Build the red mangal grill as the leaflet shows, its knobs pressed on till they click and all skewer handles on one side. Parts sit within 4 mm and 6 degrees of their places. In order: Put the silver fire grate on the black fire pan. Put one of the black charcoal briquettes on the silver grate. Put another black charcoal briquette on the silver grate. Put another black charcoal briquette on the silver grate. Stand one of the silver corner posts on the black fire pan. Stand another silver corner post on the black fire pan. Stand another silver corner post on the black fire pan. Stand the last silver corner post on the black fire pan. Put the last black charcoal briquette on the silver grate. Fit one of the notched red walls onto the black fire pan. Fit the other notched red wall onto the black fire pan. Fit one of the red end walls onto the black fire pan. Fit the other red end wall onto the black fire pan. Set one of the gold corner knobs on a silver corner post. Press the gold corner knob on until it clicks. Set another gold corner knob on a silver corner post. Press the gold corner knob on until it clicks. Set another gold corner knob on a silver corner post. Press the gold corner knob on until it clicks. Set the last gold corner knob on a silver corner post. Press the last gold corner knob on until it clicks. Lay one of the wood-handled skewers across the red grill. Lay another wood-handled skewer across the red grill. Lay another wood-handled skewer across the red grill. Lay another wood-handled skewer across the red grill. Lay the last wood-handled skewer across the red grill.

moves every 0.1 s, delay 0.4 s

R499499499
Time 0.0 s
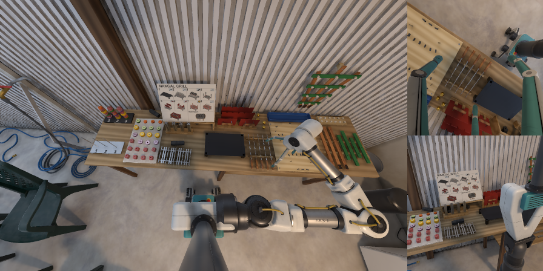C563 R618704325500600500400500501175t500404700i583548700m417548700e645647239

hold
Re500495496
Re500490496
R498499499e500484495
Re500481494
Re500478494
Re499476495
Re500476495
Re500477496
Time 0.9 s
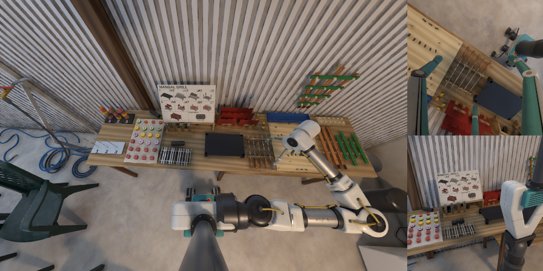C563 R618708326500600500400500501175t500404700i583548700m417548700e645648239

R499498499e500480496
Re500485496
R499498499
hold
hold
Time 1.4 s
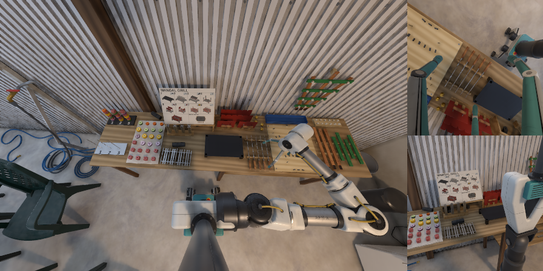C563 R618718327500600500400500501175t500404700i583548700m417548700e645648240

hold
R498498501501500500500
R496501508503500499500
R493504520507499499500
R489508535512499499500
R483510550518497499500
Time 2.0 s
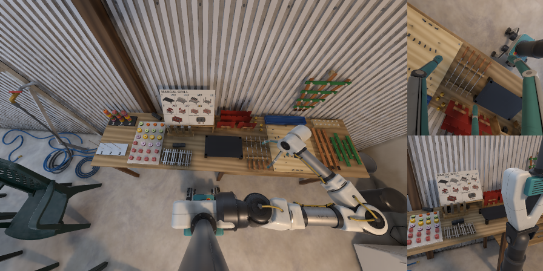C563 R618720327500600500400500501175t500404700i583548700m417548700e645647240

R475510562523495500500
R463508571528492501500
R450505575531489503500
R438500574532487505500
R432496566532485507500
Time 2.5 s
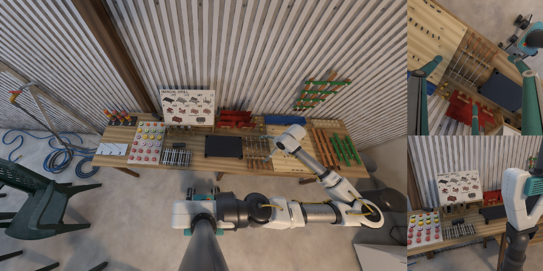C563 R614723341501599515400501499175t500404700i583548700m417548700e645648244

R430494554530485509500
R431495540526485510500e498510519
R432496527522485510500e497509518
R433497515519484510500e497507515
R436500503515484510500e497508512
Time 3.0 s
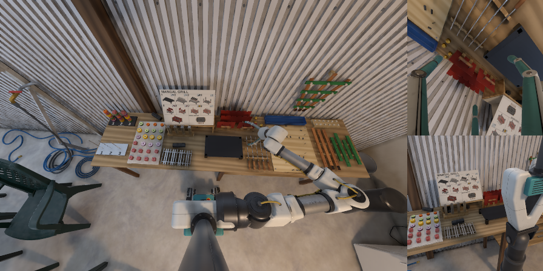C563 R592724375491584554401500483175t500404700i583548700m417548700e645653256

R441501494511484509500e497508510
R449502489508486508500e498507507
R460502489505488506500e498505506
R473502491503492504500e499503503
R485500494502495502500
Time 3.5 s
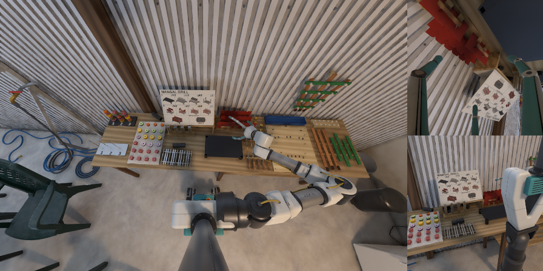C563 R563722386467562571408495461175t500404700i583548700m417548700e644658265

hold
hold
hold
hold
hold
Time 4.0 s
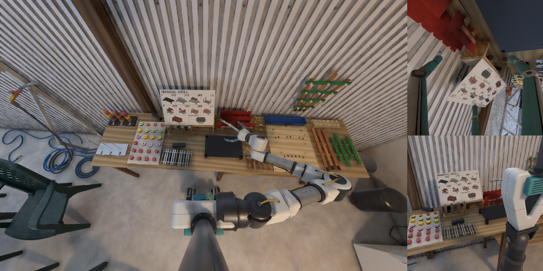C563 R549723383453555569415492449175t500404700i583548700m417548700e643660269

R498498499
R498497498
hold
R498498498
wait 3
R495497500501499500500
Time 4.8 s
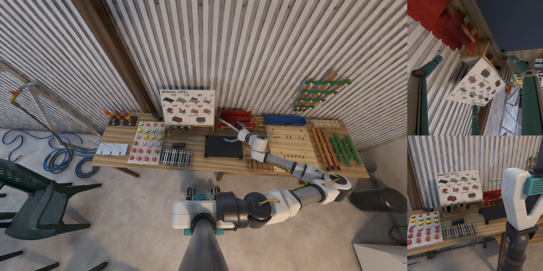C563 R548722382453555569415492448175t500404700i583548700m417548700e643660268

R489494502503497501500
R480489505505494501500
R469485507507490502500
R457480508510486502500
R446475508513483502500e490509527
R436472504515479503500e487510532
R427470498517475503500e484509537
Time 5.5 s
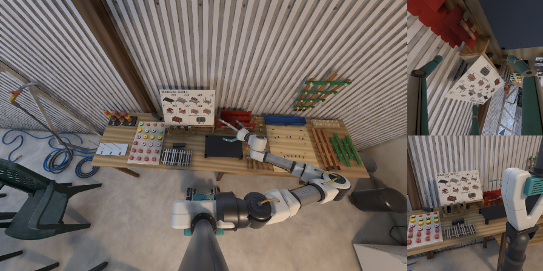C563 R546721383450553569417493445175t500404700i583548700m417548700e642661270

R419471490518471503500
R413473480519467502500
R410477470520464500500
R409483459520462498500e466518547
R411492450520460496500e460520548
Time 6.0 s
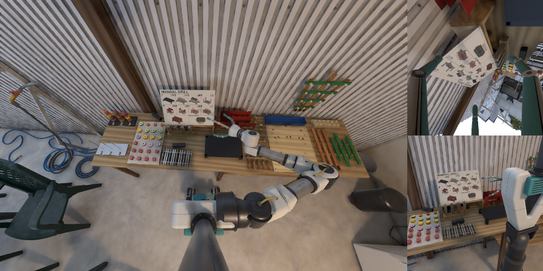C563 R522710386432539562434502425175t500404700i583548700m417548700e638665283

R417504443520459493500e455521547
R424515438520458491500e450520546
R433525437520458488500e445518545
R442536439519459484500e441516543
R452544446520461481500e436514540
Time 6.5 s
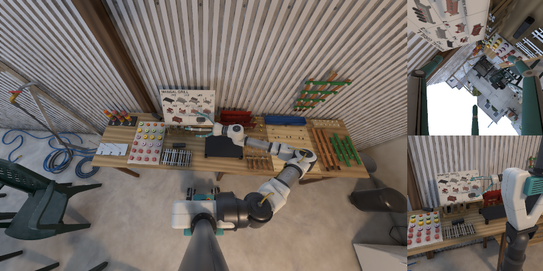C563 R486701374409526533473525407175t500404700i583548700m417548700e625671304

R461551455520464478500e435512535
R469553465520468476500e433510531
R476554475520472474500e432506527
R481551486521476473500e432505522
R485546496521479473500e432502518
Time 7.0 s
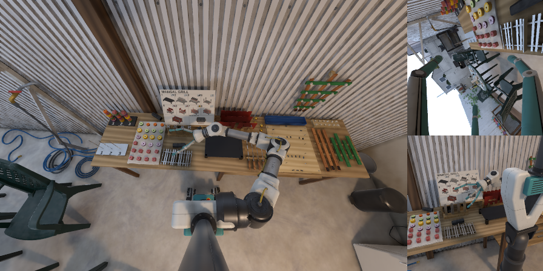C563 R457711346409539485535550420175t500404700i583548700m417548700e601678324

R487540504520483473500e434502513
R489533510519486474500e437501509
R491525514519490476500e441501505
R492518515518493478500e446498503
R493511515517495480500e452498500
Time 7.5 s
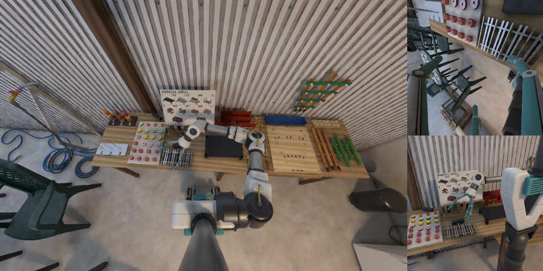C563 R448736332442574467580546461175t500404700i583548700m417548700e573682335

R494506514515497482500e457496499
R494503512513498485500e463496498
R495501510511499487500e469497497
R496499507508500490500e476498497
R497498505506500493500e483500497
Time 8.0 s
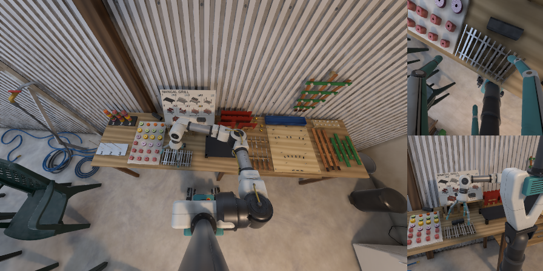C563 R447751340480597484597518486175t500404700i583548700m417548700e549682338

R498498502
hold
R499499499
hold
hold
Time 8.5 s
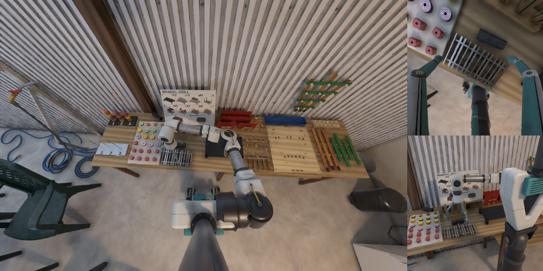C563 R447752345498600497599502489175t500404700i583548700m417548700e536681337

R499498499t500504500i497498500m503498500
R499499499t500509500i492495500m508495500
R499514499t500512500i490494500m510494500
R499533499501500500500t500511500i490495500m510495500
R499548499t500511500i490495500m510495500
R499550499t500511500i490495500m510495500
R499542499t500511500i491494500m509494500
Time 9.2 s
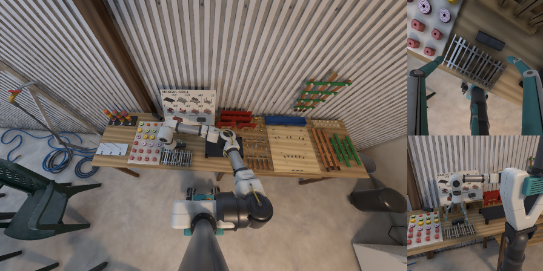C563 R447751346500600500599500490169t500409700i579545700m421545700e535681337

R500530499t500511500i491494500m509494500
R500517499t500511500i491494500m509494500
R499508499t500511500i490495500m510495500
Rt500511500i490495500m510495500
Rt500511500i490494500m510494500
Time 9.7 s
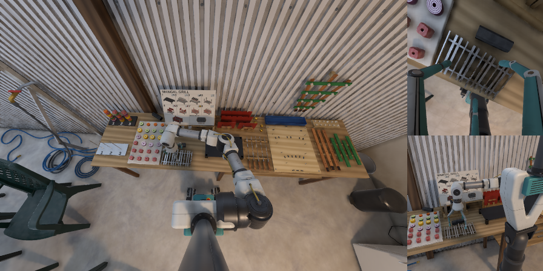C563 R447768346500600500599500489130t500429700i562536700m438536700e535688334

Rt500512500i490494500m510494500
Rt500512500i490494500m510494500
Rt500512500i490494500m510494500
Rt500512500i489494500m510494500
Rt500512500i489494500m511494500
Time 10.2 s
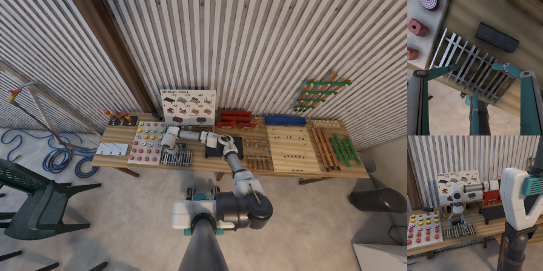C563 R447773346500600500599500490093t500448700i546527700m454527700e535690333

Rt500513500i489494500m511494500
Rt500506500i489494500m511494500
Rt500506500i495497500m505497500
Rt500502499i499499499
R500501499t500509498i491495497m509495497
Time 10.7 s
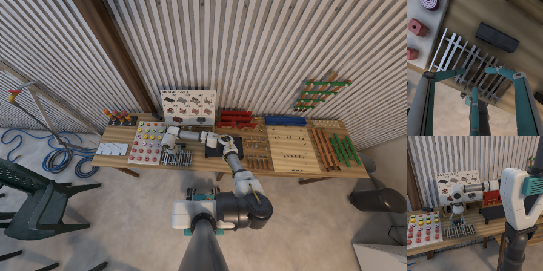C563 R446773346500600500599500490058t500466700i531518700m469518700e535690333

R500507499t500501500i498499500m502499500
R501514499500500499500
R500519498
R500518498
R500512499
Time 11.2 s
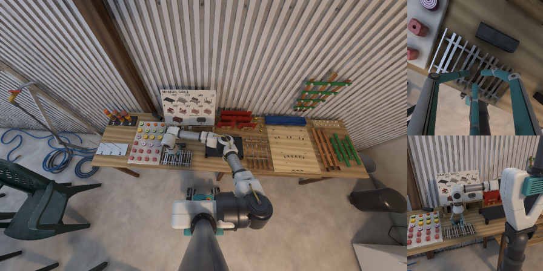C563 R447773346500600500599500490029t500480699i518511699m482511699e535690333

hold
hold
R499500499
hold
hold
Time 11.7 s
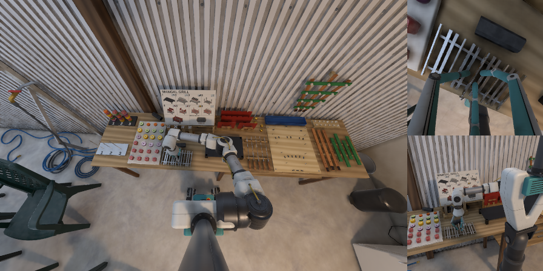C563 R447780345501600500599499490029t500479699i518511699m482511700e534693332

hold
Rt500503500i497498500m503498500
Rt500505500i496497500m505497500
Rt500505500i496497500
Rt500505500i496498500m505497500
Rt500505500i496498500m505497500
Rt500505500i496498500m505497500
Rt500505500i496498500m505497500
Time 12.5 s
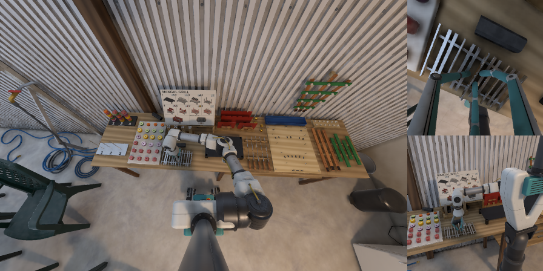C563 R447780345500600500599500490023t500482699i516509699m485509700e534693331

Rt500505500i496498500m505497500
Rt500500499i496497500m501499500
Rt500500499i496497500
Ri495497500
Rt500505499i495496498m507495497
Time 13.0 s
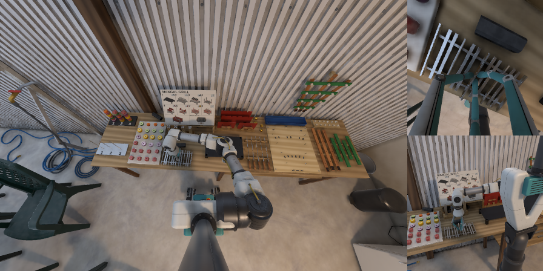C563 R447780345500600500599500490008t500490700i509506699m492505700e534693331

Rt500513495i485490492m518489492
Rt500521491i475484485m527484486
R499497499t500522490i473484484m528483484
R499489499i473484484m528483484
R500477499t500522491
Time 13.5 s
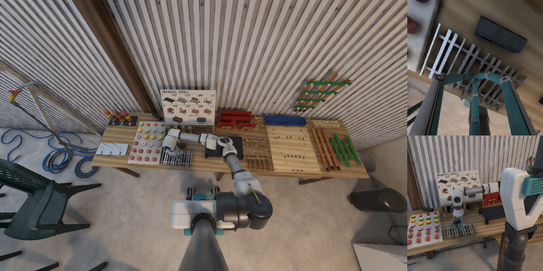C563 R447780345500600500599500490004t500490699i505504700m493505700e534693331

R500460499
R506450500
R522449504
R542458508500499500500e543486512
R558472512e558493508
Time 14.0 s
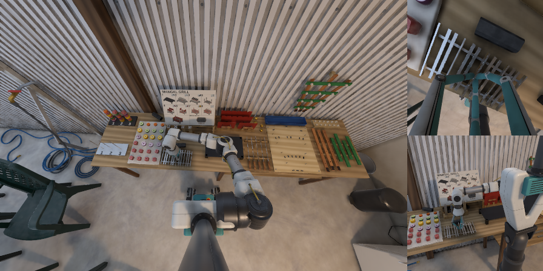C563 R447777345500600500599500490000t500492698i504503699m496503699e534692332

R566483513500499500500e564495504
R569489514e566495500
R570491514e565492497
R569492514e564490494
R568492514500499499500
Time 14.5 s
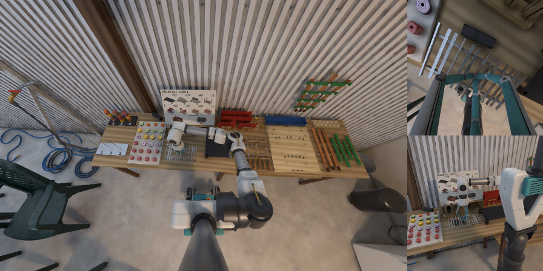C563 R459761348500600501600500490000t500492698i503503699m496503699e548685336

R568492514
R568492513
R568492513
R568492513
R568491514500499500500
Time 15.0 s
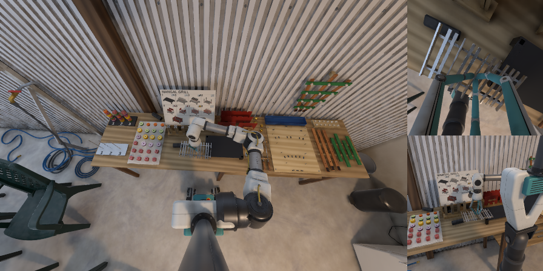C563 R490758354500600501600500491000t500492698i503503699m496503699e575682334

R568492514
R568492514
R566494513
R557504512500499499500
R545515509
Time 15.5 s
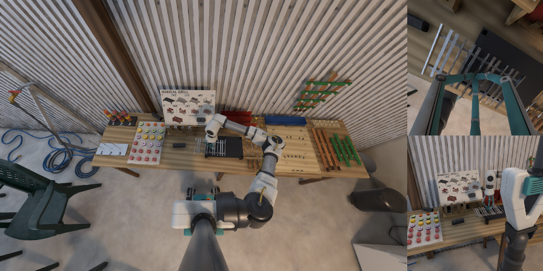C563 R520756360500600501600500492000t500492698i503503699m496503699e599678325

R527522505
R513521502
R503512500
hold
hold
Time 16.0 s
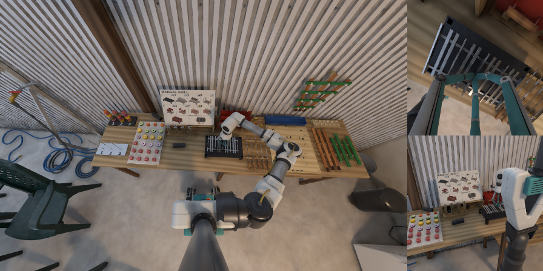C563 R544759365500600501600500493000t500492698i503503699m496503699e614674314

R499497499
hold
R499497499
hold
hold
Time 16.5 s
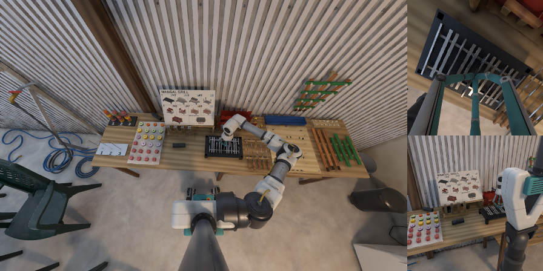C563 R546764366501600501600499493000t500492698i503503699m496503699e615676312

R499500499501499501500
R499503499
R499505499
R499505499
hold
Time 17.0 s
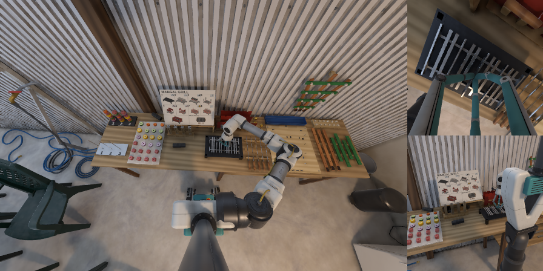C563 R546764366501600501600499493000t500492698i503503699m496503699e615676312

R499500499
hold
hold
hold
R499501498t500511496i486491494m514491494
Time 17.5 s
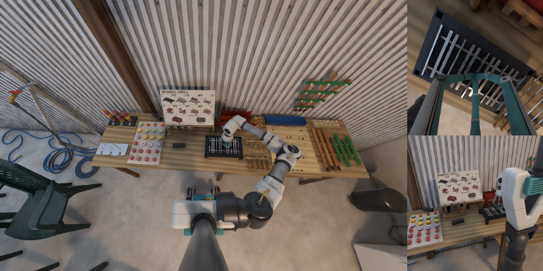C563 R546766366500600502600500494000t500492698i503503699m496503699e616677312

Rt500501500i500500501m500500501
Rt500499500i501500500m499500500
Rt500499499i501500499m499500499
Rt500498500i501500499m499500499
Rt500498500i502501500m498501500
R499499499t500490501i509505500m491505500
Rt500485501i515507500m486507500
Rt500483500i517508500m484508500
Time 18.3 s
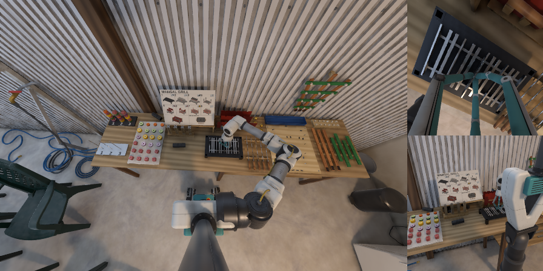C563 R546767366500600502600500494004t500490698i505505699m494505699e616678312

Rt500484500i516508500m484508500
Rt500484500i515509500m485509500
Rm489506500
Rt500496500
Ri502501500
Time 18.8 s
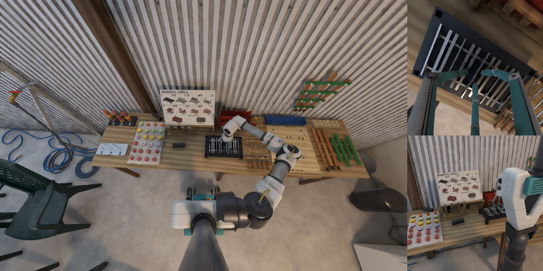C563 R546767366500600501600500494042t500470699i523513699m478513699e616678312

R499494499
R499486499
R499473499501503500500
R498460499500508500500
R486458499500515500500
R466469500500522500500
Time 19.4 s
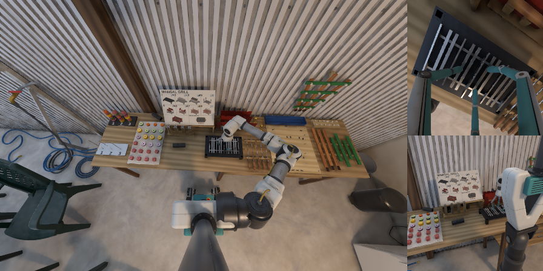C563 R546767366500600501600500494070t500458699i535521699m464520699e616678312

R446485501500525500500
R435497502499526500500
R431503503499526500500
R431506502500525500500
R431507501500525500500
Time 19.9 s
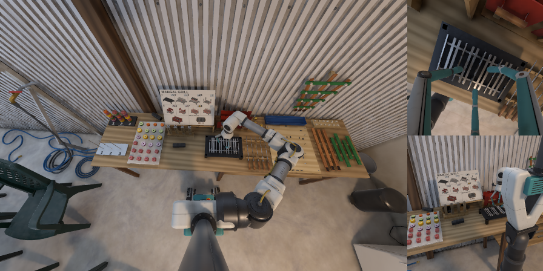C563 R542753366500600502598501480070t500458699i535521699m464521699e614674314

R431507501500525500500
R431506501500525501500
R431506502501525501500
R431506502501525500500
R431507502501525500500
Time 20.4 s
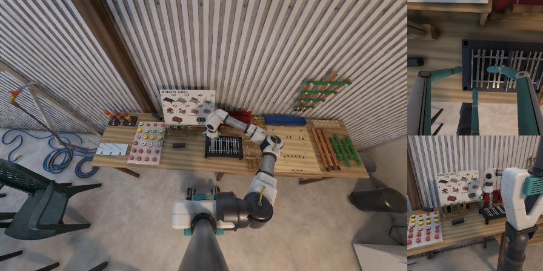C563 R515754368500600501584500445070t500458699i535521699m464520699e594679328

R431507502500525500500
R431507502500525501500
R432507502501525501500
R432508501501526500500
R438513501501526500500
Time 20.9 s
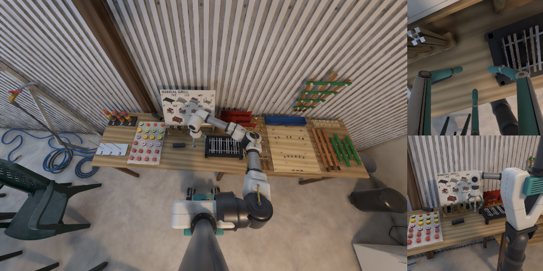C563 R489757369500600501561500421070t500458699i535521699m464520699e568684335

R449522501501525500500
R465528501501521501500
R482527500501516501500
R492520499501511501500
R498511499
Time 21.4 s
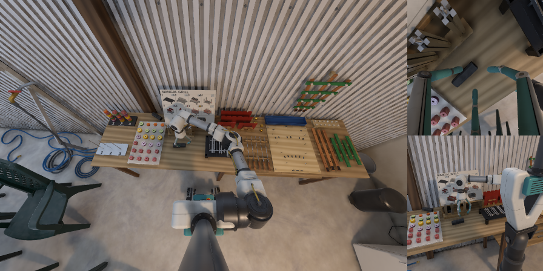C563 R461761371501600500527500404070t500458699i535521699m464520699e540685336

hold
R500500499
hold
hold
hold
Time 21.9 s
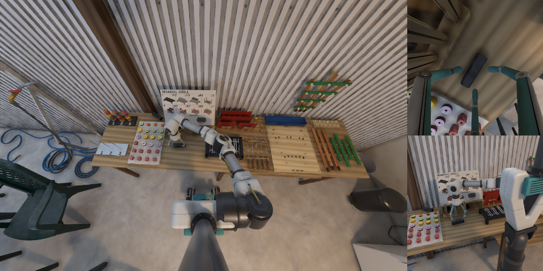C563 R450772372500600500501500400070t500458699i535521699m464520699e530689333

R500505498
R500510498
R500516498
R499518499
R499518499
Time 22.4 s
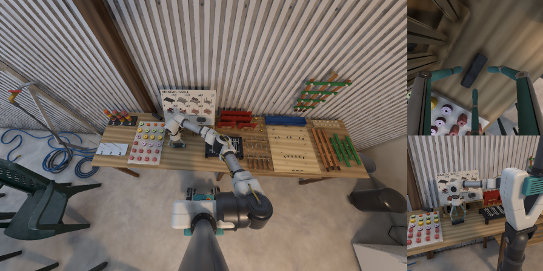C563 R450772372500600501500501400070t500458699i535521699m464520699e530689333

R500515499
R500509499
hold
hold
hold
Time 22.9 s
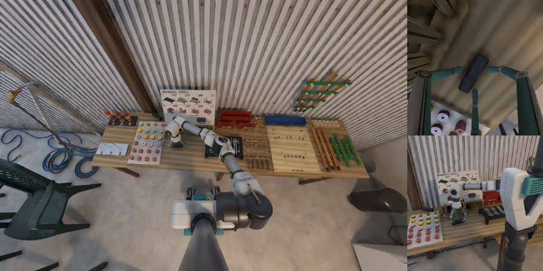C563 R450779372500600500500500400070t500458699i535521699m464520699e529691331

Rt500503500i498499500m502499500
Rt500505500i496497500m504498500
Rt500505500m504498500
Rt500505500i496498500m504498500
Rt500505500i496498500m504498500
Rt500505500i496498500m504498500
Rt500505500i496498500m504497500
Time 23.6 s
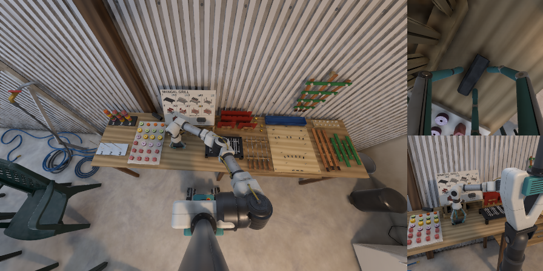C563 R450781372500600501500501400065t500461699i534520699m466520699e528692331

Rt500505500i496498500m504497500
Rt500505500i496498500m504497500
Rt500499500i496497500m500499500
Rt500499500i496497500m499500500
Ri496497500
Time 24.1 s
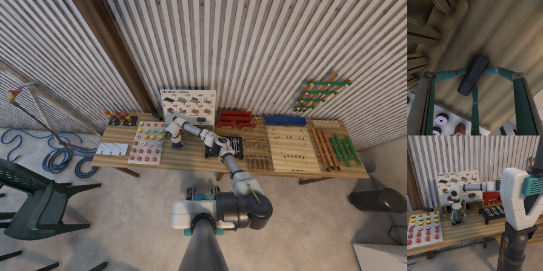C563 R450781372500600501500501400051t500469699i528516699m472516699e528692331

Rt500503499i498498499m503498499
Rt500509498i493495498m510494498
Rt500514497i487491496m516491496
Rt500515496i485489495m515490496
R499498498t500517495i487488495m510489496
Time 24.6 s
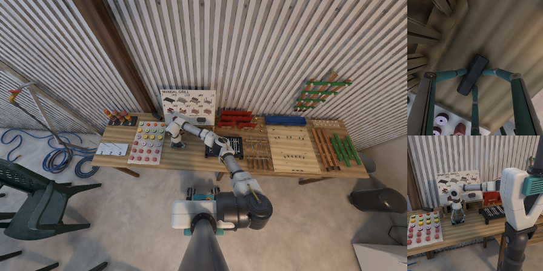C563 R450781372500600501500501400046t500469700i523514700m473515700e529692331

R499490499500501500500t500517496i492488497m505489498
R500480499500504500500t500516497i490489496m510490496
R506466499500510500500
R515459498500517500500
R533462497500523500500
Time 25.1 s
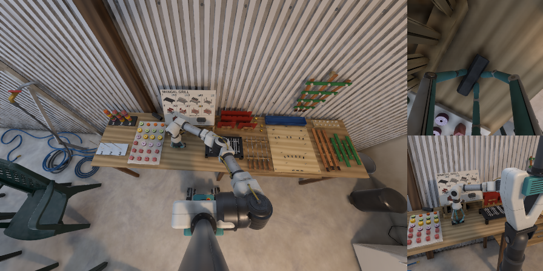C563 R450781372500600501500501400034t500471699i515513698m484513698e529692331

R551472496500526500500t500516496i493489496m506490497
R564480496499526500500
R568483496499526500500
R569484496499526499500
R568484496500527499500
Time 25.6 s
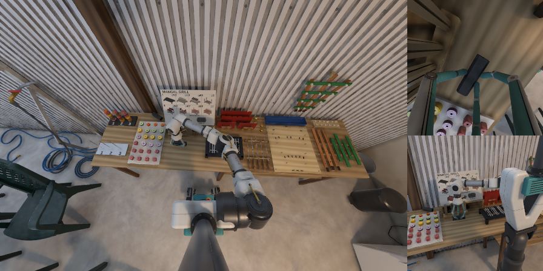C563 R453770371500600501487501401031t500471700i513513698m486513697e536689334

R567485495500526499500i494488497
R567484496499526499500e560502485
R567485496499526499500
R567484496499527500500m505489497
R567485496500526500500
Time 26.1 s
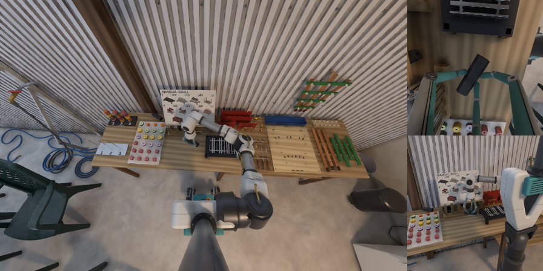C563 R482761369500600501447501415031t500471699i513513697m486513697e564690334

R568484495500526499500
R568484496500526499500i495487496
R567484496500526499500
R567485496500527500500
R565487496500527500500
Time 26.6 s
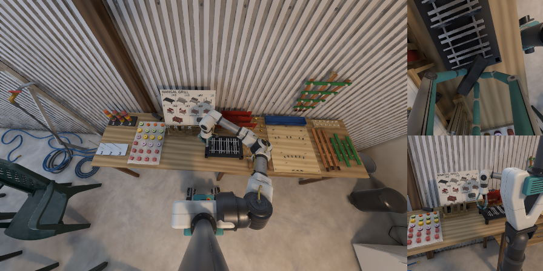C563 R511755368500600501419500442031t500471699i513513697m486513697e589690325

R557498496500527499500
R545510497499526499500t500517495i495487497m504489497
R527519498499521499500
R513520499500515499500
R504514499500508499500
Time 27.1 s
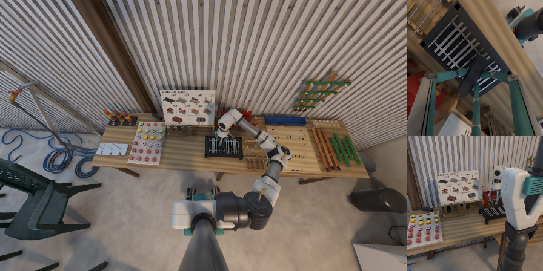C563 R540749366500600501403500477031t500471700i513513697m486513697e611686313

R500507499
hold
Ri496487497m503489498
R499498499501500500500
hold
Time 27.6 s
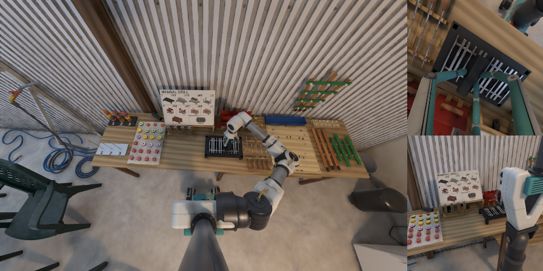C563 R552756365501600500400501506031t500471699i513512697m486512697e616687306

hold
hold
R497504499500500498500
R496510499500500497500
R496515498
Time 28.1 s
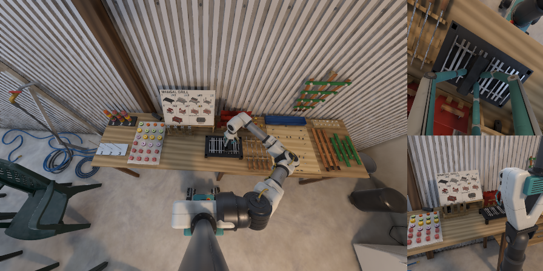C563 R552756365501600500400501506031t500471699i513512697m486512697e617688305

R497515498501499498500i497487498m502489498
R498514498
R498511499
R499507499
hold
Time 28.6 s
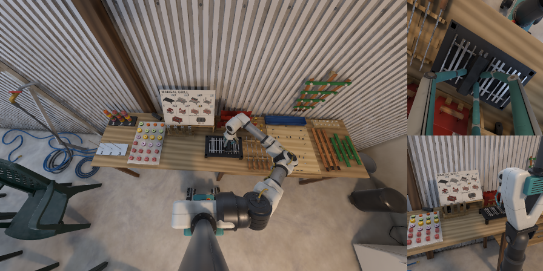C563 R552759365503600500400503507031t500471699i513512697m486512697e615689306

R499500499
hold
hold
R499499499t500509498i499493499m501494499
Rt500501500i500501500m500501500
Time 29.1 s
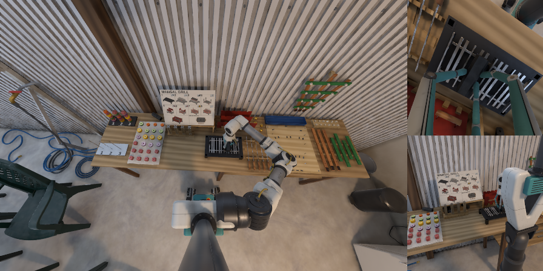C563 R551764365504600501400504506032t500470699i514512698m486512697e615690305

Rt500499500i501501500m499501500
Rt500499500i502501500m498501500
Rt500498500i503500500m497500500
Rt500498500i503501500m497501500
hold
Rt500500499i502501500m498501500
R499496499t500502500i507502501m494501501
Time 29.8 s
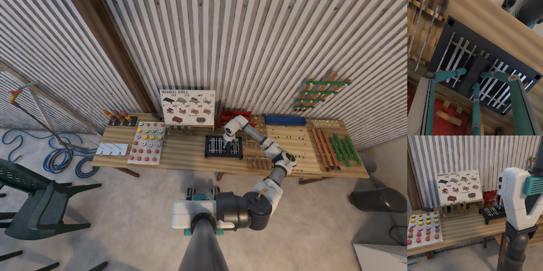C563 R551764365504600501400504506035t500468699i514514698m485513697e615691306

R499490499t500503500i508501501m493501501
R499482499m495501501
R499474499i503500501
R499471499m499500501
R499472499
R499478499m499500500
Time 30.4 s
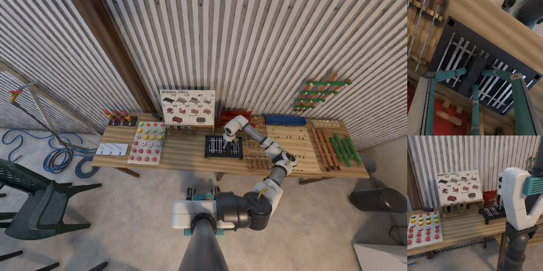C563 R551764365504600501400504506046t500468699i523515699m477515698e615690306

R499486499m499500500
Ri501500500
hold
hold
hold
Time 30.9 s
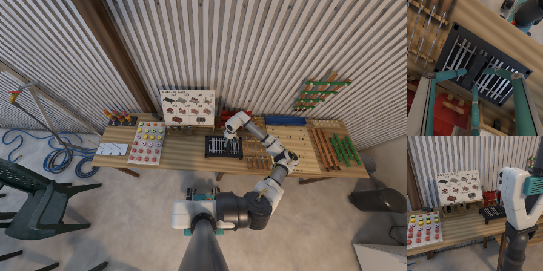C563 R552753365504600501400504506048t500469699i526516700m474515699e616687307

B499498503
B496492513
B492482527
B487472542
B484464554
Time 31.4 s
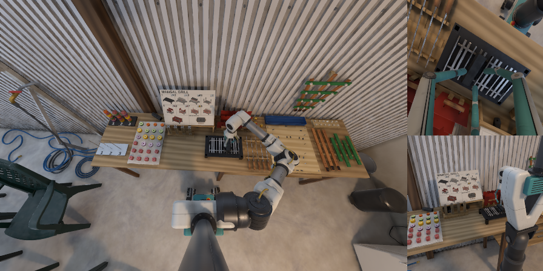C563 R552752365504600501400504506049t500469699i527516700m474515699e616686307

B481457564
R502500499 B480453571
B479450576
B479450577
B479452575
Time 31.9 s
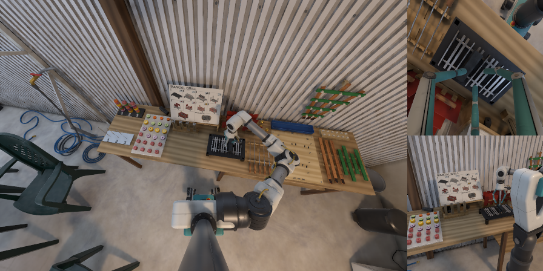C563 R554752365505600501400504506049t500469699i527516700m474515699e619686305

B481455569
B483460561
B486467551
B489476538
B493485524
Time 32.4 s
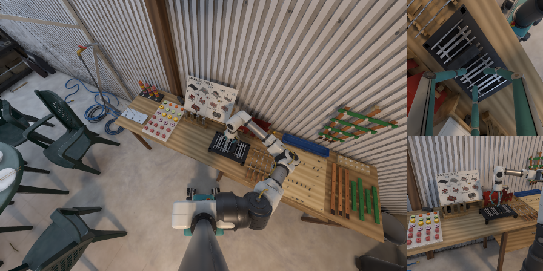C563 R552752366504600501400504506049t500469699i527516700m474515699e616686305

hold
hold
hold
hold
hold
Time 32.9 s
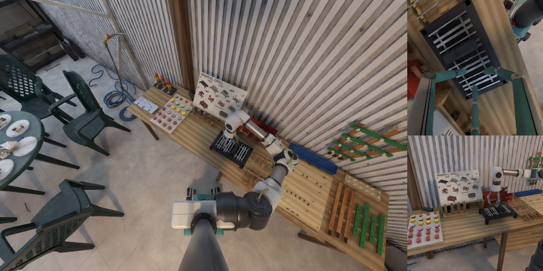C563 R549752366504600501400504506049t500469699i527516700m474515699e613686308

hold
hold
hold
hold
hold
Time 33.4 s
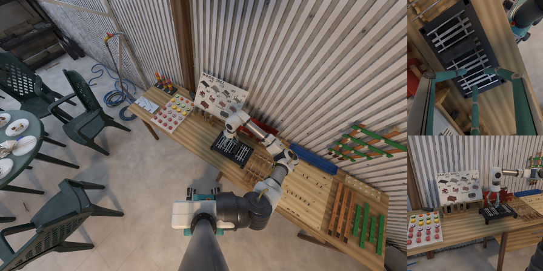C563 R551752365504600501400504506049t500469699i527516700m474515699e616686308

R497496496501495499500
R495494493502489499500
R492490489503481497500
R490487486504474496500
R488485484505467494500
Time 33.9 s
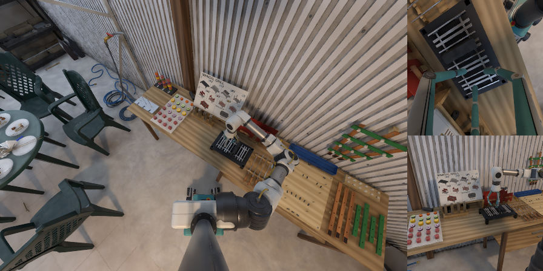C563 R552752365504600501400504506049t500469699i527516700m474515699e616686307

R488485483505463493500
R487487487505461492500
R488489491505461491500
R488493498504461490500
R490497503504461489500
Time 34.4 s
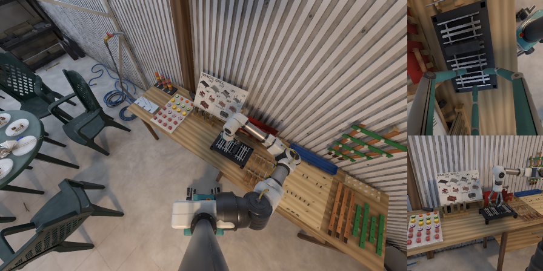C563 R548748361508599509404510472049t500469699i527516700m474515699e617684307

R491501509503461488500
R492504514503461487500
R493507519503461486500
R494508522503462485500
R494510523503462484500e492491510
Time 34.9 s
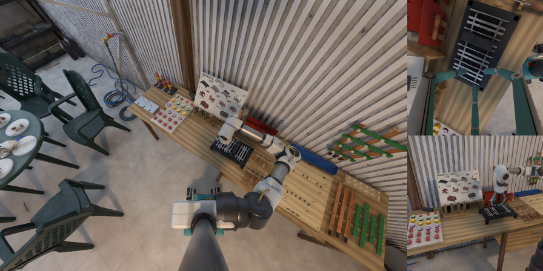C563 R544745361513597521437525426049t500469699i527516700m474515699e616681310

R495510524502463483500e492490511
R494510524502463482500
R495510525501464481500
R494510524501464480500
R494511524500465479500
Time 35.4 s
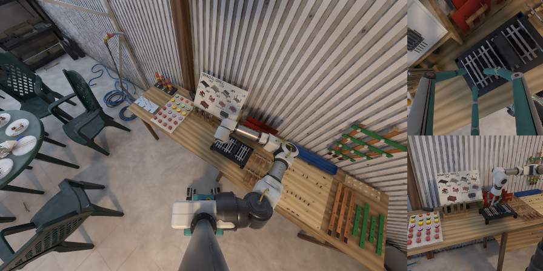C563 R542748370518592534493535407049t500469699i527516700m474515699e613678315

R494511524500465478500
R494511524500466477500
R495510524500466476500
R495510524499467476500
R495510524498468475500
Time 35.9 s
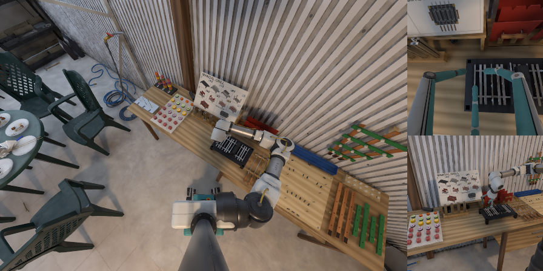C563 R541752381523587544545530416049t500469699i527516700m474515699e608674320

R494511524498468474500e480490514
R494511524498469473500e478488515
R494510524498470472500e476489515
R495511524497471471500
R495511524497472471500
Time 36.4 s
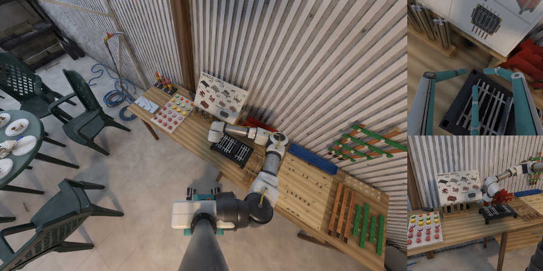C563 R540757393528578556588502453049t500469699i527516700m474515699e601671326

R495511524497472470500
R495512522496473469500
R495514520496474468500
R495516517496475468500
R496518514495476467500
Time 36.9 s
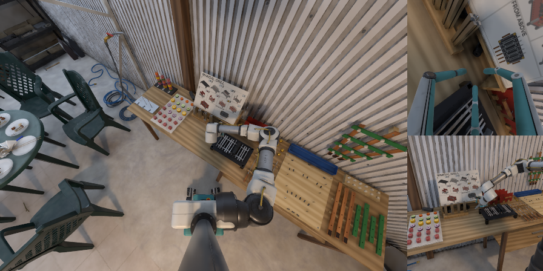C563 R539762405532568565592461495049t500469699i527516700m474515699e590667333

R497520510495477467500
R498521506495479469500
R498520503496482472500
R499516501497487478500
R499511500498491484500
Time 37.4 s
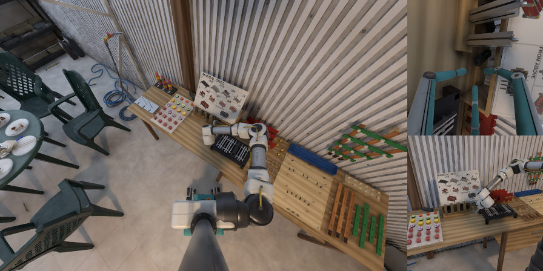C563 R538767413535558573564428526049t500469699i527516700m474515699e577667338

R499505499499495491500
R499502498
hold
R500500499
hold
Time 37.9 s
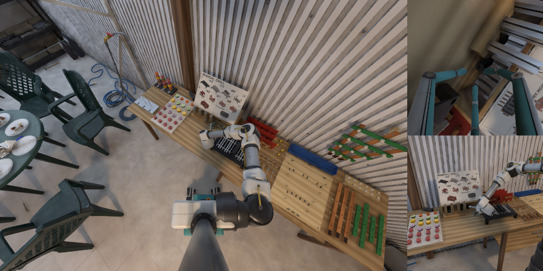C563 R538775415537549579524413543049t500469699i527516700m474515699e566670340

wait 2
Rt500508501i504502500m496503500
Rt500512499
Rt500515496
Rt500515496
Rt500515495m499500500
Rt500515494
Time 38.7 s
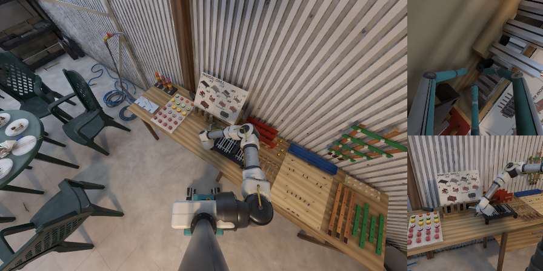C563 R538776415537548579521412544049t500470699i527516700m473515699e565671340

Rt500514494
Rt500514493
Rt500514493
Rt500513492
Rt500513492
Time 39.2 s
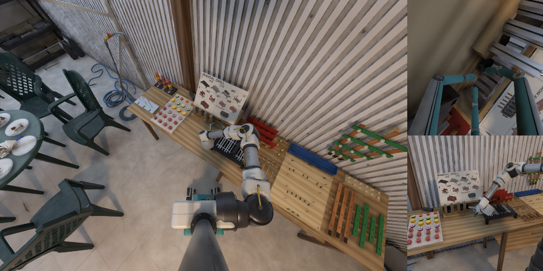C563 R538776415537548579521412544036t500498692i530518700m469518699e565671340

Rt500512491
Rt500512491
Rt500511490
Rt500511490
Rt500509492
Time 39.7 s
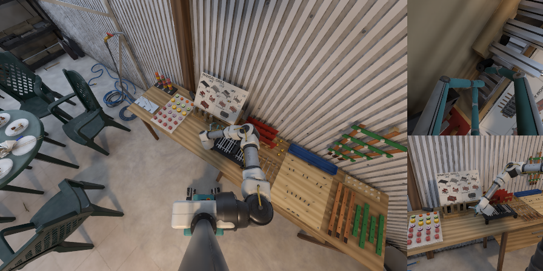C563 R538776415537548579521412544048t500521680i530518700m469518699e565671340

Rt500508494
Rt500507495
R502502500499499500500t500507495
R507507501499498500500t500507495
R513512507499497500500t500506495
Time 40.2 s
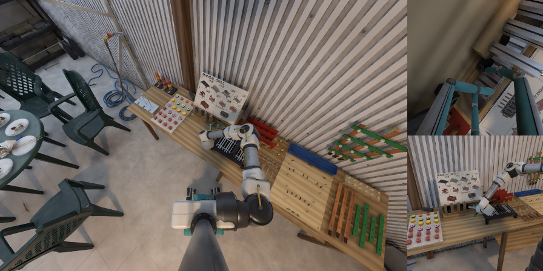C563 R538776415537548579521412544061t500540664i530518700m469518699e565671340

R515515516498496501500
R513513525498496501500
R511509531498497501500
R508505534
R507502535
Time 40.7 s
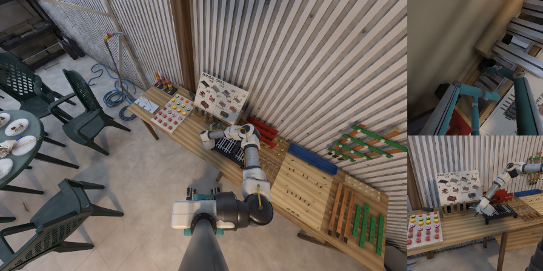C563 R539777416536549579520413545068t500551656i530518700m469518699e566671339

R505501534
R503501532
R502501530501500500500
R501501529501501500500
R500502527
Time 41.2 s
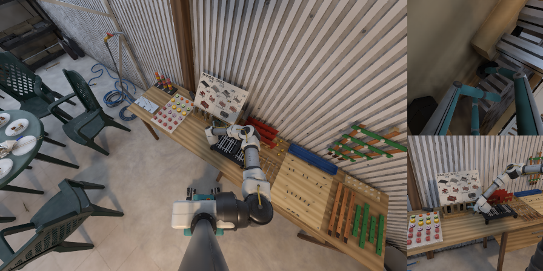C563 R545783429533551579519414548070t500553654i530518700m469518699e566674339

R500501524501501500500
R500501517
R500499509
R500498503501500500500
R499498500
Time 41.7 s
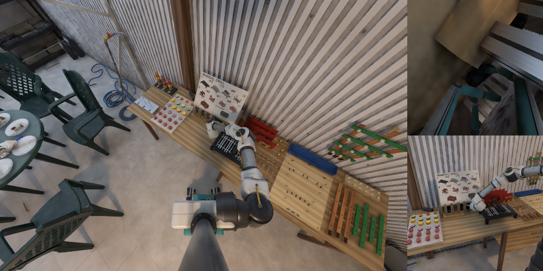C563 R546784443533551579520414547070t500553654i530518700m469518699e560679338

hold
hold
Ri491495500m508495500
Ri492496501m507496501
Ri492496501m507496501
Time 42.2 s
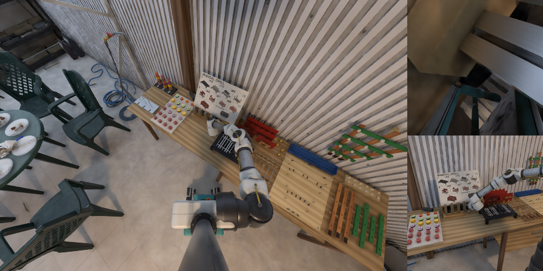C563 R547784447534550580520413546070t500553654i530518700m469518699e556682338

Ri492495500m508496500
Ri491495500m509495500
Ri491495499m510495499
hold
hold
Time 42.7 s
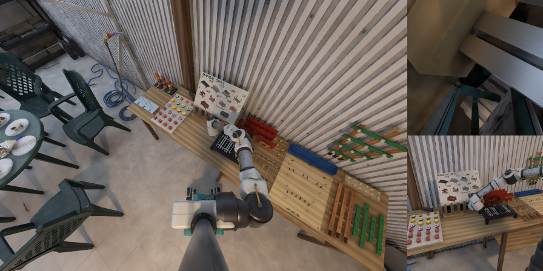C563 R547784447534550580520413546059t500553654i523514701m476514700e556682338

hold
R500498490500502499500
R500497481501503499500
R500495471501504499500
R500494465501504499500
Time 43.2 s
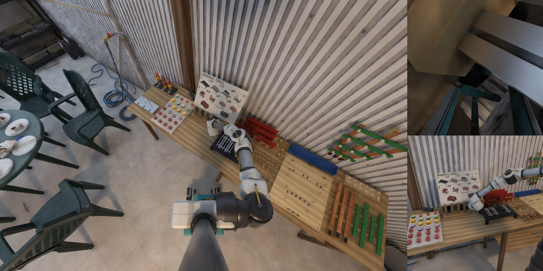C563 R547784448534550580520413546056t500553654i522511702m478512701e557682338

R499492462501504500500
R496493461500504500500
R492493461
R489495462500503500500
R485495462
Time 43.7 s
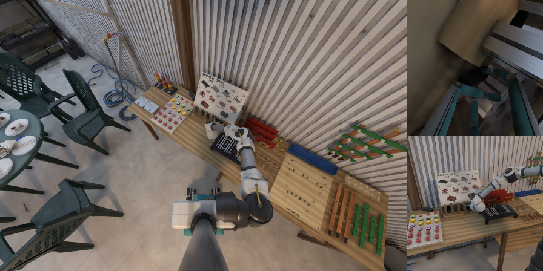C563 R547783438538549579521413544055t500553654i522509702m478509701e560679338

R483494464501501499500
R480492466501499499500
R478491467502498499500
R477491468502497499500
R477490468502497499500
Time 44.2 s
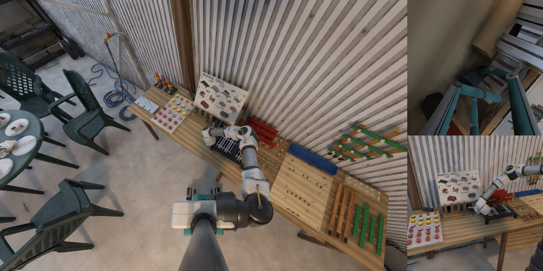C563 R543781422540549577523413543055t500553654i522509702m478509701e563675339

R479482471501499499500
R482474475500501500500
R488477484
R494486491
hold
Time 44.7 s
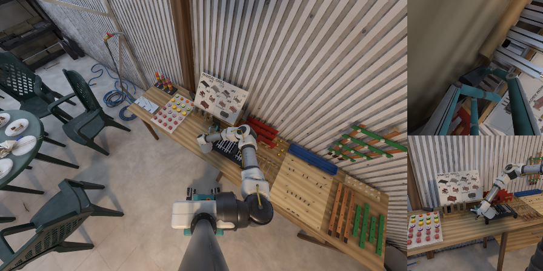C563 R534778409538547580520412542055t500553654i522509702m478509701e562673340

R499498499500501499500
hold
hold
hold
R494478492499503501500
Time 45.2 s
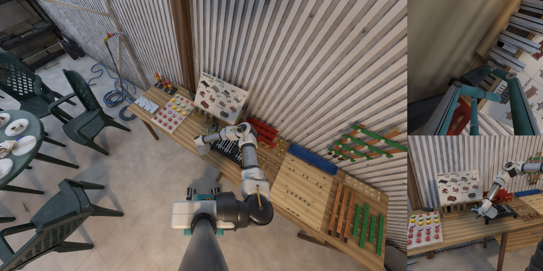C563 R531772404539547579521412542055t500553654i522509702m478509701e561669341

R490457485499507501500
R489441476498511502500
R496442467498513501500
R510454459498514501500
R524469454499514501500
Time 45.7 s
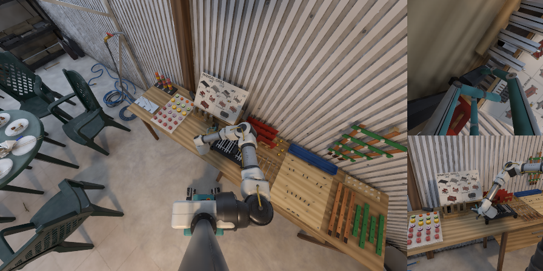C563 R530771403540548578521412543054t500553654i522509702m478509701e560669341

R536484451499514500500e517490498
R542494451500513500500e517492498
R545501451500512499500e517495498
R544506452500512499500e519506496
R538515460500512499500
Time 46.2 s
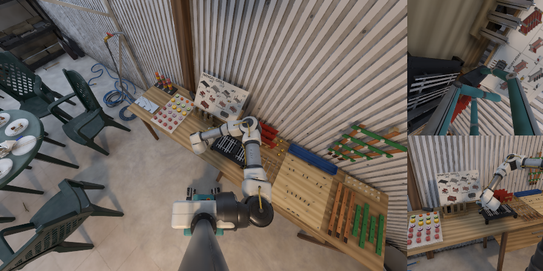C563 R534750387553551568532414540054t500553654i522509702m478509701e564656342

R529523469500512499500
R516528481500510498500
R507524490500507498500
R501515496
hold
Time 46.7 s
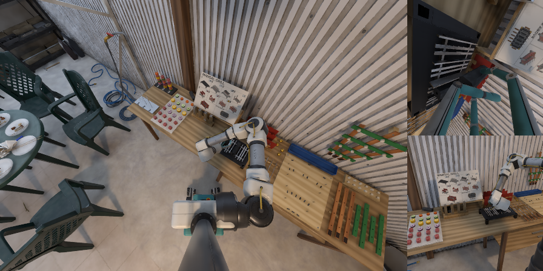C563 R552752367564551558538414534054t500553654i522509702m478509701e571656341

hold
hold
R499499500
hold
hold
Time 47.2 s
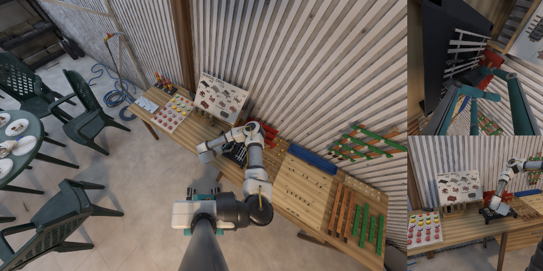C563 R555760363569550553539413531054t500553654i522509702m478509701e570665340

hold
R499502498503498498500
R499505498504496496500
R498510498505494494500
R498512499505495495500e481511501
R498514498503496496500e481507502
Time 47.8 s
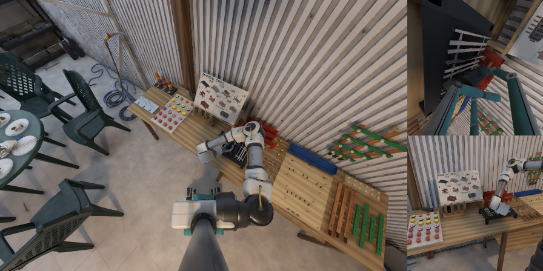C563 R555760363569550553539413531054t500553654i522509702m478509701e571665340

R499513499e484505501
R499509499e491502501
hold
hold
R499499499
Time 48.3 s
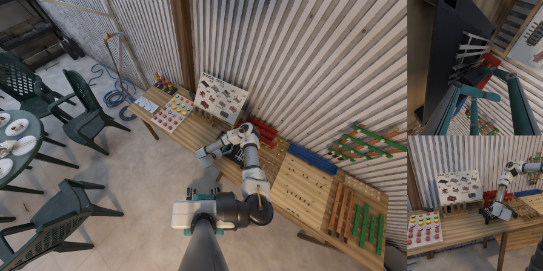C563 R555765363568542560532409528054t500553654i522509702m478509701e564669340

hold
hold
Ri509505500m493504500
Rm491505500
Ri509505500m491505500
Ri505504499m499502499
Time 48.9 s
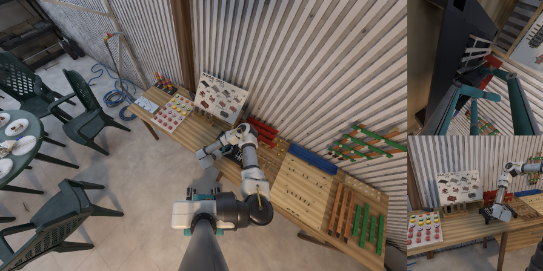C563 R555767364568542560531409528054t500553654i522509702m478509701e562669341

Ri501503499m504500499
Ri499503499
Ri499502499m503500499
Ri499501499
hold
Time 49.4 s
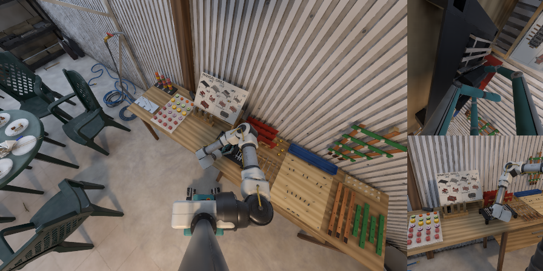C563 R555767364568542560531409528069t500553654i532515701m470514701e562669341

hold
R499490499
R500480499500501501500
R500470500498502505500
R502465500495504510500
R506462502492506514500
R512462504490508517500
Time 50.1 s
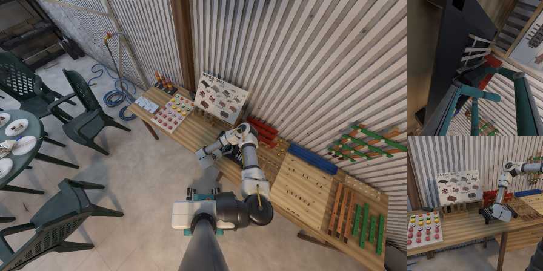C563 R555765364568542560531409528066t500553654i531518700m475514699e562669341

R517463505489510519500
R519464506488511519500
R520465506488511519500
R519468506487511518500
R515478506488511516500
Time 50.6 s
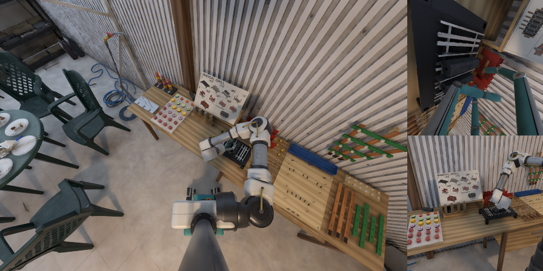C563 R558752364564559550548419533066t500553654i531518700m475514699e576653340

R511489505489510514500
R506500503491508511500
R502504502494506508500
R500505500496504504500
hold
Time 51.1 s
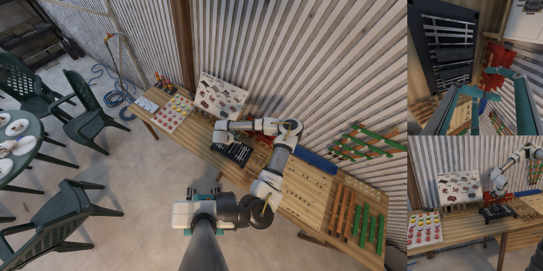C563 R565741365551581528573442535066t500553654i531518700m475514699e601639328

hold
hold
hold
B501503500
B506512500
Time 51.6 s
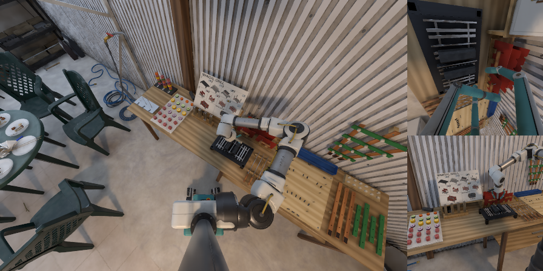C563 R565743365545587518581451534066t500553654i531518700m475514699e607640324

R498499499 B512526500
B517540499
B521550499
B524556499
B525557500
B523553500
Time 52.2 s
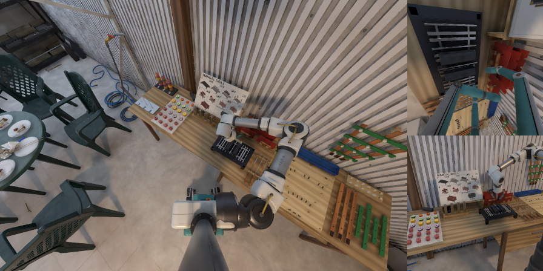C563 R563744366545588519581452534066t500553654i531518700m475514699e601640326

B520545500
B516535499
B511523499
B505510500
B504504501
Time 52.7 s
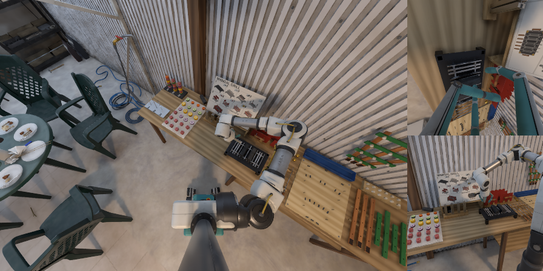C563 R563743365546587518580451534066t500553654i531518700m475514699e602640326

B508508501
B515517500
B521527499
B528534500
B534539500
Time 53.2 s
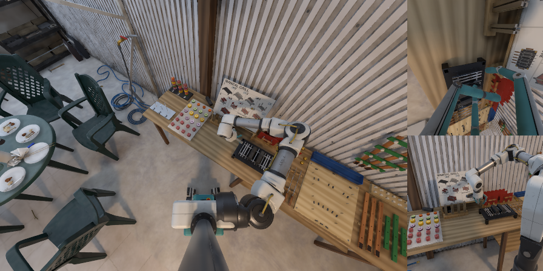C563 R568743365545587518580451534066t500553654i531518700m475514699e612640323

B538543500
R499499500500500500500 B541546500
B545548500
B547550500
B548552500
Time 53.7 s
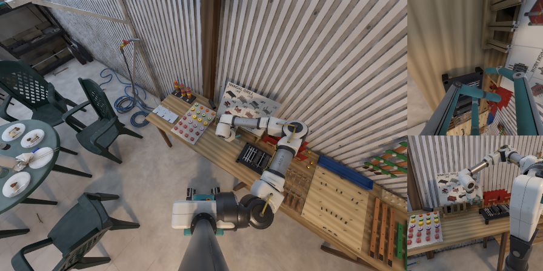C563 R562743366545587519581451534066t500553654i531518700m475514699e602640325

B548553500
B548552500
B546551500
B543548501
B540545501
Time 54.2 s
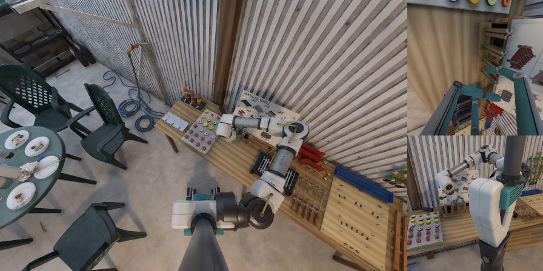C563 R564743365545587519581451534066t500553654i531518700m475514699e603640326

R500499498 B536540500
B531534500
B525528500
B519521500
B513514500
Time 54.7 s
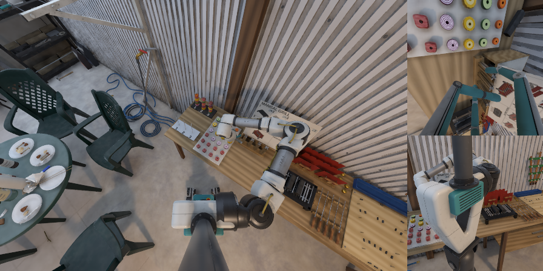C563 R566743365545587519581451534066t500553654i531518700m475514699e608640323

B506507500
hold
hold
hold
hold
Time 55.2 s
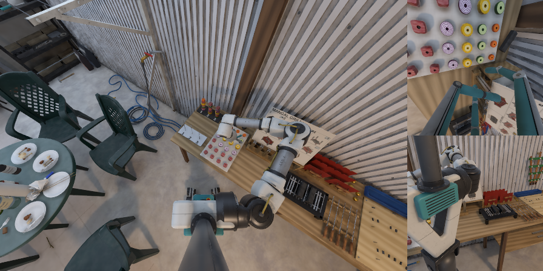C563 R567743365545587518581451534066t500553654i531518700m475514699e610640323

hold
hold
hold
hold
hold
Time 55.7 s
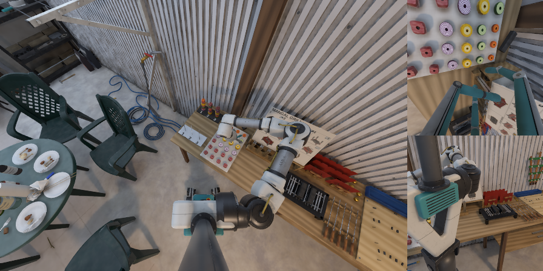C563 R566744365545588519581452534066t500553654i531518700m475514699e608640323

R499491500
R500483502
R504479513500500501500
R509483525
R515497540499500502500
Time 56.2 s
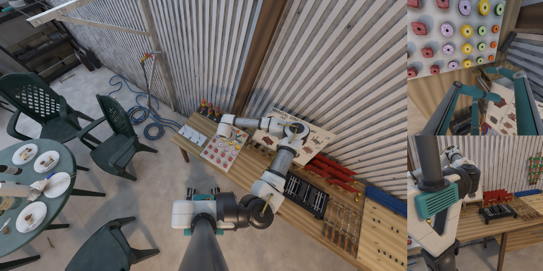C563 R565744365545587519581451534066t500553654i531518700m475514699e607640324

R518511548
R520522553
R520525555500500501500
R520526554
R519525554501500502500
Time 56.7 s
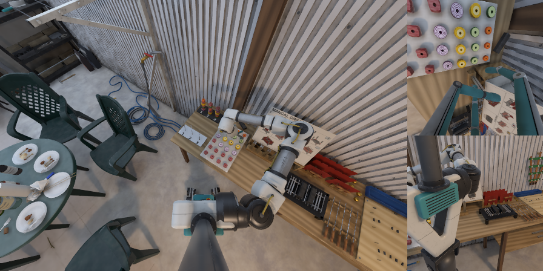C563 R568738373544588518581453534066t500553654i531518700m475514699e609638322

R520525554
R520526554501499501500
R520527553500499501500
R518529550
R514533540501499502500
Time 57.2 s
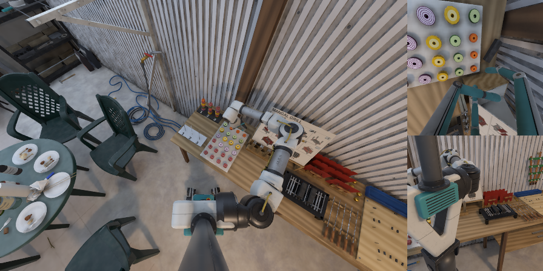C563 R577749395542589516582455534066t500553654i531518700m475514699e604646326

R510536529
R505532516
R502525507501500500500
R500514501
R499506499
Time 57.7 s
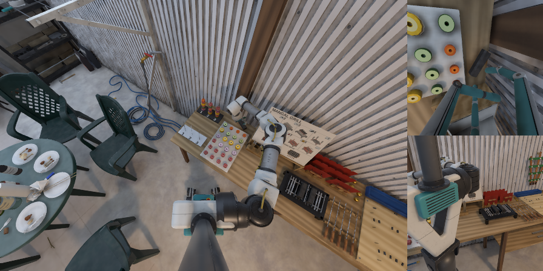C563 R585760416541590515583457535066t500553654i531518700m475514699e592658333

hold
hold
hold
Ri514508501m487508501
Rm487508502
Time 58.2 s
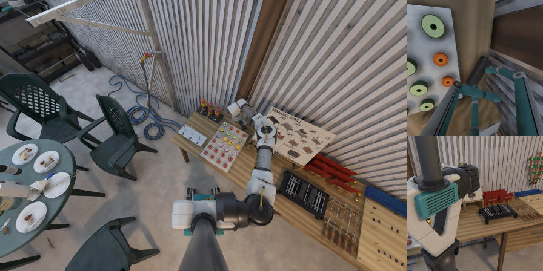C563 R588772422539590516583457535066t500553654i531518700m475514699e587666334

Ri514508500m486508501
Ri514508499m486508500
Ri514508499m486508500
Ri514508498m486508499
Ri510506499m486508498
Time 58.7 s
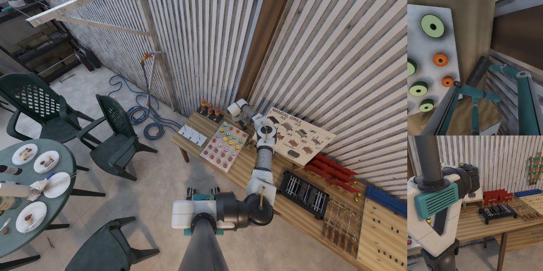C563 R588772422539590516583457535085t500553654i543525701m463521701e587666334

Ri507504500m487508498
Ri505503500m491505499
Ri504502500m494503500
Rm497502500
hold
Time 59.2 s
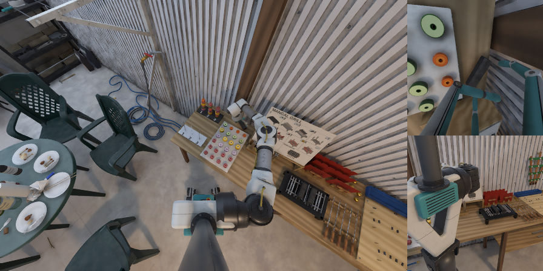C563 R588772422539590516583457535114t500553654i562536699m443533700e587666334

hold
R498506497
R497514495
R497523495
R498526496
R498525498
R499520499
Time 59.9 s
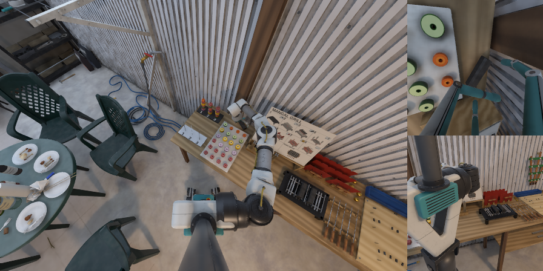C563 R588772422539590517583457535127t500553654i568539699m433539699e587666334

R499513498
hold
hold
hold
hold
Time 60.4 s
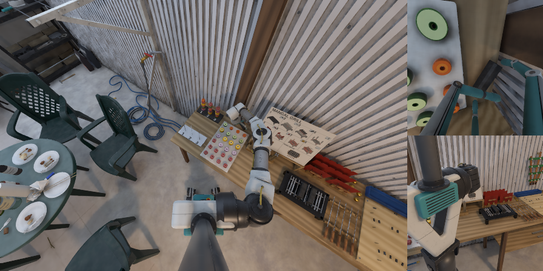C563 R587782421539590516583457535127t500553654i568539699m433539699e583673334

R499498499
Ri491495501m509495501
Ri488493502m512493502
Ri489494501m511494501
Ri491495500m508495500
Ri489495500m510495500
hold
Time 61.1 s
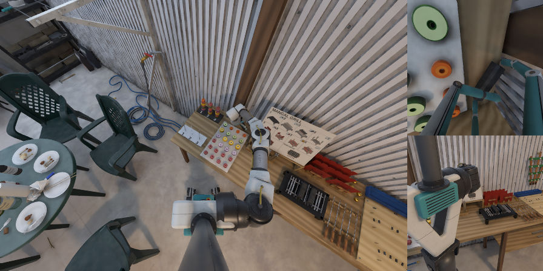C563 R587784421539590516583457535124t500553654i566538699m435538699e582674334

Ri490498501m510498501
hold
hold
hold
R499490498
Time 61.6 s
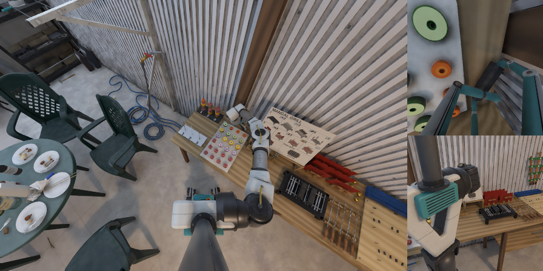C563 R587784421540590517583457535113t500553654i559532700m441532700e582674334

R499480498
R497465496500502501500
R496456493500503501500
R495463493500503501500
hold
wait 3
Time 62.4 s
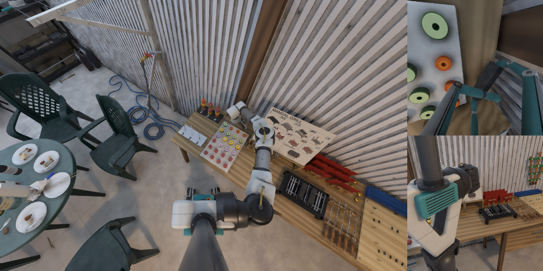C563 R587778420539591516584458534113t500553654i559532700m441532700e587668334

hold
hold
R496475494500503500500e504486501
R493452489500506501500e511470499
R490433486500508501500
R490429483500508501500
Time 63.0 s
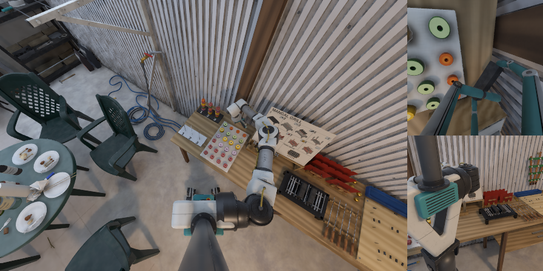C563 R586771419539591515585458532113t500553654i559532700m441532700e588665334

R491430481499509501500
R494432479499509501500
R499435471499510501500
R504440463499510501500
R512449453499511501500
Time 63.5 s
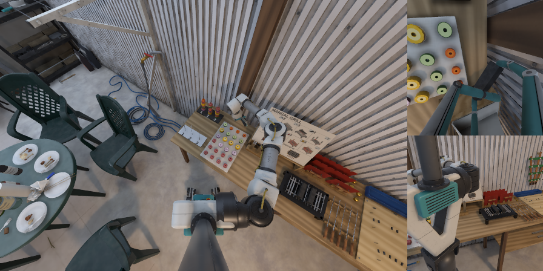C563 R583754415539591513588459526113t500553654i559532700m441532700e593653332

R518460446499511501500
R524473441499511501500
R528483439499510500500
R531491438499509500500
R532496438499509500500e541499455
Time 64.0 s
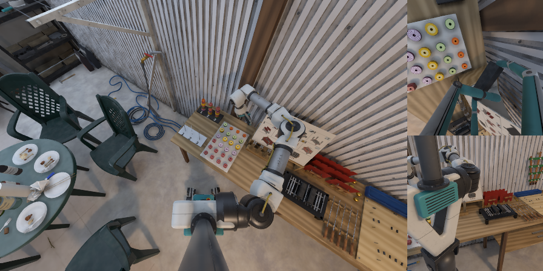C563 R584728403538592507591461514113t500553654i559532700m441532700e604639325

R532499438499509500500
R532500437499509500500
R532500437499508500500
R533500438499508500500
R533500438499508500500
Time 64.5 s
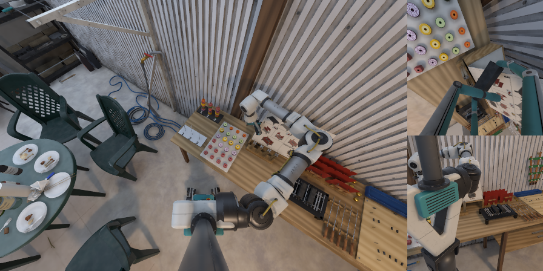C563 R595721377538593502593462500113t500553654i559532700m441532700e622635308

R533500438499509499500
R532500438499509499500
R532500438499509499500
R532500438499509499500
R532500438499508499500
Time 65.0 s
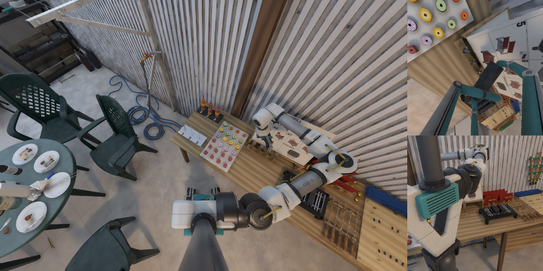C563 R609721351537593497592463489113t500553654i559532700m441532700e637639285

R532500438499508499500
R532501438499508499500e500535424
R533503438499509499500e494530425
R533507440499509499500e490520425
R535513443498510499500e488502430
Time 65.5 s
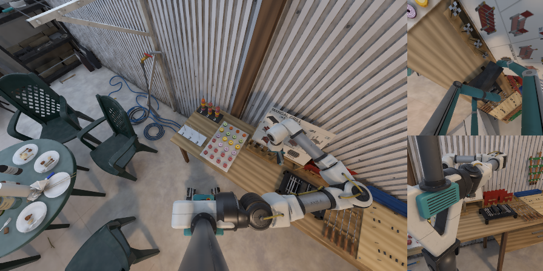C563 R621721327537593492590463479113t500553654i559532700m441532700e645650257

R537521447499511498500e486487437
R537531456499512498500e488478453
R536542466499512497500
R532552481499512497500
R528559493499511497500
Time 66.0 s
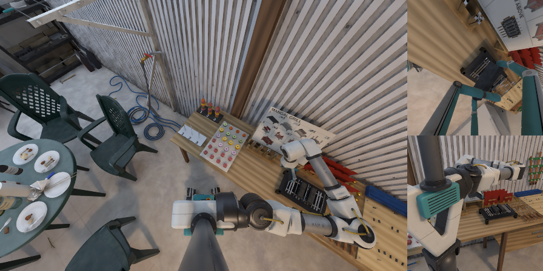C563 R636725299535593486587462467113t500553654i559532700m441532700e642660226

R522558504499509498500e508501526
R516552509500507498500e508505531
R510539510500505498500
R505526508501504499500
R502514504
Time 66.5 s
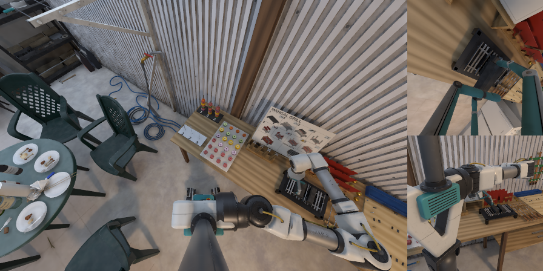C563 R651743285535591478578459453113t500553654i559532700m441532700e640653216

hold
R499500500
hold
hold
hold
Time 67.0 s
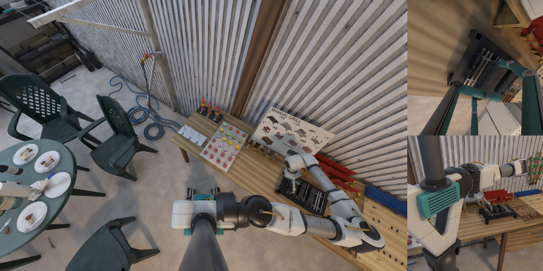C563 R656760288535591475574457447113t500553654i559532700m441532700e642655226

hold
R498498500
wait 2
R499503501497500497500
R500507502495500494500
R501512503494500492500
R501514503495500493500
R500515502
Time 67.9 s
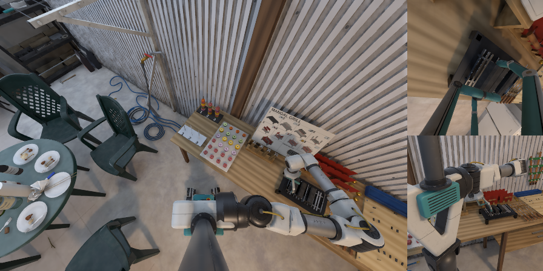C563 R656761288534591476574458447113t500553654i559532700m441532700e642655227

R499514500
R499509499
hold
R499500499
hold
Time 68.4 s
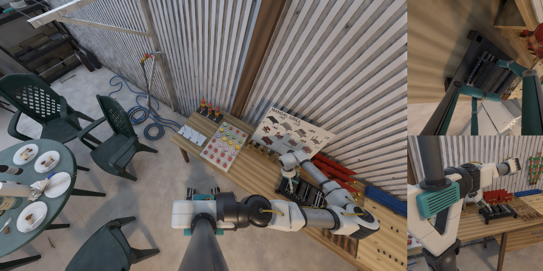C563 R658766289542586470570448450113t500553654i559532700m441532700e644655238

hold
hold
Ri507504500m493504500
Ri509505499m491505499
Ri511506498m489506498
Ri506504499m494504499
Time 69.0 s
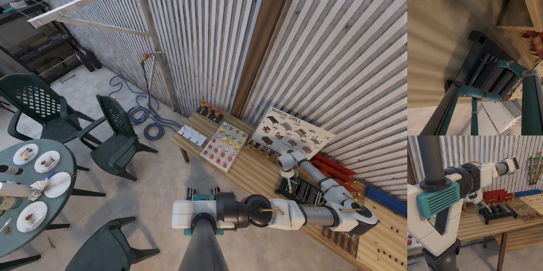C563 R658769289542586469570448450113t500553654i559532700m441532700e645655240

Ri501502500m499502500
Ri498501501m502501501
hold
Rm501500500
hold
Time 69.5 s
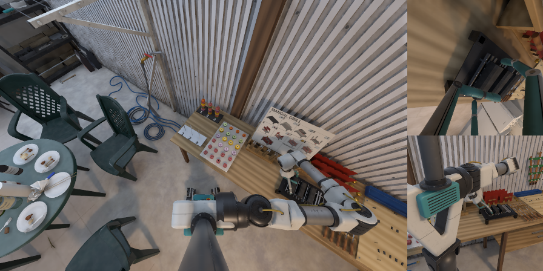C563 R658769289542586469570448450130t500553654i570539699m430539699e645655240

hold
R499492499
R499486499
R499479499
R498477499
R498482499
Re499503493
R499496499
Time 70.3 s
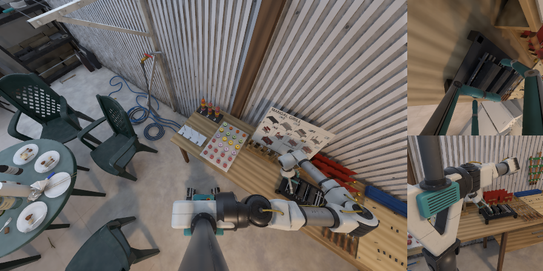C563 R658767289542586470570448450128t500553654i568539700m432539700e645655239

hold
hold
hold
R499492500503504500500t500446538i496498500m505498500
R499484501506508500500t500409546i491495500m510495500
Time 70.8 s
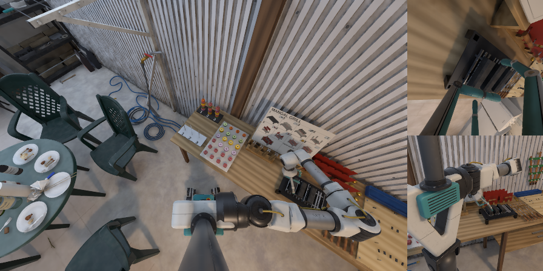C563 R658761289542586470570448450128t500553654i568539700m432539700e644654235

R497474505511515500500i491495500m511494500
R495468510514521500500t500465507i490495500m510494500
R491467521517527500500i490495500m510494500
R486469532518531501500i490494500m510494500
R483474540518533502500i490494500m510494500e502504514
R481477546518534503500i490494500m510494500e503503520
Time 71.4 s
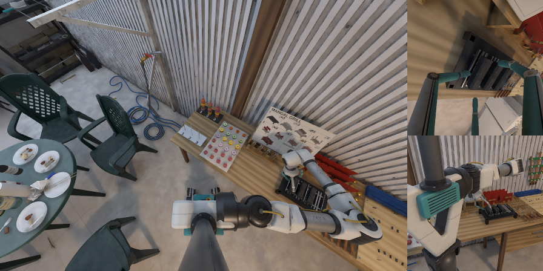C563 R657757290539587471565451442099t500470699i560535700m441534699e644655231

R480479548517534504500i490494500m510494500e503502525
R479479548516534504500i490494500m510494500
R479479548514534505500i496497500m504498500
R479480548513535506500i496497500m504498500
R481484545513536507500t500502499i497498499m503498499
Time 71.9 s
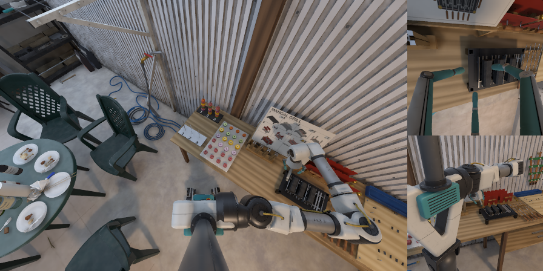C563 R652745304527594480532472410079t500463700i544526700m457525699e644656232

R483490540512536507500t500507498i491495498m509495498
R487502530510533507500t500500501i499500500m501500500
R491512520508530507500t500497501i501501501m498501501
R495518510506523506500
R498517504505517504500
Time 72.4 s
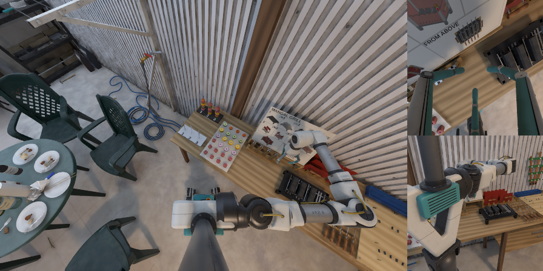C563 R643738325512599490484492402063t500464699i534519700m467519699e645654245

R499511500503510503500t500499500
hold
hold
hold
hold
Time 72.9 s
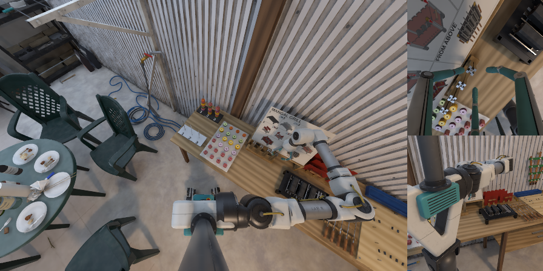C563 R639742335501600499446500416061t500463699i533519700m468518699e645653248

hold
hold
R499499498
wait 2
Ri494496500m506497501
hold
Ri493496500m506496500
Ri493497500m507496500
Ri493497500m507496500
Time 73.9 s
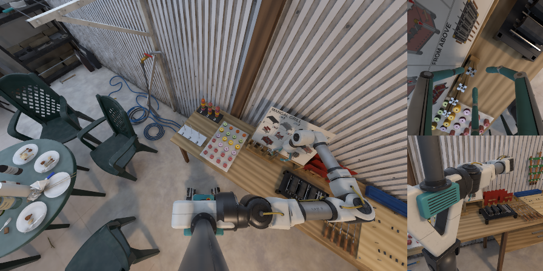C563 R639744335500600500443500418062t500463699i532519700m468518699e645653247

Ri493496500m507496500
hold
hold
hold
R498504498
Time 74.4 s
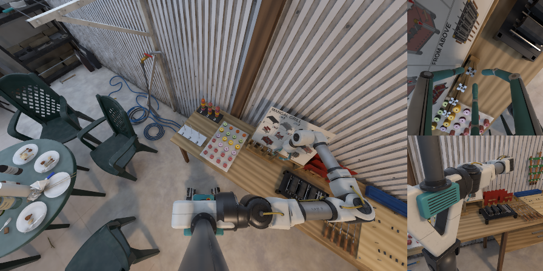C563 R639744335500600500443500418044t500463699i521512700m480512700e645653247

R498511498
R498518498
R498520499
R498519499
R498516499
R499510499
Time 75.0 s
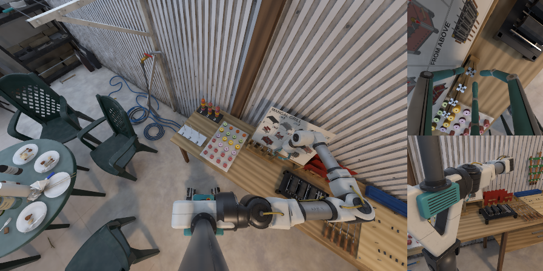C563 R639745335500600500443500418039t500463699i517510700m483510700e645653248

R499505498
hold
hold
hold
Rt500507500i495497501m505497501
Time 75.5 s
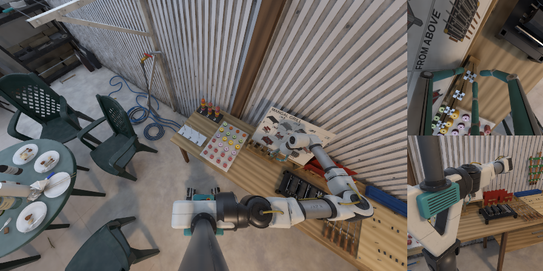C563 R638753335500600500443500418039t500463699i517510700m483510700e645654250

Ri490494497m510494497
Rt500509500i490494497m510494497
Rt500509499i490494496m510494496
Rt500510499i491494496m510495496
Rt500510498i491494496m509494496
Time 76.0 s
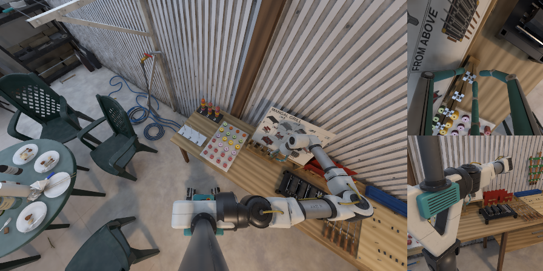C563 R639754335500600500443500418031t500467700i514508700m486508700e645654249

Ri493494497m506494497
Ri494493497m505494498
hold
Ri495493497m504494498
hold
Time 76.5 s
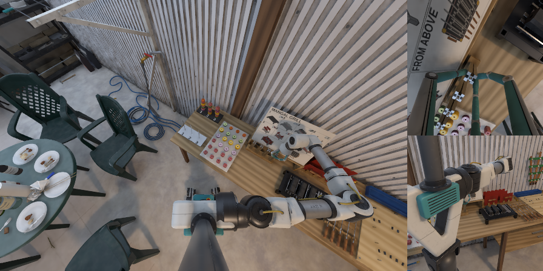C563 R639754335500600500443500418015t500472700i505504697m495504697e645654249

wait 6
Re501497502
hold
hold
hold
Re501500500
Re501500501
Re501500501
Re501499501
Re501499501
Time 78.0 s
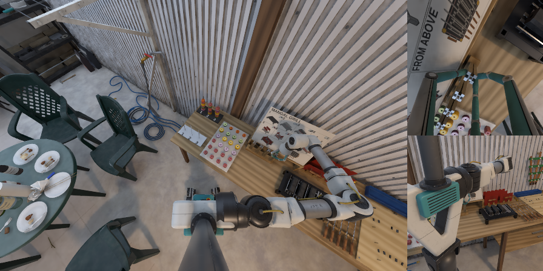C563 R639755335500600500443500418015t500472700i505504697m495504697e645654250

Re501499501
Re501500501
Re501500501
Re501500501
Re501500501
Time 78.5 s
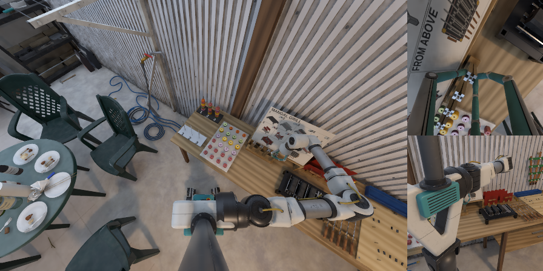C563 R638755335500600500443500418015t500472700i505504697m495504697e645653250

hold
Re501500501
Re501499501
hold
Re500500501
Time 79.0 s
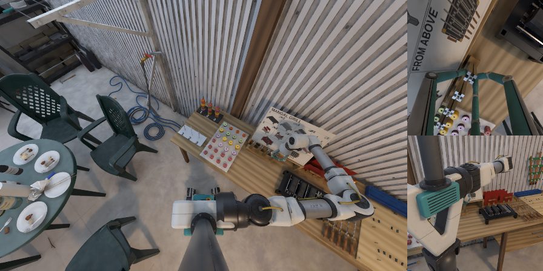C563 R639755335500600500443500418015t500472700i505504697m495504697e645653250

hold
Re501500500
Re501500501
Re501500501
Re501500501
hold
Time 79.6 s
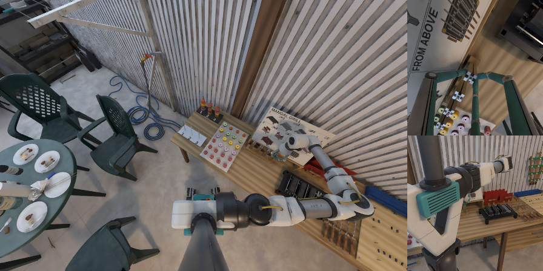C563 R639755335500600500443500418015t500472700i505504697m495504697e645653250

R499498499
hold
hold
hold
R498490499
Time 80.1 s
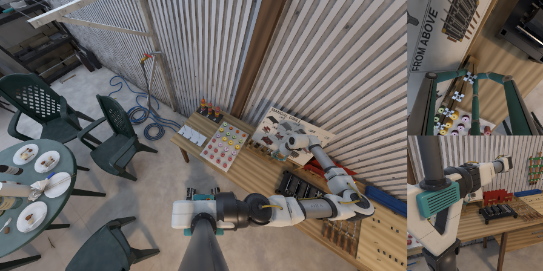C563 R639755335500600500443500418015t500472700i505504697m495504697e645653250

R498480498
R496469495500502499500
R494463492500504499500
R494471493500504500500
R496483495
hold
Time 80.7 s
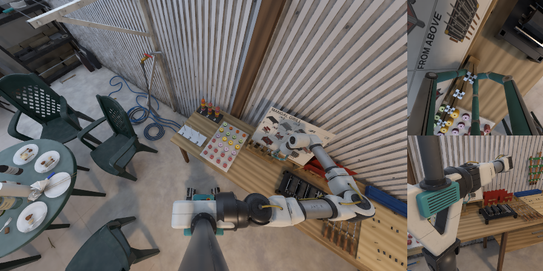C563 R638751334500600500442500418015t500472700i505504697m495504697e645652249

hold
hold
hold
R492481487500507500500
R489465475500515500500
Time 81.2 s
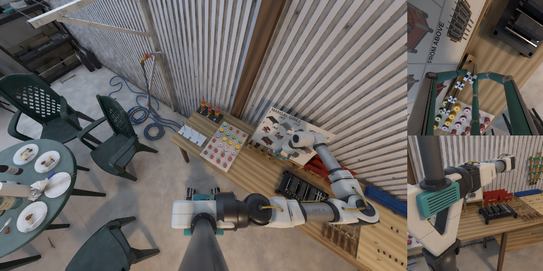C563 R637743333500600500439500421015t500472700i505504697m495504697e645651245

R500457462501522500500
R518462456500525500500e496497452
R538476457500525500500
R550486461500524500500
R557494463500523500500
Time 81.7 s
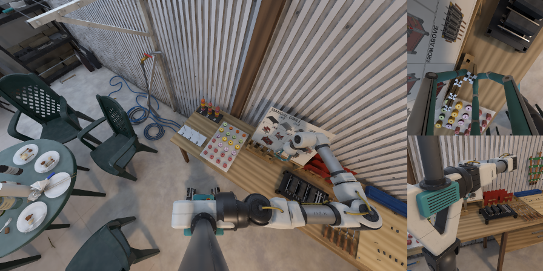C563 R635737328500600500432500427015t500472700i505504697m495504697e645650241

R559495463499522500500
R559495463499522500500e494499478
R558494464500521499500e495501483
R558495464500522499500e495502484
R558495464500522499500e497500491
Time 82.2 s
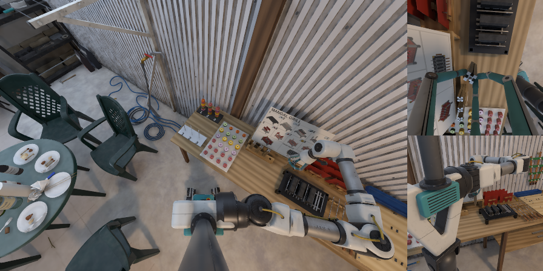C563 R653729311500600501410500456015t500472700i505504697m495504697e642649223

R558495464500522500500e498501494
R559495464500521500500e500502500
R559494464500521499500
R558495464500522499500
R558495465500522499500
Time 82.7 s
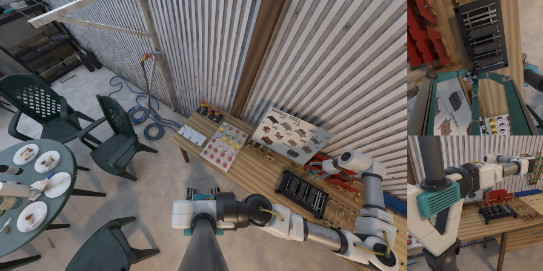C563 R678727296499600500401500486015t500472700i505504697m495504697e639648215

R557496465500522499500
R556503466500523499500e509506528
R553512468499525499500e510510535
R541526474499525499500
R528534483499523499500
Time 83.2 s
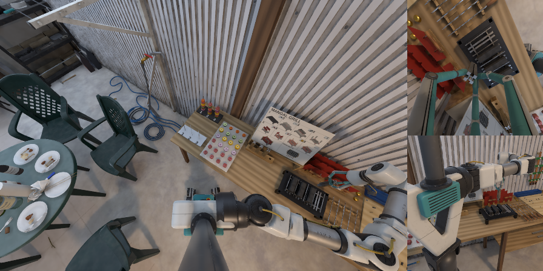C563 R703726281499600501402499518015t500472700i505504697m495504697e639648216

R514533491500517499500
R505525496500512499500
R499514498500507499500
hold
hold
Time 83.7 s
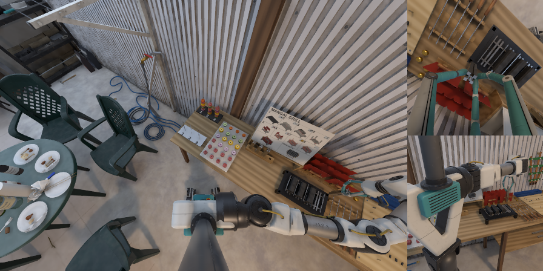C563 R722736269499600501414498551015t500472700i505504697m495504697e642651226

hold
hold
R496501501500499500500
R497503501
R497505502500498500500
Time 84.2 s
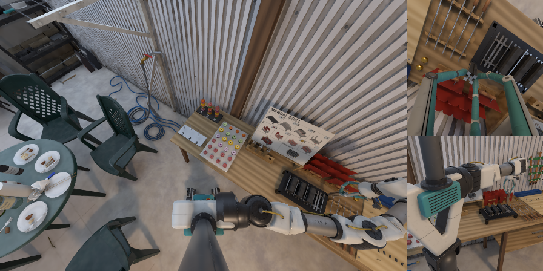C563 R724741268500600501418499558015t500472700i505504697m495504697e642653228

R497505501
R496505500
R496506499
R494506499500500499500
R493507499501500497500
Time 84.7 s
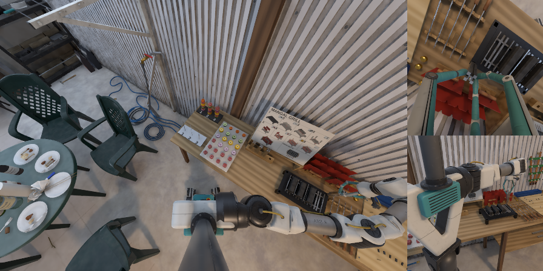C563 R724743269500600501418499557015t500472700i505504697m495504697e642654229

R492509498
R493511497
R494512499
R496512500
R496508500
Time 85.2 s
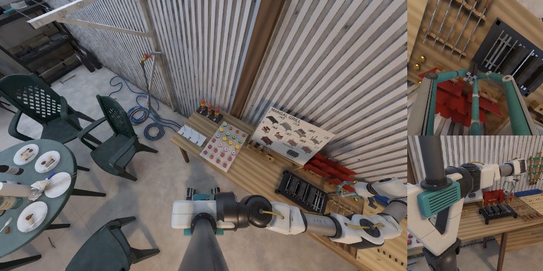C563 R724746269501600501417500556015t500472700i505504697m495504697e642654229

hold
hold
hold
hold
Rt500493500i504502499m496502499
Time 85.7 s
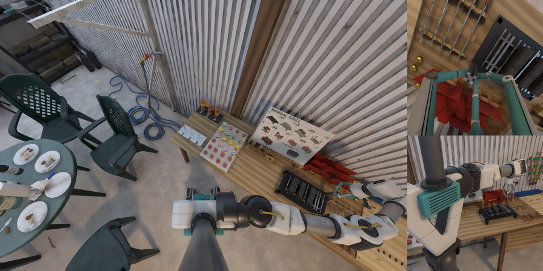C563 R723752269502600502417501556015t500472700i505504697m495504697e642656228

hold
R495500500t500492500i504502499m496502499
R495499500t500492500i505503500m495503500
Rt500495500i507504501m493504501
Rt500499500i507504503m493504503
Rt500502500i503501502m496502502
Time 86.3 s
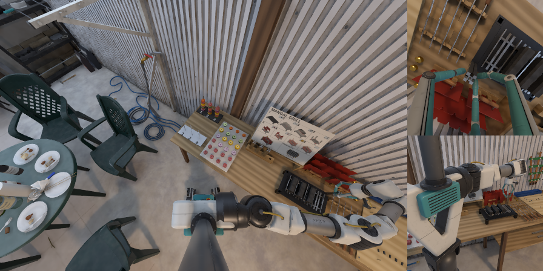C563 R724752269502600502417501556024t500466700i508506696m492506696e642656228

Ri502500502m498501502
Rm499500501
hold
Ri500500501
hold
hold
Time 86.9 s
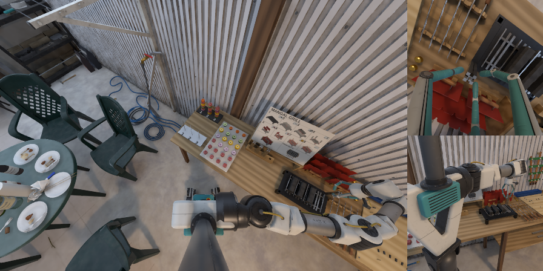C563 R723752269502600502417501556040t500462700i517510699m483510699e642656228

hold
hold
R494498500
hold
R494498500
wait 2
R496489500
R496479500e499501502
R496464499500496500500
R493455501500492500500
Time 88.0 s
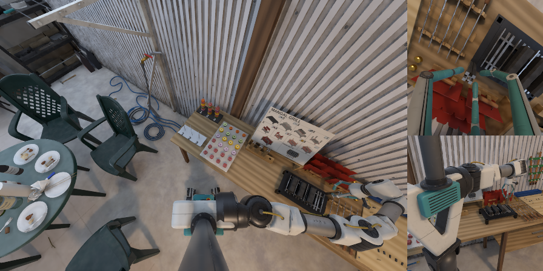C563 R723752269502600502417501556040t500462700i517510700m483510699e642656228

R481457510500485500500
R466466523499480500500
R453480533499478500500
R446490539499478500500e498498492
R443496541499478501500e499502497
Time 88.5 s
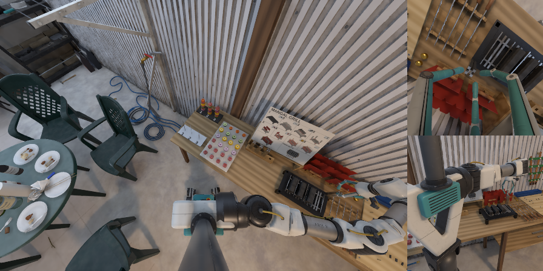C563 R722740269503600502414501552040t500462700i517510700m483510699e641653225

R443498542499478501500
R443499542499478501500
R443499542500478501500
R443499542500478501500
R443499542500478501500e505504516
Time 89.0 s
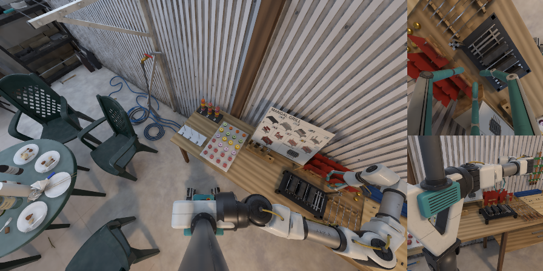C563 R703734284503600501402502522040t500462700i517510700m483510699e639650217

R443499542500479501500
R443499542500479500500
R443499541499479500500
R442499541499478500500
R442499542500478501500
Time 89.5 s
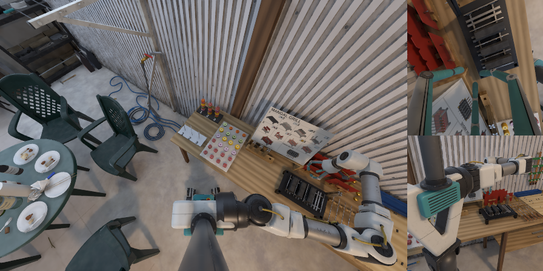C563 R682734300502600501400502493040t500462700i517510700m483510699e640649220

R443499542500478501500
R443499541500478501500
R443499541500478501500
R443500541500478501500
R445502539500478501500
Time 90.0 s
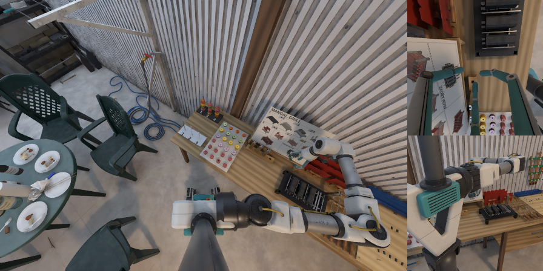C563 R656734320502600501409502459040t500462700i517510700m483510699e643649230

R452511534500478500500
R463521526500479500500
R477525515500483500500
R488523507500488501500
R495514501
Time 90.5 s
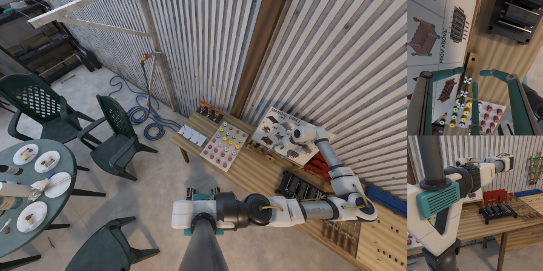C563 R633735338500600500427500432040t500462700i517510700m483510699e645651248

R498507499
hold
hold
hold
hold
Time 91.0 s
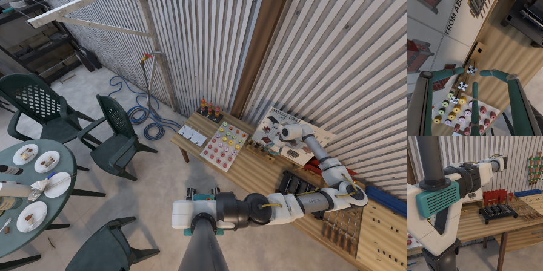C563 R626744344500600500442500419039t500462700i517510700m483510699e644653259

hold
hold
R501499498
hold
hold
R499498499
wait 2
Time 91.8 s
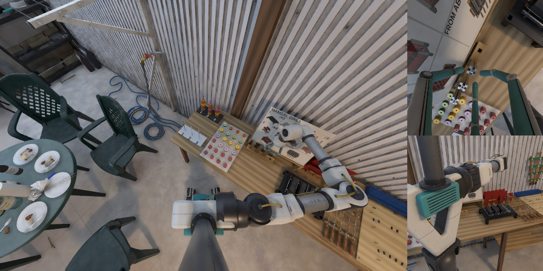C563 R626745344500600500442500419039t500462700i517510700m483510699e644653258

R499504498
R499511498500499499500
R499518498
R499520499
R499519498
R499516498
R499510498
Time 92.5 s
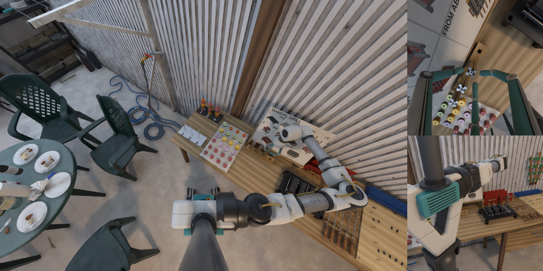C563 R627747344500600500442500418039t500462700i517510700m483510699e644653258

hold
hold
hold
hold
Rt500505502i490494497m510494497
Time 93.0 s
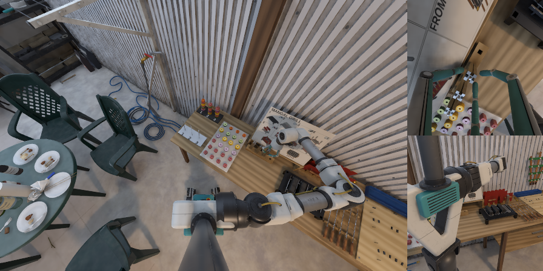C563 R627754343500600500443500418039t500462700i517510700m483510699e644655260

Rt500509499
Rt500511499i490494497m510494497
Rt500511498i490495496m509494496
Rt500509499i491494496m509494496
Rt500510498m509493496
Ri494494497m508493496
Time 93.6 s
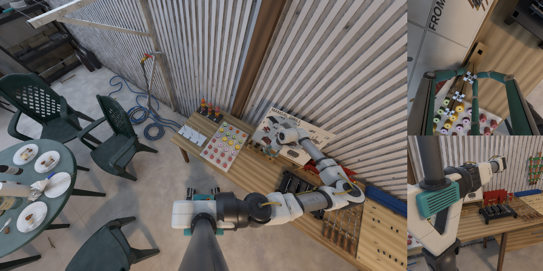C563 R627754343500600500443500418024t500467700i509505697m490506697e644655260

hold
Ri495494497
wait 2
R499490499
R498481499
R495471495
R493467491
R494473492
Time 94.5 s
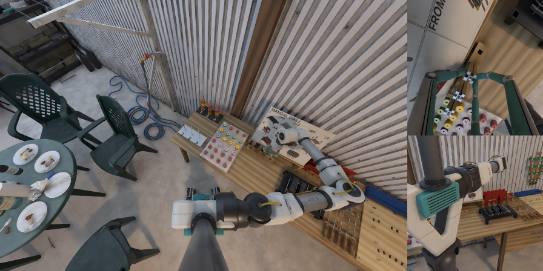C563 R627754343500600500443500418015t500471700i505504696m495504696e644655260

hold
R498494498
hold
hold
R493485484
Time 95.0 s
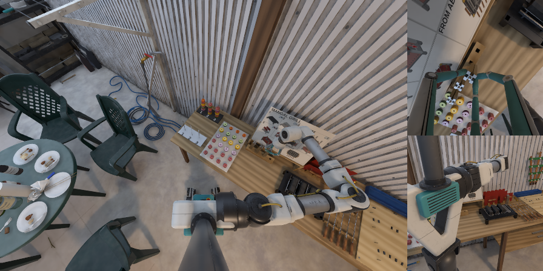C563 R625745342501600500443501418014t500471700i505504696m495504695e645653256

R490473469
R504470459
R524475456
R544484460
R553489463
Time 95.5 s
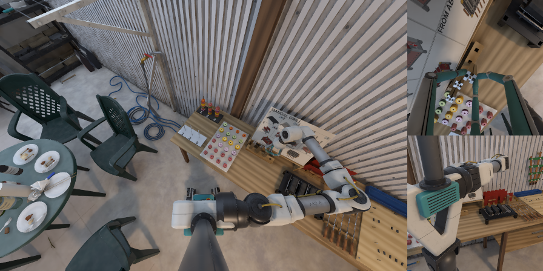C563 R624742339500600500443500418014t500471700i505504696m495504695e645653255

R556491466
R556492466500501500500e495507462
R556492466e494510465
R555495466e494510470
R547505470e495502479
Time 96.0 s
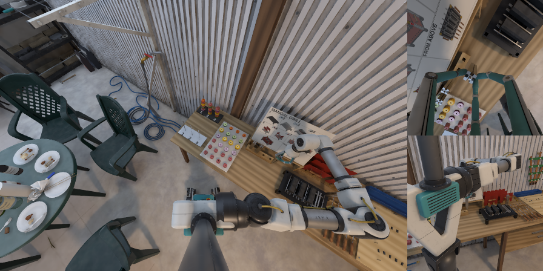C563 R638734323500600500443500418014t500471700i505504696m495504695e644648236

R537517477e498502490
R522523486
R511521493
R502514497
hold
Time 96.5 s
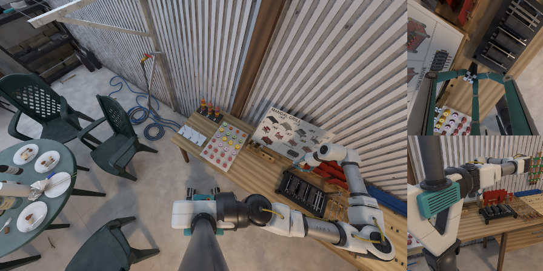C563 R660733309500600500442500419014t500471700i505504696m495504695e641649222

hold
hold
hold
hold
hold
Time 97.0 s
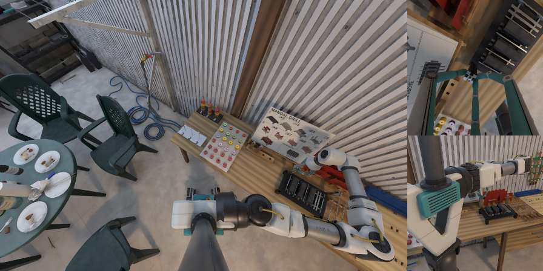C563 R664741306500600500442500419014t500471700i505504696m495504695e641650221

R498498500
hold
hold
R500500502
R501502503500499500500
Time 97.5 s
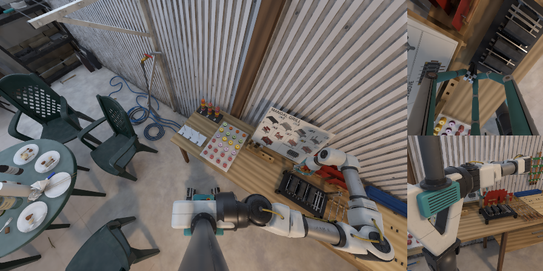C563 R664741306500600500442500419014t500471700i505504696m495504695e641650221

R501504504500498500500
R500505503
R499505502
R499506500
R497506498501500499500
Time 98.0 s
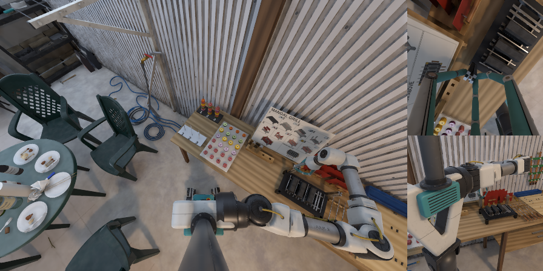C563 R665742307500600500442500418014t500471700i505504696m495504695e641650222

R496507496502500498500
R496509496503500498500
R496511496502500498500
R498513498
R498513499
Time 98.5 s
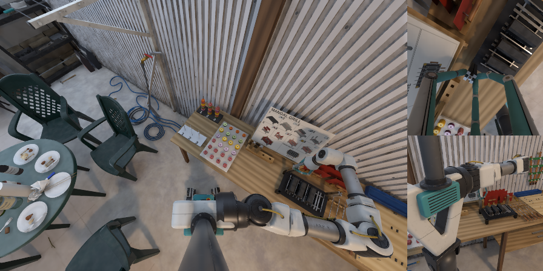C563 R665745308501600500443501418014t500471700i505504696m495504695e642650223

R498509500
hold
hold
hold
hold
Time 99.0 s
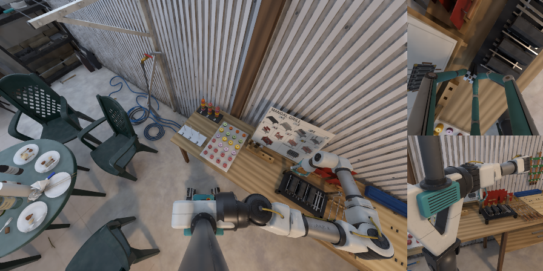C563 R664751307503600502443503418014t500471700i505504696m495504695e641650222

Rt500492500i504502499m496502499
hold
Rt500492500i504503499m496502499
R499499500t500494500i506504500m494503500
Rt500498500i507504501m493504501
Ri506503501m493504501
R499499499t500501500i503501502m497502502
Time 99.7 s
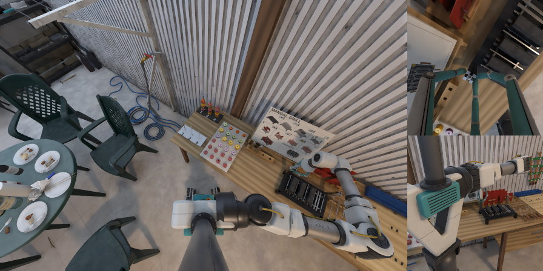C563 R664751307503600502443504418022t500465700i508505695m493505694e642650223

Rt500501500i500500502m500500502
Ri499499502m501499502
Ri500500502m500499502
Ri501501502m499500502
Rm498501502
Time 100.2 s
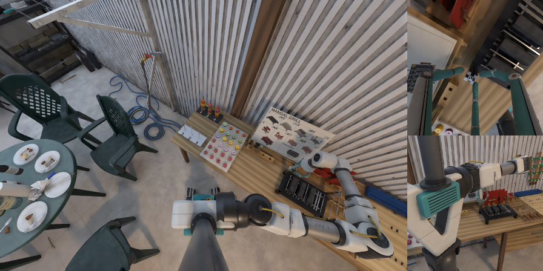C563 R665752307503600502443503418038t500461700i516510696m484510695e642650223

Ri501500501
hold
R498494500
R498487500
R498475499e499502496
R498463499e498502493
R492457504
R482459514
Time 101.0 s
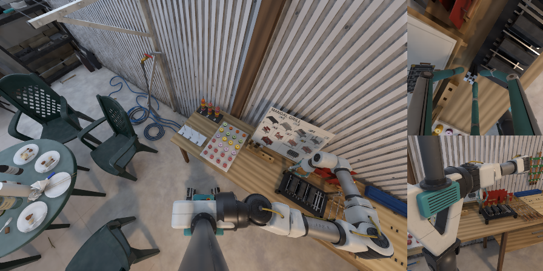C563 R665751307503600502443503418039t500462700i517510700m483510699e641650223

R469470526499500501500
R459483536
R453493541
R450498542
R450500542
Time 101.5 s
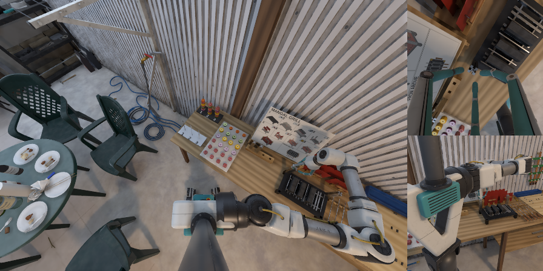C563 R663738309503600503443504418039t500462700i517510700m483510699e641650221

R449500542
R450500542499501501500
R449500542
R450500542
R450501542500500501500
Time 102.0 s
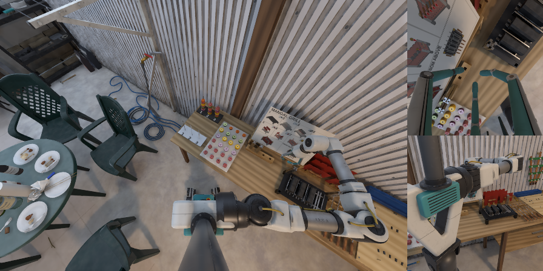C563 R644734325502600502443502418039t500462700i517510700m483510699e644650235

R455507537
R463518529
R475524519
R486525509
R494518503
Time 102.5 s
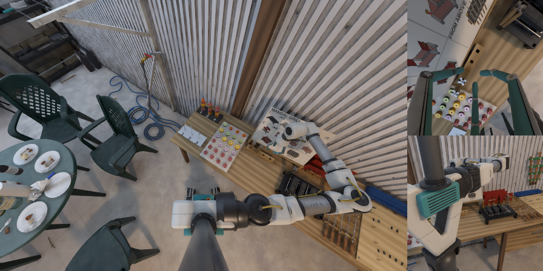C563 R626734342501600501443501418039t500462700i517510700m483510699e644652257

hold
R499503499500500501500
hold
hold
hold
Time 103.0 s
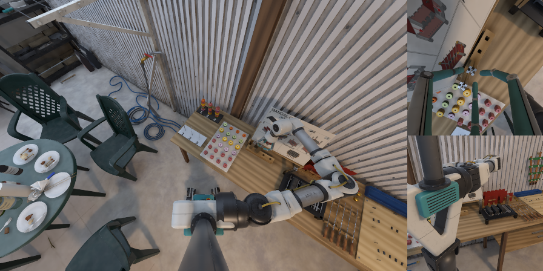C563 R614744352501600500443500418039t500462700i517510700m483510699e643655269

hold
hold
hold
R499498498
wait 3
R499505498
R499511498
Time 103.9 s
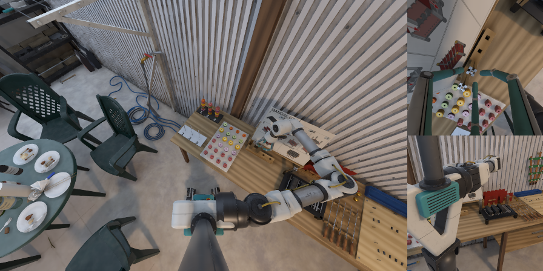C563 R614745352500600500443500418039t500462700i517510700m483510699e643655269

R499518498e500501502
R499520498e499501504
R499519499
R499516498
R499511498
hold
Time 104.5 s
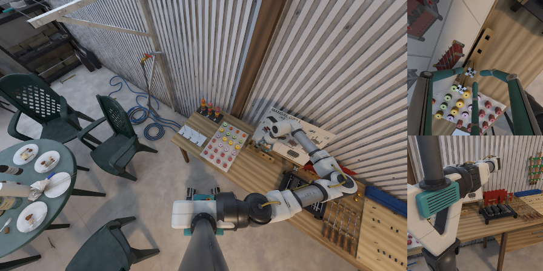C563 R614748352500600500443500418039t500462700i517510700m483510699e643656269

hold
hold
R499498499
hold
Rt500504502i490494497m510494497
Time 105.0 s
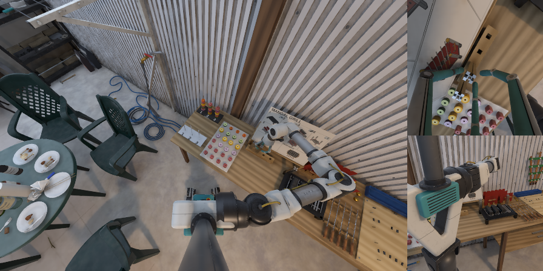C563 R614755352500600500443500418039t500462700i517510700m483510699e642656271

Rt500509499
Rt500511499i490494497m510494497
Rt500511498i490495496m510495496
Rt500510499i490495496m509494496
Rt500510498i491494496
Ri492493496
Rm507494497
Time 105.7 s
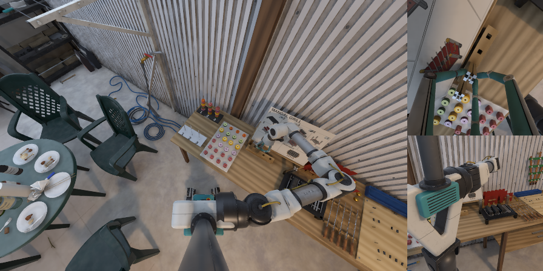C563 R614754352500600500443500418018t500470700i507504697m493504696e642656271

hold
Rm506493497
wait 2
R499490499
R498480499
R496467496500502500500
R495461493500504499500
R495469493
hold
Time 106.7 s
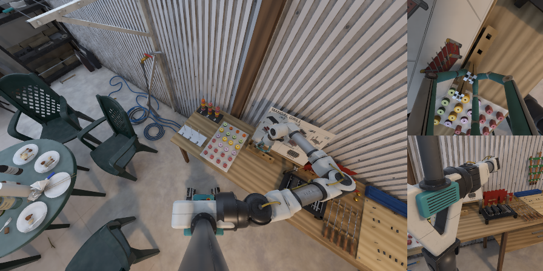C563 R614753351500600500443500418015t500472700i505504696m495504696e642656270

hold
hold
R499498499
hold
R495487493500503500500
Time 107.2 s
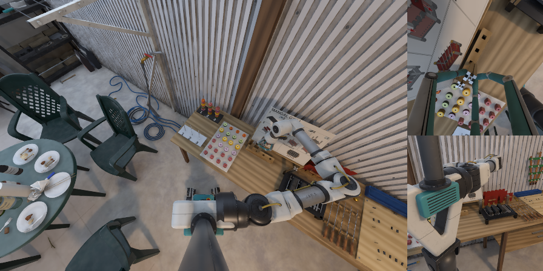C563 R613742350500600500440500420014t500471700i504504696m495504696e643654268

R490468484500509500500
R490453472501515500500
R496448461501519500500
R509458452500520500500
R525472447499520501500
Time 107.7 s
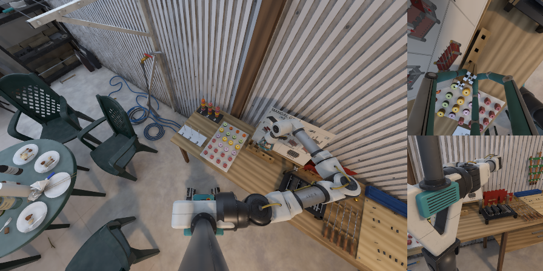C563 R613741349500600500438500421014t500471700i504504696m495504696e643654267

R537487445499519501500
R543495445499518500500
R545498444500518500500e494502432
R545499445500518500500
R545499446500518500500
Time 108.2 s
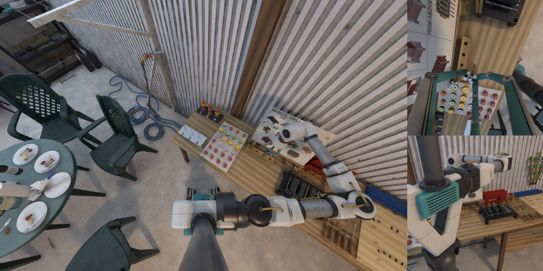C563 R614725334500600501421501438014t500472700i504504696m495504696e645651250

R545499445499517500500
R545499446499517500500e482500446
R545499446500517500500e480503450
R545499446500517499500
R545499446500517499500
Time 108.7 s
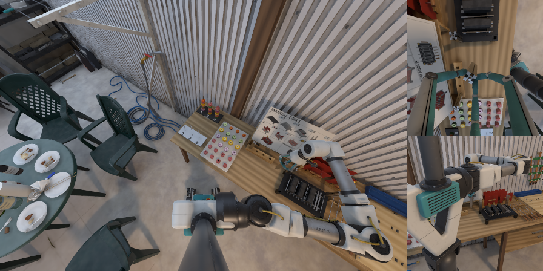C563 R635724309500600501407500464014t500472700i504504696m495504696e641650222

R545499446500518499500e480498465
R546499446500518500500e481500469
R546499446500518500500e483503474
R546499446500517500500e484502477
R545499447499517499500e487502482
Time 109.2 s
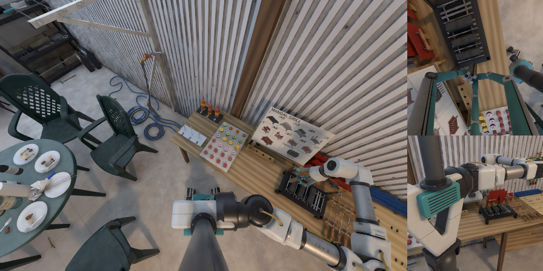C563 R652724289500600501401500486014t500472700i504504696m495504696e632650201

R545499447499517499500
R545499447499517499500
R545499447500517500500
R545503448500518500500e499505498
R543511450500520499500
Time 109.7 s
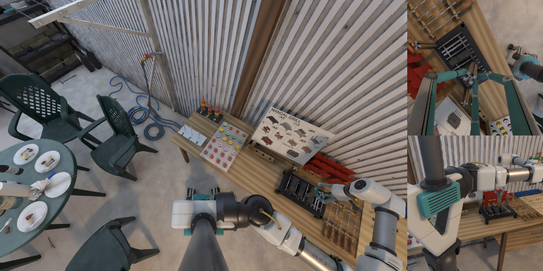C563 R672725265499600501401499512014t500472700i504504696m495504696e624651188

R537522457499520499500
R527534468499519499500
R516537482499516499500
R507532493500512499500e506517508
R501521498500507499500e504515506
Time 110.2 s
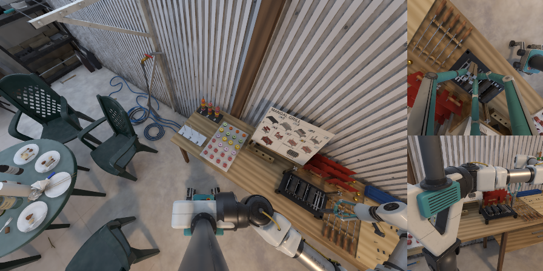C563 R693728241499600502409499540014t500472700i504504696m495504696e621652185

R498510500
hold
hold
hold
hold
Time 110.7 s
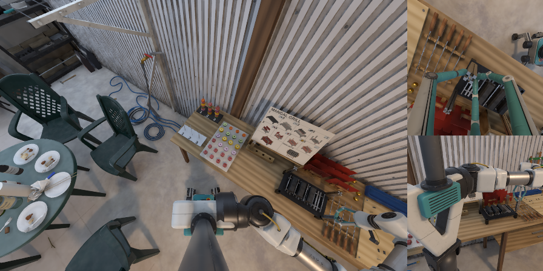C563 R699741233500600501418499557014t500472700i504504696m495504696e621657186

hold
hold
R498498503
R498498504
hold
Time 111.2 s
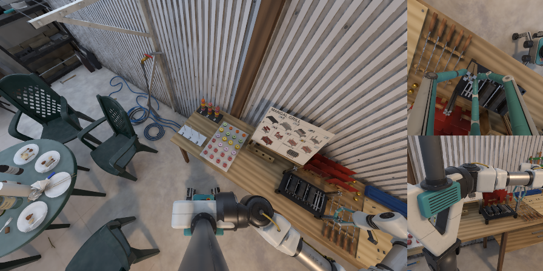C563 R699741233500600501418499557014t500472700i504504696m495504696e621658186

hold
hold
R500500500500499500500
R502502500500497500500
R502505500
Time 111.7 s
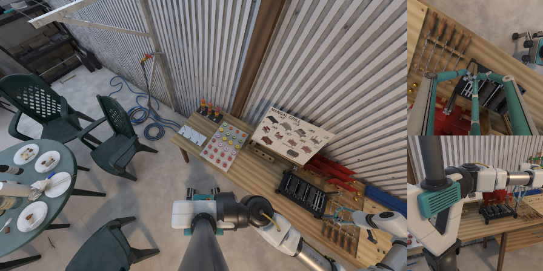C563 R699741234500600501418499557014t500472700i504504696m495504696e621657186

R500507500499498500500
R497508501499499499500
R495508502499499497500
R495509503499500497500
R495511502499500497500
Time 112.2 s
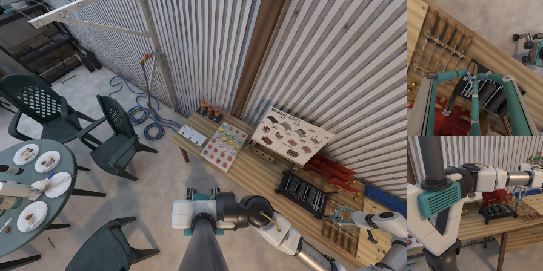C563 R700743234500600501417499555014t500472700i504504696m495504696e622658187

R496513502
R497514502
R498510501
hold
R499500501
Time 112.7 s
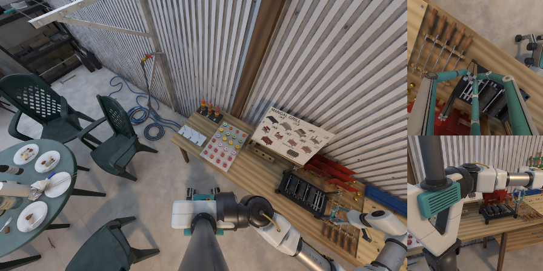C563 R699747234502600500416502555014t500472700i504504696m495504696e621659186

hold
hold
hold
Rt500492500i504502499m496502499
hold
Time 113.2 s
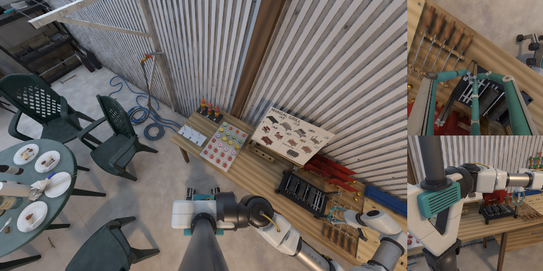C563 R699751234503600500416503555014t500471700i504504696m495504696e621660186

Rt500492500
Rt500494500i506504501m494504501
R498499501t500498500i509505503m492505503
Ri507503503m494503503
Rt500501500
Rt500501500i502500502m499501502
hold
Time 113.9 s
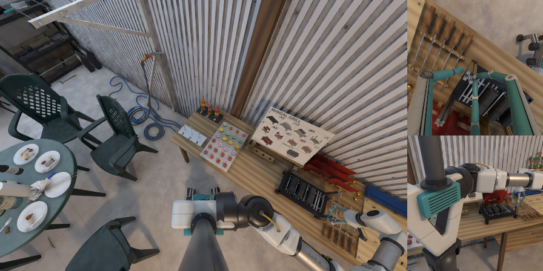C563 R699751234503600500416503555028t500462700i509506695m490506695e621660186

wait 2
R499490501
R499480501e503497503
R499464501500497500500e503490502
R496454504500494500500e501486500
R486456517499488500500e504485503
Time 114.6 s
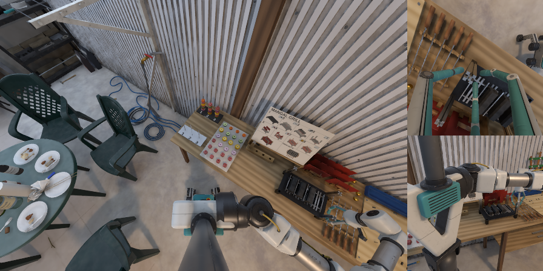C563 R699752234503600500416503555039t500462700i517510699m483510700e621660186

R474466532499484500500
R463481546499482501500
R458491553499482501500
R456497556500483501500e511501514
R455499557500483501500e512503515
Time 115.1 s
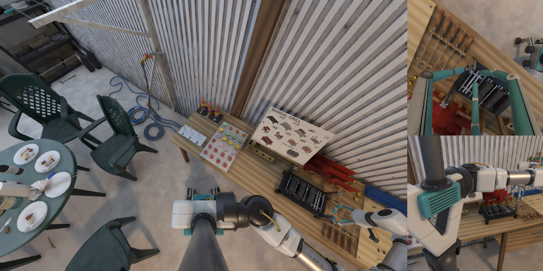C563 R697737237503600500412503547039t500462700i517510699m483510700e620655185

R455499557500483501500e514504518
R455499556500482501500e517502523
R455499557500482501500e519501527
R455500556500483501500e520503531
R455499556500483501500e521502534
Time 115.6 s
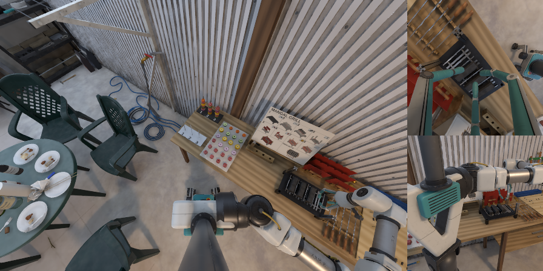C563 R680734259503600500403503523039t500462700i517510699m483510700e623653187

R455499556500483501500e522501539
R455499556500483501500e522500542
R455499556500483500500e521500546
R455499556500483500500e520501548
R455499556500483500500e519501552
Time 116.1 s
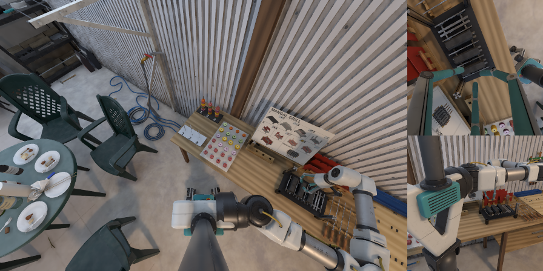C563 R662734283502600500400502497039t500462700i517510699m483510700e630653197

R455500556500483501500
R455500555500483501500
R455499555500482501500
R455499555500482501500
R455499555501483501500
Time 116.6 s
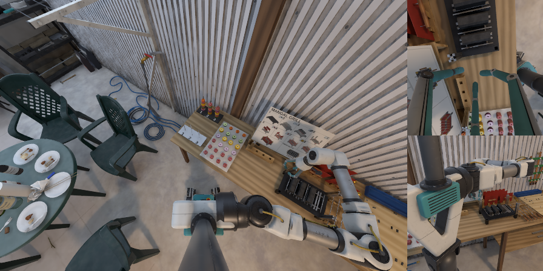C563 R644734307502600500404502472039t500462700i517510699m483510700e639653216

R455499555501483501500
R455499554501483500500
R455499554500483500500
R455500554500483500500
R456502553501482501500e487499563
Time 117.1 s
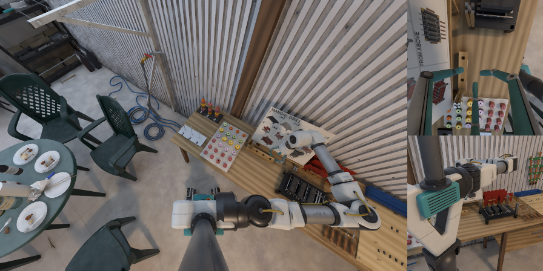C563 R625734331501600500414501449039t500462700i517510699m483510700e645652242

R462511545501482501500e485499554
R470520534501483500500
R482525520501487500500
R491523509501491500500
R497515502501495500500
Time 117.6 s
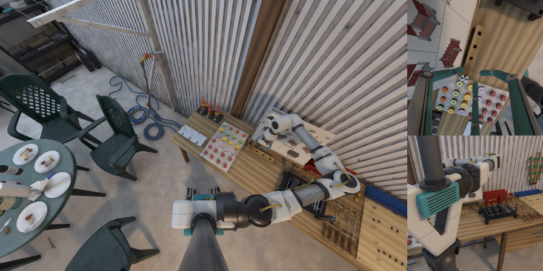C563 R609735352500600499428500430039t500462700i517510699m483510700e642652270

hold
R499501499
hold
hold
hold
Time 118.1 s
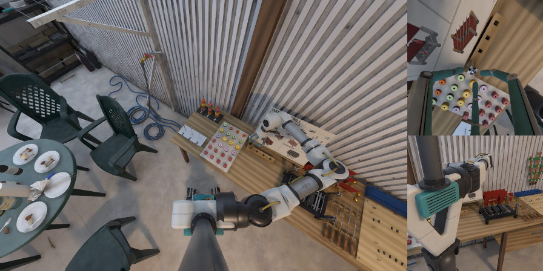C563 R602744361500600500442500418039t500462700i517510699m483510700e639653282

hold
hold
R499499497
R499499496
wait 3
R499504498
R499511496
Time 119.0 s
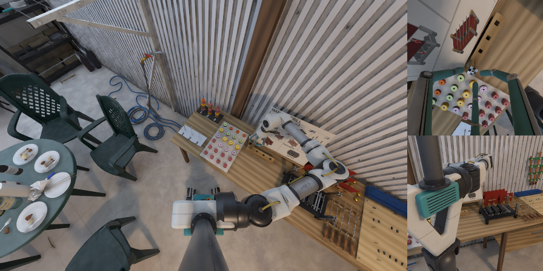C563 R602744361500600500443500418039t500462700i517510699m483510700e639653282

R499518496
R499520497
R499519498
R499517498
hold
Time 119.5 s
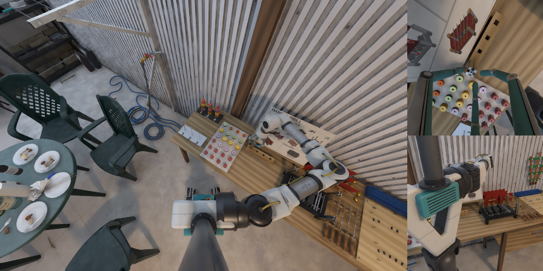C563 R602747360500600500443500418039t500462700i517510699m483510700e639654282

R499505499
hold
R499499499
hold
hold
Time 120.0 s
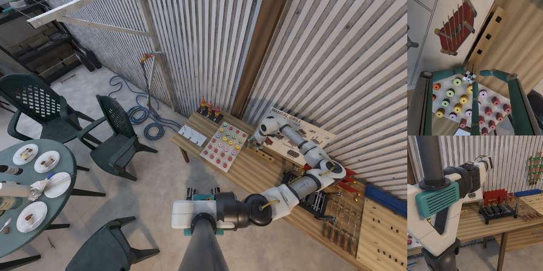C563 R602754360500600500443500418039t500462700i517510699m483510700e638656282

Rt500505502i490495497m510494497
Rt500510499
Rt500511498i490494496m510494496
Rt500511498i491494496m509494496
Rt500509499i491494496m509494496
Rt500510498i491493496m508493496
Rm508492496
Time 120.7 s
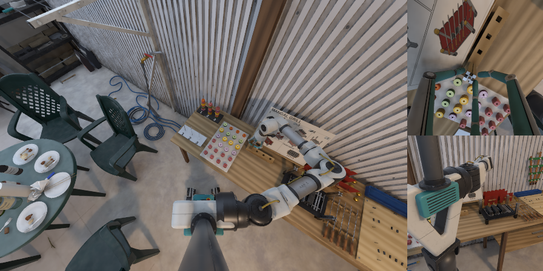C563 R602755360500600500443500418024t500468701i510506697m491506697e638656283

Ri493493496
hold
Rm507493496
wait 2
R499490499
R498480498
R495469494
R492465490
R493473490
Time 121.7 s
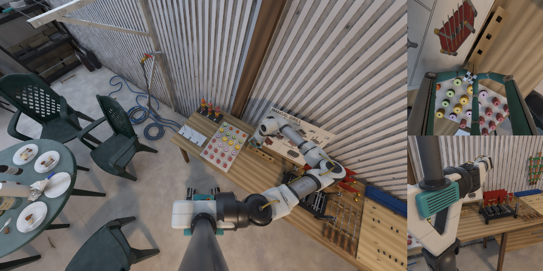C563 R602755360500600500443500418014t500471700i505504695m495503695e638656282

hold
hold
hold
hold
hold
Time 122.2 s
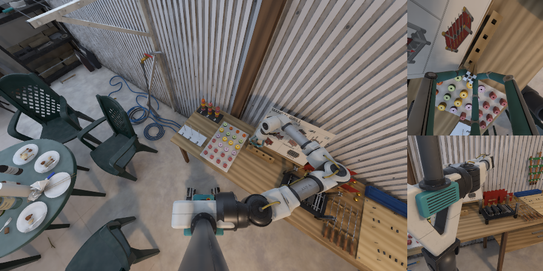C563 R601744358500600501443501418014t500471700i505503695m495503695e640654280

R492485482
R488474465
R496471448
R510479440
R524488438
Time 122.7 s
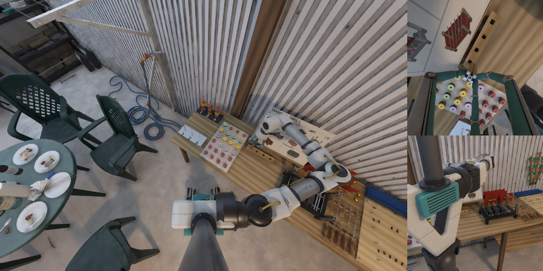C563 R600744357500600500443500418014t500471700i505503695m495503695e640653279

R531492439
R534494439
R534494439
R533495439
R533495439
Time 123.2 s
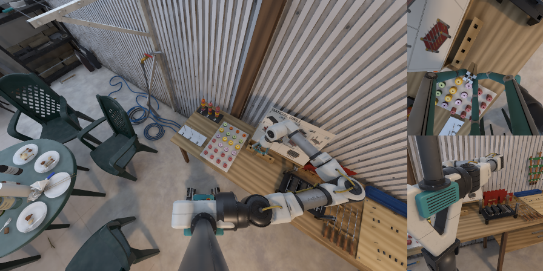C563 R601736341501600501443501418014t500471700i505503695m495503695e645652261

R533495439
R534494439
R534494439
R534495439e469515428
R534495439e465518432
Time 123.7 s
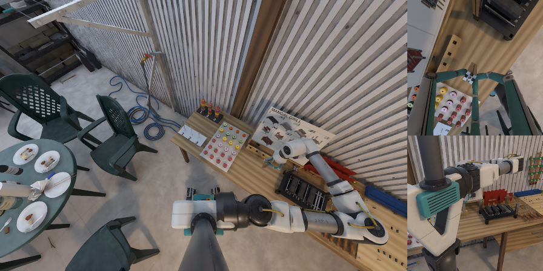C563 R614734316500600501443501418014t500471700i505503695m495503695e643650229

R532498441e464517440
R528508449e469505454
R522519460e477502468
R514524476e487504483
R507522488
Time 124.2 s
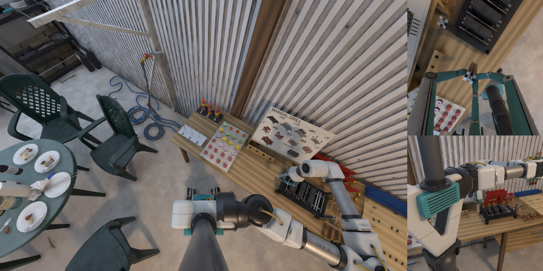C563 R631732287500600501443501418014t500471700i505503695m495503695e631651198

R502514497
R500507500
hold
hold
hold
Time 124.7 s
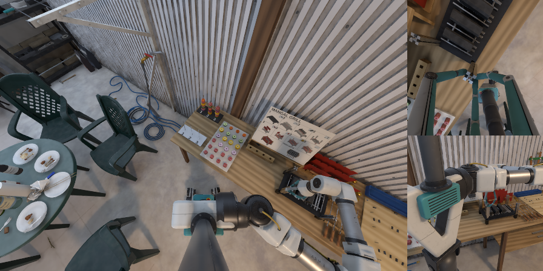C563 R640738272500600501443500418014t500471700i505503695m495503695e621652185

hold
hold
R498498502500501500500
R498498503
hold
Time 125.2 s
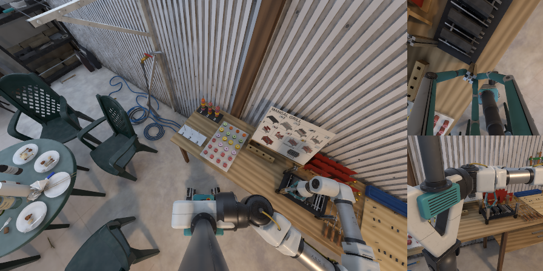C563 R640740271500600500443500418014t500471700i505503695m495503695e621652185

hold
hold
R500500503500499500500
R501501504500498500500
R502503505500497500500
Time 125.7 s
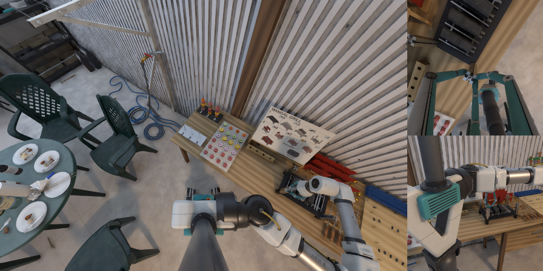C563 R640740272500600500442500419014t500471700i505503695m495503695e622652185

R502504504
R501505503
R499506501
R497507500502500499500
R496508498503500498500
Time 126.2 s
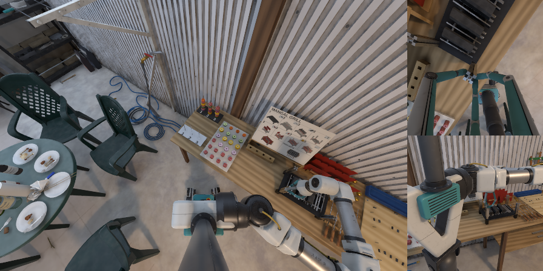C563 R640741273500600500443500418014t500471700i505503695m495503695e623652186

R496509497e494507493
R497511497502500498500e495508494
R498513499
R499514500
R499509501
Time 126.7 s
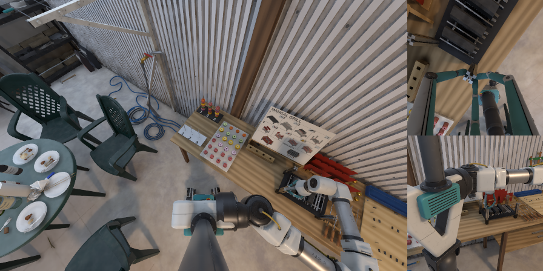C563 R640744273501600502444502417014t500471700i505503695m495503695e622653186

hold
R499500501
hold
hold
R499500501t500505499i497497498m503497498
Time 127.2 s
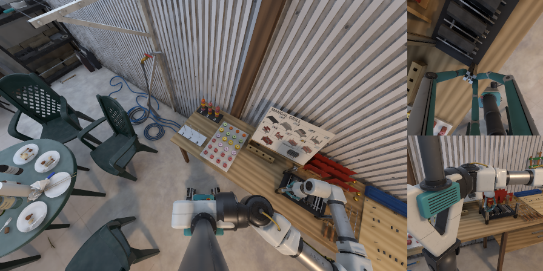C563 R640751272502600503444504417014t500471700i505503695m495503695e621656185

R499499501t500499500i500500501m500500501
R499492501i501500500m499500500
R499481501t500499500i501501500m499501500
R499466500500503500500t500498500i502501500m498501500e497495497
R498453500500507500500t500497500i502501500m498501500e496493495
R498441500500512501500t500492500i514507502m486507502e497492497
R499435500499516501500t500489500i522512503m478512503
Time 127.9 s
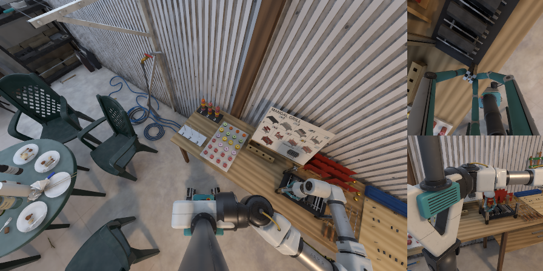C563 R640750273502600503444504417018t500469700i506504695m494504696e621656185

R502432497499520502500t500493500i520511503m480511503
R506436491499524502500t500498500m488507502e498488499
R518455478499527502500t500502500i505503501e491492491
R529479465499529501500t500504500e485498485
R536505456498527501500t500504500e481503480
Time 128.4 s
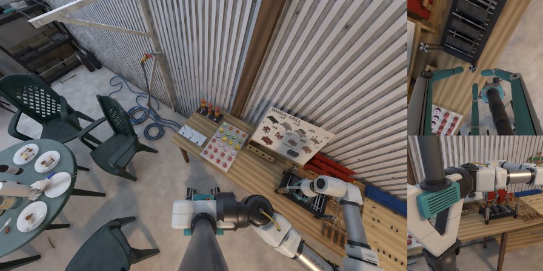C563 R640729272502600503433504426052t500459700i524514698m476514698e620652183

R538522454499524501500
R537532455499521501500
R537536456499520500500
R537536456498520500500e491513492
R537536455498519500500
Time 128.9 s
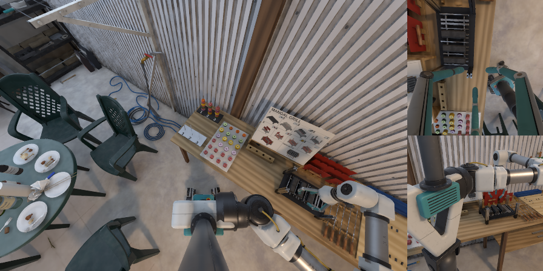C563 R649716262501600502411501454062t500462700i532519699m468518700e615648178

R537536456499519500500
R537536456499519499500e499516500
R536536456499520499500e502518503
R536536456498520499500e505520506
R536536456498519500500e508520509
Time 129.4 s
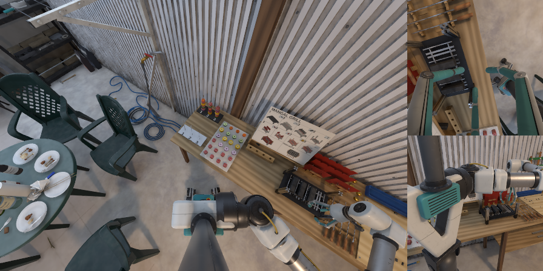C563 R666731241499600500401499485061t500462700i532519699m468518700e608652173

R537536457498519500500e511520512
R537536457498519499500e514521515
R537536458498520499500e515523518
R538538463498521499500
R538540472498521499500
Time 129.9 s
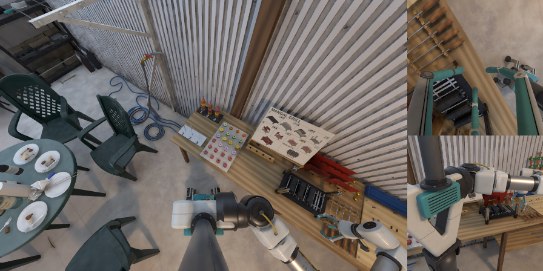C563 R680747223498600499401498512061t500462700i532519699m468518700e608660173

R536539492498520499500
R530536510498518499500
R521527519498514499500
R513518518499509499500
R506508511499505499500
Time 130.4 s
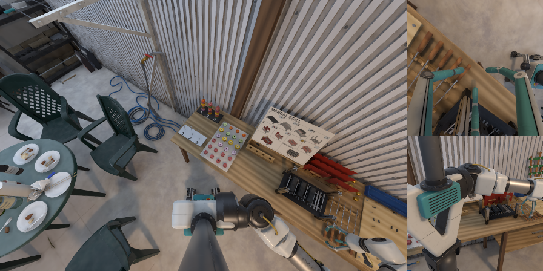C563 R698765205497600498410498543061t500462700i532519699m468518700e614669181

R502503506
hold
hold
hold
hold
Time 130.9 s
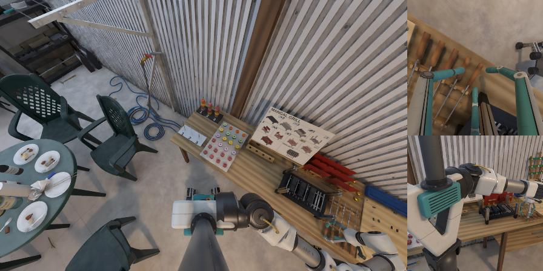C563 R706775210497600497418499557061t500462700i532519699m468518700e623676193

hold
Rt500514500i507504500m493504500
hold
Rt500514500
Rt500508500
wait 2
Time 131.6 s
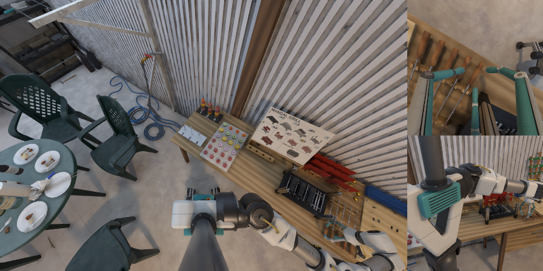C563 R706775210497600497418500558061t500467700i534520699m467519700e623676193

hold
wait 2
R499505501
R499512500
R499518500
R499518500
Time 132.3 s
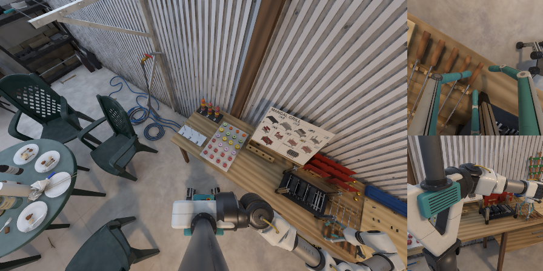C563 R706775210497600497418500558058t500482700i539522699m462522700e623676193

R499512501
R498505501
hold
hold
hold
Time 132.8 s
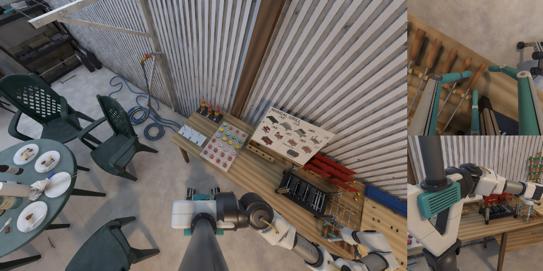C563 R707782210497600497418500558058t500482700i539522699m462522700e624679195

hold
Rt500519495i487492501m514492501
Rt500522493
Rt500520492i486492500m514492500
Rt500521490i486490499m515489498
Rt500521490i489489499m513488498
Rt500521490i494489499m508489498
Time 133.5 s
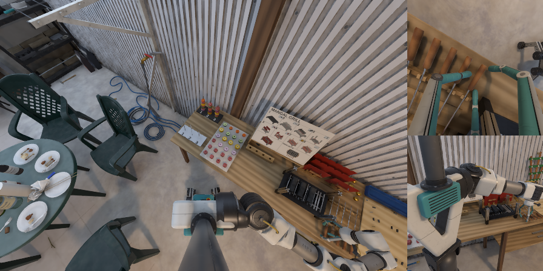C563 R707783210497600497418500558049t500488699i535521700m465520700e624680196

Ri498490499m504489498
Ri499490499m502489498
Ri501490499m501489499
hold
hold
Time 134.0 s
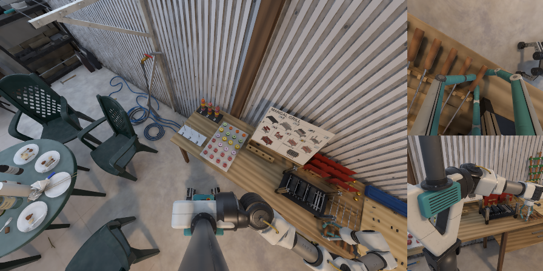C563 R707783210497600497418500558030t500497695i525519702m476518702e624680196

R496489502
R496480502
R496471502
R497469502e502491499
R498476501
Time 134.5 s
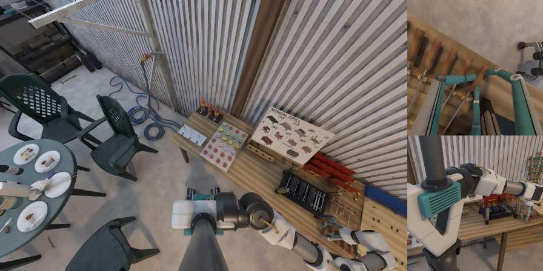C563 R707783210497600496418500558031t500497695i526520702m476519702e623679196

hold
hold
hold
hold
R497491499
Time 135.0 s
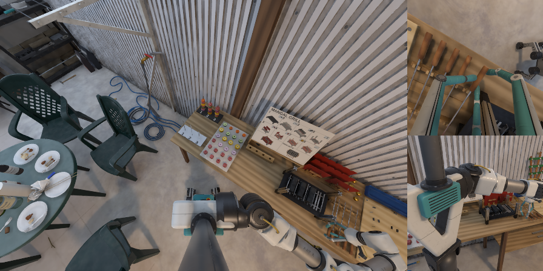C563 R706773210497600497418500558031t500499694i526521702m476520702e623675192

R495482496500500501500
R490468492500501502500
R486457490501501503500
R479447489501502504500
R473441492501503505500e490475482
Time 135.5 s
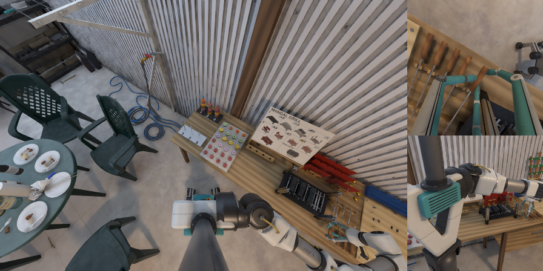C563 R706771209497600497418500558031t500499694i526521702m475520702e623674192

R465441499500503505500
R459445506500503506500
R452453515500503506500
R448460522500503506500
R445470529500503506500e485491486
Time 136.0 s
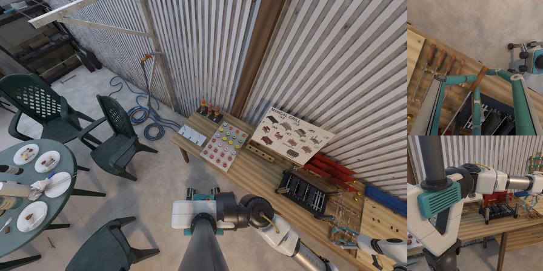C563 R699752206492600497420495560031t500499694i526521702m475520702e619664184

R444478534500503506500e490497491
R444486538500502506500e492495493
R444490541500502506500
R443493541500502506500e500461501
R443494542501503505500e503453505
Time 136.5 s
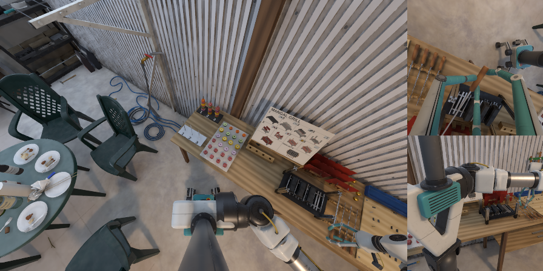C563 R681736212485599497423490563031t500499694i526521702m475520702e610655174

R443494542501503505500e504456507
R443495543501503505500e505478507
R444495542501502505500e506494506
R445494542501502505500e509500508
R444494542500502505500e512502510
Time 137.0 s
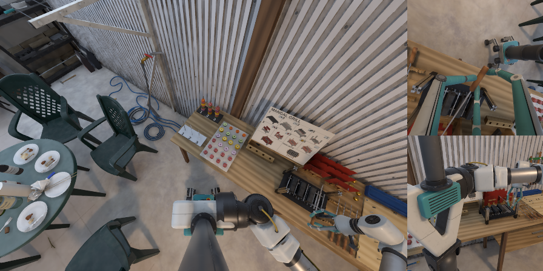C563 R655731230478597497426485566031t500499694i526521702m475520702e606644172

R444494542500502505500e514503511
R444494542500502505500e516504513
R444494542500502505500e519504516
R444495541500503505500e521505519
R444495541500503505500e524505524
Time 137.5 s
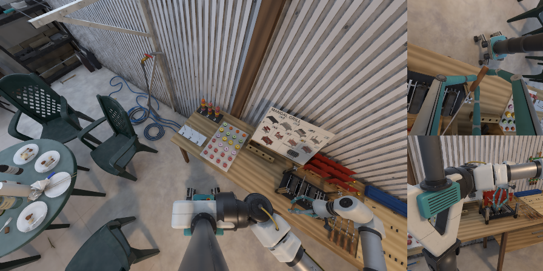C563 R632729248471596498430480568031t500499694i526521702m475520702e608638174

R444494542500503505500e526507526
R444494542500502505500e529507531
R444494542500502505500e531509537
R444495542500502505500e532508542
R444495542500502505500e533510546
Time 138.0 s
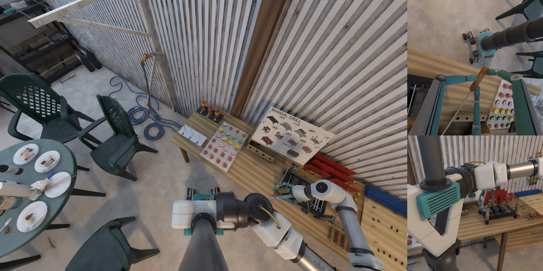C563 R608727266465594499434476571031t500499694i526521702m475520702e616638180

R444495542500502505500e532511552
R444494542500502505500e530513559
R444497542500502505500
R448502544500503505500
R454510547500503505500
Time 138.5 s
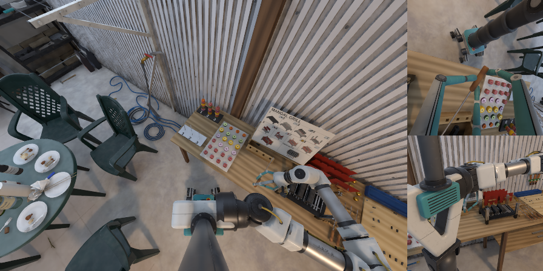C563 R585725284458591499437472573031t500499694i526521702m475520702e630642196

R466524548500503506500
R479536547500503506500
R494542540500503505500
R504541532500502504500
R508533521500502503500
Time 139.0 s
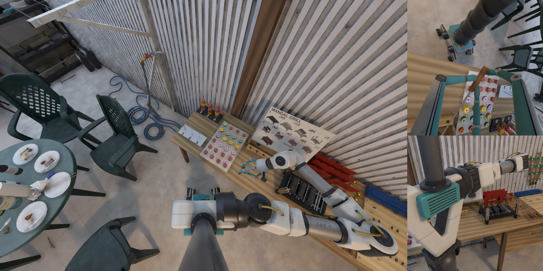C563 R563726303452588500442468575031t500499694i526521702m475520702e643646225

R507524513
R504513506
R502505502
R500500500
hold
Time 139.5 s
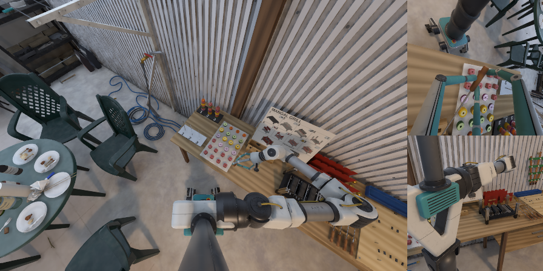C563 R561741317446584500446465577031t500499694i526521702m475520702e645652245

hold
hold
hold
R499499497
hold
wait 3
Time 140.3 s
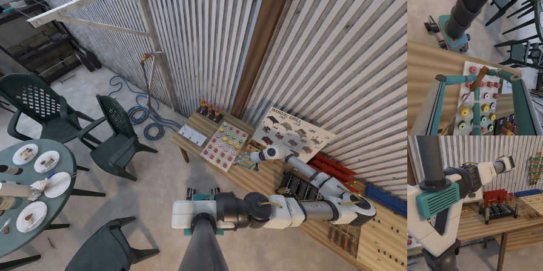C563 R563744319446584501447465577031t500499694i526521702m475520702e645652247

R503500503502501502500
R509501507505503505500
R515503512508505507500
R520504515509506509500
R522505517510507510500
R523506519511507511500
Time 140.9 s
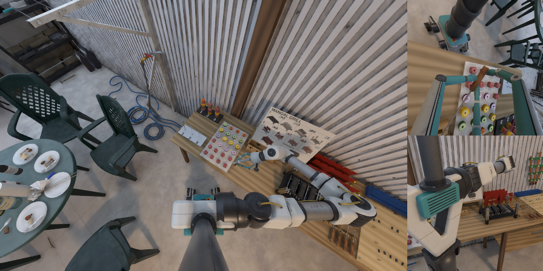C563 R563744319445584501447464577031t500499694i526521702m475520702e645652246

R523506519511507511500
R523506519510507510500
R520506517508506508500
R517506516506504505500
R514506514504502503500
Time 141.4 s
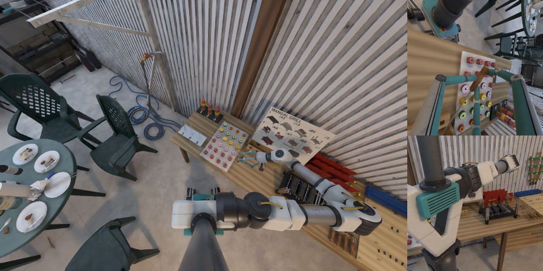C563 R570746325437576514458451576031t500499694i526521702m475520702e645651240

R513506513
R513507512
R512507512
R512508512
R512508512
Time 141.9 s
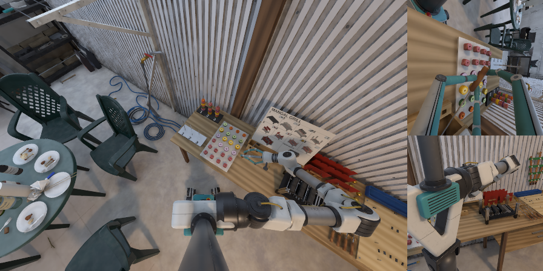C563 R579749335429565528471437572031t500499694i526522702m475520702e645652240

R513507512
R513507513
R513507513
R512507513
R513507512
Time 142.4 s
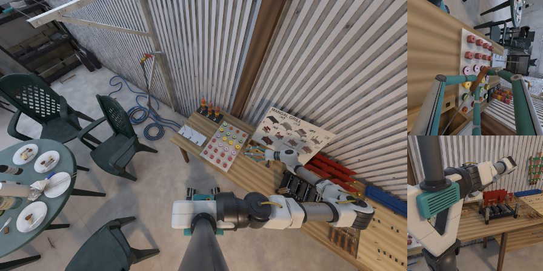C563 R584752340429564529472436572031t500499694i526522702m475520702e645654245

R512507512
R513507512
R512507511
R511505505500501499500
R509502498
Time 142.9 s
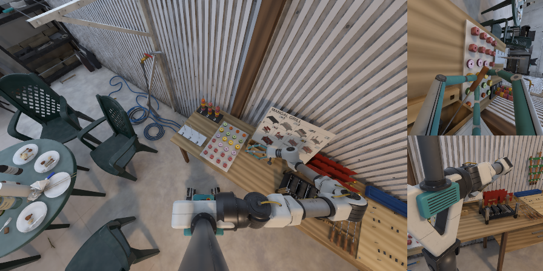C563 R590756345429564529472436572031t500499694i526522702m475520702e645656251

R509500491
R510499487
R510499487
R507497487
R499494486
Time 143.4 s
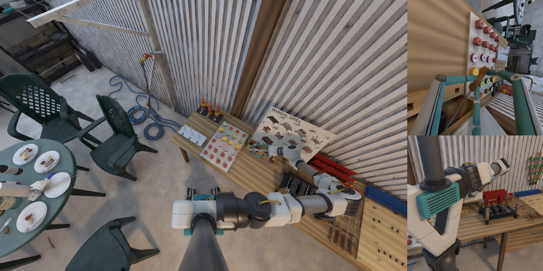C563 R596759349429564529472436572031t500499694i526522702m475520702e644658255

R489490484
R483488483
R481487482
R480487481
R480486481
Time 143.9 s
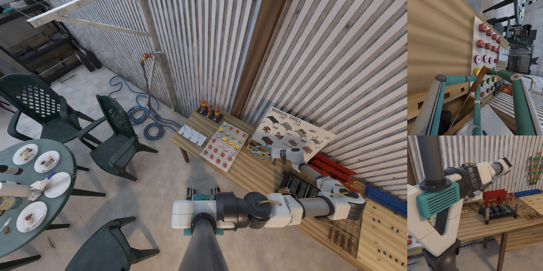C563 R600759344429564529472436572031t500500694i526521702m476522703e645656251

R480486481
R480486481
R480487481
R480487481
R482488483
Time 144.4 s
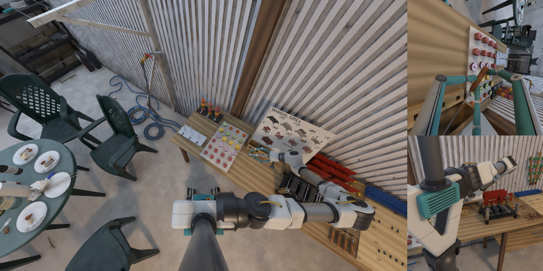C563 R592754338430565530472437572031t500500694i526522702m476521703e645653243

R484489485500499501500
R489492490
R494495494
hold
hold
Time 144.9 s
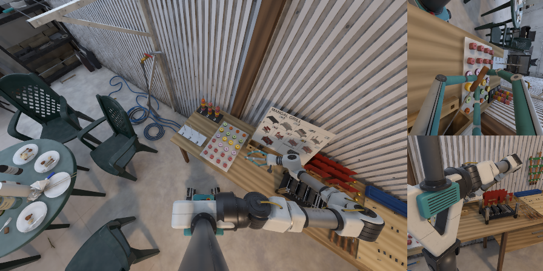C563 R584749330430565530472437572031t500500694i526522702m476521703e644649236

hold
hold
hold
hold
R499499500501500499500
hold
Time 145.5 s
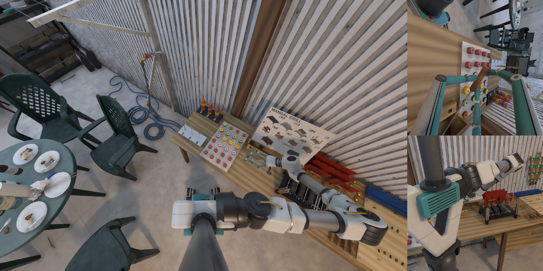C563 R582748328429564529472436572031t500500694i526522702m476521703e644648234

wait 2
R497495505497501499500
R494491511493503499500
R491487519490505498500
R490485523488506498500
R491486523488506498500
R494489521489505498500
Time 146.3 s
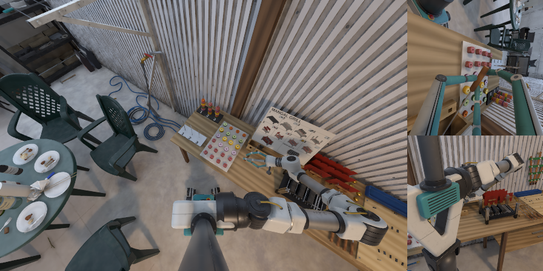C563 R582748328429564529472437572031t500500694i526522702m475521703e644648235

R500496518493503499500
R507501514
R511506511
R513508509
R513509509
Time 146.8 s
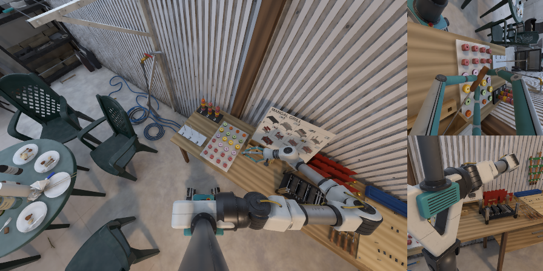C563 R579743337433570523477450583031t500500694i526522702m475521703e645650242

R514509509
R514509509500501499500
R514510509
R514510509
R514510509
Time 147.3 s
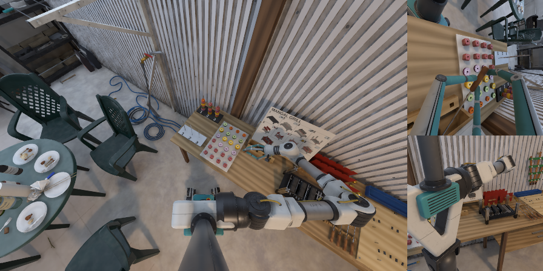C563 R584746342433571522478453585031t500500694i526522702m475521703e645652247

R513509509
R513508508
R512505505
R511502503500501499500
R511500503500503499500
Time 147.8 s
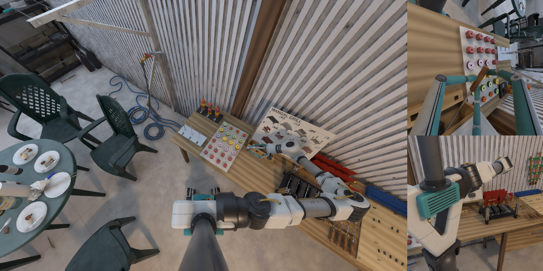C563 R590750346433571522478453585031t500500694i526522702m475521703e645655251

R512499506500505500500
R513499508500506500500
R513498509500506500500
R513498508500509499500
R513498506500511499500
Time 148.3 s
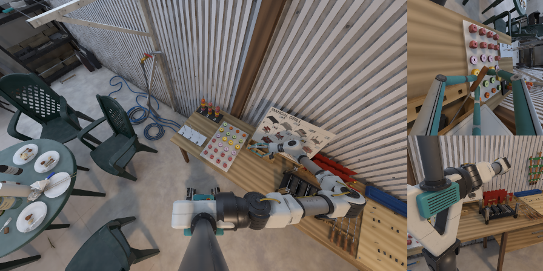C563 R596753349434571523479453586031t500500694i526521702m476521703e645656254

R509498502501514499500
R503498499501516500500
R498499496500517500500
R495498495500517500500
R492498494500516500500
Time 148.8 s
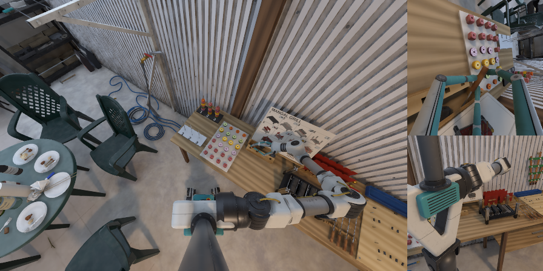C563 R602753353437571529488453588031t500500693i526521702m476522703e645656253

R491498494500516500500
R493498495500515500500
R494497496500514500500
R490494497
R483489497500505500500
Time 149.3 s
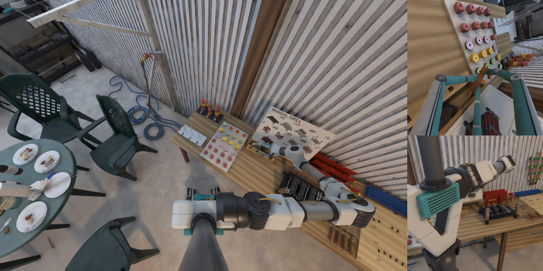C563 R603753353445571544508453588032t500500693i526521702m476522703e645652246

R477486498
R475484498e501499495
R475483498
R475483498
R475483497
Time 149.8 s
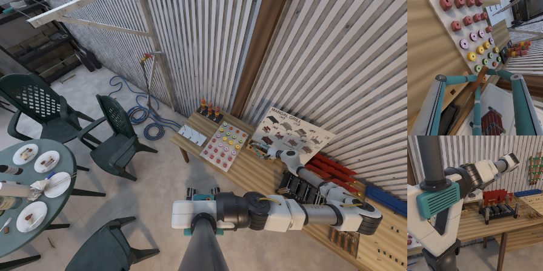C563 R600752353453571552523453585032t500500693i527521702m476522703e645649241

R474484497
R476485498
R479486498500499500500
R485490499
hold
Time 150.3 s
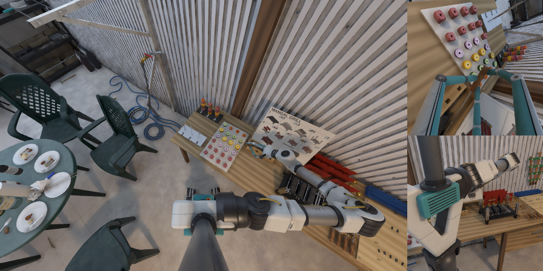C563 R590746352453571553524453585032t500500693i526521702m476521703e645647240

hold
hold
hold
hold
hold
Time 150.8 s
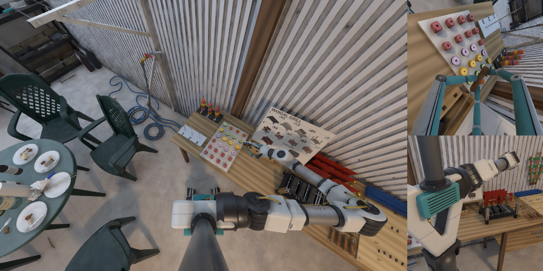C563 R583742352453571552523453585032t500500693i526521702m476521703e645646241

R497497500
hold
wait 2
R495495491500497499500
R493491483499493499500
R490487474499489498500
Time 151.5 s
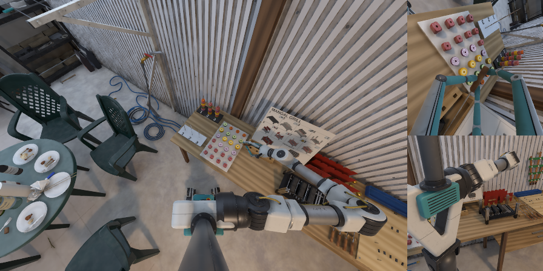C563 R583742352453571552523453585032t500500693i526521702m476521703e645646241

R489484469499487498500
R487483467499486499500
R488483466499485499500
R487484465499485500500
R488484465500484500500e496493479
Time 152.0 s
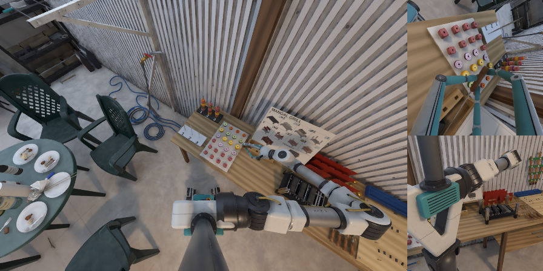C563 R580739346450572548515453587032t500500693i526521702m476521703e645644239

R487484465500485501500
R487484466500485501500
R488483466500485501500
R489479469501485500500
R493469476501486494500
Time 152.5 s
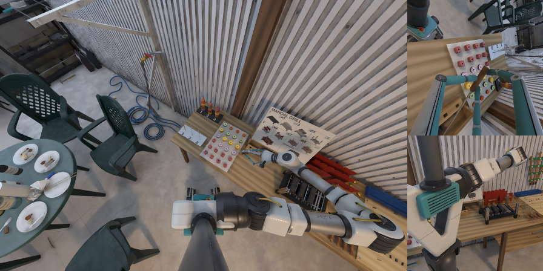C563 R575733331441573535496454589032t500500693i526521702m476521703e643639231

R500462482502488487500e492483483
R515469478502488481500e489478478
R531483469502488478500e485477470
R542496460501487477500
R547502456500487477500
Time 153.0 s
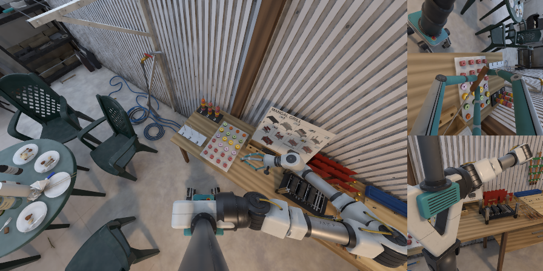C563 R571724318437574523476453585032t500500693i526521702m476521703e640635224

R548504455499486477500
R548506455498486477500
R547507456497485477500e478478475
R544510458496485478500e481481481
R535517467495486479500e491487494
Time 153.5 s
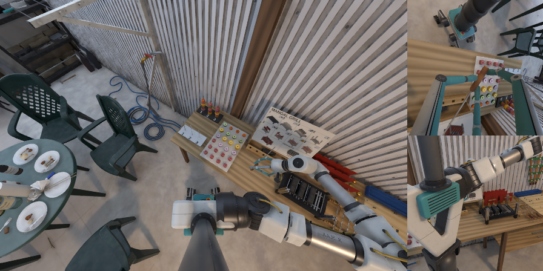C563 R587720303460590515448464578032t500500693i526521702m476521703e634624212

R525524477495487481500
R512526488496489485500
R505523495497492489500
R500515499
hold
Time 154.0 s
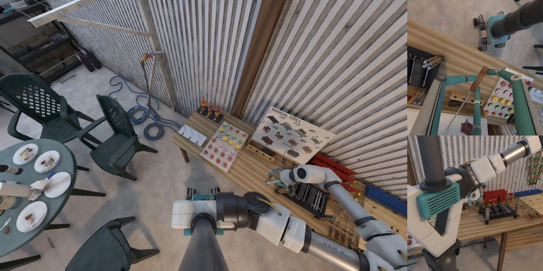C563 R606725286485599506427485566032t500500693i526521702m476521703e625614202

hold
R498499500500500499500
hold
R499499500
hold
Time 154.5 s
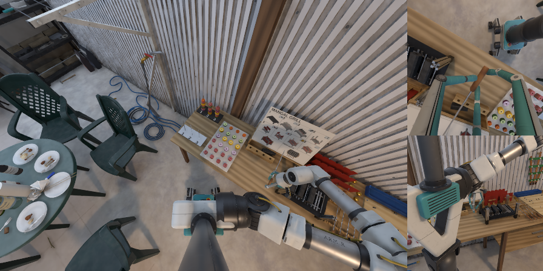C563 R610734282500600500419500558032t500500693i526521702m476521703e629613209

R499499500
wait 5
R499500501
hold
hold
hold
hold
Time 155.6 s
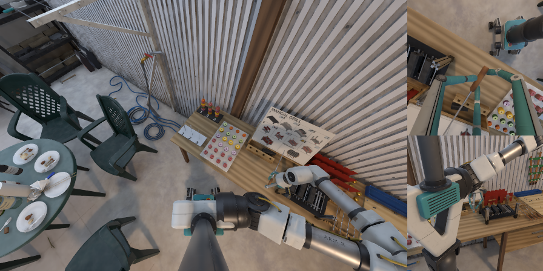C563 R610734282500600500419500558032t500500693i526521702m476521703e629613209

R499490499
R501481498
R510472492
R520469484
R535475473e469490459
R545484466e469496458
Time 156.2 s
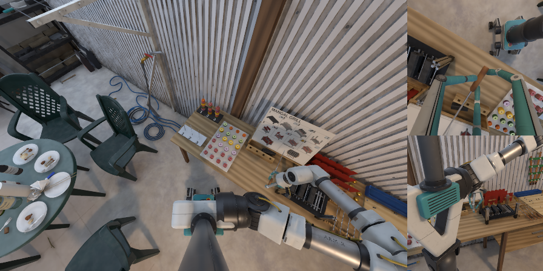C563 R611733282500600500419500558032t500500693i526521702m476521703e629613209

R552491461e471502460
R554494460e475505466
R555495460e480508473
R555495460e486511479
R555495460
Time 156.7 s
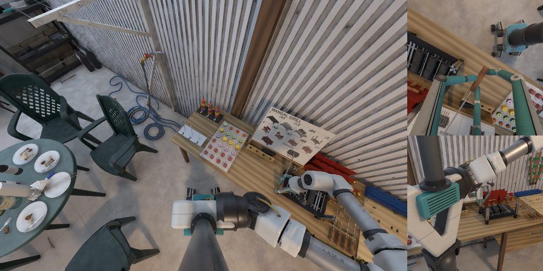C563 R623723273500600500419500558032t500500693i526521702m476521703e618608196

R554495460e494516485
R554495460e498530482
R554495461e502535484
R554496461e505532489
R554498461e509523498
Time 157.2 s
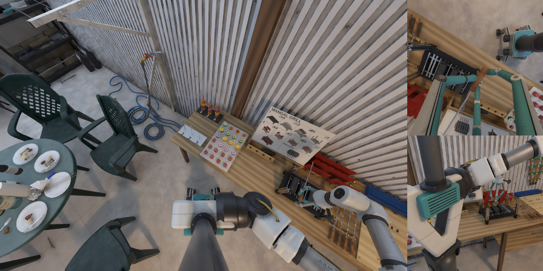C563 R644721257500600501419499558032t500500693i526521702m476521703e608611184

R554502461e512519503
R553506461e516519507
R553512462e519522509
R551518463e523527512
R549526466
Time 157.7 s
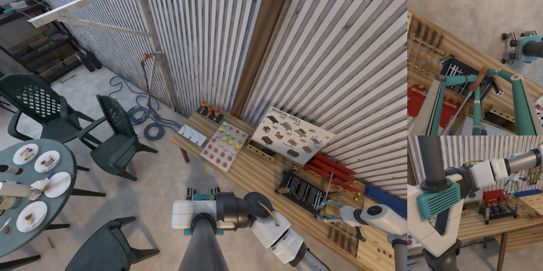C563 R670720238499600501419499558032t500500693i526521702m476521703e607622178

R546533468
R540541471
R535548475
R528555480
R523559484e521548521
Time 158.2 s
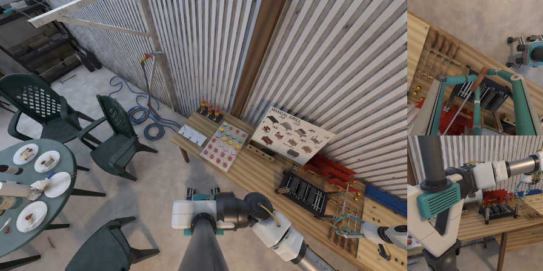C563 R692728222499600501419499558032t500500693i526521702m476521703e613631180

R516562489
R511563492
R506559496
R503553498
R500540500
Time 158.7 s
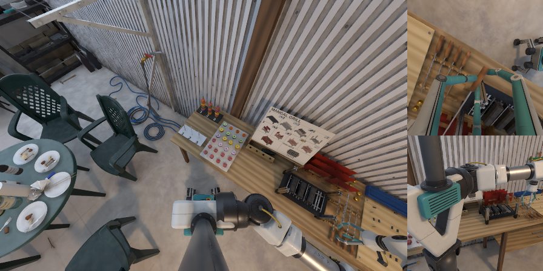C563 R705748212499600501419499558032t500500693i526521702m476521703e622646187

R499528501
R498514501
R498506501
hold
hold
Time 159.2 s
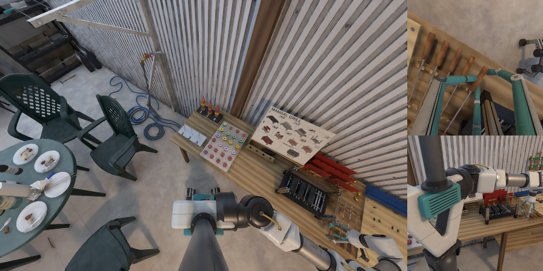C563 R708774209500600501419500558032t500500693i526521702m476521703e626663193

hold
R496503501
R495508501499500500500
R495512501
R496512501
R497508501
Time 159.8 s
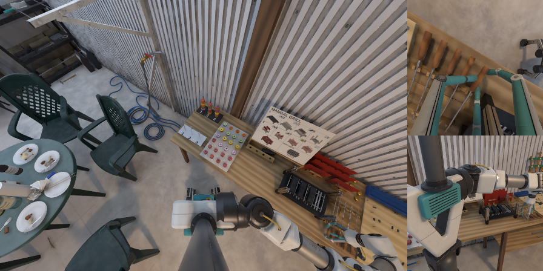C563 R709777209500600500419500558032t500500693i526521702m476521703e627666194

hold
hold
hold
hold
hold
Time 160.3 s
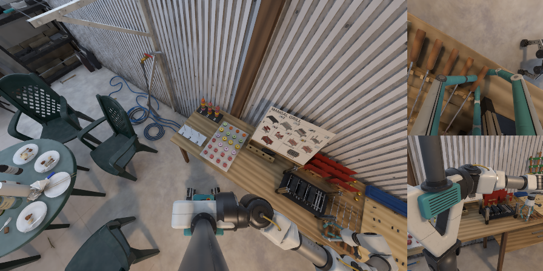C563 R708781209500600499419500558032t500500693i526521702m476521703e627668196

hold
R497498502
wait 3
Rt500487506i513507500m485509500
Rt500484507i517510500m483510500
Rt500482507i517510500m482511500
Rt500493503i505502499m494501499
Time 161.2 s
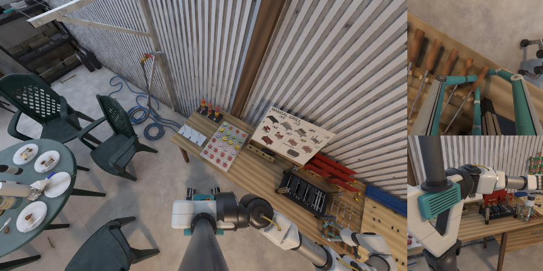C563 R708782209500600499419500558032t500500693i526521702m476521703e627669196

Rt500501501i496495499m502495499
Rt500506499i494494499m506494499
Rt500509497i495496499
Rt500505498i498498499m502498499
Rt500499500i500498499m500498499
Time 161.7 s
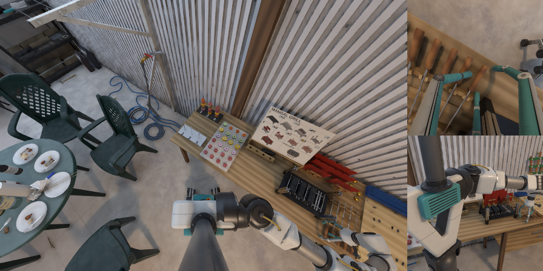C563 R708782209500600500419500558068t500485701i544531702m457531702e627668195

Rm499498499
Rt500497501i501499500
Ri501499500m499499499
hold
R498498501
R498494501
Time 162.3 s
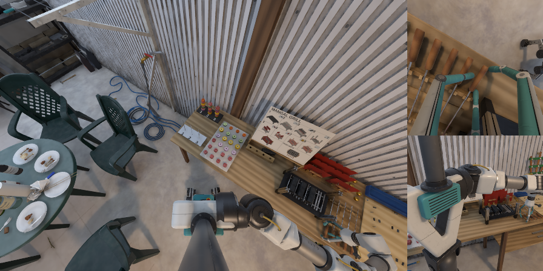C563 R708782209500600499419500558053t500490699i538523700m462523700e627669195

R498486501
R494477496e498493495
R488470487
R479463478500500501500
R472457474
R469452484
R471448504
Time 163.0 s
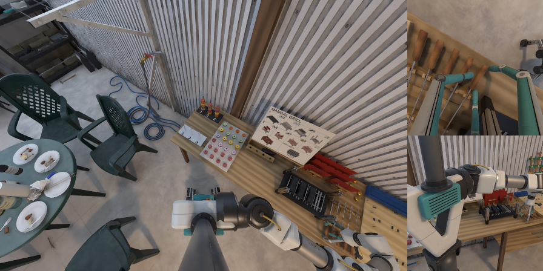C563 R708779209500600499419500558054t500489700i538522700m462522700e626666194

R475447524e489463489
R478447536e494467496
R479448541
R479448541
R479448541
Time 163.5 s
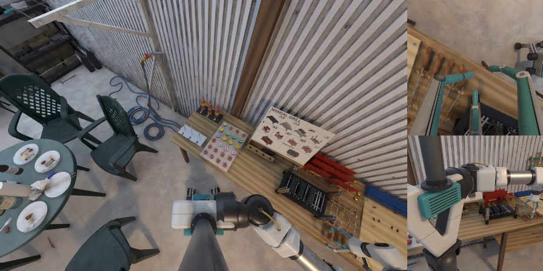C563 R699764202500600499419500558054t500489700i538522700m461522700e617651181

R479448541
R480448541e500476507
R479448542
R480448542
R479449542
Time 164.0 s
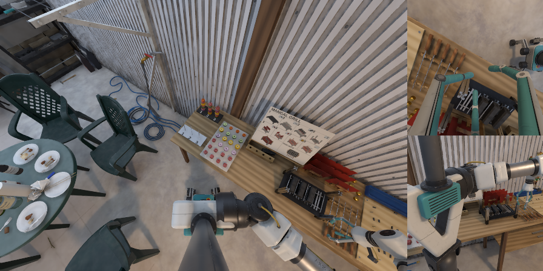C563 R690742216500600499419500558054t500489700i538522700m461522700e614635180

R480450543
R479453545
R480458550e511485520
R481467556e516490524
R485484559e523497529
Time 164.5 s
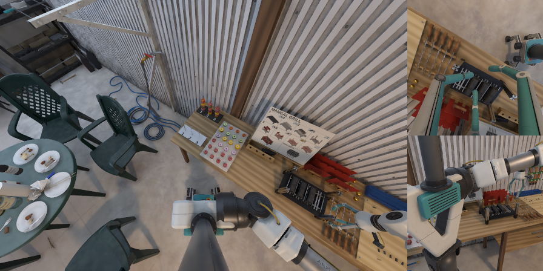C563 R682718235500600499419500558054t500489700i538522700m461522700e612622182

R490506559e529504534
R496528553e532512535
R501545544e532520533
R504552533e529524530
R506551524e525525526
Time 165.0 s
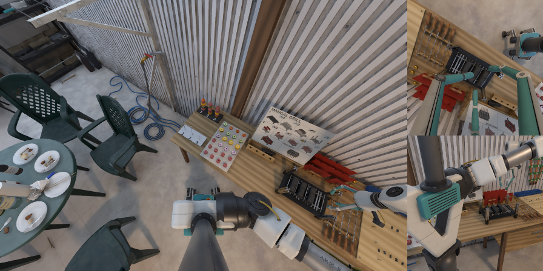C563 R675703254500600499419500558054t500489700i538522700m461522700e616614190

R505543517
R504532511
R502520507
hold
hold
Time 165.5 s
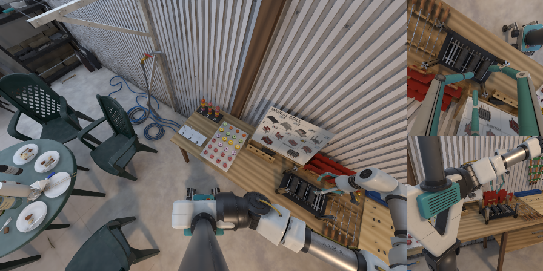C563 R675719274499600499419500558054t500489700i538522700m461522700e628620202

hold
hold
R498499500
hold
hold
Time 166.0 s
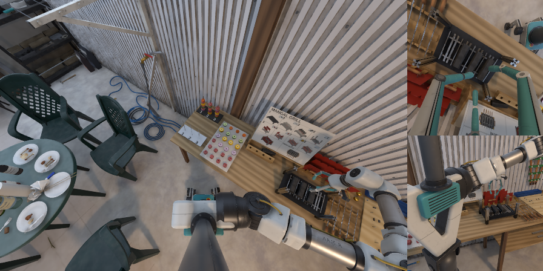C563 R677729277499600499419500558054t500489700i538522700m461522700e631624206

hold
R499499500
R500499499
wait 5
R498499501
R497499501 B499499500
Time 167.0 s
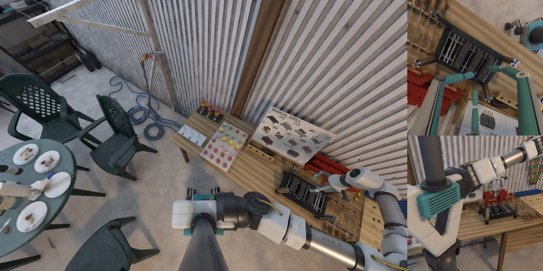C563 R677729277499600499419500558054t500489700i538522700m461522700e631624206

R496499502
B498498500
R496499502 B498498500
R496499503 B497497500
R495499504 B497496500
R494499505 B496496500
R494499505 B496496500
R493499505 B496495500
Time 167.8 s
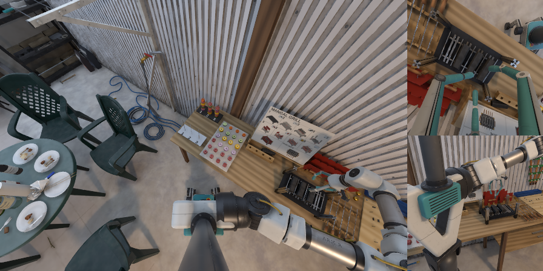C563 R677729277499600499419500558054t500489700i538522700m461522700e632624206

R492498505 B496495500
R492498506 B495495500
R491499507 B494494500
R490498507 B494493500
R490499508 B494493500
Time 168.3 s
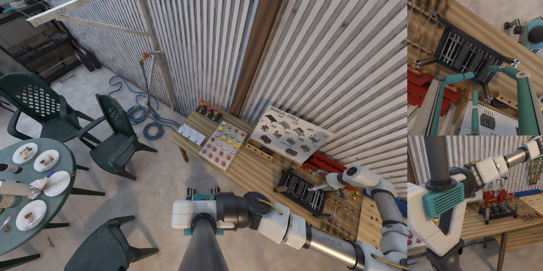C563 R675729279499600499419500558054t500489700i538522700m461522700e632623207

R490499508 B493493500
R489499509 B493492500
R488499509 B493492500
R488499510 B493491500
R488499511 B492491500
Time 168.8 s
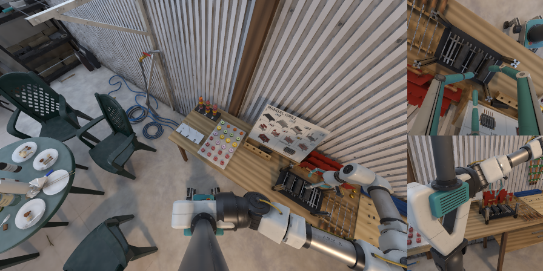C563 R671729282499600499419500558054t500489700i538522700m461522700e632623208

R488498510 B491491500
R487499510e504506505 B491491500
R486498510 B491490500
R486498511 B491489500
R486499512 B490489500
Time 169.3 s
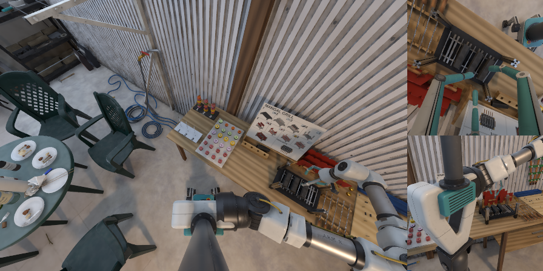C563 R667729286499600499419500558054t500489700i538522700m461522700e633623210

R485499512 B490489500
R484499512 B490489499
R484498512 B490489499
R484499512 B489488500
R484499513 B489488500
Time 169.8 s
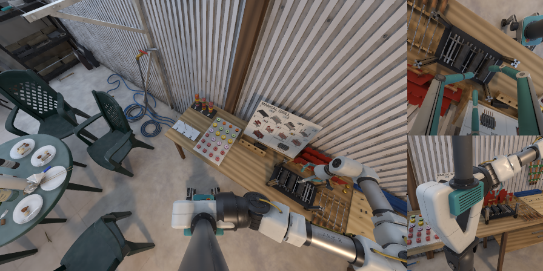C563 R662728290499600499419500558054t500489700i538522700m461522700e634624212

R484499514 B489488500
R484499514 B489488500
R483499514 B489487500
R483498513 B488487500
R483499514 B488487500
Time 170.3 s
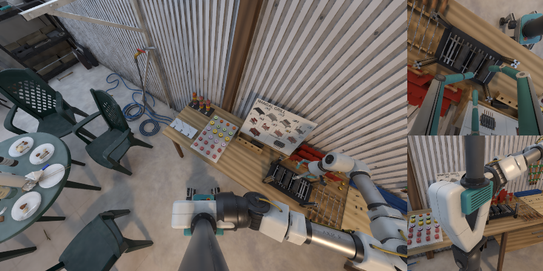C563 R656728296499600499419500558054t500489700i538522700m461522700e636624215

R482499514 B488487500
R482499514 B488487500
R482499515 B488487500
R482498514 B488486500
R482498514e506511512 B488486500
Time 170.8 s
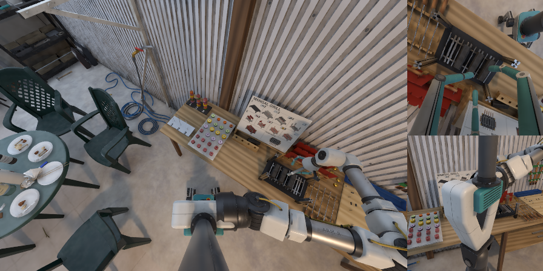C563 R650729302499600499419500558054t500489700i538522700m461522700e637625219

R482499515 B488486500
R482499515 B488487500
R481499515 B488486500
R481498515 B487486500
R481499514 B487486500
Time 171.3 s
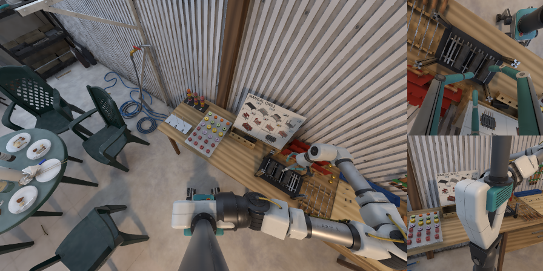C563 R643729308499600499419500558054t500489700i538522700m461522700e639628224

R482499514 B488487500
R482499514 B488487500
R482498515 B488487499
R481498514 B488486500
R482499513 B488486500
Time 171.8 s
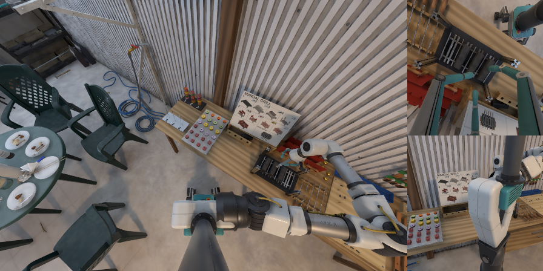C563 R635729315499600499419500558054t500489700i538522700m461522700e642632229

R482499514 B488486500
R483499513 B488487500
R483498514 B488487500
R483499513 B488488500
R483498513 B489488500
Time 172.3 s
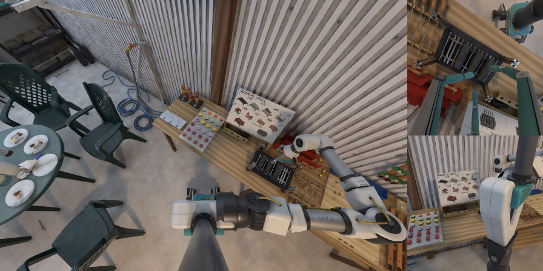C563 R629729321499600499419500558054t500489700i538522700m461522700e644637235

R483499513 B489488500
R483498513 B489487500
R484499512 B489488500
R484499511 B489488499
R484499512 B490489499
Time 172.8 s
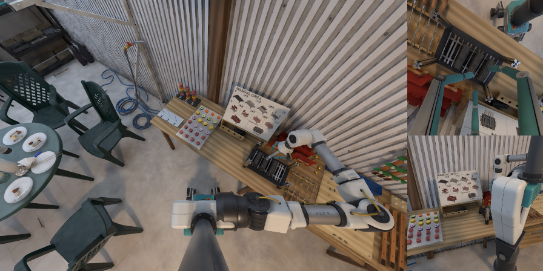C563 R622729327499600499419500558054t500489700i538522700m461522700e645642243

R484498512 B490489500
R485498512 B490489500
R485499511 B490489500
R486499509 B491489500
R487499510 B491490500
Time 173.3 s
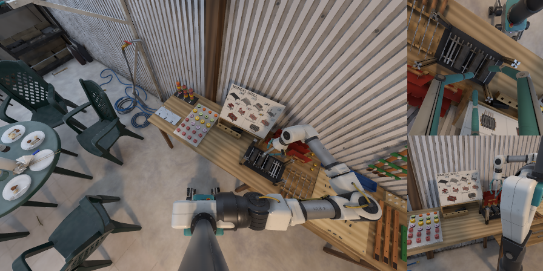C563 R615729333499600499419500558054t500489700i538522700m461522700e645648250

R487498510 B491490500
R487498509 B492491500
R487498508 B492491500
R487499509 B492492500
R488499508 B492492500
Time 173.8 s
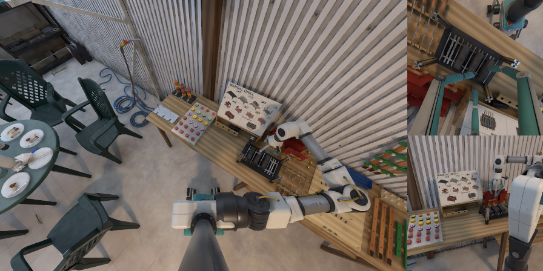C563 R610729338499600499419500558054t500489700i538522700m461522700e645653257

R489499507 B493492500
R489499507 B494492500
R490499507 B494493500
R490499507 B494494500
R491498506 B494494500
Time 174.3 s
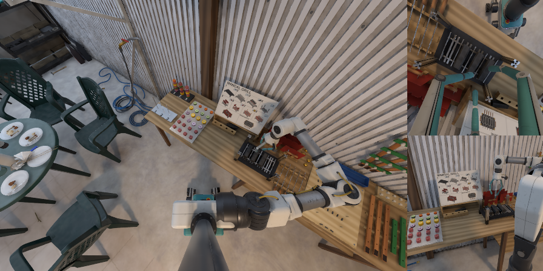C563 R605729342499600499419500558054t500489700i538522700m461522700e644657263

R491498505 B495494500
R492498505 B495495500
R493499504 B496495500
R493498504 B496496500
R494498503 B497496500
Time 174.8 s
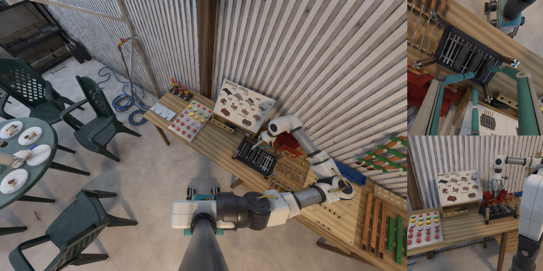C563 R602729345499600499419500558054t500489700i538522700m461522700e643660267

R495499503 B497497500
R495499502 B497497500
R495499502 B498498500
B498498500
R497498501
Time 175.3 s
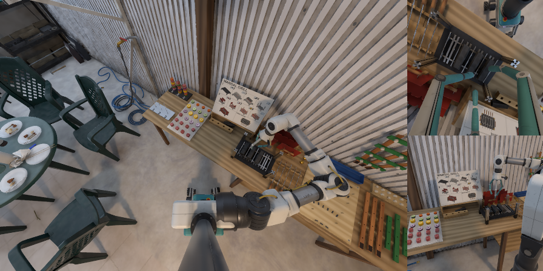C563 R599729348499600499419500558054t500489700i538522700m461522700e642662270

B499499500
R498498500
R497499501
R497499502500499500500 B499498500
R496499502 B499497500
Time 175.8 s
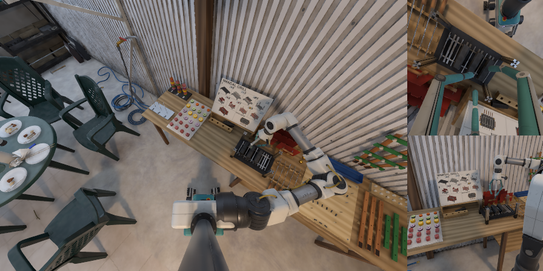C563 R598729349499600499419500558054t500489700i538522700m461522700e641663272

R495498501 B498496500
R494499501 B498495500
R491499502 B497493500
R490499503 B497492500
R489499503 B496492500
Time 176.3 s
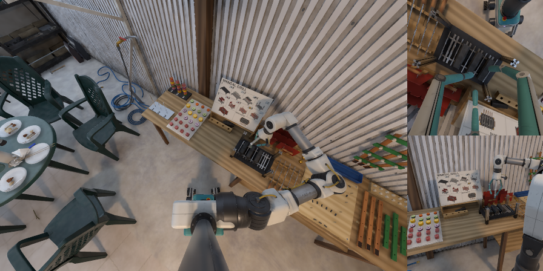C563 R598729350499600499418500558054t500489700i538522700m461522700e642664273

R488499504 B496491500
R486498504 B495490500
R484498505 B495488500
R484499505 B495487499
R483499506 B495487499
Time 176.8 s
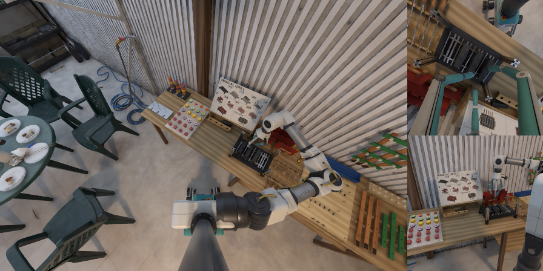C563 R595729351499600499418500557054t500489700i538522700m461522700e640665276

R483499506 B494486500
R481498507 B493486500
R480498506 B493485500
R480499507 B493485500
R480499507 B493484500
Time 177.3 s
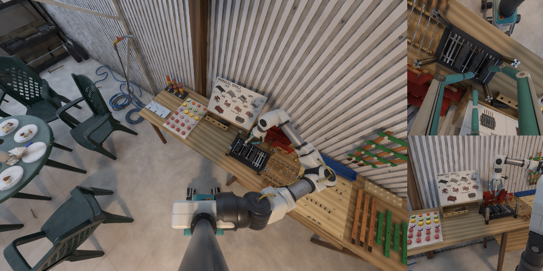C563 R589729354499600499418500557054t500489700i538522700m461522700e638668281

R480499508 B493484500
R480498507 B493484500
R479499508 B493484500
R479499507 B493484500
R479499507 B493484500
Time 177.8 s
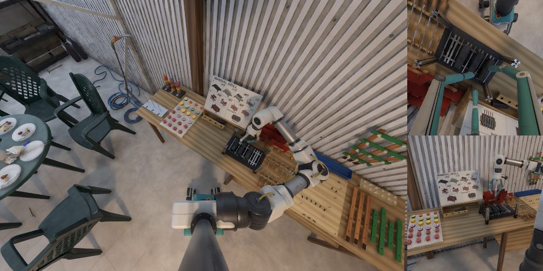C563 R582729357499600499418500557054t500489700i538522700m461522700e635671288

R480498507 B493484499
R480498507 B494484499
R481498507 B494485500
R481499507 B494486500
R482499506 B494487500
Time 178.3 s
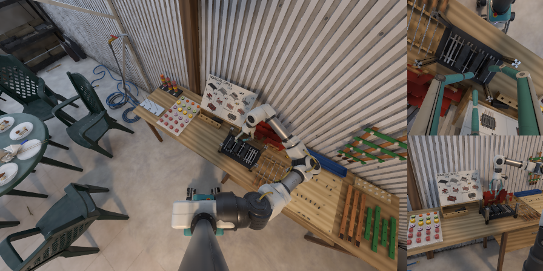C563 R574729361499600499418500557054t500489700i538522700m461522700e630674295

R482499505e492500511 B494487500
R483499506 B494488500
R485499506 B495488500
R486498505 B496490500
R487499504 B496491500
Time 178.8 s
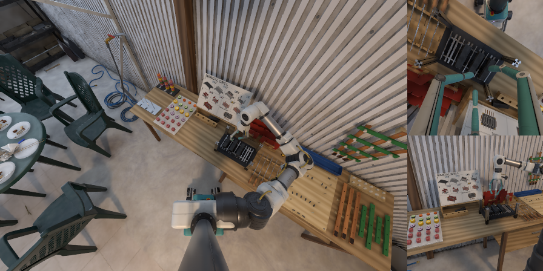C563 R565729365499600499418500557054t500489700i538522700m461522700e624675302

R488498503 B496492500
R489498502 B497492500
R491498502 B498494500
R493499502 B498495500
R494499501 B498497500
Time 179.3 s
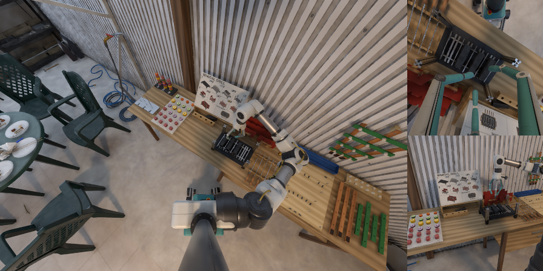C563 R559729367499600499418500557054t500489700i538522700m461522700e620675307

R495499500 B499498500
hold
hold
hold
hold
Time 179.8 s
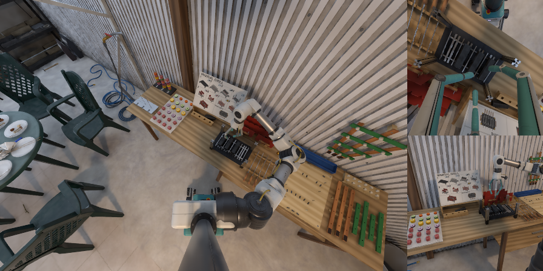C563 R556729369499600499418500557054t500489700i538522700m461522700e618676309

R499495498501495499500
R498491499502489499500
R497485500503481498500
R495483501504474497500
R493483503504467496500
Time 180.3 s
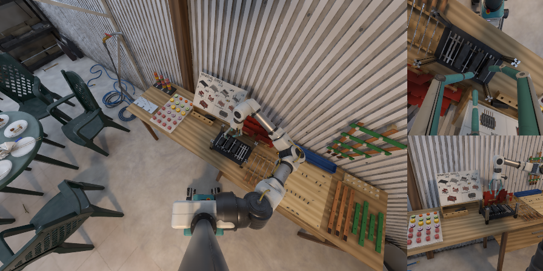C563 R556729369499600499418500557054t500489700i538522700m461522700e618676310

R489487505504463494500e500480507
R486494509504460493500e496481510
R482500512504460493500
R479507515504460492500
R478511516504460492500
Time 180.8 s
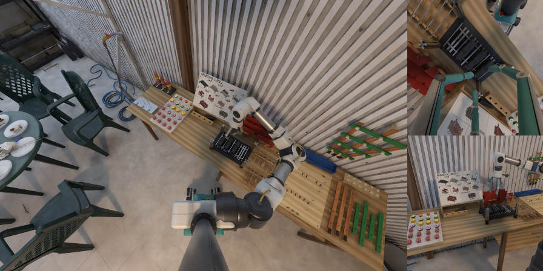C563 R555724370502600504405501532054t500489700i538522700m461522700e618673311

R476514518503460491500
R476515518502460490500
R475516518502460489500
R476516518502460489500
R476515518502460488500
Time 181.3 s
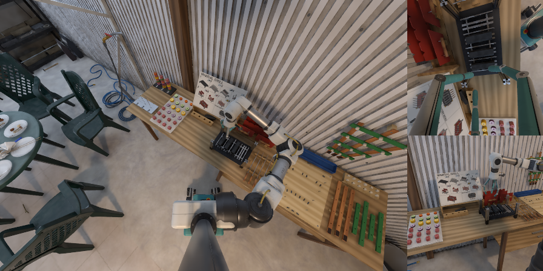C563 R548724376508599512404511475054t500489700i538522700m461522700e613668317

R476515518501460488500
R476516517500461487500
R476516518500461486500
R476516518500462485500
R476516518499462484500
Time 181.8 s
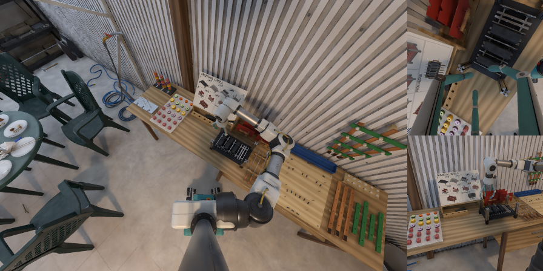C563 R538732386514597522442526423054t500489700i538522700m461522700e605668324

R476516518499462484500
R476516518498462483500
R476515518498462483500
R476516517497463482500
R476516518497463481500
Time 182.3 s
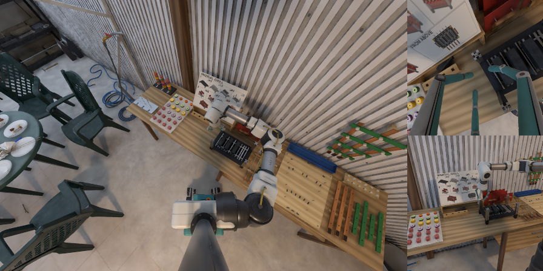C563 R529739395520593530499531405054t500489700i538522700m461522700e594668331

R476516518497464481500
R476516519496464480500
R476516518496465479500
R476516518495465479500
R476516518495465478500
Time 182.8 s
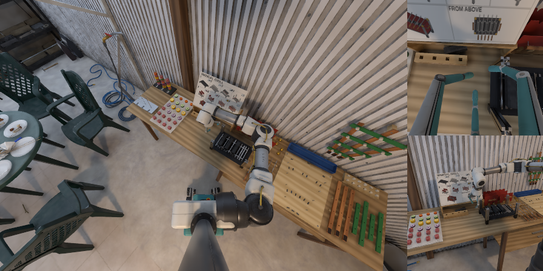C563 R521746402525589537551520416054t500489700i538522700m461522700e582666336

R477516518494466478500
R478516518494466477500
R480516518494467476500
R483517518494467476500
R488518518493468475500
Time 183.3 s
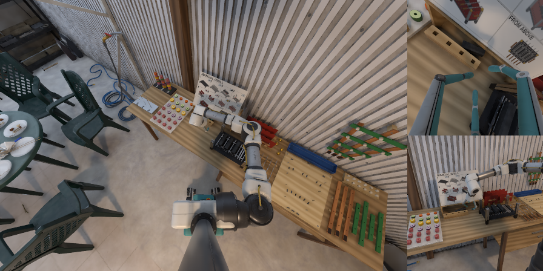C563 R511753412531584546590490458054t500489700i538522700m461522700e567665340

R494518519492468474500
R500519520492469474500
R504520520492470474500
R508519518492473476500
R509517515493476478500
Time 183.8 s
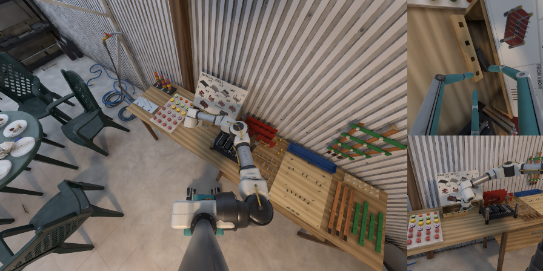C563 R505761421535577553589455506054t500489700i538522700m461522700e551667342

R508512512495481482500
R505508508496486487500
R502504504
R501501501499497497500
hold
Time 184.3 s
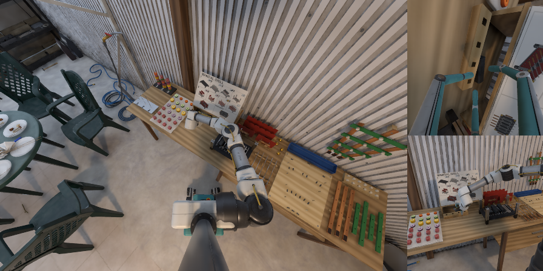C563 R508768429539571558562433541054t500489700i538522700m461522700e542671340

hold
hold
hold
hold
R500498498
hold
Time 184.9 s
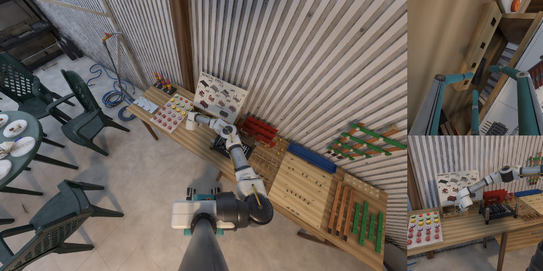C563 R509771432540569561548428551054t500489700i538522700m461522700e540672340

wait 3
Rt500515494i514508500m486508500
hold
Rt500515494i514508500m487508500
Rt500514493i509505499m491505500
Rt500514493m493504501
Rt500513492m494503500
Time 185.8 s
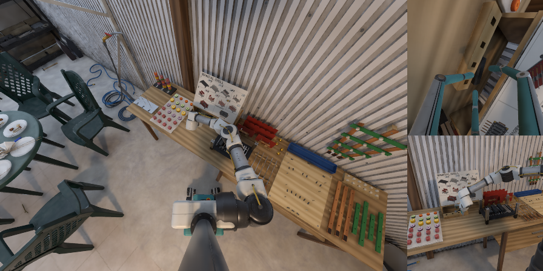C563 R510770432540569561548428550056t500494698i542524700m458525700e540672340

Rt500513492m495503501
Rt500513491m495503500
Rt500512490m496502500
Rt500512490m495502500
Rt500511489m496502500
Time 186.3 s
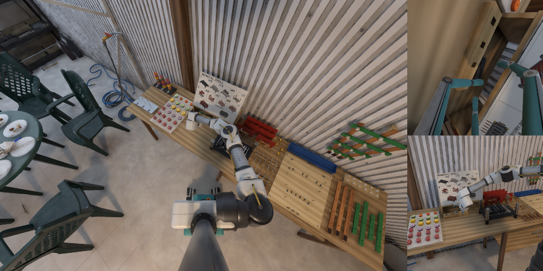C563 R510770432540569561548428550089t500518687i558533699m441534700e540672340

Rt500511489m496502500
Rt500510489m496502500
Rt500509489m496502500
Rm496502500
Rm496502500
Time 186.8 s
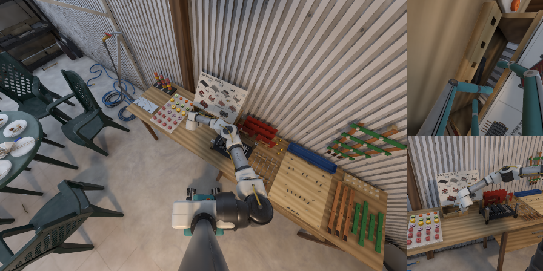C563 R510770432540569561548428550111t500541669i558534699m433539701e540672340

R500503499m496503500
R500510499m496503500
R502517501499499500500m496503500
R504522504498497501500m495503499
R509521509497493502500m495503499
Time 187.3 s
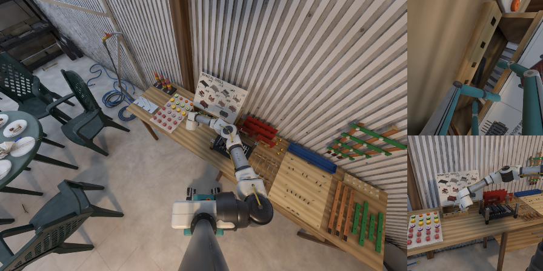C563 R510770432540569561548428550124t500553654i558534699m427542701e540672340

R513518514494489503500
R516513517492485504500
R515510516490484505500
R511509513490484505500
R508508510491486504500
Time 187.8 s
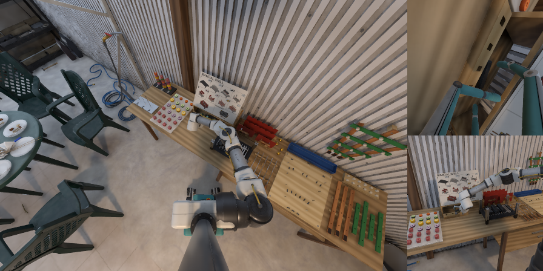C563 R511777433538570560547429552130t500553654i558534699m419547700e540677339

R505507507493489503500
hold
hold
hold
hold
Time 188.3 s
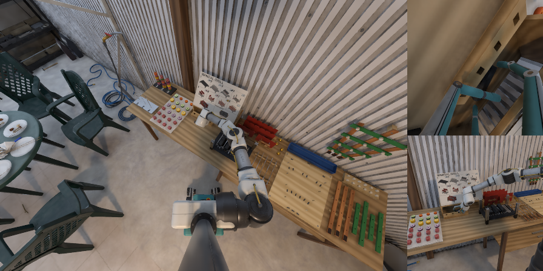C563 R515784439520580556537441571132t500553654i558534699m416548700e549679339

Ri490494500m500500499
Ri486492501m501499499
Ri486492500m502499499
Ri487492499m504498500
Ri486492499m505497501
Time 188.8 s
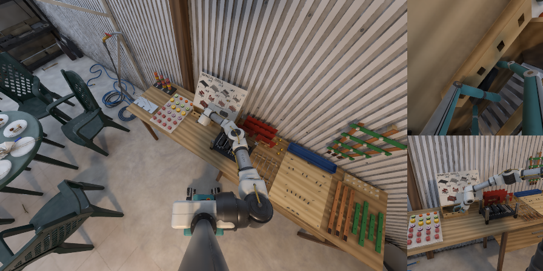C563 R516785440516582554534444575132t500553654i558533699m417548699e551680338

Ri486493498m506496501
Ri487494499m507496501
hold
Ri489498500
Ri490500501
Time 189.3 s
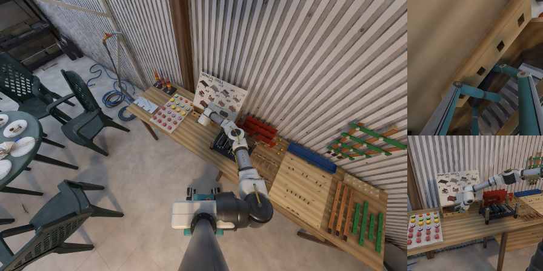C563 R516785440516582554534444575113t500553654i539521699m420546699e551680338

Ri490501501
Ri491502500
hold
hold
Ri487492498m513495503
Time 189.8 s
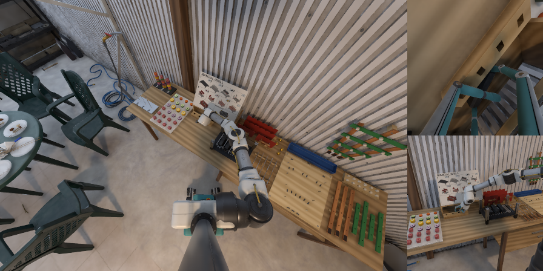C563 R516785440515582555535444575112t500553654i536521700m420544698e551680338

Ri487491498m514494503
Ri487492498m513495503
Ri486496498
Rm511497503
Ri487498498m511496503
hold
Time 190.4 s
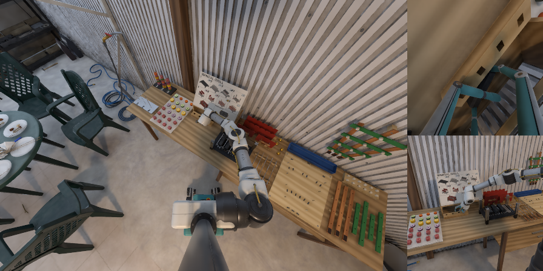C563 R516785440516582555535444575111t500553654i537520700m420543698e551680338

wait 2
R500497497502504499500
R501496496505508498500
R502494494509514496500
R504493493512517494500
R503493491515518493500
R505494490517517491500
R505494488519514490500
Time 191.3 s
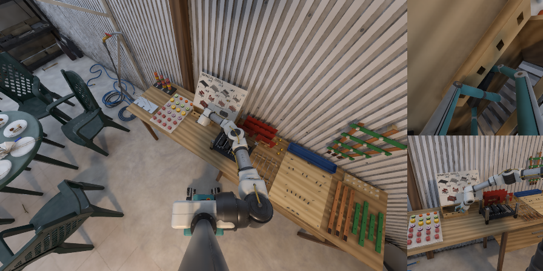C563 R516785440518581555537442573110t500553654i536518700m420543698e550680338

R506492486519512488500
R506488481519508488500
R505485478518505488500
R504487482513503491500
hold
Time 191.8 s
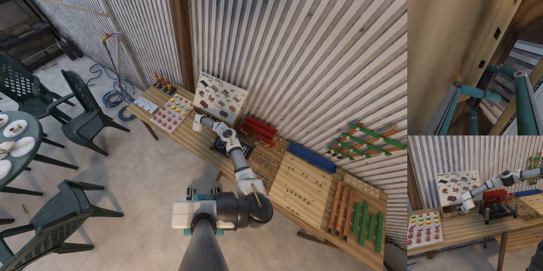C563 R519783437538568563545427552109t500553654i536516700m420542698e540681337

hold
hold
hold
hold
R495496486502499498500
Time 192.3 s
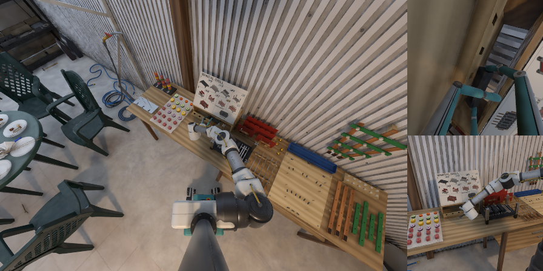C563 R523777431553544573536411527109t500553654i535516700m420542698e534683336

R492492475504498497500
R489481469504499499500
R489468473502502503500
R489452478499506508500
R488441481496509512500
R488433482496511514500
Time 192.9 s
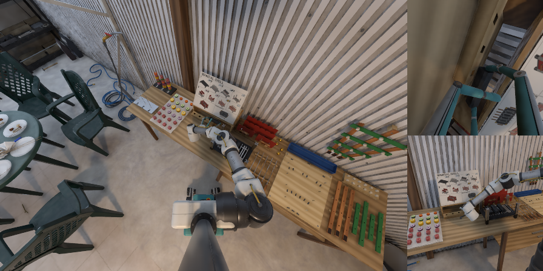C563 R522776428553541574534410526109t500553654i535516700m420542698e534682336

R489430482495512514500
R493430479495514514500
R500433475495515514500
R509439468495517514500
R519446462495517514500
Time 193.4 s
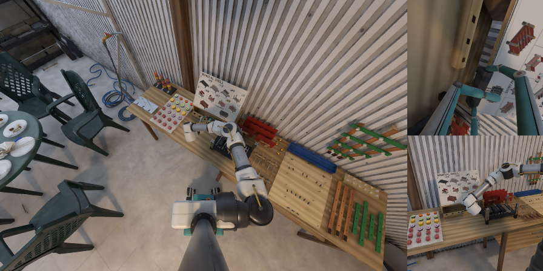C563 R518758418554548569546415524109t500553654i535516700m420542698e542665341

R529456457495518513500
R537466454495518512500
R543476453495518510500e554482490
R546482453495517509500e551482488
R547486452495517508500e547476485
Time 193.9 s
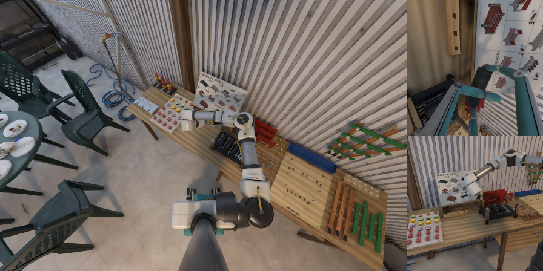C563 R519732406555564554568428516109t500553654i535516700m420542698e556646343

R547488452495517507500e547475482
R548490452495518507500e548484480
R549494453494520507500e553493477
R550500456494522506500e550496476
R551507459493523505500e546496475
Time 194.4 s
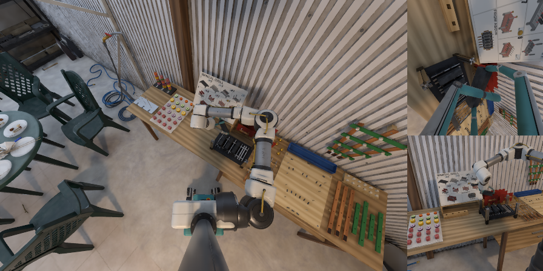C563 R536722385554576536581441502109t500553654i535516700m420542698e578637338

R549517465493525504500e542505477
R547527471493526504500e537516480
R542540480493527502500e529525486
R538549489493526501500
R531557498493525499500
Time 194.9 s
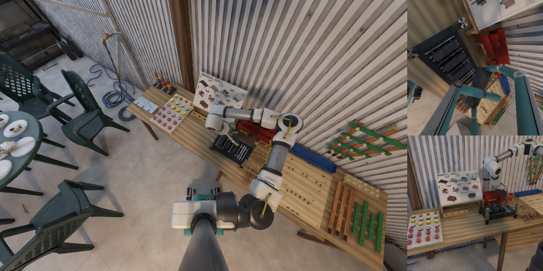C563 R556721365553584514584450482109t500553654i535516700m420542698e598631328

R525560505493523498500
R519558509494520498500
R513552511495516498500
R508540509497511498500
R504528507498507498500
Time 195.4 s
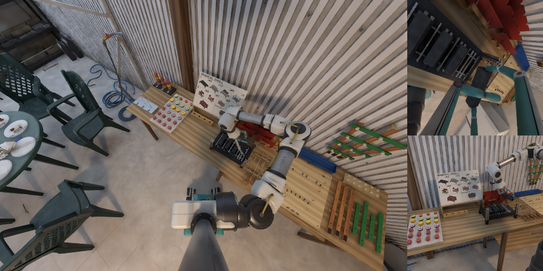C563 R574739355550586486574450456109t500553654i535516700m420542698e608641323

R501515504500504499500
hold
hold
hold
hold
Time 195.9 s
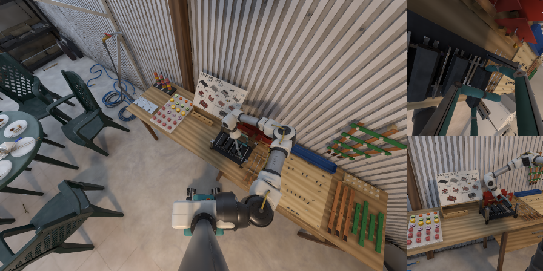C563 R580759357547583468562444445109t500553654i535516700m420542698e602656327

R497503500
R494508501500501500500
R494512501
R495513501
R497511500500501500500
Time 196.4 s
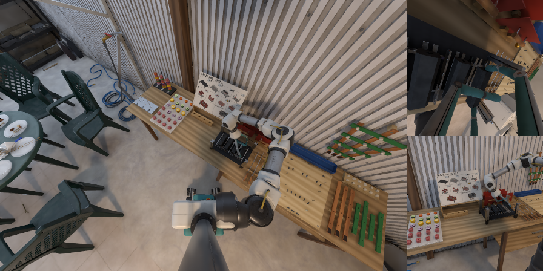C563 R580761358546582468560444443109t500553654i535516700m420542698e602657327

R499510499
R499506498
hold
hold
hold
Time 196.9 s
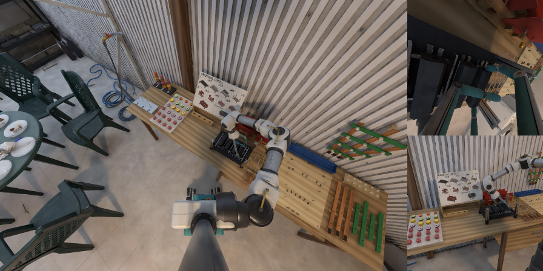C563 R579766359546582467559444442109t500553654i535516700m420542698e599660329

hold
R500497499
R502494499500501500500
R505493498501502499500
R507495497502503499500
R506499497502503498500
R504502497501503499500
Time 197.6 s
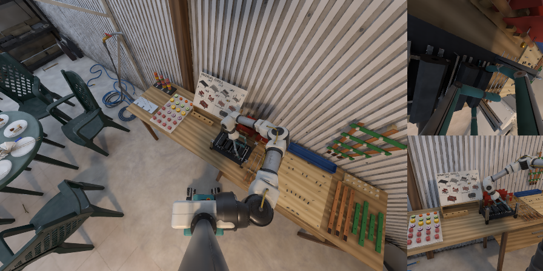C563 R579768359546582467559444442110t500553654i535517700m419543698e599661329

R501503498
R500501499
hold
hold
R499499499
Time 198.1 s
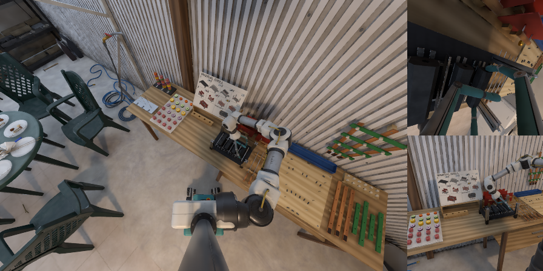C563 R581767358546582467556444439109t500553654i535516700m419543698e601660328

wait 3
Ri512507500m495503499
Ri514508501m490506497
Ri514508500m487508494
Ri511507499m493505497
Ri504505499m500502501
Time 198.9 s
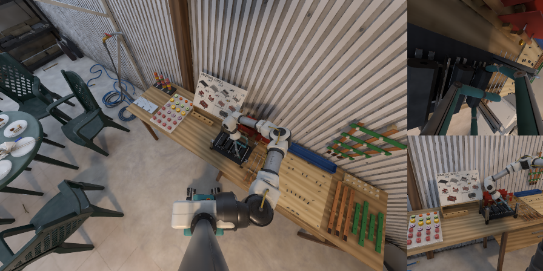C563 R582768358546582466555444439110t500553654i535517700m419543698e601661328

R499499499501500499500i500503500m504500503
Rm502501502
Ri498500500m499502500
R499498499500500500500m498502500
Rm498502500
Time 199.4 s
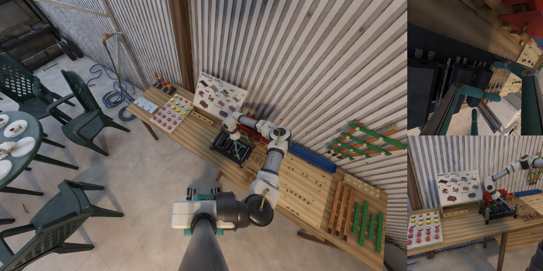C563 R582768358546582466556444439133t500553654i553529700m409551695e601661328

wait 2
R499490499
R499479499
R499465499
R499456498e509474496
R499453499e508474496
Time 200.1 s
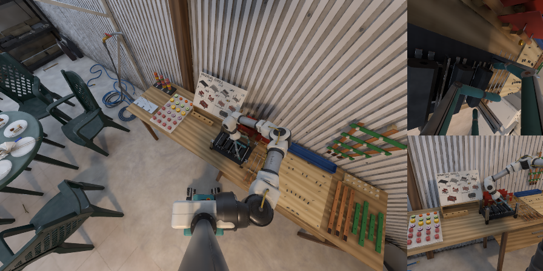C563 R582768358546582467555444438133t500553654i551529700m407554696e601661328

R499459499
R499473499
hold
R500495498
hold
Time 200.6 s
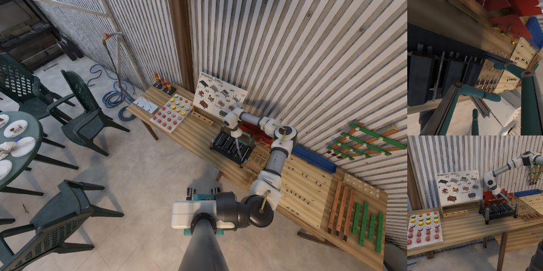C563 R582757358546582467555444438133t500553654i551529700m407554696e604653326

hold
hold
R499492499499496502500t500446538i495497500m514492504
R500485500499491505500t500410546i490495500m519489504
R504477502498485509500i490494500
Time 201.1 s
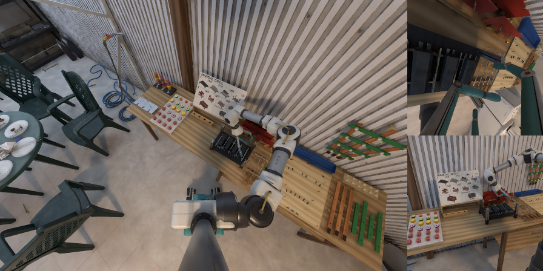C563 R582749358546582467555444438133t500553654i551529700m407554696e605651326

R508474505497479512500t500465507i490494500m511494500
R517476513496473514500t500493500i490494500m510494500
R525482520496469515500i496498500m510494500
R532490527497467514500i496498500m510494500
R537495530497466514500m510494500
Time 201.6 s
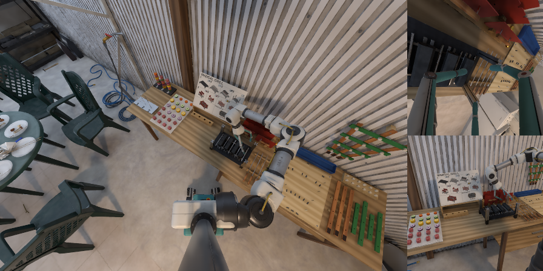C563 R583745359544585470566447446098t500466700i540523700m426543700e608648324

R539498533498465512500m510494500
R540499534499465511500m510494500
R539499534500464510500m510494500
R540499534501464509500m510494500
R540499534501464508500m510494500
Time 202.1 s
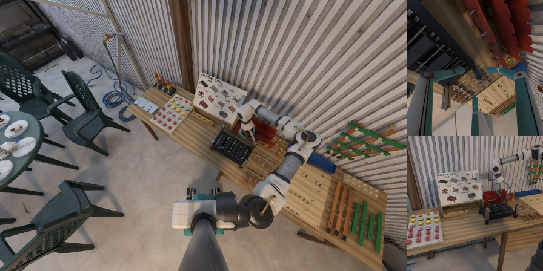C563 R594740370535592484591462485080t500464699i532519700m444533700e618644314

R539500533502463507500m510494500e511504487
R536504530503463505500m510494500
R532509526504463504500t500506499i492495498m506497499
R524516518504466503500t500501500i499500500m501500500
R517521512504469502500t500498500i502501500m501499500
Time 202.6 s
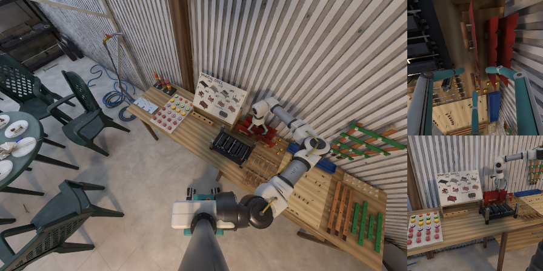C563 R611741386525597500591476534067t500464699i532519700m460523700e625645307

R509521506504476501500i504502501
R503518502504482500500m502499500
R500511499
hold
hold
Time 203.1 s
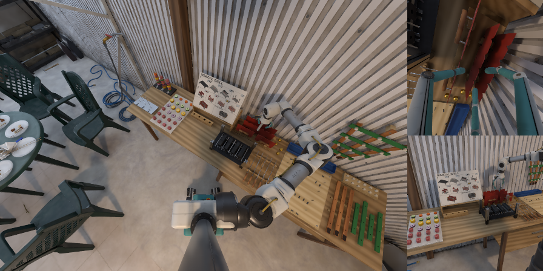C563 R622747396516598515565478573060t500464699i531518699m467519699e628649302

hold
hold
hold
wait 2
R498498499
hold
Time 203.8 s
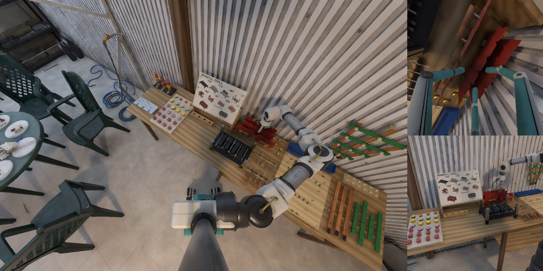C563 R622751397514597520556476580060t500463699i532518700m468518699e630652299

hold
Rt500506502i514508501m486508501
R498499498t500507501
Rt500509501i514508501m486508501
Rt500510499i514508499m486508499
Rt500510499i512507499m488507499
R499498499t500510499i508505499
Rt500509499
Rt500509499
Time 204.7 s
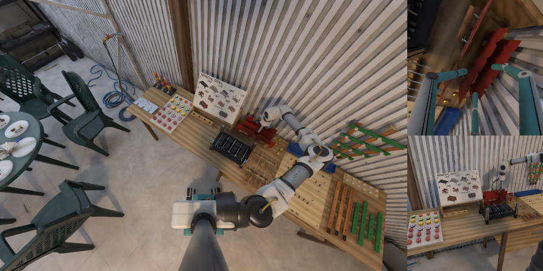C563 R622751397514597520556476579079t500473701i548527701m452527701e630652299

Rt500510499
Rt500509499
Rt500510498
hold
hold
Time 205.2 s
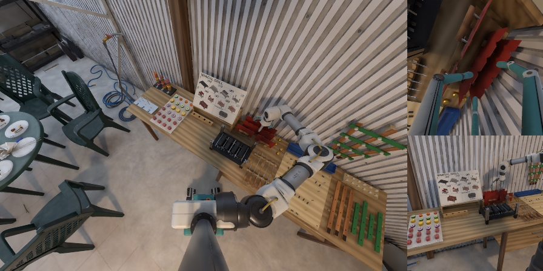C563 R622751397514597520556476579083t500489699i558533700m443533700e630652299

hold
R498505499500499500500
R497513499
R496520499
R496523499
R496525499
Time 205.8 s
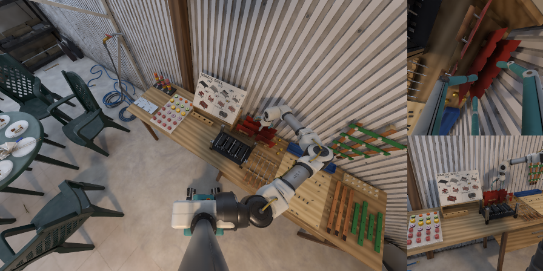C563 R622751397514597520556476579077t500501697i558533700m443533700e630652299

R497525499
R498523499
R498519499
R499512498
R499505498
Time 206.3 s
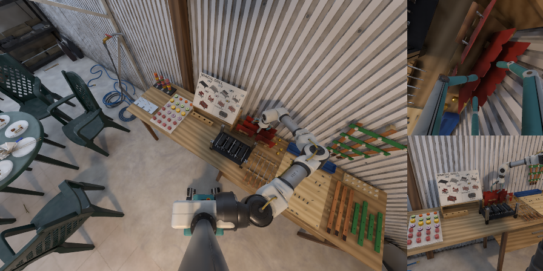C563 R621758397514597519555476580077t500501697i558533700m443533700e628655301

hold
hold
Rt500513494i490494500m510494500
Rt500514493i489493500m512493500
Rt500514493i490494500m510494500
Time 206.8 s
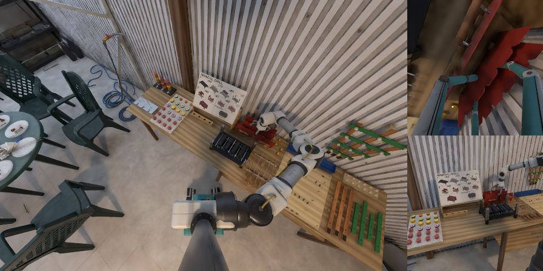C563 R621767397514597520555476580077t500501697i558533700m443533700e627658303

Rt500513492i495497500m506496500
Rt500513492i496498500m507496500
Rt500513491i495496499m508494499
Rt500513491i494492499m508491499
Ri494489499m507489499
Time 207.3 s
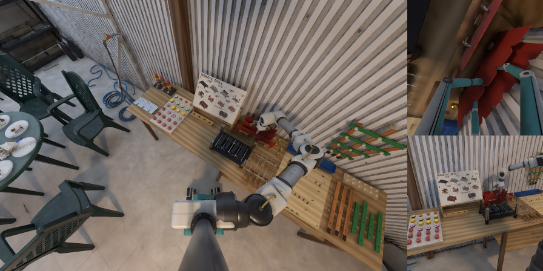C563 R621767397514597520555476580071t500517689i547527700m453527700e627658303

Ri493486499m505486499
Rt500512492i493484499m505485499
Ri492483499m505485499
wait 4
R498497498
hold
hold
R498489498
R498480498
R497468496
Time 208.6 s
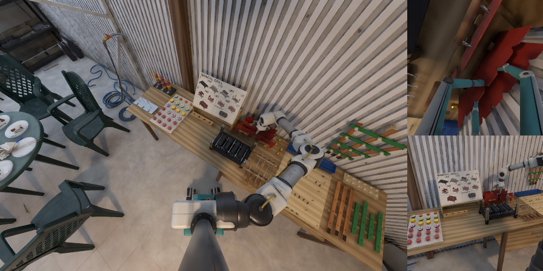C563 R621768397514597520555476580070t500520686i545527699m456527699e627658303

R495462494e507483491
R495467493
hold
hold
hold
hold
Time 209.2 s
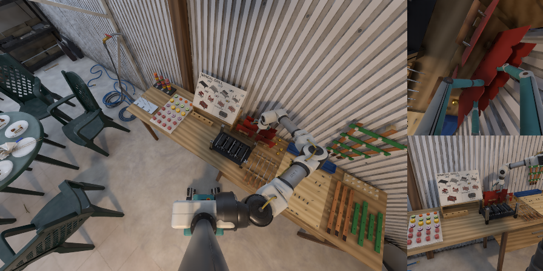C563 R620760396514597520555476580069t500519687i545526699m456526699e628655300

hold
hold
hold
R499497500
hold
hold
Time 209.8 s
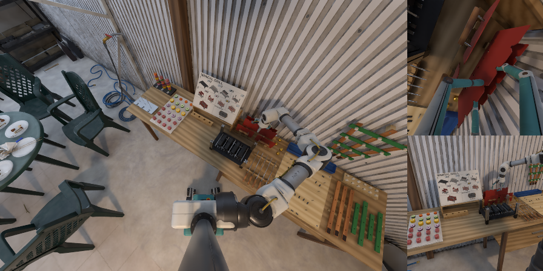C563 R620756395513597519555476580067t500519687i544525700m457526699e629653299

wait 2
R494477491501500500500
R489458485501500501500
R484442479
R479439476501500501500
R472443477
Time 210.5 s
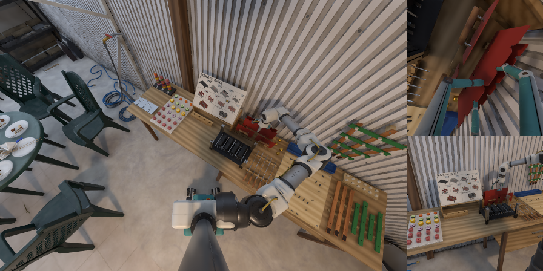C563 R620756395513597519555476580067t500519687i544525700m457526699e629653300

R464448478500500501500
R456455479500500501500
R449461479
R445467480500501501500e496487505
R442471481e494487509
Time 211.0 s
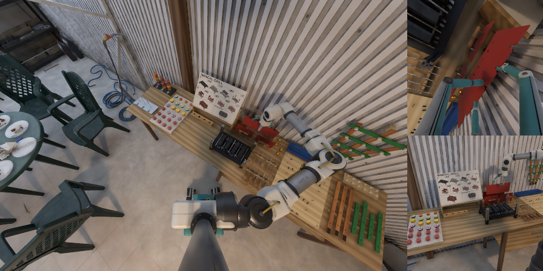C563 R612735388512597521556476580067t500519687i544525700m457526699e634646291

R441474481500500502500e492486511
R442477481
R449489483501500502500
R458503486
R473514491
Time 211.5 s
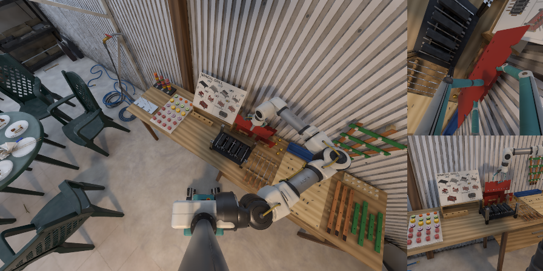C563 R590720380511597521556477579067t500519687i544525700m457526699e633641292

R486517495
R495511497
hold
R499499498
hold
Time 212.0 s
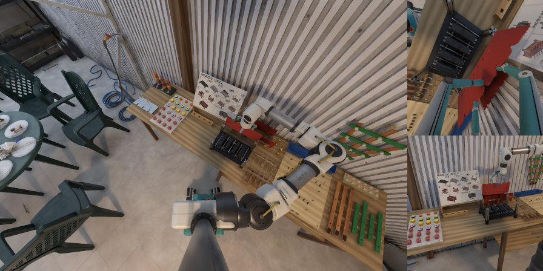C563 R572720375509597522557477579067t500519687i544525700m457526699e630638298

hold
R498500500503500500500
R497502501504501499500
R497505501504501499500
R498505500
R499507499
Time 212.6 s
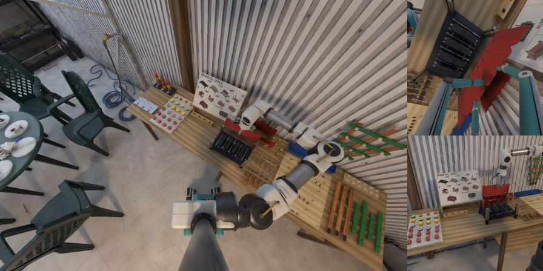C563 R572723375508597522557478579067t500518687i544525700m457526699e629639299

R499508498
R500506497
R501503497
R502500497
R502499496
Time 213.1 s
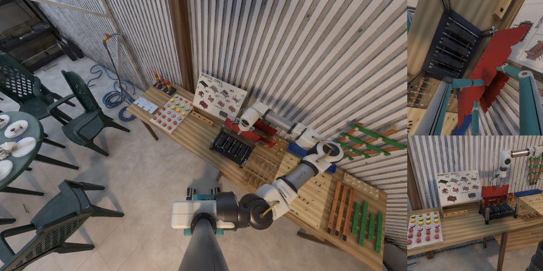C563 R572725376509596525557474578067t500518687i544525700m457526699e630640299

R500501497500500499500
R498503499499500498500
R496505500
R496506501499500498500
R496507500499500498500
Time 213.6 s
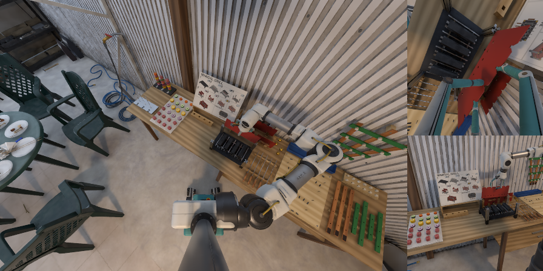C563 R573728375509596525557474578067t500518687i544525700m457526699e630641298

R496508500499500497500
R496507500
R496506500
R497503500
hold
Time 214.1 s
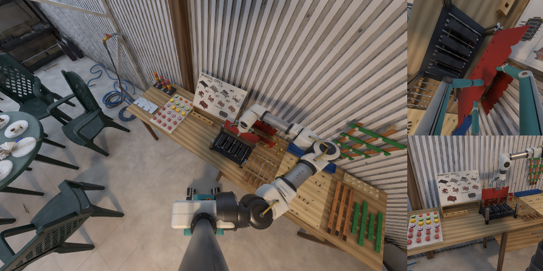C563 R572731375511597523557475578067t500518687i544525700m457526699e628642301

hold
hold
hold
R498502498500500499500
R498508498500500498500
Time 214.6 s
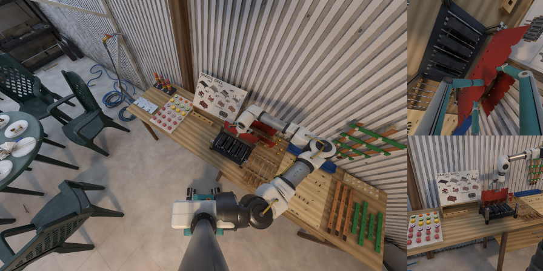C563 R571735376513597522556474578067t500518687i544525700m457526699e627643303

R498516498
R498520499e497505504
R499524499
R499527498
R499527498
R498527498
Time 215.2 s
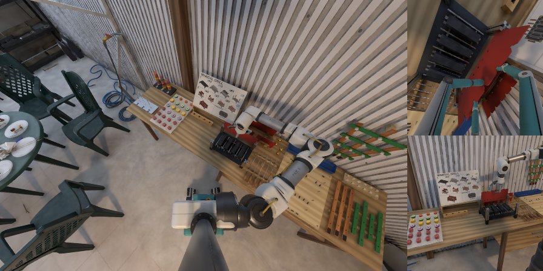C563 R571738376514597522556474579067t500518687i544525700m457526699e626644305

R498522499
R499518499
R500512500
R500507500
R500502500
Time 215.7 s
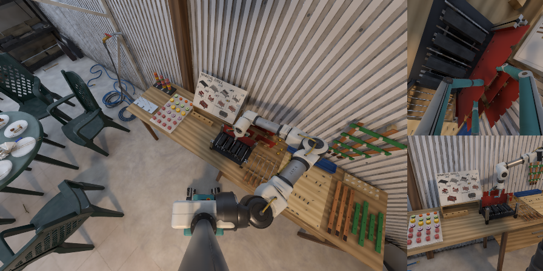C563 R571750376515596522556474579067t500518687i544525700m457526699e624647307

hold
R499498499
hold
hold
hold
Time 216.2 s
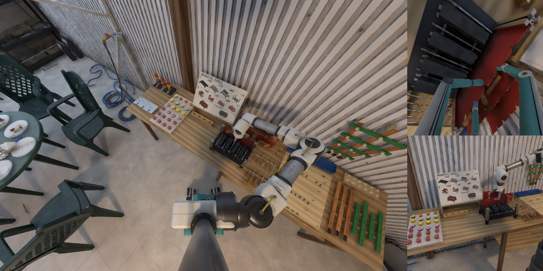C563 R572756376514596522556474579066t500518687i544525700m457526699e623650308

hold
R499498499
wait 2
Rt500486507i514508499m486508499
hold
Rt500486507i514508499m486508499
R499501499t500488506i508506500m492505500
Rt500494504i503502501m497501501
Rt500499501i499500501m500499501
Rt500503499m502499501
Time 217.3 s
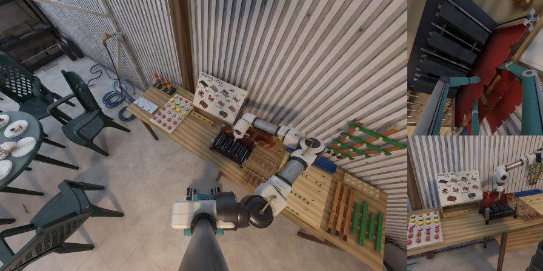C563 R572756377515596522556473578077t500506693i556531699m445532699e624650308

Rm502499500
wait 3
R499490499
R499481499
R499467499
R501458499499500500500
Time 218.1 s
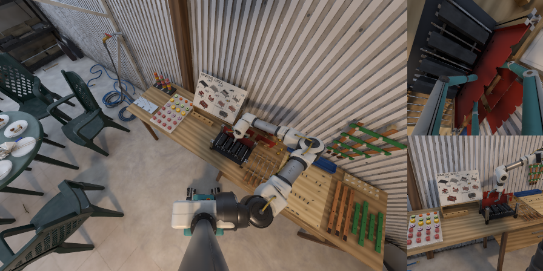C563 R572756377515596522556473578077t500501697i558534700m442533699e624650308

R511457506e509483488
R524463513
R538478522
R547492527
R553502530499499500500
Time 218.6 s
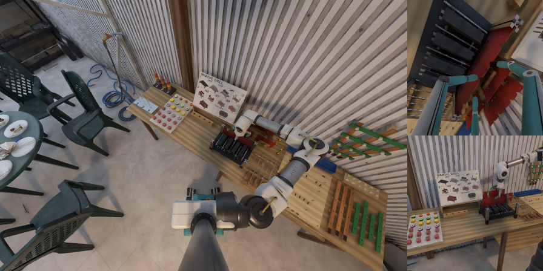C563 R572746377514596522556474579077t500501697i558534700m442533699e625647307

R555505531
R556505531
R555504531
R555504531
R554504531500500500500
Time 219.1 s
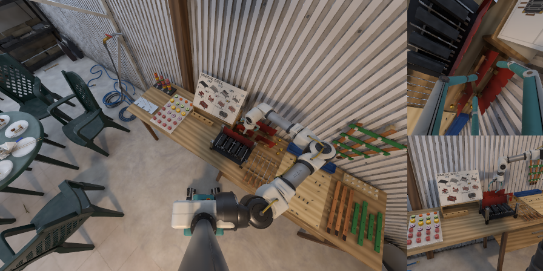C563 R590741387514597521556475579077t500501697i558534700m442533699e628645302

R554507531e491509513
R552509530
R544517524
R532524517
R518526510
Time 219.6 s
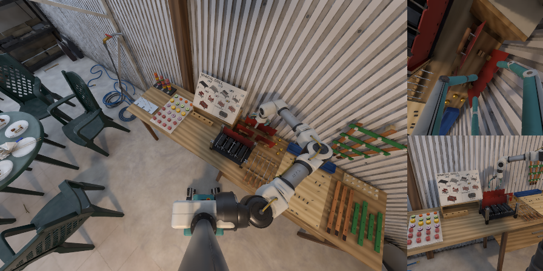C563 R614743400513597519556476580077t500501697i558534700m442533699e628649302

R508522504
R502513501
hold
hold
R498499498500500500500
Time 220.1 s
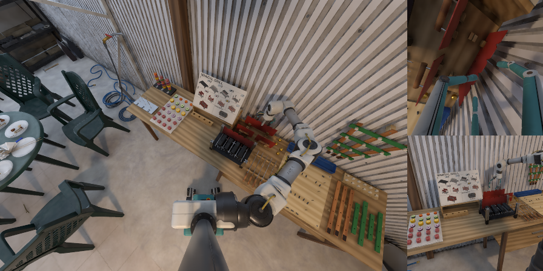C563 R630752409513597519556477580077t500501697i558534700m442533699e623654308

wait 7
R498497498
hold
hold
hold
R498506499
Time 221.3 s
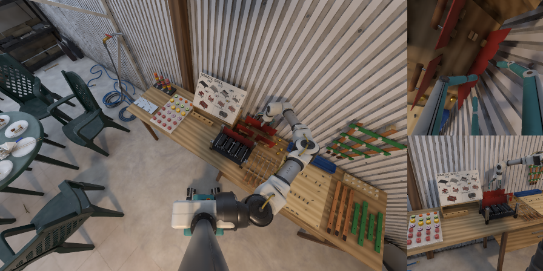C563 R630755409513597520556476580077t500501697i558534700m442533699e622656309

R498514498
R497522498
R498525498
R498524499
R499521498
R498513499
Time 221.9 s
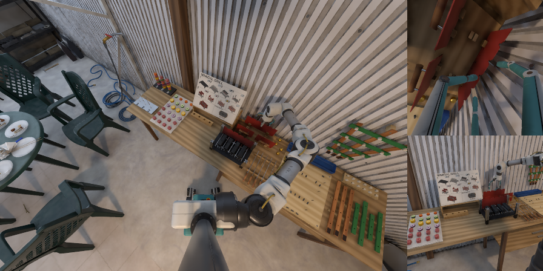C563 R630757409513597520556476580077t500501697i558534700m442533699e622657309

hold
hold
hold
Rt500513494i491495500m511494500
Rt500514493i488493500m512493500
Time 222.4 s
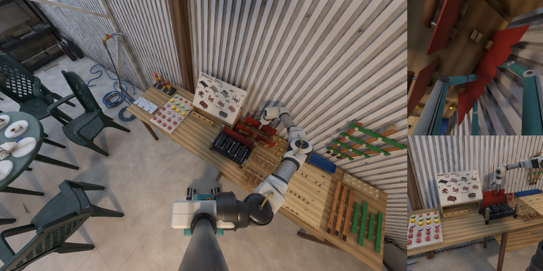C563 R630767409514597519555476580077t500501697i558534700m442533699e620662311

Rt500514493i489494500m510494500
Rt500514492i494496500
Rt500513492m502498500
Rt500513491i497497499m503497500
Rt500513491i496495499m504494500
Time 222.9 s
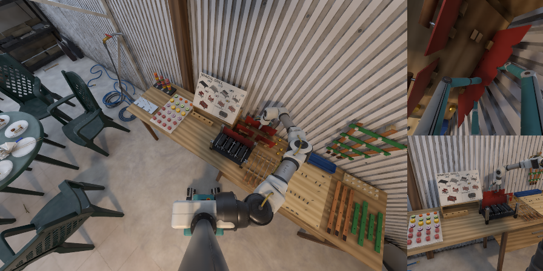C563 R629767409513597520555476580070t500514691i549528700m453527699e620663311

Rt500513491i495492499m505491500
Ri494490499m506488500
Ri494487500m507485500
Rt500513491i494486500m507484499
hold
hold
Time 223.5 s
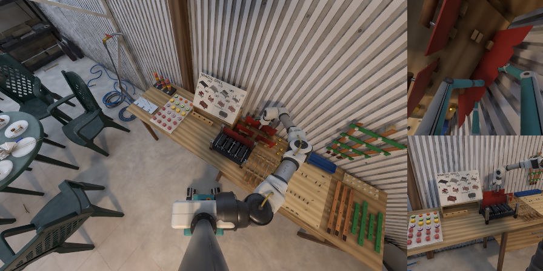C563 R629768409513597519555477580072t500520686i545528699m455529699e620663311

R499489498
R499478498
R499464499
R498456499
R497462498
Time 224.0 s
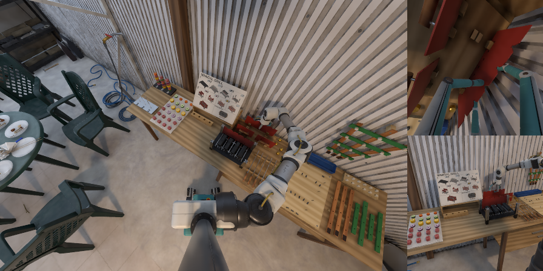C563 R629767409513597519555476580069t500519687i545526699m455526700e620663311

hold
hold
hold
hold
R497473497
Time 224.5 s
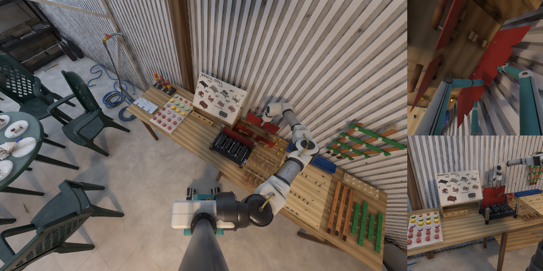C563 R629756409513597520555476580068t500519687i544526700m455525700e622657308

R494451494501500500500
R483438485
R471444473501500500500e517473477
R459457463501500500500e518479475
R452468457e517483474
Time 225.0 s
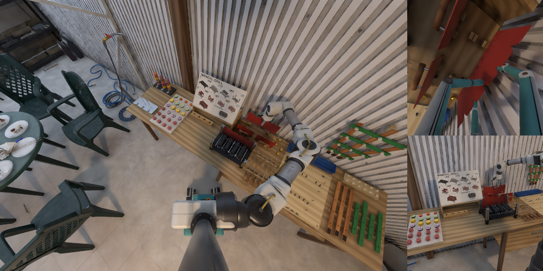C563 R629751408513597519556477580068t500518687i544526700m455525700e622656308

R448475454501500501500e516490474
R447478453e513493478
R447478453e511493480
R447478453e508494485
R447478453500500501500e505494489
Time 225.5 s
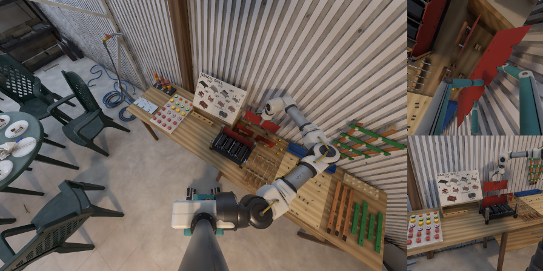C563 R615732397513597521556475579068t500518687i544526700m455525700e630645298

R447478453e504495491
R447478453e502494494
R447478454e501492497
R447478454501500501500e498492501
R447478454e496491505
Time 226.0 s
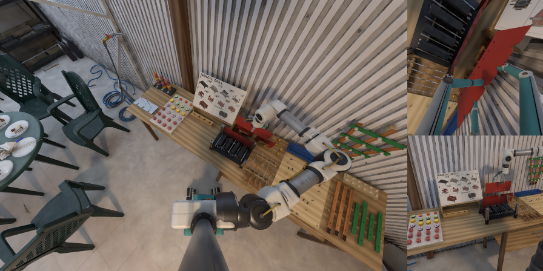C563 R593724378512597522556475579068t500518687i544526700m455525700e634642290

R447478453e493488509
R448479453
R448484453
R449493455500500501500
R458510462
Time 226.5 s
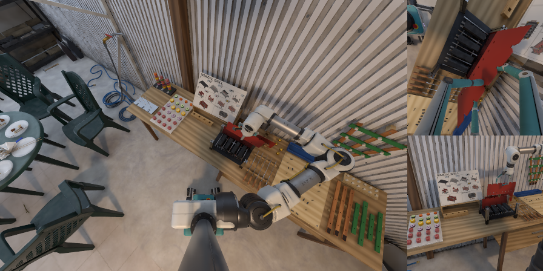C563 R571716359511597523556474579068t500518687i544526700m455525700e634638291

R469526472501500501500
R483531484
R492527492e498510505
R497516497e501505500
hold
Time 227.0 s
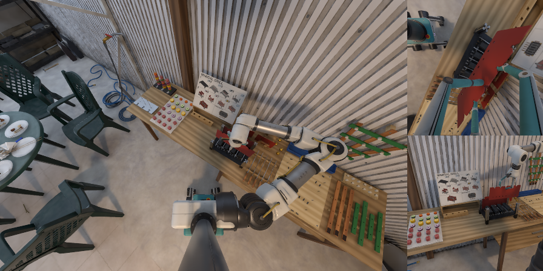C563 R551714342511597524556474578068t500518687i544526700m455525700e628633301

hold
hold
hold
R499500500
R499502502501499500500
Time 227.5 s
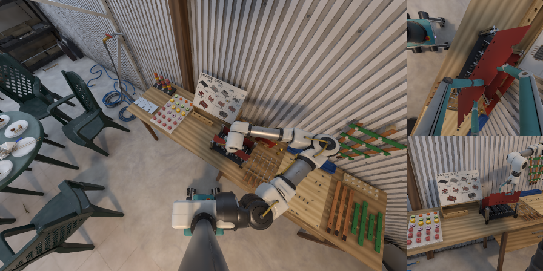C563 R548723339510597524557474578068t500518687i544526700m455525700e625635305

R499504502
R498505501
R498507499
R499508498
R500506497
R502503496
R502500496
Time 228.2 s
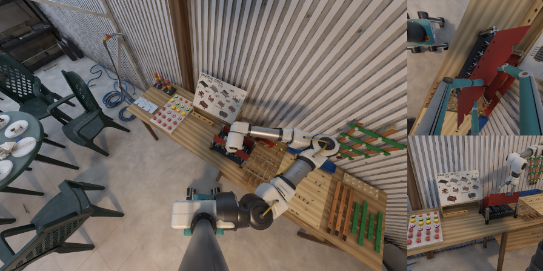C563 R548725340510596524556474579068t500518687i544526700m455525700e625636305

R502500497
R500501498500500499500
R498503499499500498500
R496505500
R495506500499500498500
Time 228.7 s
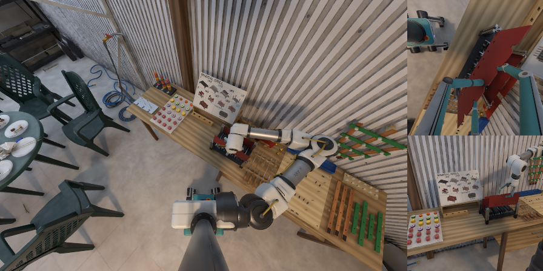C563 R548728340510596525556474579068t500518687i544526700m455525700e625638305

R496507501499500498500
R496508501499500498500
R496508501499500498500
R496507500
hold
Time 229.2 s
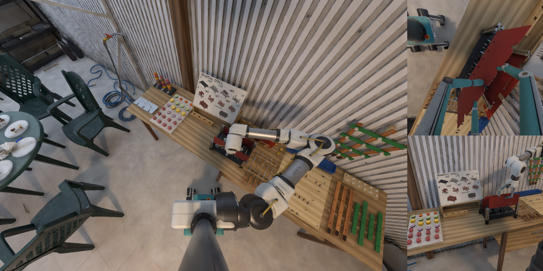C563 R548731340511597523556475579068t500518687i544526700m455525700e624639307

R498500499
hold
hold
hold
hold
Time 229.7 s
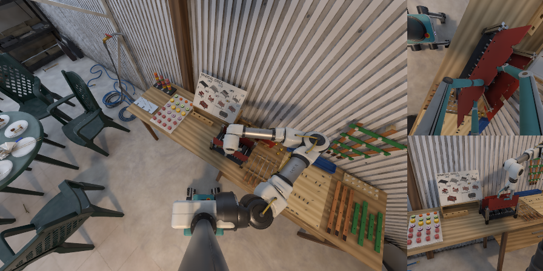C563 R548735341513597521555475580068t500518687i544526700m455525700e622641310

R498503498500499499500
R498509499
R498516499500500498500
R498521499
R498525499
R498528498e499512503
R499528498e498511503
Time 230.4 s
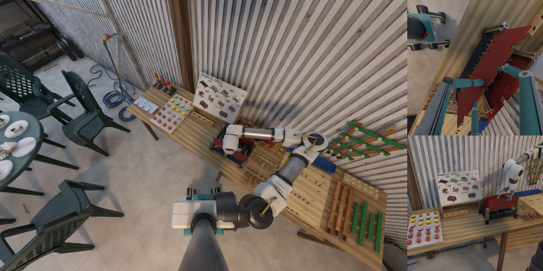C563 R547736341513597521554475580068t500518687i544526700m455525700e621641311

R499527498
R499523499
R499518498
R499512500
R500507500
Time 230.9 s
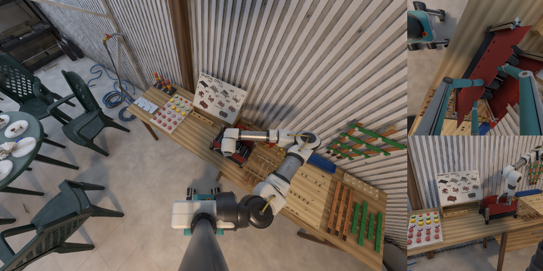C563 R547748341515597521554474580068t500518687i544526700m455525700e618647314

R500503501
hold
hold
R499498499
hold
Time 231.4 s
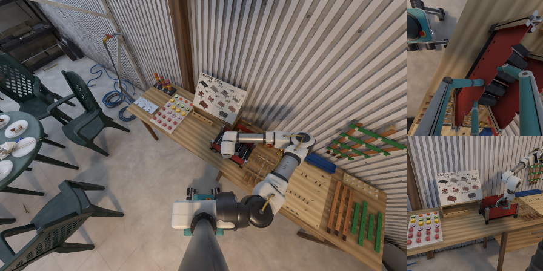C563 R547757341515597521554474580068t500518687i544526700m455525700e617651316

hold
Rt500486507i514508499m486508499
hold
Rt500486507i514508499m486508499
R499500499t500488506i508505500m492506500
Rt500494503i502501500m498502500
Rt500499501i499499501m501500501
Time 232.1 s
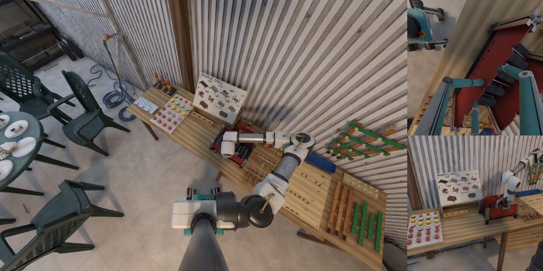C563 R548757341514597521555474580068t500516688i546526700m454525700e617651315

Rt500503499i497499500m503499500
hold
Rm501500500
hold
hold
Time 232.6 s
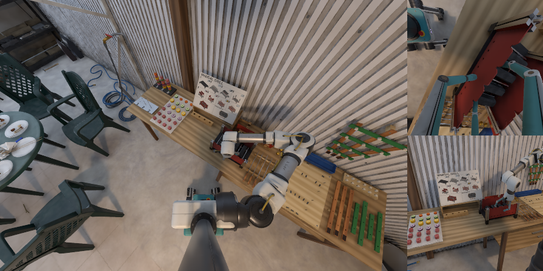C563 R548757342515597521554474580080t500499697i560534699m440534699e617651316

hold
hold
R499500500
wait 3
R499491498
R499481498
R499466499
R501457500
R513456504
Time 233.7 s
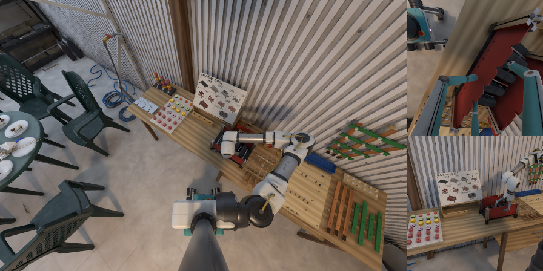C563 R548757342515597521554474580078t500501697i558534699m442534699e617651316

R528461509499500500500
R544474515
R555487519
R560495521
R562498521500500500500
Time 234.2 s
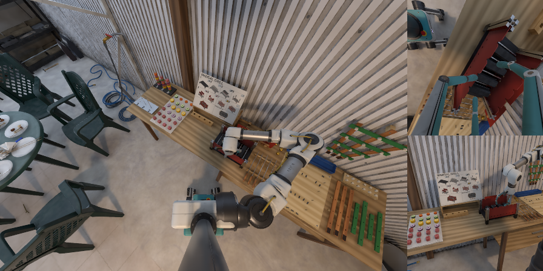C563 R551743342515597522554474580078t500501697i558534699m442534699e621645312

R562498521
R561498521
R561498522
R561498521
R562498521500501500500
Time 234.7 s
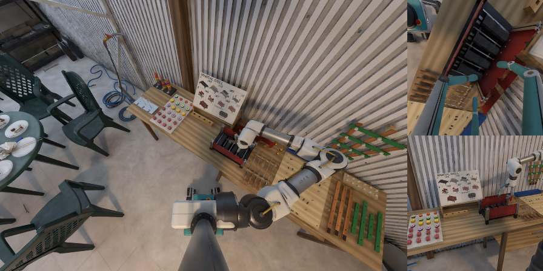C563 R571738350514597520554475580078t500501697i558534699m442534699e635645292

R562498521
R562499521
R561500521
R559507521
R554516519
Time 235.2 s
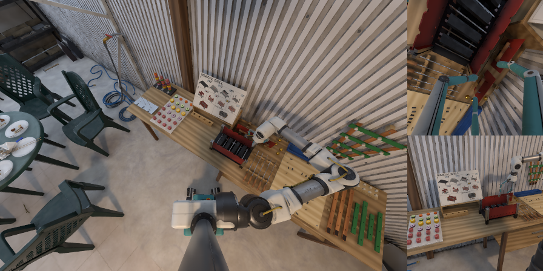C563 R600738360513597520555476580078t500501697i558534699m442534699e641648276

R542529514
R528536509500500500500
R514534504
R505526502
R500515500
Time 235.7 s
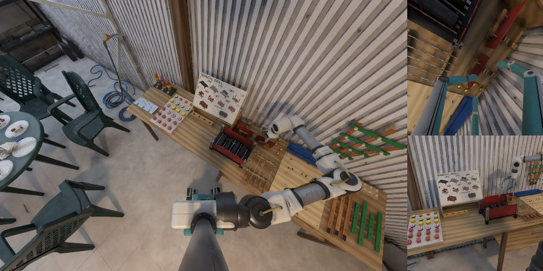C563 R624741368513597520555476580078t500501697i558534699m442534699e642650271

hold
hold
hold
hold
hold
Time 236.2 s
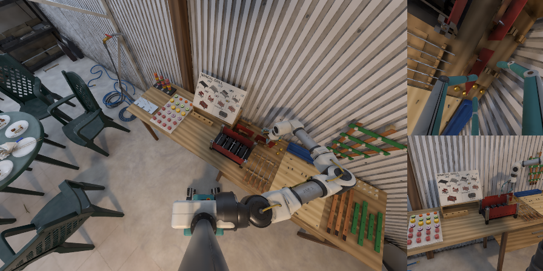C563 R631754370513597519555477580078t500501697i558534699m442534699e641652274

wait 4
R498506498e500506501
R498514498e499509502
R498522498
R498524499
R498524499
R498521498
R499513498
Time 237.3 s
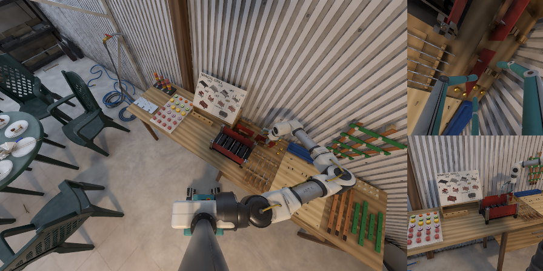C563 R631755370513597519555477580078t500501697i558534699m442534699e641653275

hold
Rt500498501
Rt500495502
Rt500493503
Rt500490504
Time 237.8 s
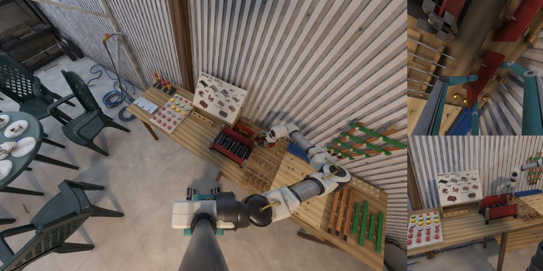C563 R631764370513597519555477580078t500501696i558534699m442534699e640655277

Rt500507497i487492501m513492501
Rt500514493
Rt500514493i490494500m511494500
Ri495497499m506497499
Ri494495498m506496498
Rt500504498i494494499m506494499
Rt500506496i495493499m504493499
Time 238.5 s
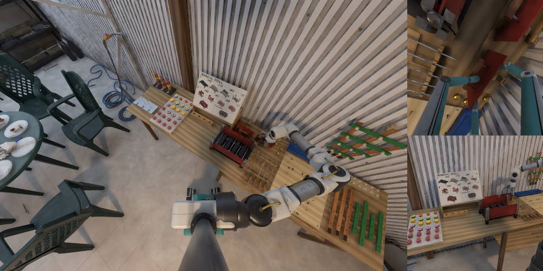C563 R631765370513597520555476580069t500510692i548528700m451528700e640655277

Rt500508495i497493500m502493500
Rt500509495i498492501m501492501
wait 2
R498489499
R498480499500501500500
R498472499501505501500
R498468499502509502500i502500499m499499499
R499475498501509502500i503500498m498499498
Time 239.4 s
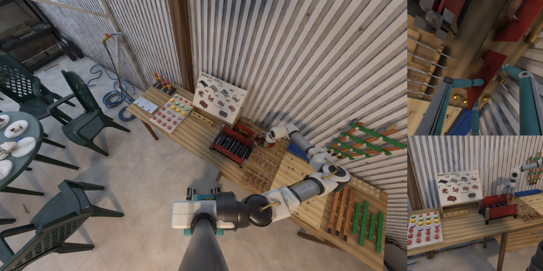C563 R631765370513597520555476580067t500518688i543526700m456526700e640655277

Ri504501498m497496498
Ri503500499m498491498
Ri500500501m500488499
R499497498i498500501m503486500
hold
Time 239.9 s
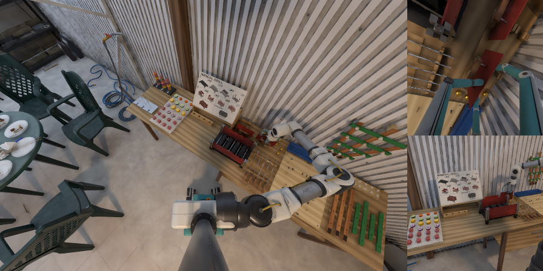C563 R631756370513597520561477575070t500519688i545526699m455530699e641653274

hold
R498489499502513502500
R498480498503524505500
R497473496504533507500
R495472493504535508500m500493500
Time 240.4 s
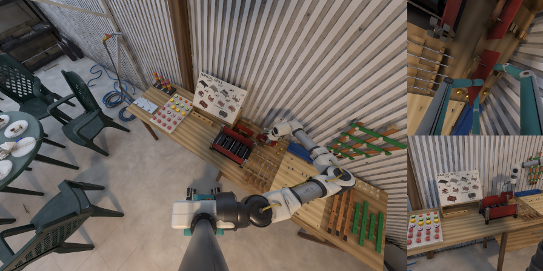C563 R631755370512597519562477575070t500518688i545526699m455530699e641653274

R492475489504536508500m497489500
R488480488504535509500m498502501
R486483485503534509500m499503500
R485483484503534509500
R484483483503534509500m500502500
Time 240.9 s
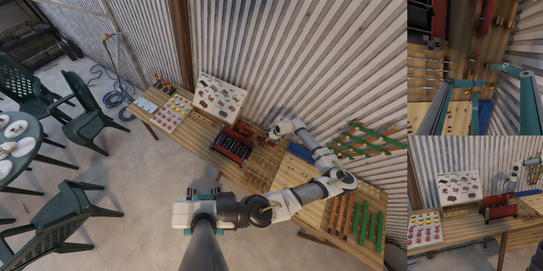C563 R630749369512597519583480552071t500524685i545526699m457521699e642652271

R484483483503535509500
R483483483502535509500
R484483483502535509500
R484483483502535509500
R484482483502534509500
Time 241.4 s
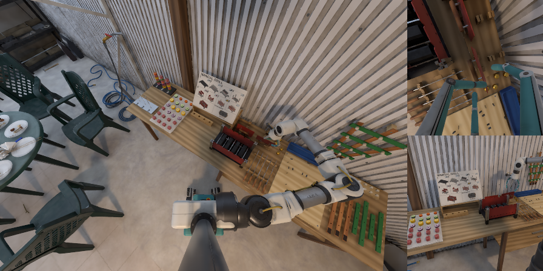C563 R626742365509598520599489508073t500526684i545526699m455525699e643652266

R484483482501534509500
R484482483501534509500
R484483483501535509500
R484483483501535509500
R483483483501535509500
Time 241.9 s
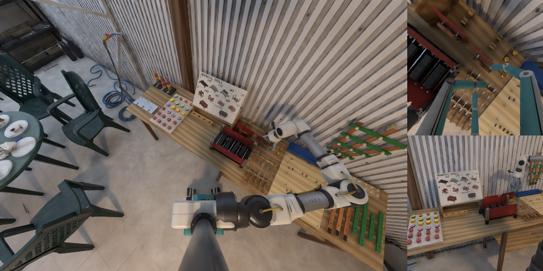C563 R618735357506598520588504453074t500526684i545526699m455525700e644651260

R484483482500535508500
R484482483500535508500
R484482483500534508500
R483482483500534509500
R484483483500535509500
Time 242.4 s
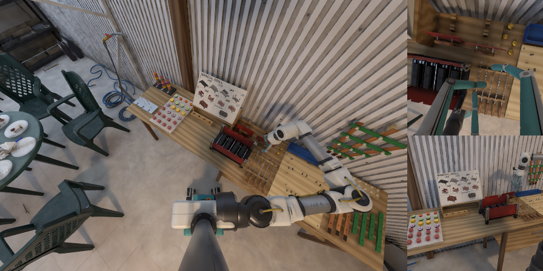C563 R612728350503598519553515417074t500526684i545526699m455525700e645651255

R484483483500535509500
R484483483500535509500
R484483482499534509500
R484483483499534509500
R484484483499534508500
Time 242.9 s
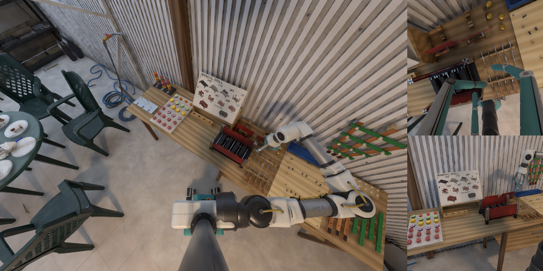C563 R605721344501598519504519402074t500526684i545526699m455525700e645651251

R485485484498535508500
R486487486498535508500
R488489488498535509500
R489491490498535509500
R491494492498535509500
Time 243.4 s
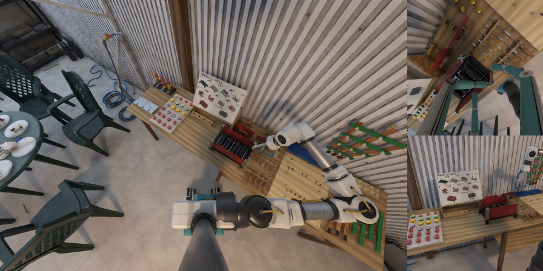C563 R599714337498598519453516413074t500526684i545526699m455525700e645650247

R493497494498534509500
R494499496498534508500
R496502498498534508500
R498505500497535508500
R500508503497535509500
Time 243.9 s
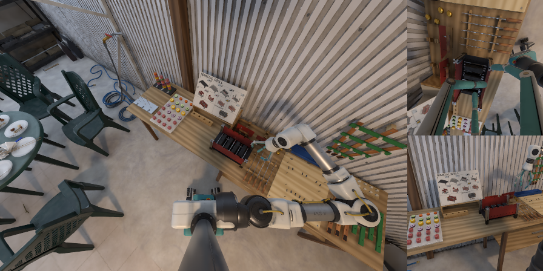C563 R594710333495598519415506448074t500526684i545526699m455525700e645650246

R502510505497535509500
R504513507497534508500
R505515508497534508500
R506516509497531507500
R505515509497528507500
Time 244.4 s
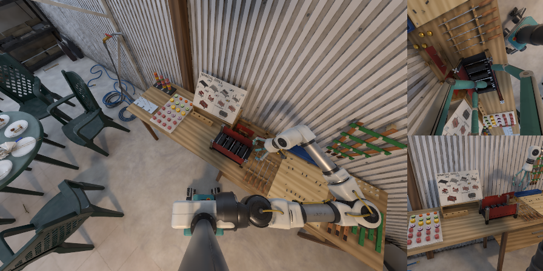C563 R593712332493598519400493496074t500526684i545526699m455525700e645650245

R504511507498521505500
R502507505499515504500
R501503502499508502500
R500501500
R499499499500501500500
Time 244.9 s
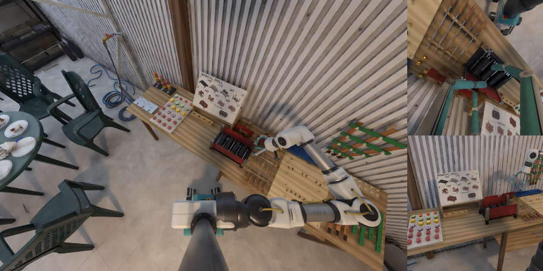C563 R595718336490598518411483543074t500526684i545526699m455525700e645650245

R498499499
hold
hold
hold
hold
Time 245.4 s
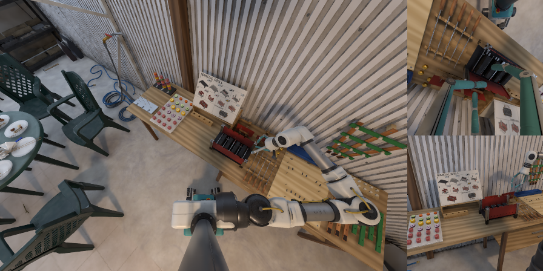C563 R596721338489598518419481555074t500526684i545526699m455525700e645650246

R499499499
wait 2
R499491500500495498500
R500483501500489496500
R504478507500480494500
R511481514499473492500
R522495525498466491500
R531510534498462490500
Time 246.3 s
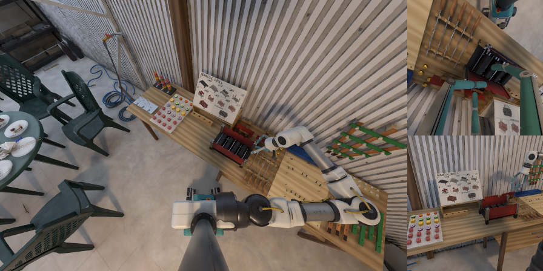C563 R596720338489598518418481554074t500526684i545526699m455525700e645650246

R538522541497460490500
R541528543497459490500
R541529545497459490500
R541530545496459491500
R540530544496459491500
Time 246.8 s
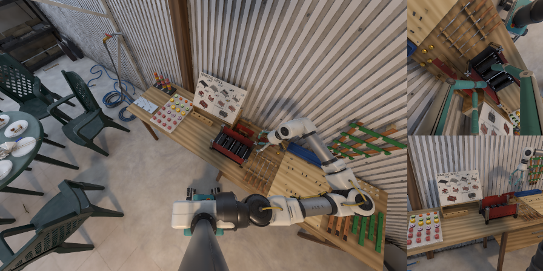C563 R602715343493599514403490523074t500526684i545526699m455525700e645650255

R538532541495459492500e487507542
R530535533496461493500
R521536523496465494500
R511533513497472495500
R505526505497480496500
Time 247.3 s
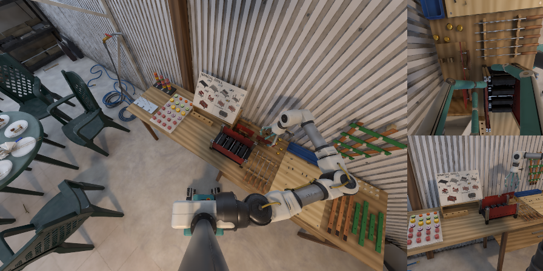C563 R620728361500600505407502465074t500526684i545526699m455525700e642654273

R501515502499488498500
hold
hold
R498499498
hold
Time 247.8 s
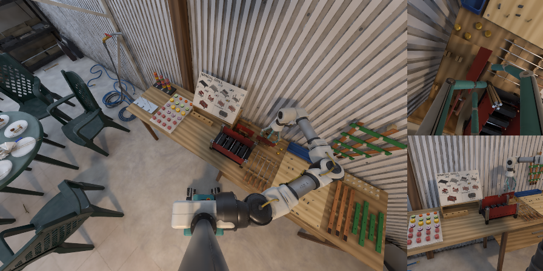C563 R631743372507600499438504421074t500526684i545526699m455525700e637657285

hold
R499498499
hold
hold
hold
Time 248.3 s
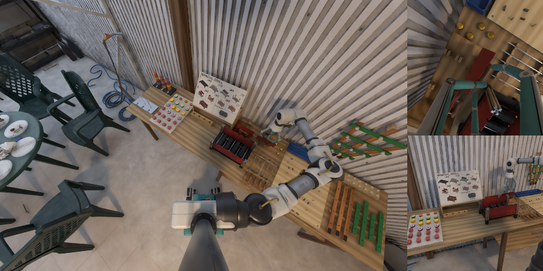C563 R632746372507600499442504418074t500526684i545526699m455525700e637657285

Rt500486508i511506500m488508500
hold
Rt500486508i510506500m490506500
Rt500487506
hold
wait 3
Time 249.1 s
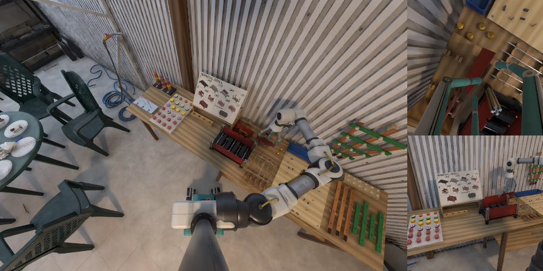C563 R632746372507600499442504419081t500511692i556532699m443533700e637657285

hold
R500506500500500499500
R502513501
R503521503
R504524504
R504523503
R504520503
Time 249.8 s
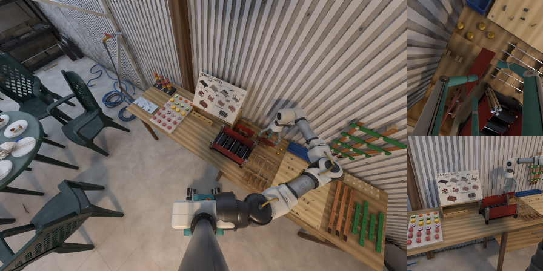C563 R632746373508600499442504419077t500501697i558533699m442533700e637657285

R502512501
hold
R499500499
hold
R498499499500501500500
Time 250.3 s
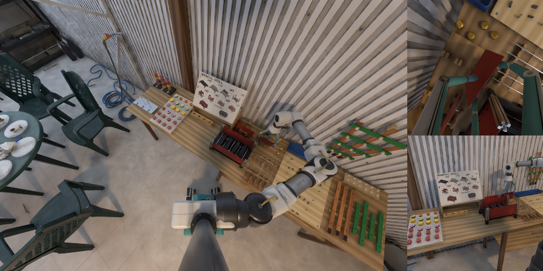C563 R634756374508600499442504419077t500501697i558533699m442533700e635661288

hold
hold
R499498499
Rt500514493i488493500m512493500
hold
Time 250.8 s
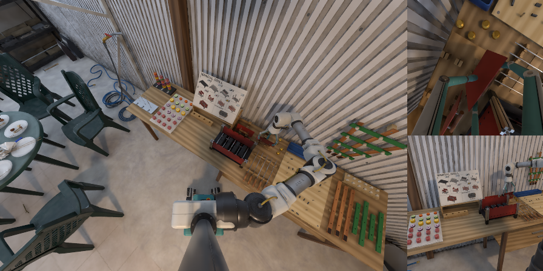C563 R634758375508600499442504419077t500501697i558533699m442533700e635661289

Rt500514493i490494500m510494500
Rt500513492
Rt500513492
hold
Rm501498499
Ri499498500m502497499
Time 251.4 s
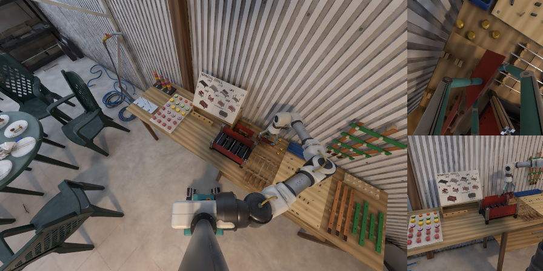C563 R634757375508600499441504419068t500514690i546527699m454527700e635661289

Ri498496500m502495499
Ri498494500m502493499
R498497498i497493500m502491500
Ri497491500m502489500
hold
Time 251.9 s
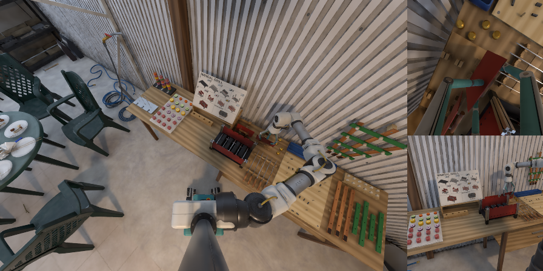C563 R634758375508600499441504419070t500519687i545528700m455528699e634661289

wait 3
R498496499
hold
hold
Ri500499500m501499500
Ri500499499
hold
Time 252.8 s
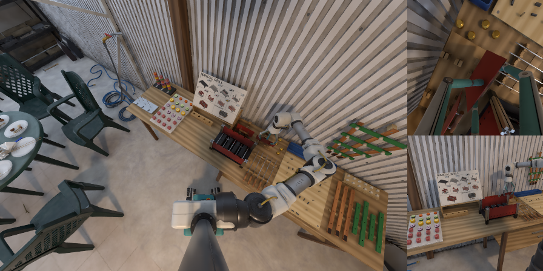C563 R634758374508600499442504419069t500518687i545526700m455526699e635661288

Ri499494498m501494500
R499492498i499491499m502491500
R499484498i498489500m502489500
R499473499500498500500
R498462499499494499500
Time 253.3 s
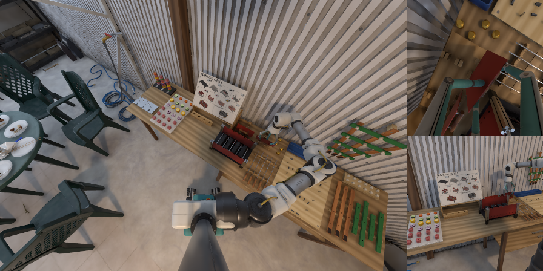C563 R634757375508600499441504419072t500520686i545529699m455529699e635661288

R498463499499492499500
R498474498
R499487498
hold
hold
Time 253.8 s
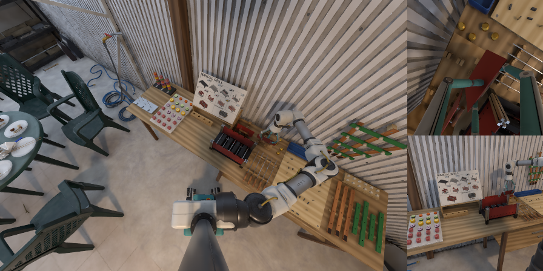C563 R634751375508600499443504418069t500519687i545526699m455526700e636659287

hold
hold
hold
hold
R498498499
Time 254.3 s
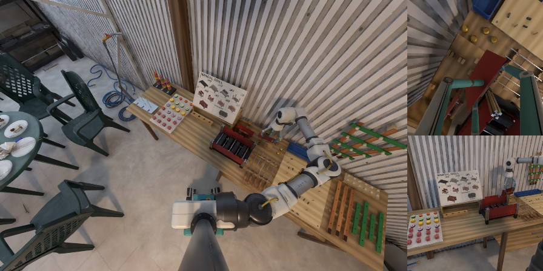C563 R634745374509600499448504415069t500519687i545526699m455526700e636658287

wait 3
R499476498498491499500
R497454498497481498500
R492436496496472498500
R485435490495469497500e503480496
R475442482495467497500e503482494
R464452476494467497500e503486492
R454464469494468497500e503490492
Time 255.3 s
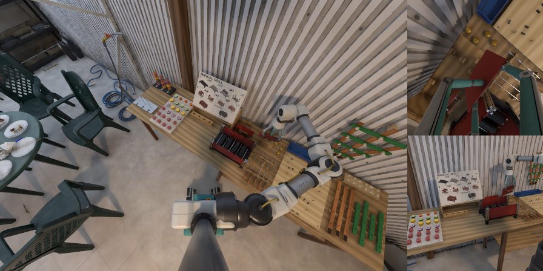C563 R634739374510599498455503411069t500519687i545526699m455526700e636656286

R448473465493470498500
R444478463493471498500
R443480462493471498500
R443481462493471498500
R444484463492471498500
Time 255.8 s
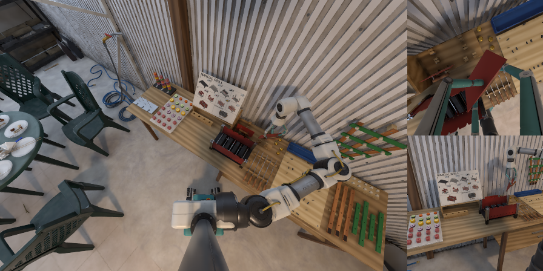C563 R621716366516599498505497400069t500519687i545526699m455526700e638649284

R448492465491470498500
R454503470491469498500
R465518477491471499500
R477528484492474499500
R488529491493480499500
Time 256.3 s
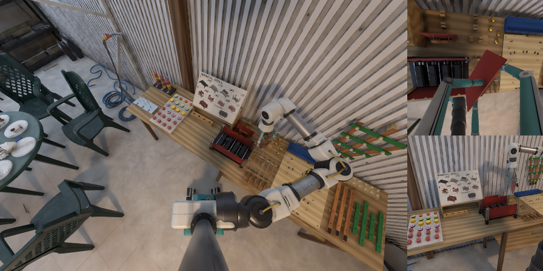C563 R598709351521598496546487412069t500518687i545526699m455526700e638647284

R494524495495485500500
R497514497
R498506498499496500500
hold
hold
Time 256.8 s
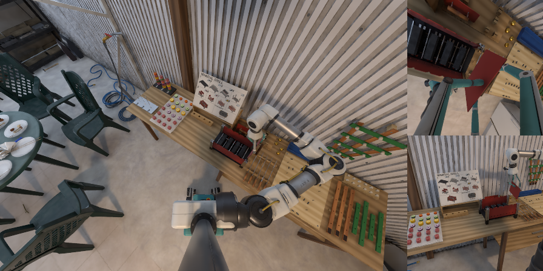C563 R587718344525597494575477438068t500518687i545526699m455526700e636649289

hold
R500500502498501499500e500498502
R501503504496501499500e499498505
R501505504
R500507502
R499507500
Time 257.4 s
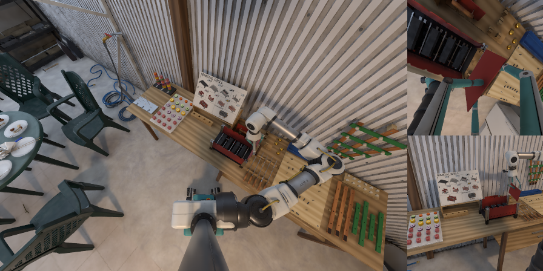C563 R587721343525597494579476443068t500518687i545526699m455526700e636651290

R499508498i499500500m500500499
R497506497m501500499
R496504496
R496501495i499495500m502495499
R497500496i499492501m502492500
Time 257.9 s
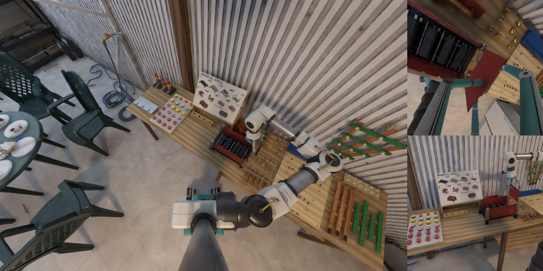C563 R588724345525596490578474443068t500518687i545526699m455526700e634651292

R498501498499500500500i499489501m502489500
R500502500498500500500
R500504502497500501500
R501506502497500502500i499500498m500499500
R501508503497500502500i500501498
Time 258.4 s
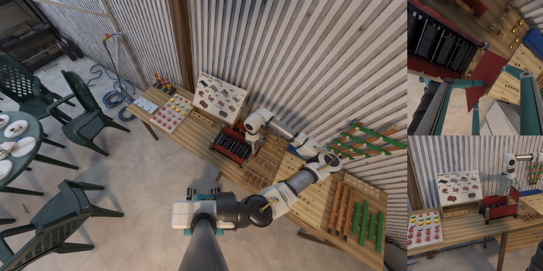C563 R587727344525596490578474443071t500520687i545528700m456528699e634651292

R502509503497500502500i500500498
R501509503497500502500i500496499m500495501
R501507502i500492500m500493501
Ri499489501m501490500
R500501499499500500500
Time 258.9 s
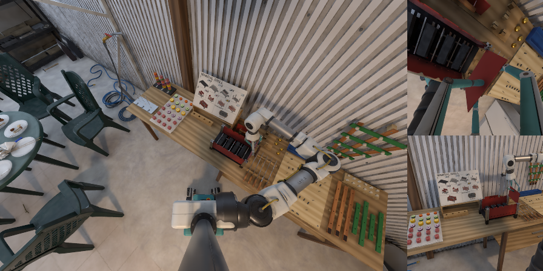C563 R588730344523596487579474444071t500520687i545529699m455528699e634653292

R499499499
Ri500499500m501499499
Ri499499500
Rm501498498
Ri499496499m501495498
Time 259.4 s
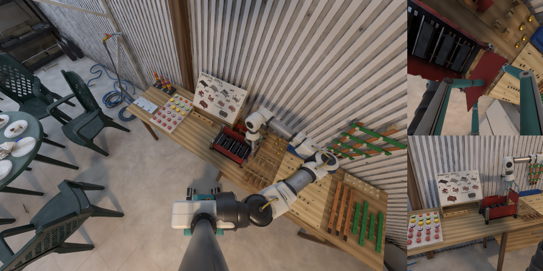C563 R588733345521597484579474445069t500518687i545526700m455526700e634654293

Ri498493499m501493498
Ri498491499m501490500
hold
R499500499
R499506500
R499513500499500499500
R499519500
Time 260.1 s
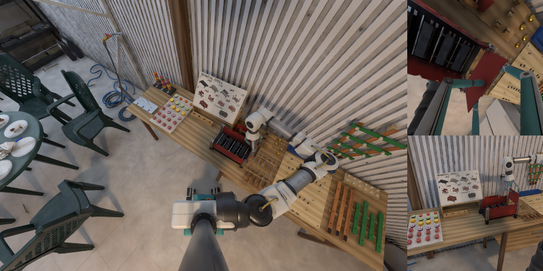C563 R588733345521596484579474445070t500519687i544527699m455527698e634654293

R498523500499500500500
R498526500
R499528499
R499528499
R499526499
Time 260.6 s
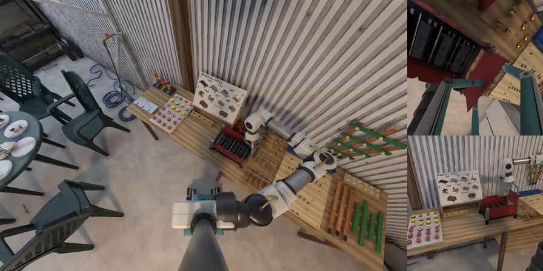C563 R589736346521596483579473445069t500519687i544527699m455526699e633655294

R499521499
R499516498
R500510497
R501506497
hold
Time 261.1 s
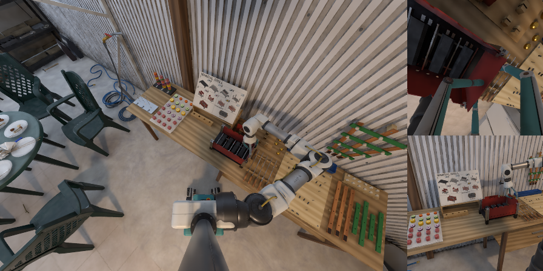C563 R588750346521596482579473446069t500519687i544527699m455526699e632660295

hold
R499498499
hold
hold
Rt500486507i514508499m486508499
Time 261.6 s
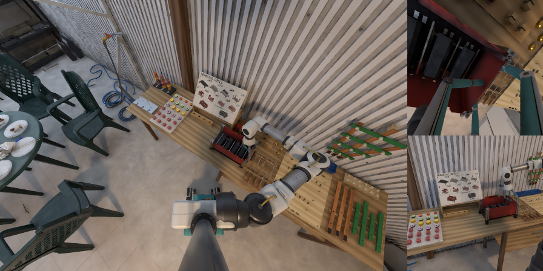C563 R589755345520596482579473445069t500519687i544526699m455526699e632662295

hold
Rt500486507i514509499m487509499
R499500499t500489505i508505500m495504500
Rt500494503i505503501m500500501
Rt500499501i502499502m503498501
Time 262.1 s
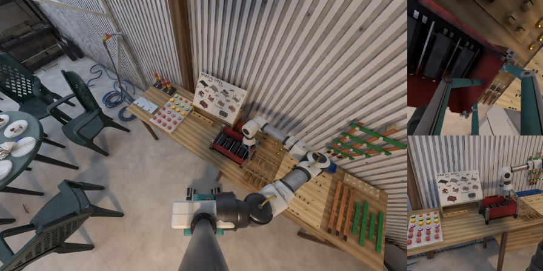C563 R589755345521596482579473445075t500511691i552530699m448530699e632662295

Ri497495502
Ri493491501
Ri494491500m501499500
Ri497495499
Ri500501498
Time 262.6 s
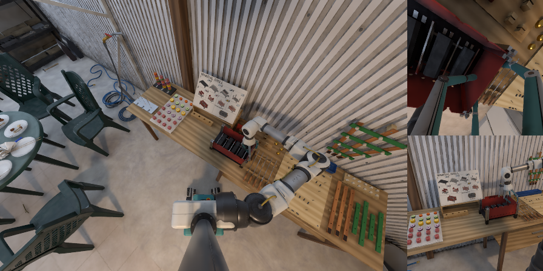C563 R589755345521596482579473445081t500499697i560537699m442534699e632662295

Ri504506497
Ri503506499
Ri503504501
hold
R499497499i500500502
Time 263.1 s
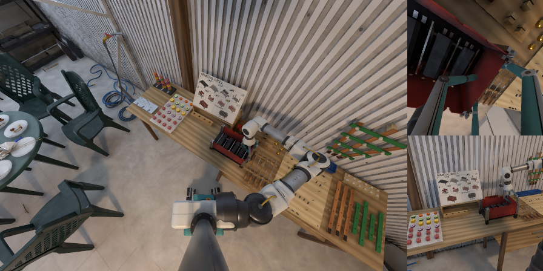C563 R589755345521596482579473445071t500500697i553529699m443533699e632662295

R499490499i500499501
R499480499i500498500
R499467499i500499499e504485496
R499456498e505483494
R499454499i501501500m499500501
R498457499t500501500i502501500
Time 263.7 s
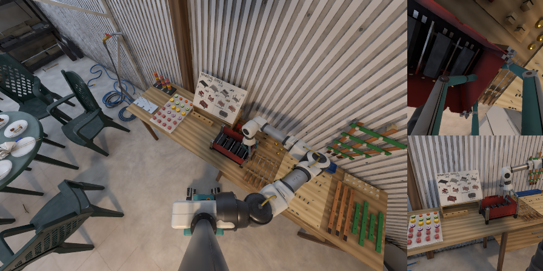C563 R589755345521596482579473445075t500500697i556534700m443533699e632661295

R499472499m499500500
R499484499
hold
hold
hold
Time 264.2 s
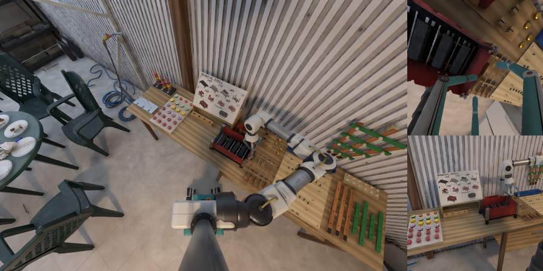C563 R589739345521596483579473445076t500500697i557533700m442533700e634656293

hold
B500492501
B501479502
R501500499 B501464503
B502454503
B502451504
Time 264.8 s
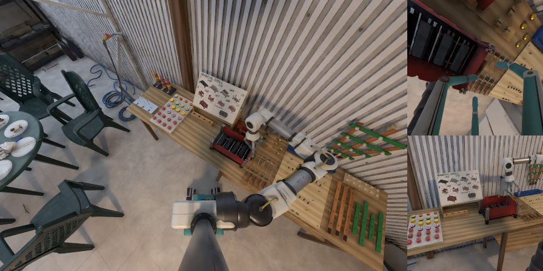C563 R589735345521596482579473445077t500501697i558533699m442533699e634655293

B502458504
B501471502
B500488501
hold
hold
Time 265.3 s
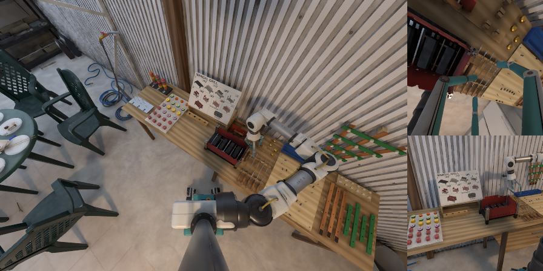C563 R593735345521596482579472445077t500501697i558533699m442533699e642655293

hold
hold
hold
hold
hold
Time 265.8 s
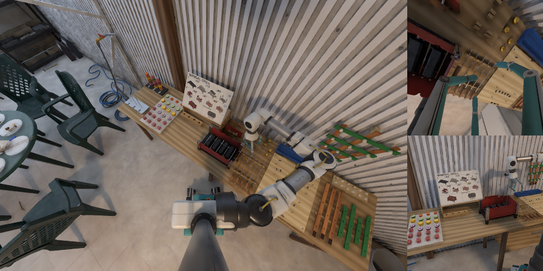C563 R585736345520596482579473445077t500501697i558533699m442533699e627655295

hold
hold
hold
hold
hold
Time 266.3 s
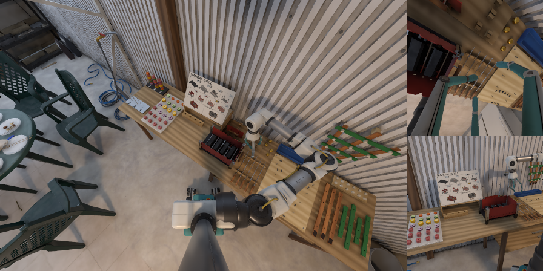C563 R590735345521596482579473445077t500501697i558533699m442533699e634655293

R499492499500496501500
R499485500500490502500
R497478504501483503500
R494478510501477504500
R488486522501471505500
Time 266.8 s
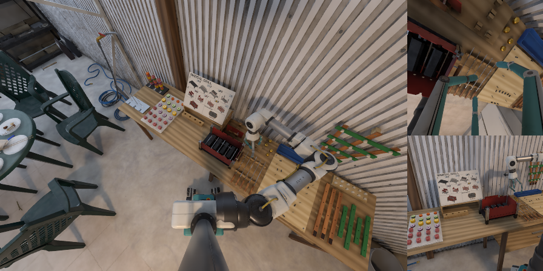C563 R589735345521596482579473445077t500501697i558533699m442533699e634655293

R483496535501467505500
R479507544502464504500
R477513549502463504500
R476517551503463503500
R476517551503463502500
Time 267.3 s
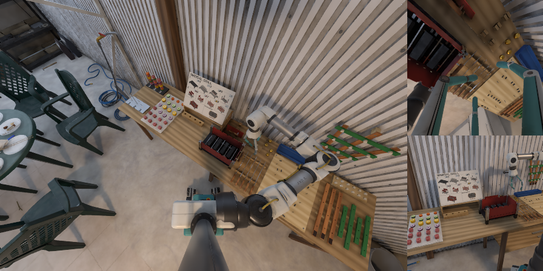C563 R588729349520597488592477467077t500501697i558533699m442533699e634653294

R476518551503463501500e478505527
R476518551503463500500e477505526
R477520549504463499500e478505524
R479523544504463498500
R484527532504466497500
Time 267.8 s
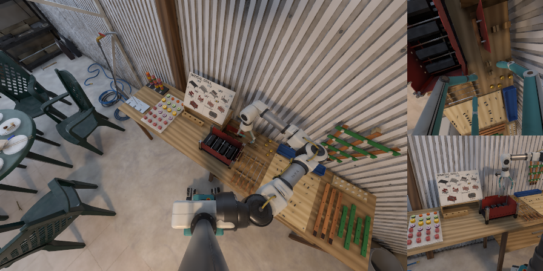C563 R580733368517598499598483513077t500501697i558533699m442533699e626655305

R490528521504470497500
R494526510503477498500
R497522503503483498500
R498513500
R499506499
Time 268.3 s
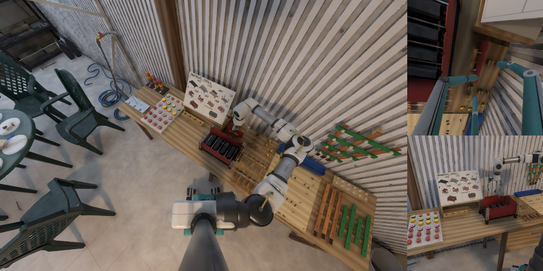C563 R571743392515598513574480564077t500501697i558533699m442533699e617657315

R499501499500499500500
hold
hold
hold
R499506498
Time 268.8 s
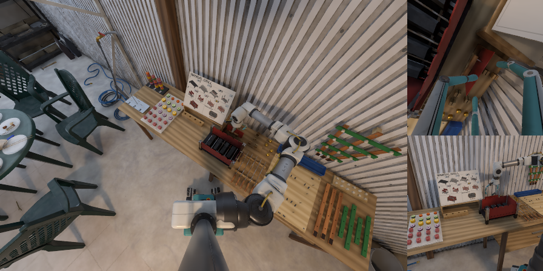C563 R569752395514597520556476579077t500501697i558533699m442533699e616660316

R499514498
R500522498
R500525498
R500525499
R499522498
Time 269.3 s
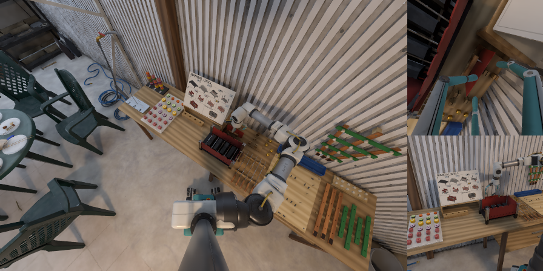C563 R569753395514597519556476579077t500501697i558533699m442533699e616660316

R499514499
hold
Rt500498500
Rt500495501
Rt500492502
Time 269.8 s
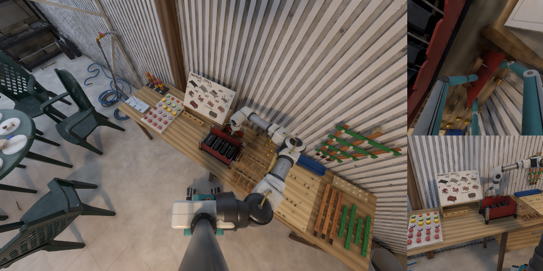C563 R570763395514597519556476579077t500501697i558533699m442533699e615665316

Rt500490504
Rt500509496i488493501m513493501
Rt500514493
Ri490494500m510494500
Ri494496499m504497499
Ri494495498m505496498
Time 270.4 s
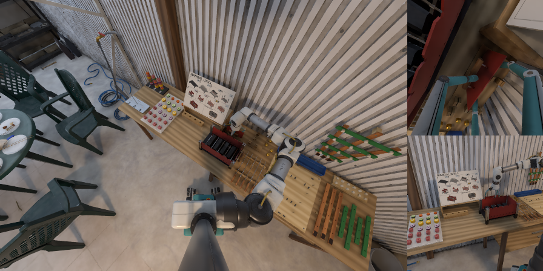C563 R570764395514597519556476579078t500502695i558533699m442533699e615666316

Rt500501499i494494498m505495498
Rt500504497i495494499m505494499
Rt500507496i497493500m503494500
Rt500508495i498493501m502494502
Rt500509495i500493502m501494503
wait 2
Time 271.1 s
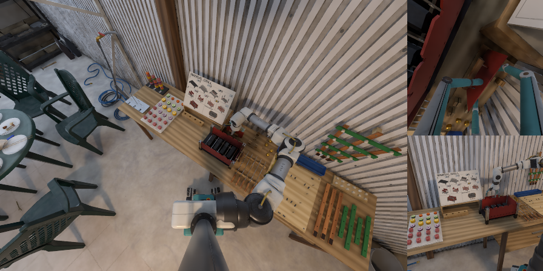C563 R570765395514597519556476579066t500517688i543526699m457526698e614666316

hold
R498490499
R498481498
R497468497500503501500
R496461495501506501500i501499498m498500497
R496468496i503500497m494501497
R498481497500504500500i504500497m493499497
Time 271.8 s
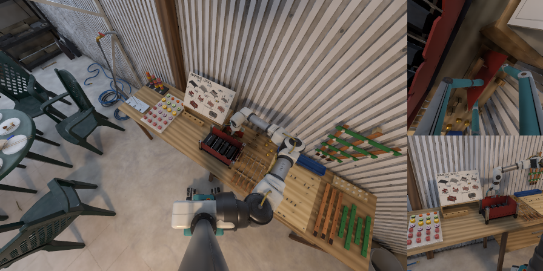C563 R570764395514597519556476579068t500518687i544527701m456526702e614666316

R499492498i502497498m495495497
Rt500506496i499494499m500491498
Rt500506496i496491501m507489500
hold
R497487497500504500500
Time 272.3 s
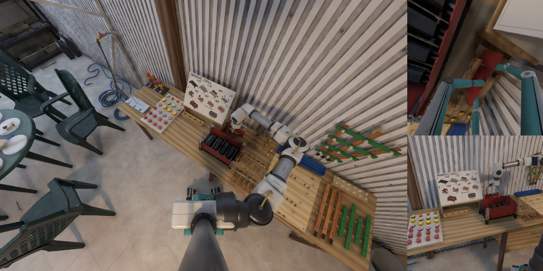C563 R569754394514597519560476576074t500520686i546528699m453529699e616661315

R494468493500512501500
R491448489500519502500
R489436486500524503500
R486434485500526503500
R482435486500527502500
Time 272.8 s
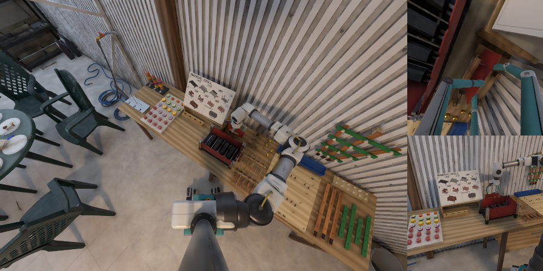C563 R569752393514597518562477575073t500520686i547527699m451525698e616661315

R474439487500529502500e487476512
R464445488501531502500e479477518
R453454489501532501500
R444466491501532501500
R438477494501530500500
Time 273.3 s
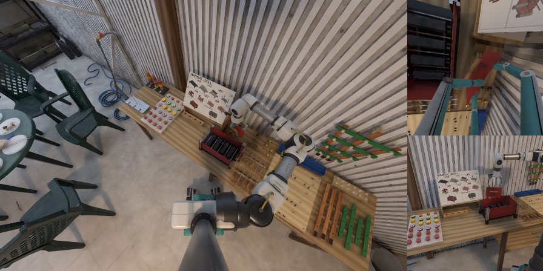C563 R564729388516598513584480551072t500519686i547526699m452525698e616652316

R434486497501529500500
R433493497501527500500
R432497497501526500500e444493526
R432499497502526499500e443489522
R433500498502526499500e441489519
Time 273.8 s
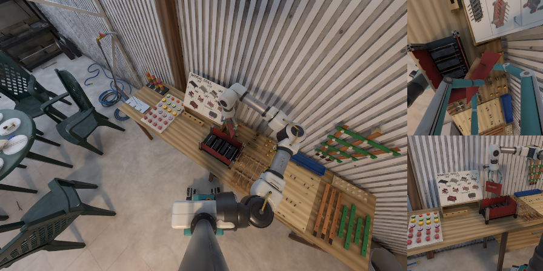C563 R548713385518598507597481512072t500519686i547526699m452525698e603645326

R439506499502526499500e444501516
R451516499502525499500e453509512
R467524499502522499500
R483524499502517499500
R493517498502511500500
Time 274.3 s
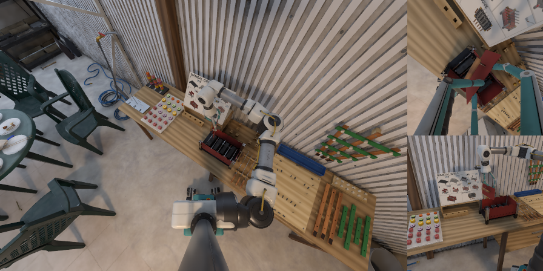C563 R521711384520598501594481473072t500519686i547526699m452525698e579642338

R498509498501505500500
hold
hold
R499498499
hold
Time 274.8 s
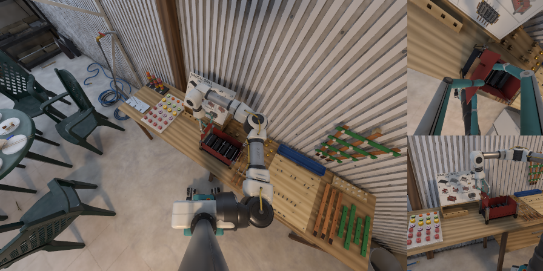C563 R505720384521598496580480443072t500519686i547526699m452525698e567647341

hold
hold
hold
R499498498
hold
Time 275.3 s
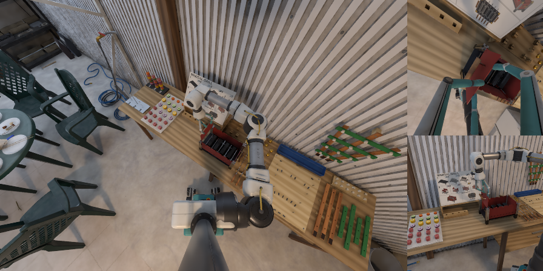C563 R505721384521598496579481442072t500519686i547526699m452525698e567647341

hold
R498499498
R497499497
R496500496
R496500496
R498501498
R500502500499500501500
R501504502497500502500
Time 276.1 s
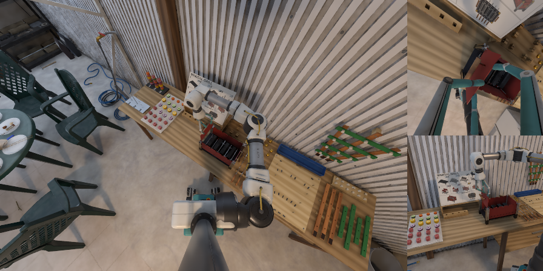C563 R505721384521598496579481442072t500519686i547526699m452525698e566647341

R502506503496500502500
R502508504496500502500
R502509504497500502500
R502508503498500502500
R502507502498500502500
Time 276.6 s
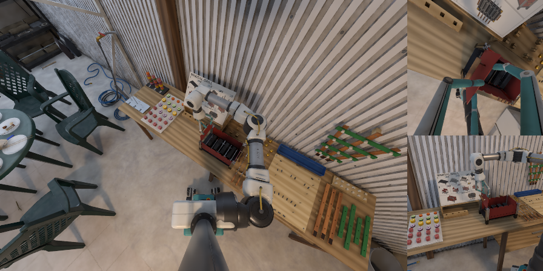C563 R505723384520598495579481442072t500519686i547526699m452525698e566648341

hold
R499501499
hold
hold
R499498499
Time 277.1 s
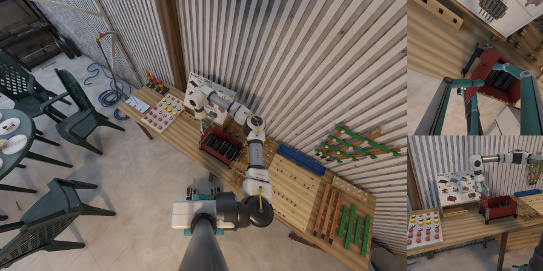C563 R506727385517598490580481443072t500519686i547526699m452525698e567652341

hold
hold
hold
R499503499
R499508499
R499516499499499499500
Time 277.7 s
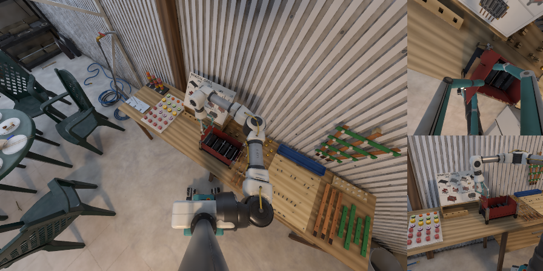C563 R506728385516598490580481443072t500519686i547526699m452525698e567652341

R499521500
R499526499
R499528499500500500500
R499528499
R499527499
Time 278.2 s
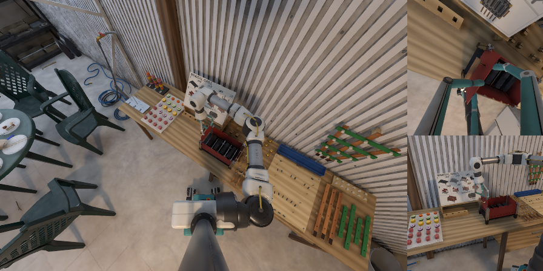C563 R506731386517598490580480444072t500519686i547526699m452525698e566654341

R499523499
R499519498
R500513498
R501508497
hold
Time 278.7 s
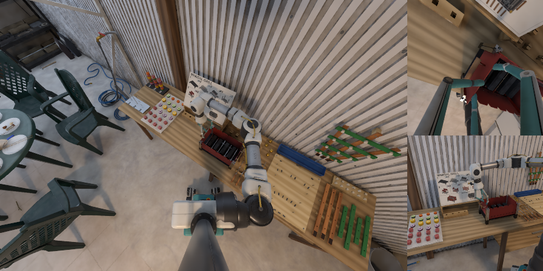C563 R506744386517598489580480444072t500519686i547526699m452525698e565660341

hold
hold
hold
Rt500486507i514508499m486508499
hold
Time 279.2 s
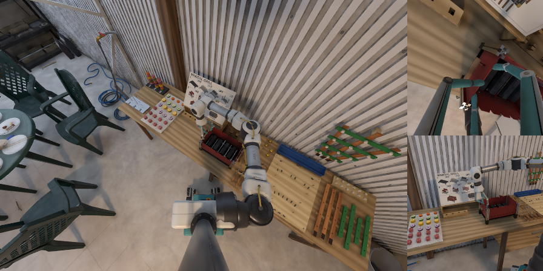C563 R506749385517598489581480444072t500519686i547526699m452525698e565663341

Rt500486507i514509499m486508499
R499501499t500487506i505503500m496504500
Rt500493504i499500501m502501501
Rt500498502i497499501m504500502
Rt500503500i497499501
Rm502500501
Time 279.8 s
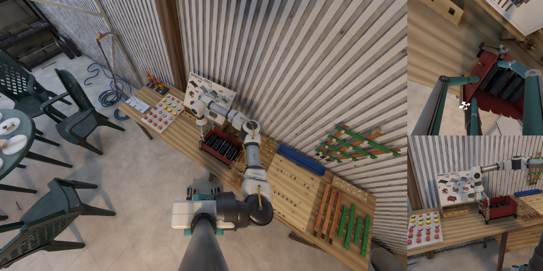C563 R506749385517598489580480444084t500504694i562535698m437533698e565663341

hold
hold
R499491498
R499481498
R499466499
R500455499500499499500
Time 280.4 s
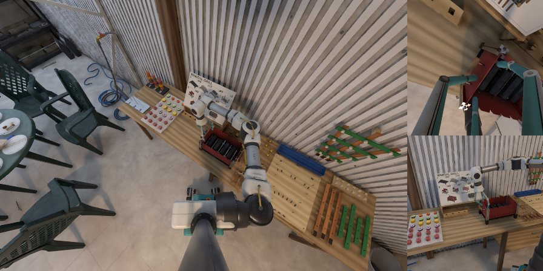C563 R506749385517598489580480444078t500501697i559534700m442533700e565663341

R500443499500497498500
R504440498500495496500
R519449498500493495500
R537467498499492494500
R553490498499492495500
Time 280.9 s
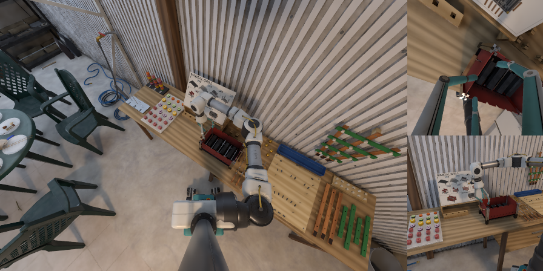C563 R506738385517598490581480445078t500501697i559534700m442533700e566659341

R560507498499493495500
R563517498499494495500
R562520497499494495500
R562521498499494496500
R561521498499494496500
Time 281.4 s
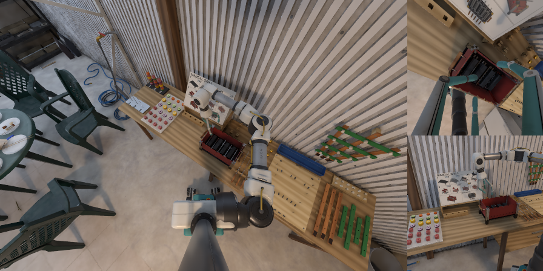C563 R520723385525597491585474453078t500501697i559534700m442533700e573648340

R562521498499494496500
R562521497499494495500
R562521498499494495500
R562521497499494495500
R562520498499494496500
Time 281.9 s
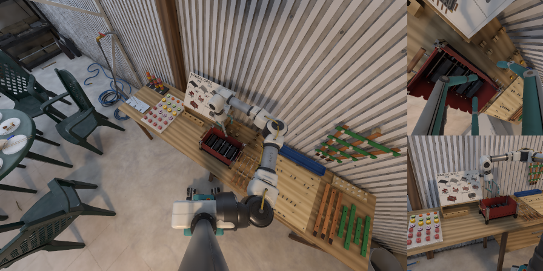C563 R547732384531595492587468461078t500501697i559534700m442533700e591651334

R562520498499494496500
R562520497498495496500
R562521498498495495500
R562521498498495495500
R561521498499494495500
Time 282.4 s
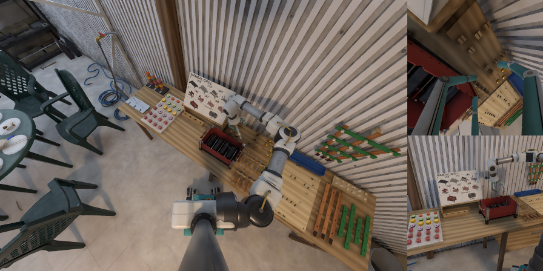C563 R574741384537592494588462470078t500501697i559534700m442533700e605653326

R562520498499494495500
R562520497499494495500
R562520498499494496500e516504484
R562521498499495496500
R562521498498494496500
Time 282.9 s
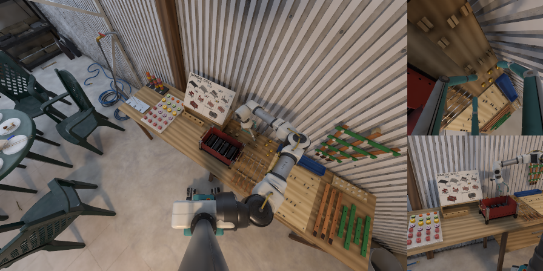C563 R601751383544590494587456478078t500501697i559534700m442533700e615656317

R562521497498495495500
R562522497498494495500
R559524497498495495500
R548529498499495495500
R534533498499495496500
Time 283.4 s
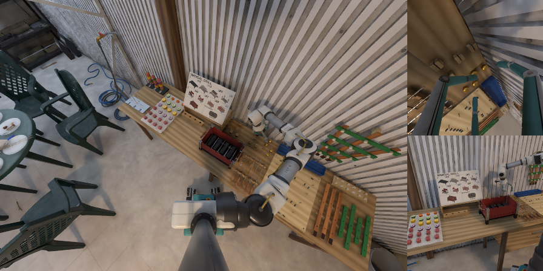C563 R625759382549587496586451485078t500501697i559534700m442533700e621657310

R518531499499495496500
R508524499
R501514499
hold
hold
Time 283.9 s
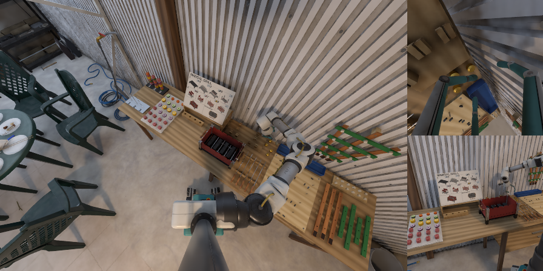C563 R650772381555583497583445494078t500501697i559534700m442533700e622663308

R499499499
hold
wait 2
Rt500513494i490494500m510495500
Rt500514493i486492501m514492501
Rt500514493i486492501m514492501
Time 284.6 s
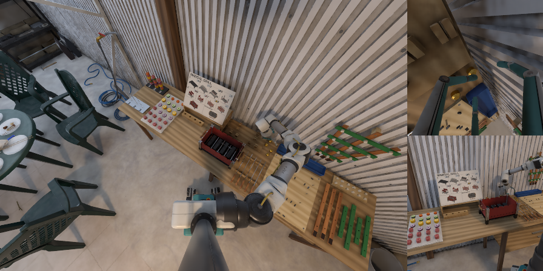C563 R651778381557582498582443496078t500501697i559534700m442533700e621667309

Rt500514492i486492500m514492500
Rt500513492i486492499m514492499
Rt500513491i488493499m512493499
Rt500512491
Rt500512490
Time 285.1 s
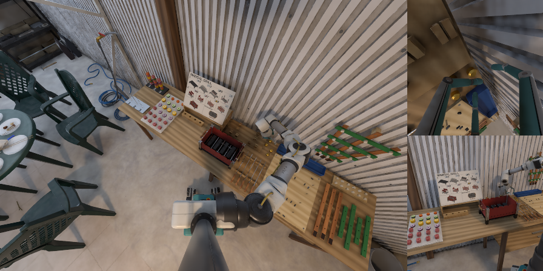C563 R651778381557582498582443496066t500517689i544525701m457525700e621667309

Rt500511490
Rt500511489
Rt500509490
Rt500506491
Rt500504493
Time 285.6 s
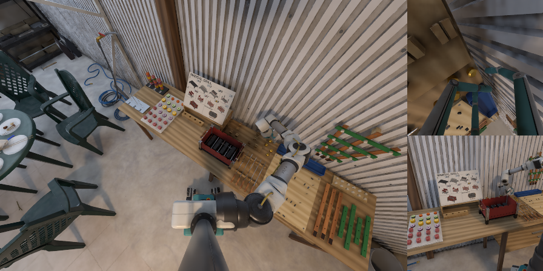C563 R651778381557582498582443496058t500538675i530517699m471517699e621667309

Rt500503493
R499502498t500502496
R498511497
R498518497
R498522497
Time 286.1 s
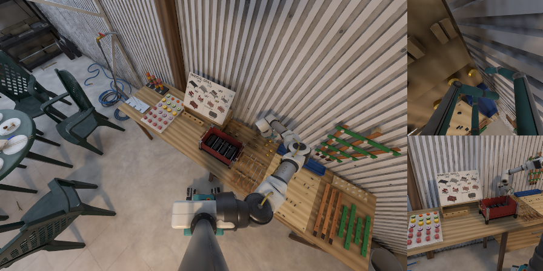C563 R651778381557582498582443496067t500552657i530517699m471517699e621667309

R499518498
hold
R498503499
hold
hold
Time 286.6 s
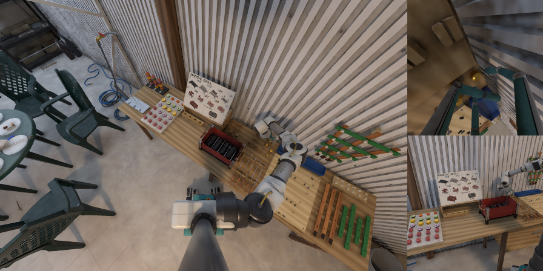C563 R651784381557582497582443496068t500553654i530517699m471517699e619670310

Ri493496502m506496502
hold
Ri492496501m508496501
Ri490494499m510495499
Ri490494499m510494499
Ri490494499m510494499
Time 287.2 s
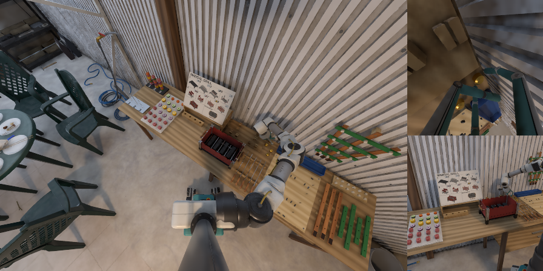C563 R651786381557582498582443496063t500553654i526515701m474515701e618672311

Ri489494498m511494498
Ri489495497m511495497
Ri489496497m511496497
Ri489497497
hold
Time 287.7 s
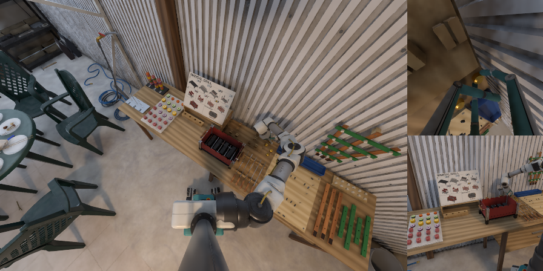C563 R651786381557582498582443496050t500553654i518509702m482509702e618672311

hold
R499491498
R499481498500499500500
R500465498499496501500
R499456498499493503500
R499464498
R499479498499497502500
hold
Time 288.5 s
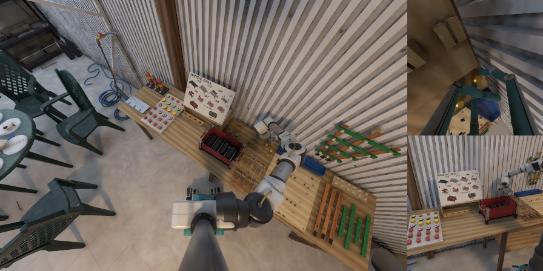C563 R651784381557582498582443496049t500553654i518508702m482507701e619670310

hold
hold
hold
R494476498499494502500
R487456496498488504500
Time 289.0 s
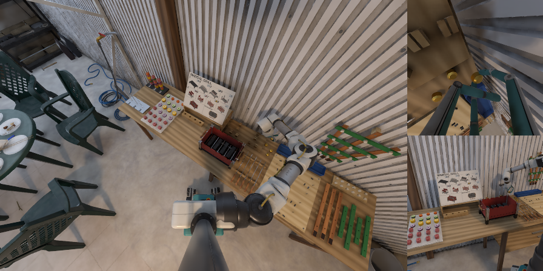C563 R651773381554584500584446502049t500553654i518508702m482507701e624663306

R472446493498484505500e521473475
R456455489498483505500e517477478
R442468489498483505500e510484486
R435477489497483505500e505490493
R433481489498484504500e502491498
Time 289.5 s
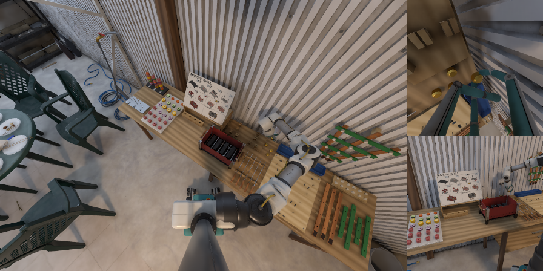C563 R649767380553585502585447508049t500553654i518508702m482507701e627660302

R432483488498484504500
R432483488499484504500
R432483488499484503500
R433483488499484503500
R433484488500484503500
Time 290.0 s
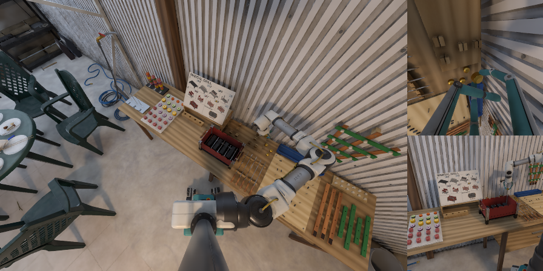C563 R626753378544589512583454530049t500553654i518508702m482507701e632652296

R433484488500483503500
R433484488500483502500
R433483488501483502500e485492520
R432483488501484502500
R433483488502484501500
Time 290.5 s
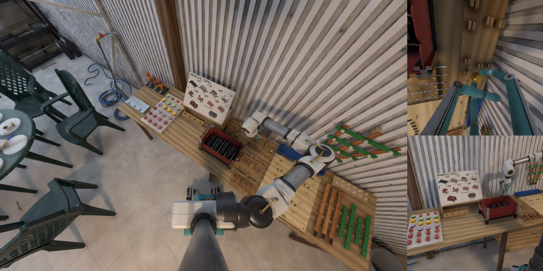C563 R597746375536591521576458550049t500553654i518508702m482507701e630650300

R433484488502484501500
R433484488502483500500
R433484488502483501500
R432484488502483500500
R433484488503484500500e465491528
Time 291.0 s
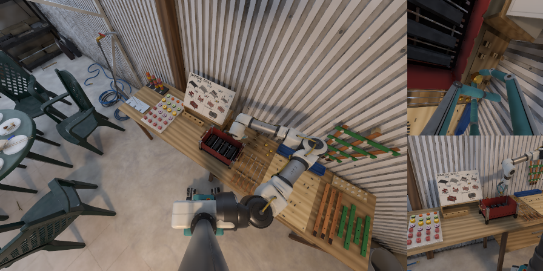C563 R569741371527591531563459566049t500553654i518508702m482507701e623648309

R432484488503484500500
R433484488504484499500
R433484488504484499500
R433485487504483499500
R434492487505482498500
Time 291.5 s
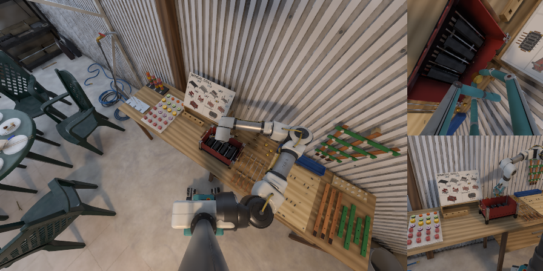C563 R540734368519590539545456578049t500553654i518508702m482507701e610645322

R436501488506481498500
R449518490506481497500
R464531493506483497500
R482533495505487498500
R493527496504491499500
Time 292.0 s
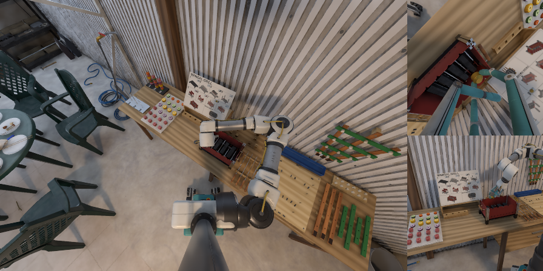C563 R512728364510587548524451584049t500553654i518508702m482507701e590641334

R498515498
hold
R499502499
R499500499
hold
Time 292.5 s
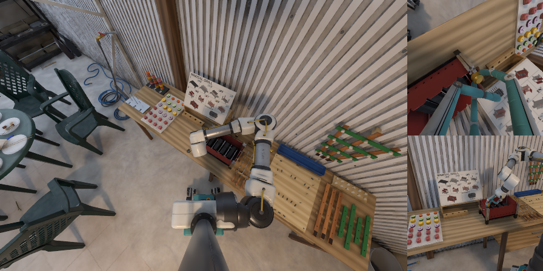C563 R497738362501583556503444583048t500553654i518508702m482507701e578647339

hold
R498502501501500498500
R498504502502500497500
R497507502502500497500
R498508501
R499508500
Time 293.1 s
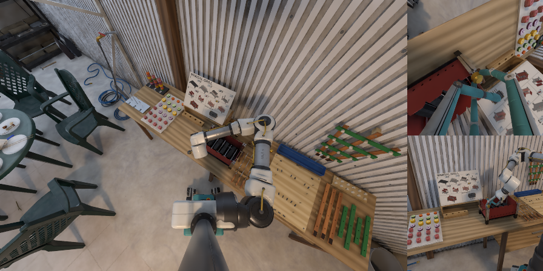C563 R497740362500582557502443582048t500553654i518508702m482507701e577648339

R499507499
hold
R499502499
R499500499
hold
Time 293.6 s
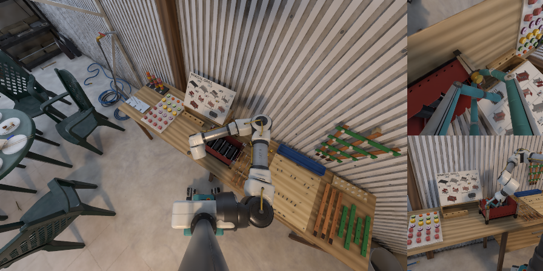C563 R497743363503581558500442581048t500553654i518508702m482507701e575650340

hold
Ri509505500m492505500
Ri508505500
Ri508505500m492504499
Ri507505499m493505499
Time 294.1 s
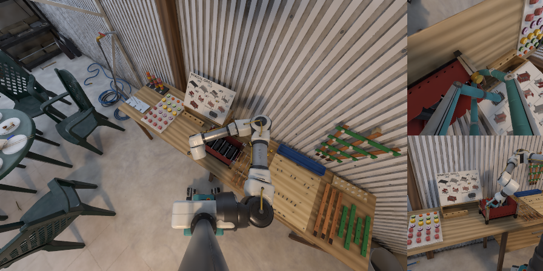C563 R497744363503581558500442581048t500553654i518508702m482507701e574651340

Ri504504499m495505499
Rm498504500
Ri500501499m500502499
hold
hold
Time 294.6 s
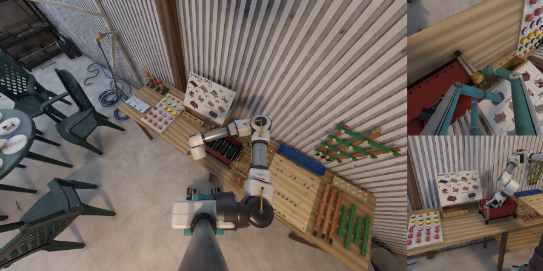C563 R497744363503581558500442581065t500553654i528515701m472514700e574651340

hold
R499493499
R499486499
R499479499
R499477498
R499483499
R499491498
hold
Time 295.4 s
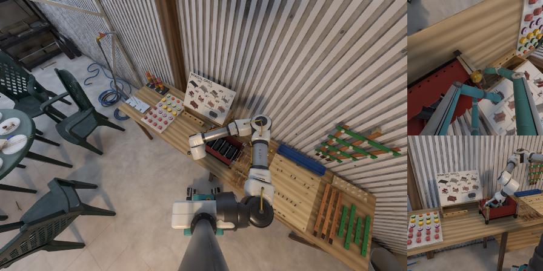C563 R497744363503581558500442581067t500553654i529516700m471516699e575649340

hold
hold
R499496500497500499500t500442540i491495499m509495500
R499493501493500500500t500435542i492496500m508496500
R499489502488500500500t500449527i494497500
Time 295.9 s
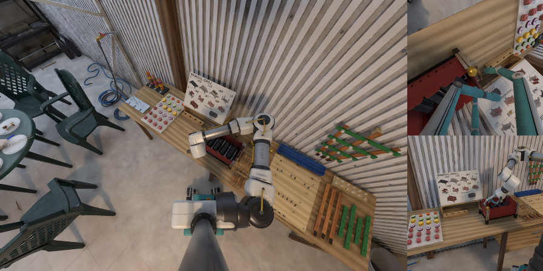C563 R497737363503581558500442581068t500553654i529516700m471516699e575646340

R499486503484500501500t500472508
R499485506480500501500
R500486509477500501500
R499491511476500501500
R500498511476500501500
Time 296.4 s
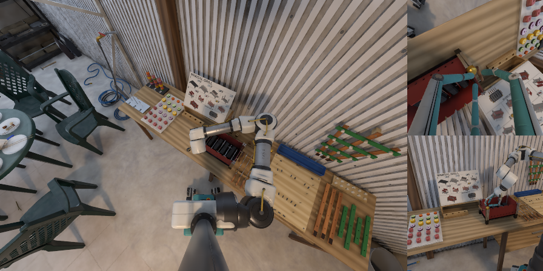C563 R497735363503586551500449586028t500488697i521512700m479512699e577645339

R499505509478500501500
R499509506480500501500
R499509503484500501500
R499507501489500501500
R499504500494500501500
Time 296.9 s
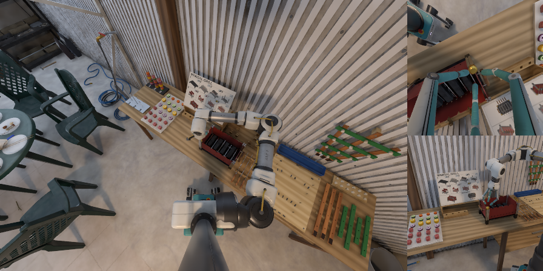C563 R497732365502597523501477597036t500476699i521512700m479512699e582645338

hold
hold
hold
hold
hold
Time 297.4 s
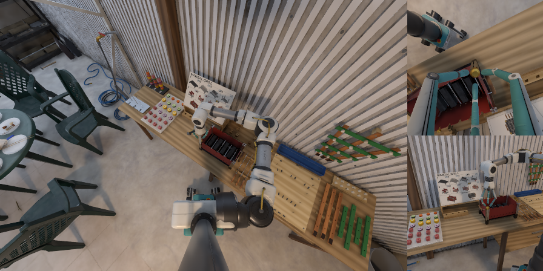C563 R497736365500600501501499600036t500476699i521512700m479512699e581651338

R499500499500500499500
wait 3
R500503499
R500507499
R500508499
hold
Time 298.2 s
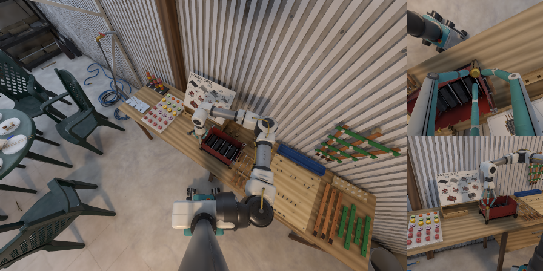C563 R497736365500600500501500600036t500476699i521512700m479512699e581651338

hold
hold
Rt500502500i497499500m502499500
Rt500505500i495497500m504498500
Rm504498500
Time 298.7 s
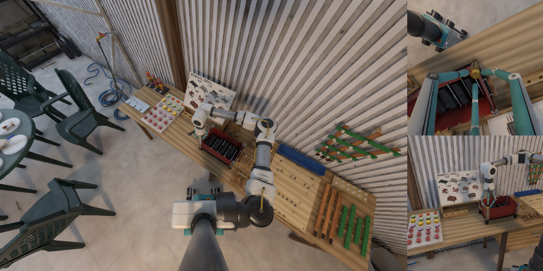C563 R497739366500600500501500600036t500476699i521512700m479512699e581652338

Rt500504500i496497500m504497500
Rt500504500i496497500m504497500
Rt500504500i495498500m504498500
Rt500504500i495498500m504498500
Rt500504500i495498500m504498500
Rt500504500i496497500m504498500
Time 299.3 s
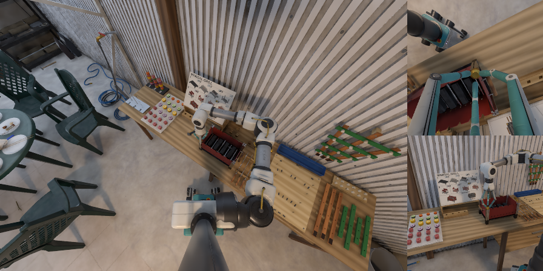C563 R497739366500600500501500600024t500482699i515509700m484509699e581652338

Rt500504500i496497500m504498500
Rt500504500i496497500m504498500
Rt500504500i495497500m504497500
Rt500504500m504497500
Rt500505500m504497500
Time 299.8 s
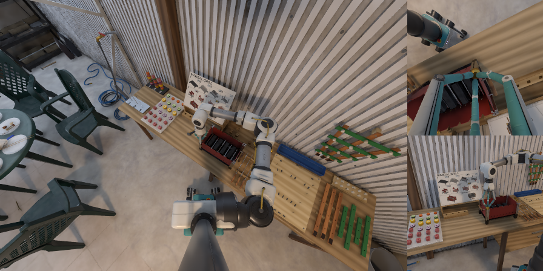C563 R497739366500600500501500600008t500489699i508505700m490506699e581652338

Rt500502500m501500500
R499501499t500505498i492495497m507496497
R499504499t500505498
R499507499
R499508499
R500510499
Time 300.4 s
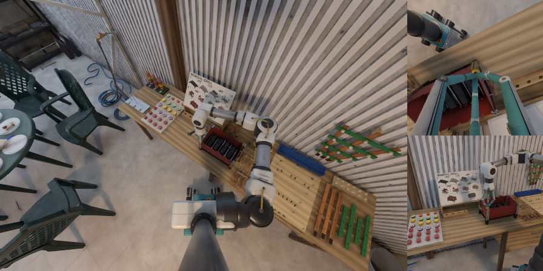C563 R497739366500600500501500600000t500494700i505503701m494503700e581652338

R500513499t500514494i482490491m518490492
R500515499t500524489i470483483m530484484
R500517499t500527487i465480480m535481480
hold
Ri466480481
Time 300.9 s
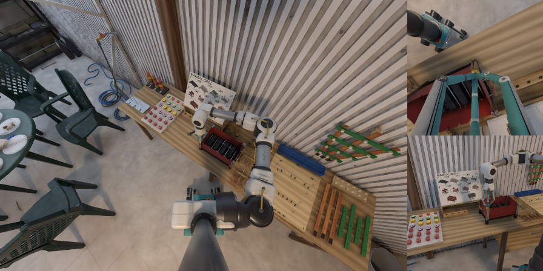C563 R497740366500600500501500600000t500494699i503502699m494502699e580653339

Rm534482482
hold
hold
R501508498t500522490i471483484m530484484
R501497498t500505497i489493494m512495494
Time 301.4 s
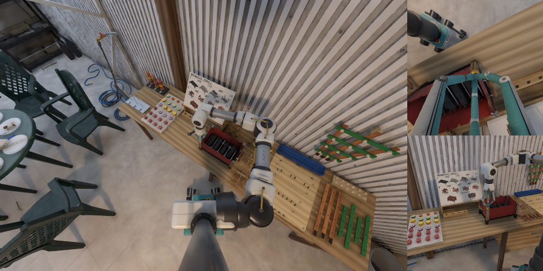C563 R497740367499600501501499600000t500496698i502502698m495501698e580654340

R500480499499502499500t500486501i511506500m491507500
R501461498500506500500t500480501i519511501m483511501
R505444497500515500500t500483502e510468496
R515442495500522500500
R532460495500527500500
R550483494500527500500
R563502493500527500500
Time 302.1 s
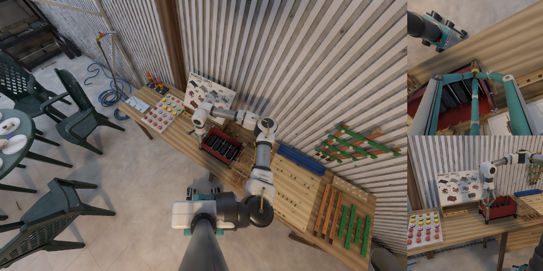C563 R497735366500600500503500600018t500482699i512507698m487507698e581651338

R568509493500526500500
R568512492500525500500
R566513492499524499500
R566513492499524499500e550506461
R566513493499524499500e548505458
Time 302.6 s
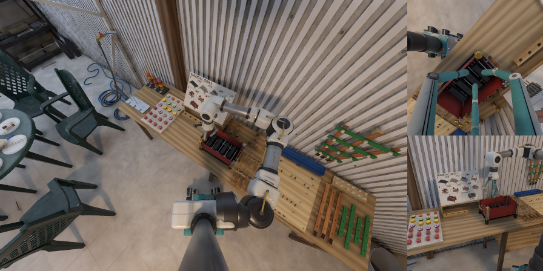C563 R510721364500600500534500594037t500475700i522513699m479512699e596643332

R566512492500525499500e545506456
R567512492500525499500e541507455
R567513492500525499500e539508453
R567513493500524500500e535508452
R566513493500524500500e532508452
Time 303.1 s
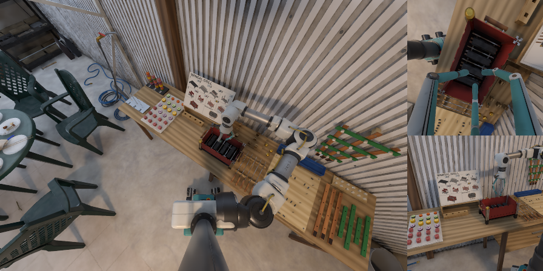C563 R541727361500600500569500573037t500475700i522513699m479512699e617646316

R566513492500524500500e528507453
R567512492500524499500e524506454
R567512492500525499500e521505456
R567512493500525499500
R567513493500525500500
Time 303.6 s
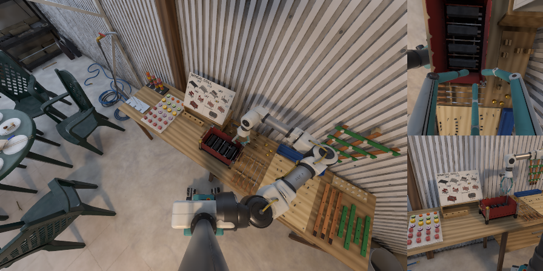C563 R569733358499600500590500543037t500475700i522513699m479512699e632649296

R567513493500524500500
R567513492500524499500
R565516492500525499500
R563520493501527499500
R559529493500529499500
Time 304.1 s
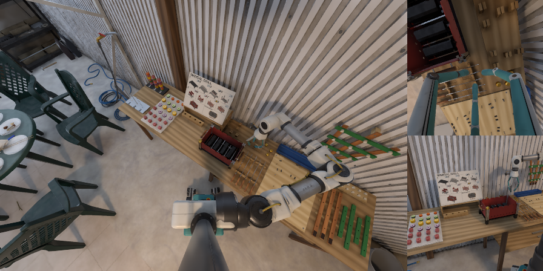C563 R595738355500600500599500512037t500475700i522513699m479512699e640651278

R554537494501530499500
R545548495500530499500
R535554496500530499500
R523556497500527499500
R513552497501523499500e496511515
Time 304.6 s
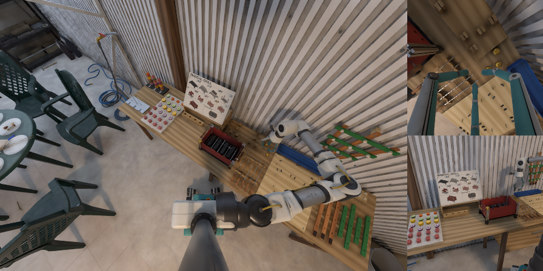C563 R626747352499600500595500470037t500475700i522513699m479512699e643653267

R505541498501517500500e495509516
R502528499501512500500
R500515499
hold
hold
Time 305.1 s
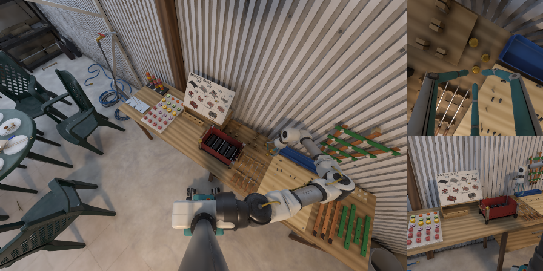C563 R640770350500600499575499434037t500475700i522513699m479512699e642658270

hold
R498498499
hold
hold
hold
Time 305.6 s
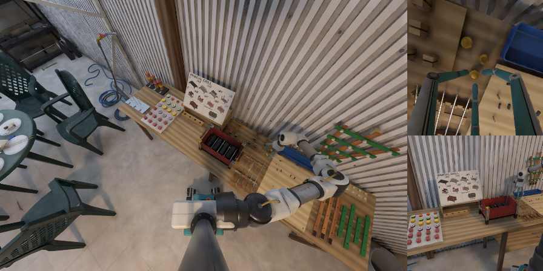C563 R641778350500600500568500427037t500475700i522513699m479512699e641660273

hold
R498498499
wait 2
R497505497
R497512496
R497518496
R498518498
R498512498
hold
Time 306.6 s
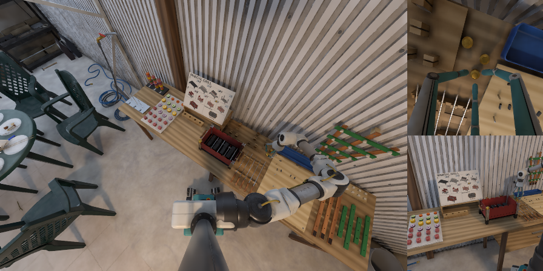C563 R641778350500600500568500427037t500475700i522513699m479512699e641660273

hold
hold
Rt500503500i498499500m502499500
Rt500505500i497498500m503498500
Rt500505500i497498500m503498500
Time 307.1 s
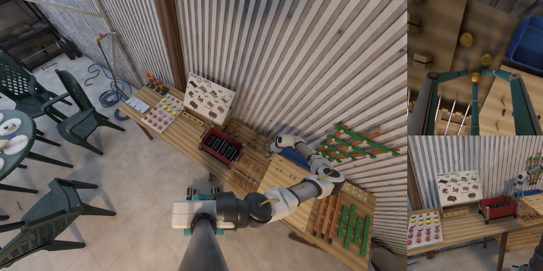C563 R640785349500600500568500427037t500475700i522513699m479512699e640662275

Rt500505500i497498501m503498501
Rt500505500i497498501m503498501
Rt500506500i496497500m504498500
Rt500501499i498499499m502499499
Rt500507497i490494496m509495496
Rt500513495i483490493m517490493
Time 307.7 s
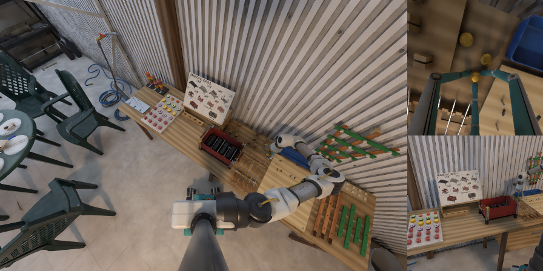C563 R640785349500600500568500427028t500481700i518511699m482510699e640662275

Rt500517494i478487491m522487491
R499497499m521488492
R499490499
R499479499500499500500
R498463499500497500500
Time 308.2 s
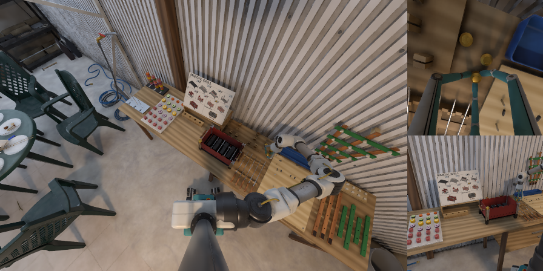C563 R640785349500600500568500427022t500484699i516510699m484509699e640662275

R497450500500495500500
R489441503500494500500
R478440507500492500500
R462450513500492500500
R448463519500492499500
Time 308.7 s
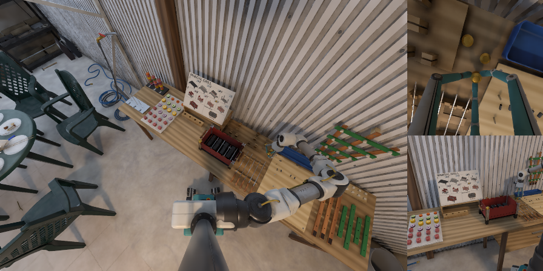C563 R640778349500600500569500428022t500485698i516510699m485509699e641660272

R439474523500492499500e493496528
R435479525499492500500e489496536
R435481525499493500500
R434481525499493500500
R434482524500493500500
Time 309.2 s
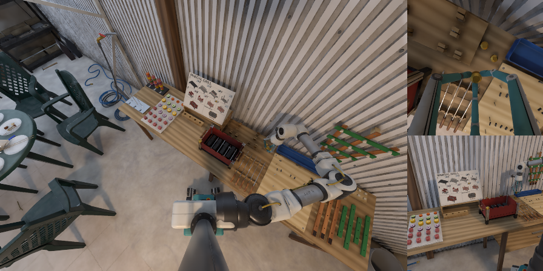C563 R627757355500600501577500436022t500485698i516510699m485509699e642655270

R434482525500492501500t500515495i478486491m521490492
R435482525500492501500e477495543
R434482525500492501500
R434482524500493500500
R434482524501493500500
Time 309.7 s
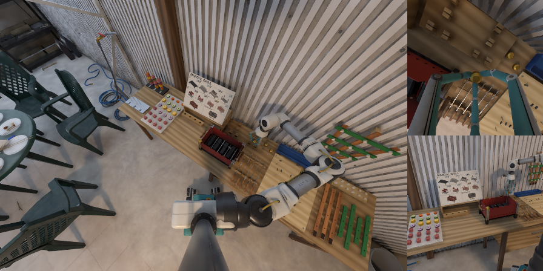C563 R603750365500600500583499444022t500485698i516510699m485509699e637653286

R435482524501493500500
R435482525501493500500
R435482525500493500500i478488491m520489492
R434483524500492500500
R434482524500492500500e454495537
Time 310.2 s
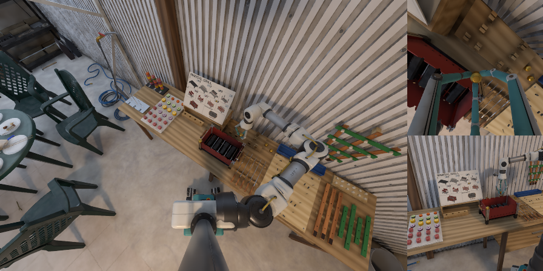C563 R573742377500600500589500454022t500485698i517509699m485509699e626651305

R434482524501492500500e450492535
R434482525501493500500
R436485524501493500500
R443496521501493500500
R453508517500492501500
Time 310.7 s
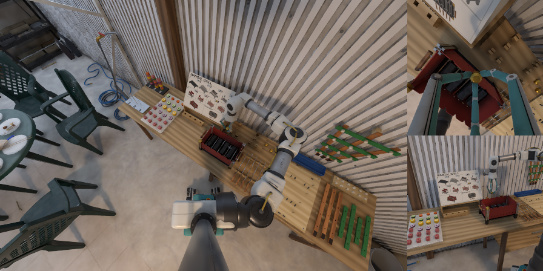C563 R547735389500600499594500465022t500485698i516510699m485509699e608649323

R470518510500494501500
R484520505501495501500
R495514501501498500500
R499506499501499500500
hold
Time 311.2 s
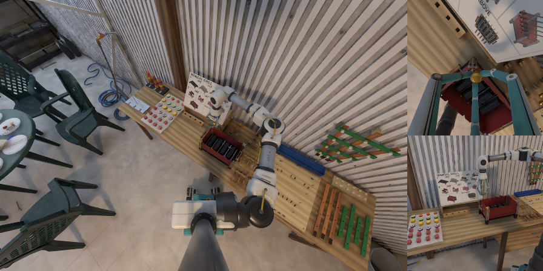C563 R523734399500600499597500475022t500485698i516510699m485509699e587649335

R499500498
hold
hold
hold
hold
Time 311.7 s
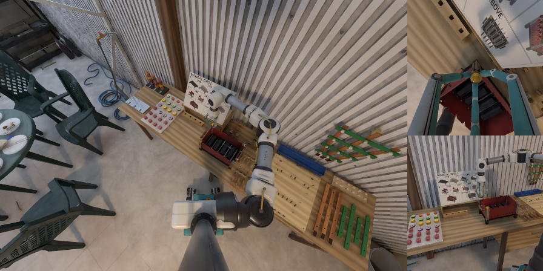C563 R521739400500600500598500478022t500485698i516510699m485509699e583652337

hold
R499502500500500498500
R499506501500500497500
R499509501500500497500
R498509500500500498500t500514496i477487491
R499509499
R499508499500500499500
hold
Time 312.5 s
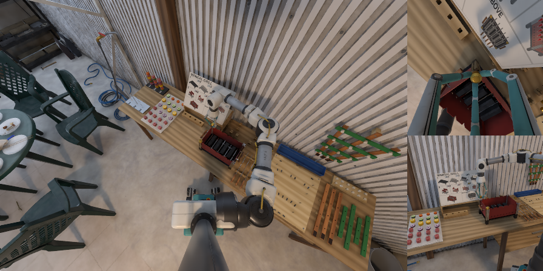C563 R521740400501600500598499478022t500485698i516510699m485509699e582652337

R499502499
hold
hold
hold
hold
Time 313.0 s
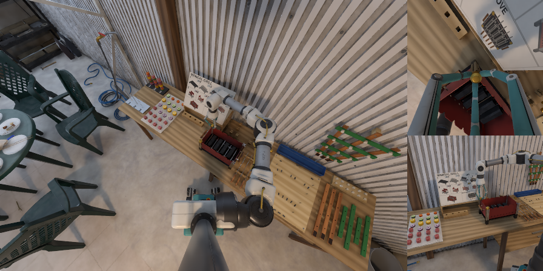C563 R521744400503600499597497478022t500485699i516510699m485509699e580654338

hold
Rt500507498i488493496m511495497
Rt500501500i500500501m500500501
Rt500499500i501500500m499500500
Rt500498500i501500500m499500500
Rt500498500i501501499m499500499
Rt500498499i502501499m498501499
Rt500495500i503502500m496502500
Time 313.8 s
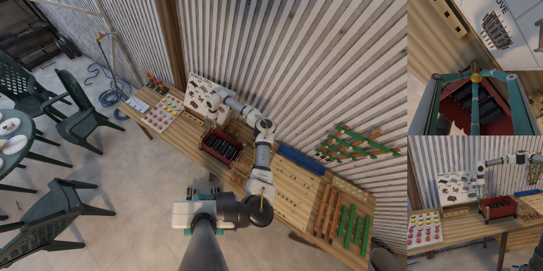C563 R521744400503600499597497478024t500484699i517511700m484510700e580654338

Rt500495500
Rt500496501i501500500
hold
R499496499
R500491498500500501500
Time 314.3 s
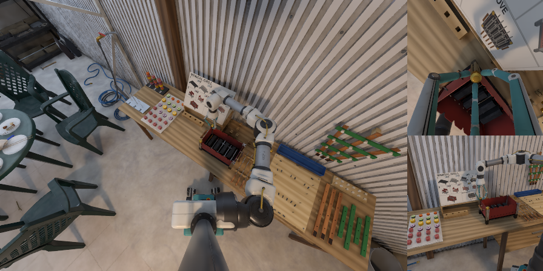C563 R521744400503600499597497478033t500479699i521512699m480511699e580654338

R501487498500500502500
R502485497501500503500
R502487497
R500491498
hold
hold
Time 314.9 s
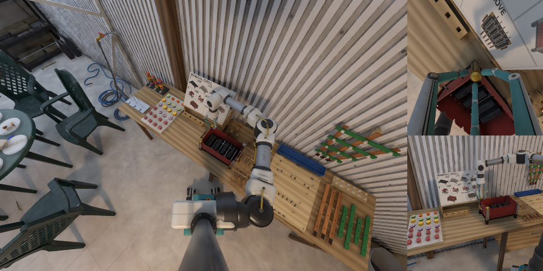C563 R522742400502600499598498478036t500476700i521512699m479512699e582653337

hold
hold
hold
hold
hold
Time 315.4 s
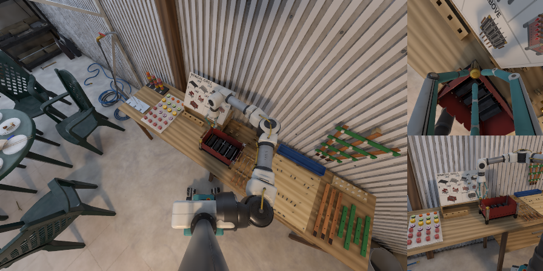C563 R522739400500600500598500478036t500476700i521512699m479512699e584652337

R499500498
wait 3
Rt500503500i498499500m502499500
Rt500505500i496498500m504498500
Rt500505500i496498500m504498500
Rt500505500i496498500m504498500
Rt500505500i496498500m504498500
Rt500505500i496498500m504498500
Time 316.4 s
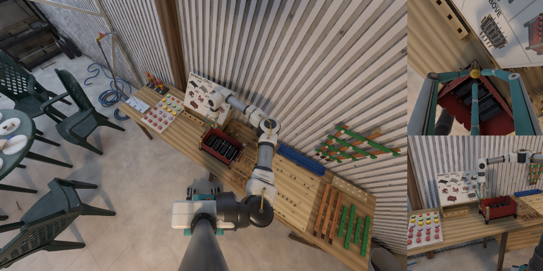C563 R522739400500600500598500478035t500477700i520512699m479512699e584652337

Rt500505500i496498500m504498500
Rt500505500i496497500m504498500
Rt500505500i496497500m504498500
Rt500505500i496497500m504498500
Rt500505500i496498500m504498500
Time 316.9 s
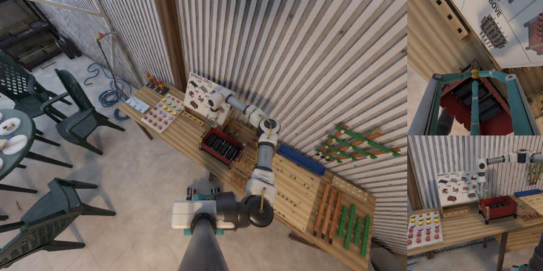C563 R522739400500600500598500478020t500485699i514509699m485508699e584652337

Rt500505500i496498500m504497500
R499499499i496498500m504497500
R499501499i496497500m504497500
R499504499t500504498i497497498m504498498
R499506499t500507498i494496497m506496497
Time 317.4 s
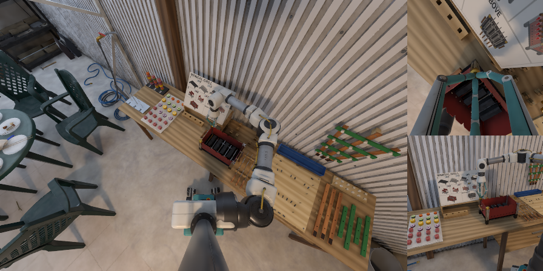C563 R522739400500600500598500478003t500494700i507504699m492505699e584652337

R499509499t500516494i483489492m518490492
R500511499t500525489i471483484m529482484
R500513499t500528486i467480480m534479480
R501516499
R501518499499500500500m532480481
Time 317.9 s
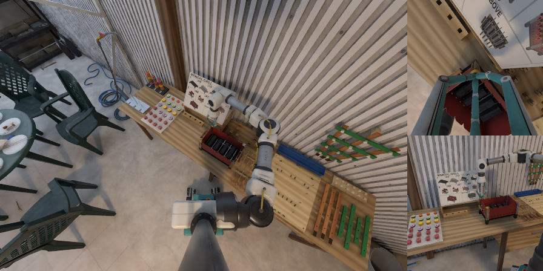C563 R522740400500600500598500478000t500496700i506504699m494504700e584653337

Ri468480482
hold
Rt500526488
hold
hold
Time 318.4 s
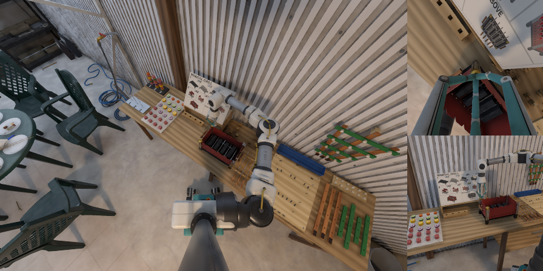C563 R522741402500600501598501478000t500498698i504504698m496504698e584653339

R501509499t500525488i469480483m531480483
R501499499t500524489i470481484m530481484
R501482499499500498500i471481484m529481484
R503466498499501498500t500524489
R512458495498503496500m529482484
R526465491497504494500i472482484m528482484
R542485489496505492500t500523490
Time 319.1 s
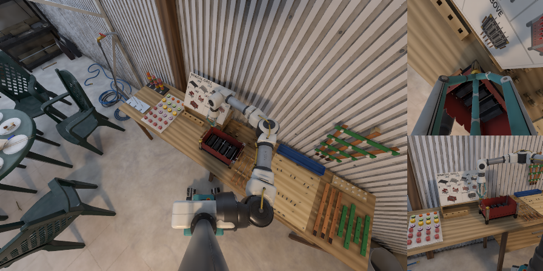C563 R522740402499600500598501478000t500498698i504504698m496504698e583654339

R553503489496505492500i472482485m528482485
R559516488496505493500
R561520487496504493500
R561521486496504493500t500516494i481487491m519487491e527504486
R560520486496504492500t500507498i491494497m509494497
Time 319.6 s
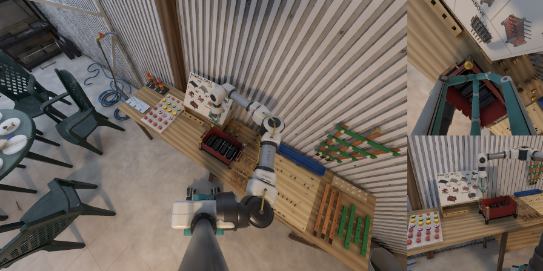C563 R530728398506600497596494474000t500498698i504504699m496504699e587646336

R560519487496504492500t500503499i496497499m504497499
R560520487497504492500i496497498m504497498
R561520487497505492500
R561520486497505492500
R561520487497505492500t500504498
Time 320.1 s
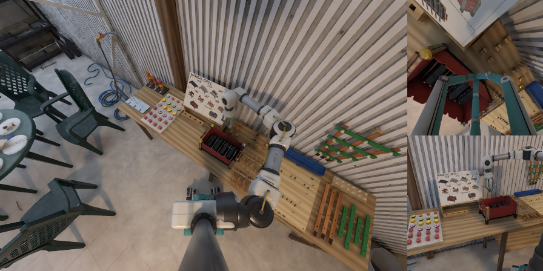C563 R556736392515598490593482469000t500497699i505504699m496504699e598647330

R561520487497504492500
R561520487497504492500
R560520486497504492500
R561520486498504492500
R561520486498504492500
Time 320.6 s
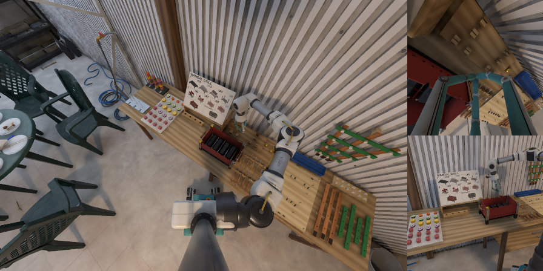C563 R583745386525595484588470464000t500497699i505505699m495505699e607650324

R561520487498504492500
R560521487498504492500
R560521487498504491500e503511497
R557523487498504491500
R548529489498503491500
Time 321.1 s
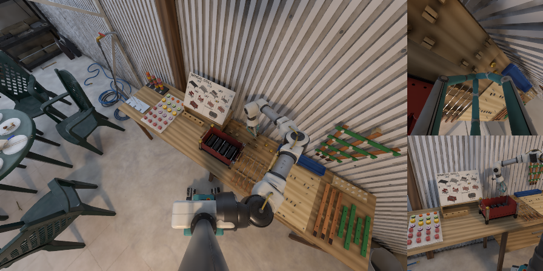C563 R610754380534591478582459460000t500496699i505505699m495505699e614654318

R534534492498503492500
R519532495499502494500
R508525498499502496500
R502514499500501497500
hold
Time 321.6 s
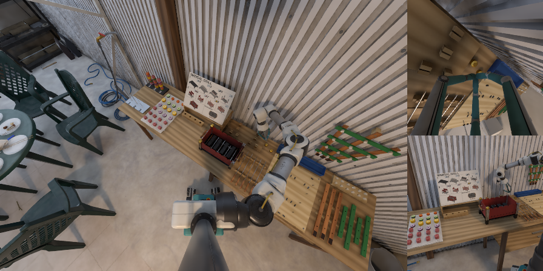C563 R635764375543586472574448457000t500496699i505505699m495505699e615659316

R499501498
hold
hold
hold
R498498499t500511495i508504500m492504500
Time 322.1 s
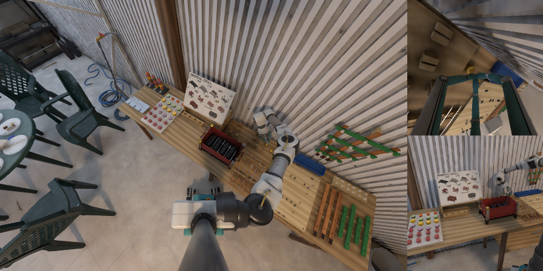C563 R641774373548582469569443456000t500496699i505505699m495505699e611666319

Rt500514493i507503499m493503499
Rt500514494i508503500m492503500
Rt500513492i509504500m491504500
Rt500513492i510505501m490505501
Rt500513492i509505501m491505501
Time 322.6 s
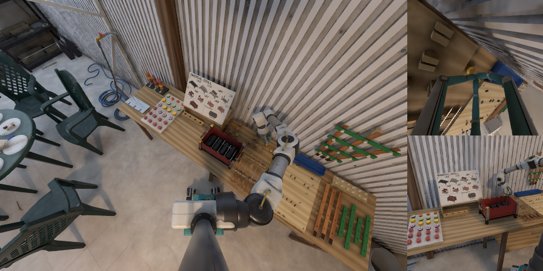C563 R641774373548582469569443456000t500498698i507506699m493506699e611666319

Rt500513491i509505500m491505500
Rt500512491i507504500m493504500
Rt500512491
Rt500511490
Rt500511490
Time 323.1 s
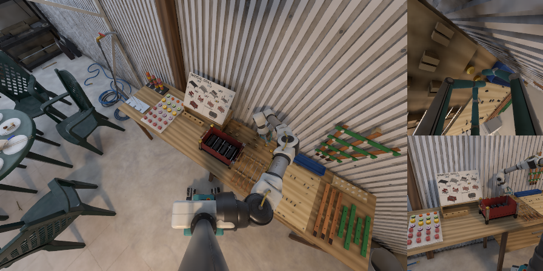C563 R641774373548582470569443456040t500525683i523514700m477514700e611666319

Rt500510489
Rt500509490
Rt500506492
R499502498t500503494
R499509497
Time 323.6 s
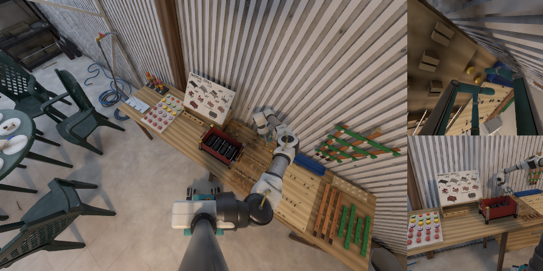C563 R641774373548582470569443456062t500545666i529517700m472517700e611666319

R498517496
R498523497
R498524498
R499522498
R499516498
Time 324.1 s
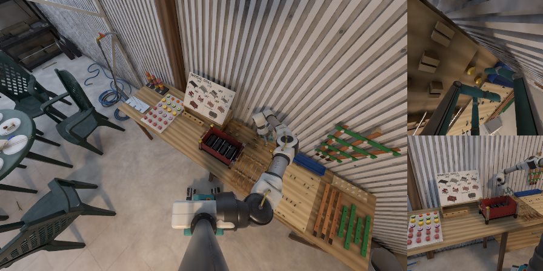C563 R641776373548582469569443456067t500553655i529517700m472517700e610667319

R499508499
hold
R498499499
hold
hold
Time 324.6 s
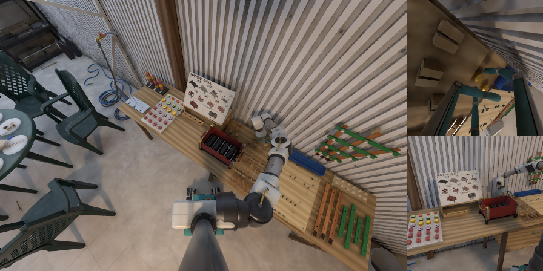C563 R640786373548582469569443456067t500553655i529517700m471517700e606674321

hold
hold
hold
R499497498
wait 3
R499498499i492495500m508495500
Ri493496501m507496501
Ri493496501m507496501
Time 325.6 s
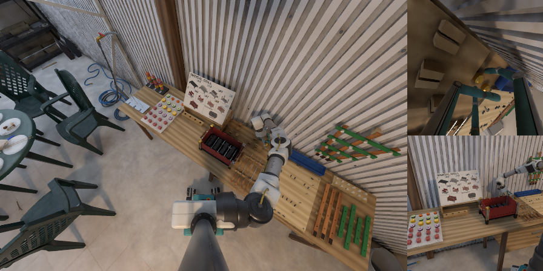C563 R640786373548582470569443456067t500553655i529517700m471517700e606674321

Ri493496500m508495500
Ri492495500m509495500
Ri491495499m509495499
Ri490495499m510495499
Ri489495498m511496498
Ri490496498
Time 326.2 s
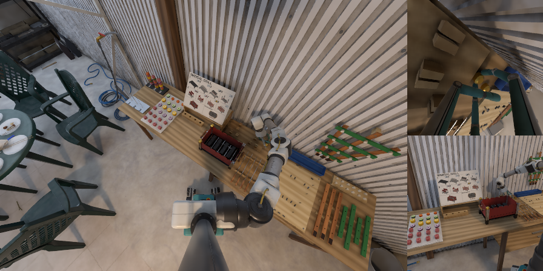C563 R640786373548582469569443456053t500553655i520512701m481511701e606674321

Ri490498498
hold
hold
R499491498
R499481497
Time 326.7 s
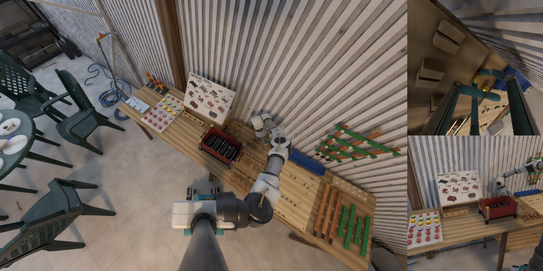C563 R641786373548582469569443456049t500553655i518508702m482509702e606674321

R499465497500496501500
R498457496500492502500
R497465496501492502500
R497480496
hold
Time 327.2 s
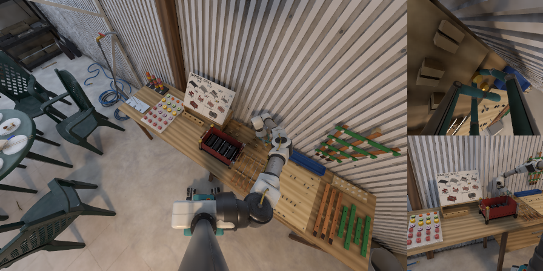C563 R640785373548582470569443456049t500553655i519508702m482507702e607673320

hold
R499498499499500500500
R499498499
hold
hold
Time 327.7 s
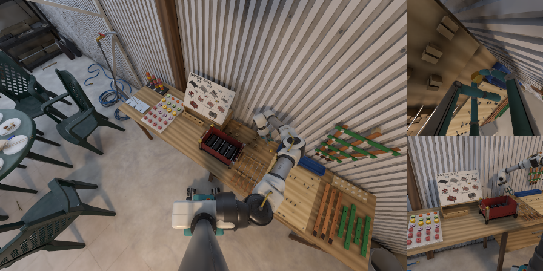C563 R640773372549583474574445461049t500553655i519508702m482507702e615663316

R483484493501493501500
R466469487501486503500
R451459481502480504500
R446458479501479503500
R444460479501480502500e514473486
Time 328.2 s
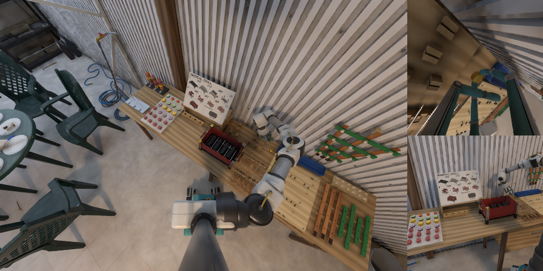C563 R640773372549583473574445462049t500553655i519508702m482507702e615663316

R443462480500480501500
R442462479500480501500
R443462479500480500500
R443462479500480500500
R444463479500480499500
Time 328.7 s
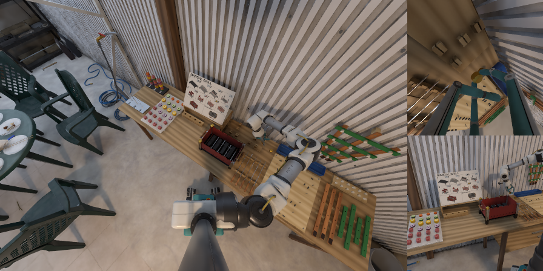C563 R624761368550586487583448478049t500553655i519508702m483507702e623652309

R443463479500479498500
R444466480500479497500e487481512
R450479482500479496500e485486515
R460495484500480496500e483493516
R475510489500484496500
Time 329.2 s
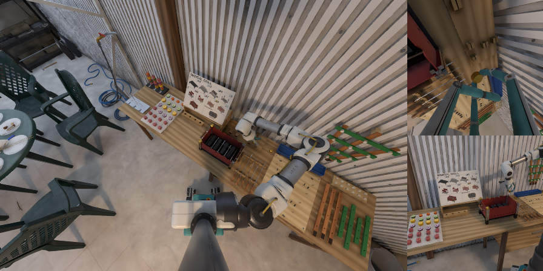C563 R598744361551586505586449506049t500553655i519508702m483507702e624643307

R487516493500488497500
R495513497
R498507498
hold
hold
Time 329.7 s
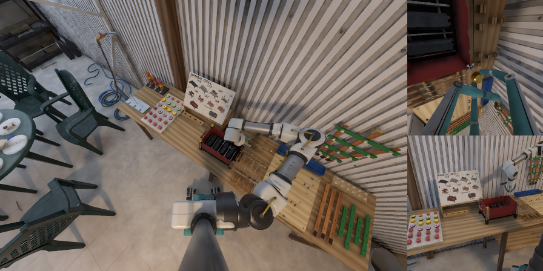C563 R580736355552583521577444530049t500553655i519508702m483507702e618638314

hold
R500501502498500499500
R500503505496500497500
R500505506495500497500
R500507505
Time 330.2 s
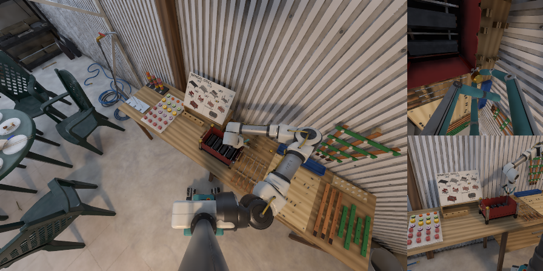C563 R578740355552582524575443535049t500553655i519508702m483507702e616640316

R501507502
R502507499
R501505499
hold
hold
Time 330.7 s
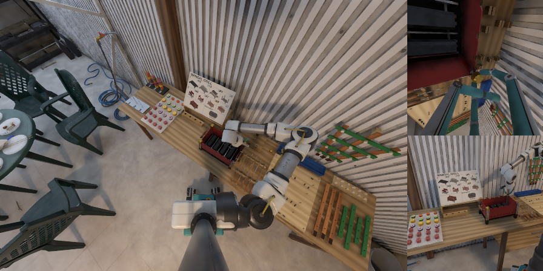C563 R579742356554582520573443537049t500553655i519508702m483507702e614640318

hold
Ri509505500m491505500
Ri508505500m492504500
Ri508505500m492504500
Ri507504499m493505499
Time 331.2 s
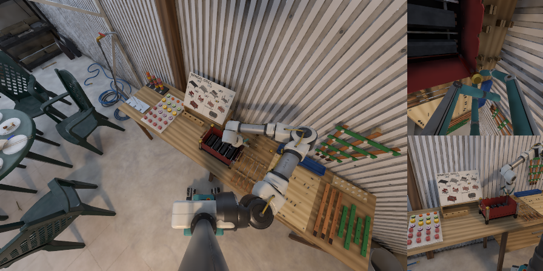C563 R580744357554582519573443537048t500553655i517510702m484508701e614642318

Ri504502499m494504499
Ri502501499m496503499
Ri500500499m499501499
hold
hold
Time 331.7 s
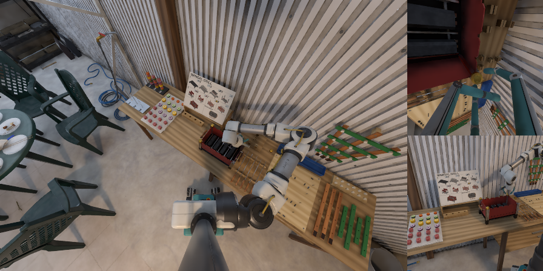C563 R580744357554582519573443538064t500553655i528516701m473515701e614642318

R499493499
R499486499
R499479499
R499477498
R499482498
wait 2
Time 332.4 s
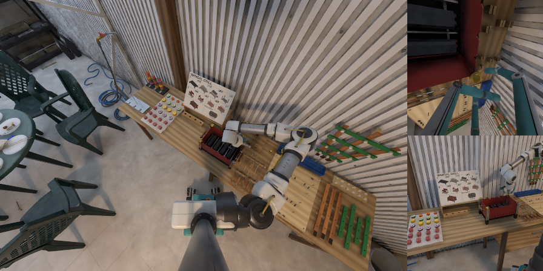C563 R580743357554582520573443537067t500553655i528516700m471516700e614641317

hold
hold
R499496499499500502500t500442540i491495499m509495500
R500493500497500506500t500435542i493496500m508496500
R501489500496500511500t500449527i495497500
R503486500494500515500t500473508
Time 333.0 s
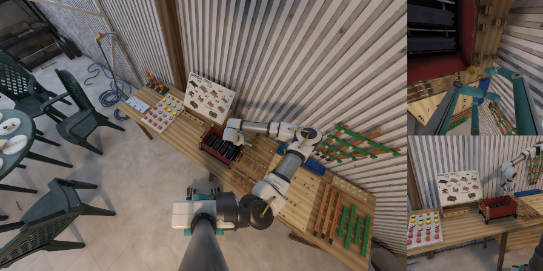C563 R580737357554582519573443537067t500553655i528516700m471516700e616638316

R505485501493500518500
R508486502493500521500
R510492504493500522500
R510499503492500522500t500499500
R508505503492500521500
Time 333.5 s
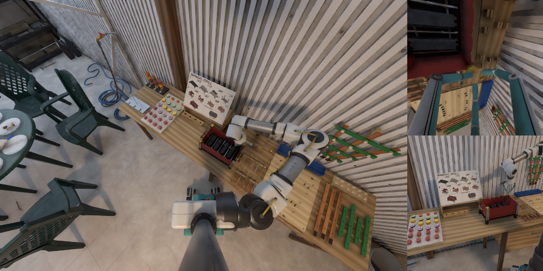C563 R580735357545588516579452540031t500484698i521512700m479512700e622637310

R504509502493500519500
R502509501495500515500
R500507500496500511500
Re504501493
R499500499
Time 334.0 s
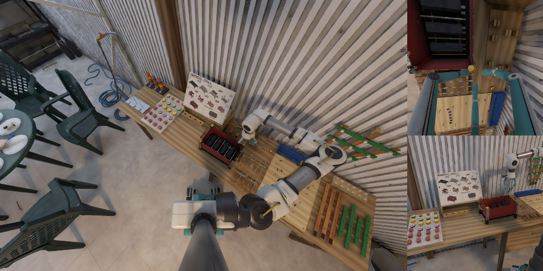C563 R581733358516599505589484543036t500476700i521512700m479512700e633641295

hold
hold
hold
hold
hold
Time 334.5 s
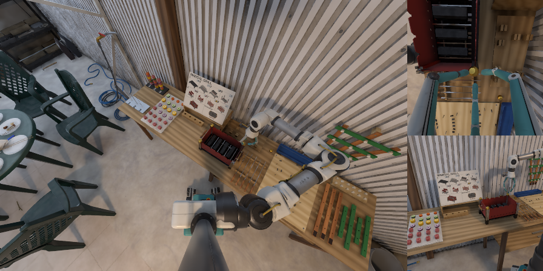C563 R581736358500600500590500544036t500476700i521512700m479512700e635643290

R499504499
R499509499
hold
R499504499
hold
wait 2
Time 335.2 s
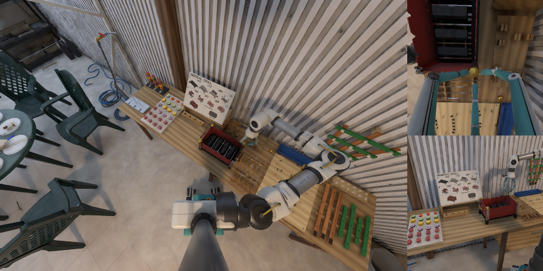C563 R581737358500600500590500544036t500476700i521512700m479512700e635644291

hold
hold
R499500499
hold
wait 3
Rt500505500i495497500m504497500
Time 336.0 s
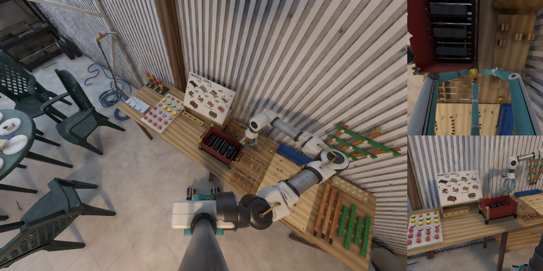C563 R581739358500600500590500544036t500476700i521512700m479512700e635644291

hold
Rt500505500i495497500m505497500
Rt500505500i495497500m505497500
Rt500506500i495497500m505497500
Rt500505500i495497500m505497500
Rt500505500i495497500m505497500
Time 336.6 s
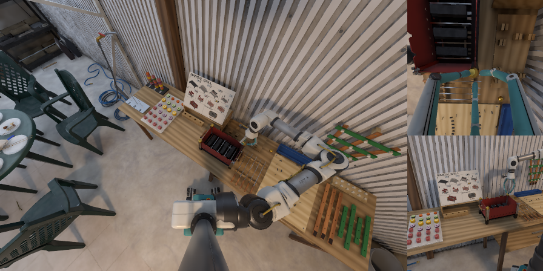C563 R581739358500600500590500544027t500480700i517510700m483510700e635644291

Rt500505500i495497500m505497500
Rt500505500i495497500m505497500
Rt500505500i495497500m505497500
Rt500505500i495497500m505497500
Rt500504499i495497498m505498498
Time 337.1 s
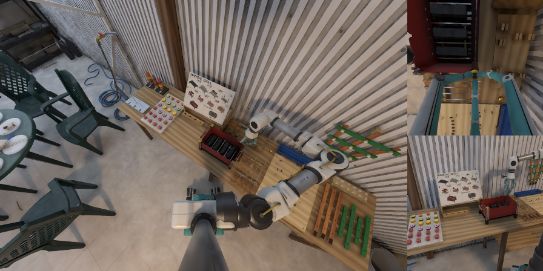C563 R581739358500600500590500544009t500489700i509505700m491505700e635644291

R499500499t500506498i492496497m507496497
R499503499i492495497m508496497
R499505499t500506498
R499508498
R499510498t500515494i481489491m519489491
R499513498t500524489i470482483m530483483
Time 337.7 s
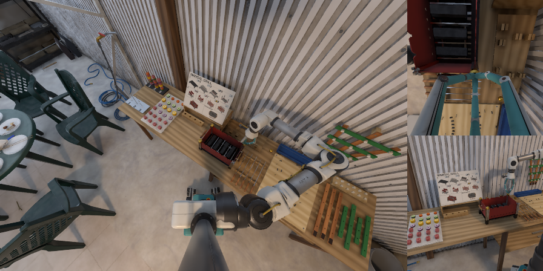C563 R581739358500600500590500544000t500494700i505503700m495503700e635644291

R499515498t500528486i465479479m535480479
R499517497t500527487m535480480
R500518497
Ri466479481
Rm534480481
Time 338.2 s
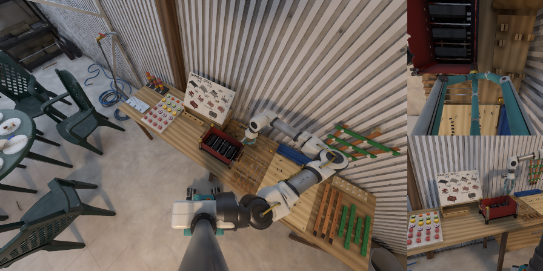C563 R582740359500600501590500544000t500496699i504503699m496502699e635645292

hold
hold
R500510497t500525489i467480482m533481482
R500500497t500524489i468480483m532481483
R500484497499501499500t500523489i469481483m532482483
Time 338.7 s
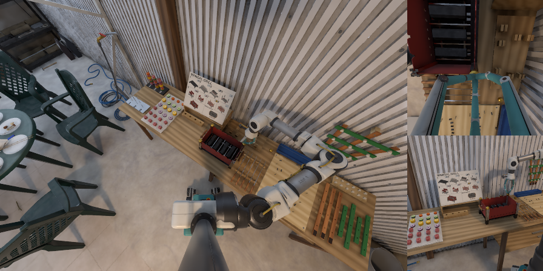C563 R582740360500600501590499544000t500497698i503503698m496502698e636645293

R501469498499503498500m531482483
R508462499499508494500t500523490m531482483
R519469499498513490500i470481483
R533491501497515488500t500522490e499492501
R544512502498516487500m530482484
R551527502498515487500
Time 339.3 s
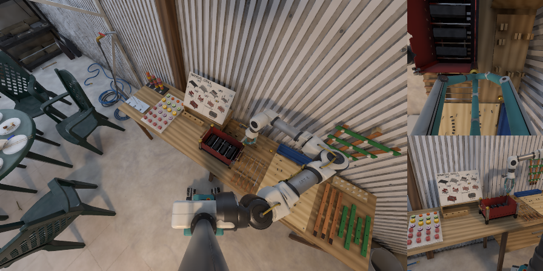C563 R582738358501600500590499543000t500497698i503503699m496503699e635644290

R553532501499515487500t500519492i474484486m526484486
R553533502500514487500t500510496i484490493m516491493
R553533502501514487500t500502499i495496498m506497498
R553533502501514487500t500502499i495497498e498509505
R553533501502514487500m506497498e497507506
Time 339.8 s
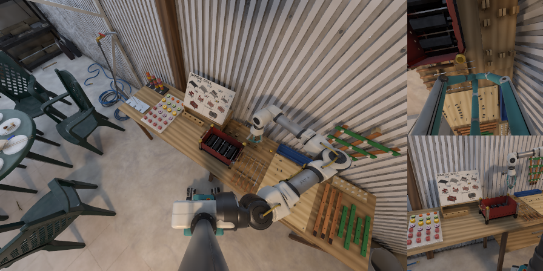C563 R597734358516599495596485524000t500497698i503503699m496503699e635642291

R553533502502514487500e496509508
R552533501503513487500e495511510
R552534502503513486500e493515513
R548536502504513486500
R539539501504512486500
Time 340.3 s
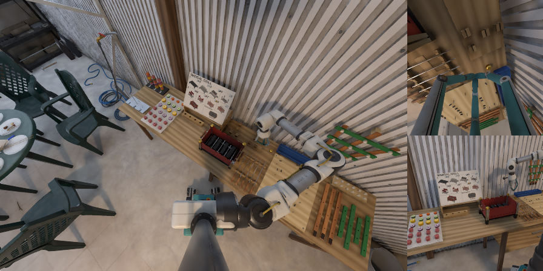C563 R621749359532594489595468503000t500494699i505503700m495503700e634646292

R527539501504511488500
R514534500503508490500
R505526500503506493500
R500515499m506497498
hold
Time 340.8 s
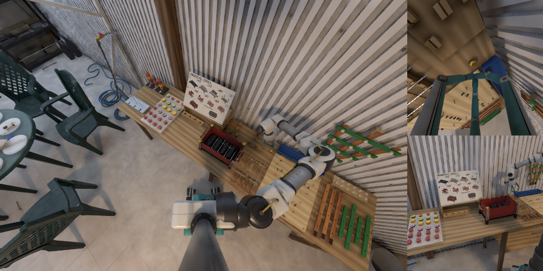C563 R643763359547587485585451484000t500495699i505503700m495503700e631651298

hold
R499499499500500500500
hold
hold
hold
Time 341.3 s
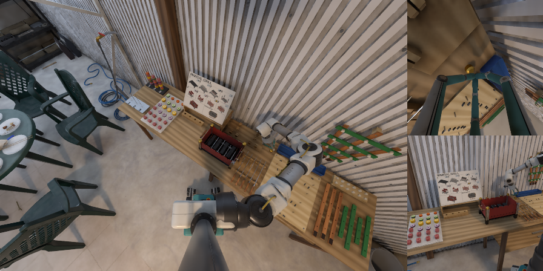C563 R648773359554582483578443475000t500495699i505503700m495503700e626657304

Rt500514494i507504499m493504499
hold
Rt500514493i508503499m493503499
Rt500513493i509504500m491504500
Rt500513492i510505500m491505500
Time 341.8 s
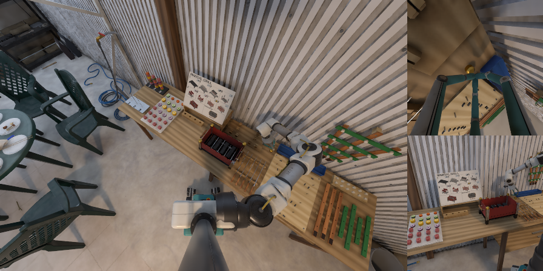C563 R648774359554582483578443475000t500495699i505503700m495503700e626657304

Rt500513492i510505501m491505501
Rt500513491i510505500m491505500
Rt500512491i508504500m492505500
Rt500512490
Rt500511490
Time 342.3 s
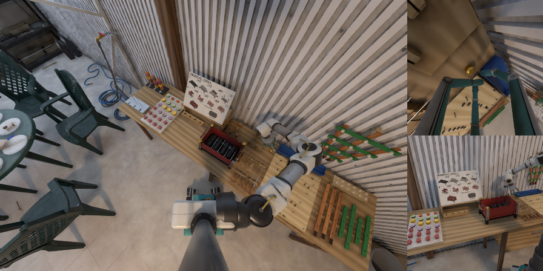C563 R648774359554582483578443475027t500517687i518511699m482511699e626657304

Rt500511489
Rt500510489
Rt500510489
Rt500508490
R498502498t500504494
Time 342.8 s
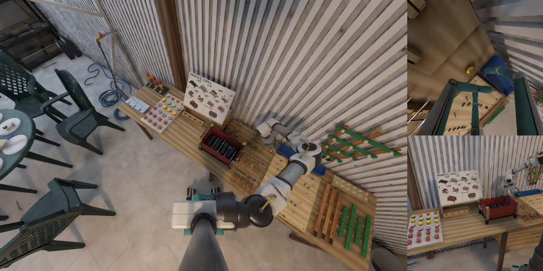C563 R648774359554582483578443475057t500538671i529516699m472517699e626657304

R498509497
R498517496
R499523497
R499524498
R498523499
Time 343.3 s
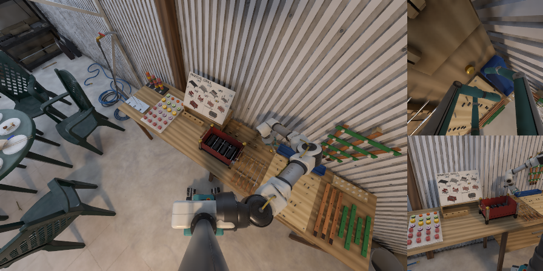C563 R648774359554582483578443475067t500553654i529516699m471517699e626657304

R499516499
R499509499
hold
hold
hold
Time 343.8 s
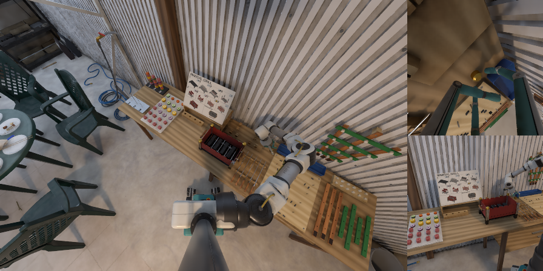C563 R648783358554582482578443475067t500553654i529516699m471517699e624662307

Ri492496501m508495501
Ri494497502m506496502
Ri493496501m507496501
Ri492495500m508495500
Ri491495499m509495499
Ri491495499m509495499
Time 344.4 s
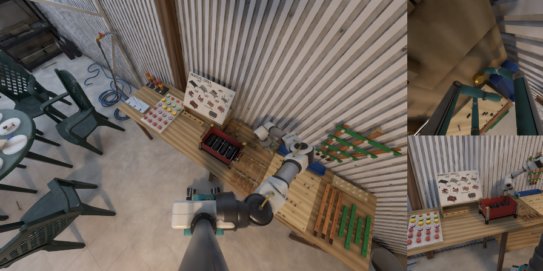C563 R648786359554582483578443475064t500553654i527516699m473516700e623664307

Ri490495498m510494498
Rm510495498
Ri490497498
hold
hold
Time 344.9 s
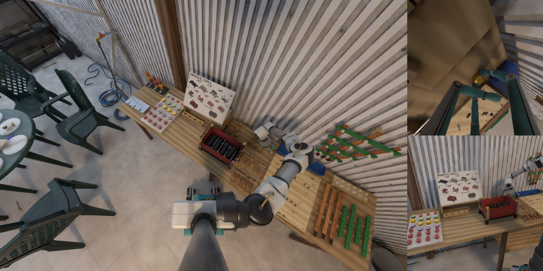C563 R648785359554582483578443475050t500553654i518509701m482510701e623664308

R499491499
R498482498
R498467498500498501500
R497459497500497501500e517484480
R498466498500497500500
R498481498
hold
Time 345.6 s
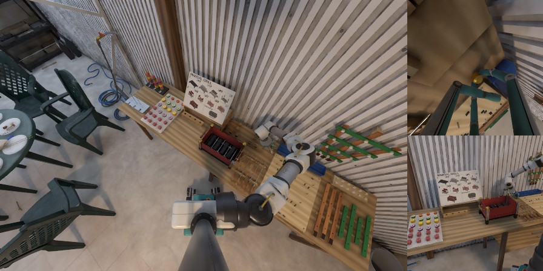C563 R648782358554582483578443475049t500553654i518508701m482507701e624662306

R498498500500500500500
R499498499
hold
R490492495500499500500
R474481489500496500500
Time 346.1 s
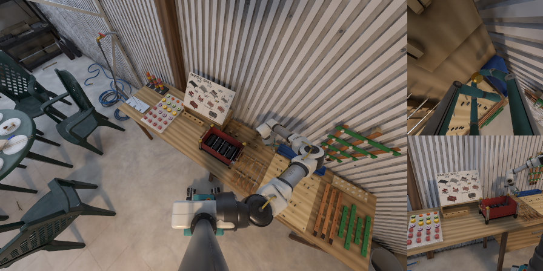C563 R647773358554583484579443478049t500553654i518508701m482506701e628658301

R457472482500494500500
R447469476500492500500
R442471474500493501500
R441473474500493501500
R441473475500493500500e498490503
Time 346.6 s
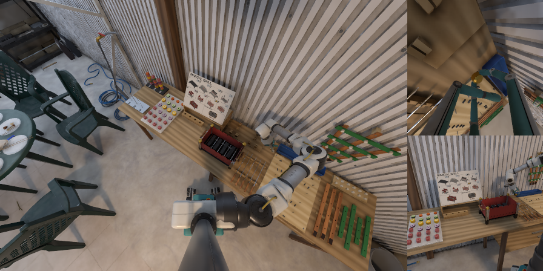C563 R642770357554583486580444480049t500553654i518508701m482506701e629657300

R441473474499493500500e496490507
R441473475499493500500e493491512
R441474474499493500500e490493514
R441474475500493500500e487493518
R441474474500493500500
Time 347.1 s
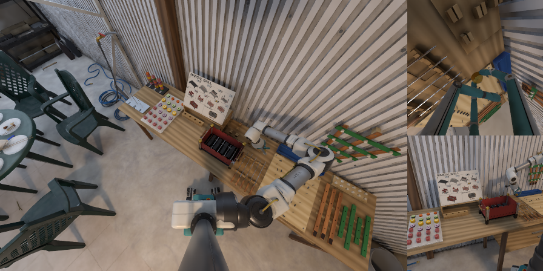C563 R621760348555583492582445487049t500553654i518508701m482506701e631652297

R441474475500493500500
R441474474499493500500
R441475474499493500500
R441474474499493499500e464492535
R441474474500493499500e456483538
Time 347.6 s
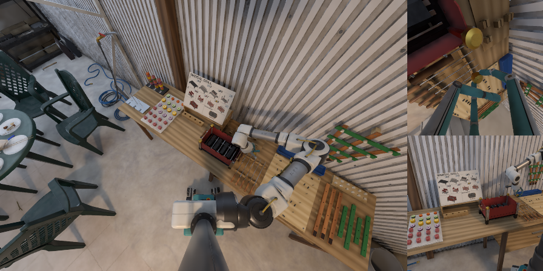C563 R594748338555583499583445497049t500553654i518508701m482506701e626648305

R441474475500493499500e446471540
R445483476500493499500e443474537
R453497479499492499500e446488531
R466511483499493499500e458503523
R481518490499495499500e476511514
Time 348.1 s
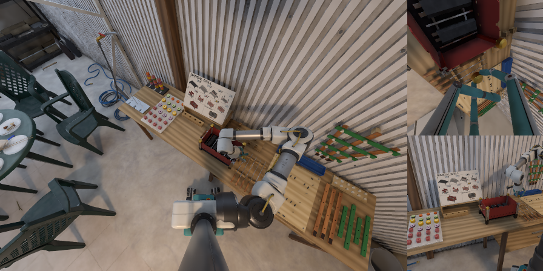C563 R571739329556583504583444506048t500553654i518508701m482506701e612645320

R492516495500497500500e490510506
R497510498e500509501
Re503503499
R499500499
hold
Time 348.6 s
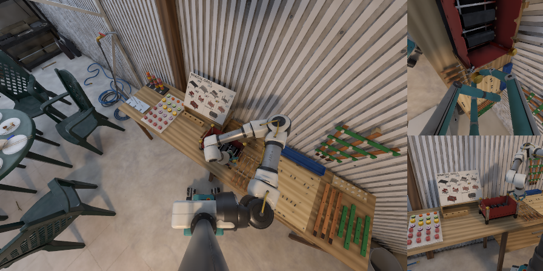C563 R555738322557582510581443515048t500553654i518508701m482506701e591641334

hold
R500501500498500498500
R501503500497500496500
R501506500497500496500
R500507499
R499508499
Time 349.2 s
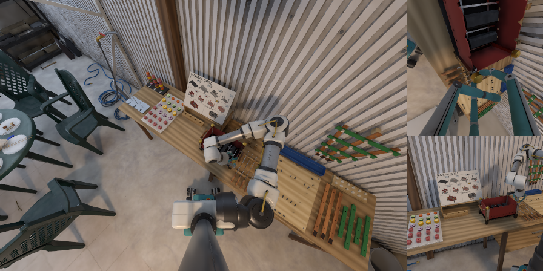C563 R554741322556582511581443516048t500553654i518508701m482506701e590642334

R499507499
R499505499
hold
hold
hold
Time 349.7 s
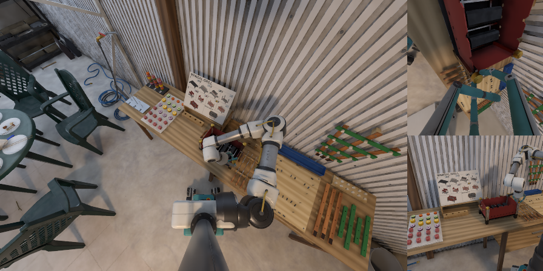C563 R555743322559580508578440518048t500553654i518508701m482506701e588645335

Ri509505500m492505500
Ri508505500
Ri508505499m493504499
Ri507504499m493505499
Ri504503499m495505499
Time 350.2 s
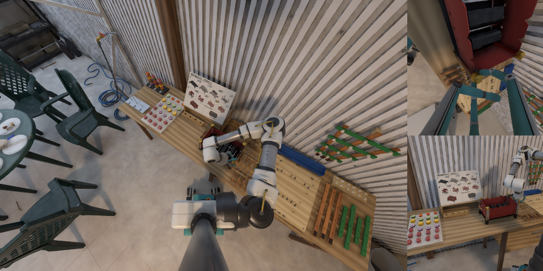C563 R555745322559580508578441518049t500553654i518508701m482506701e588646336

Ri501502499m497504499
hold
hold
Rm501501500
hold
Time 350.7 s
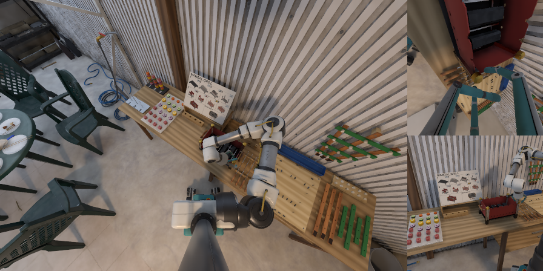C563 R555745322559580508579441518066t500553654i530515700m471514700e588646335

hold
R499493499
R499486499
R499479499
R498477499
R498483499
R499491499500500499500
hold
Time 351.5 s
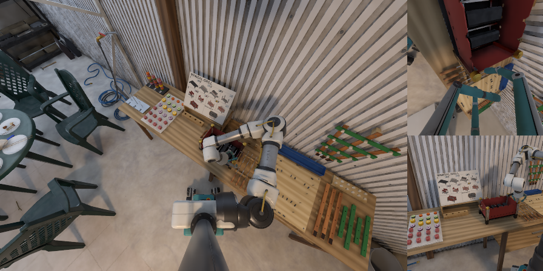C563 R555743322559580508578441518067t500553654i529516700m471517700e588645335

hold
hold
R499497499500500502500t500442541i492496500m508495500
R499494499499500506500t500436542
R500490499499500510500t500450527
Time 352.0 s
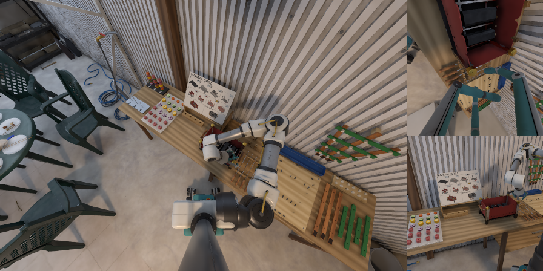C563 R555737322559580508578440518067t500553654i529516700m471517700e589641335

R502488499498500513500t500472508m501499500
R504486499498500516500
R505486500497500519500
R508488501497500520500
R511492501497500521500
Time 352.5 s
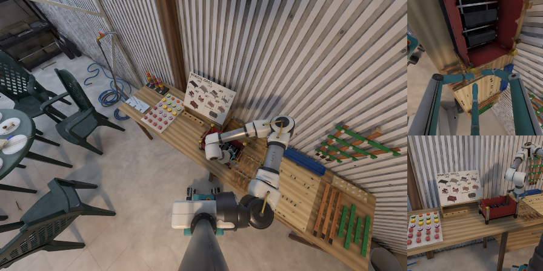C563 R555736322553584507582446518027t500489697i521512700m479512700e594640332

R510498501497500521500
R508504500497500520500
R505507500497500518500
R503509501498500516500
R501507501498500513500
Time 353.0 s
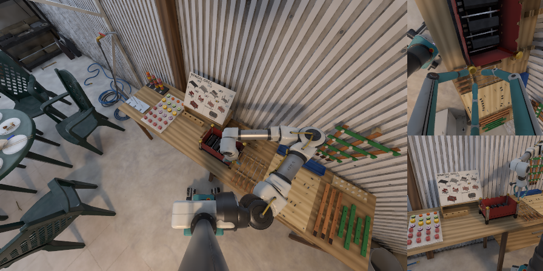C563 R556732322528596504594472520036t500476699i521512700m479512700e618637314

R500506499499500509500
R499503499499500505500
hold
R499499499500500501500
R499499499
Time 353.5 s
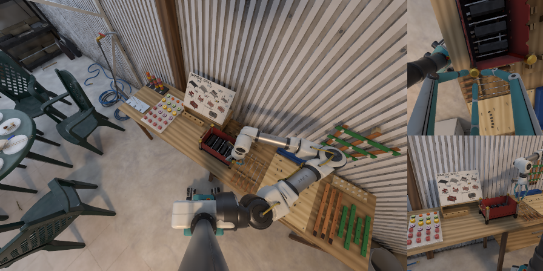C563 R556736323503600500598497520036t500476699i521512700m479512700e633644294

hold
hold
R499504499
R499508498e500500498
R499508498e502499497
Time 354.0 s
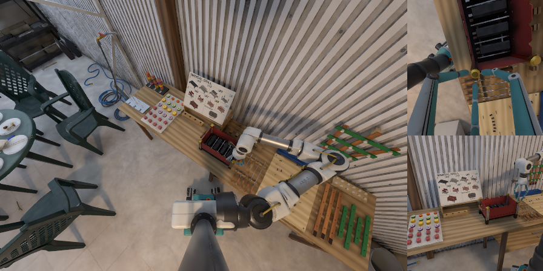C563 R556736323500600500598500520036t500476699i521512700m479512700e636645290

Re501500497
hold
hold
hold
hold
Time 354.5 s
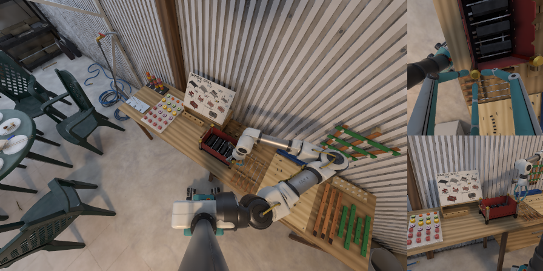C563 R556739323500600500598500521036t500476699i521512700m479512700e635645290

Rt500505500i496497500m505498500
hold
Rt500505500i495497500m504498500
Rt500505500i495498500m504497500
Rt500505500i495498500m504497500
Rt500505500i495497500m504497500
Rt500505500i496497500m504498500
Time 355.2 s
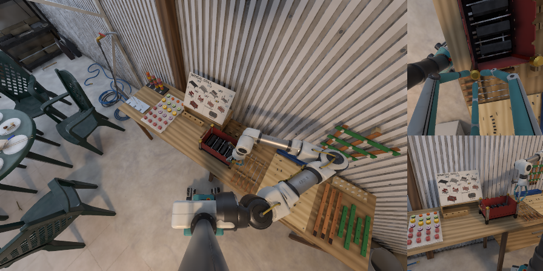C563 R556739323500600500598500520028t500480699i518510700m483510700e635645291

Rt500505500i496497500m504498500
Rt500505500i496497500m504498500
Rt500505500i495498500m504497500
Rt500505500i495498500m504497500
Rt500505500i496498500m504498500
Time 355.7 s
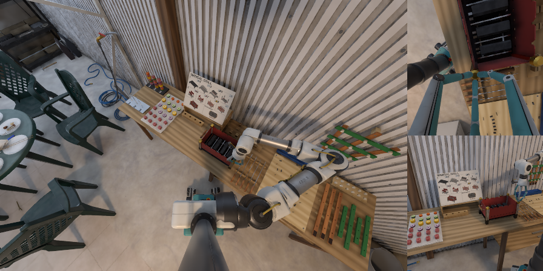C563 R556739323500600500598500520012t500488699i510506700m488506700e635645291

R499500499t500501499i498498499m502499499
R499503499t500505498i493495497m507496497
R499505499t500506498
R499507499
R499509498t500510496i488493495m512494495
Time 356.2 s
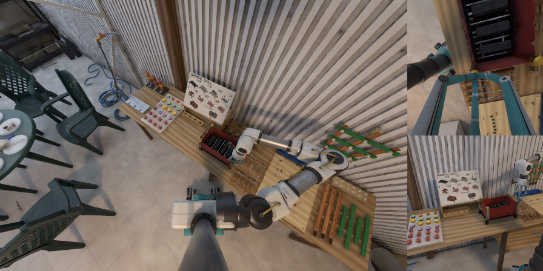C563 R556739323500600500598500520000t500494700i505504700m494504700e635645291

R499512498t500519492i476486488m524486488
R499514499t500528487i465479480m534480481
R500516498
R500516498t500526488
Ri467479481
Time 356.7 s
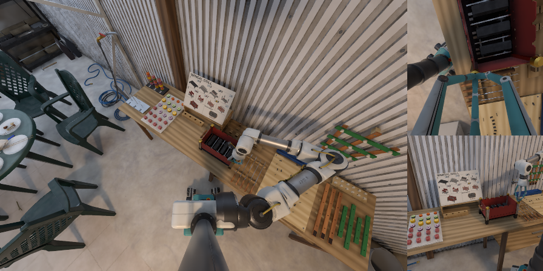C563 R556740323500600501598500520000t500496699i504503699m495503699e636645291

hold
hold
R500508498t500532484i459475475m540476475
R500498498t500534482i457474472m542475473
R500481498499502500500
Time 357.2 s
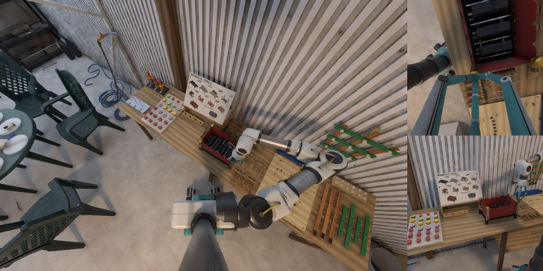C563 R557740324500600501598500521000t500497698i503503698m496503698e636646292

R501465496500505501500m543475472
R508463487500511501500
R517477476500516502500
R526501466500519502500
R532521460500519503500
R534533456500519502500
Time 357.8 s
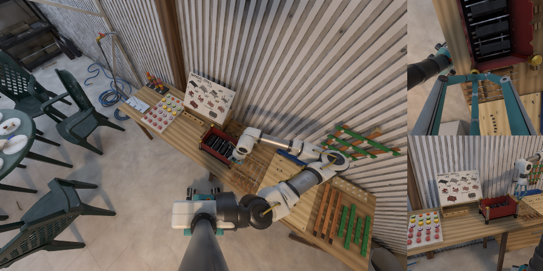C563 R556738323500600500598500519000t500498698i502504698m495502698e636645289

R535537456500518502500t500530485i462475475m540478475
R534537456499518502500t500522489i471481483m531483483
R534537456499517502500t500514494i480487490m521489490e499519403
R534538455499517502500t500506498i490493496m510495496e491517401
R534538456499518502500t500501500i496497499m504499499
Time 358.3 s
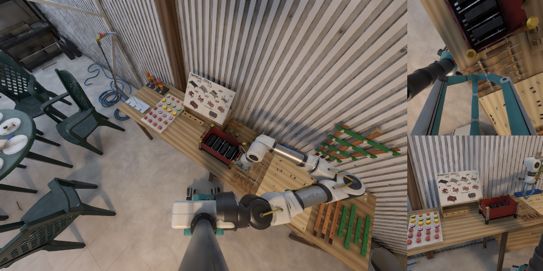C563 R565735312496600501600504496000t500498698i502504698m495502698e644650264

R534539456499518502500m504499499
R533540459499518502500t500502499e475502424
R527542466499517502500i495497498
R519542475499516502500e489496475
R511537486499512501500e501491500
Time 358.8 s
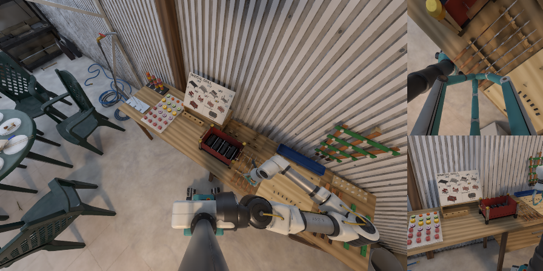C563 R581753292493600501594508468000t500496699i504504699m494503699e643658226

R505529494499509501500e507489516
R501517499e508490516
R499507500500502500500e506490513
Re504491508
R498500500t500503499
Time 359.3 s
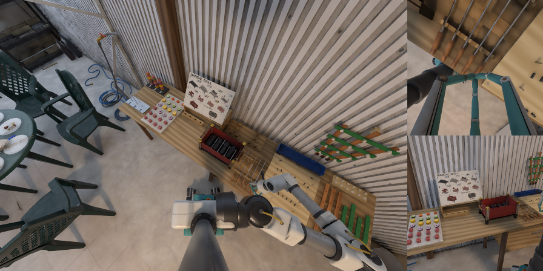C563 R592771279489599502583510446000t500495699i504504700m494503699e636657208

Re502495505
hold
hold
hold
hold
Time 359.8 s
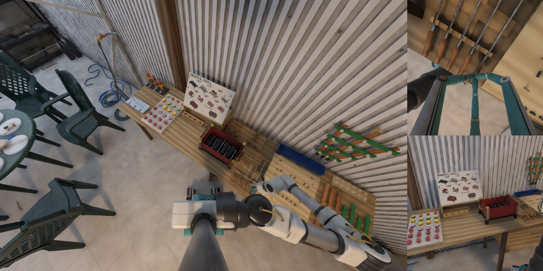C563 R592775278489599502581510442000t500495699i504504700m494503699e639653213

hold
hold
R499499501
Rt500504499
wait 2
Rt500486500i512507500m488508500
Rt500486501
Ri513507501m486508501
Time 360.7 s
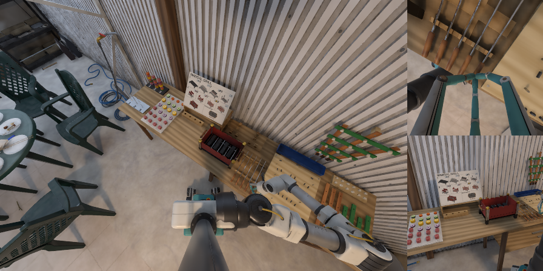C563 R592775278489599502581510442000t500495699i504504700m494503699e639652214

Rt500498500i515508501m485508501
Ri515508501m485508501
Ri514508500m485508500
Ri513507499m489506499
Ri508504499m494503499
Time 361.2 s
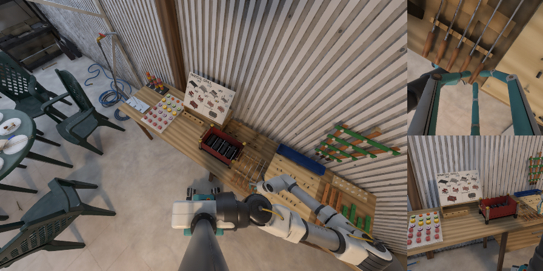C563 R592775278489599502581510442029t500481700i517512700m480512700e639652214

hold
hold
hold
R498507501e504497512
R497514502e508496524
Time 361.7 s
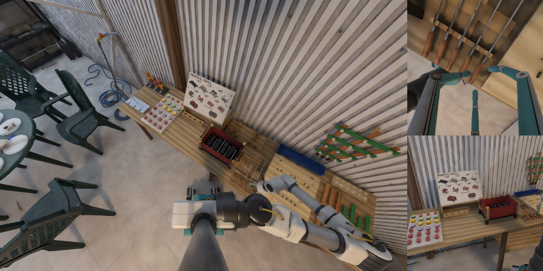C563 R592775278489599502581510442058t500482699i537522700m462522700e639652214

R496519502e510495533
R496519502e509497532
R497513501e505498522
Re503499511
hold
hold
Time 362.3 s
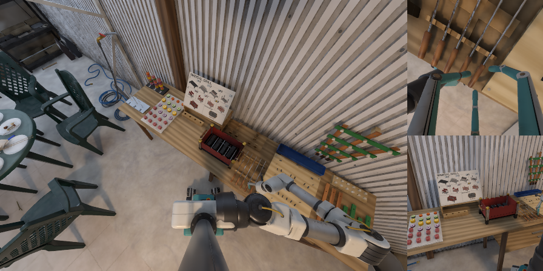C563 R592779279489599502581510442059t500482699i538523700m462522699e641652221

hold
Rt500516497i486491501m513492501
Rt500520494
Rt500520493i486492500m514492500
Rt500521491i485490499m514490499
Rt500521490i486489497
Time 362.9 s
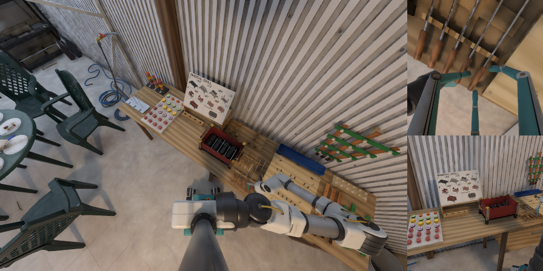C563 R591782279489599502581510442059t500482699i538523700m462522699e643651227

Ri492489498m507489499
Ri497489498m502490499
Ri499489499m500489499
Rt500518492i500489499m499490499
hold
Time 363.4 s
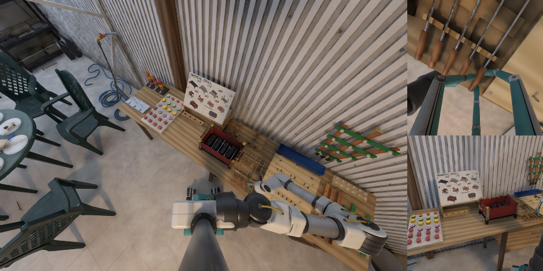C563 R591782279489599502581510442029t500496695i522518702m476519702e643651227

hold
R500491498
R500481498
R499466499
R497458500500500499500
R496466500
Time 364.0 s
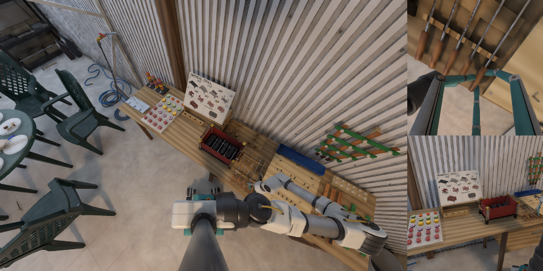C563 R591782279489599502581510442030t500497695i523518702m476519702e643651227

R497480500
R498493500
hold
hold
hold
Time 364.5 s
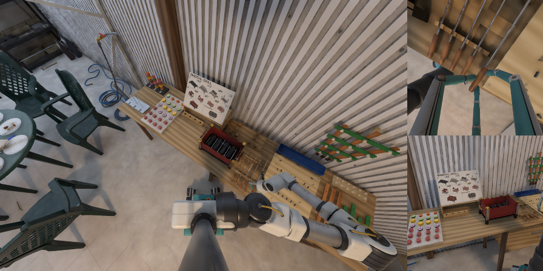C563 R591770279490599502581510442030t500498694i523519702m475520702e641647218

R484486510499501499500e503507511
R469474521499501498500e508512527
R455466531499500498500e512516549
R450466535499500498500
R448467535499500498500
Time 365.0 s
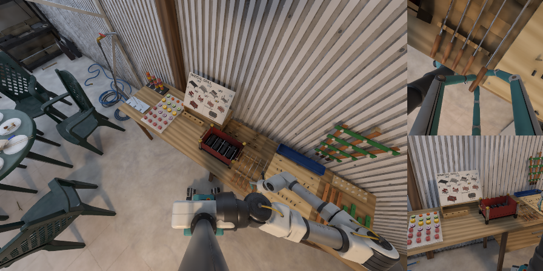C563 R591769279490599502581509442030t500498694i523519702m475520702e640647217

R448468535499500498500
R448468535499500498500
R448468535499500498500
R448468535499500498500e479496592
R448469534499500498500e473491587
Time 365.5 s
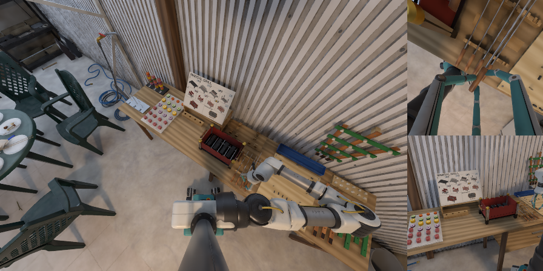C563 R573755292493600500581506442030t500498694i523519702m475520702e645653239

R448468534500500498500
R448468533500500498500
R449468533500499498500
R449468534499500498500
R449468534e455483552
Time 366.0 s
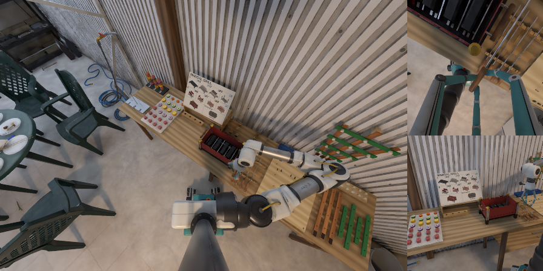C563 R552742307496600498581502441030t500498694i523519702m475520702e639653281

R448468534499500498500e454481548
R448469534e453482542
R448469534500500498500e452484538
R447474535500500498500e451485534
R446480535499500498500
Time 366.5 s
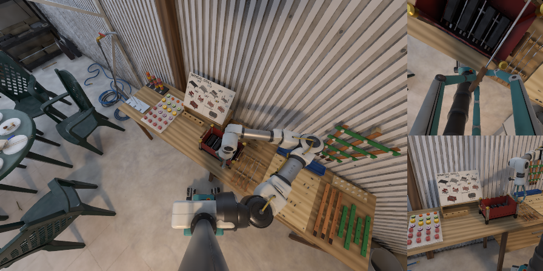C563 R534731321498600497581499442030t500498694i523519702m475520702e621648311

R446494535499500497500
R448509534499500497500
R457530529499500497500
R468545521
R481553512500500498500
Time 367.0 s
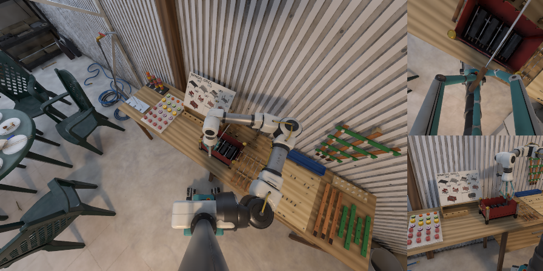C563 R510718338502600495581495442030t500498694i523519702m475520702e599640329

R489551506
R495540502500500499500
R497529500
R499516499
hold
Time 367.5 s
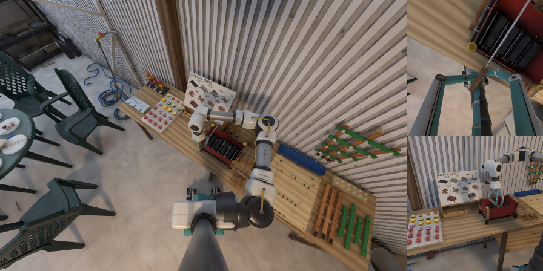C563 R497733348506600492581491442030t500498694i523519702m475520702e580647338

hold
R499499499501500499500
hold
hold
hold
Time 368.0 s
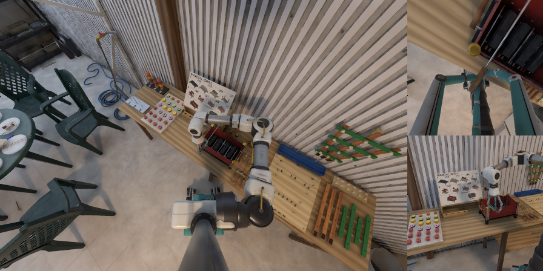C563 R496743348506599492581490442030t500498694i523519702m475520702e577654339

hold
hold
R499498498
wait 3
R500506498500500500500
R501512497
R501516497
R501515498
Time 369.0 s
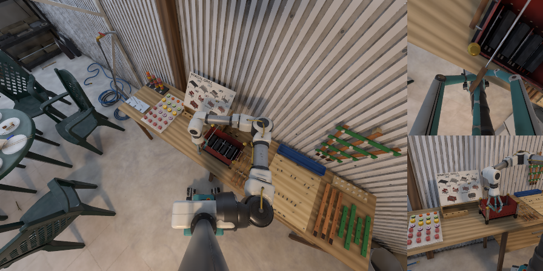C563 R496743348507599492581490442030t500498694i523519702m475520702e577653339

R500510498500500500500
hold
hold
hold
hold
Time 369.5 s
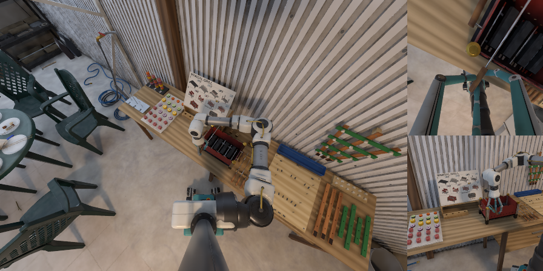C563 R497748348507599492581490442030t500498694i523519702m475520702e577656339

Rt500489500i516509500m485509500
Rt500490499i517510500m483510500
Rt500490500i517511500m483510500
Rt500494503i507503499m495501499
Rt500496504i500496498m502495498
Rt500497504i497494498m504494498
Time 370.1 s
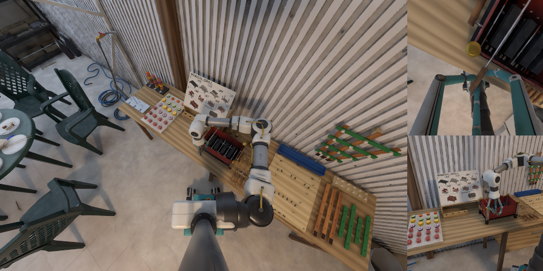C563 R497749348507599492581490442035t500497694i526520702m472521702e577657339

Ri497495499m503496499
Ri499497499
Rt500500501
hold
R499500499t500499501
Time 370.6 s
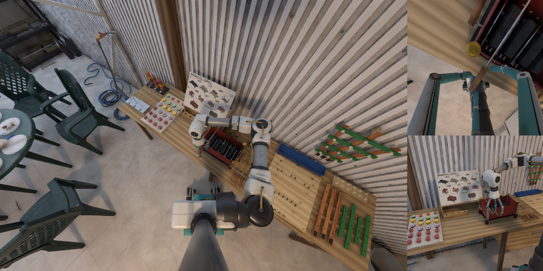C563 R497749348507599492581490442062t500484697i541526701m460526701e577657339

Rm500499499
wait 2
R498490499
R496481499
R492467495500500501500e499480501
R488458488501500502500e498476501
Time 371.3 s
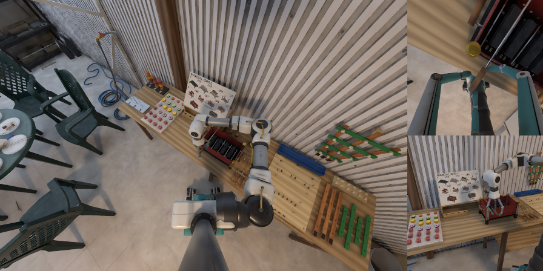C563 R497749348507599492581490442058t500482700i539522700m462522699e577657339

R484449481
R485446474502500503500
R501458466502500504500
R522475461502500504500
R542497460502500504500
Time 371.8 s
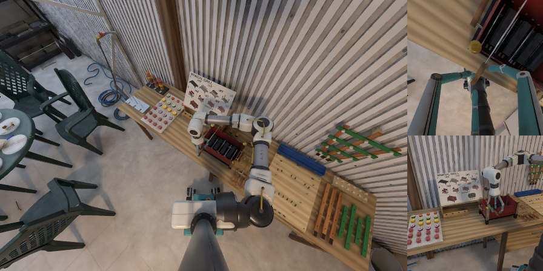C563 R495743347506600492581491442058t500482700i539522700m462522699e577651339

R552511463502500504500
R555521466
R555523467501500503500
R555524467501500503500e563512461
R555523467501500503500
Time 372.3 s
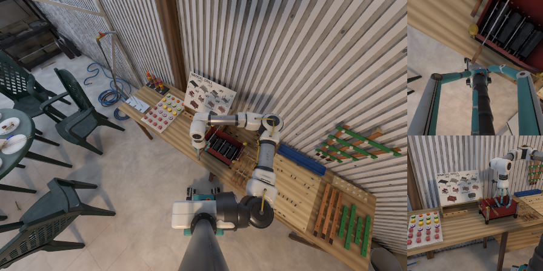C563 R496726335501600496581497442058t500482700i539522700m462522699e586644336

R555523467502500502500
R555523467502500502500
R555523467502500502500
R556523467502500503500
R555523466
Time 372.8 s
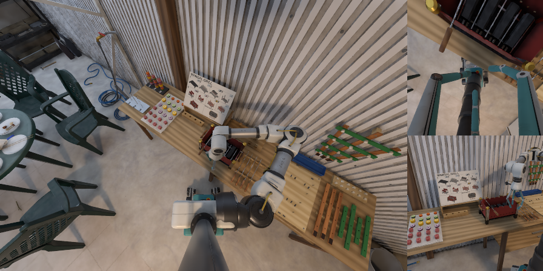C563 R521736320495600499581504442058t500482700i539522700m462522699e611649321

R555523467501500503500
R555524467502500502500
R555523468502500503500
R555523467502500502500
R555523467502500503500e502487381
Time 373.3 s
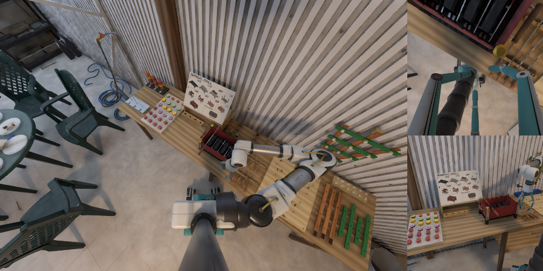C563 R544746306490600502581509442059t500482700i539522700m462522699e636655290

R555525468502500502500e494485388
R553527469502500503500
R543531474502500502500
R532535480502500502500
R519533489
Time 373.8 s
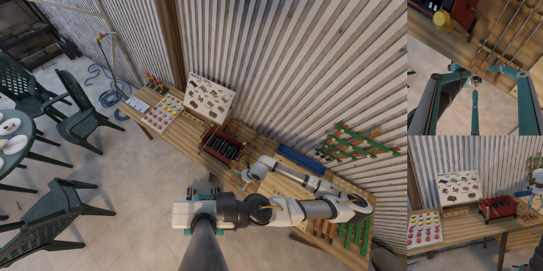C563 R567757293486599505581514442059t500482700i539522700m462522699e645653244

R509527495501500501500
R502516499
R499507500
hold
R498500500500500500500
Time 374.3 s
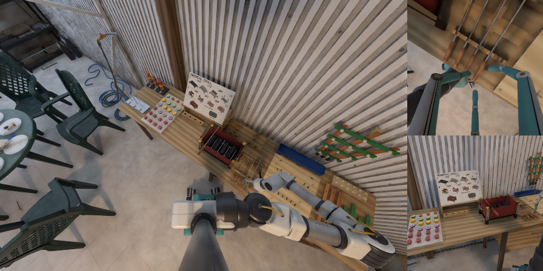C563 R583769284482598507580519443059t500482700i539522700m462522699e641649220

Re499502495
hold
R499499500
hold
hold
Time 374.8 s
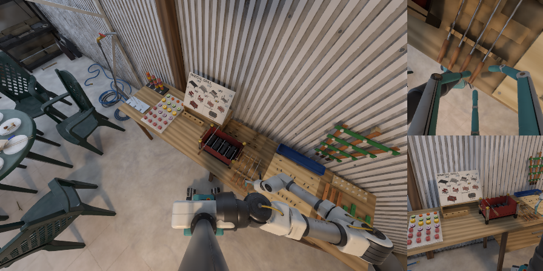C563 R585775283481598508580520443059t500482700i539522700m462522699e642649222

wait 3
R498499500
hold
hold
R496507502
R495514504e506503522
R494519504e506503532
R495518503e506501532
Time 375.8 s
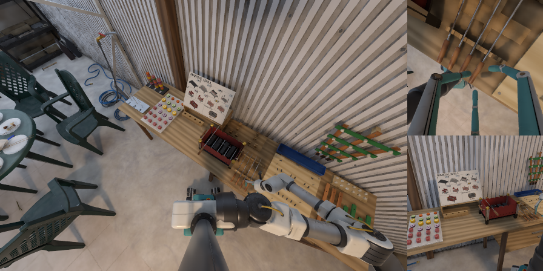C563 R585774283481598508580520443059t500482700i539522700m462522699e642649221

R496513501e504500523
hold
hold
hold
hold
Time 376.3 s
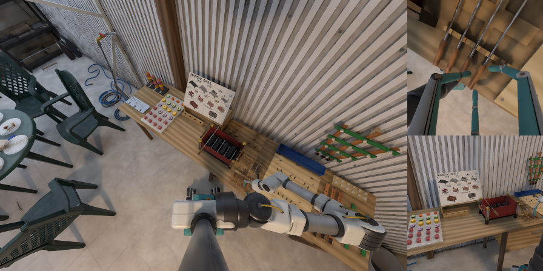C563 R583781284481598508580520443059t500482700i539522700m462522699e644651230

Rt500519495i486492501m513492501
Rt500522493
R498499500t500520493i486492500m513492501
Rt500521490i485490498m514490499
Rt500521490i486489498m512489499
Ri491489498m507489499
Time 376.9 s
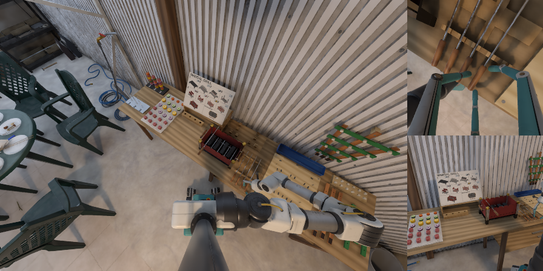C563 R583782284481598508580520443049t500488699i535520700m465520700e644651233

Rt500519492i496488499m503489499
Rt500518492i498489498m501489498
Ri500489499m500489499
hold
hold
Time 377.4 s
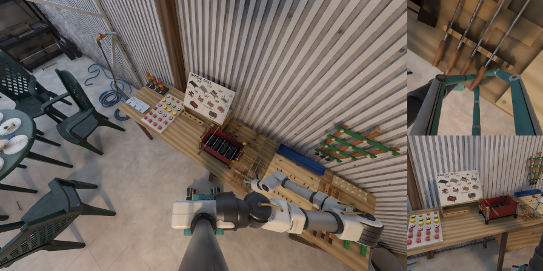C563 R583782285481598508580520443030t500497695i523518702m476519702e644651233

R500492498
R500482498
R500467498
R499459499500500499500
R498466499
hold
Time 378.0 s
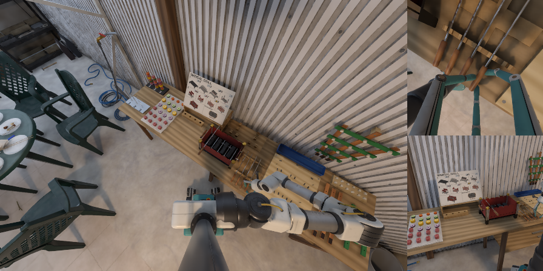C563 R583781284481598508580520443031t500497695i524519702m475519702e644651233

R498493500
hold
hold
hold
R495478502499500498500e497499486
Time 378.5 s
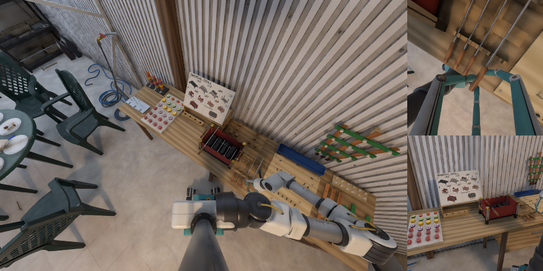C563 R583769284482598508580519443031t500498695i524519702m475520702e642647223

R491457506
R479446513499500497500
R467451521499500497500
R455462530499500497500
R450471535498500497500
R447476537
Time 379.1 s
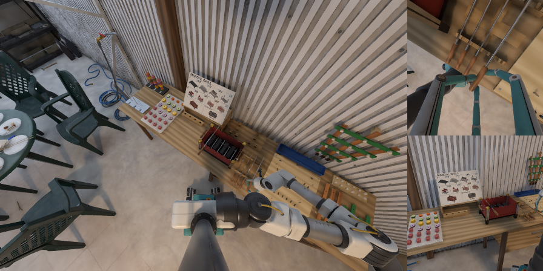C563 R582763285483598507580518443031t500498695i524519702m475520702e641646220

R446477537499500498500
R446477536499500498500
R446477536499500498500
R446477536499500497500e471501594
R446477535
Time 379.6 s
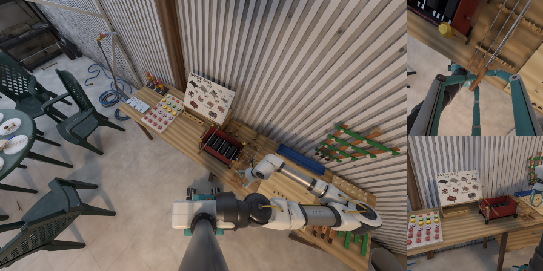C563 R566747297487599505580514442031t500498695i524519702m475520702e645652245

R446477535499500497500
R446477535
R446477535499500498500
R446477535500500498500e452490555
R446480535500500498500e449489550
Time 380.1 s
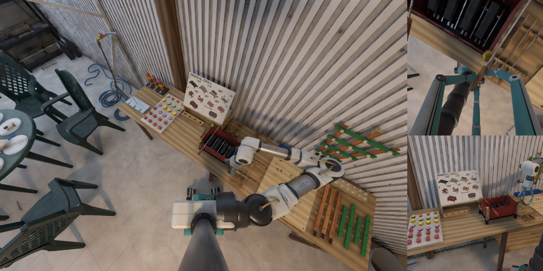C563 R544738313490599503581510442031t500498695i524519702m475520702e636655289

R446485535500500498500
R448499534499500497500
R453515531499500497500
R465531523499500497500
R478539514499500498500
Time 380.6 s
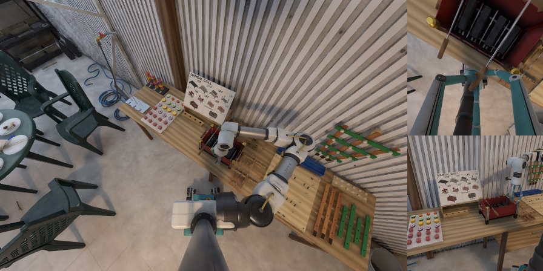C563 R523729328493600501581506442031t500498695i524519702m475520702e615652318

R490536506500500498500
R496528501
R499516499
hold
hold
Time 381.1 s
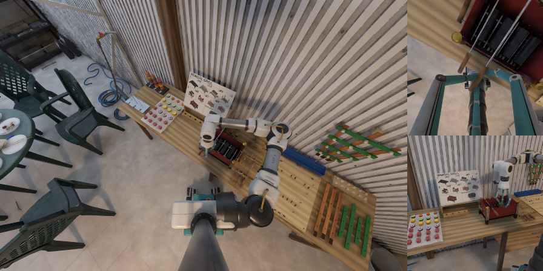C563 R507733340498600498581501442031t500498695i524519702m475520702e596655332

R499499499
hold
hold
hold
hold
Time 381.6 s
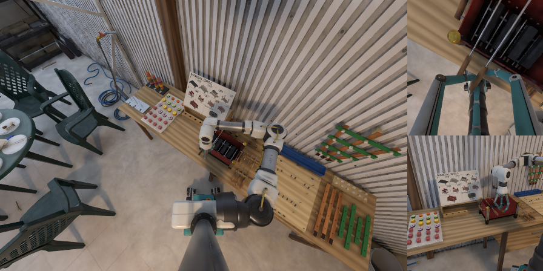C563 R506743341499600498581500442031t500498695i524519702m475520702e594659332

R499498498
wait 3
R500505498
R501512497499500500500
R502516497
R501515498
R500509499
R499504499
R499501499
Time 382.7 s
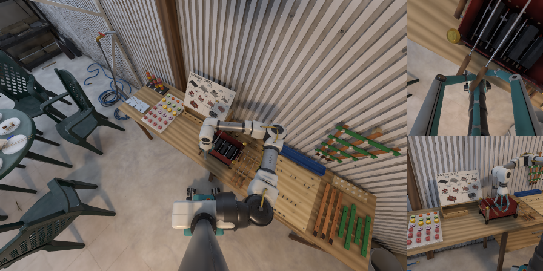C563 R506744341499600498581500442031t500498695i524519702m475520702e594660332

hold
hold
hold
Rt500489500i515509500m484509500
Rt500490499i517510500m483510500
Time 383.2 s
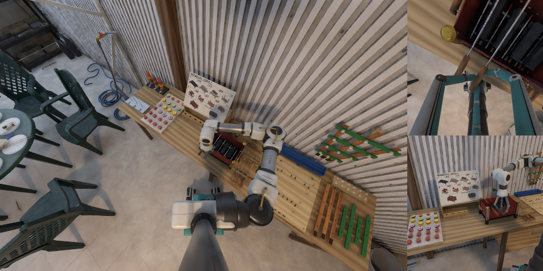C563 R506749340498600497581500442031t500498695i524519702m475520702e594662332

Rt500490500i517511500m483511500
Rt500494503i506502499m495502499
Rt500496504i499496498m502495498
Rt500498504i496494498m505493498
Rt500499502i497496498
Rt500499501i499497499m502498499
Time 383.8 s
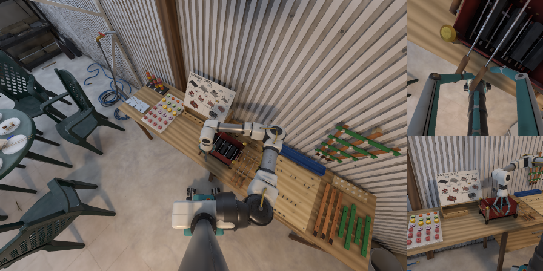C563 R506749340499600497581500442059t500489694i539527702m460528703e594662332

hold
Rm500499499
hold
hold
R499491499e500492500
R498481498
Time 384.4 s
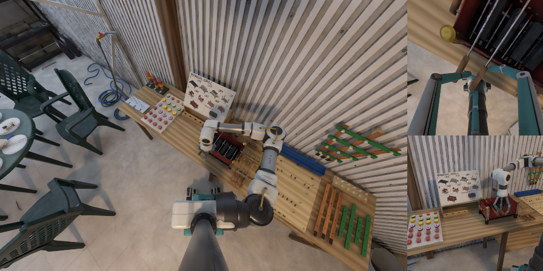C563 R507749340499600497581500442058t500483699i539522700m461522699e594662332

R495467493
R491457486501500501500
R488449478501500502500
R489446472502500502500
R505461465502500503500
R525481461502500503500
R543504462501500503500
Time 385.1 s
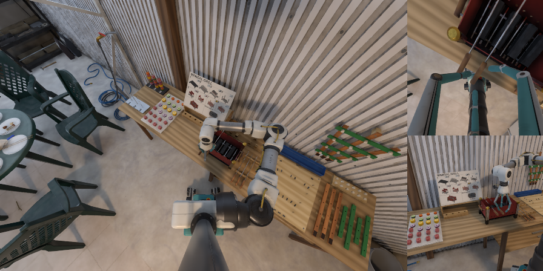C563 R505741338498600498581500442058t500483699i539522700m461522699e594657332

R552518465501500503500
R554526468e562513453
R554529469501500502500e562511445
R553530469501500502500
R553530469501500502500
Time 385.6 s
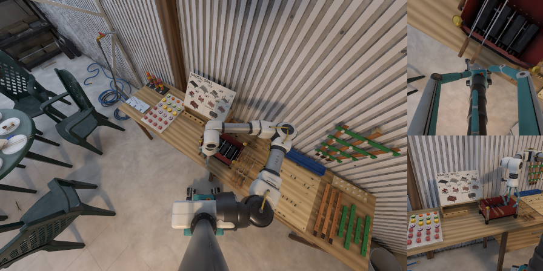C563 R508727327494600501581505442058t500483699i539522700m461522699e603651328

R553529469501500502500
R554529470501500502500
R554529470502500502500
R554529470502500502500
R553529470502500502500
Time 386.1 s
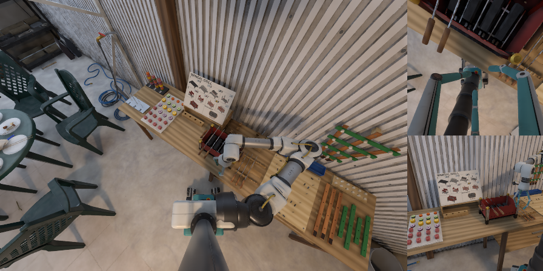C563 R530738314490599503581510442058t500483699i539522700m461522699e627657304

R553530470501500502500
R553531470501500502500
R551532472501500502500e501479414
R543536476502500502500e497485439
R531538482502500502500
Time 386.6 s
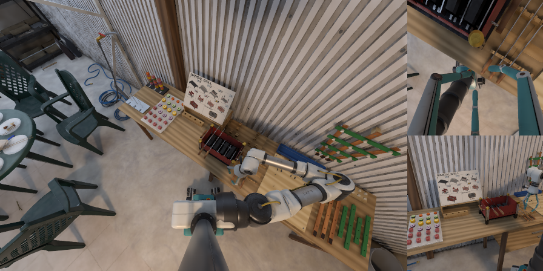C563 R553751301486599505580514442058t500483699i539522700m461522699e644657265

R518535490
R508528495
R502516499
R499507500
R498502500500500500500
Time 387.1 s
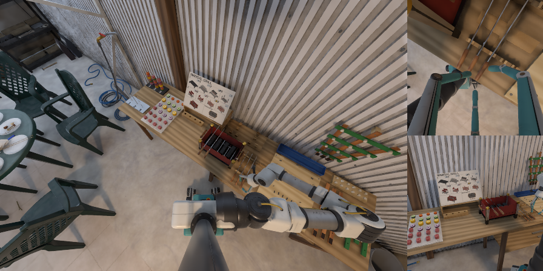C563 R574767290482598507580519442058t500483699i539522700m461522699e644650235

R498500499
hold
hold
hold
hold
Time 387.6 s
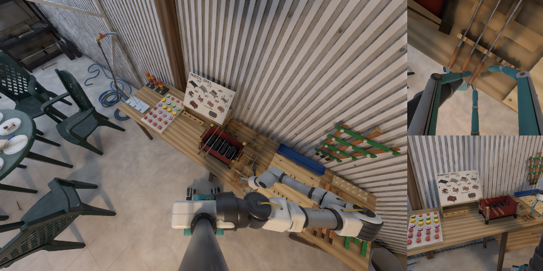C563 R577774288482598508580519443058t500483699i539522700m461522699e645651237

hold
R498499500
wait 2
R497507502
R495514503
R494519504
R494519503
R496513502
hold
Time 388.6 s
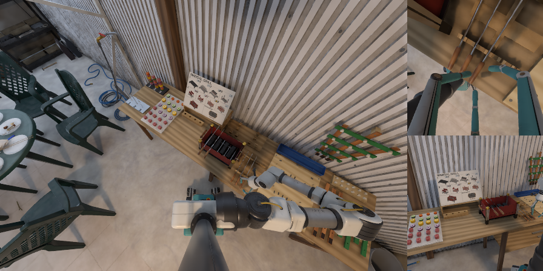C563 R577775289482598508580520443058t500483699i539522700m461522699e645651238

hold
hold
Rt500512500i488493500m510494500
Rt500521493i486492500m513492501
Rt500522492i486492500m513492501
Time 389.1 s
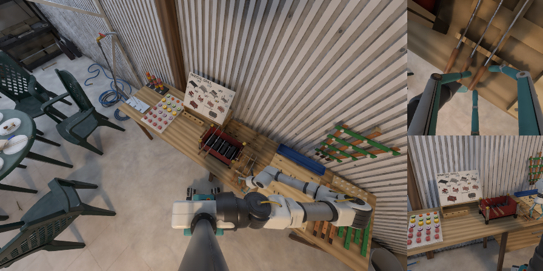C563 R575782290481598508580520443058t500483699i539522700m461522699e645654246

Rt500522490i487492500m513492500
Rt500521490i487489499m513488499
Rt500521490i490488499m510488499
Ri494488499m506488499
Rt500519491i496488498m504488498
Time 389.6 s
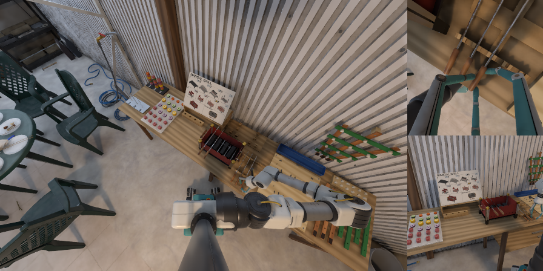C563 R575782290481598508580520443036t500495697i528518700m471519701e645654246

Ri497488498m503488498
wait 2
R500491498
R500480498
R500464498
R499455498500500499500
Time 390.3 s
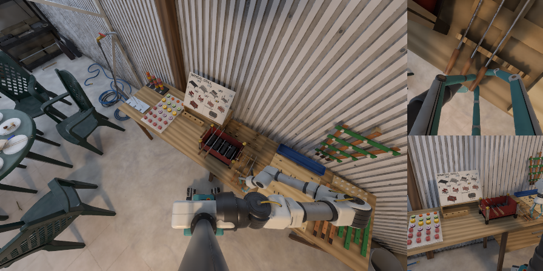C563 R575782290481598508580520443031t500497695i524518702m475519702e646654246

R498463499
R498479499
hold
hold
hold
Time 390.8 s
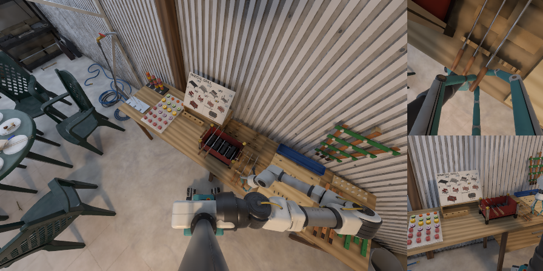C563 R575770290482598508580519443031t500498695i524520703m475520702e645651239

R494477502499500499500e499499487
R489455506499500498500
R476443515499500497500
R465447522499500496500
R455455530498500497500
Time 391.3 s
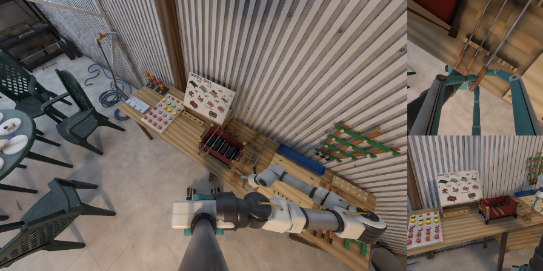C563 R575767290482598507580519443031t500498695i524520703m475520702e645649235

R451461535498500497500
R449464536498500497500
R448465535499500497500
R447465535499500497500e473498593
R447465535499500497500e466493587
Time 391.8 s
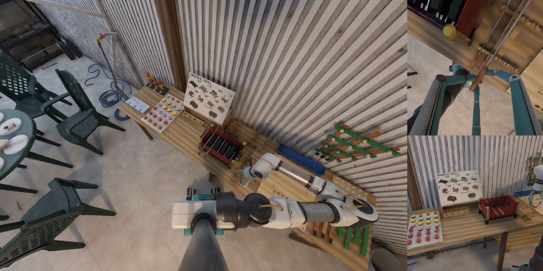C563 R564747298486599505580514442031t500498695i524520702m475520702e645652245

R447465535499500497500e461488580
R447466534499500497500e456487572
R445471535499500497500
R445480536499500497500
R448502534498500497500
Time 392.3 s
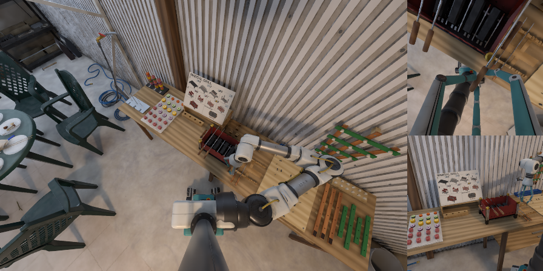C563 R543732314490600503581509442031t500498695i524520703m475520702e637654288

R455523530498500496500e453510541
R468541520499500496500e465517528
R480547512500500497500e478520516
R491541504500500498500
R497530501
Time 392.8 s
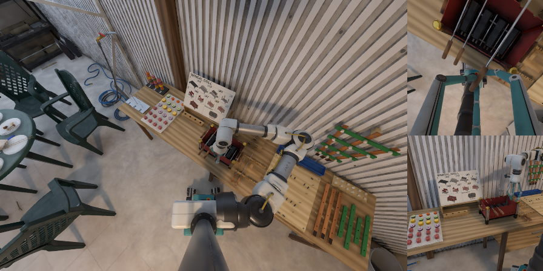C563 R522725329495600499581504442031t500498695i524520703m475520702e615650318

R499517500
R499508499
hold
hold
hold
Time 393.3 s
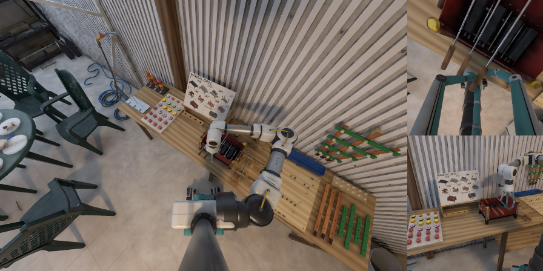C563 R516741333499600498581499442031t500498695i524520703m475520702e604658326

hold
hold
hold
R499498498
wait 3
R500506499
R500512498
R500516498
R499515499
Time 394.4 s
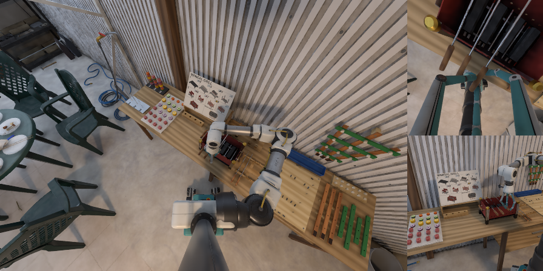C563 R516743333499600498581500442031t500498695i524520703m475520702e604659326

R499510499
hold
hold
hold
hold
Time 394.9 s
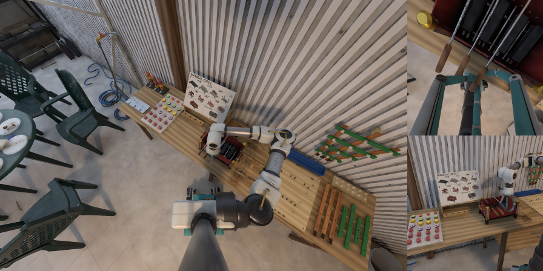C563 R516748333499600498581500442031t500498695i524520703m475520702e604661326

Rt500490500i515509500m484509500
Rt500492498i517510500m483510500
Rt500492498i518510500m482510500
Rt500492502i507502499m495502499
Rt500494505i499496498m502495498
Ri496494498m505493498
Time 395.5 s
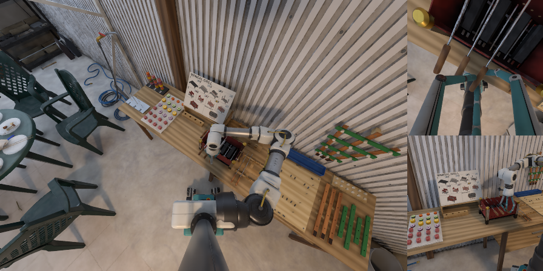C563 R516749333499600498581500442035t500497694i526521702m472521702e604662326

Rt500498503
Ri499498499m502498499
hold
Rt500500501
Ri500499500
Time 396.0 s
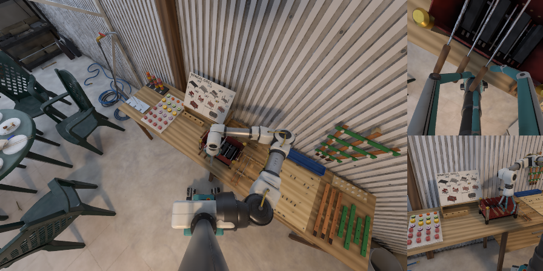C563 R516749333499600498581500442061t500484697i540525701m460525701e604662326

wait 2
R499491499
R498481498
R494468492500500501500
R489460483501500501500
R489456471501500502500
R495459462502500503500e509479496
R515478461502500504500
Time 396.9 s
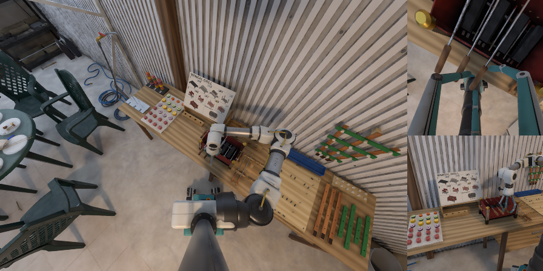C563 R516748333499600498581500442058t500483700i539522700m462523700e604661326

R536500463502500504500
R551518467501500503500
R556526469501500503500
R556528471501500503500
R555528472501500503500
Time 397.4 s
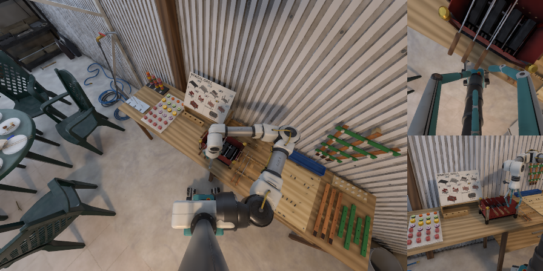C563 R515731322495600501581504442058t500483700i539522700m462523700e606653325

R555528472502500503500
R555528472
R554528471502500502500
R553529472502500503500
R550535475502500503500
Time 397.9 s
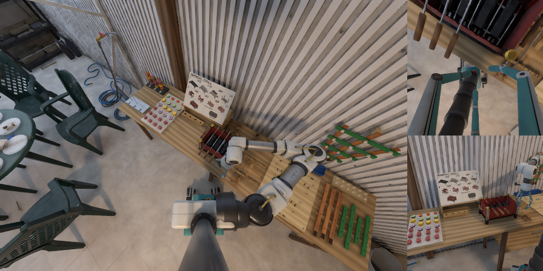C563 R536741310490599503581510442058t500483700i539522700m462523700e631658299

R545542477502500503500
R533547483502500502500
R522547489502499502500
R511539494501499502500
R504530497
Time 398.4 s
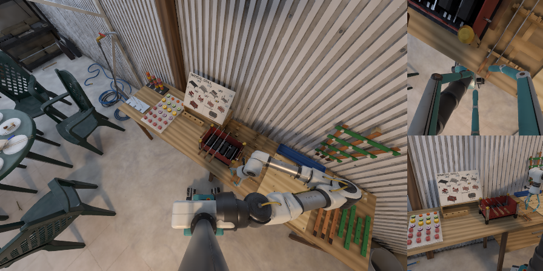C563 R559754299485599506580516442058t500483700i539522700m462523700e645656258

R500517498
hold
hold
hold
hold
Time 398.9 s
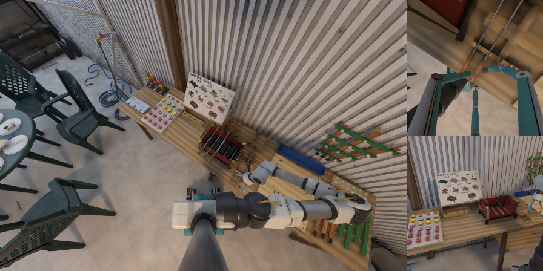C563 R568771294482598508580519443058t500483700i539522700m462523700e645655249

hold
hold
R498500500
hold
hold
R499499500
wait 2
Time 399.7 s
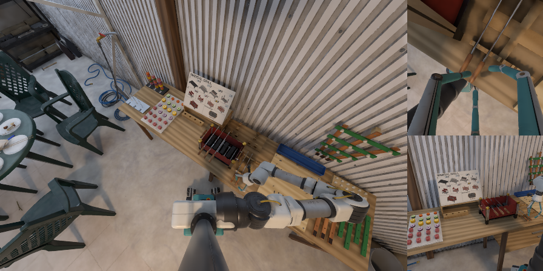C563 R568774294481598507580519443058t500483700i539522700m462523700e645655250

R498506501
R497513503
R496519503
R496519502
R496513501
hold
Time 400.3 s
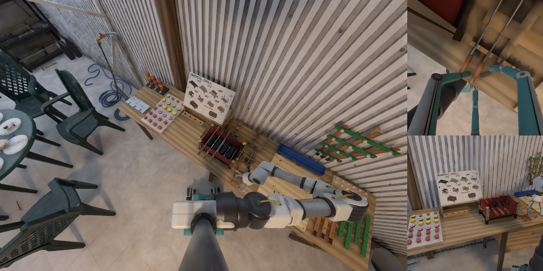C563 R568776295481598508580520443058t500483700i539522700m462523700e645656251

hold
hold
Rt500513499i490495500m511493500
Rt500522492i485492500m514491500
Rt500522491i486492500m513492500
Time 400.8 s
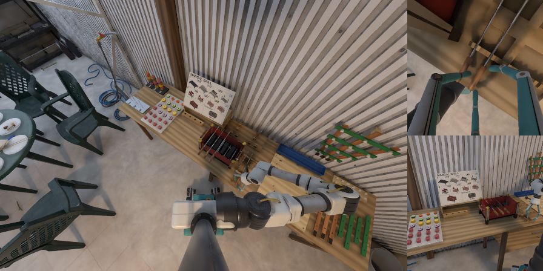C563 R567782296481598507580519443058t500483700i539522700m462523700e645659257

Rt500522491i487491500m513491500
Rt500521490i487488499m512488499
Rt500521490i489488498m509487499
Ri492488497m506487498
Ri494488498m505487498
Rt500519491i495488498m504487498
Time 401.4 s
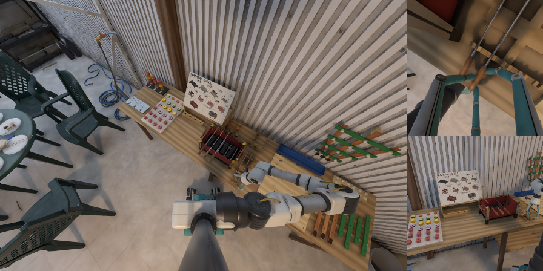C563 R567782296481598508580520443033t500496696i526518701m474519701e645659257

R501500497
hold
hold
R501491497
R501480497
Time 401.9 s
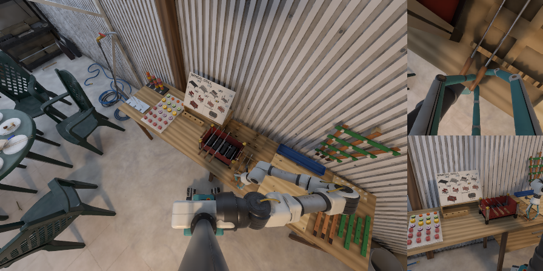C563 R567781296481598508580520443031t500497695i525518702m475519702e645659257

R501463498500500499500
R500454498500500498500
R498462499
hold
R498492500
hold
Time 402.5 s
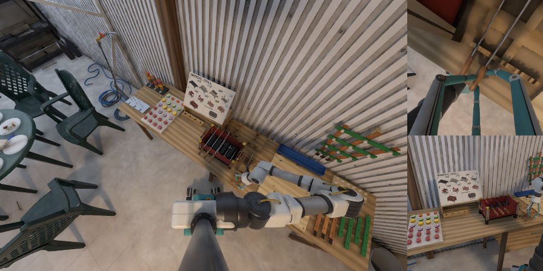C563 R568776295481598507580519443031t500498694i524520703m475519702e645657253

hold
hold
R497476500499500499500
R494453502499500498500
R486437508498500496500
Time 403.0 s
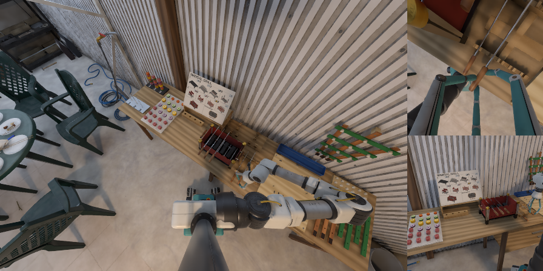C563 R567767296483598507580518443031t500498694i524520703m475520702e646654248

R476437514498500496500
R464445524498500496500
R456454532498500496500
R450461535498500496500e480501596
R448465537498501496500e470493598
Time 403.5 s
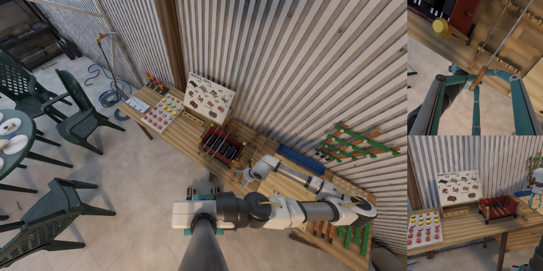C563 R565752298485599506581515443031t500498694i524520703m475520702e645652247

R447467538498501496500e462486593
R446471538498501496500e456490584
R445483538498500496500e451494576
R447498536498500495500e449500567
R458520528499500495500e456509550
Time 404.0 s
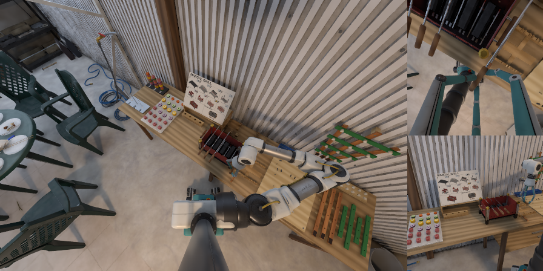C563 R549736309490599503581510442031t500498694i524520703m475520702e639655280

R472535518499500496500e468517531
R486538508e485518513
R494530502500500499500
R498518499
R499508499
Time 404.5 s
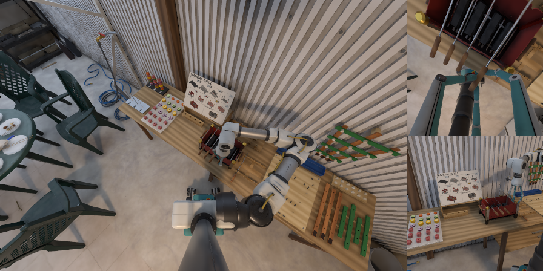C563 R528733326498600498581501441031t500498694i524520703m475520702e619653314

hold
hold
hold
hold
hold
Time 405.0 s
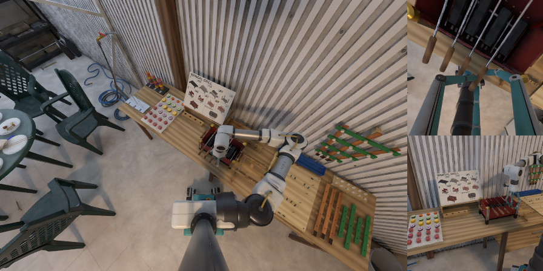C563 R526743327499600498581500441031t500498694i524520703m475520702e614658319

R499499498
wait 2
R500505497
R500512495500499500500
R500516495
R499515496
R499509498
hold
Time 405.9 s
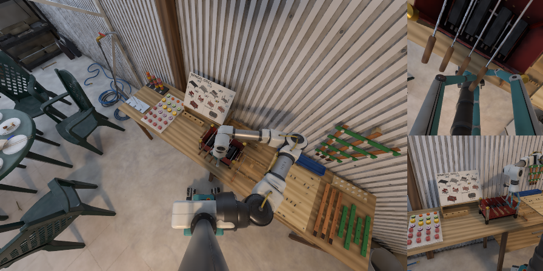C563 R526744327499600498581500441031t500498694i524520703m475520702e614658319

R499501499
hold
hold
hold
Rt500492500i511506500m488507500
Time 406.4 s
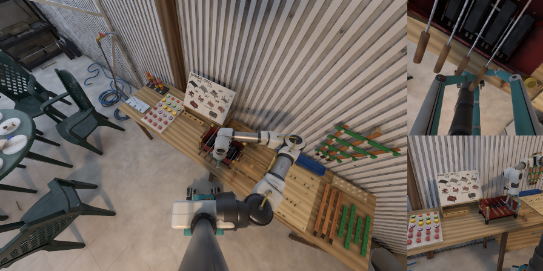C563 R526749326499600498582500442031t500498694i524520703m475520702e614661318

Rt500489500i516509500m484509500
Rt500489500i517510500m483510500
Rt500492502i509504499m492503499
Rt500496504i500497498m501497498
Rt500498504i497494498m504494498
hold
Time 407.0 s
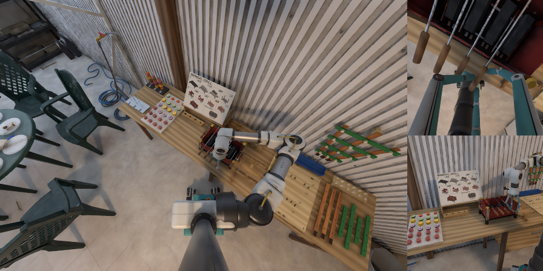C563 R526749326499600498582500442049t500492694i534524703m465525702e614662318

Rt500499501i499498499m501497499
Rt500499501
hold
Ri500499500
hold
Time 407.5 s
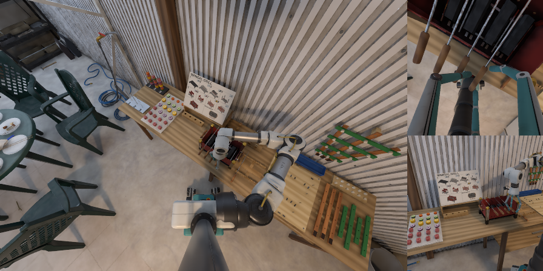C563 R526749326499600498582500442060t500484698i539524701m461524700e614661318

hold
R499490499
R499480499
R500464498500500501500
R504456494501500502500
R520462483502500503500
R537478470502500504500e548486448
R550493461502500504500
R555502457502500504500
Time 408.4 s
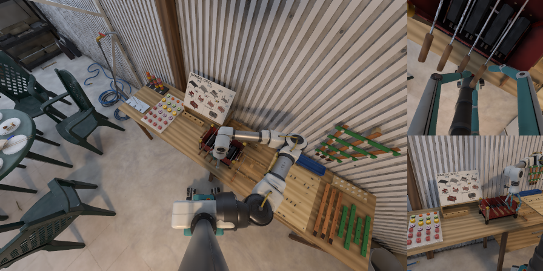C563 R526744326498600498582500442058t500483699i538522700m461522700e614659318

R554511457502500504500
R552520459502500504500
R545533463502500504500
R537544470503500504500
R525556479503500504500
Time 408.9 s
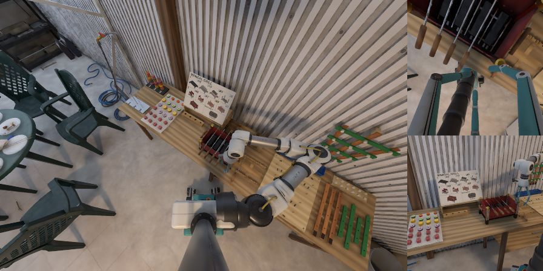C563 R539735317493600501581506442058t500483699i538522700m461522700e633654297

R515563488502500504500
R507563494502500503500
R502558497502500503500
R500545498
R499532498501501502500
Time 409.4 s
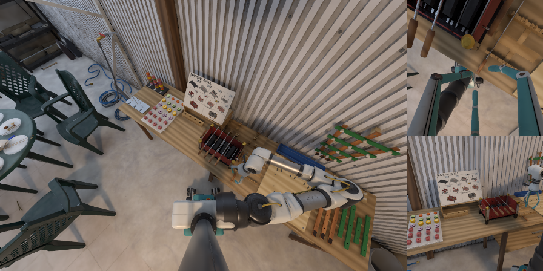C563 R558750302486599505581514443058t500483699i538522700m461522700e644655260

R499518498501501501500
hold
hold
hold
hold
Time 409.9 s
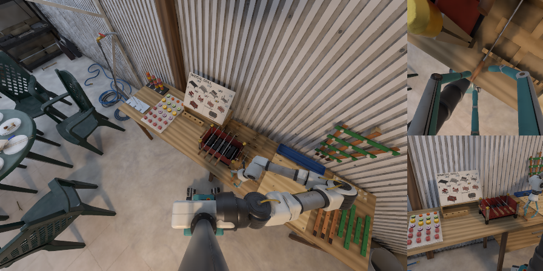C563 R560771300482598507580519443058t500483699i538522700m461522700e644660261

R498506502
R497513505
R496519505500499500500e496507515
R495519504e496507515
R496513501e497504510
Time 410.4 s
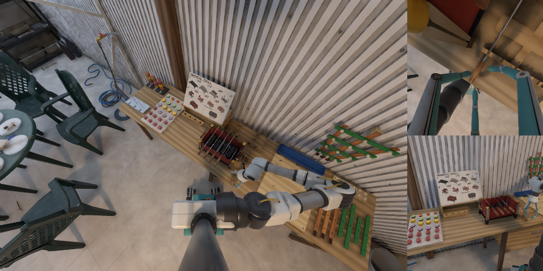C563 R560775300481598508579520442058t500483699i538522700m461522700e644660262

hold
R499501499
hold
hold
hold
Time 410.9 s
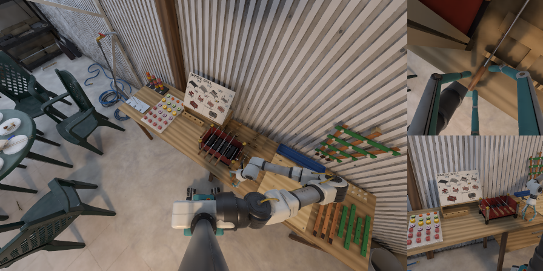C563 R559782302481598508580520443058t500483699i538522700m461522700e643663268

Rt500518495i486492500m514492500
Rt500521493m514492501
Rt500520493i486492500m514492500
Rt500521490i486490499m513490499
Rt500521490i488489499m512488499
Ri493489499m508488499
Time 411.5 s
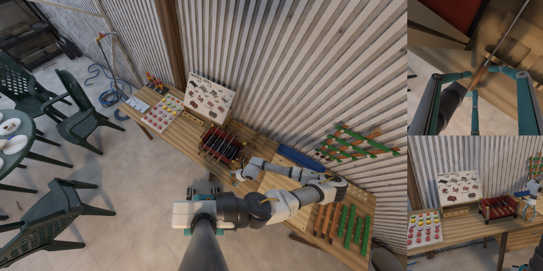C563 R559782302481598508580520443049t500488698i535520700m465520700e642663268

Rt500519492i496489499m505488499
Rt500518492i497490498m503488498
Ri498490498m502488498
hold
hold
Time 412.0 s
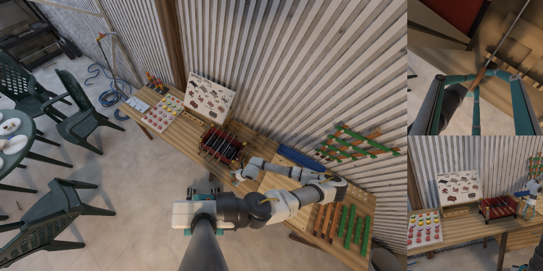C563 R559782302481598508580520443030t500497695i523518702m476519702e643663268

R500491497
R500480497
R500465498499501498500
R499456498
R498464499499500498500
hold
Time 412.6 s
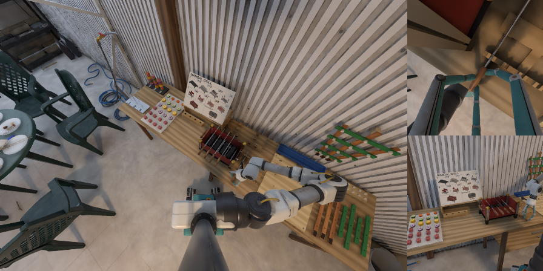C563 R559782302481598508580520443031t500497695i524518702m475519702e643663268

hold
R499498499
hold
hold
R498476499500500498500
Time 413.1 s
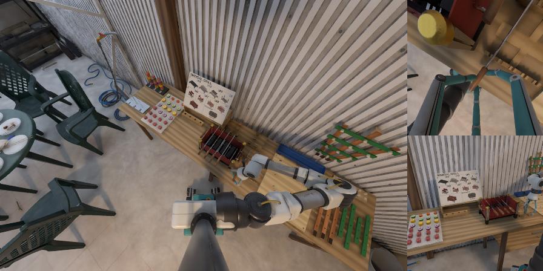C563 R559768302483598507580518443031t500498694i524520702m475519702e644659263

R497453500499500496500
R493435503498500495500
R488433506497500495500
R477440514497500495500
R466449523497500494500e483493567
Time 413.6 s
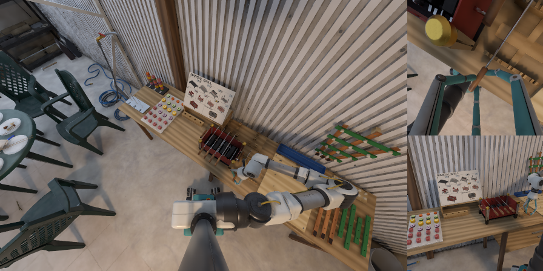C563 R559764301484598506580517443031t500498694i524520702m475519702e644658262

R455463531497500494500e470494588
R449476536497500494500e459494593
R451495534497500495500
R459510528498500495500
R473519517
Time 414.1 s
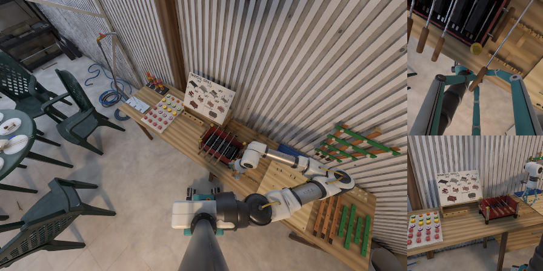C563 R552739308491600502581509442031t500498694i524520702m475519702e642655274

R486521508500500497500
R495514501500500499500
R499507499
hold
hold
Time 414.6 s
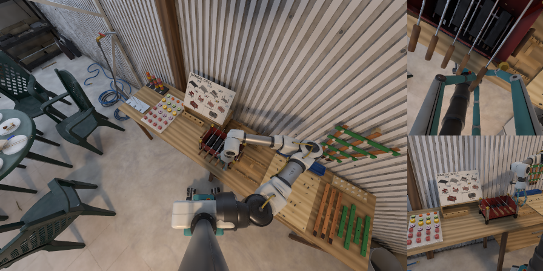C563 R537740319498600498581500442031t500498694i524520702m475520702e625656307

hold
R500506499
R500513498500499500500
R501517498
R500515499
R499510499
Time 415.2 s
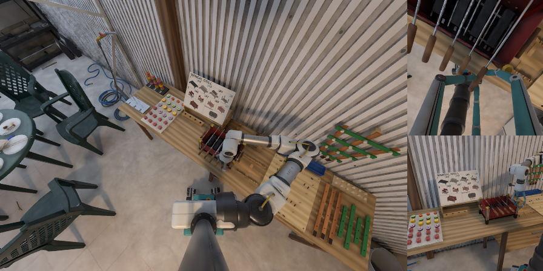C563 R536743319499600498581500442031t500498694i524520702m475520702e624658309

hold
hold
hold
hold
Rt500489500i515509500m485509500
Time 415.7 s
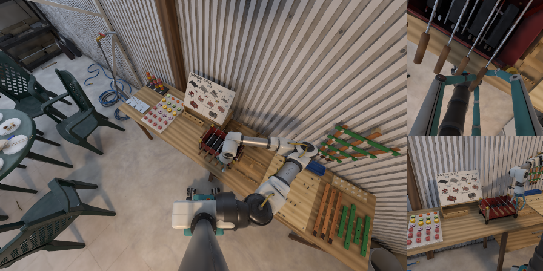C563 R537749319498600498582500443031t500498694i524520702m475520702e623661308

Rt500490499i517510500m483510500
Rt500490500i517510500m482510500
Rt500494503i506502499m495502499
Rt500496504i499495498m502496498
R499500499t500498504i496494498m505494498
Rt500499503i497496499
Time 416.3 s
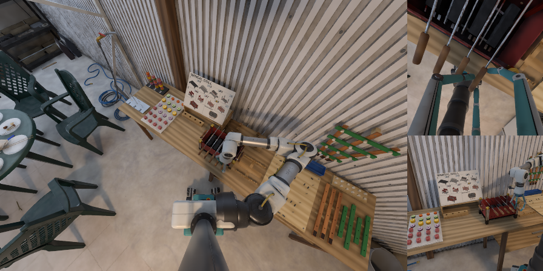C563 R537750319498600498582500443045t500493693i532523702m467523702e623661308

Ri499498499m501497499
Rt500499501
hold
hold
R498490499t500481500i493495500m507496500
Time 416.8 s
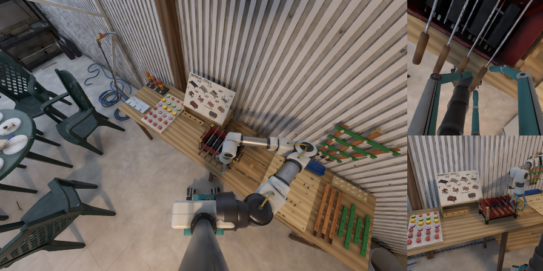C563 R537750319498600498582500443059t500484699i539524700m461524700e623661308

R498481498t500475500i498498500m503499500
R497467497t500477500i503502500m497502500e505484497
R496457496t500483500i506503500e506478497
R493448492t500492500e503473500
R491442488t500499500
R490443486t500502500
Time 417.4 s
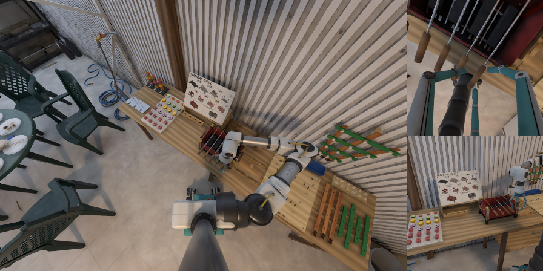C563 R537746319499600498582500442066t500464700i535520699m465520700e623660308

R490449486499499500500
R492460489
R494471492
R496483495500500500500
R497491497
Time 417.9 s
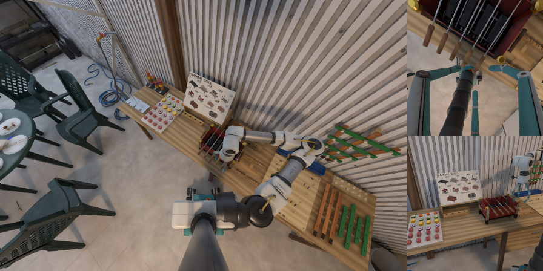C563 R534726316498600498582500442080t500453700i540523699m460523699e623650310

hold
hold
hold
hold
hold
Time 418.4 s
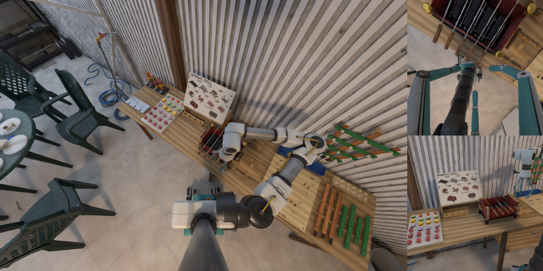C563 R532714313498600498582500443080t500453700i540523699m460523699e621644311

hold
hold
hold
hold
hold
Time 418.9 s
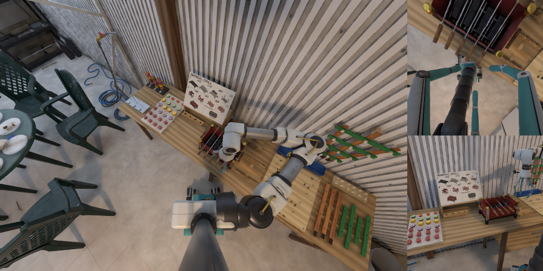C563 R532714313498600498582500443080t500453700i540523699m460523699e621644312

hold
hold
hold
hold
hold
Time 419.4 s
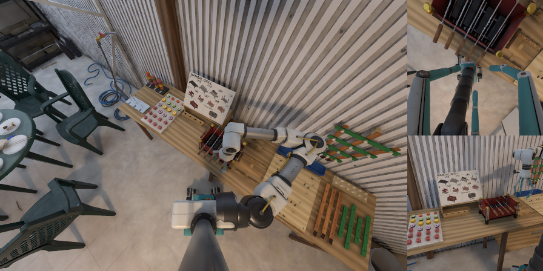C563 R532714313498600498582500443080t500453700i540523699m460523699e621644312

done
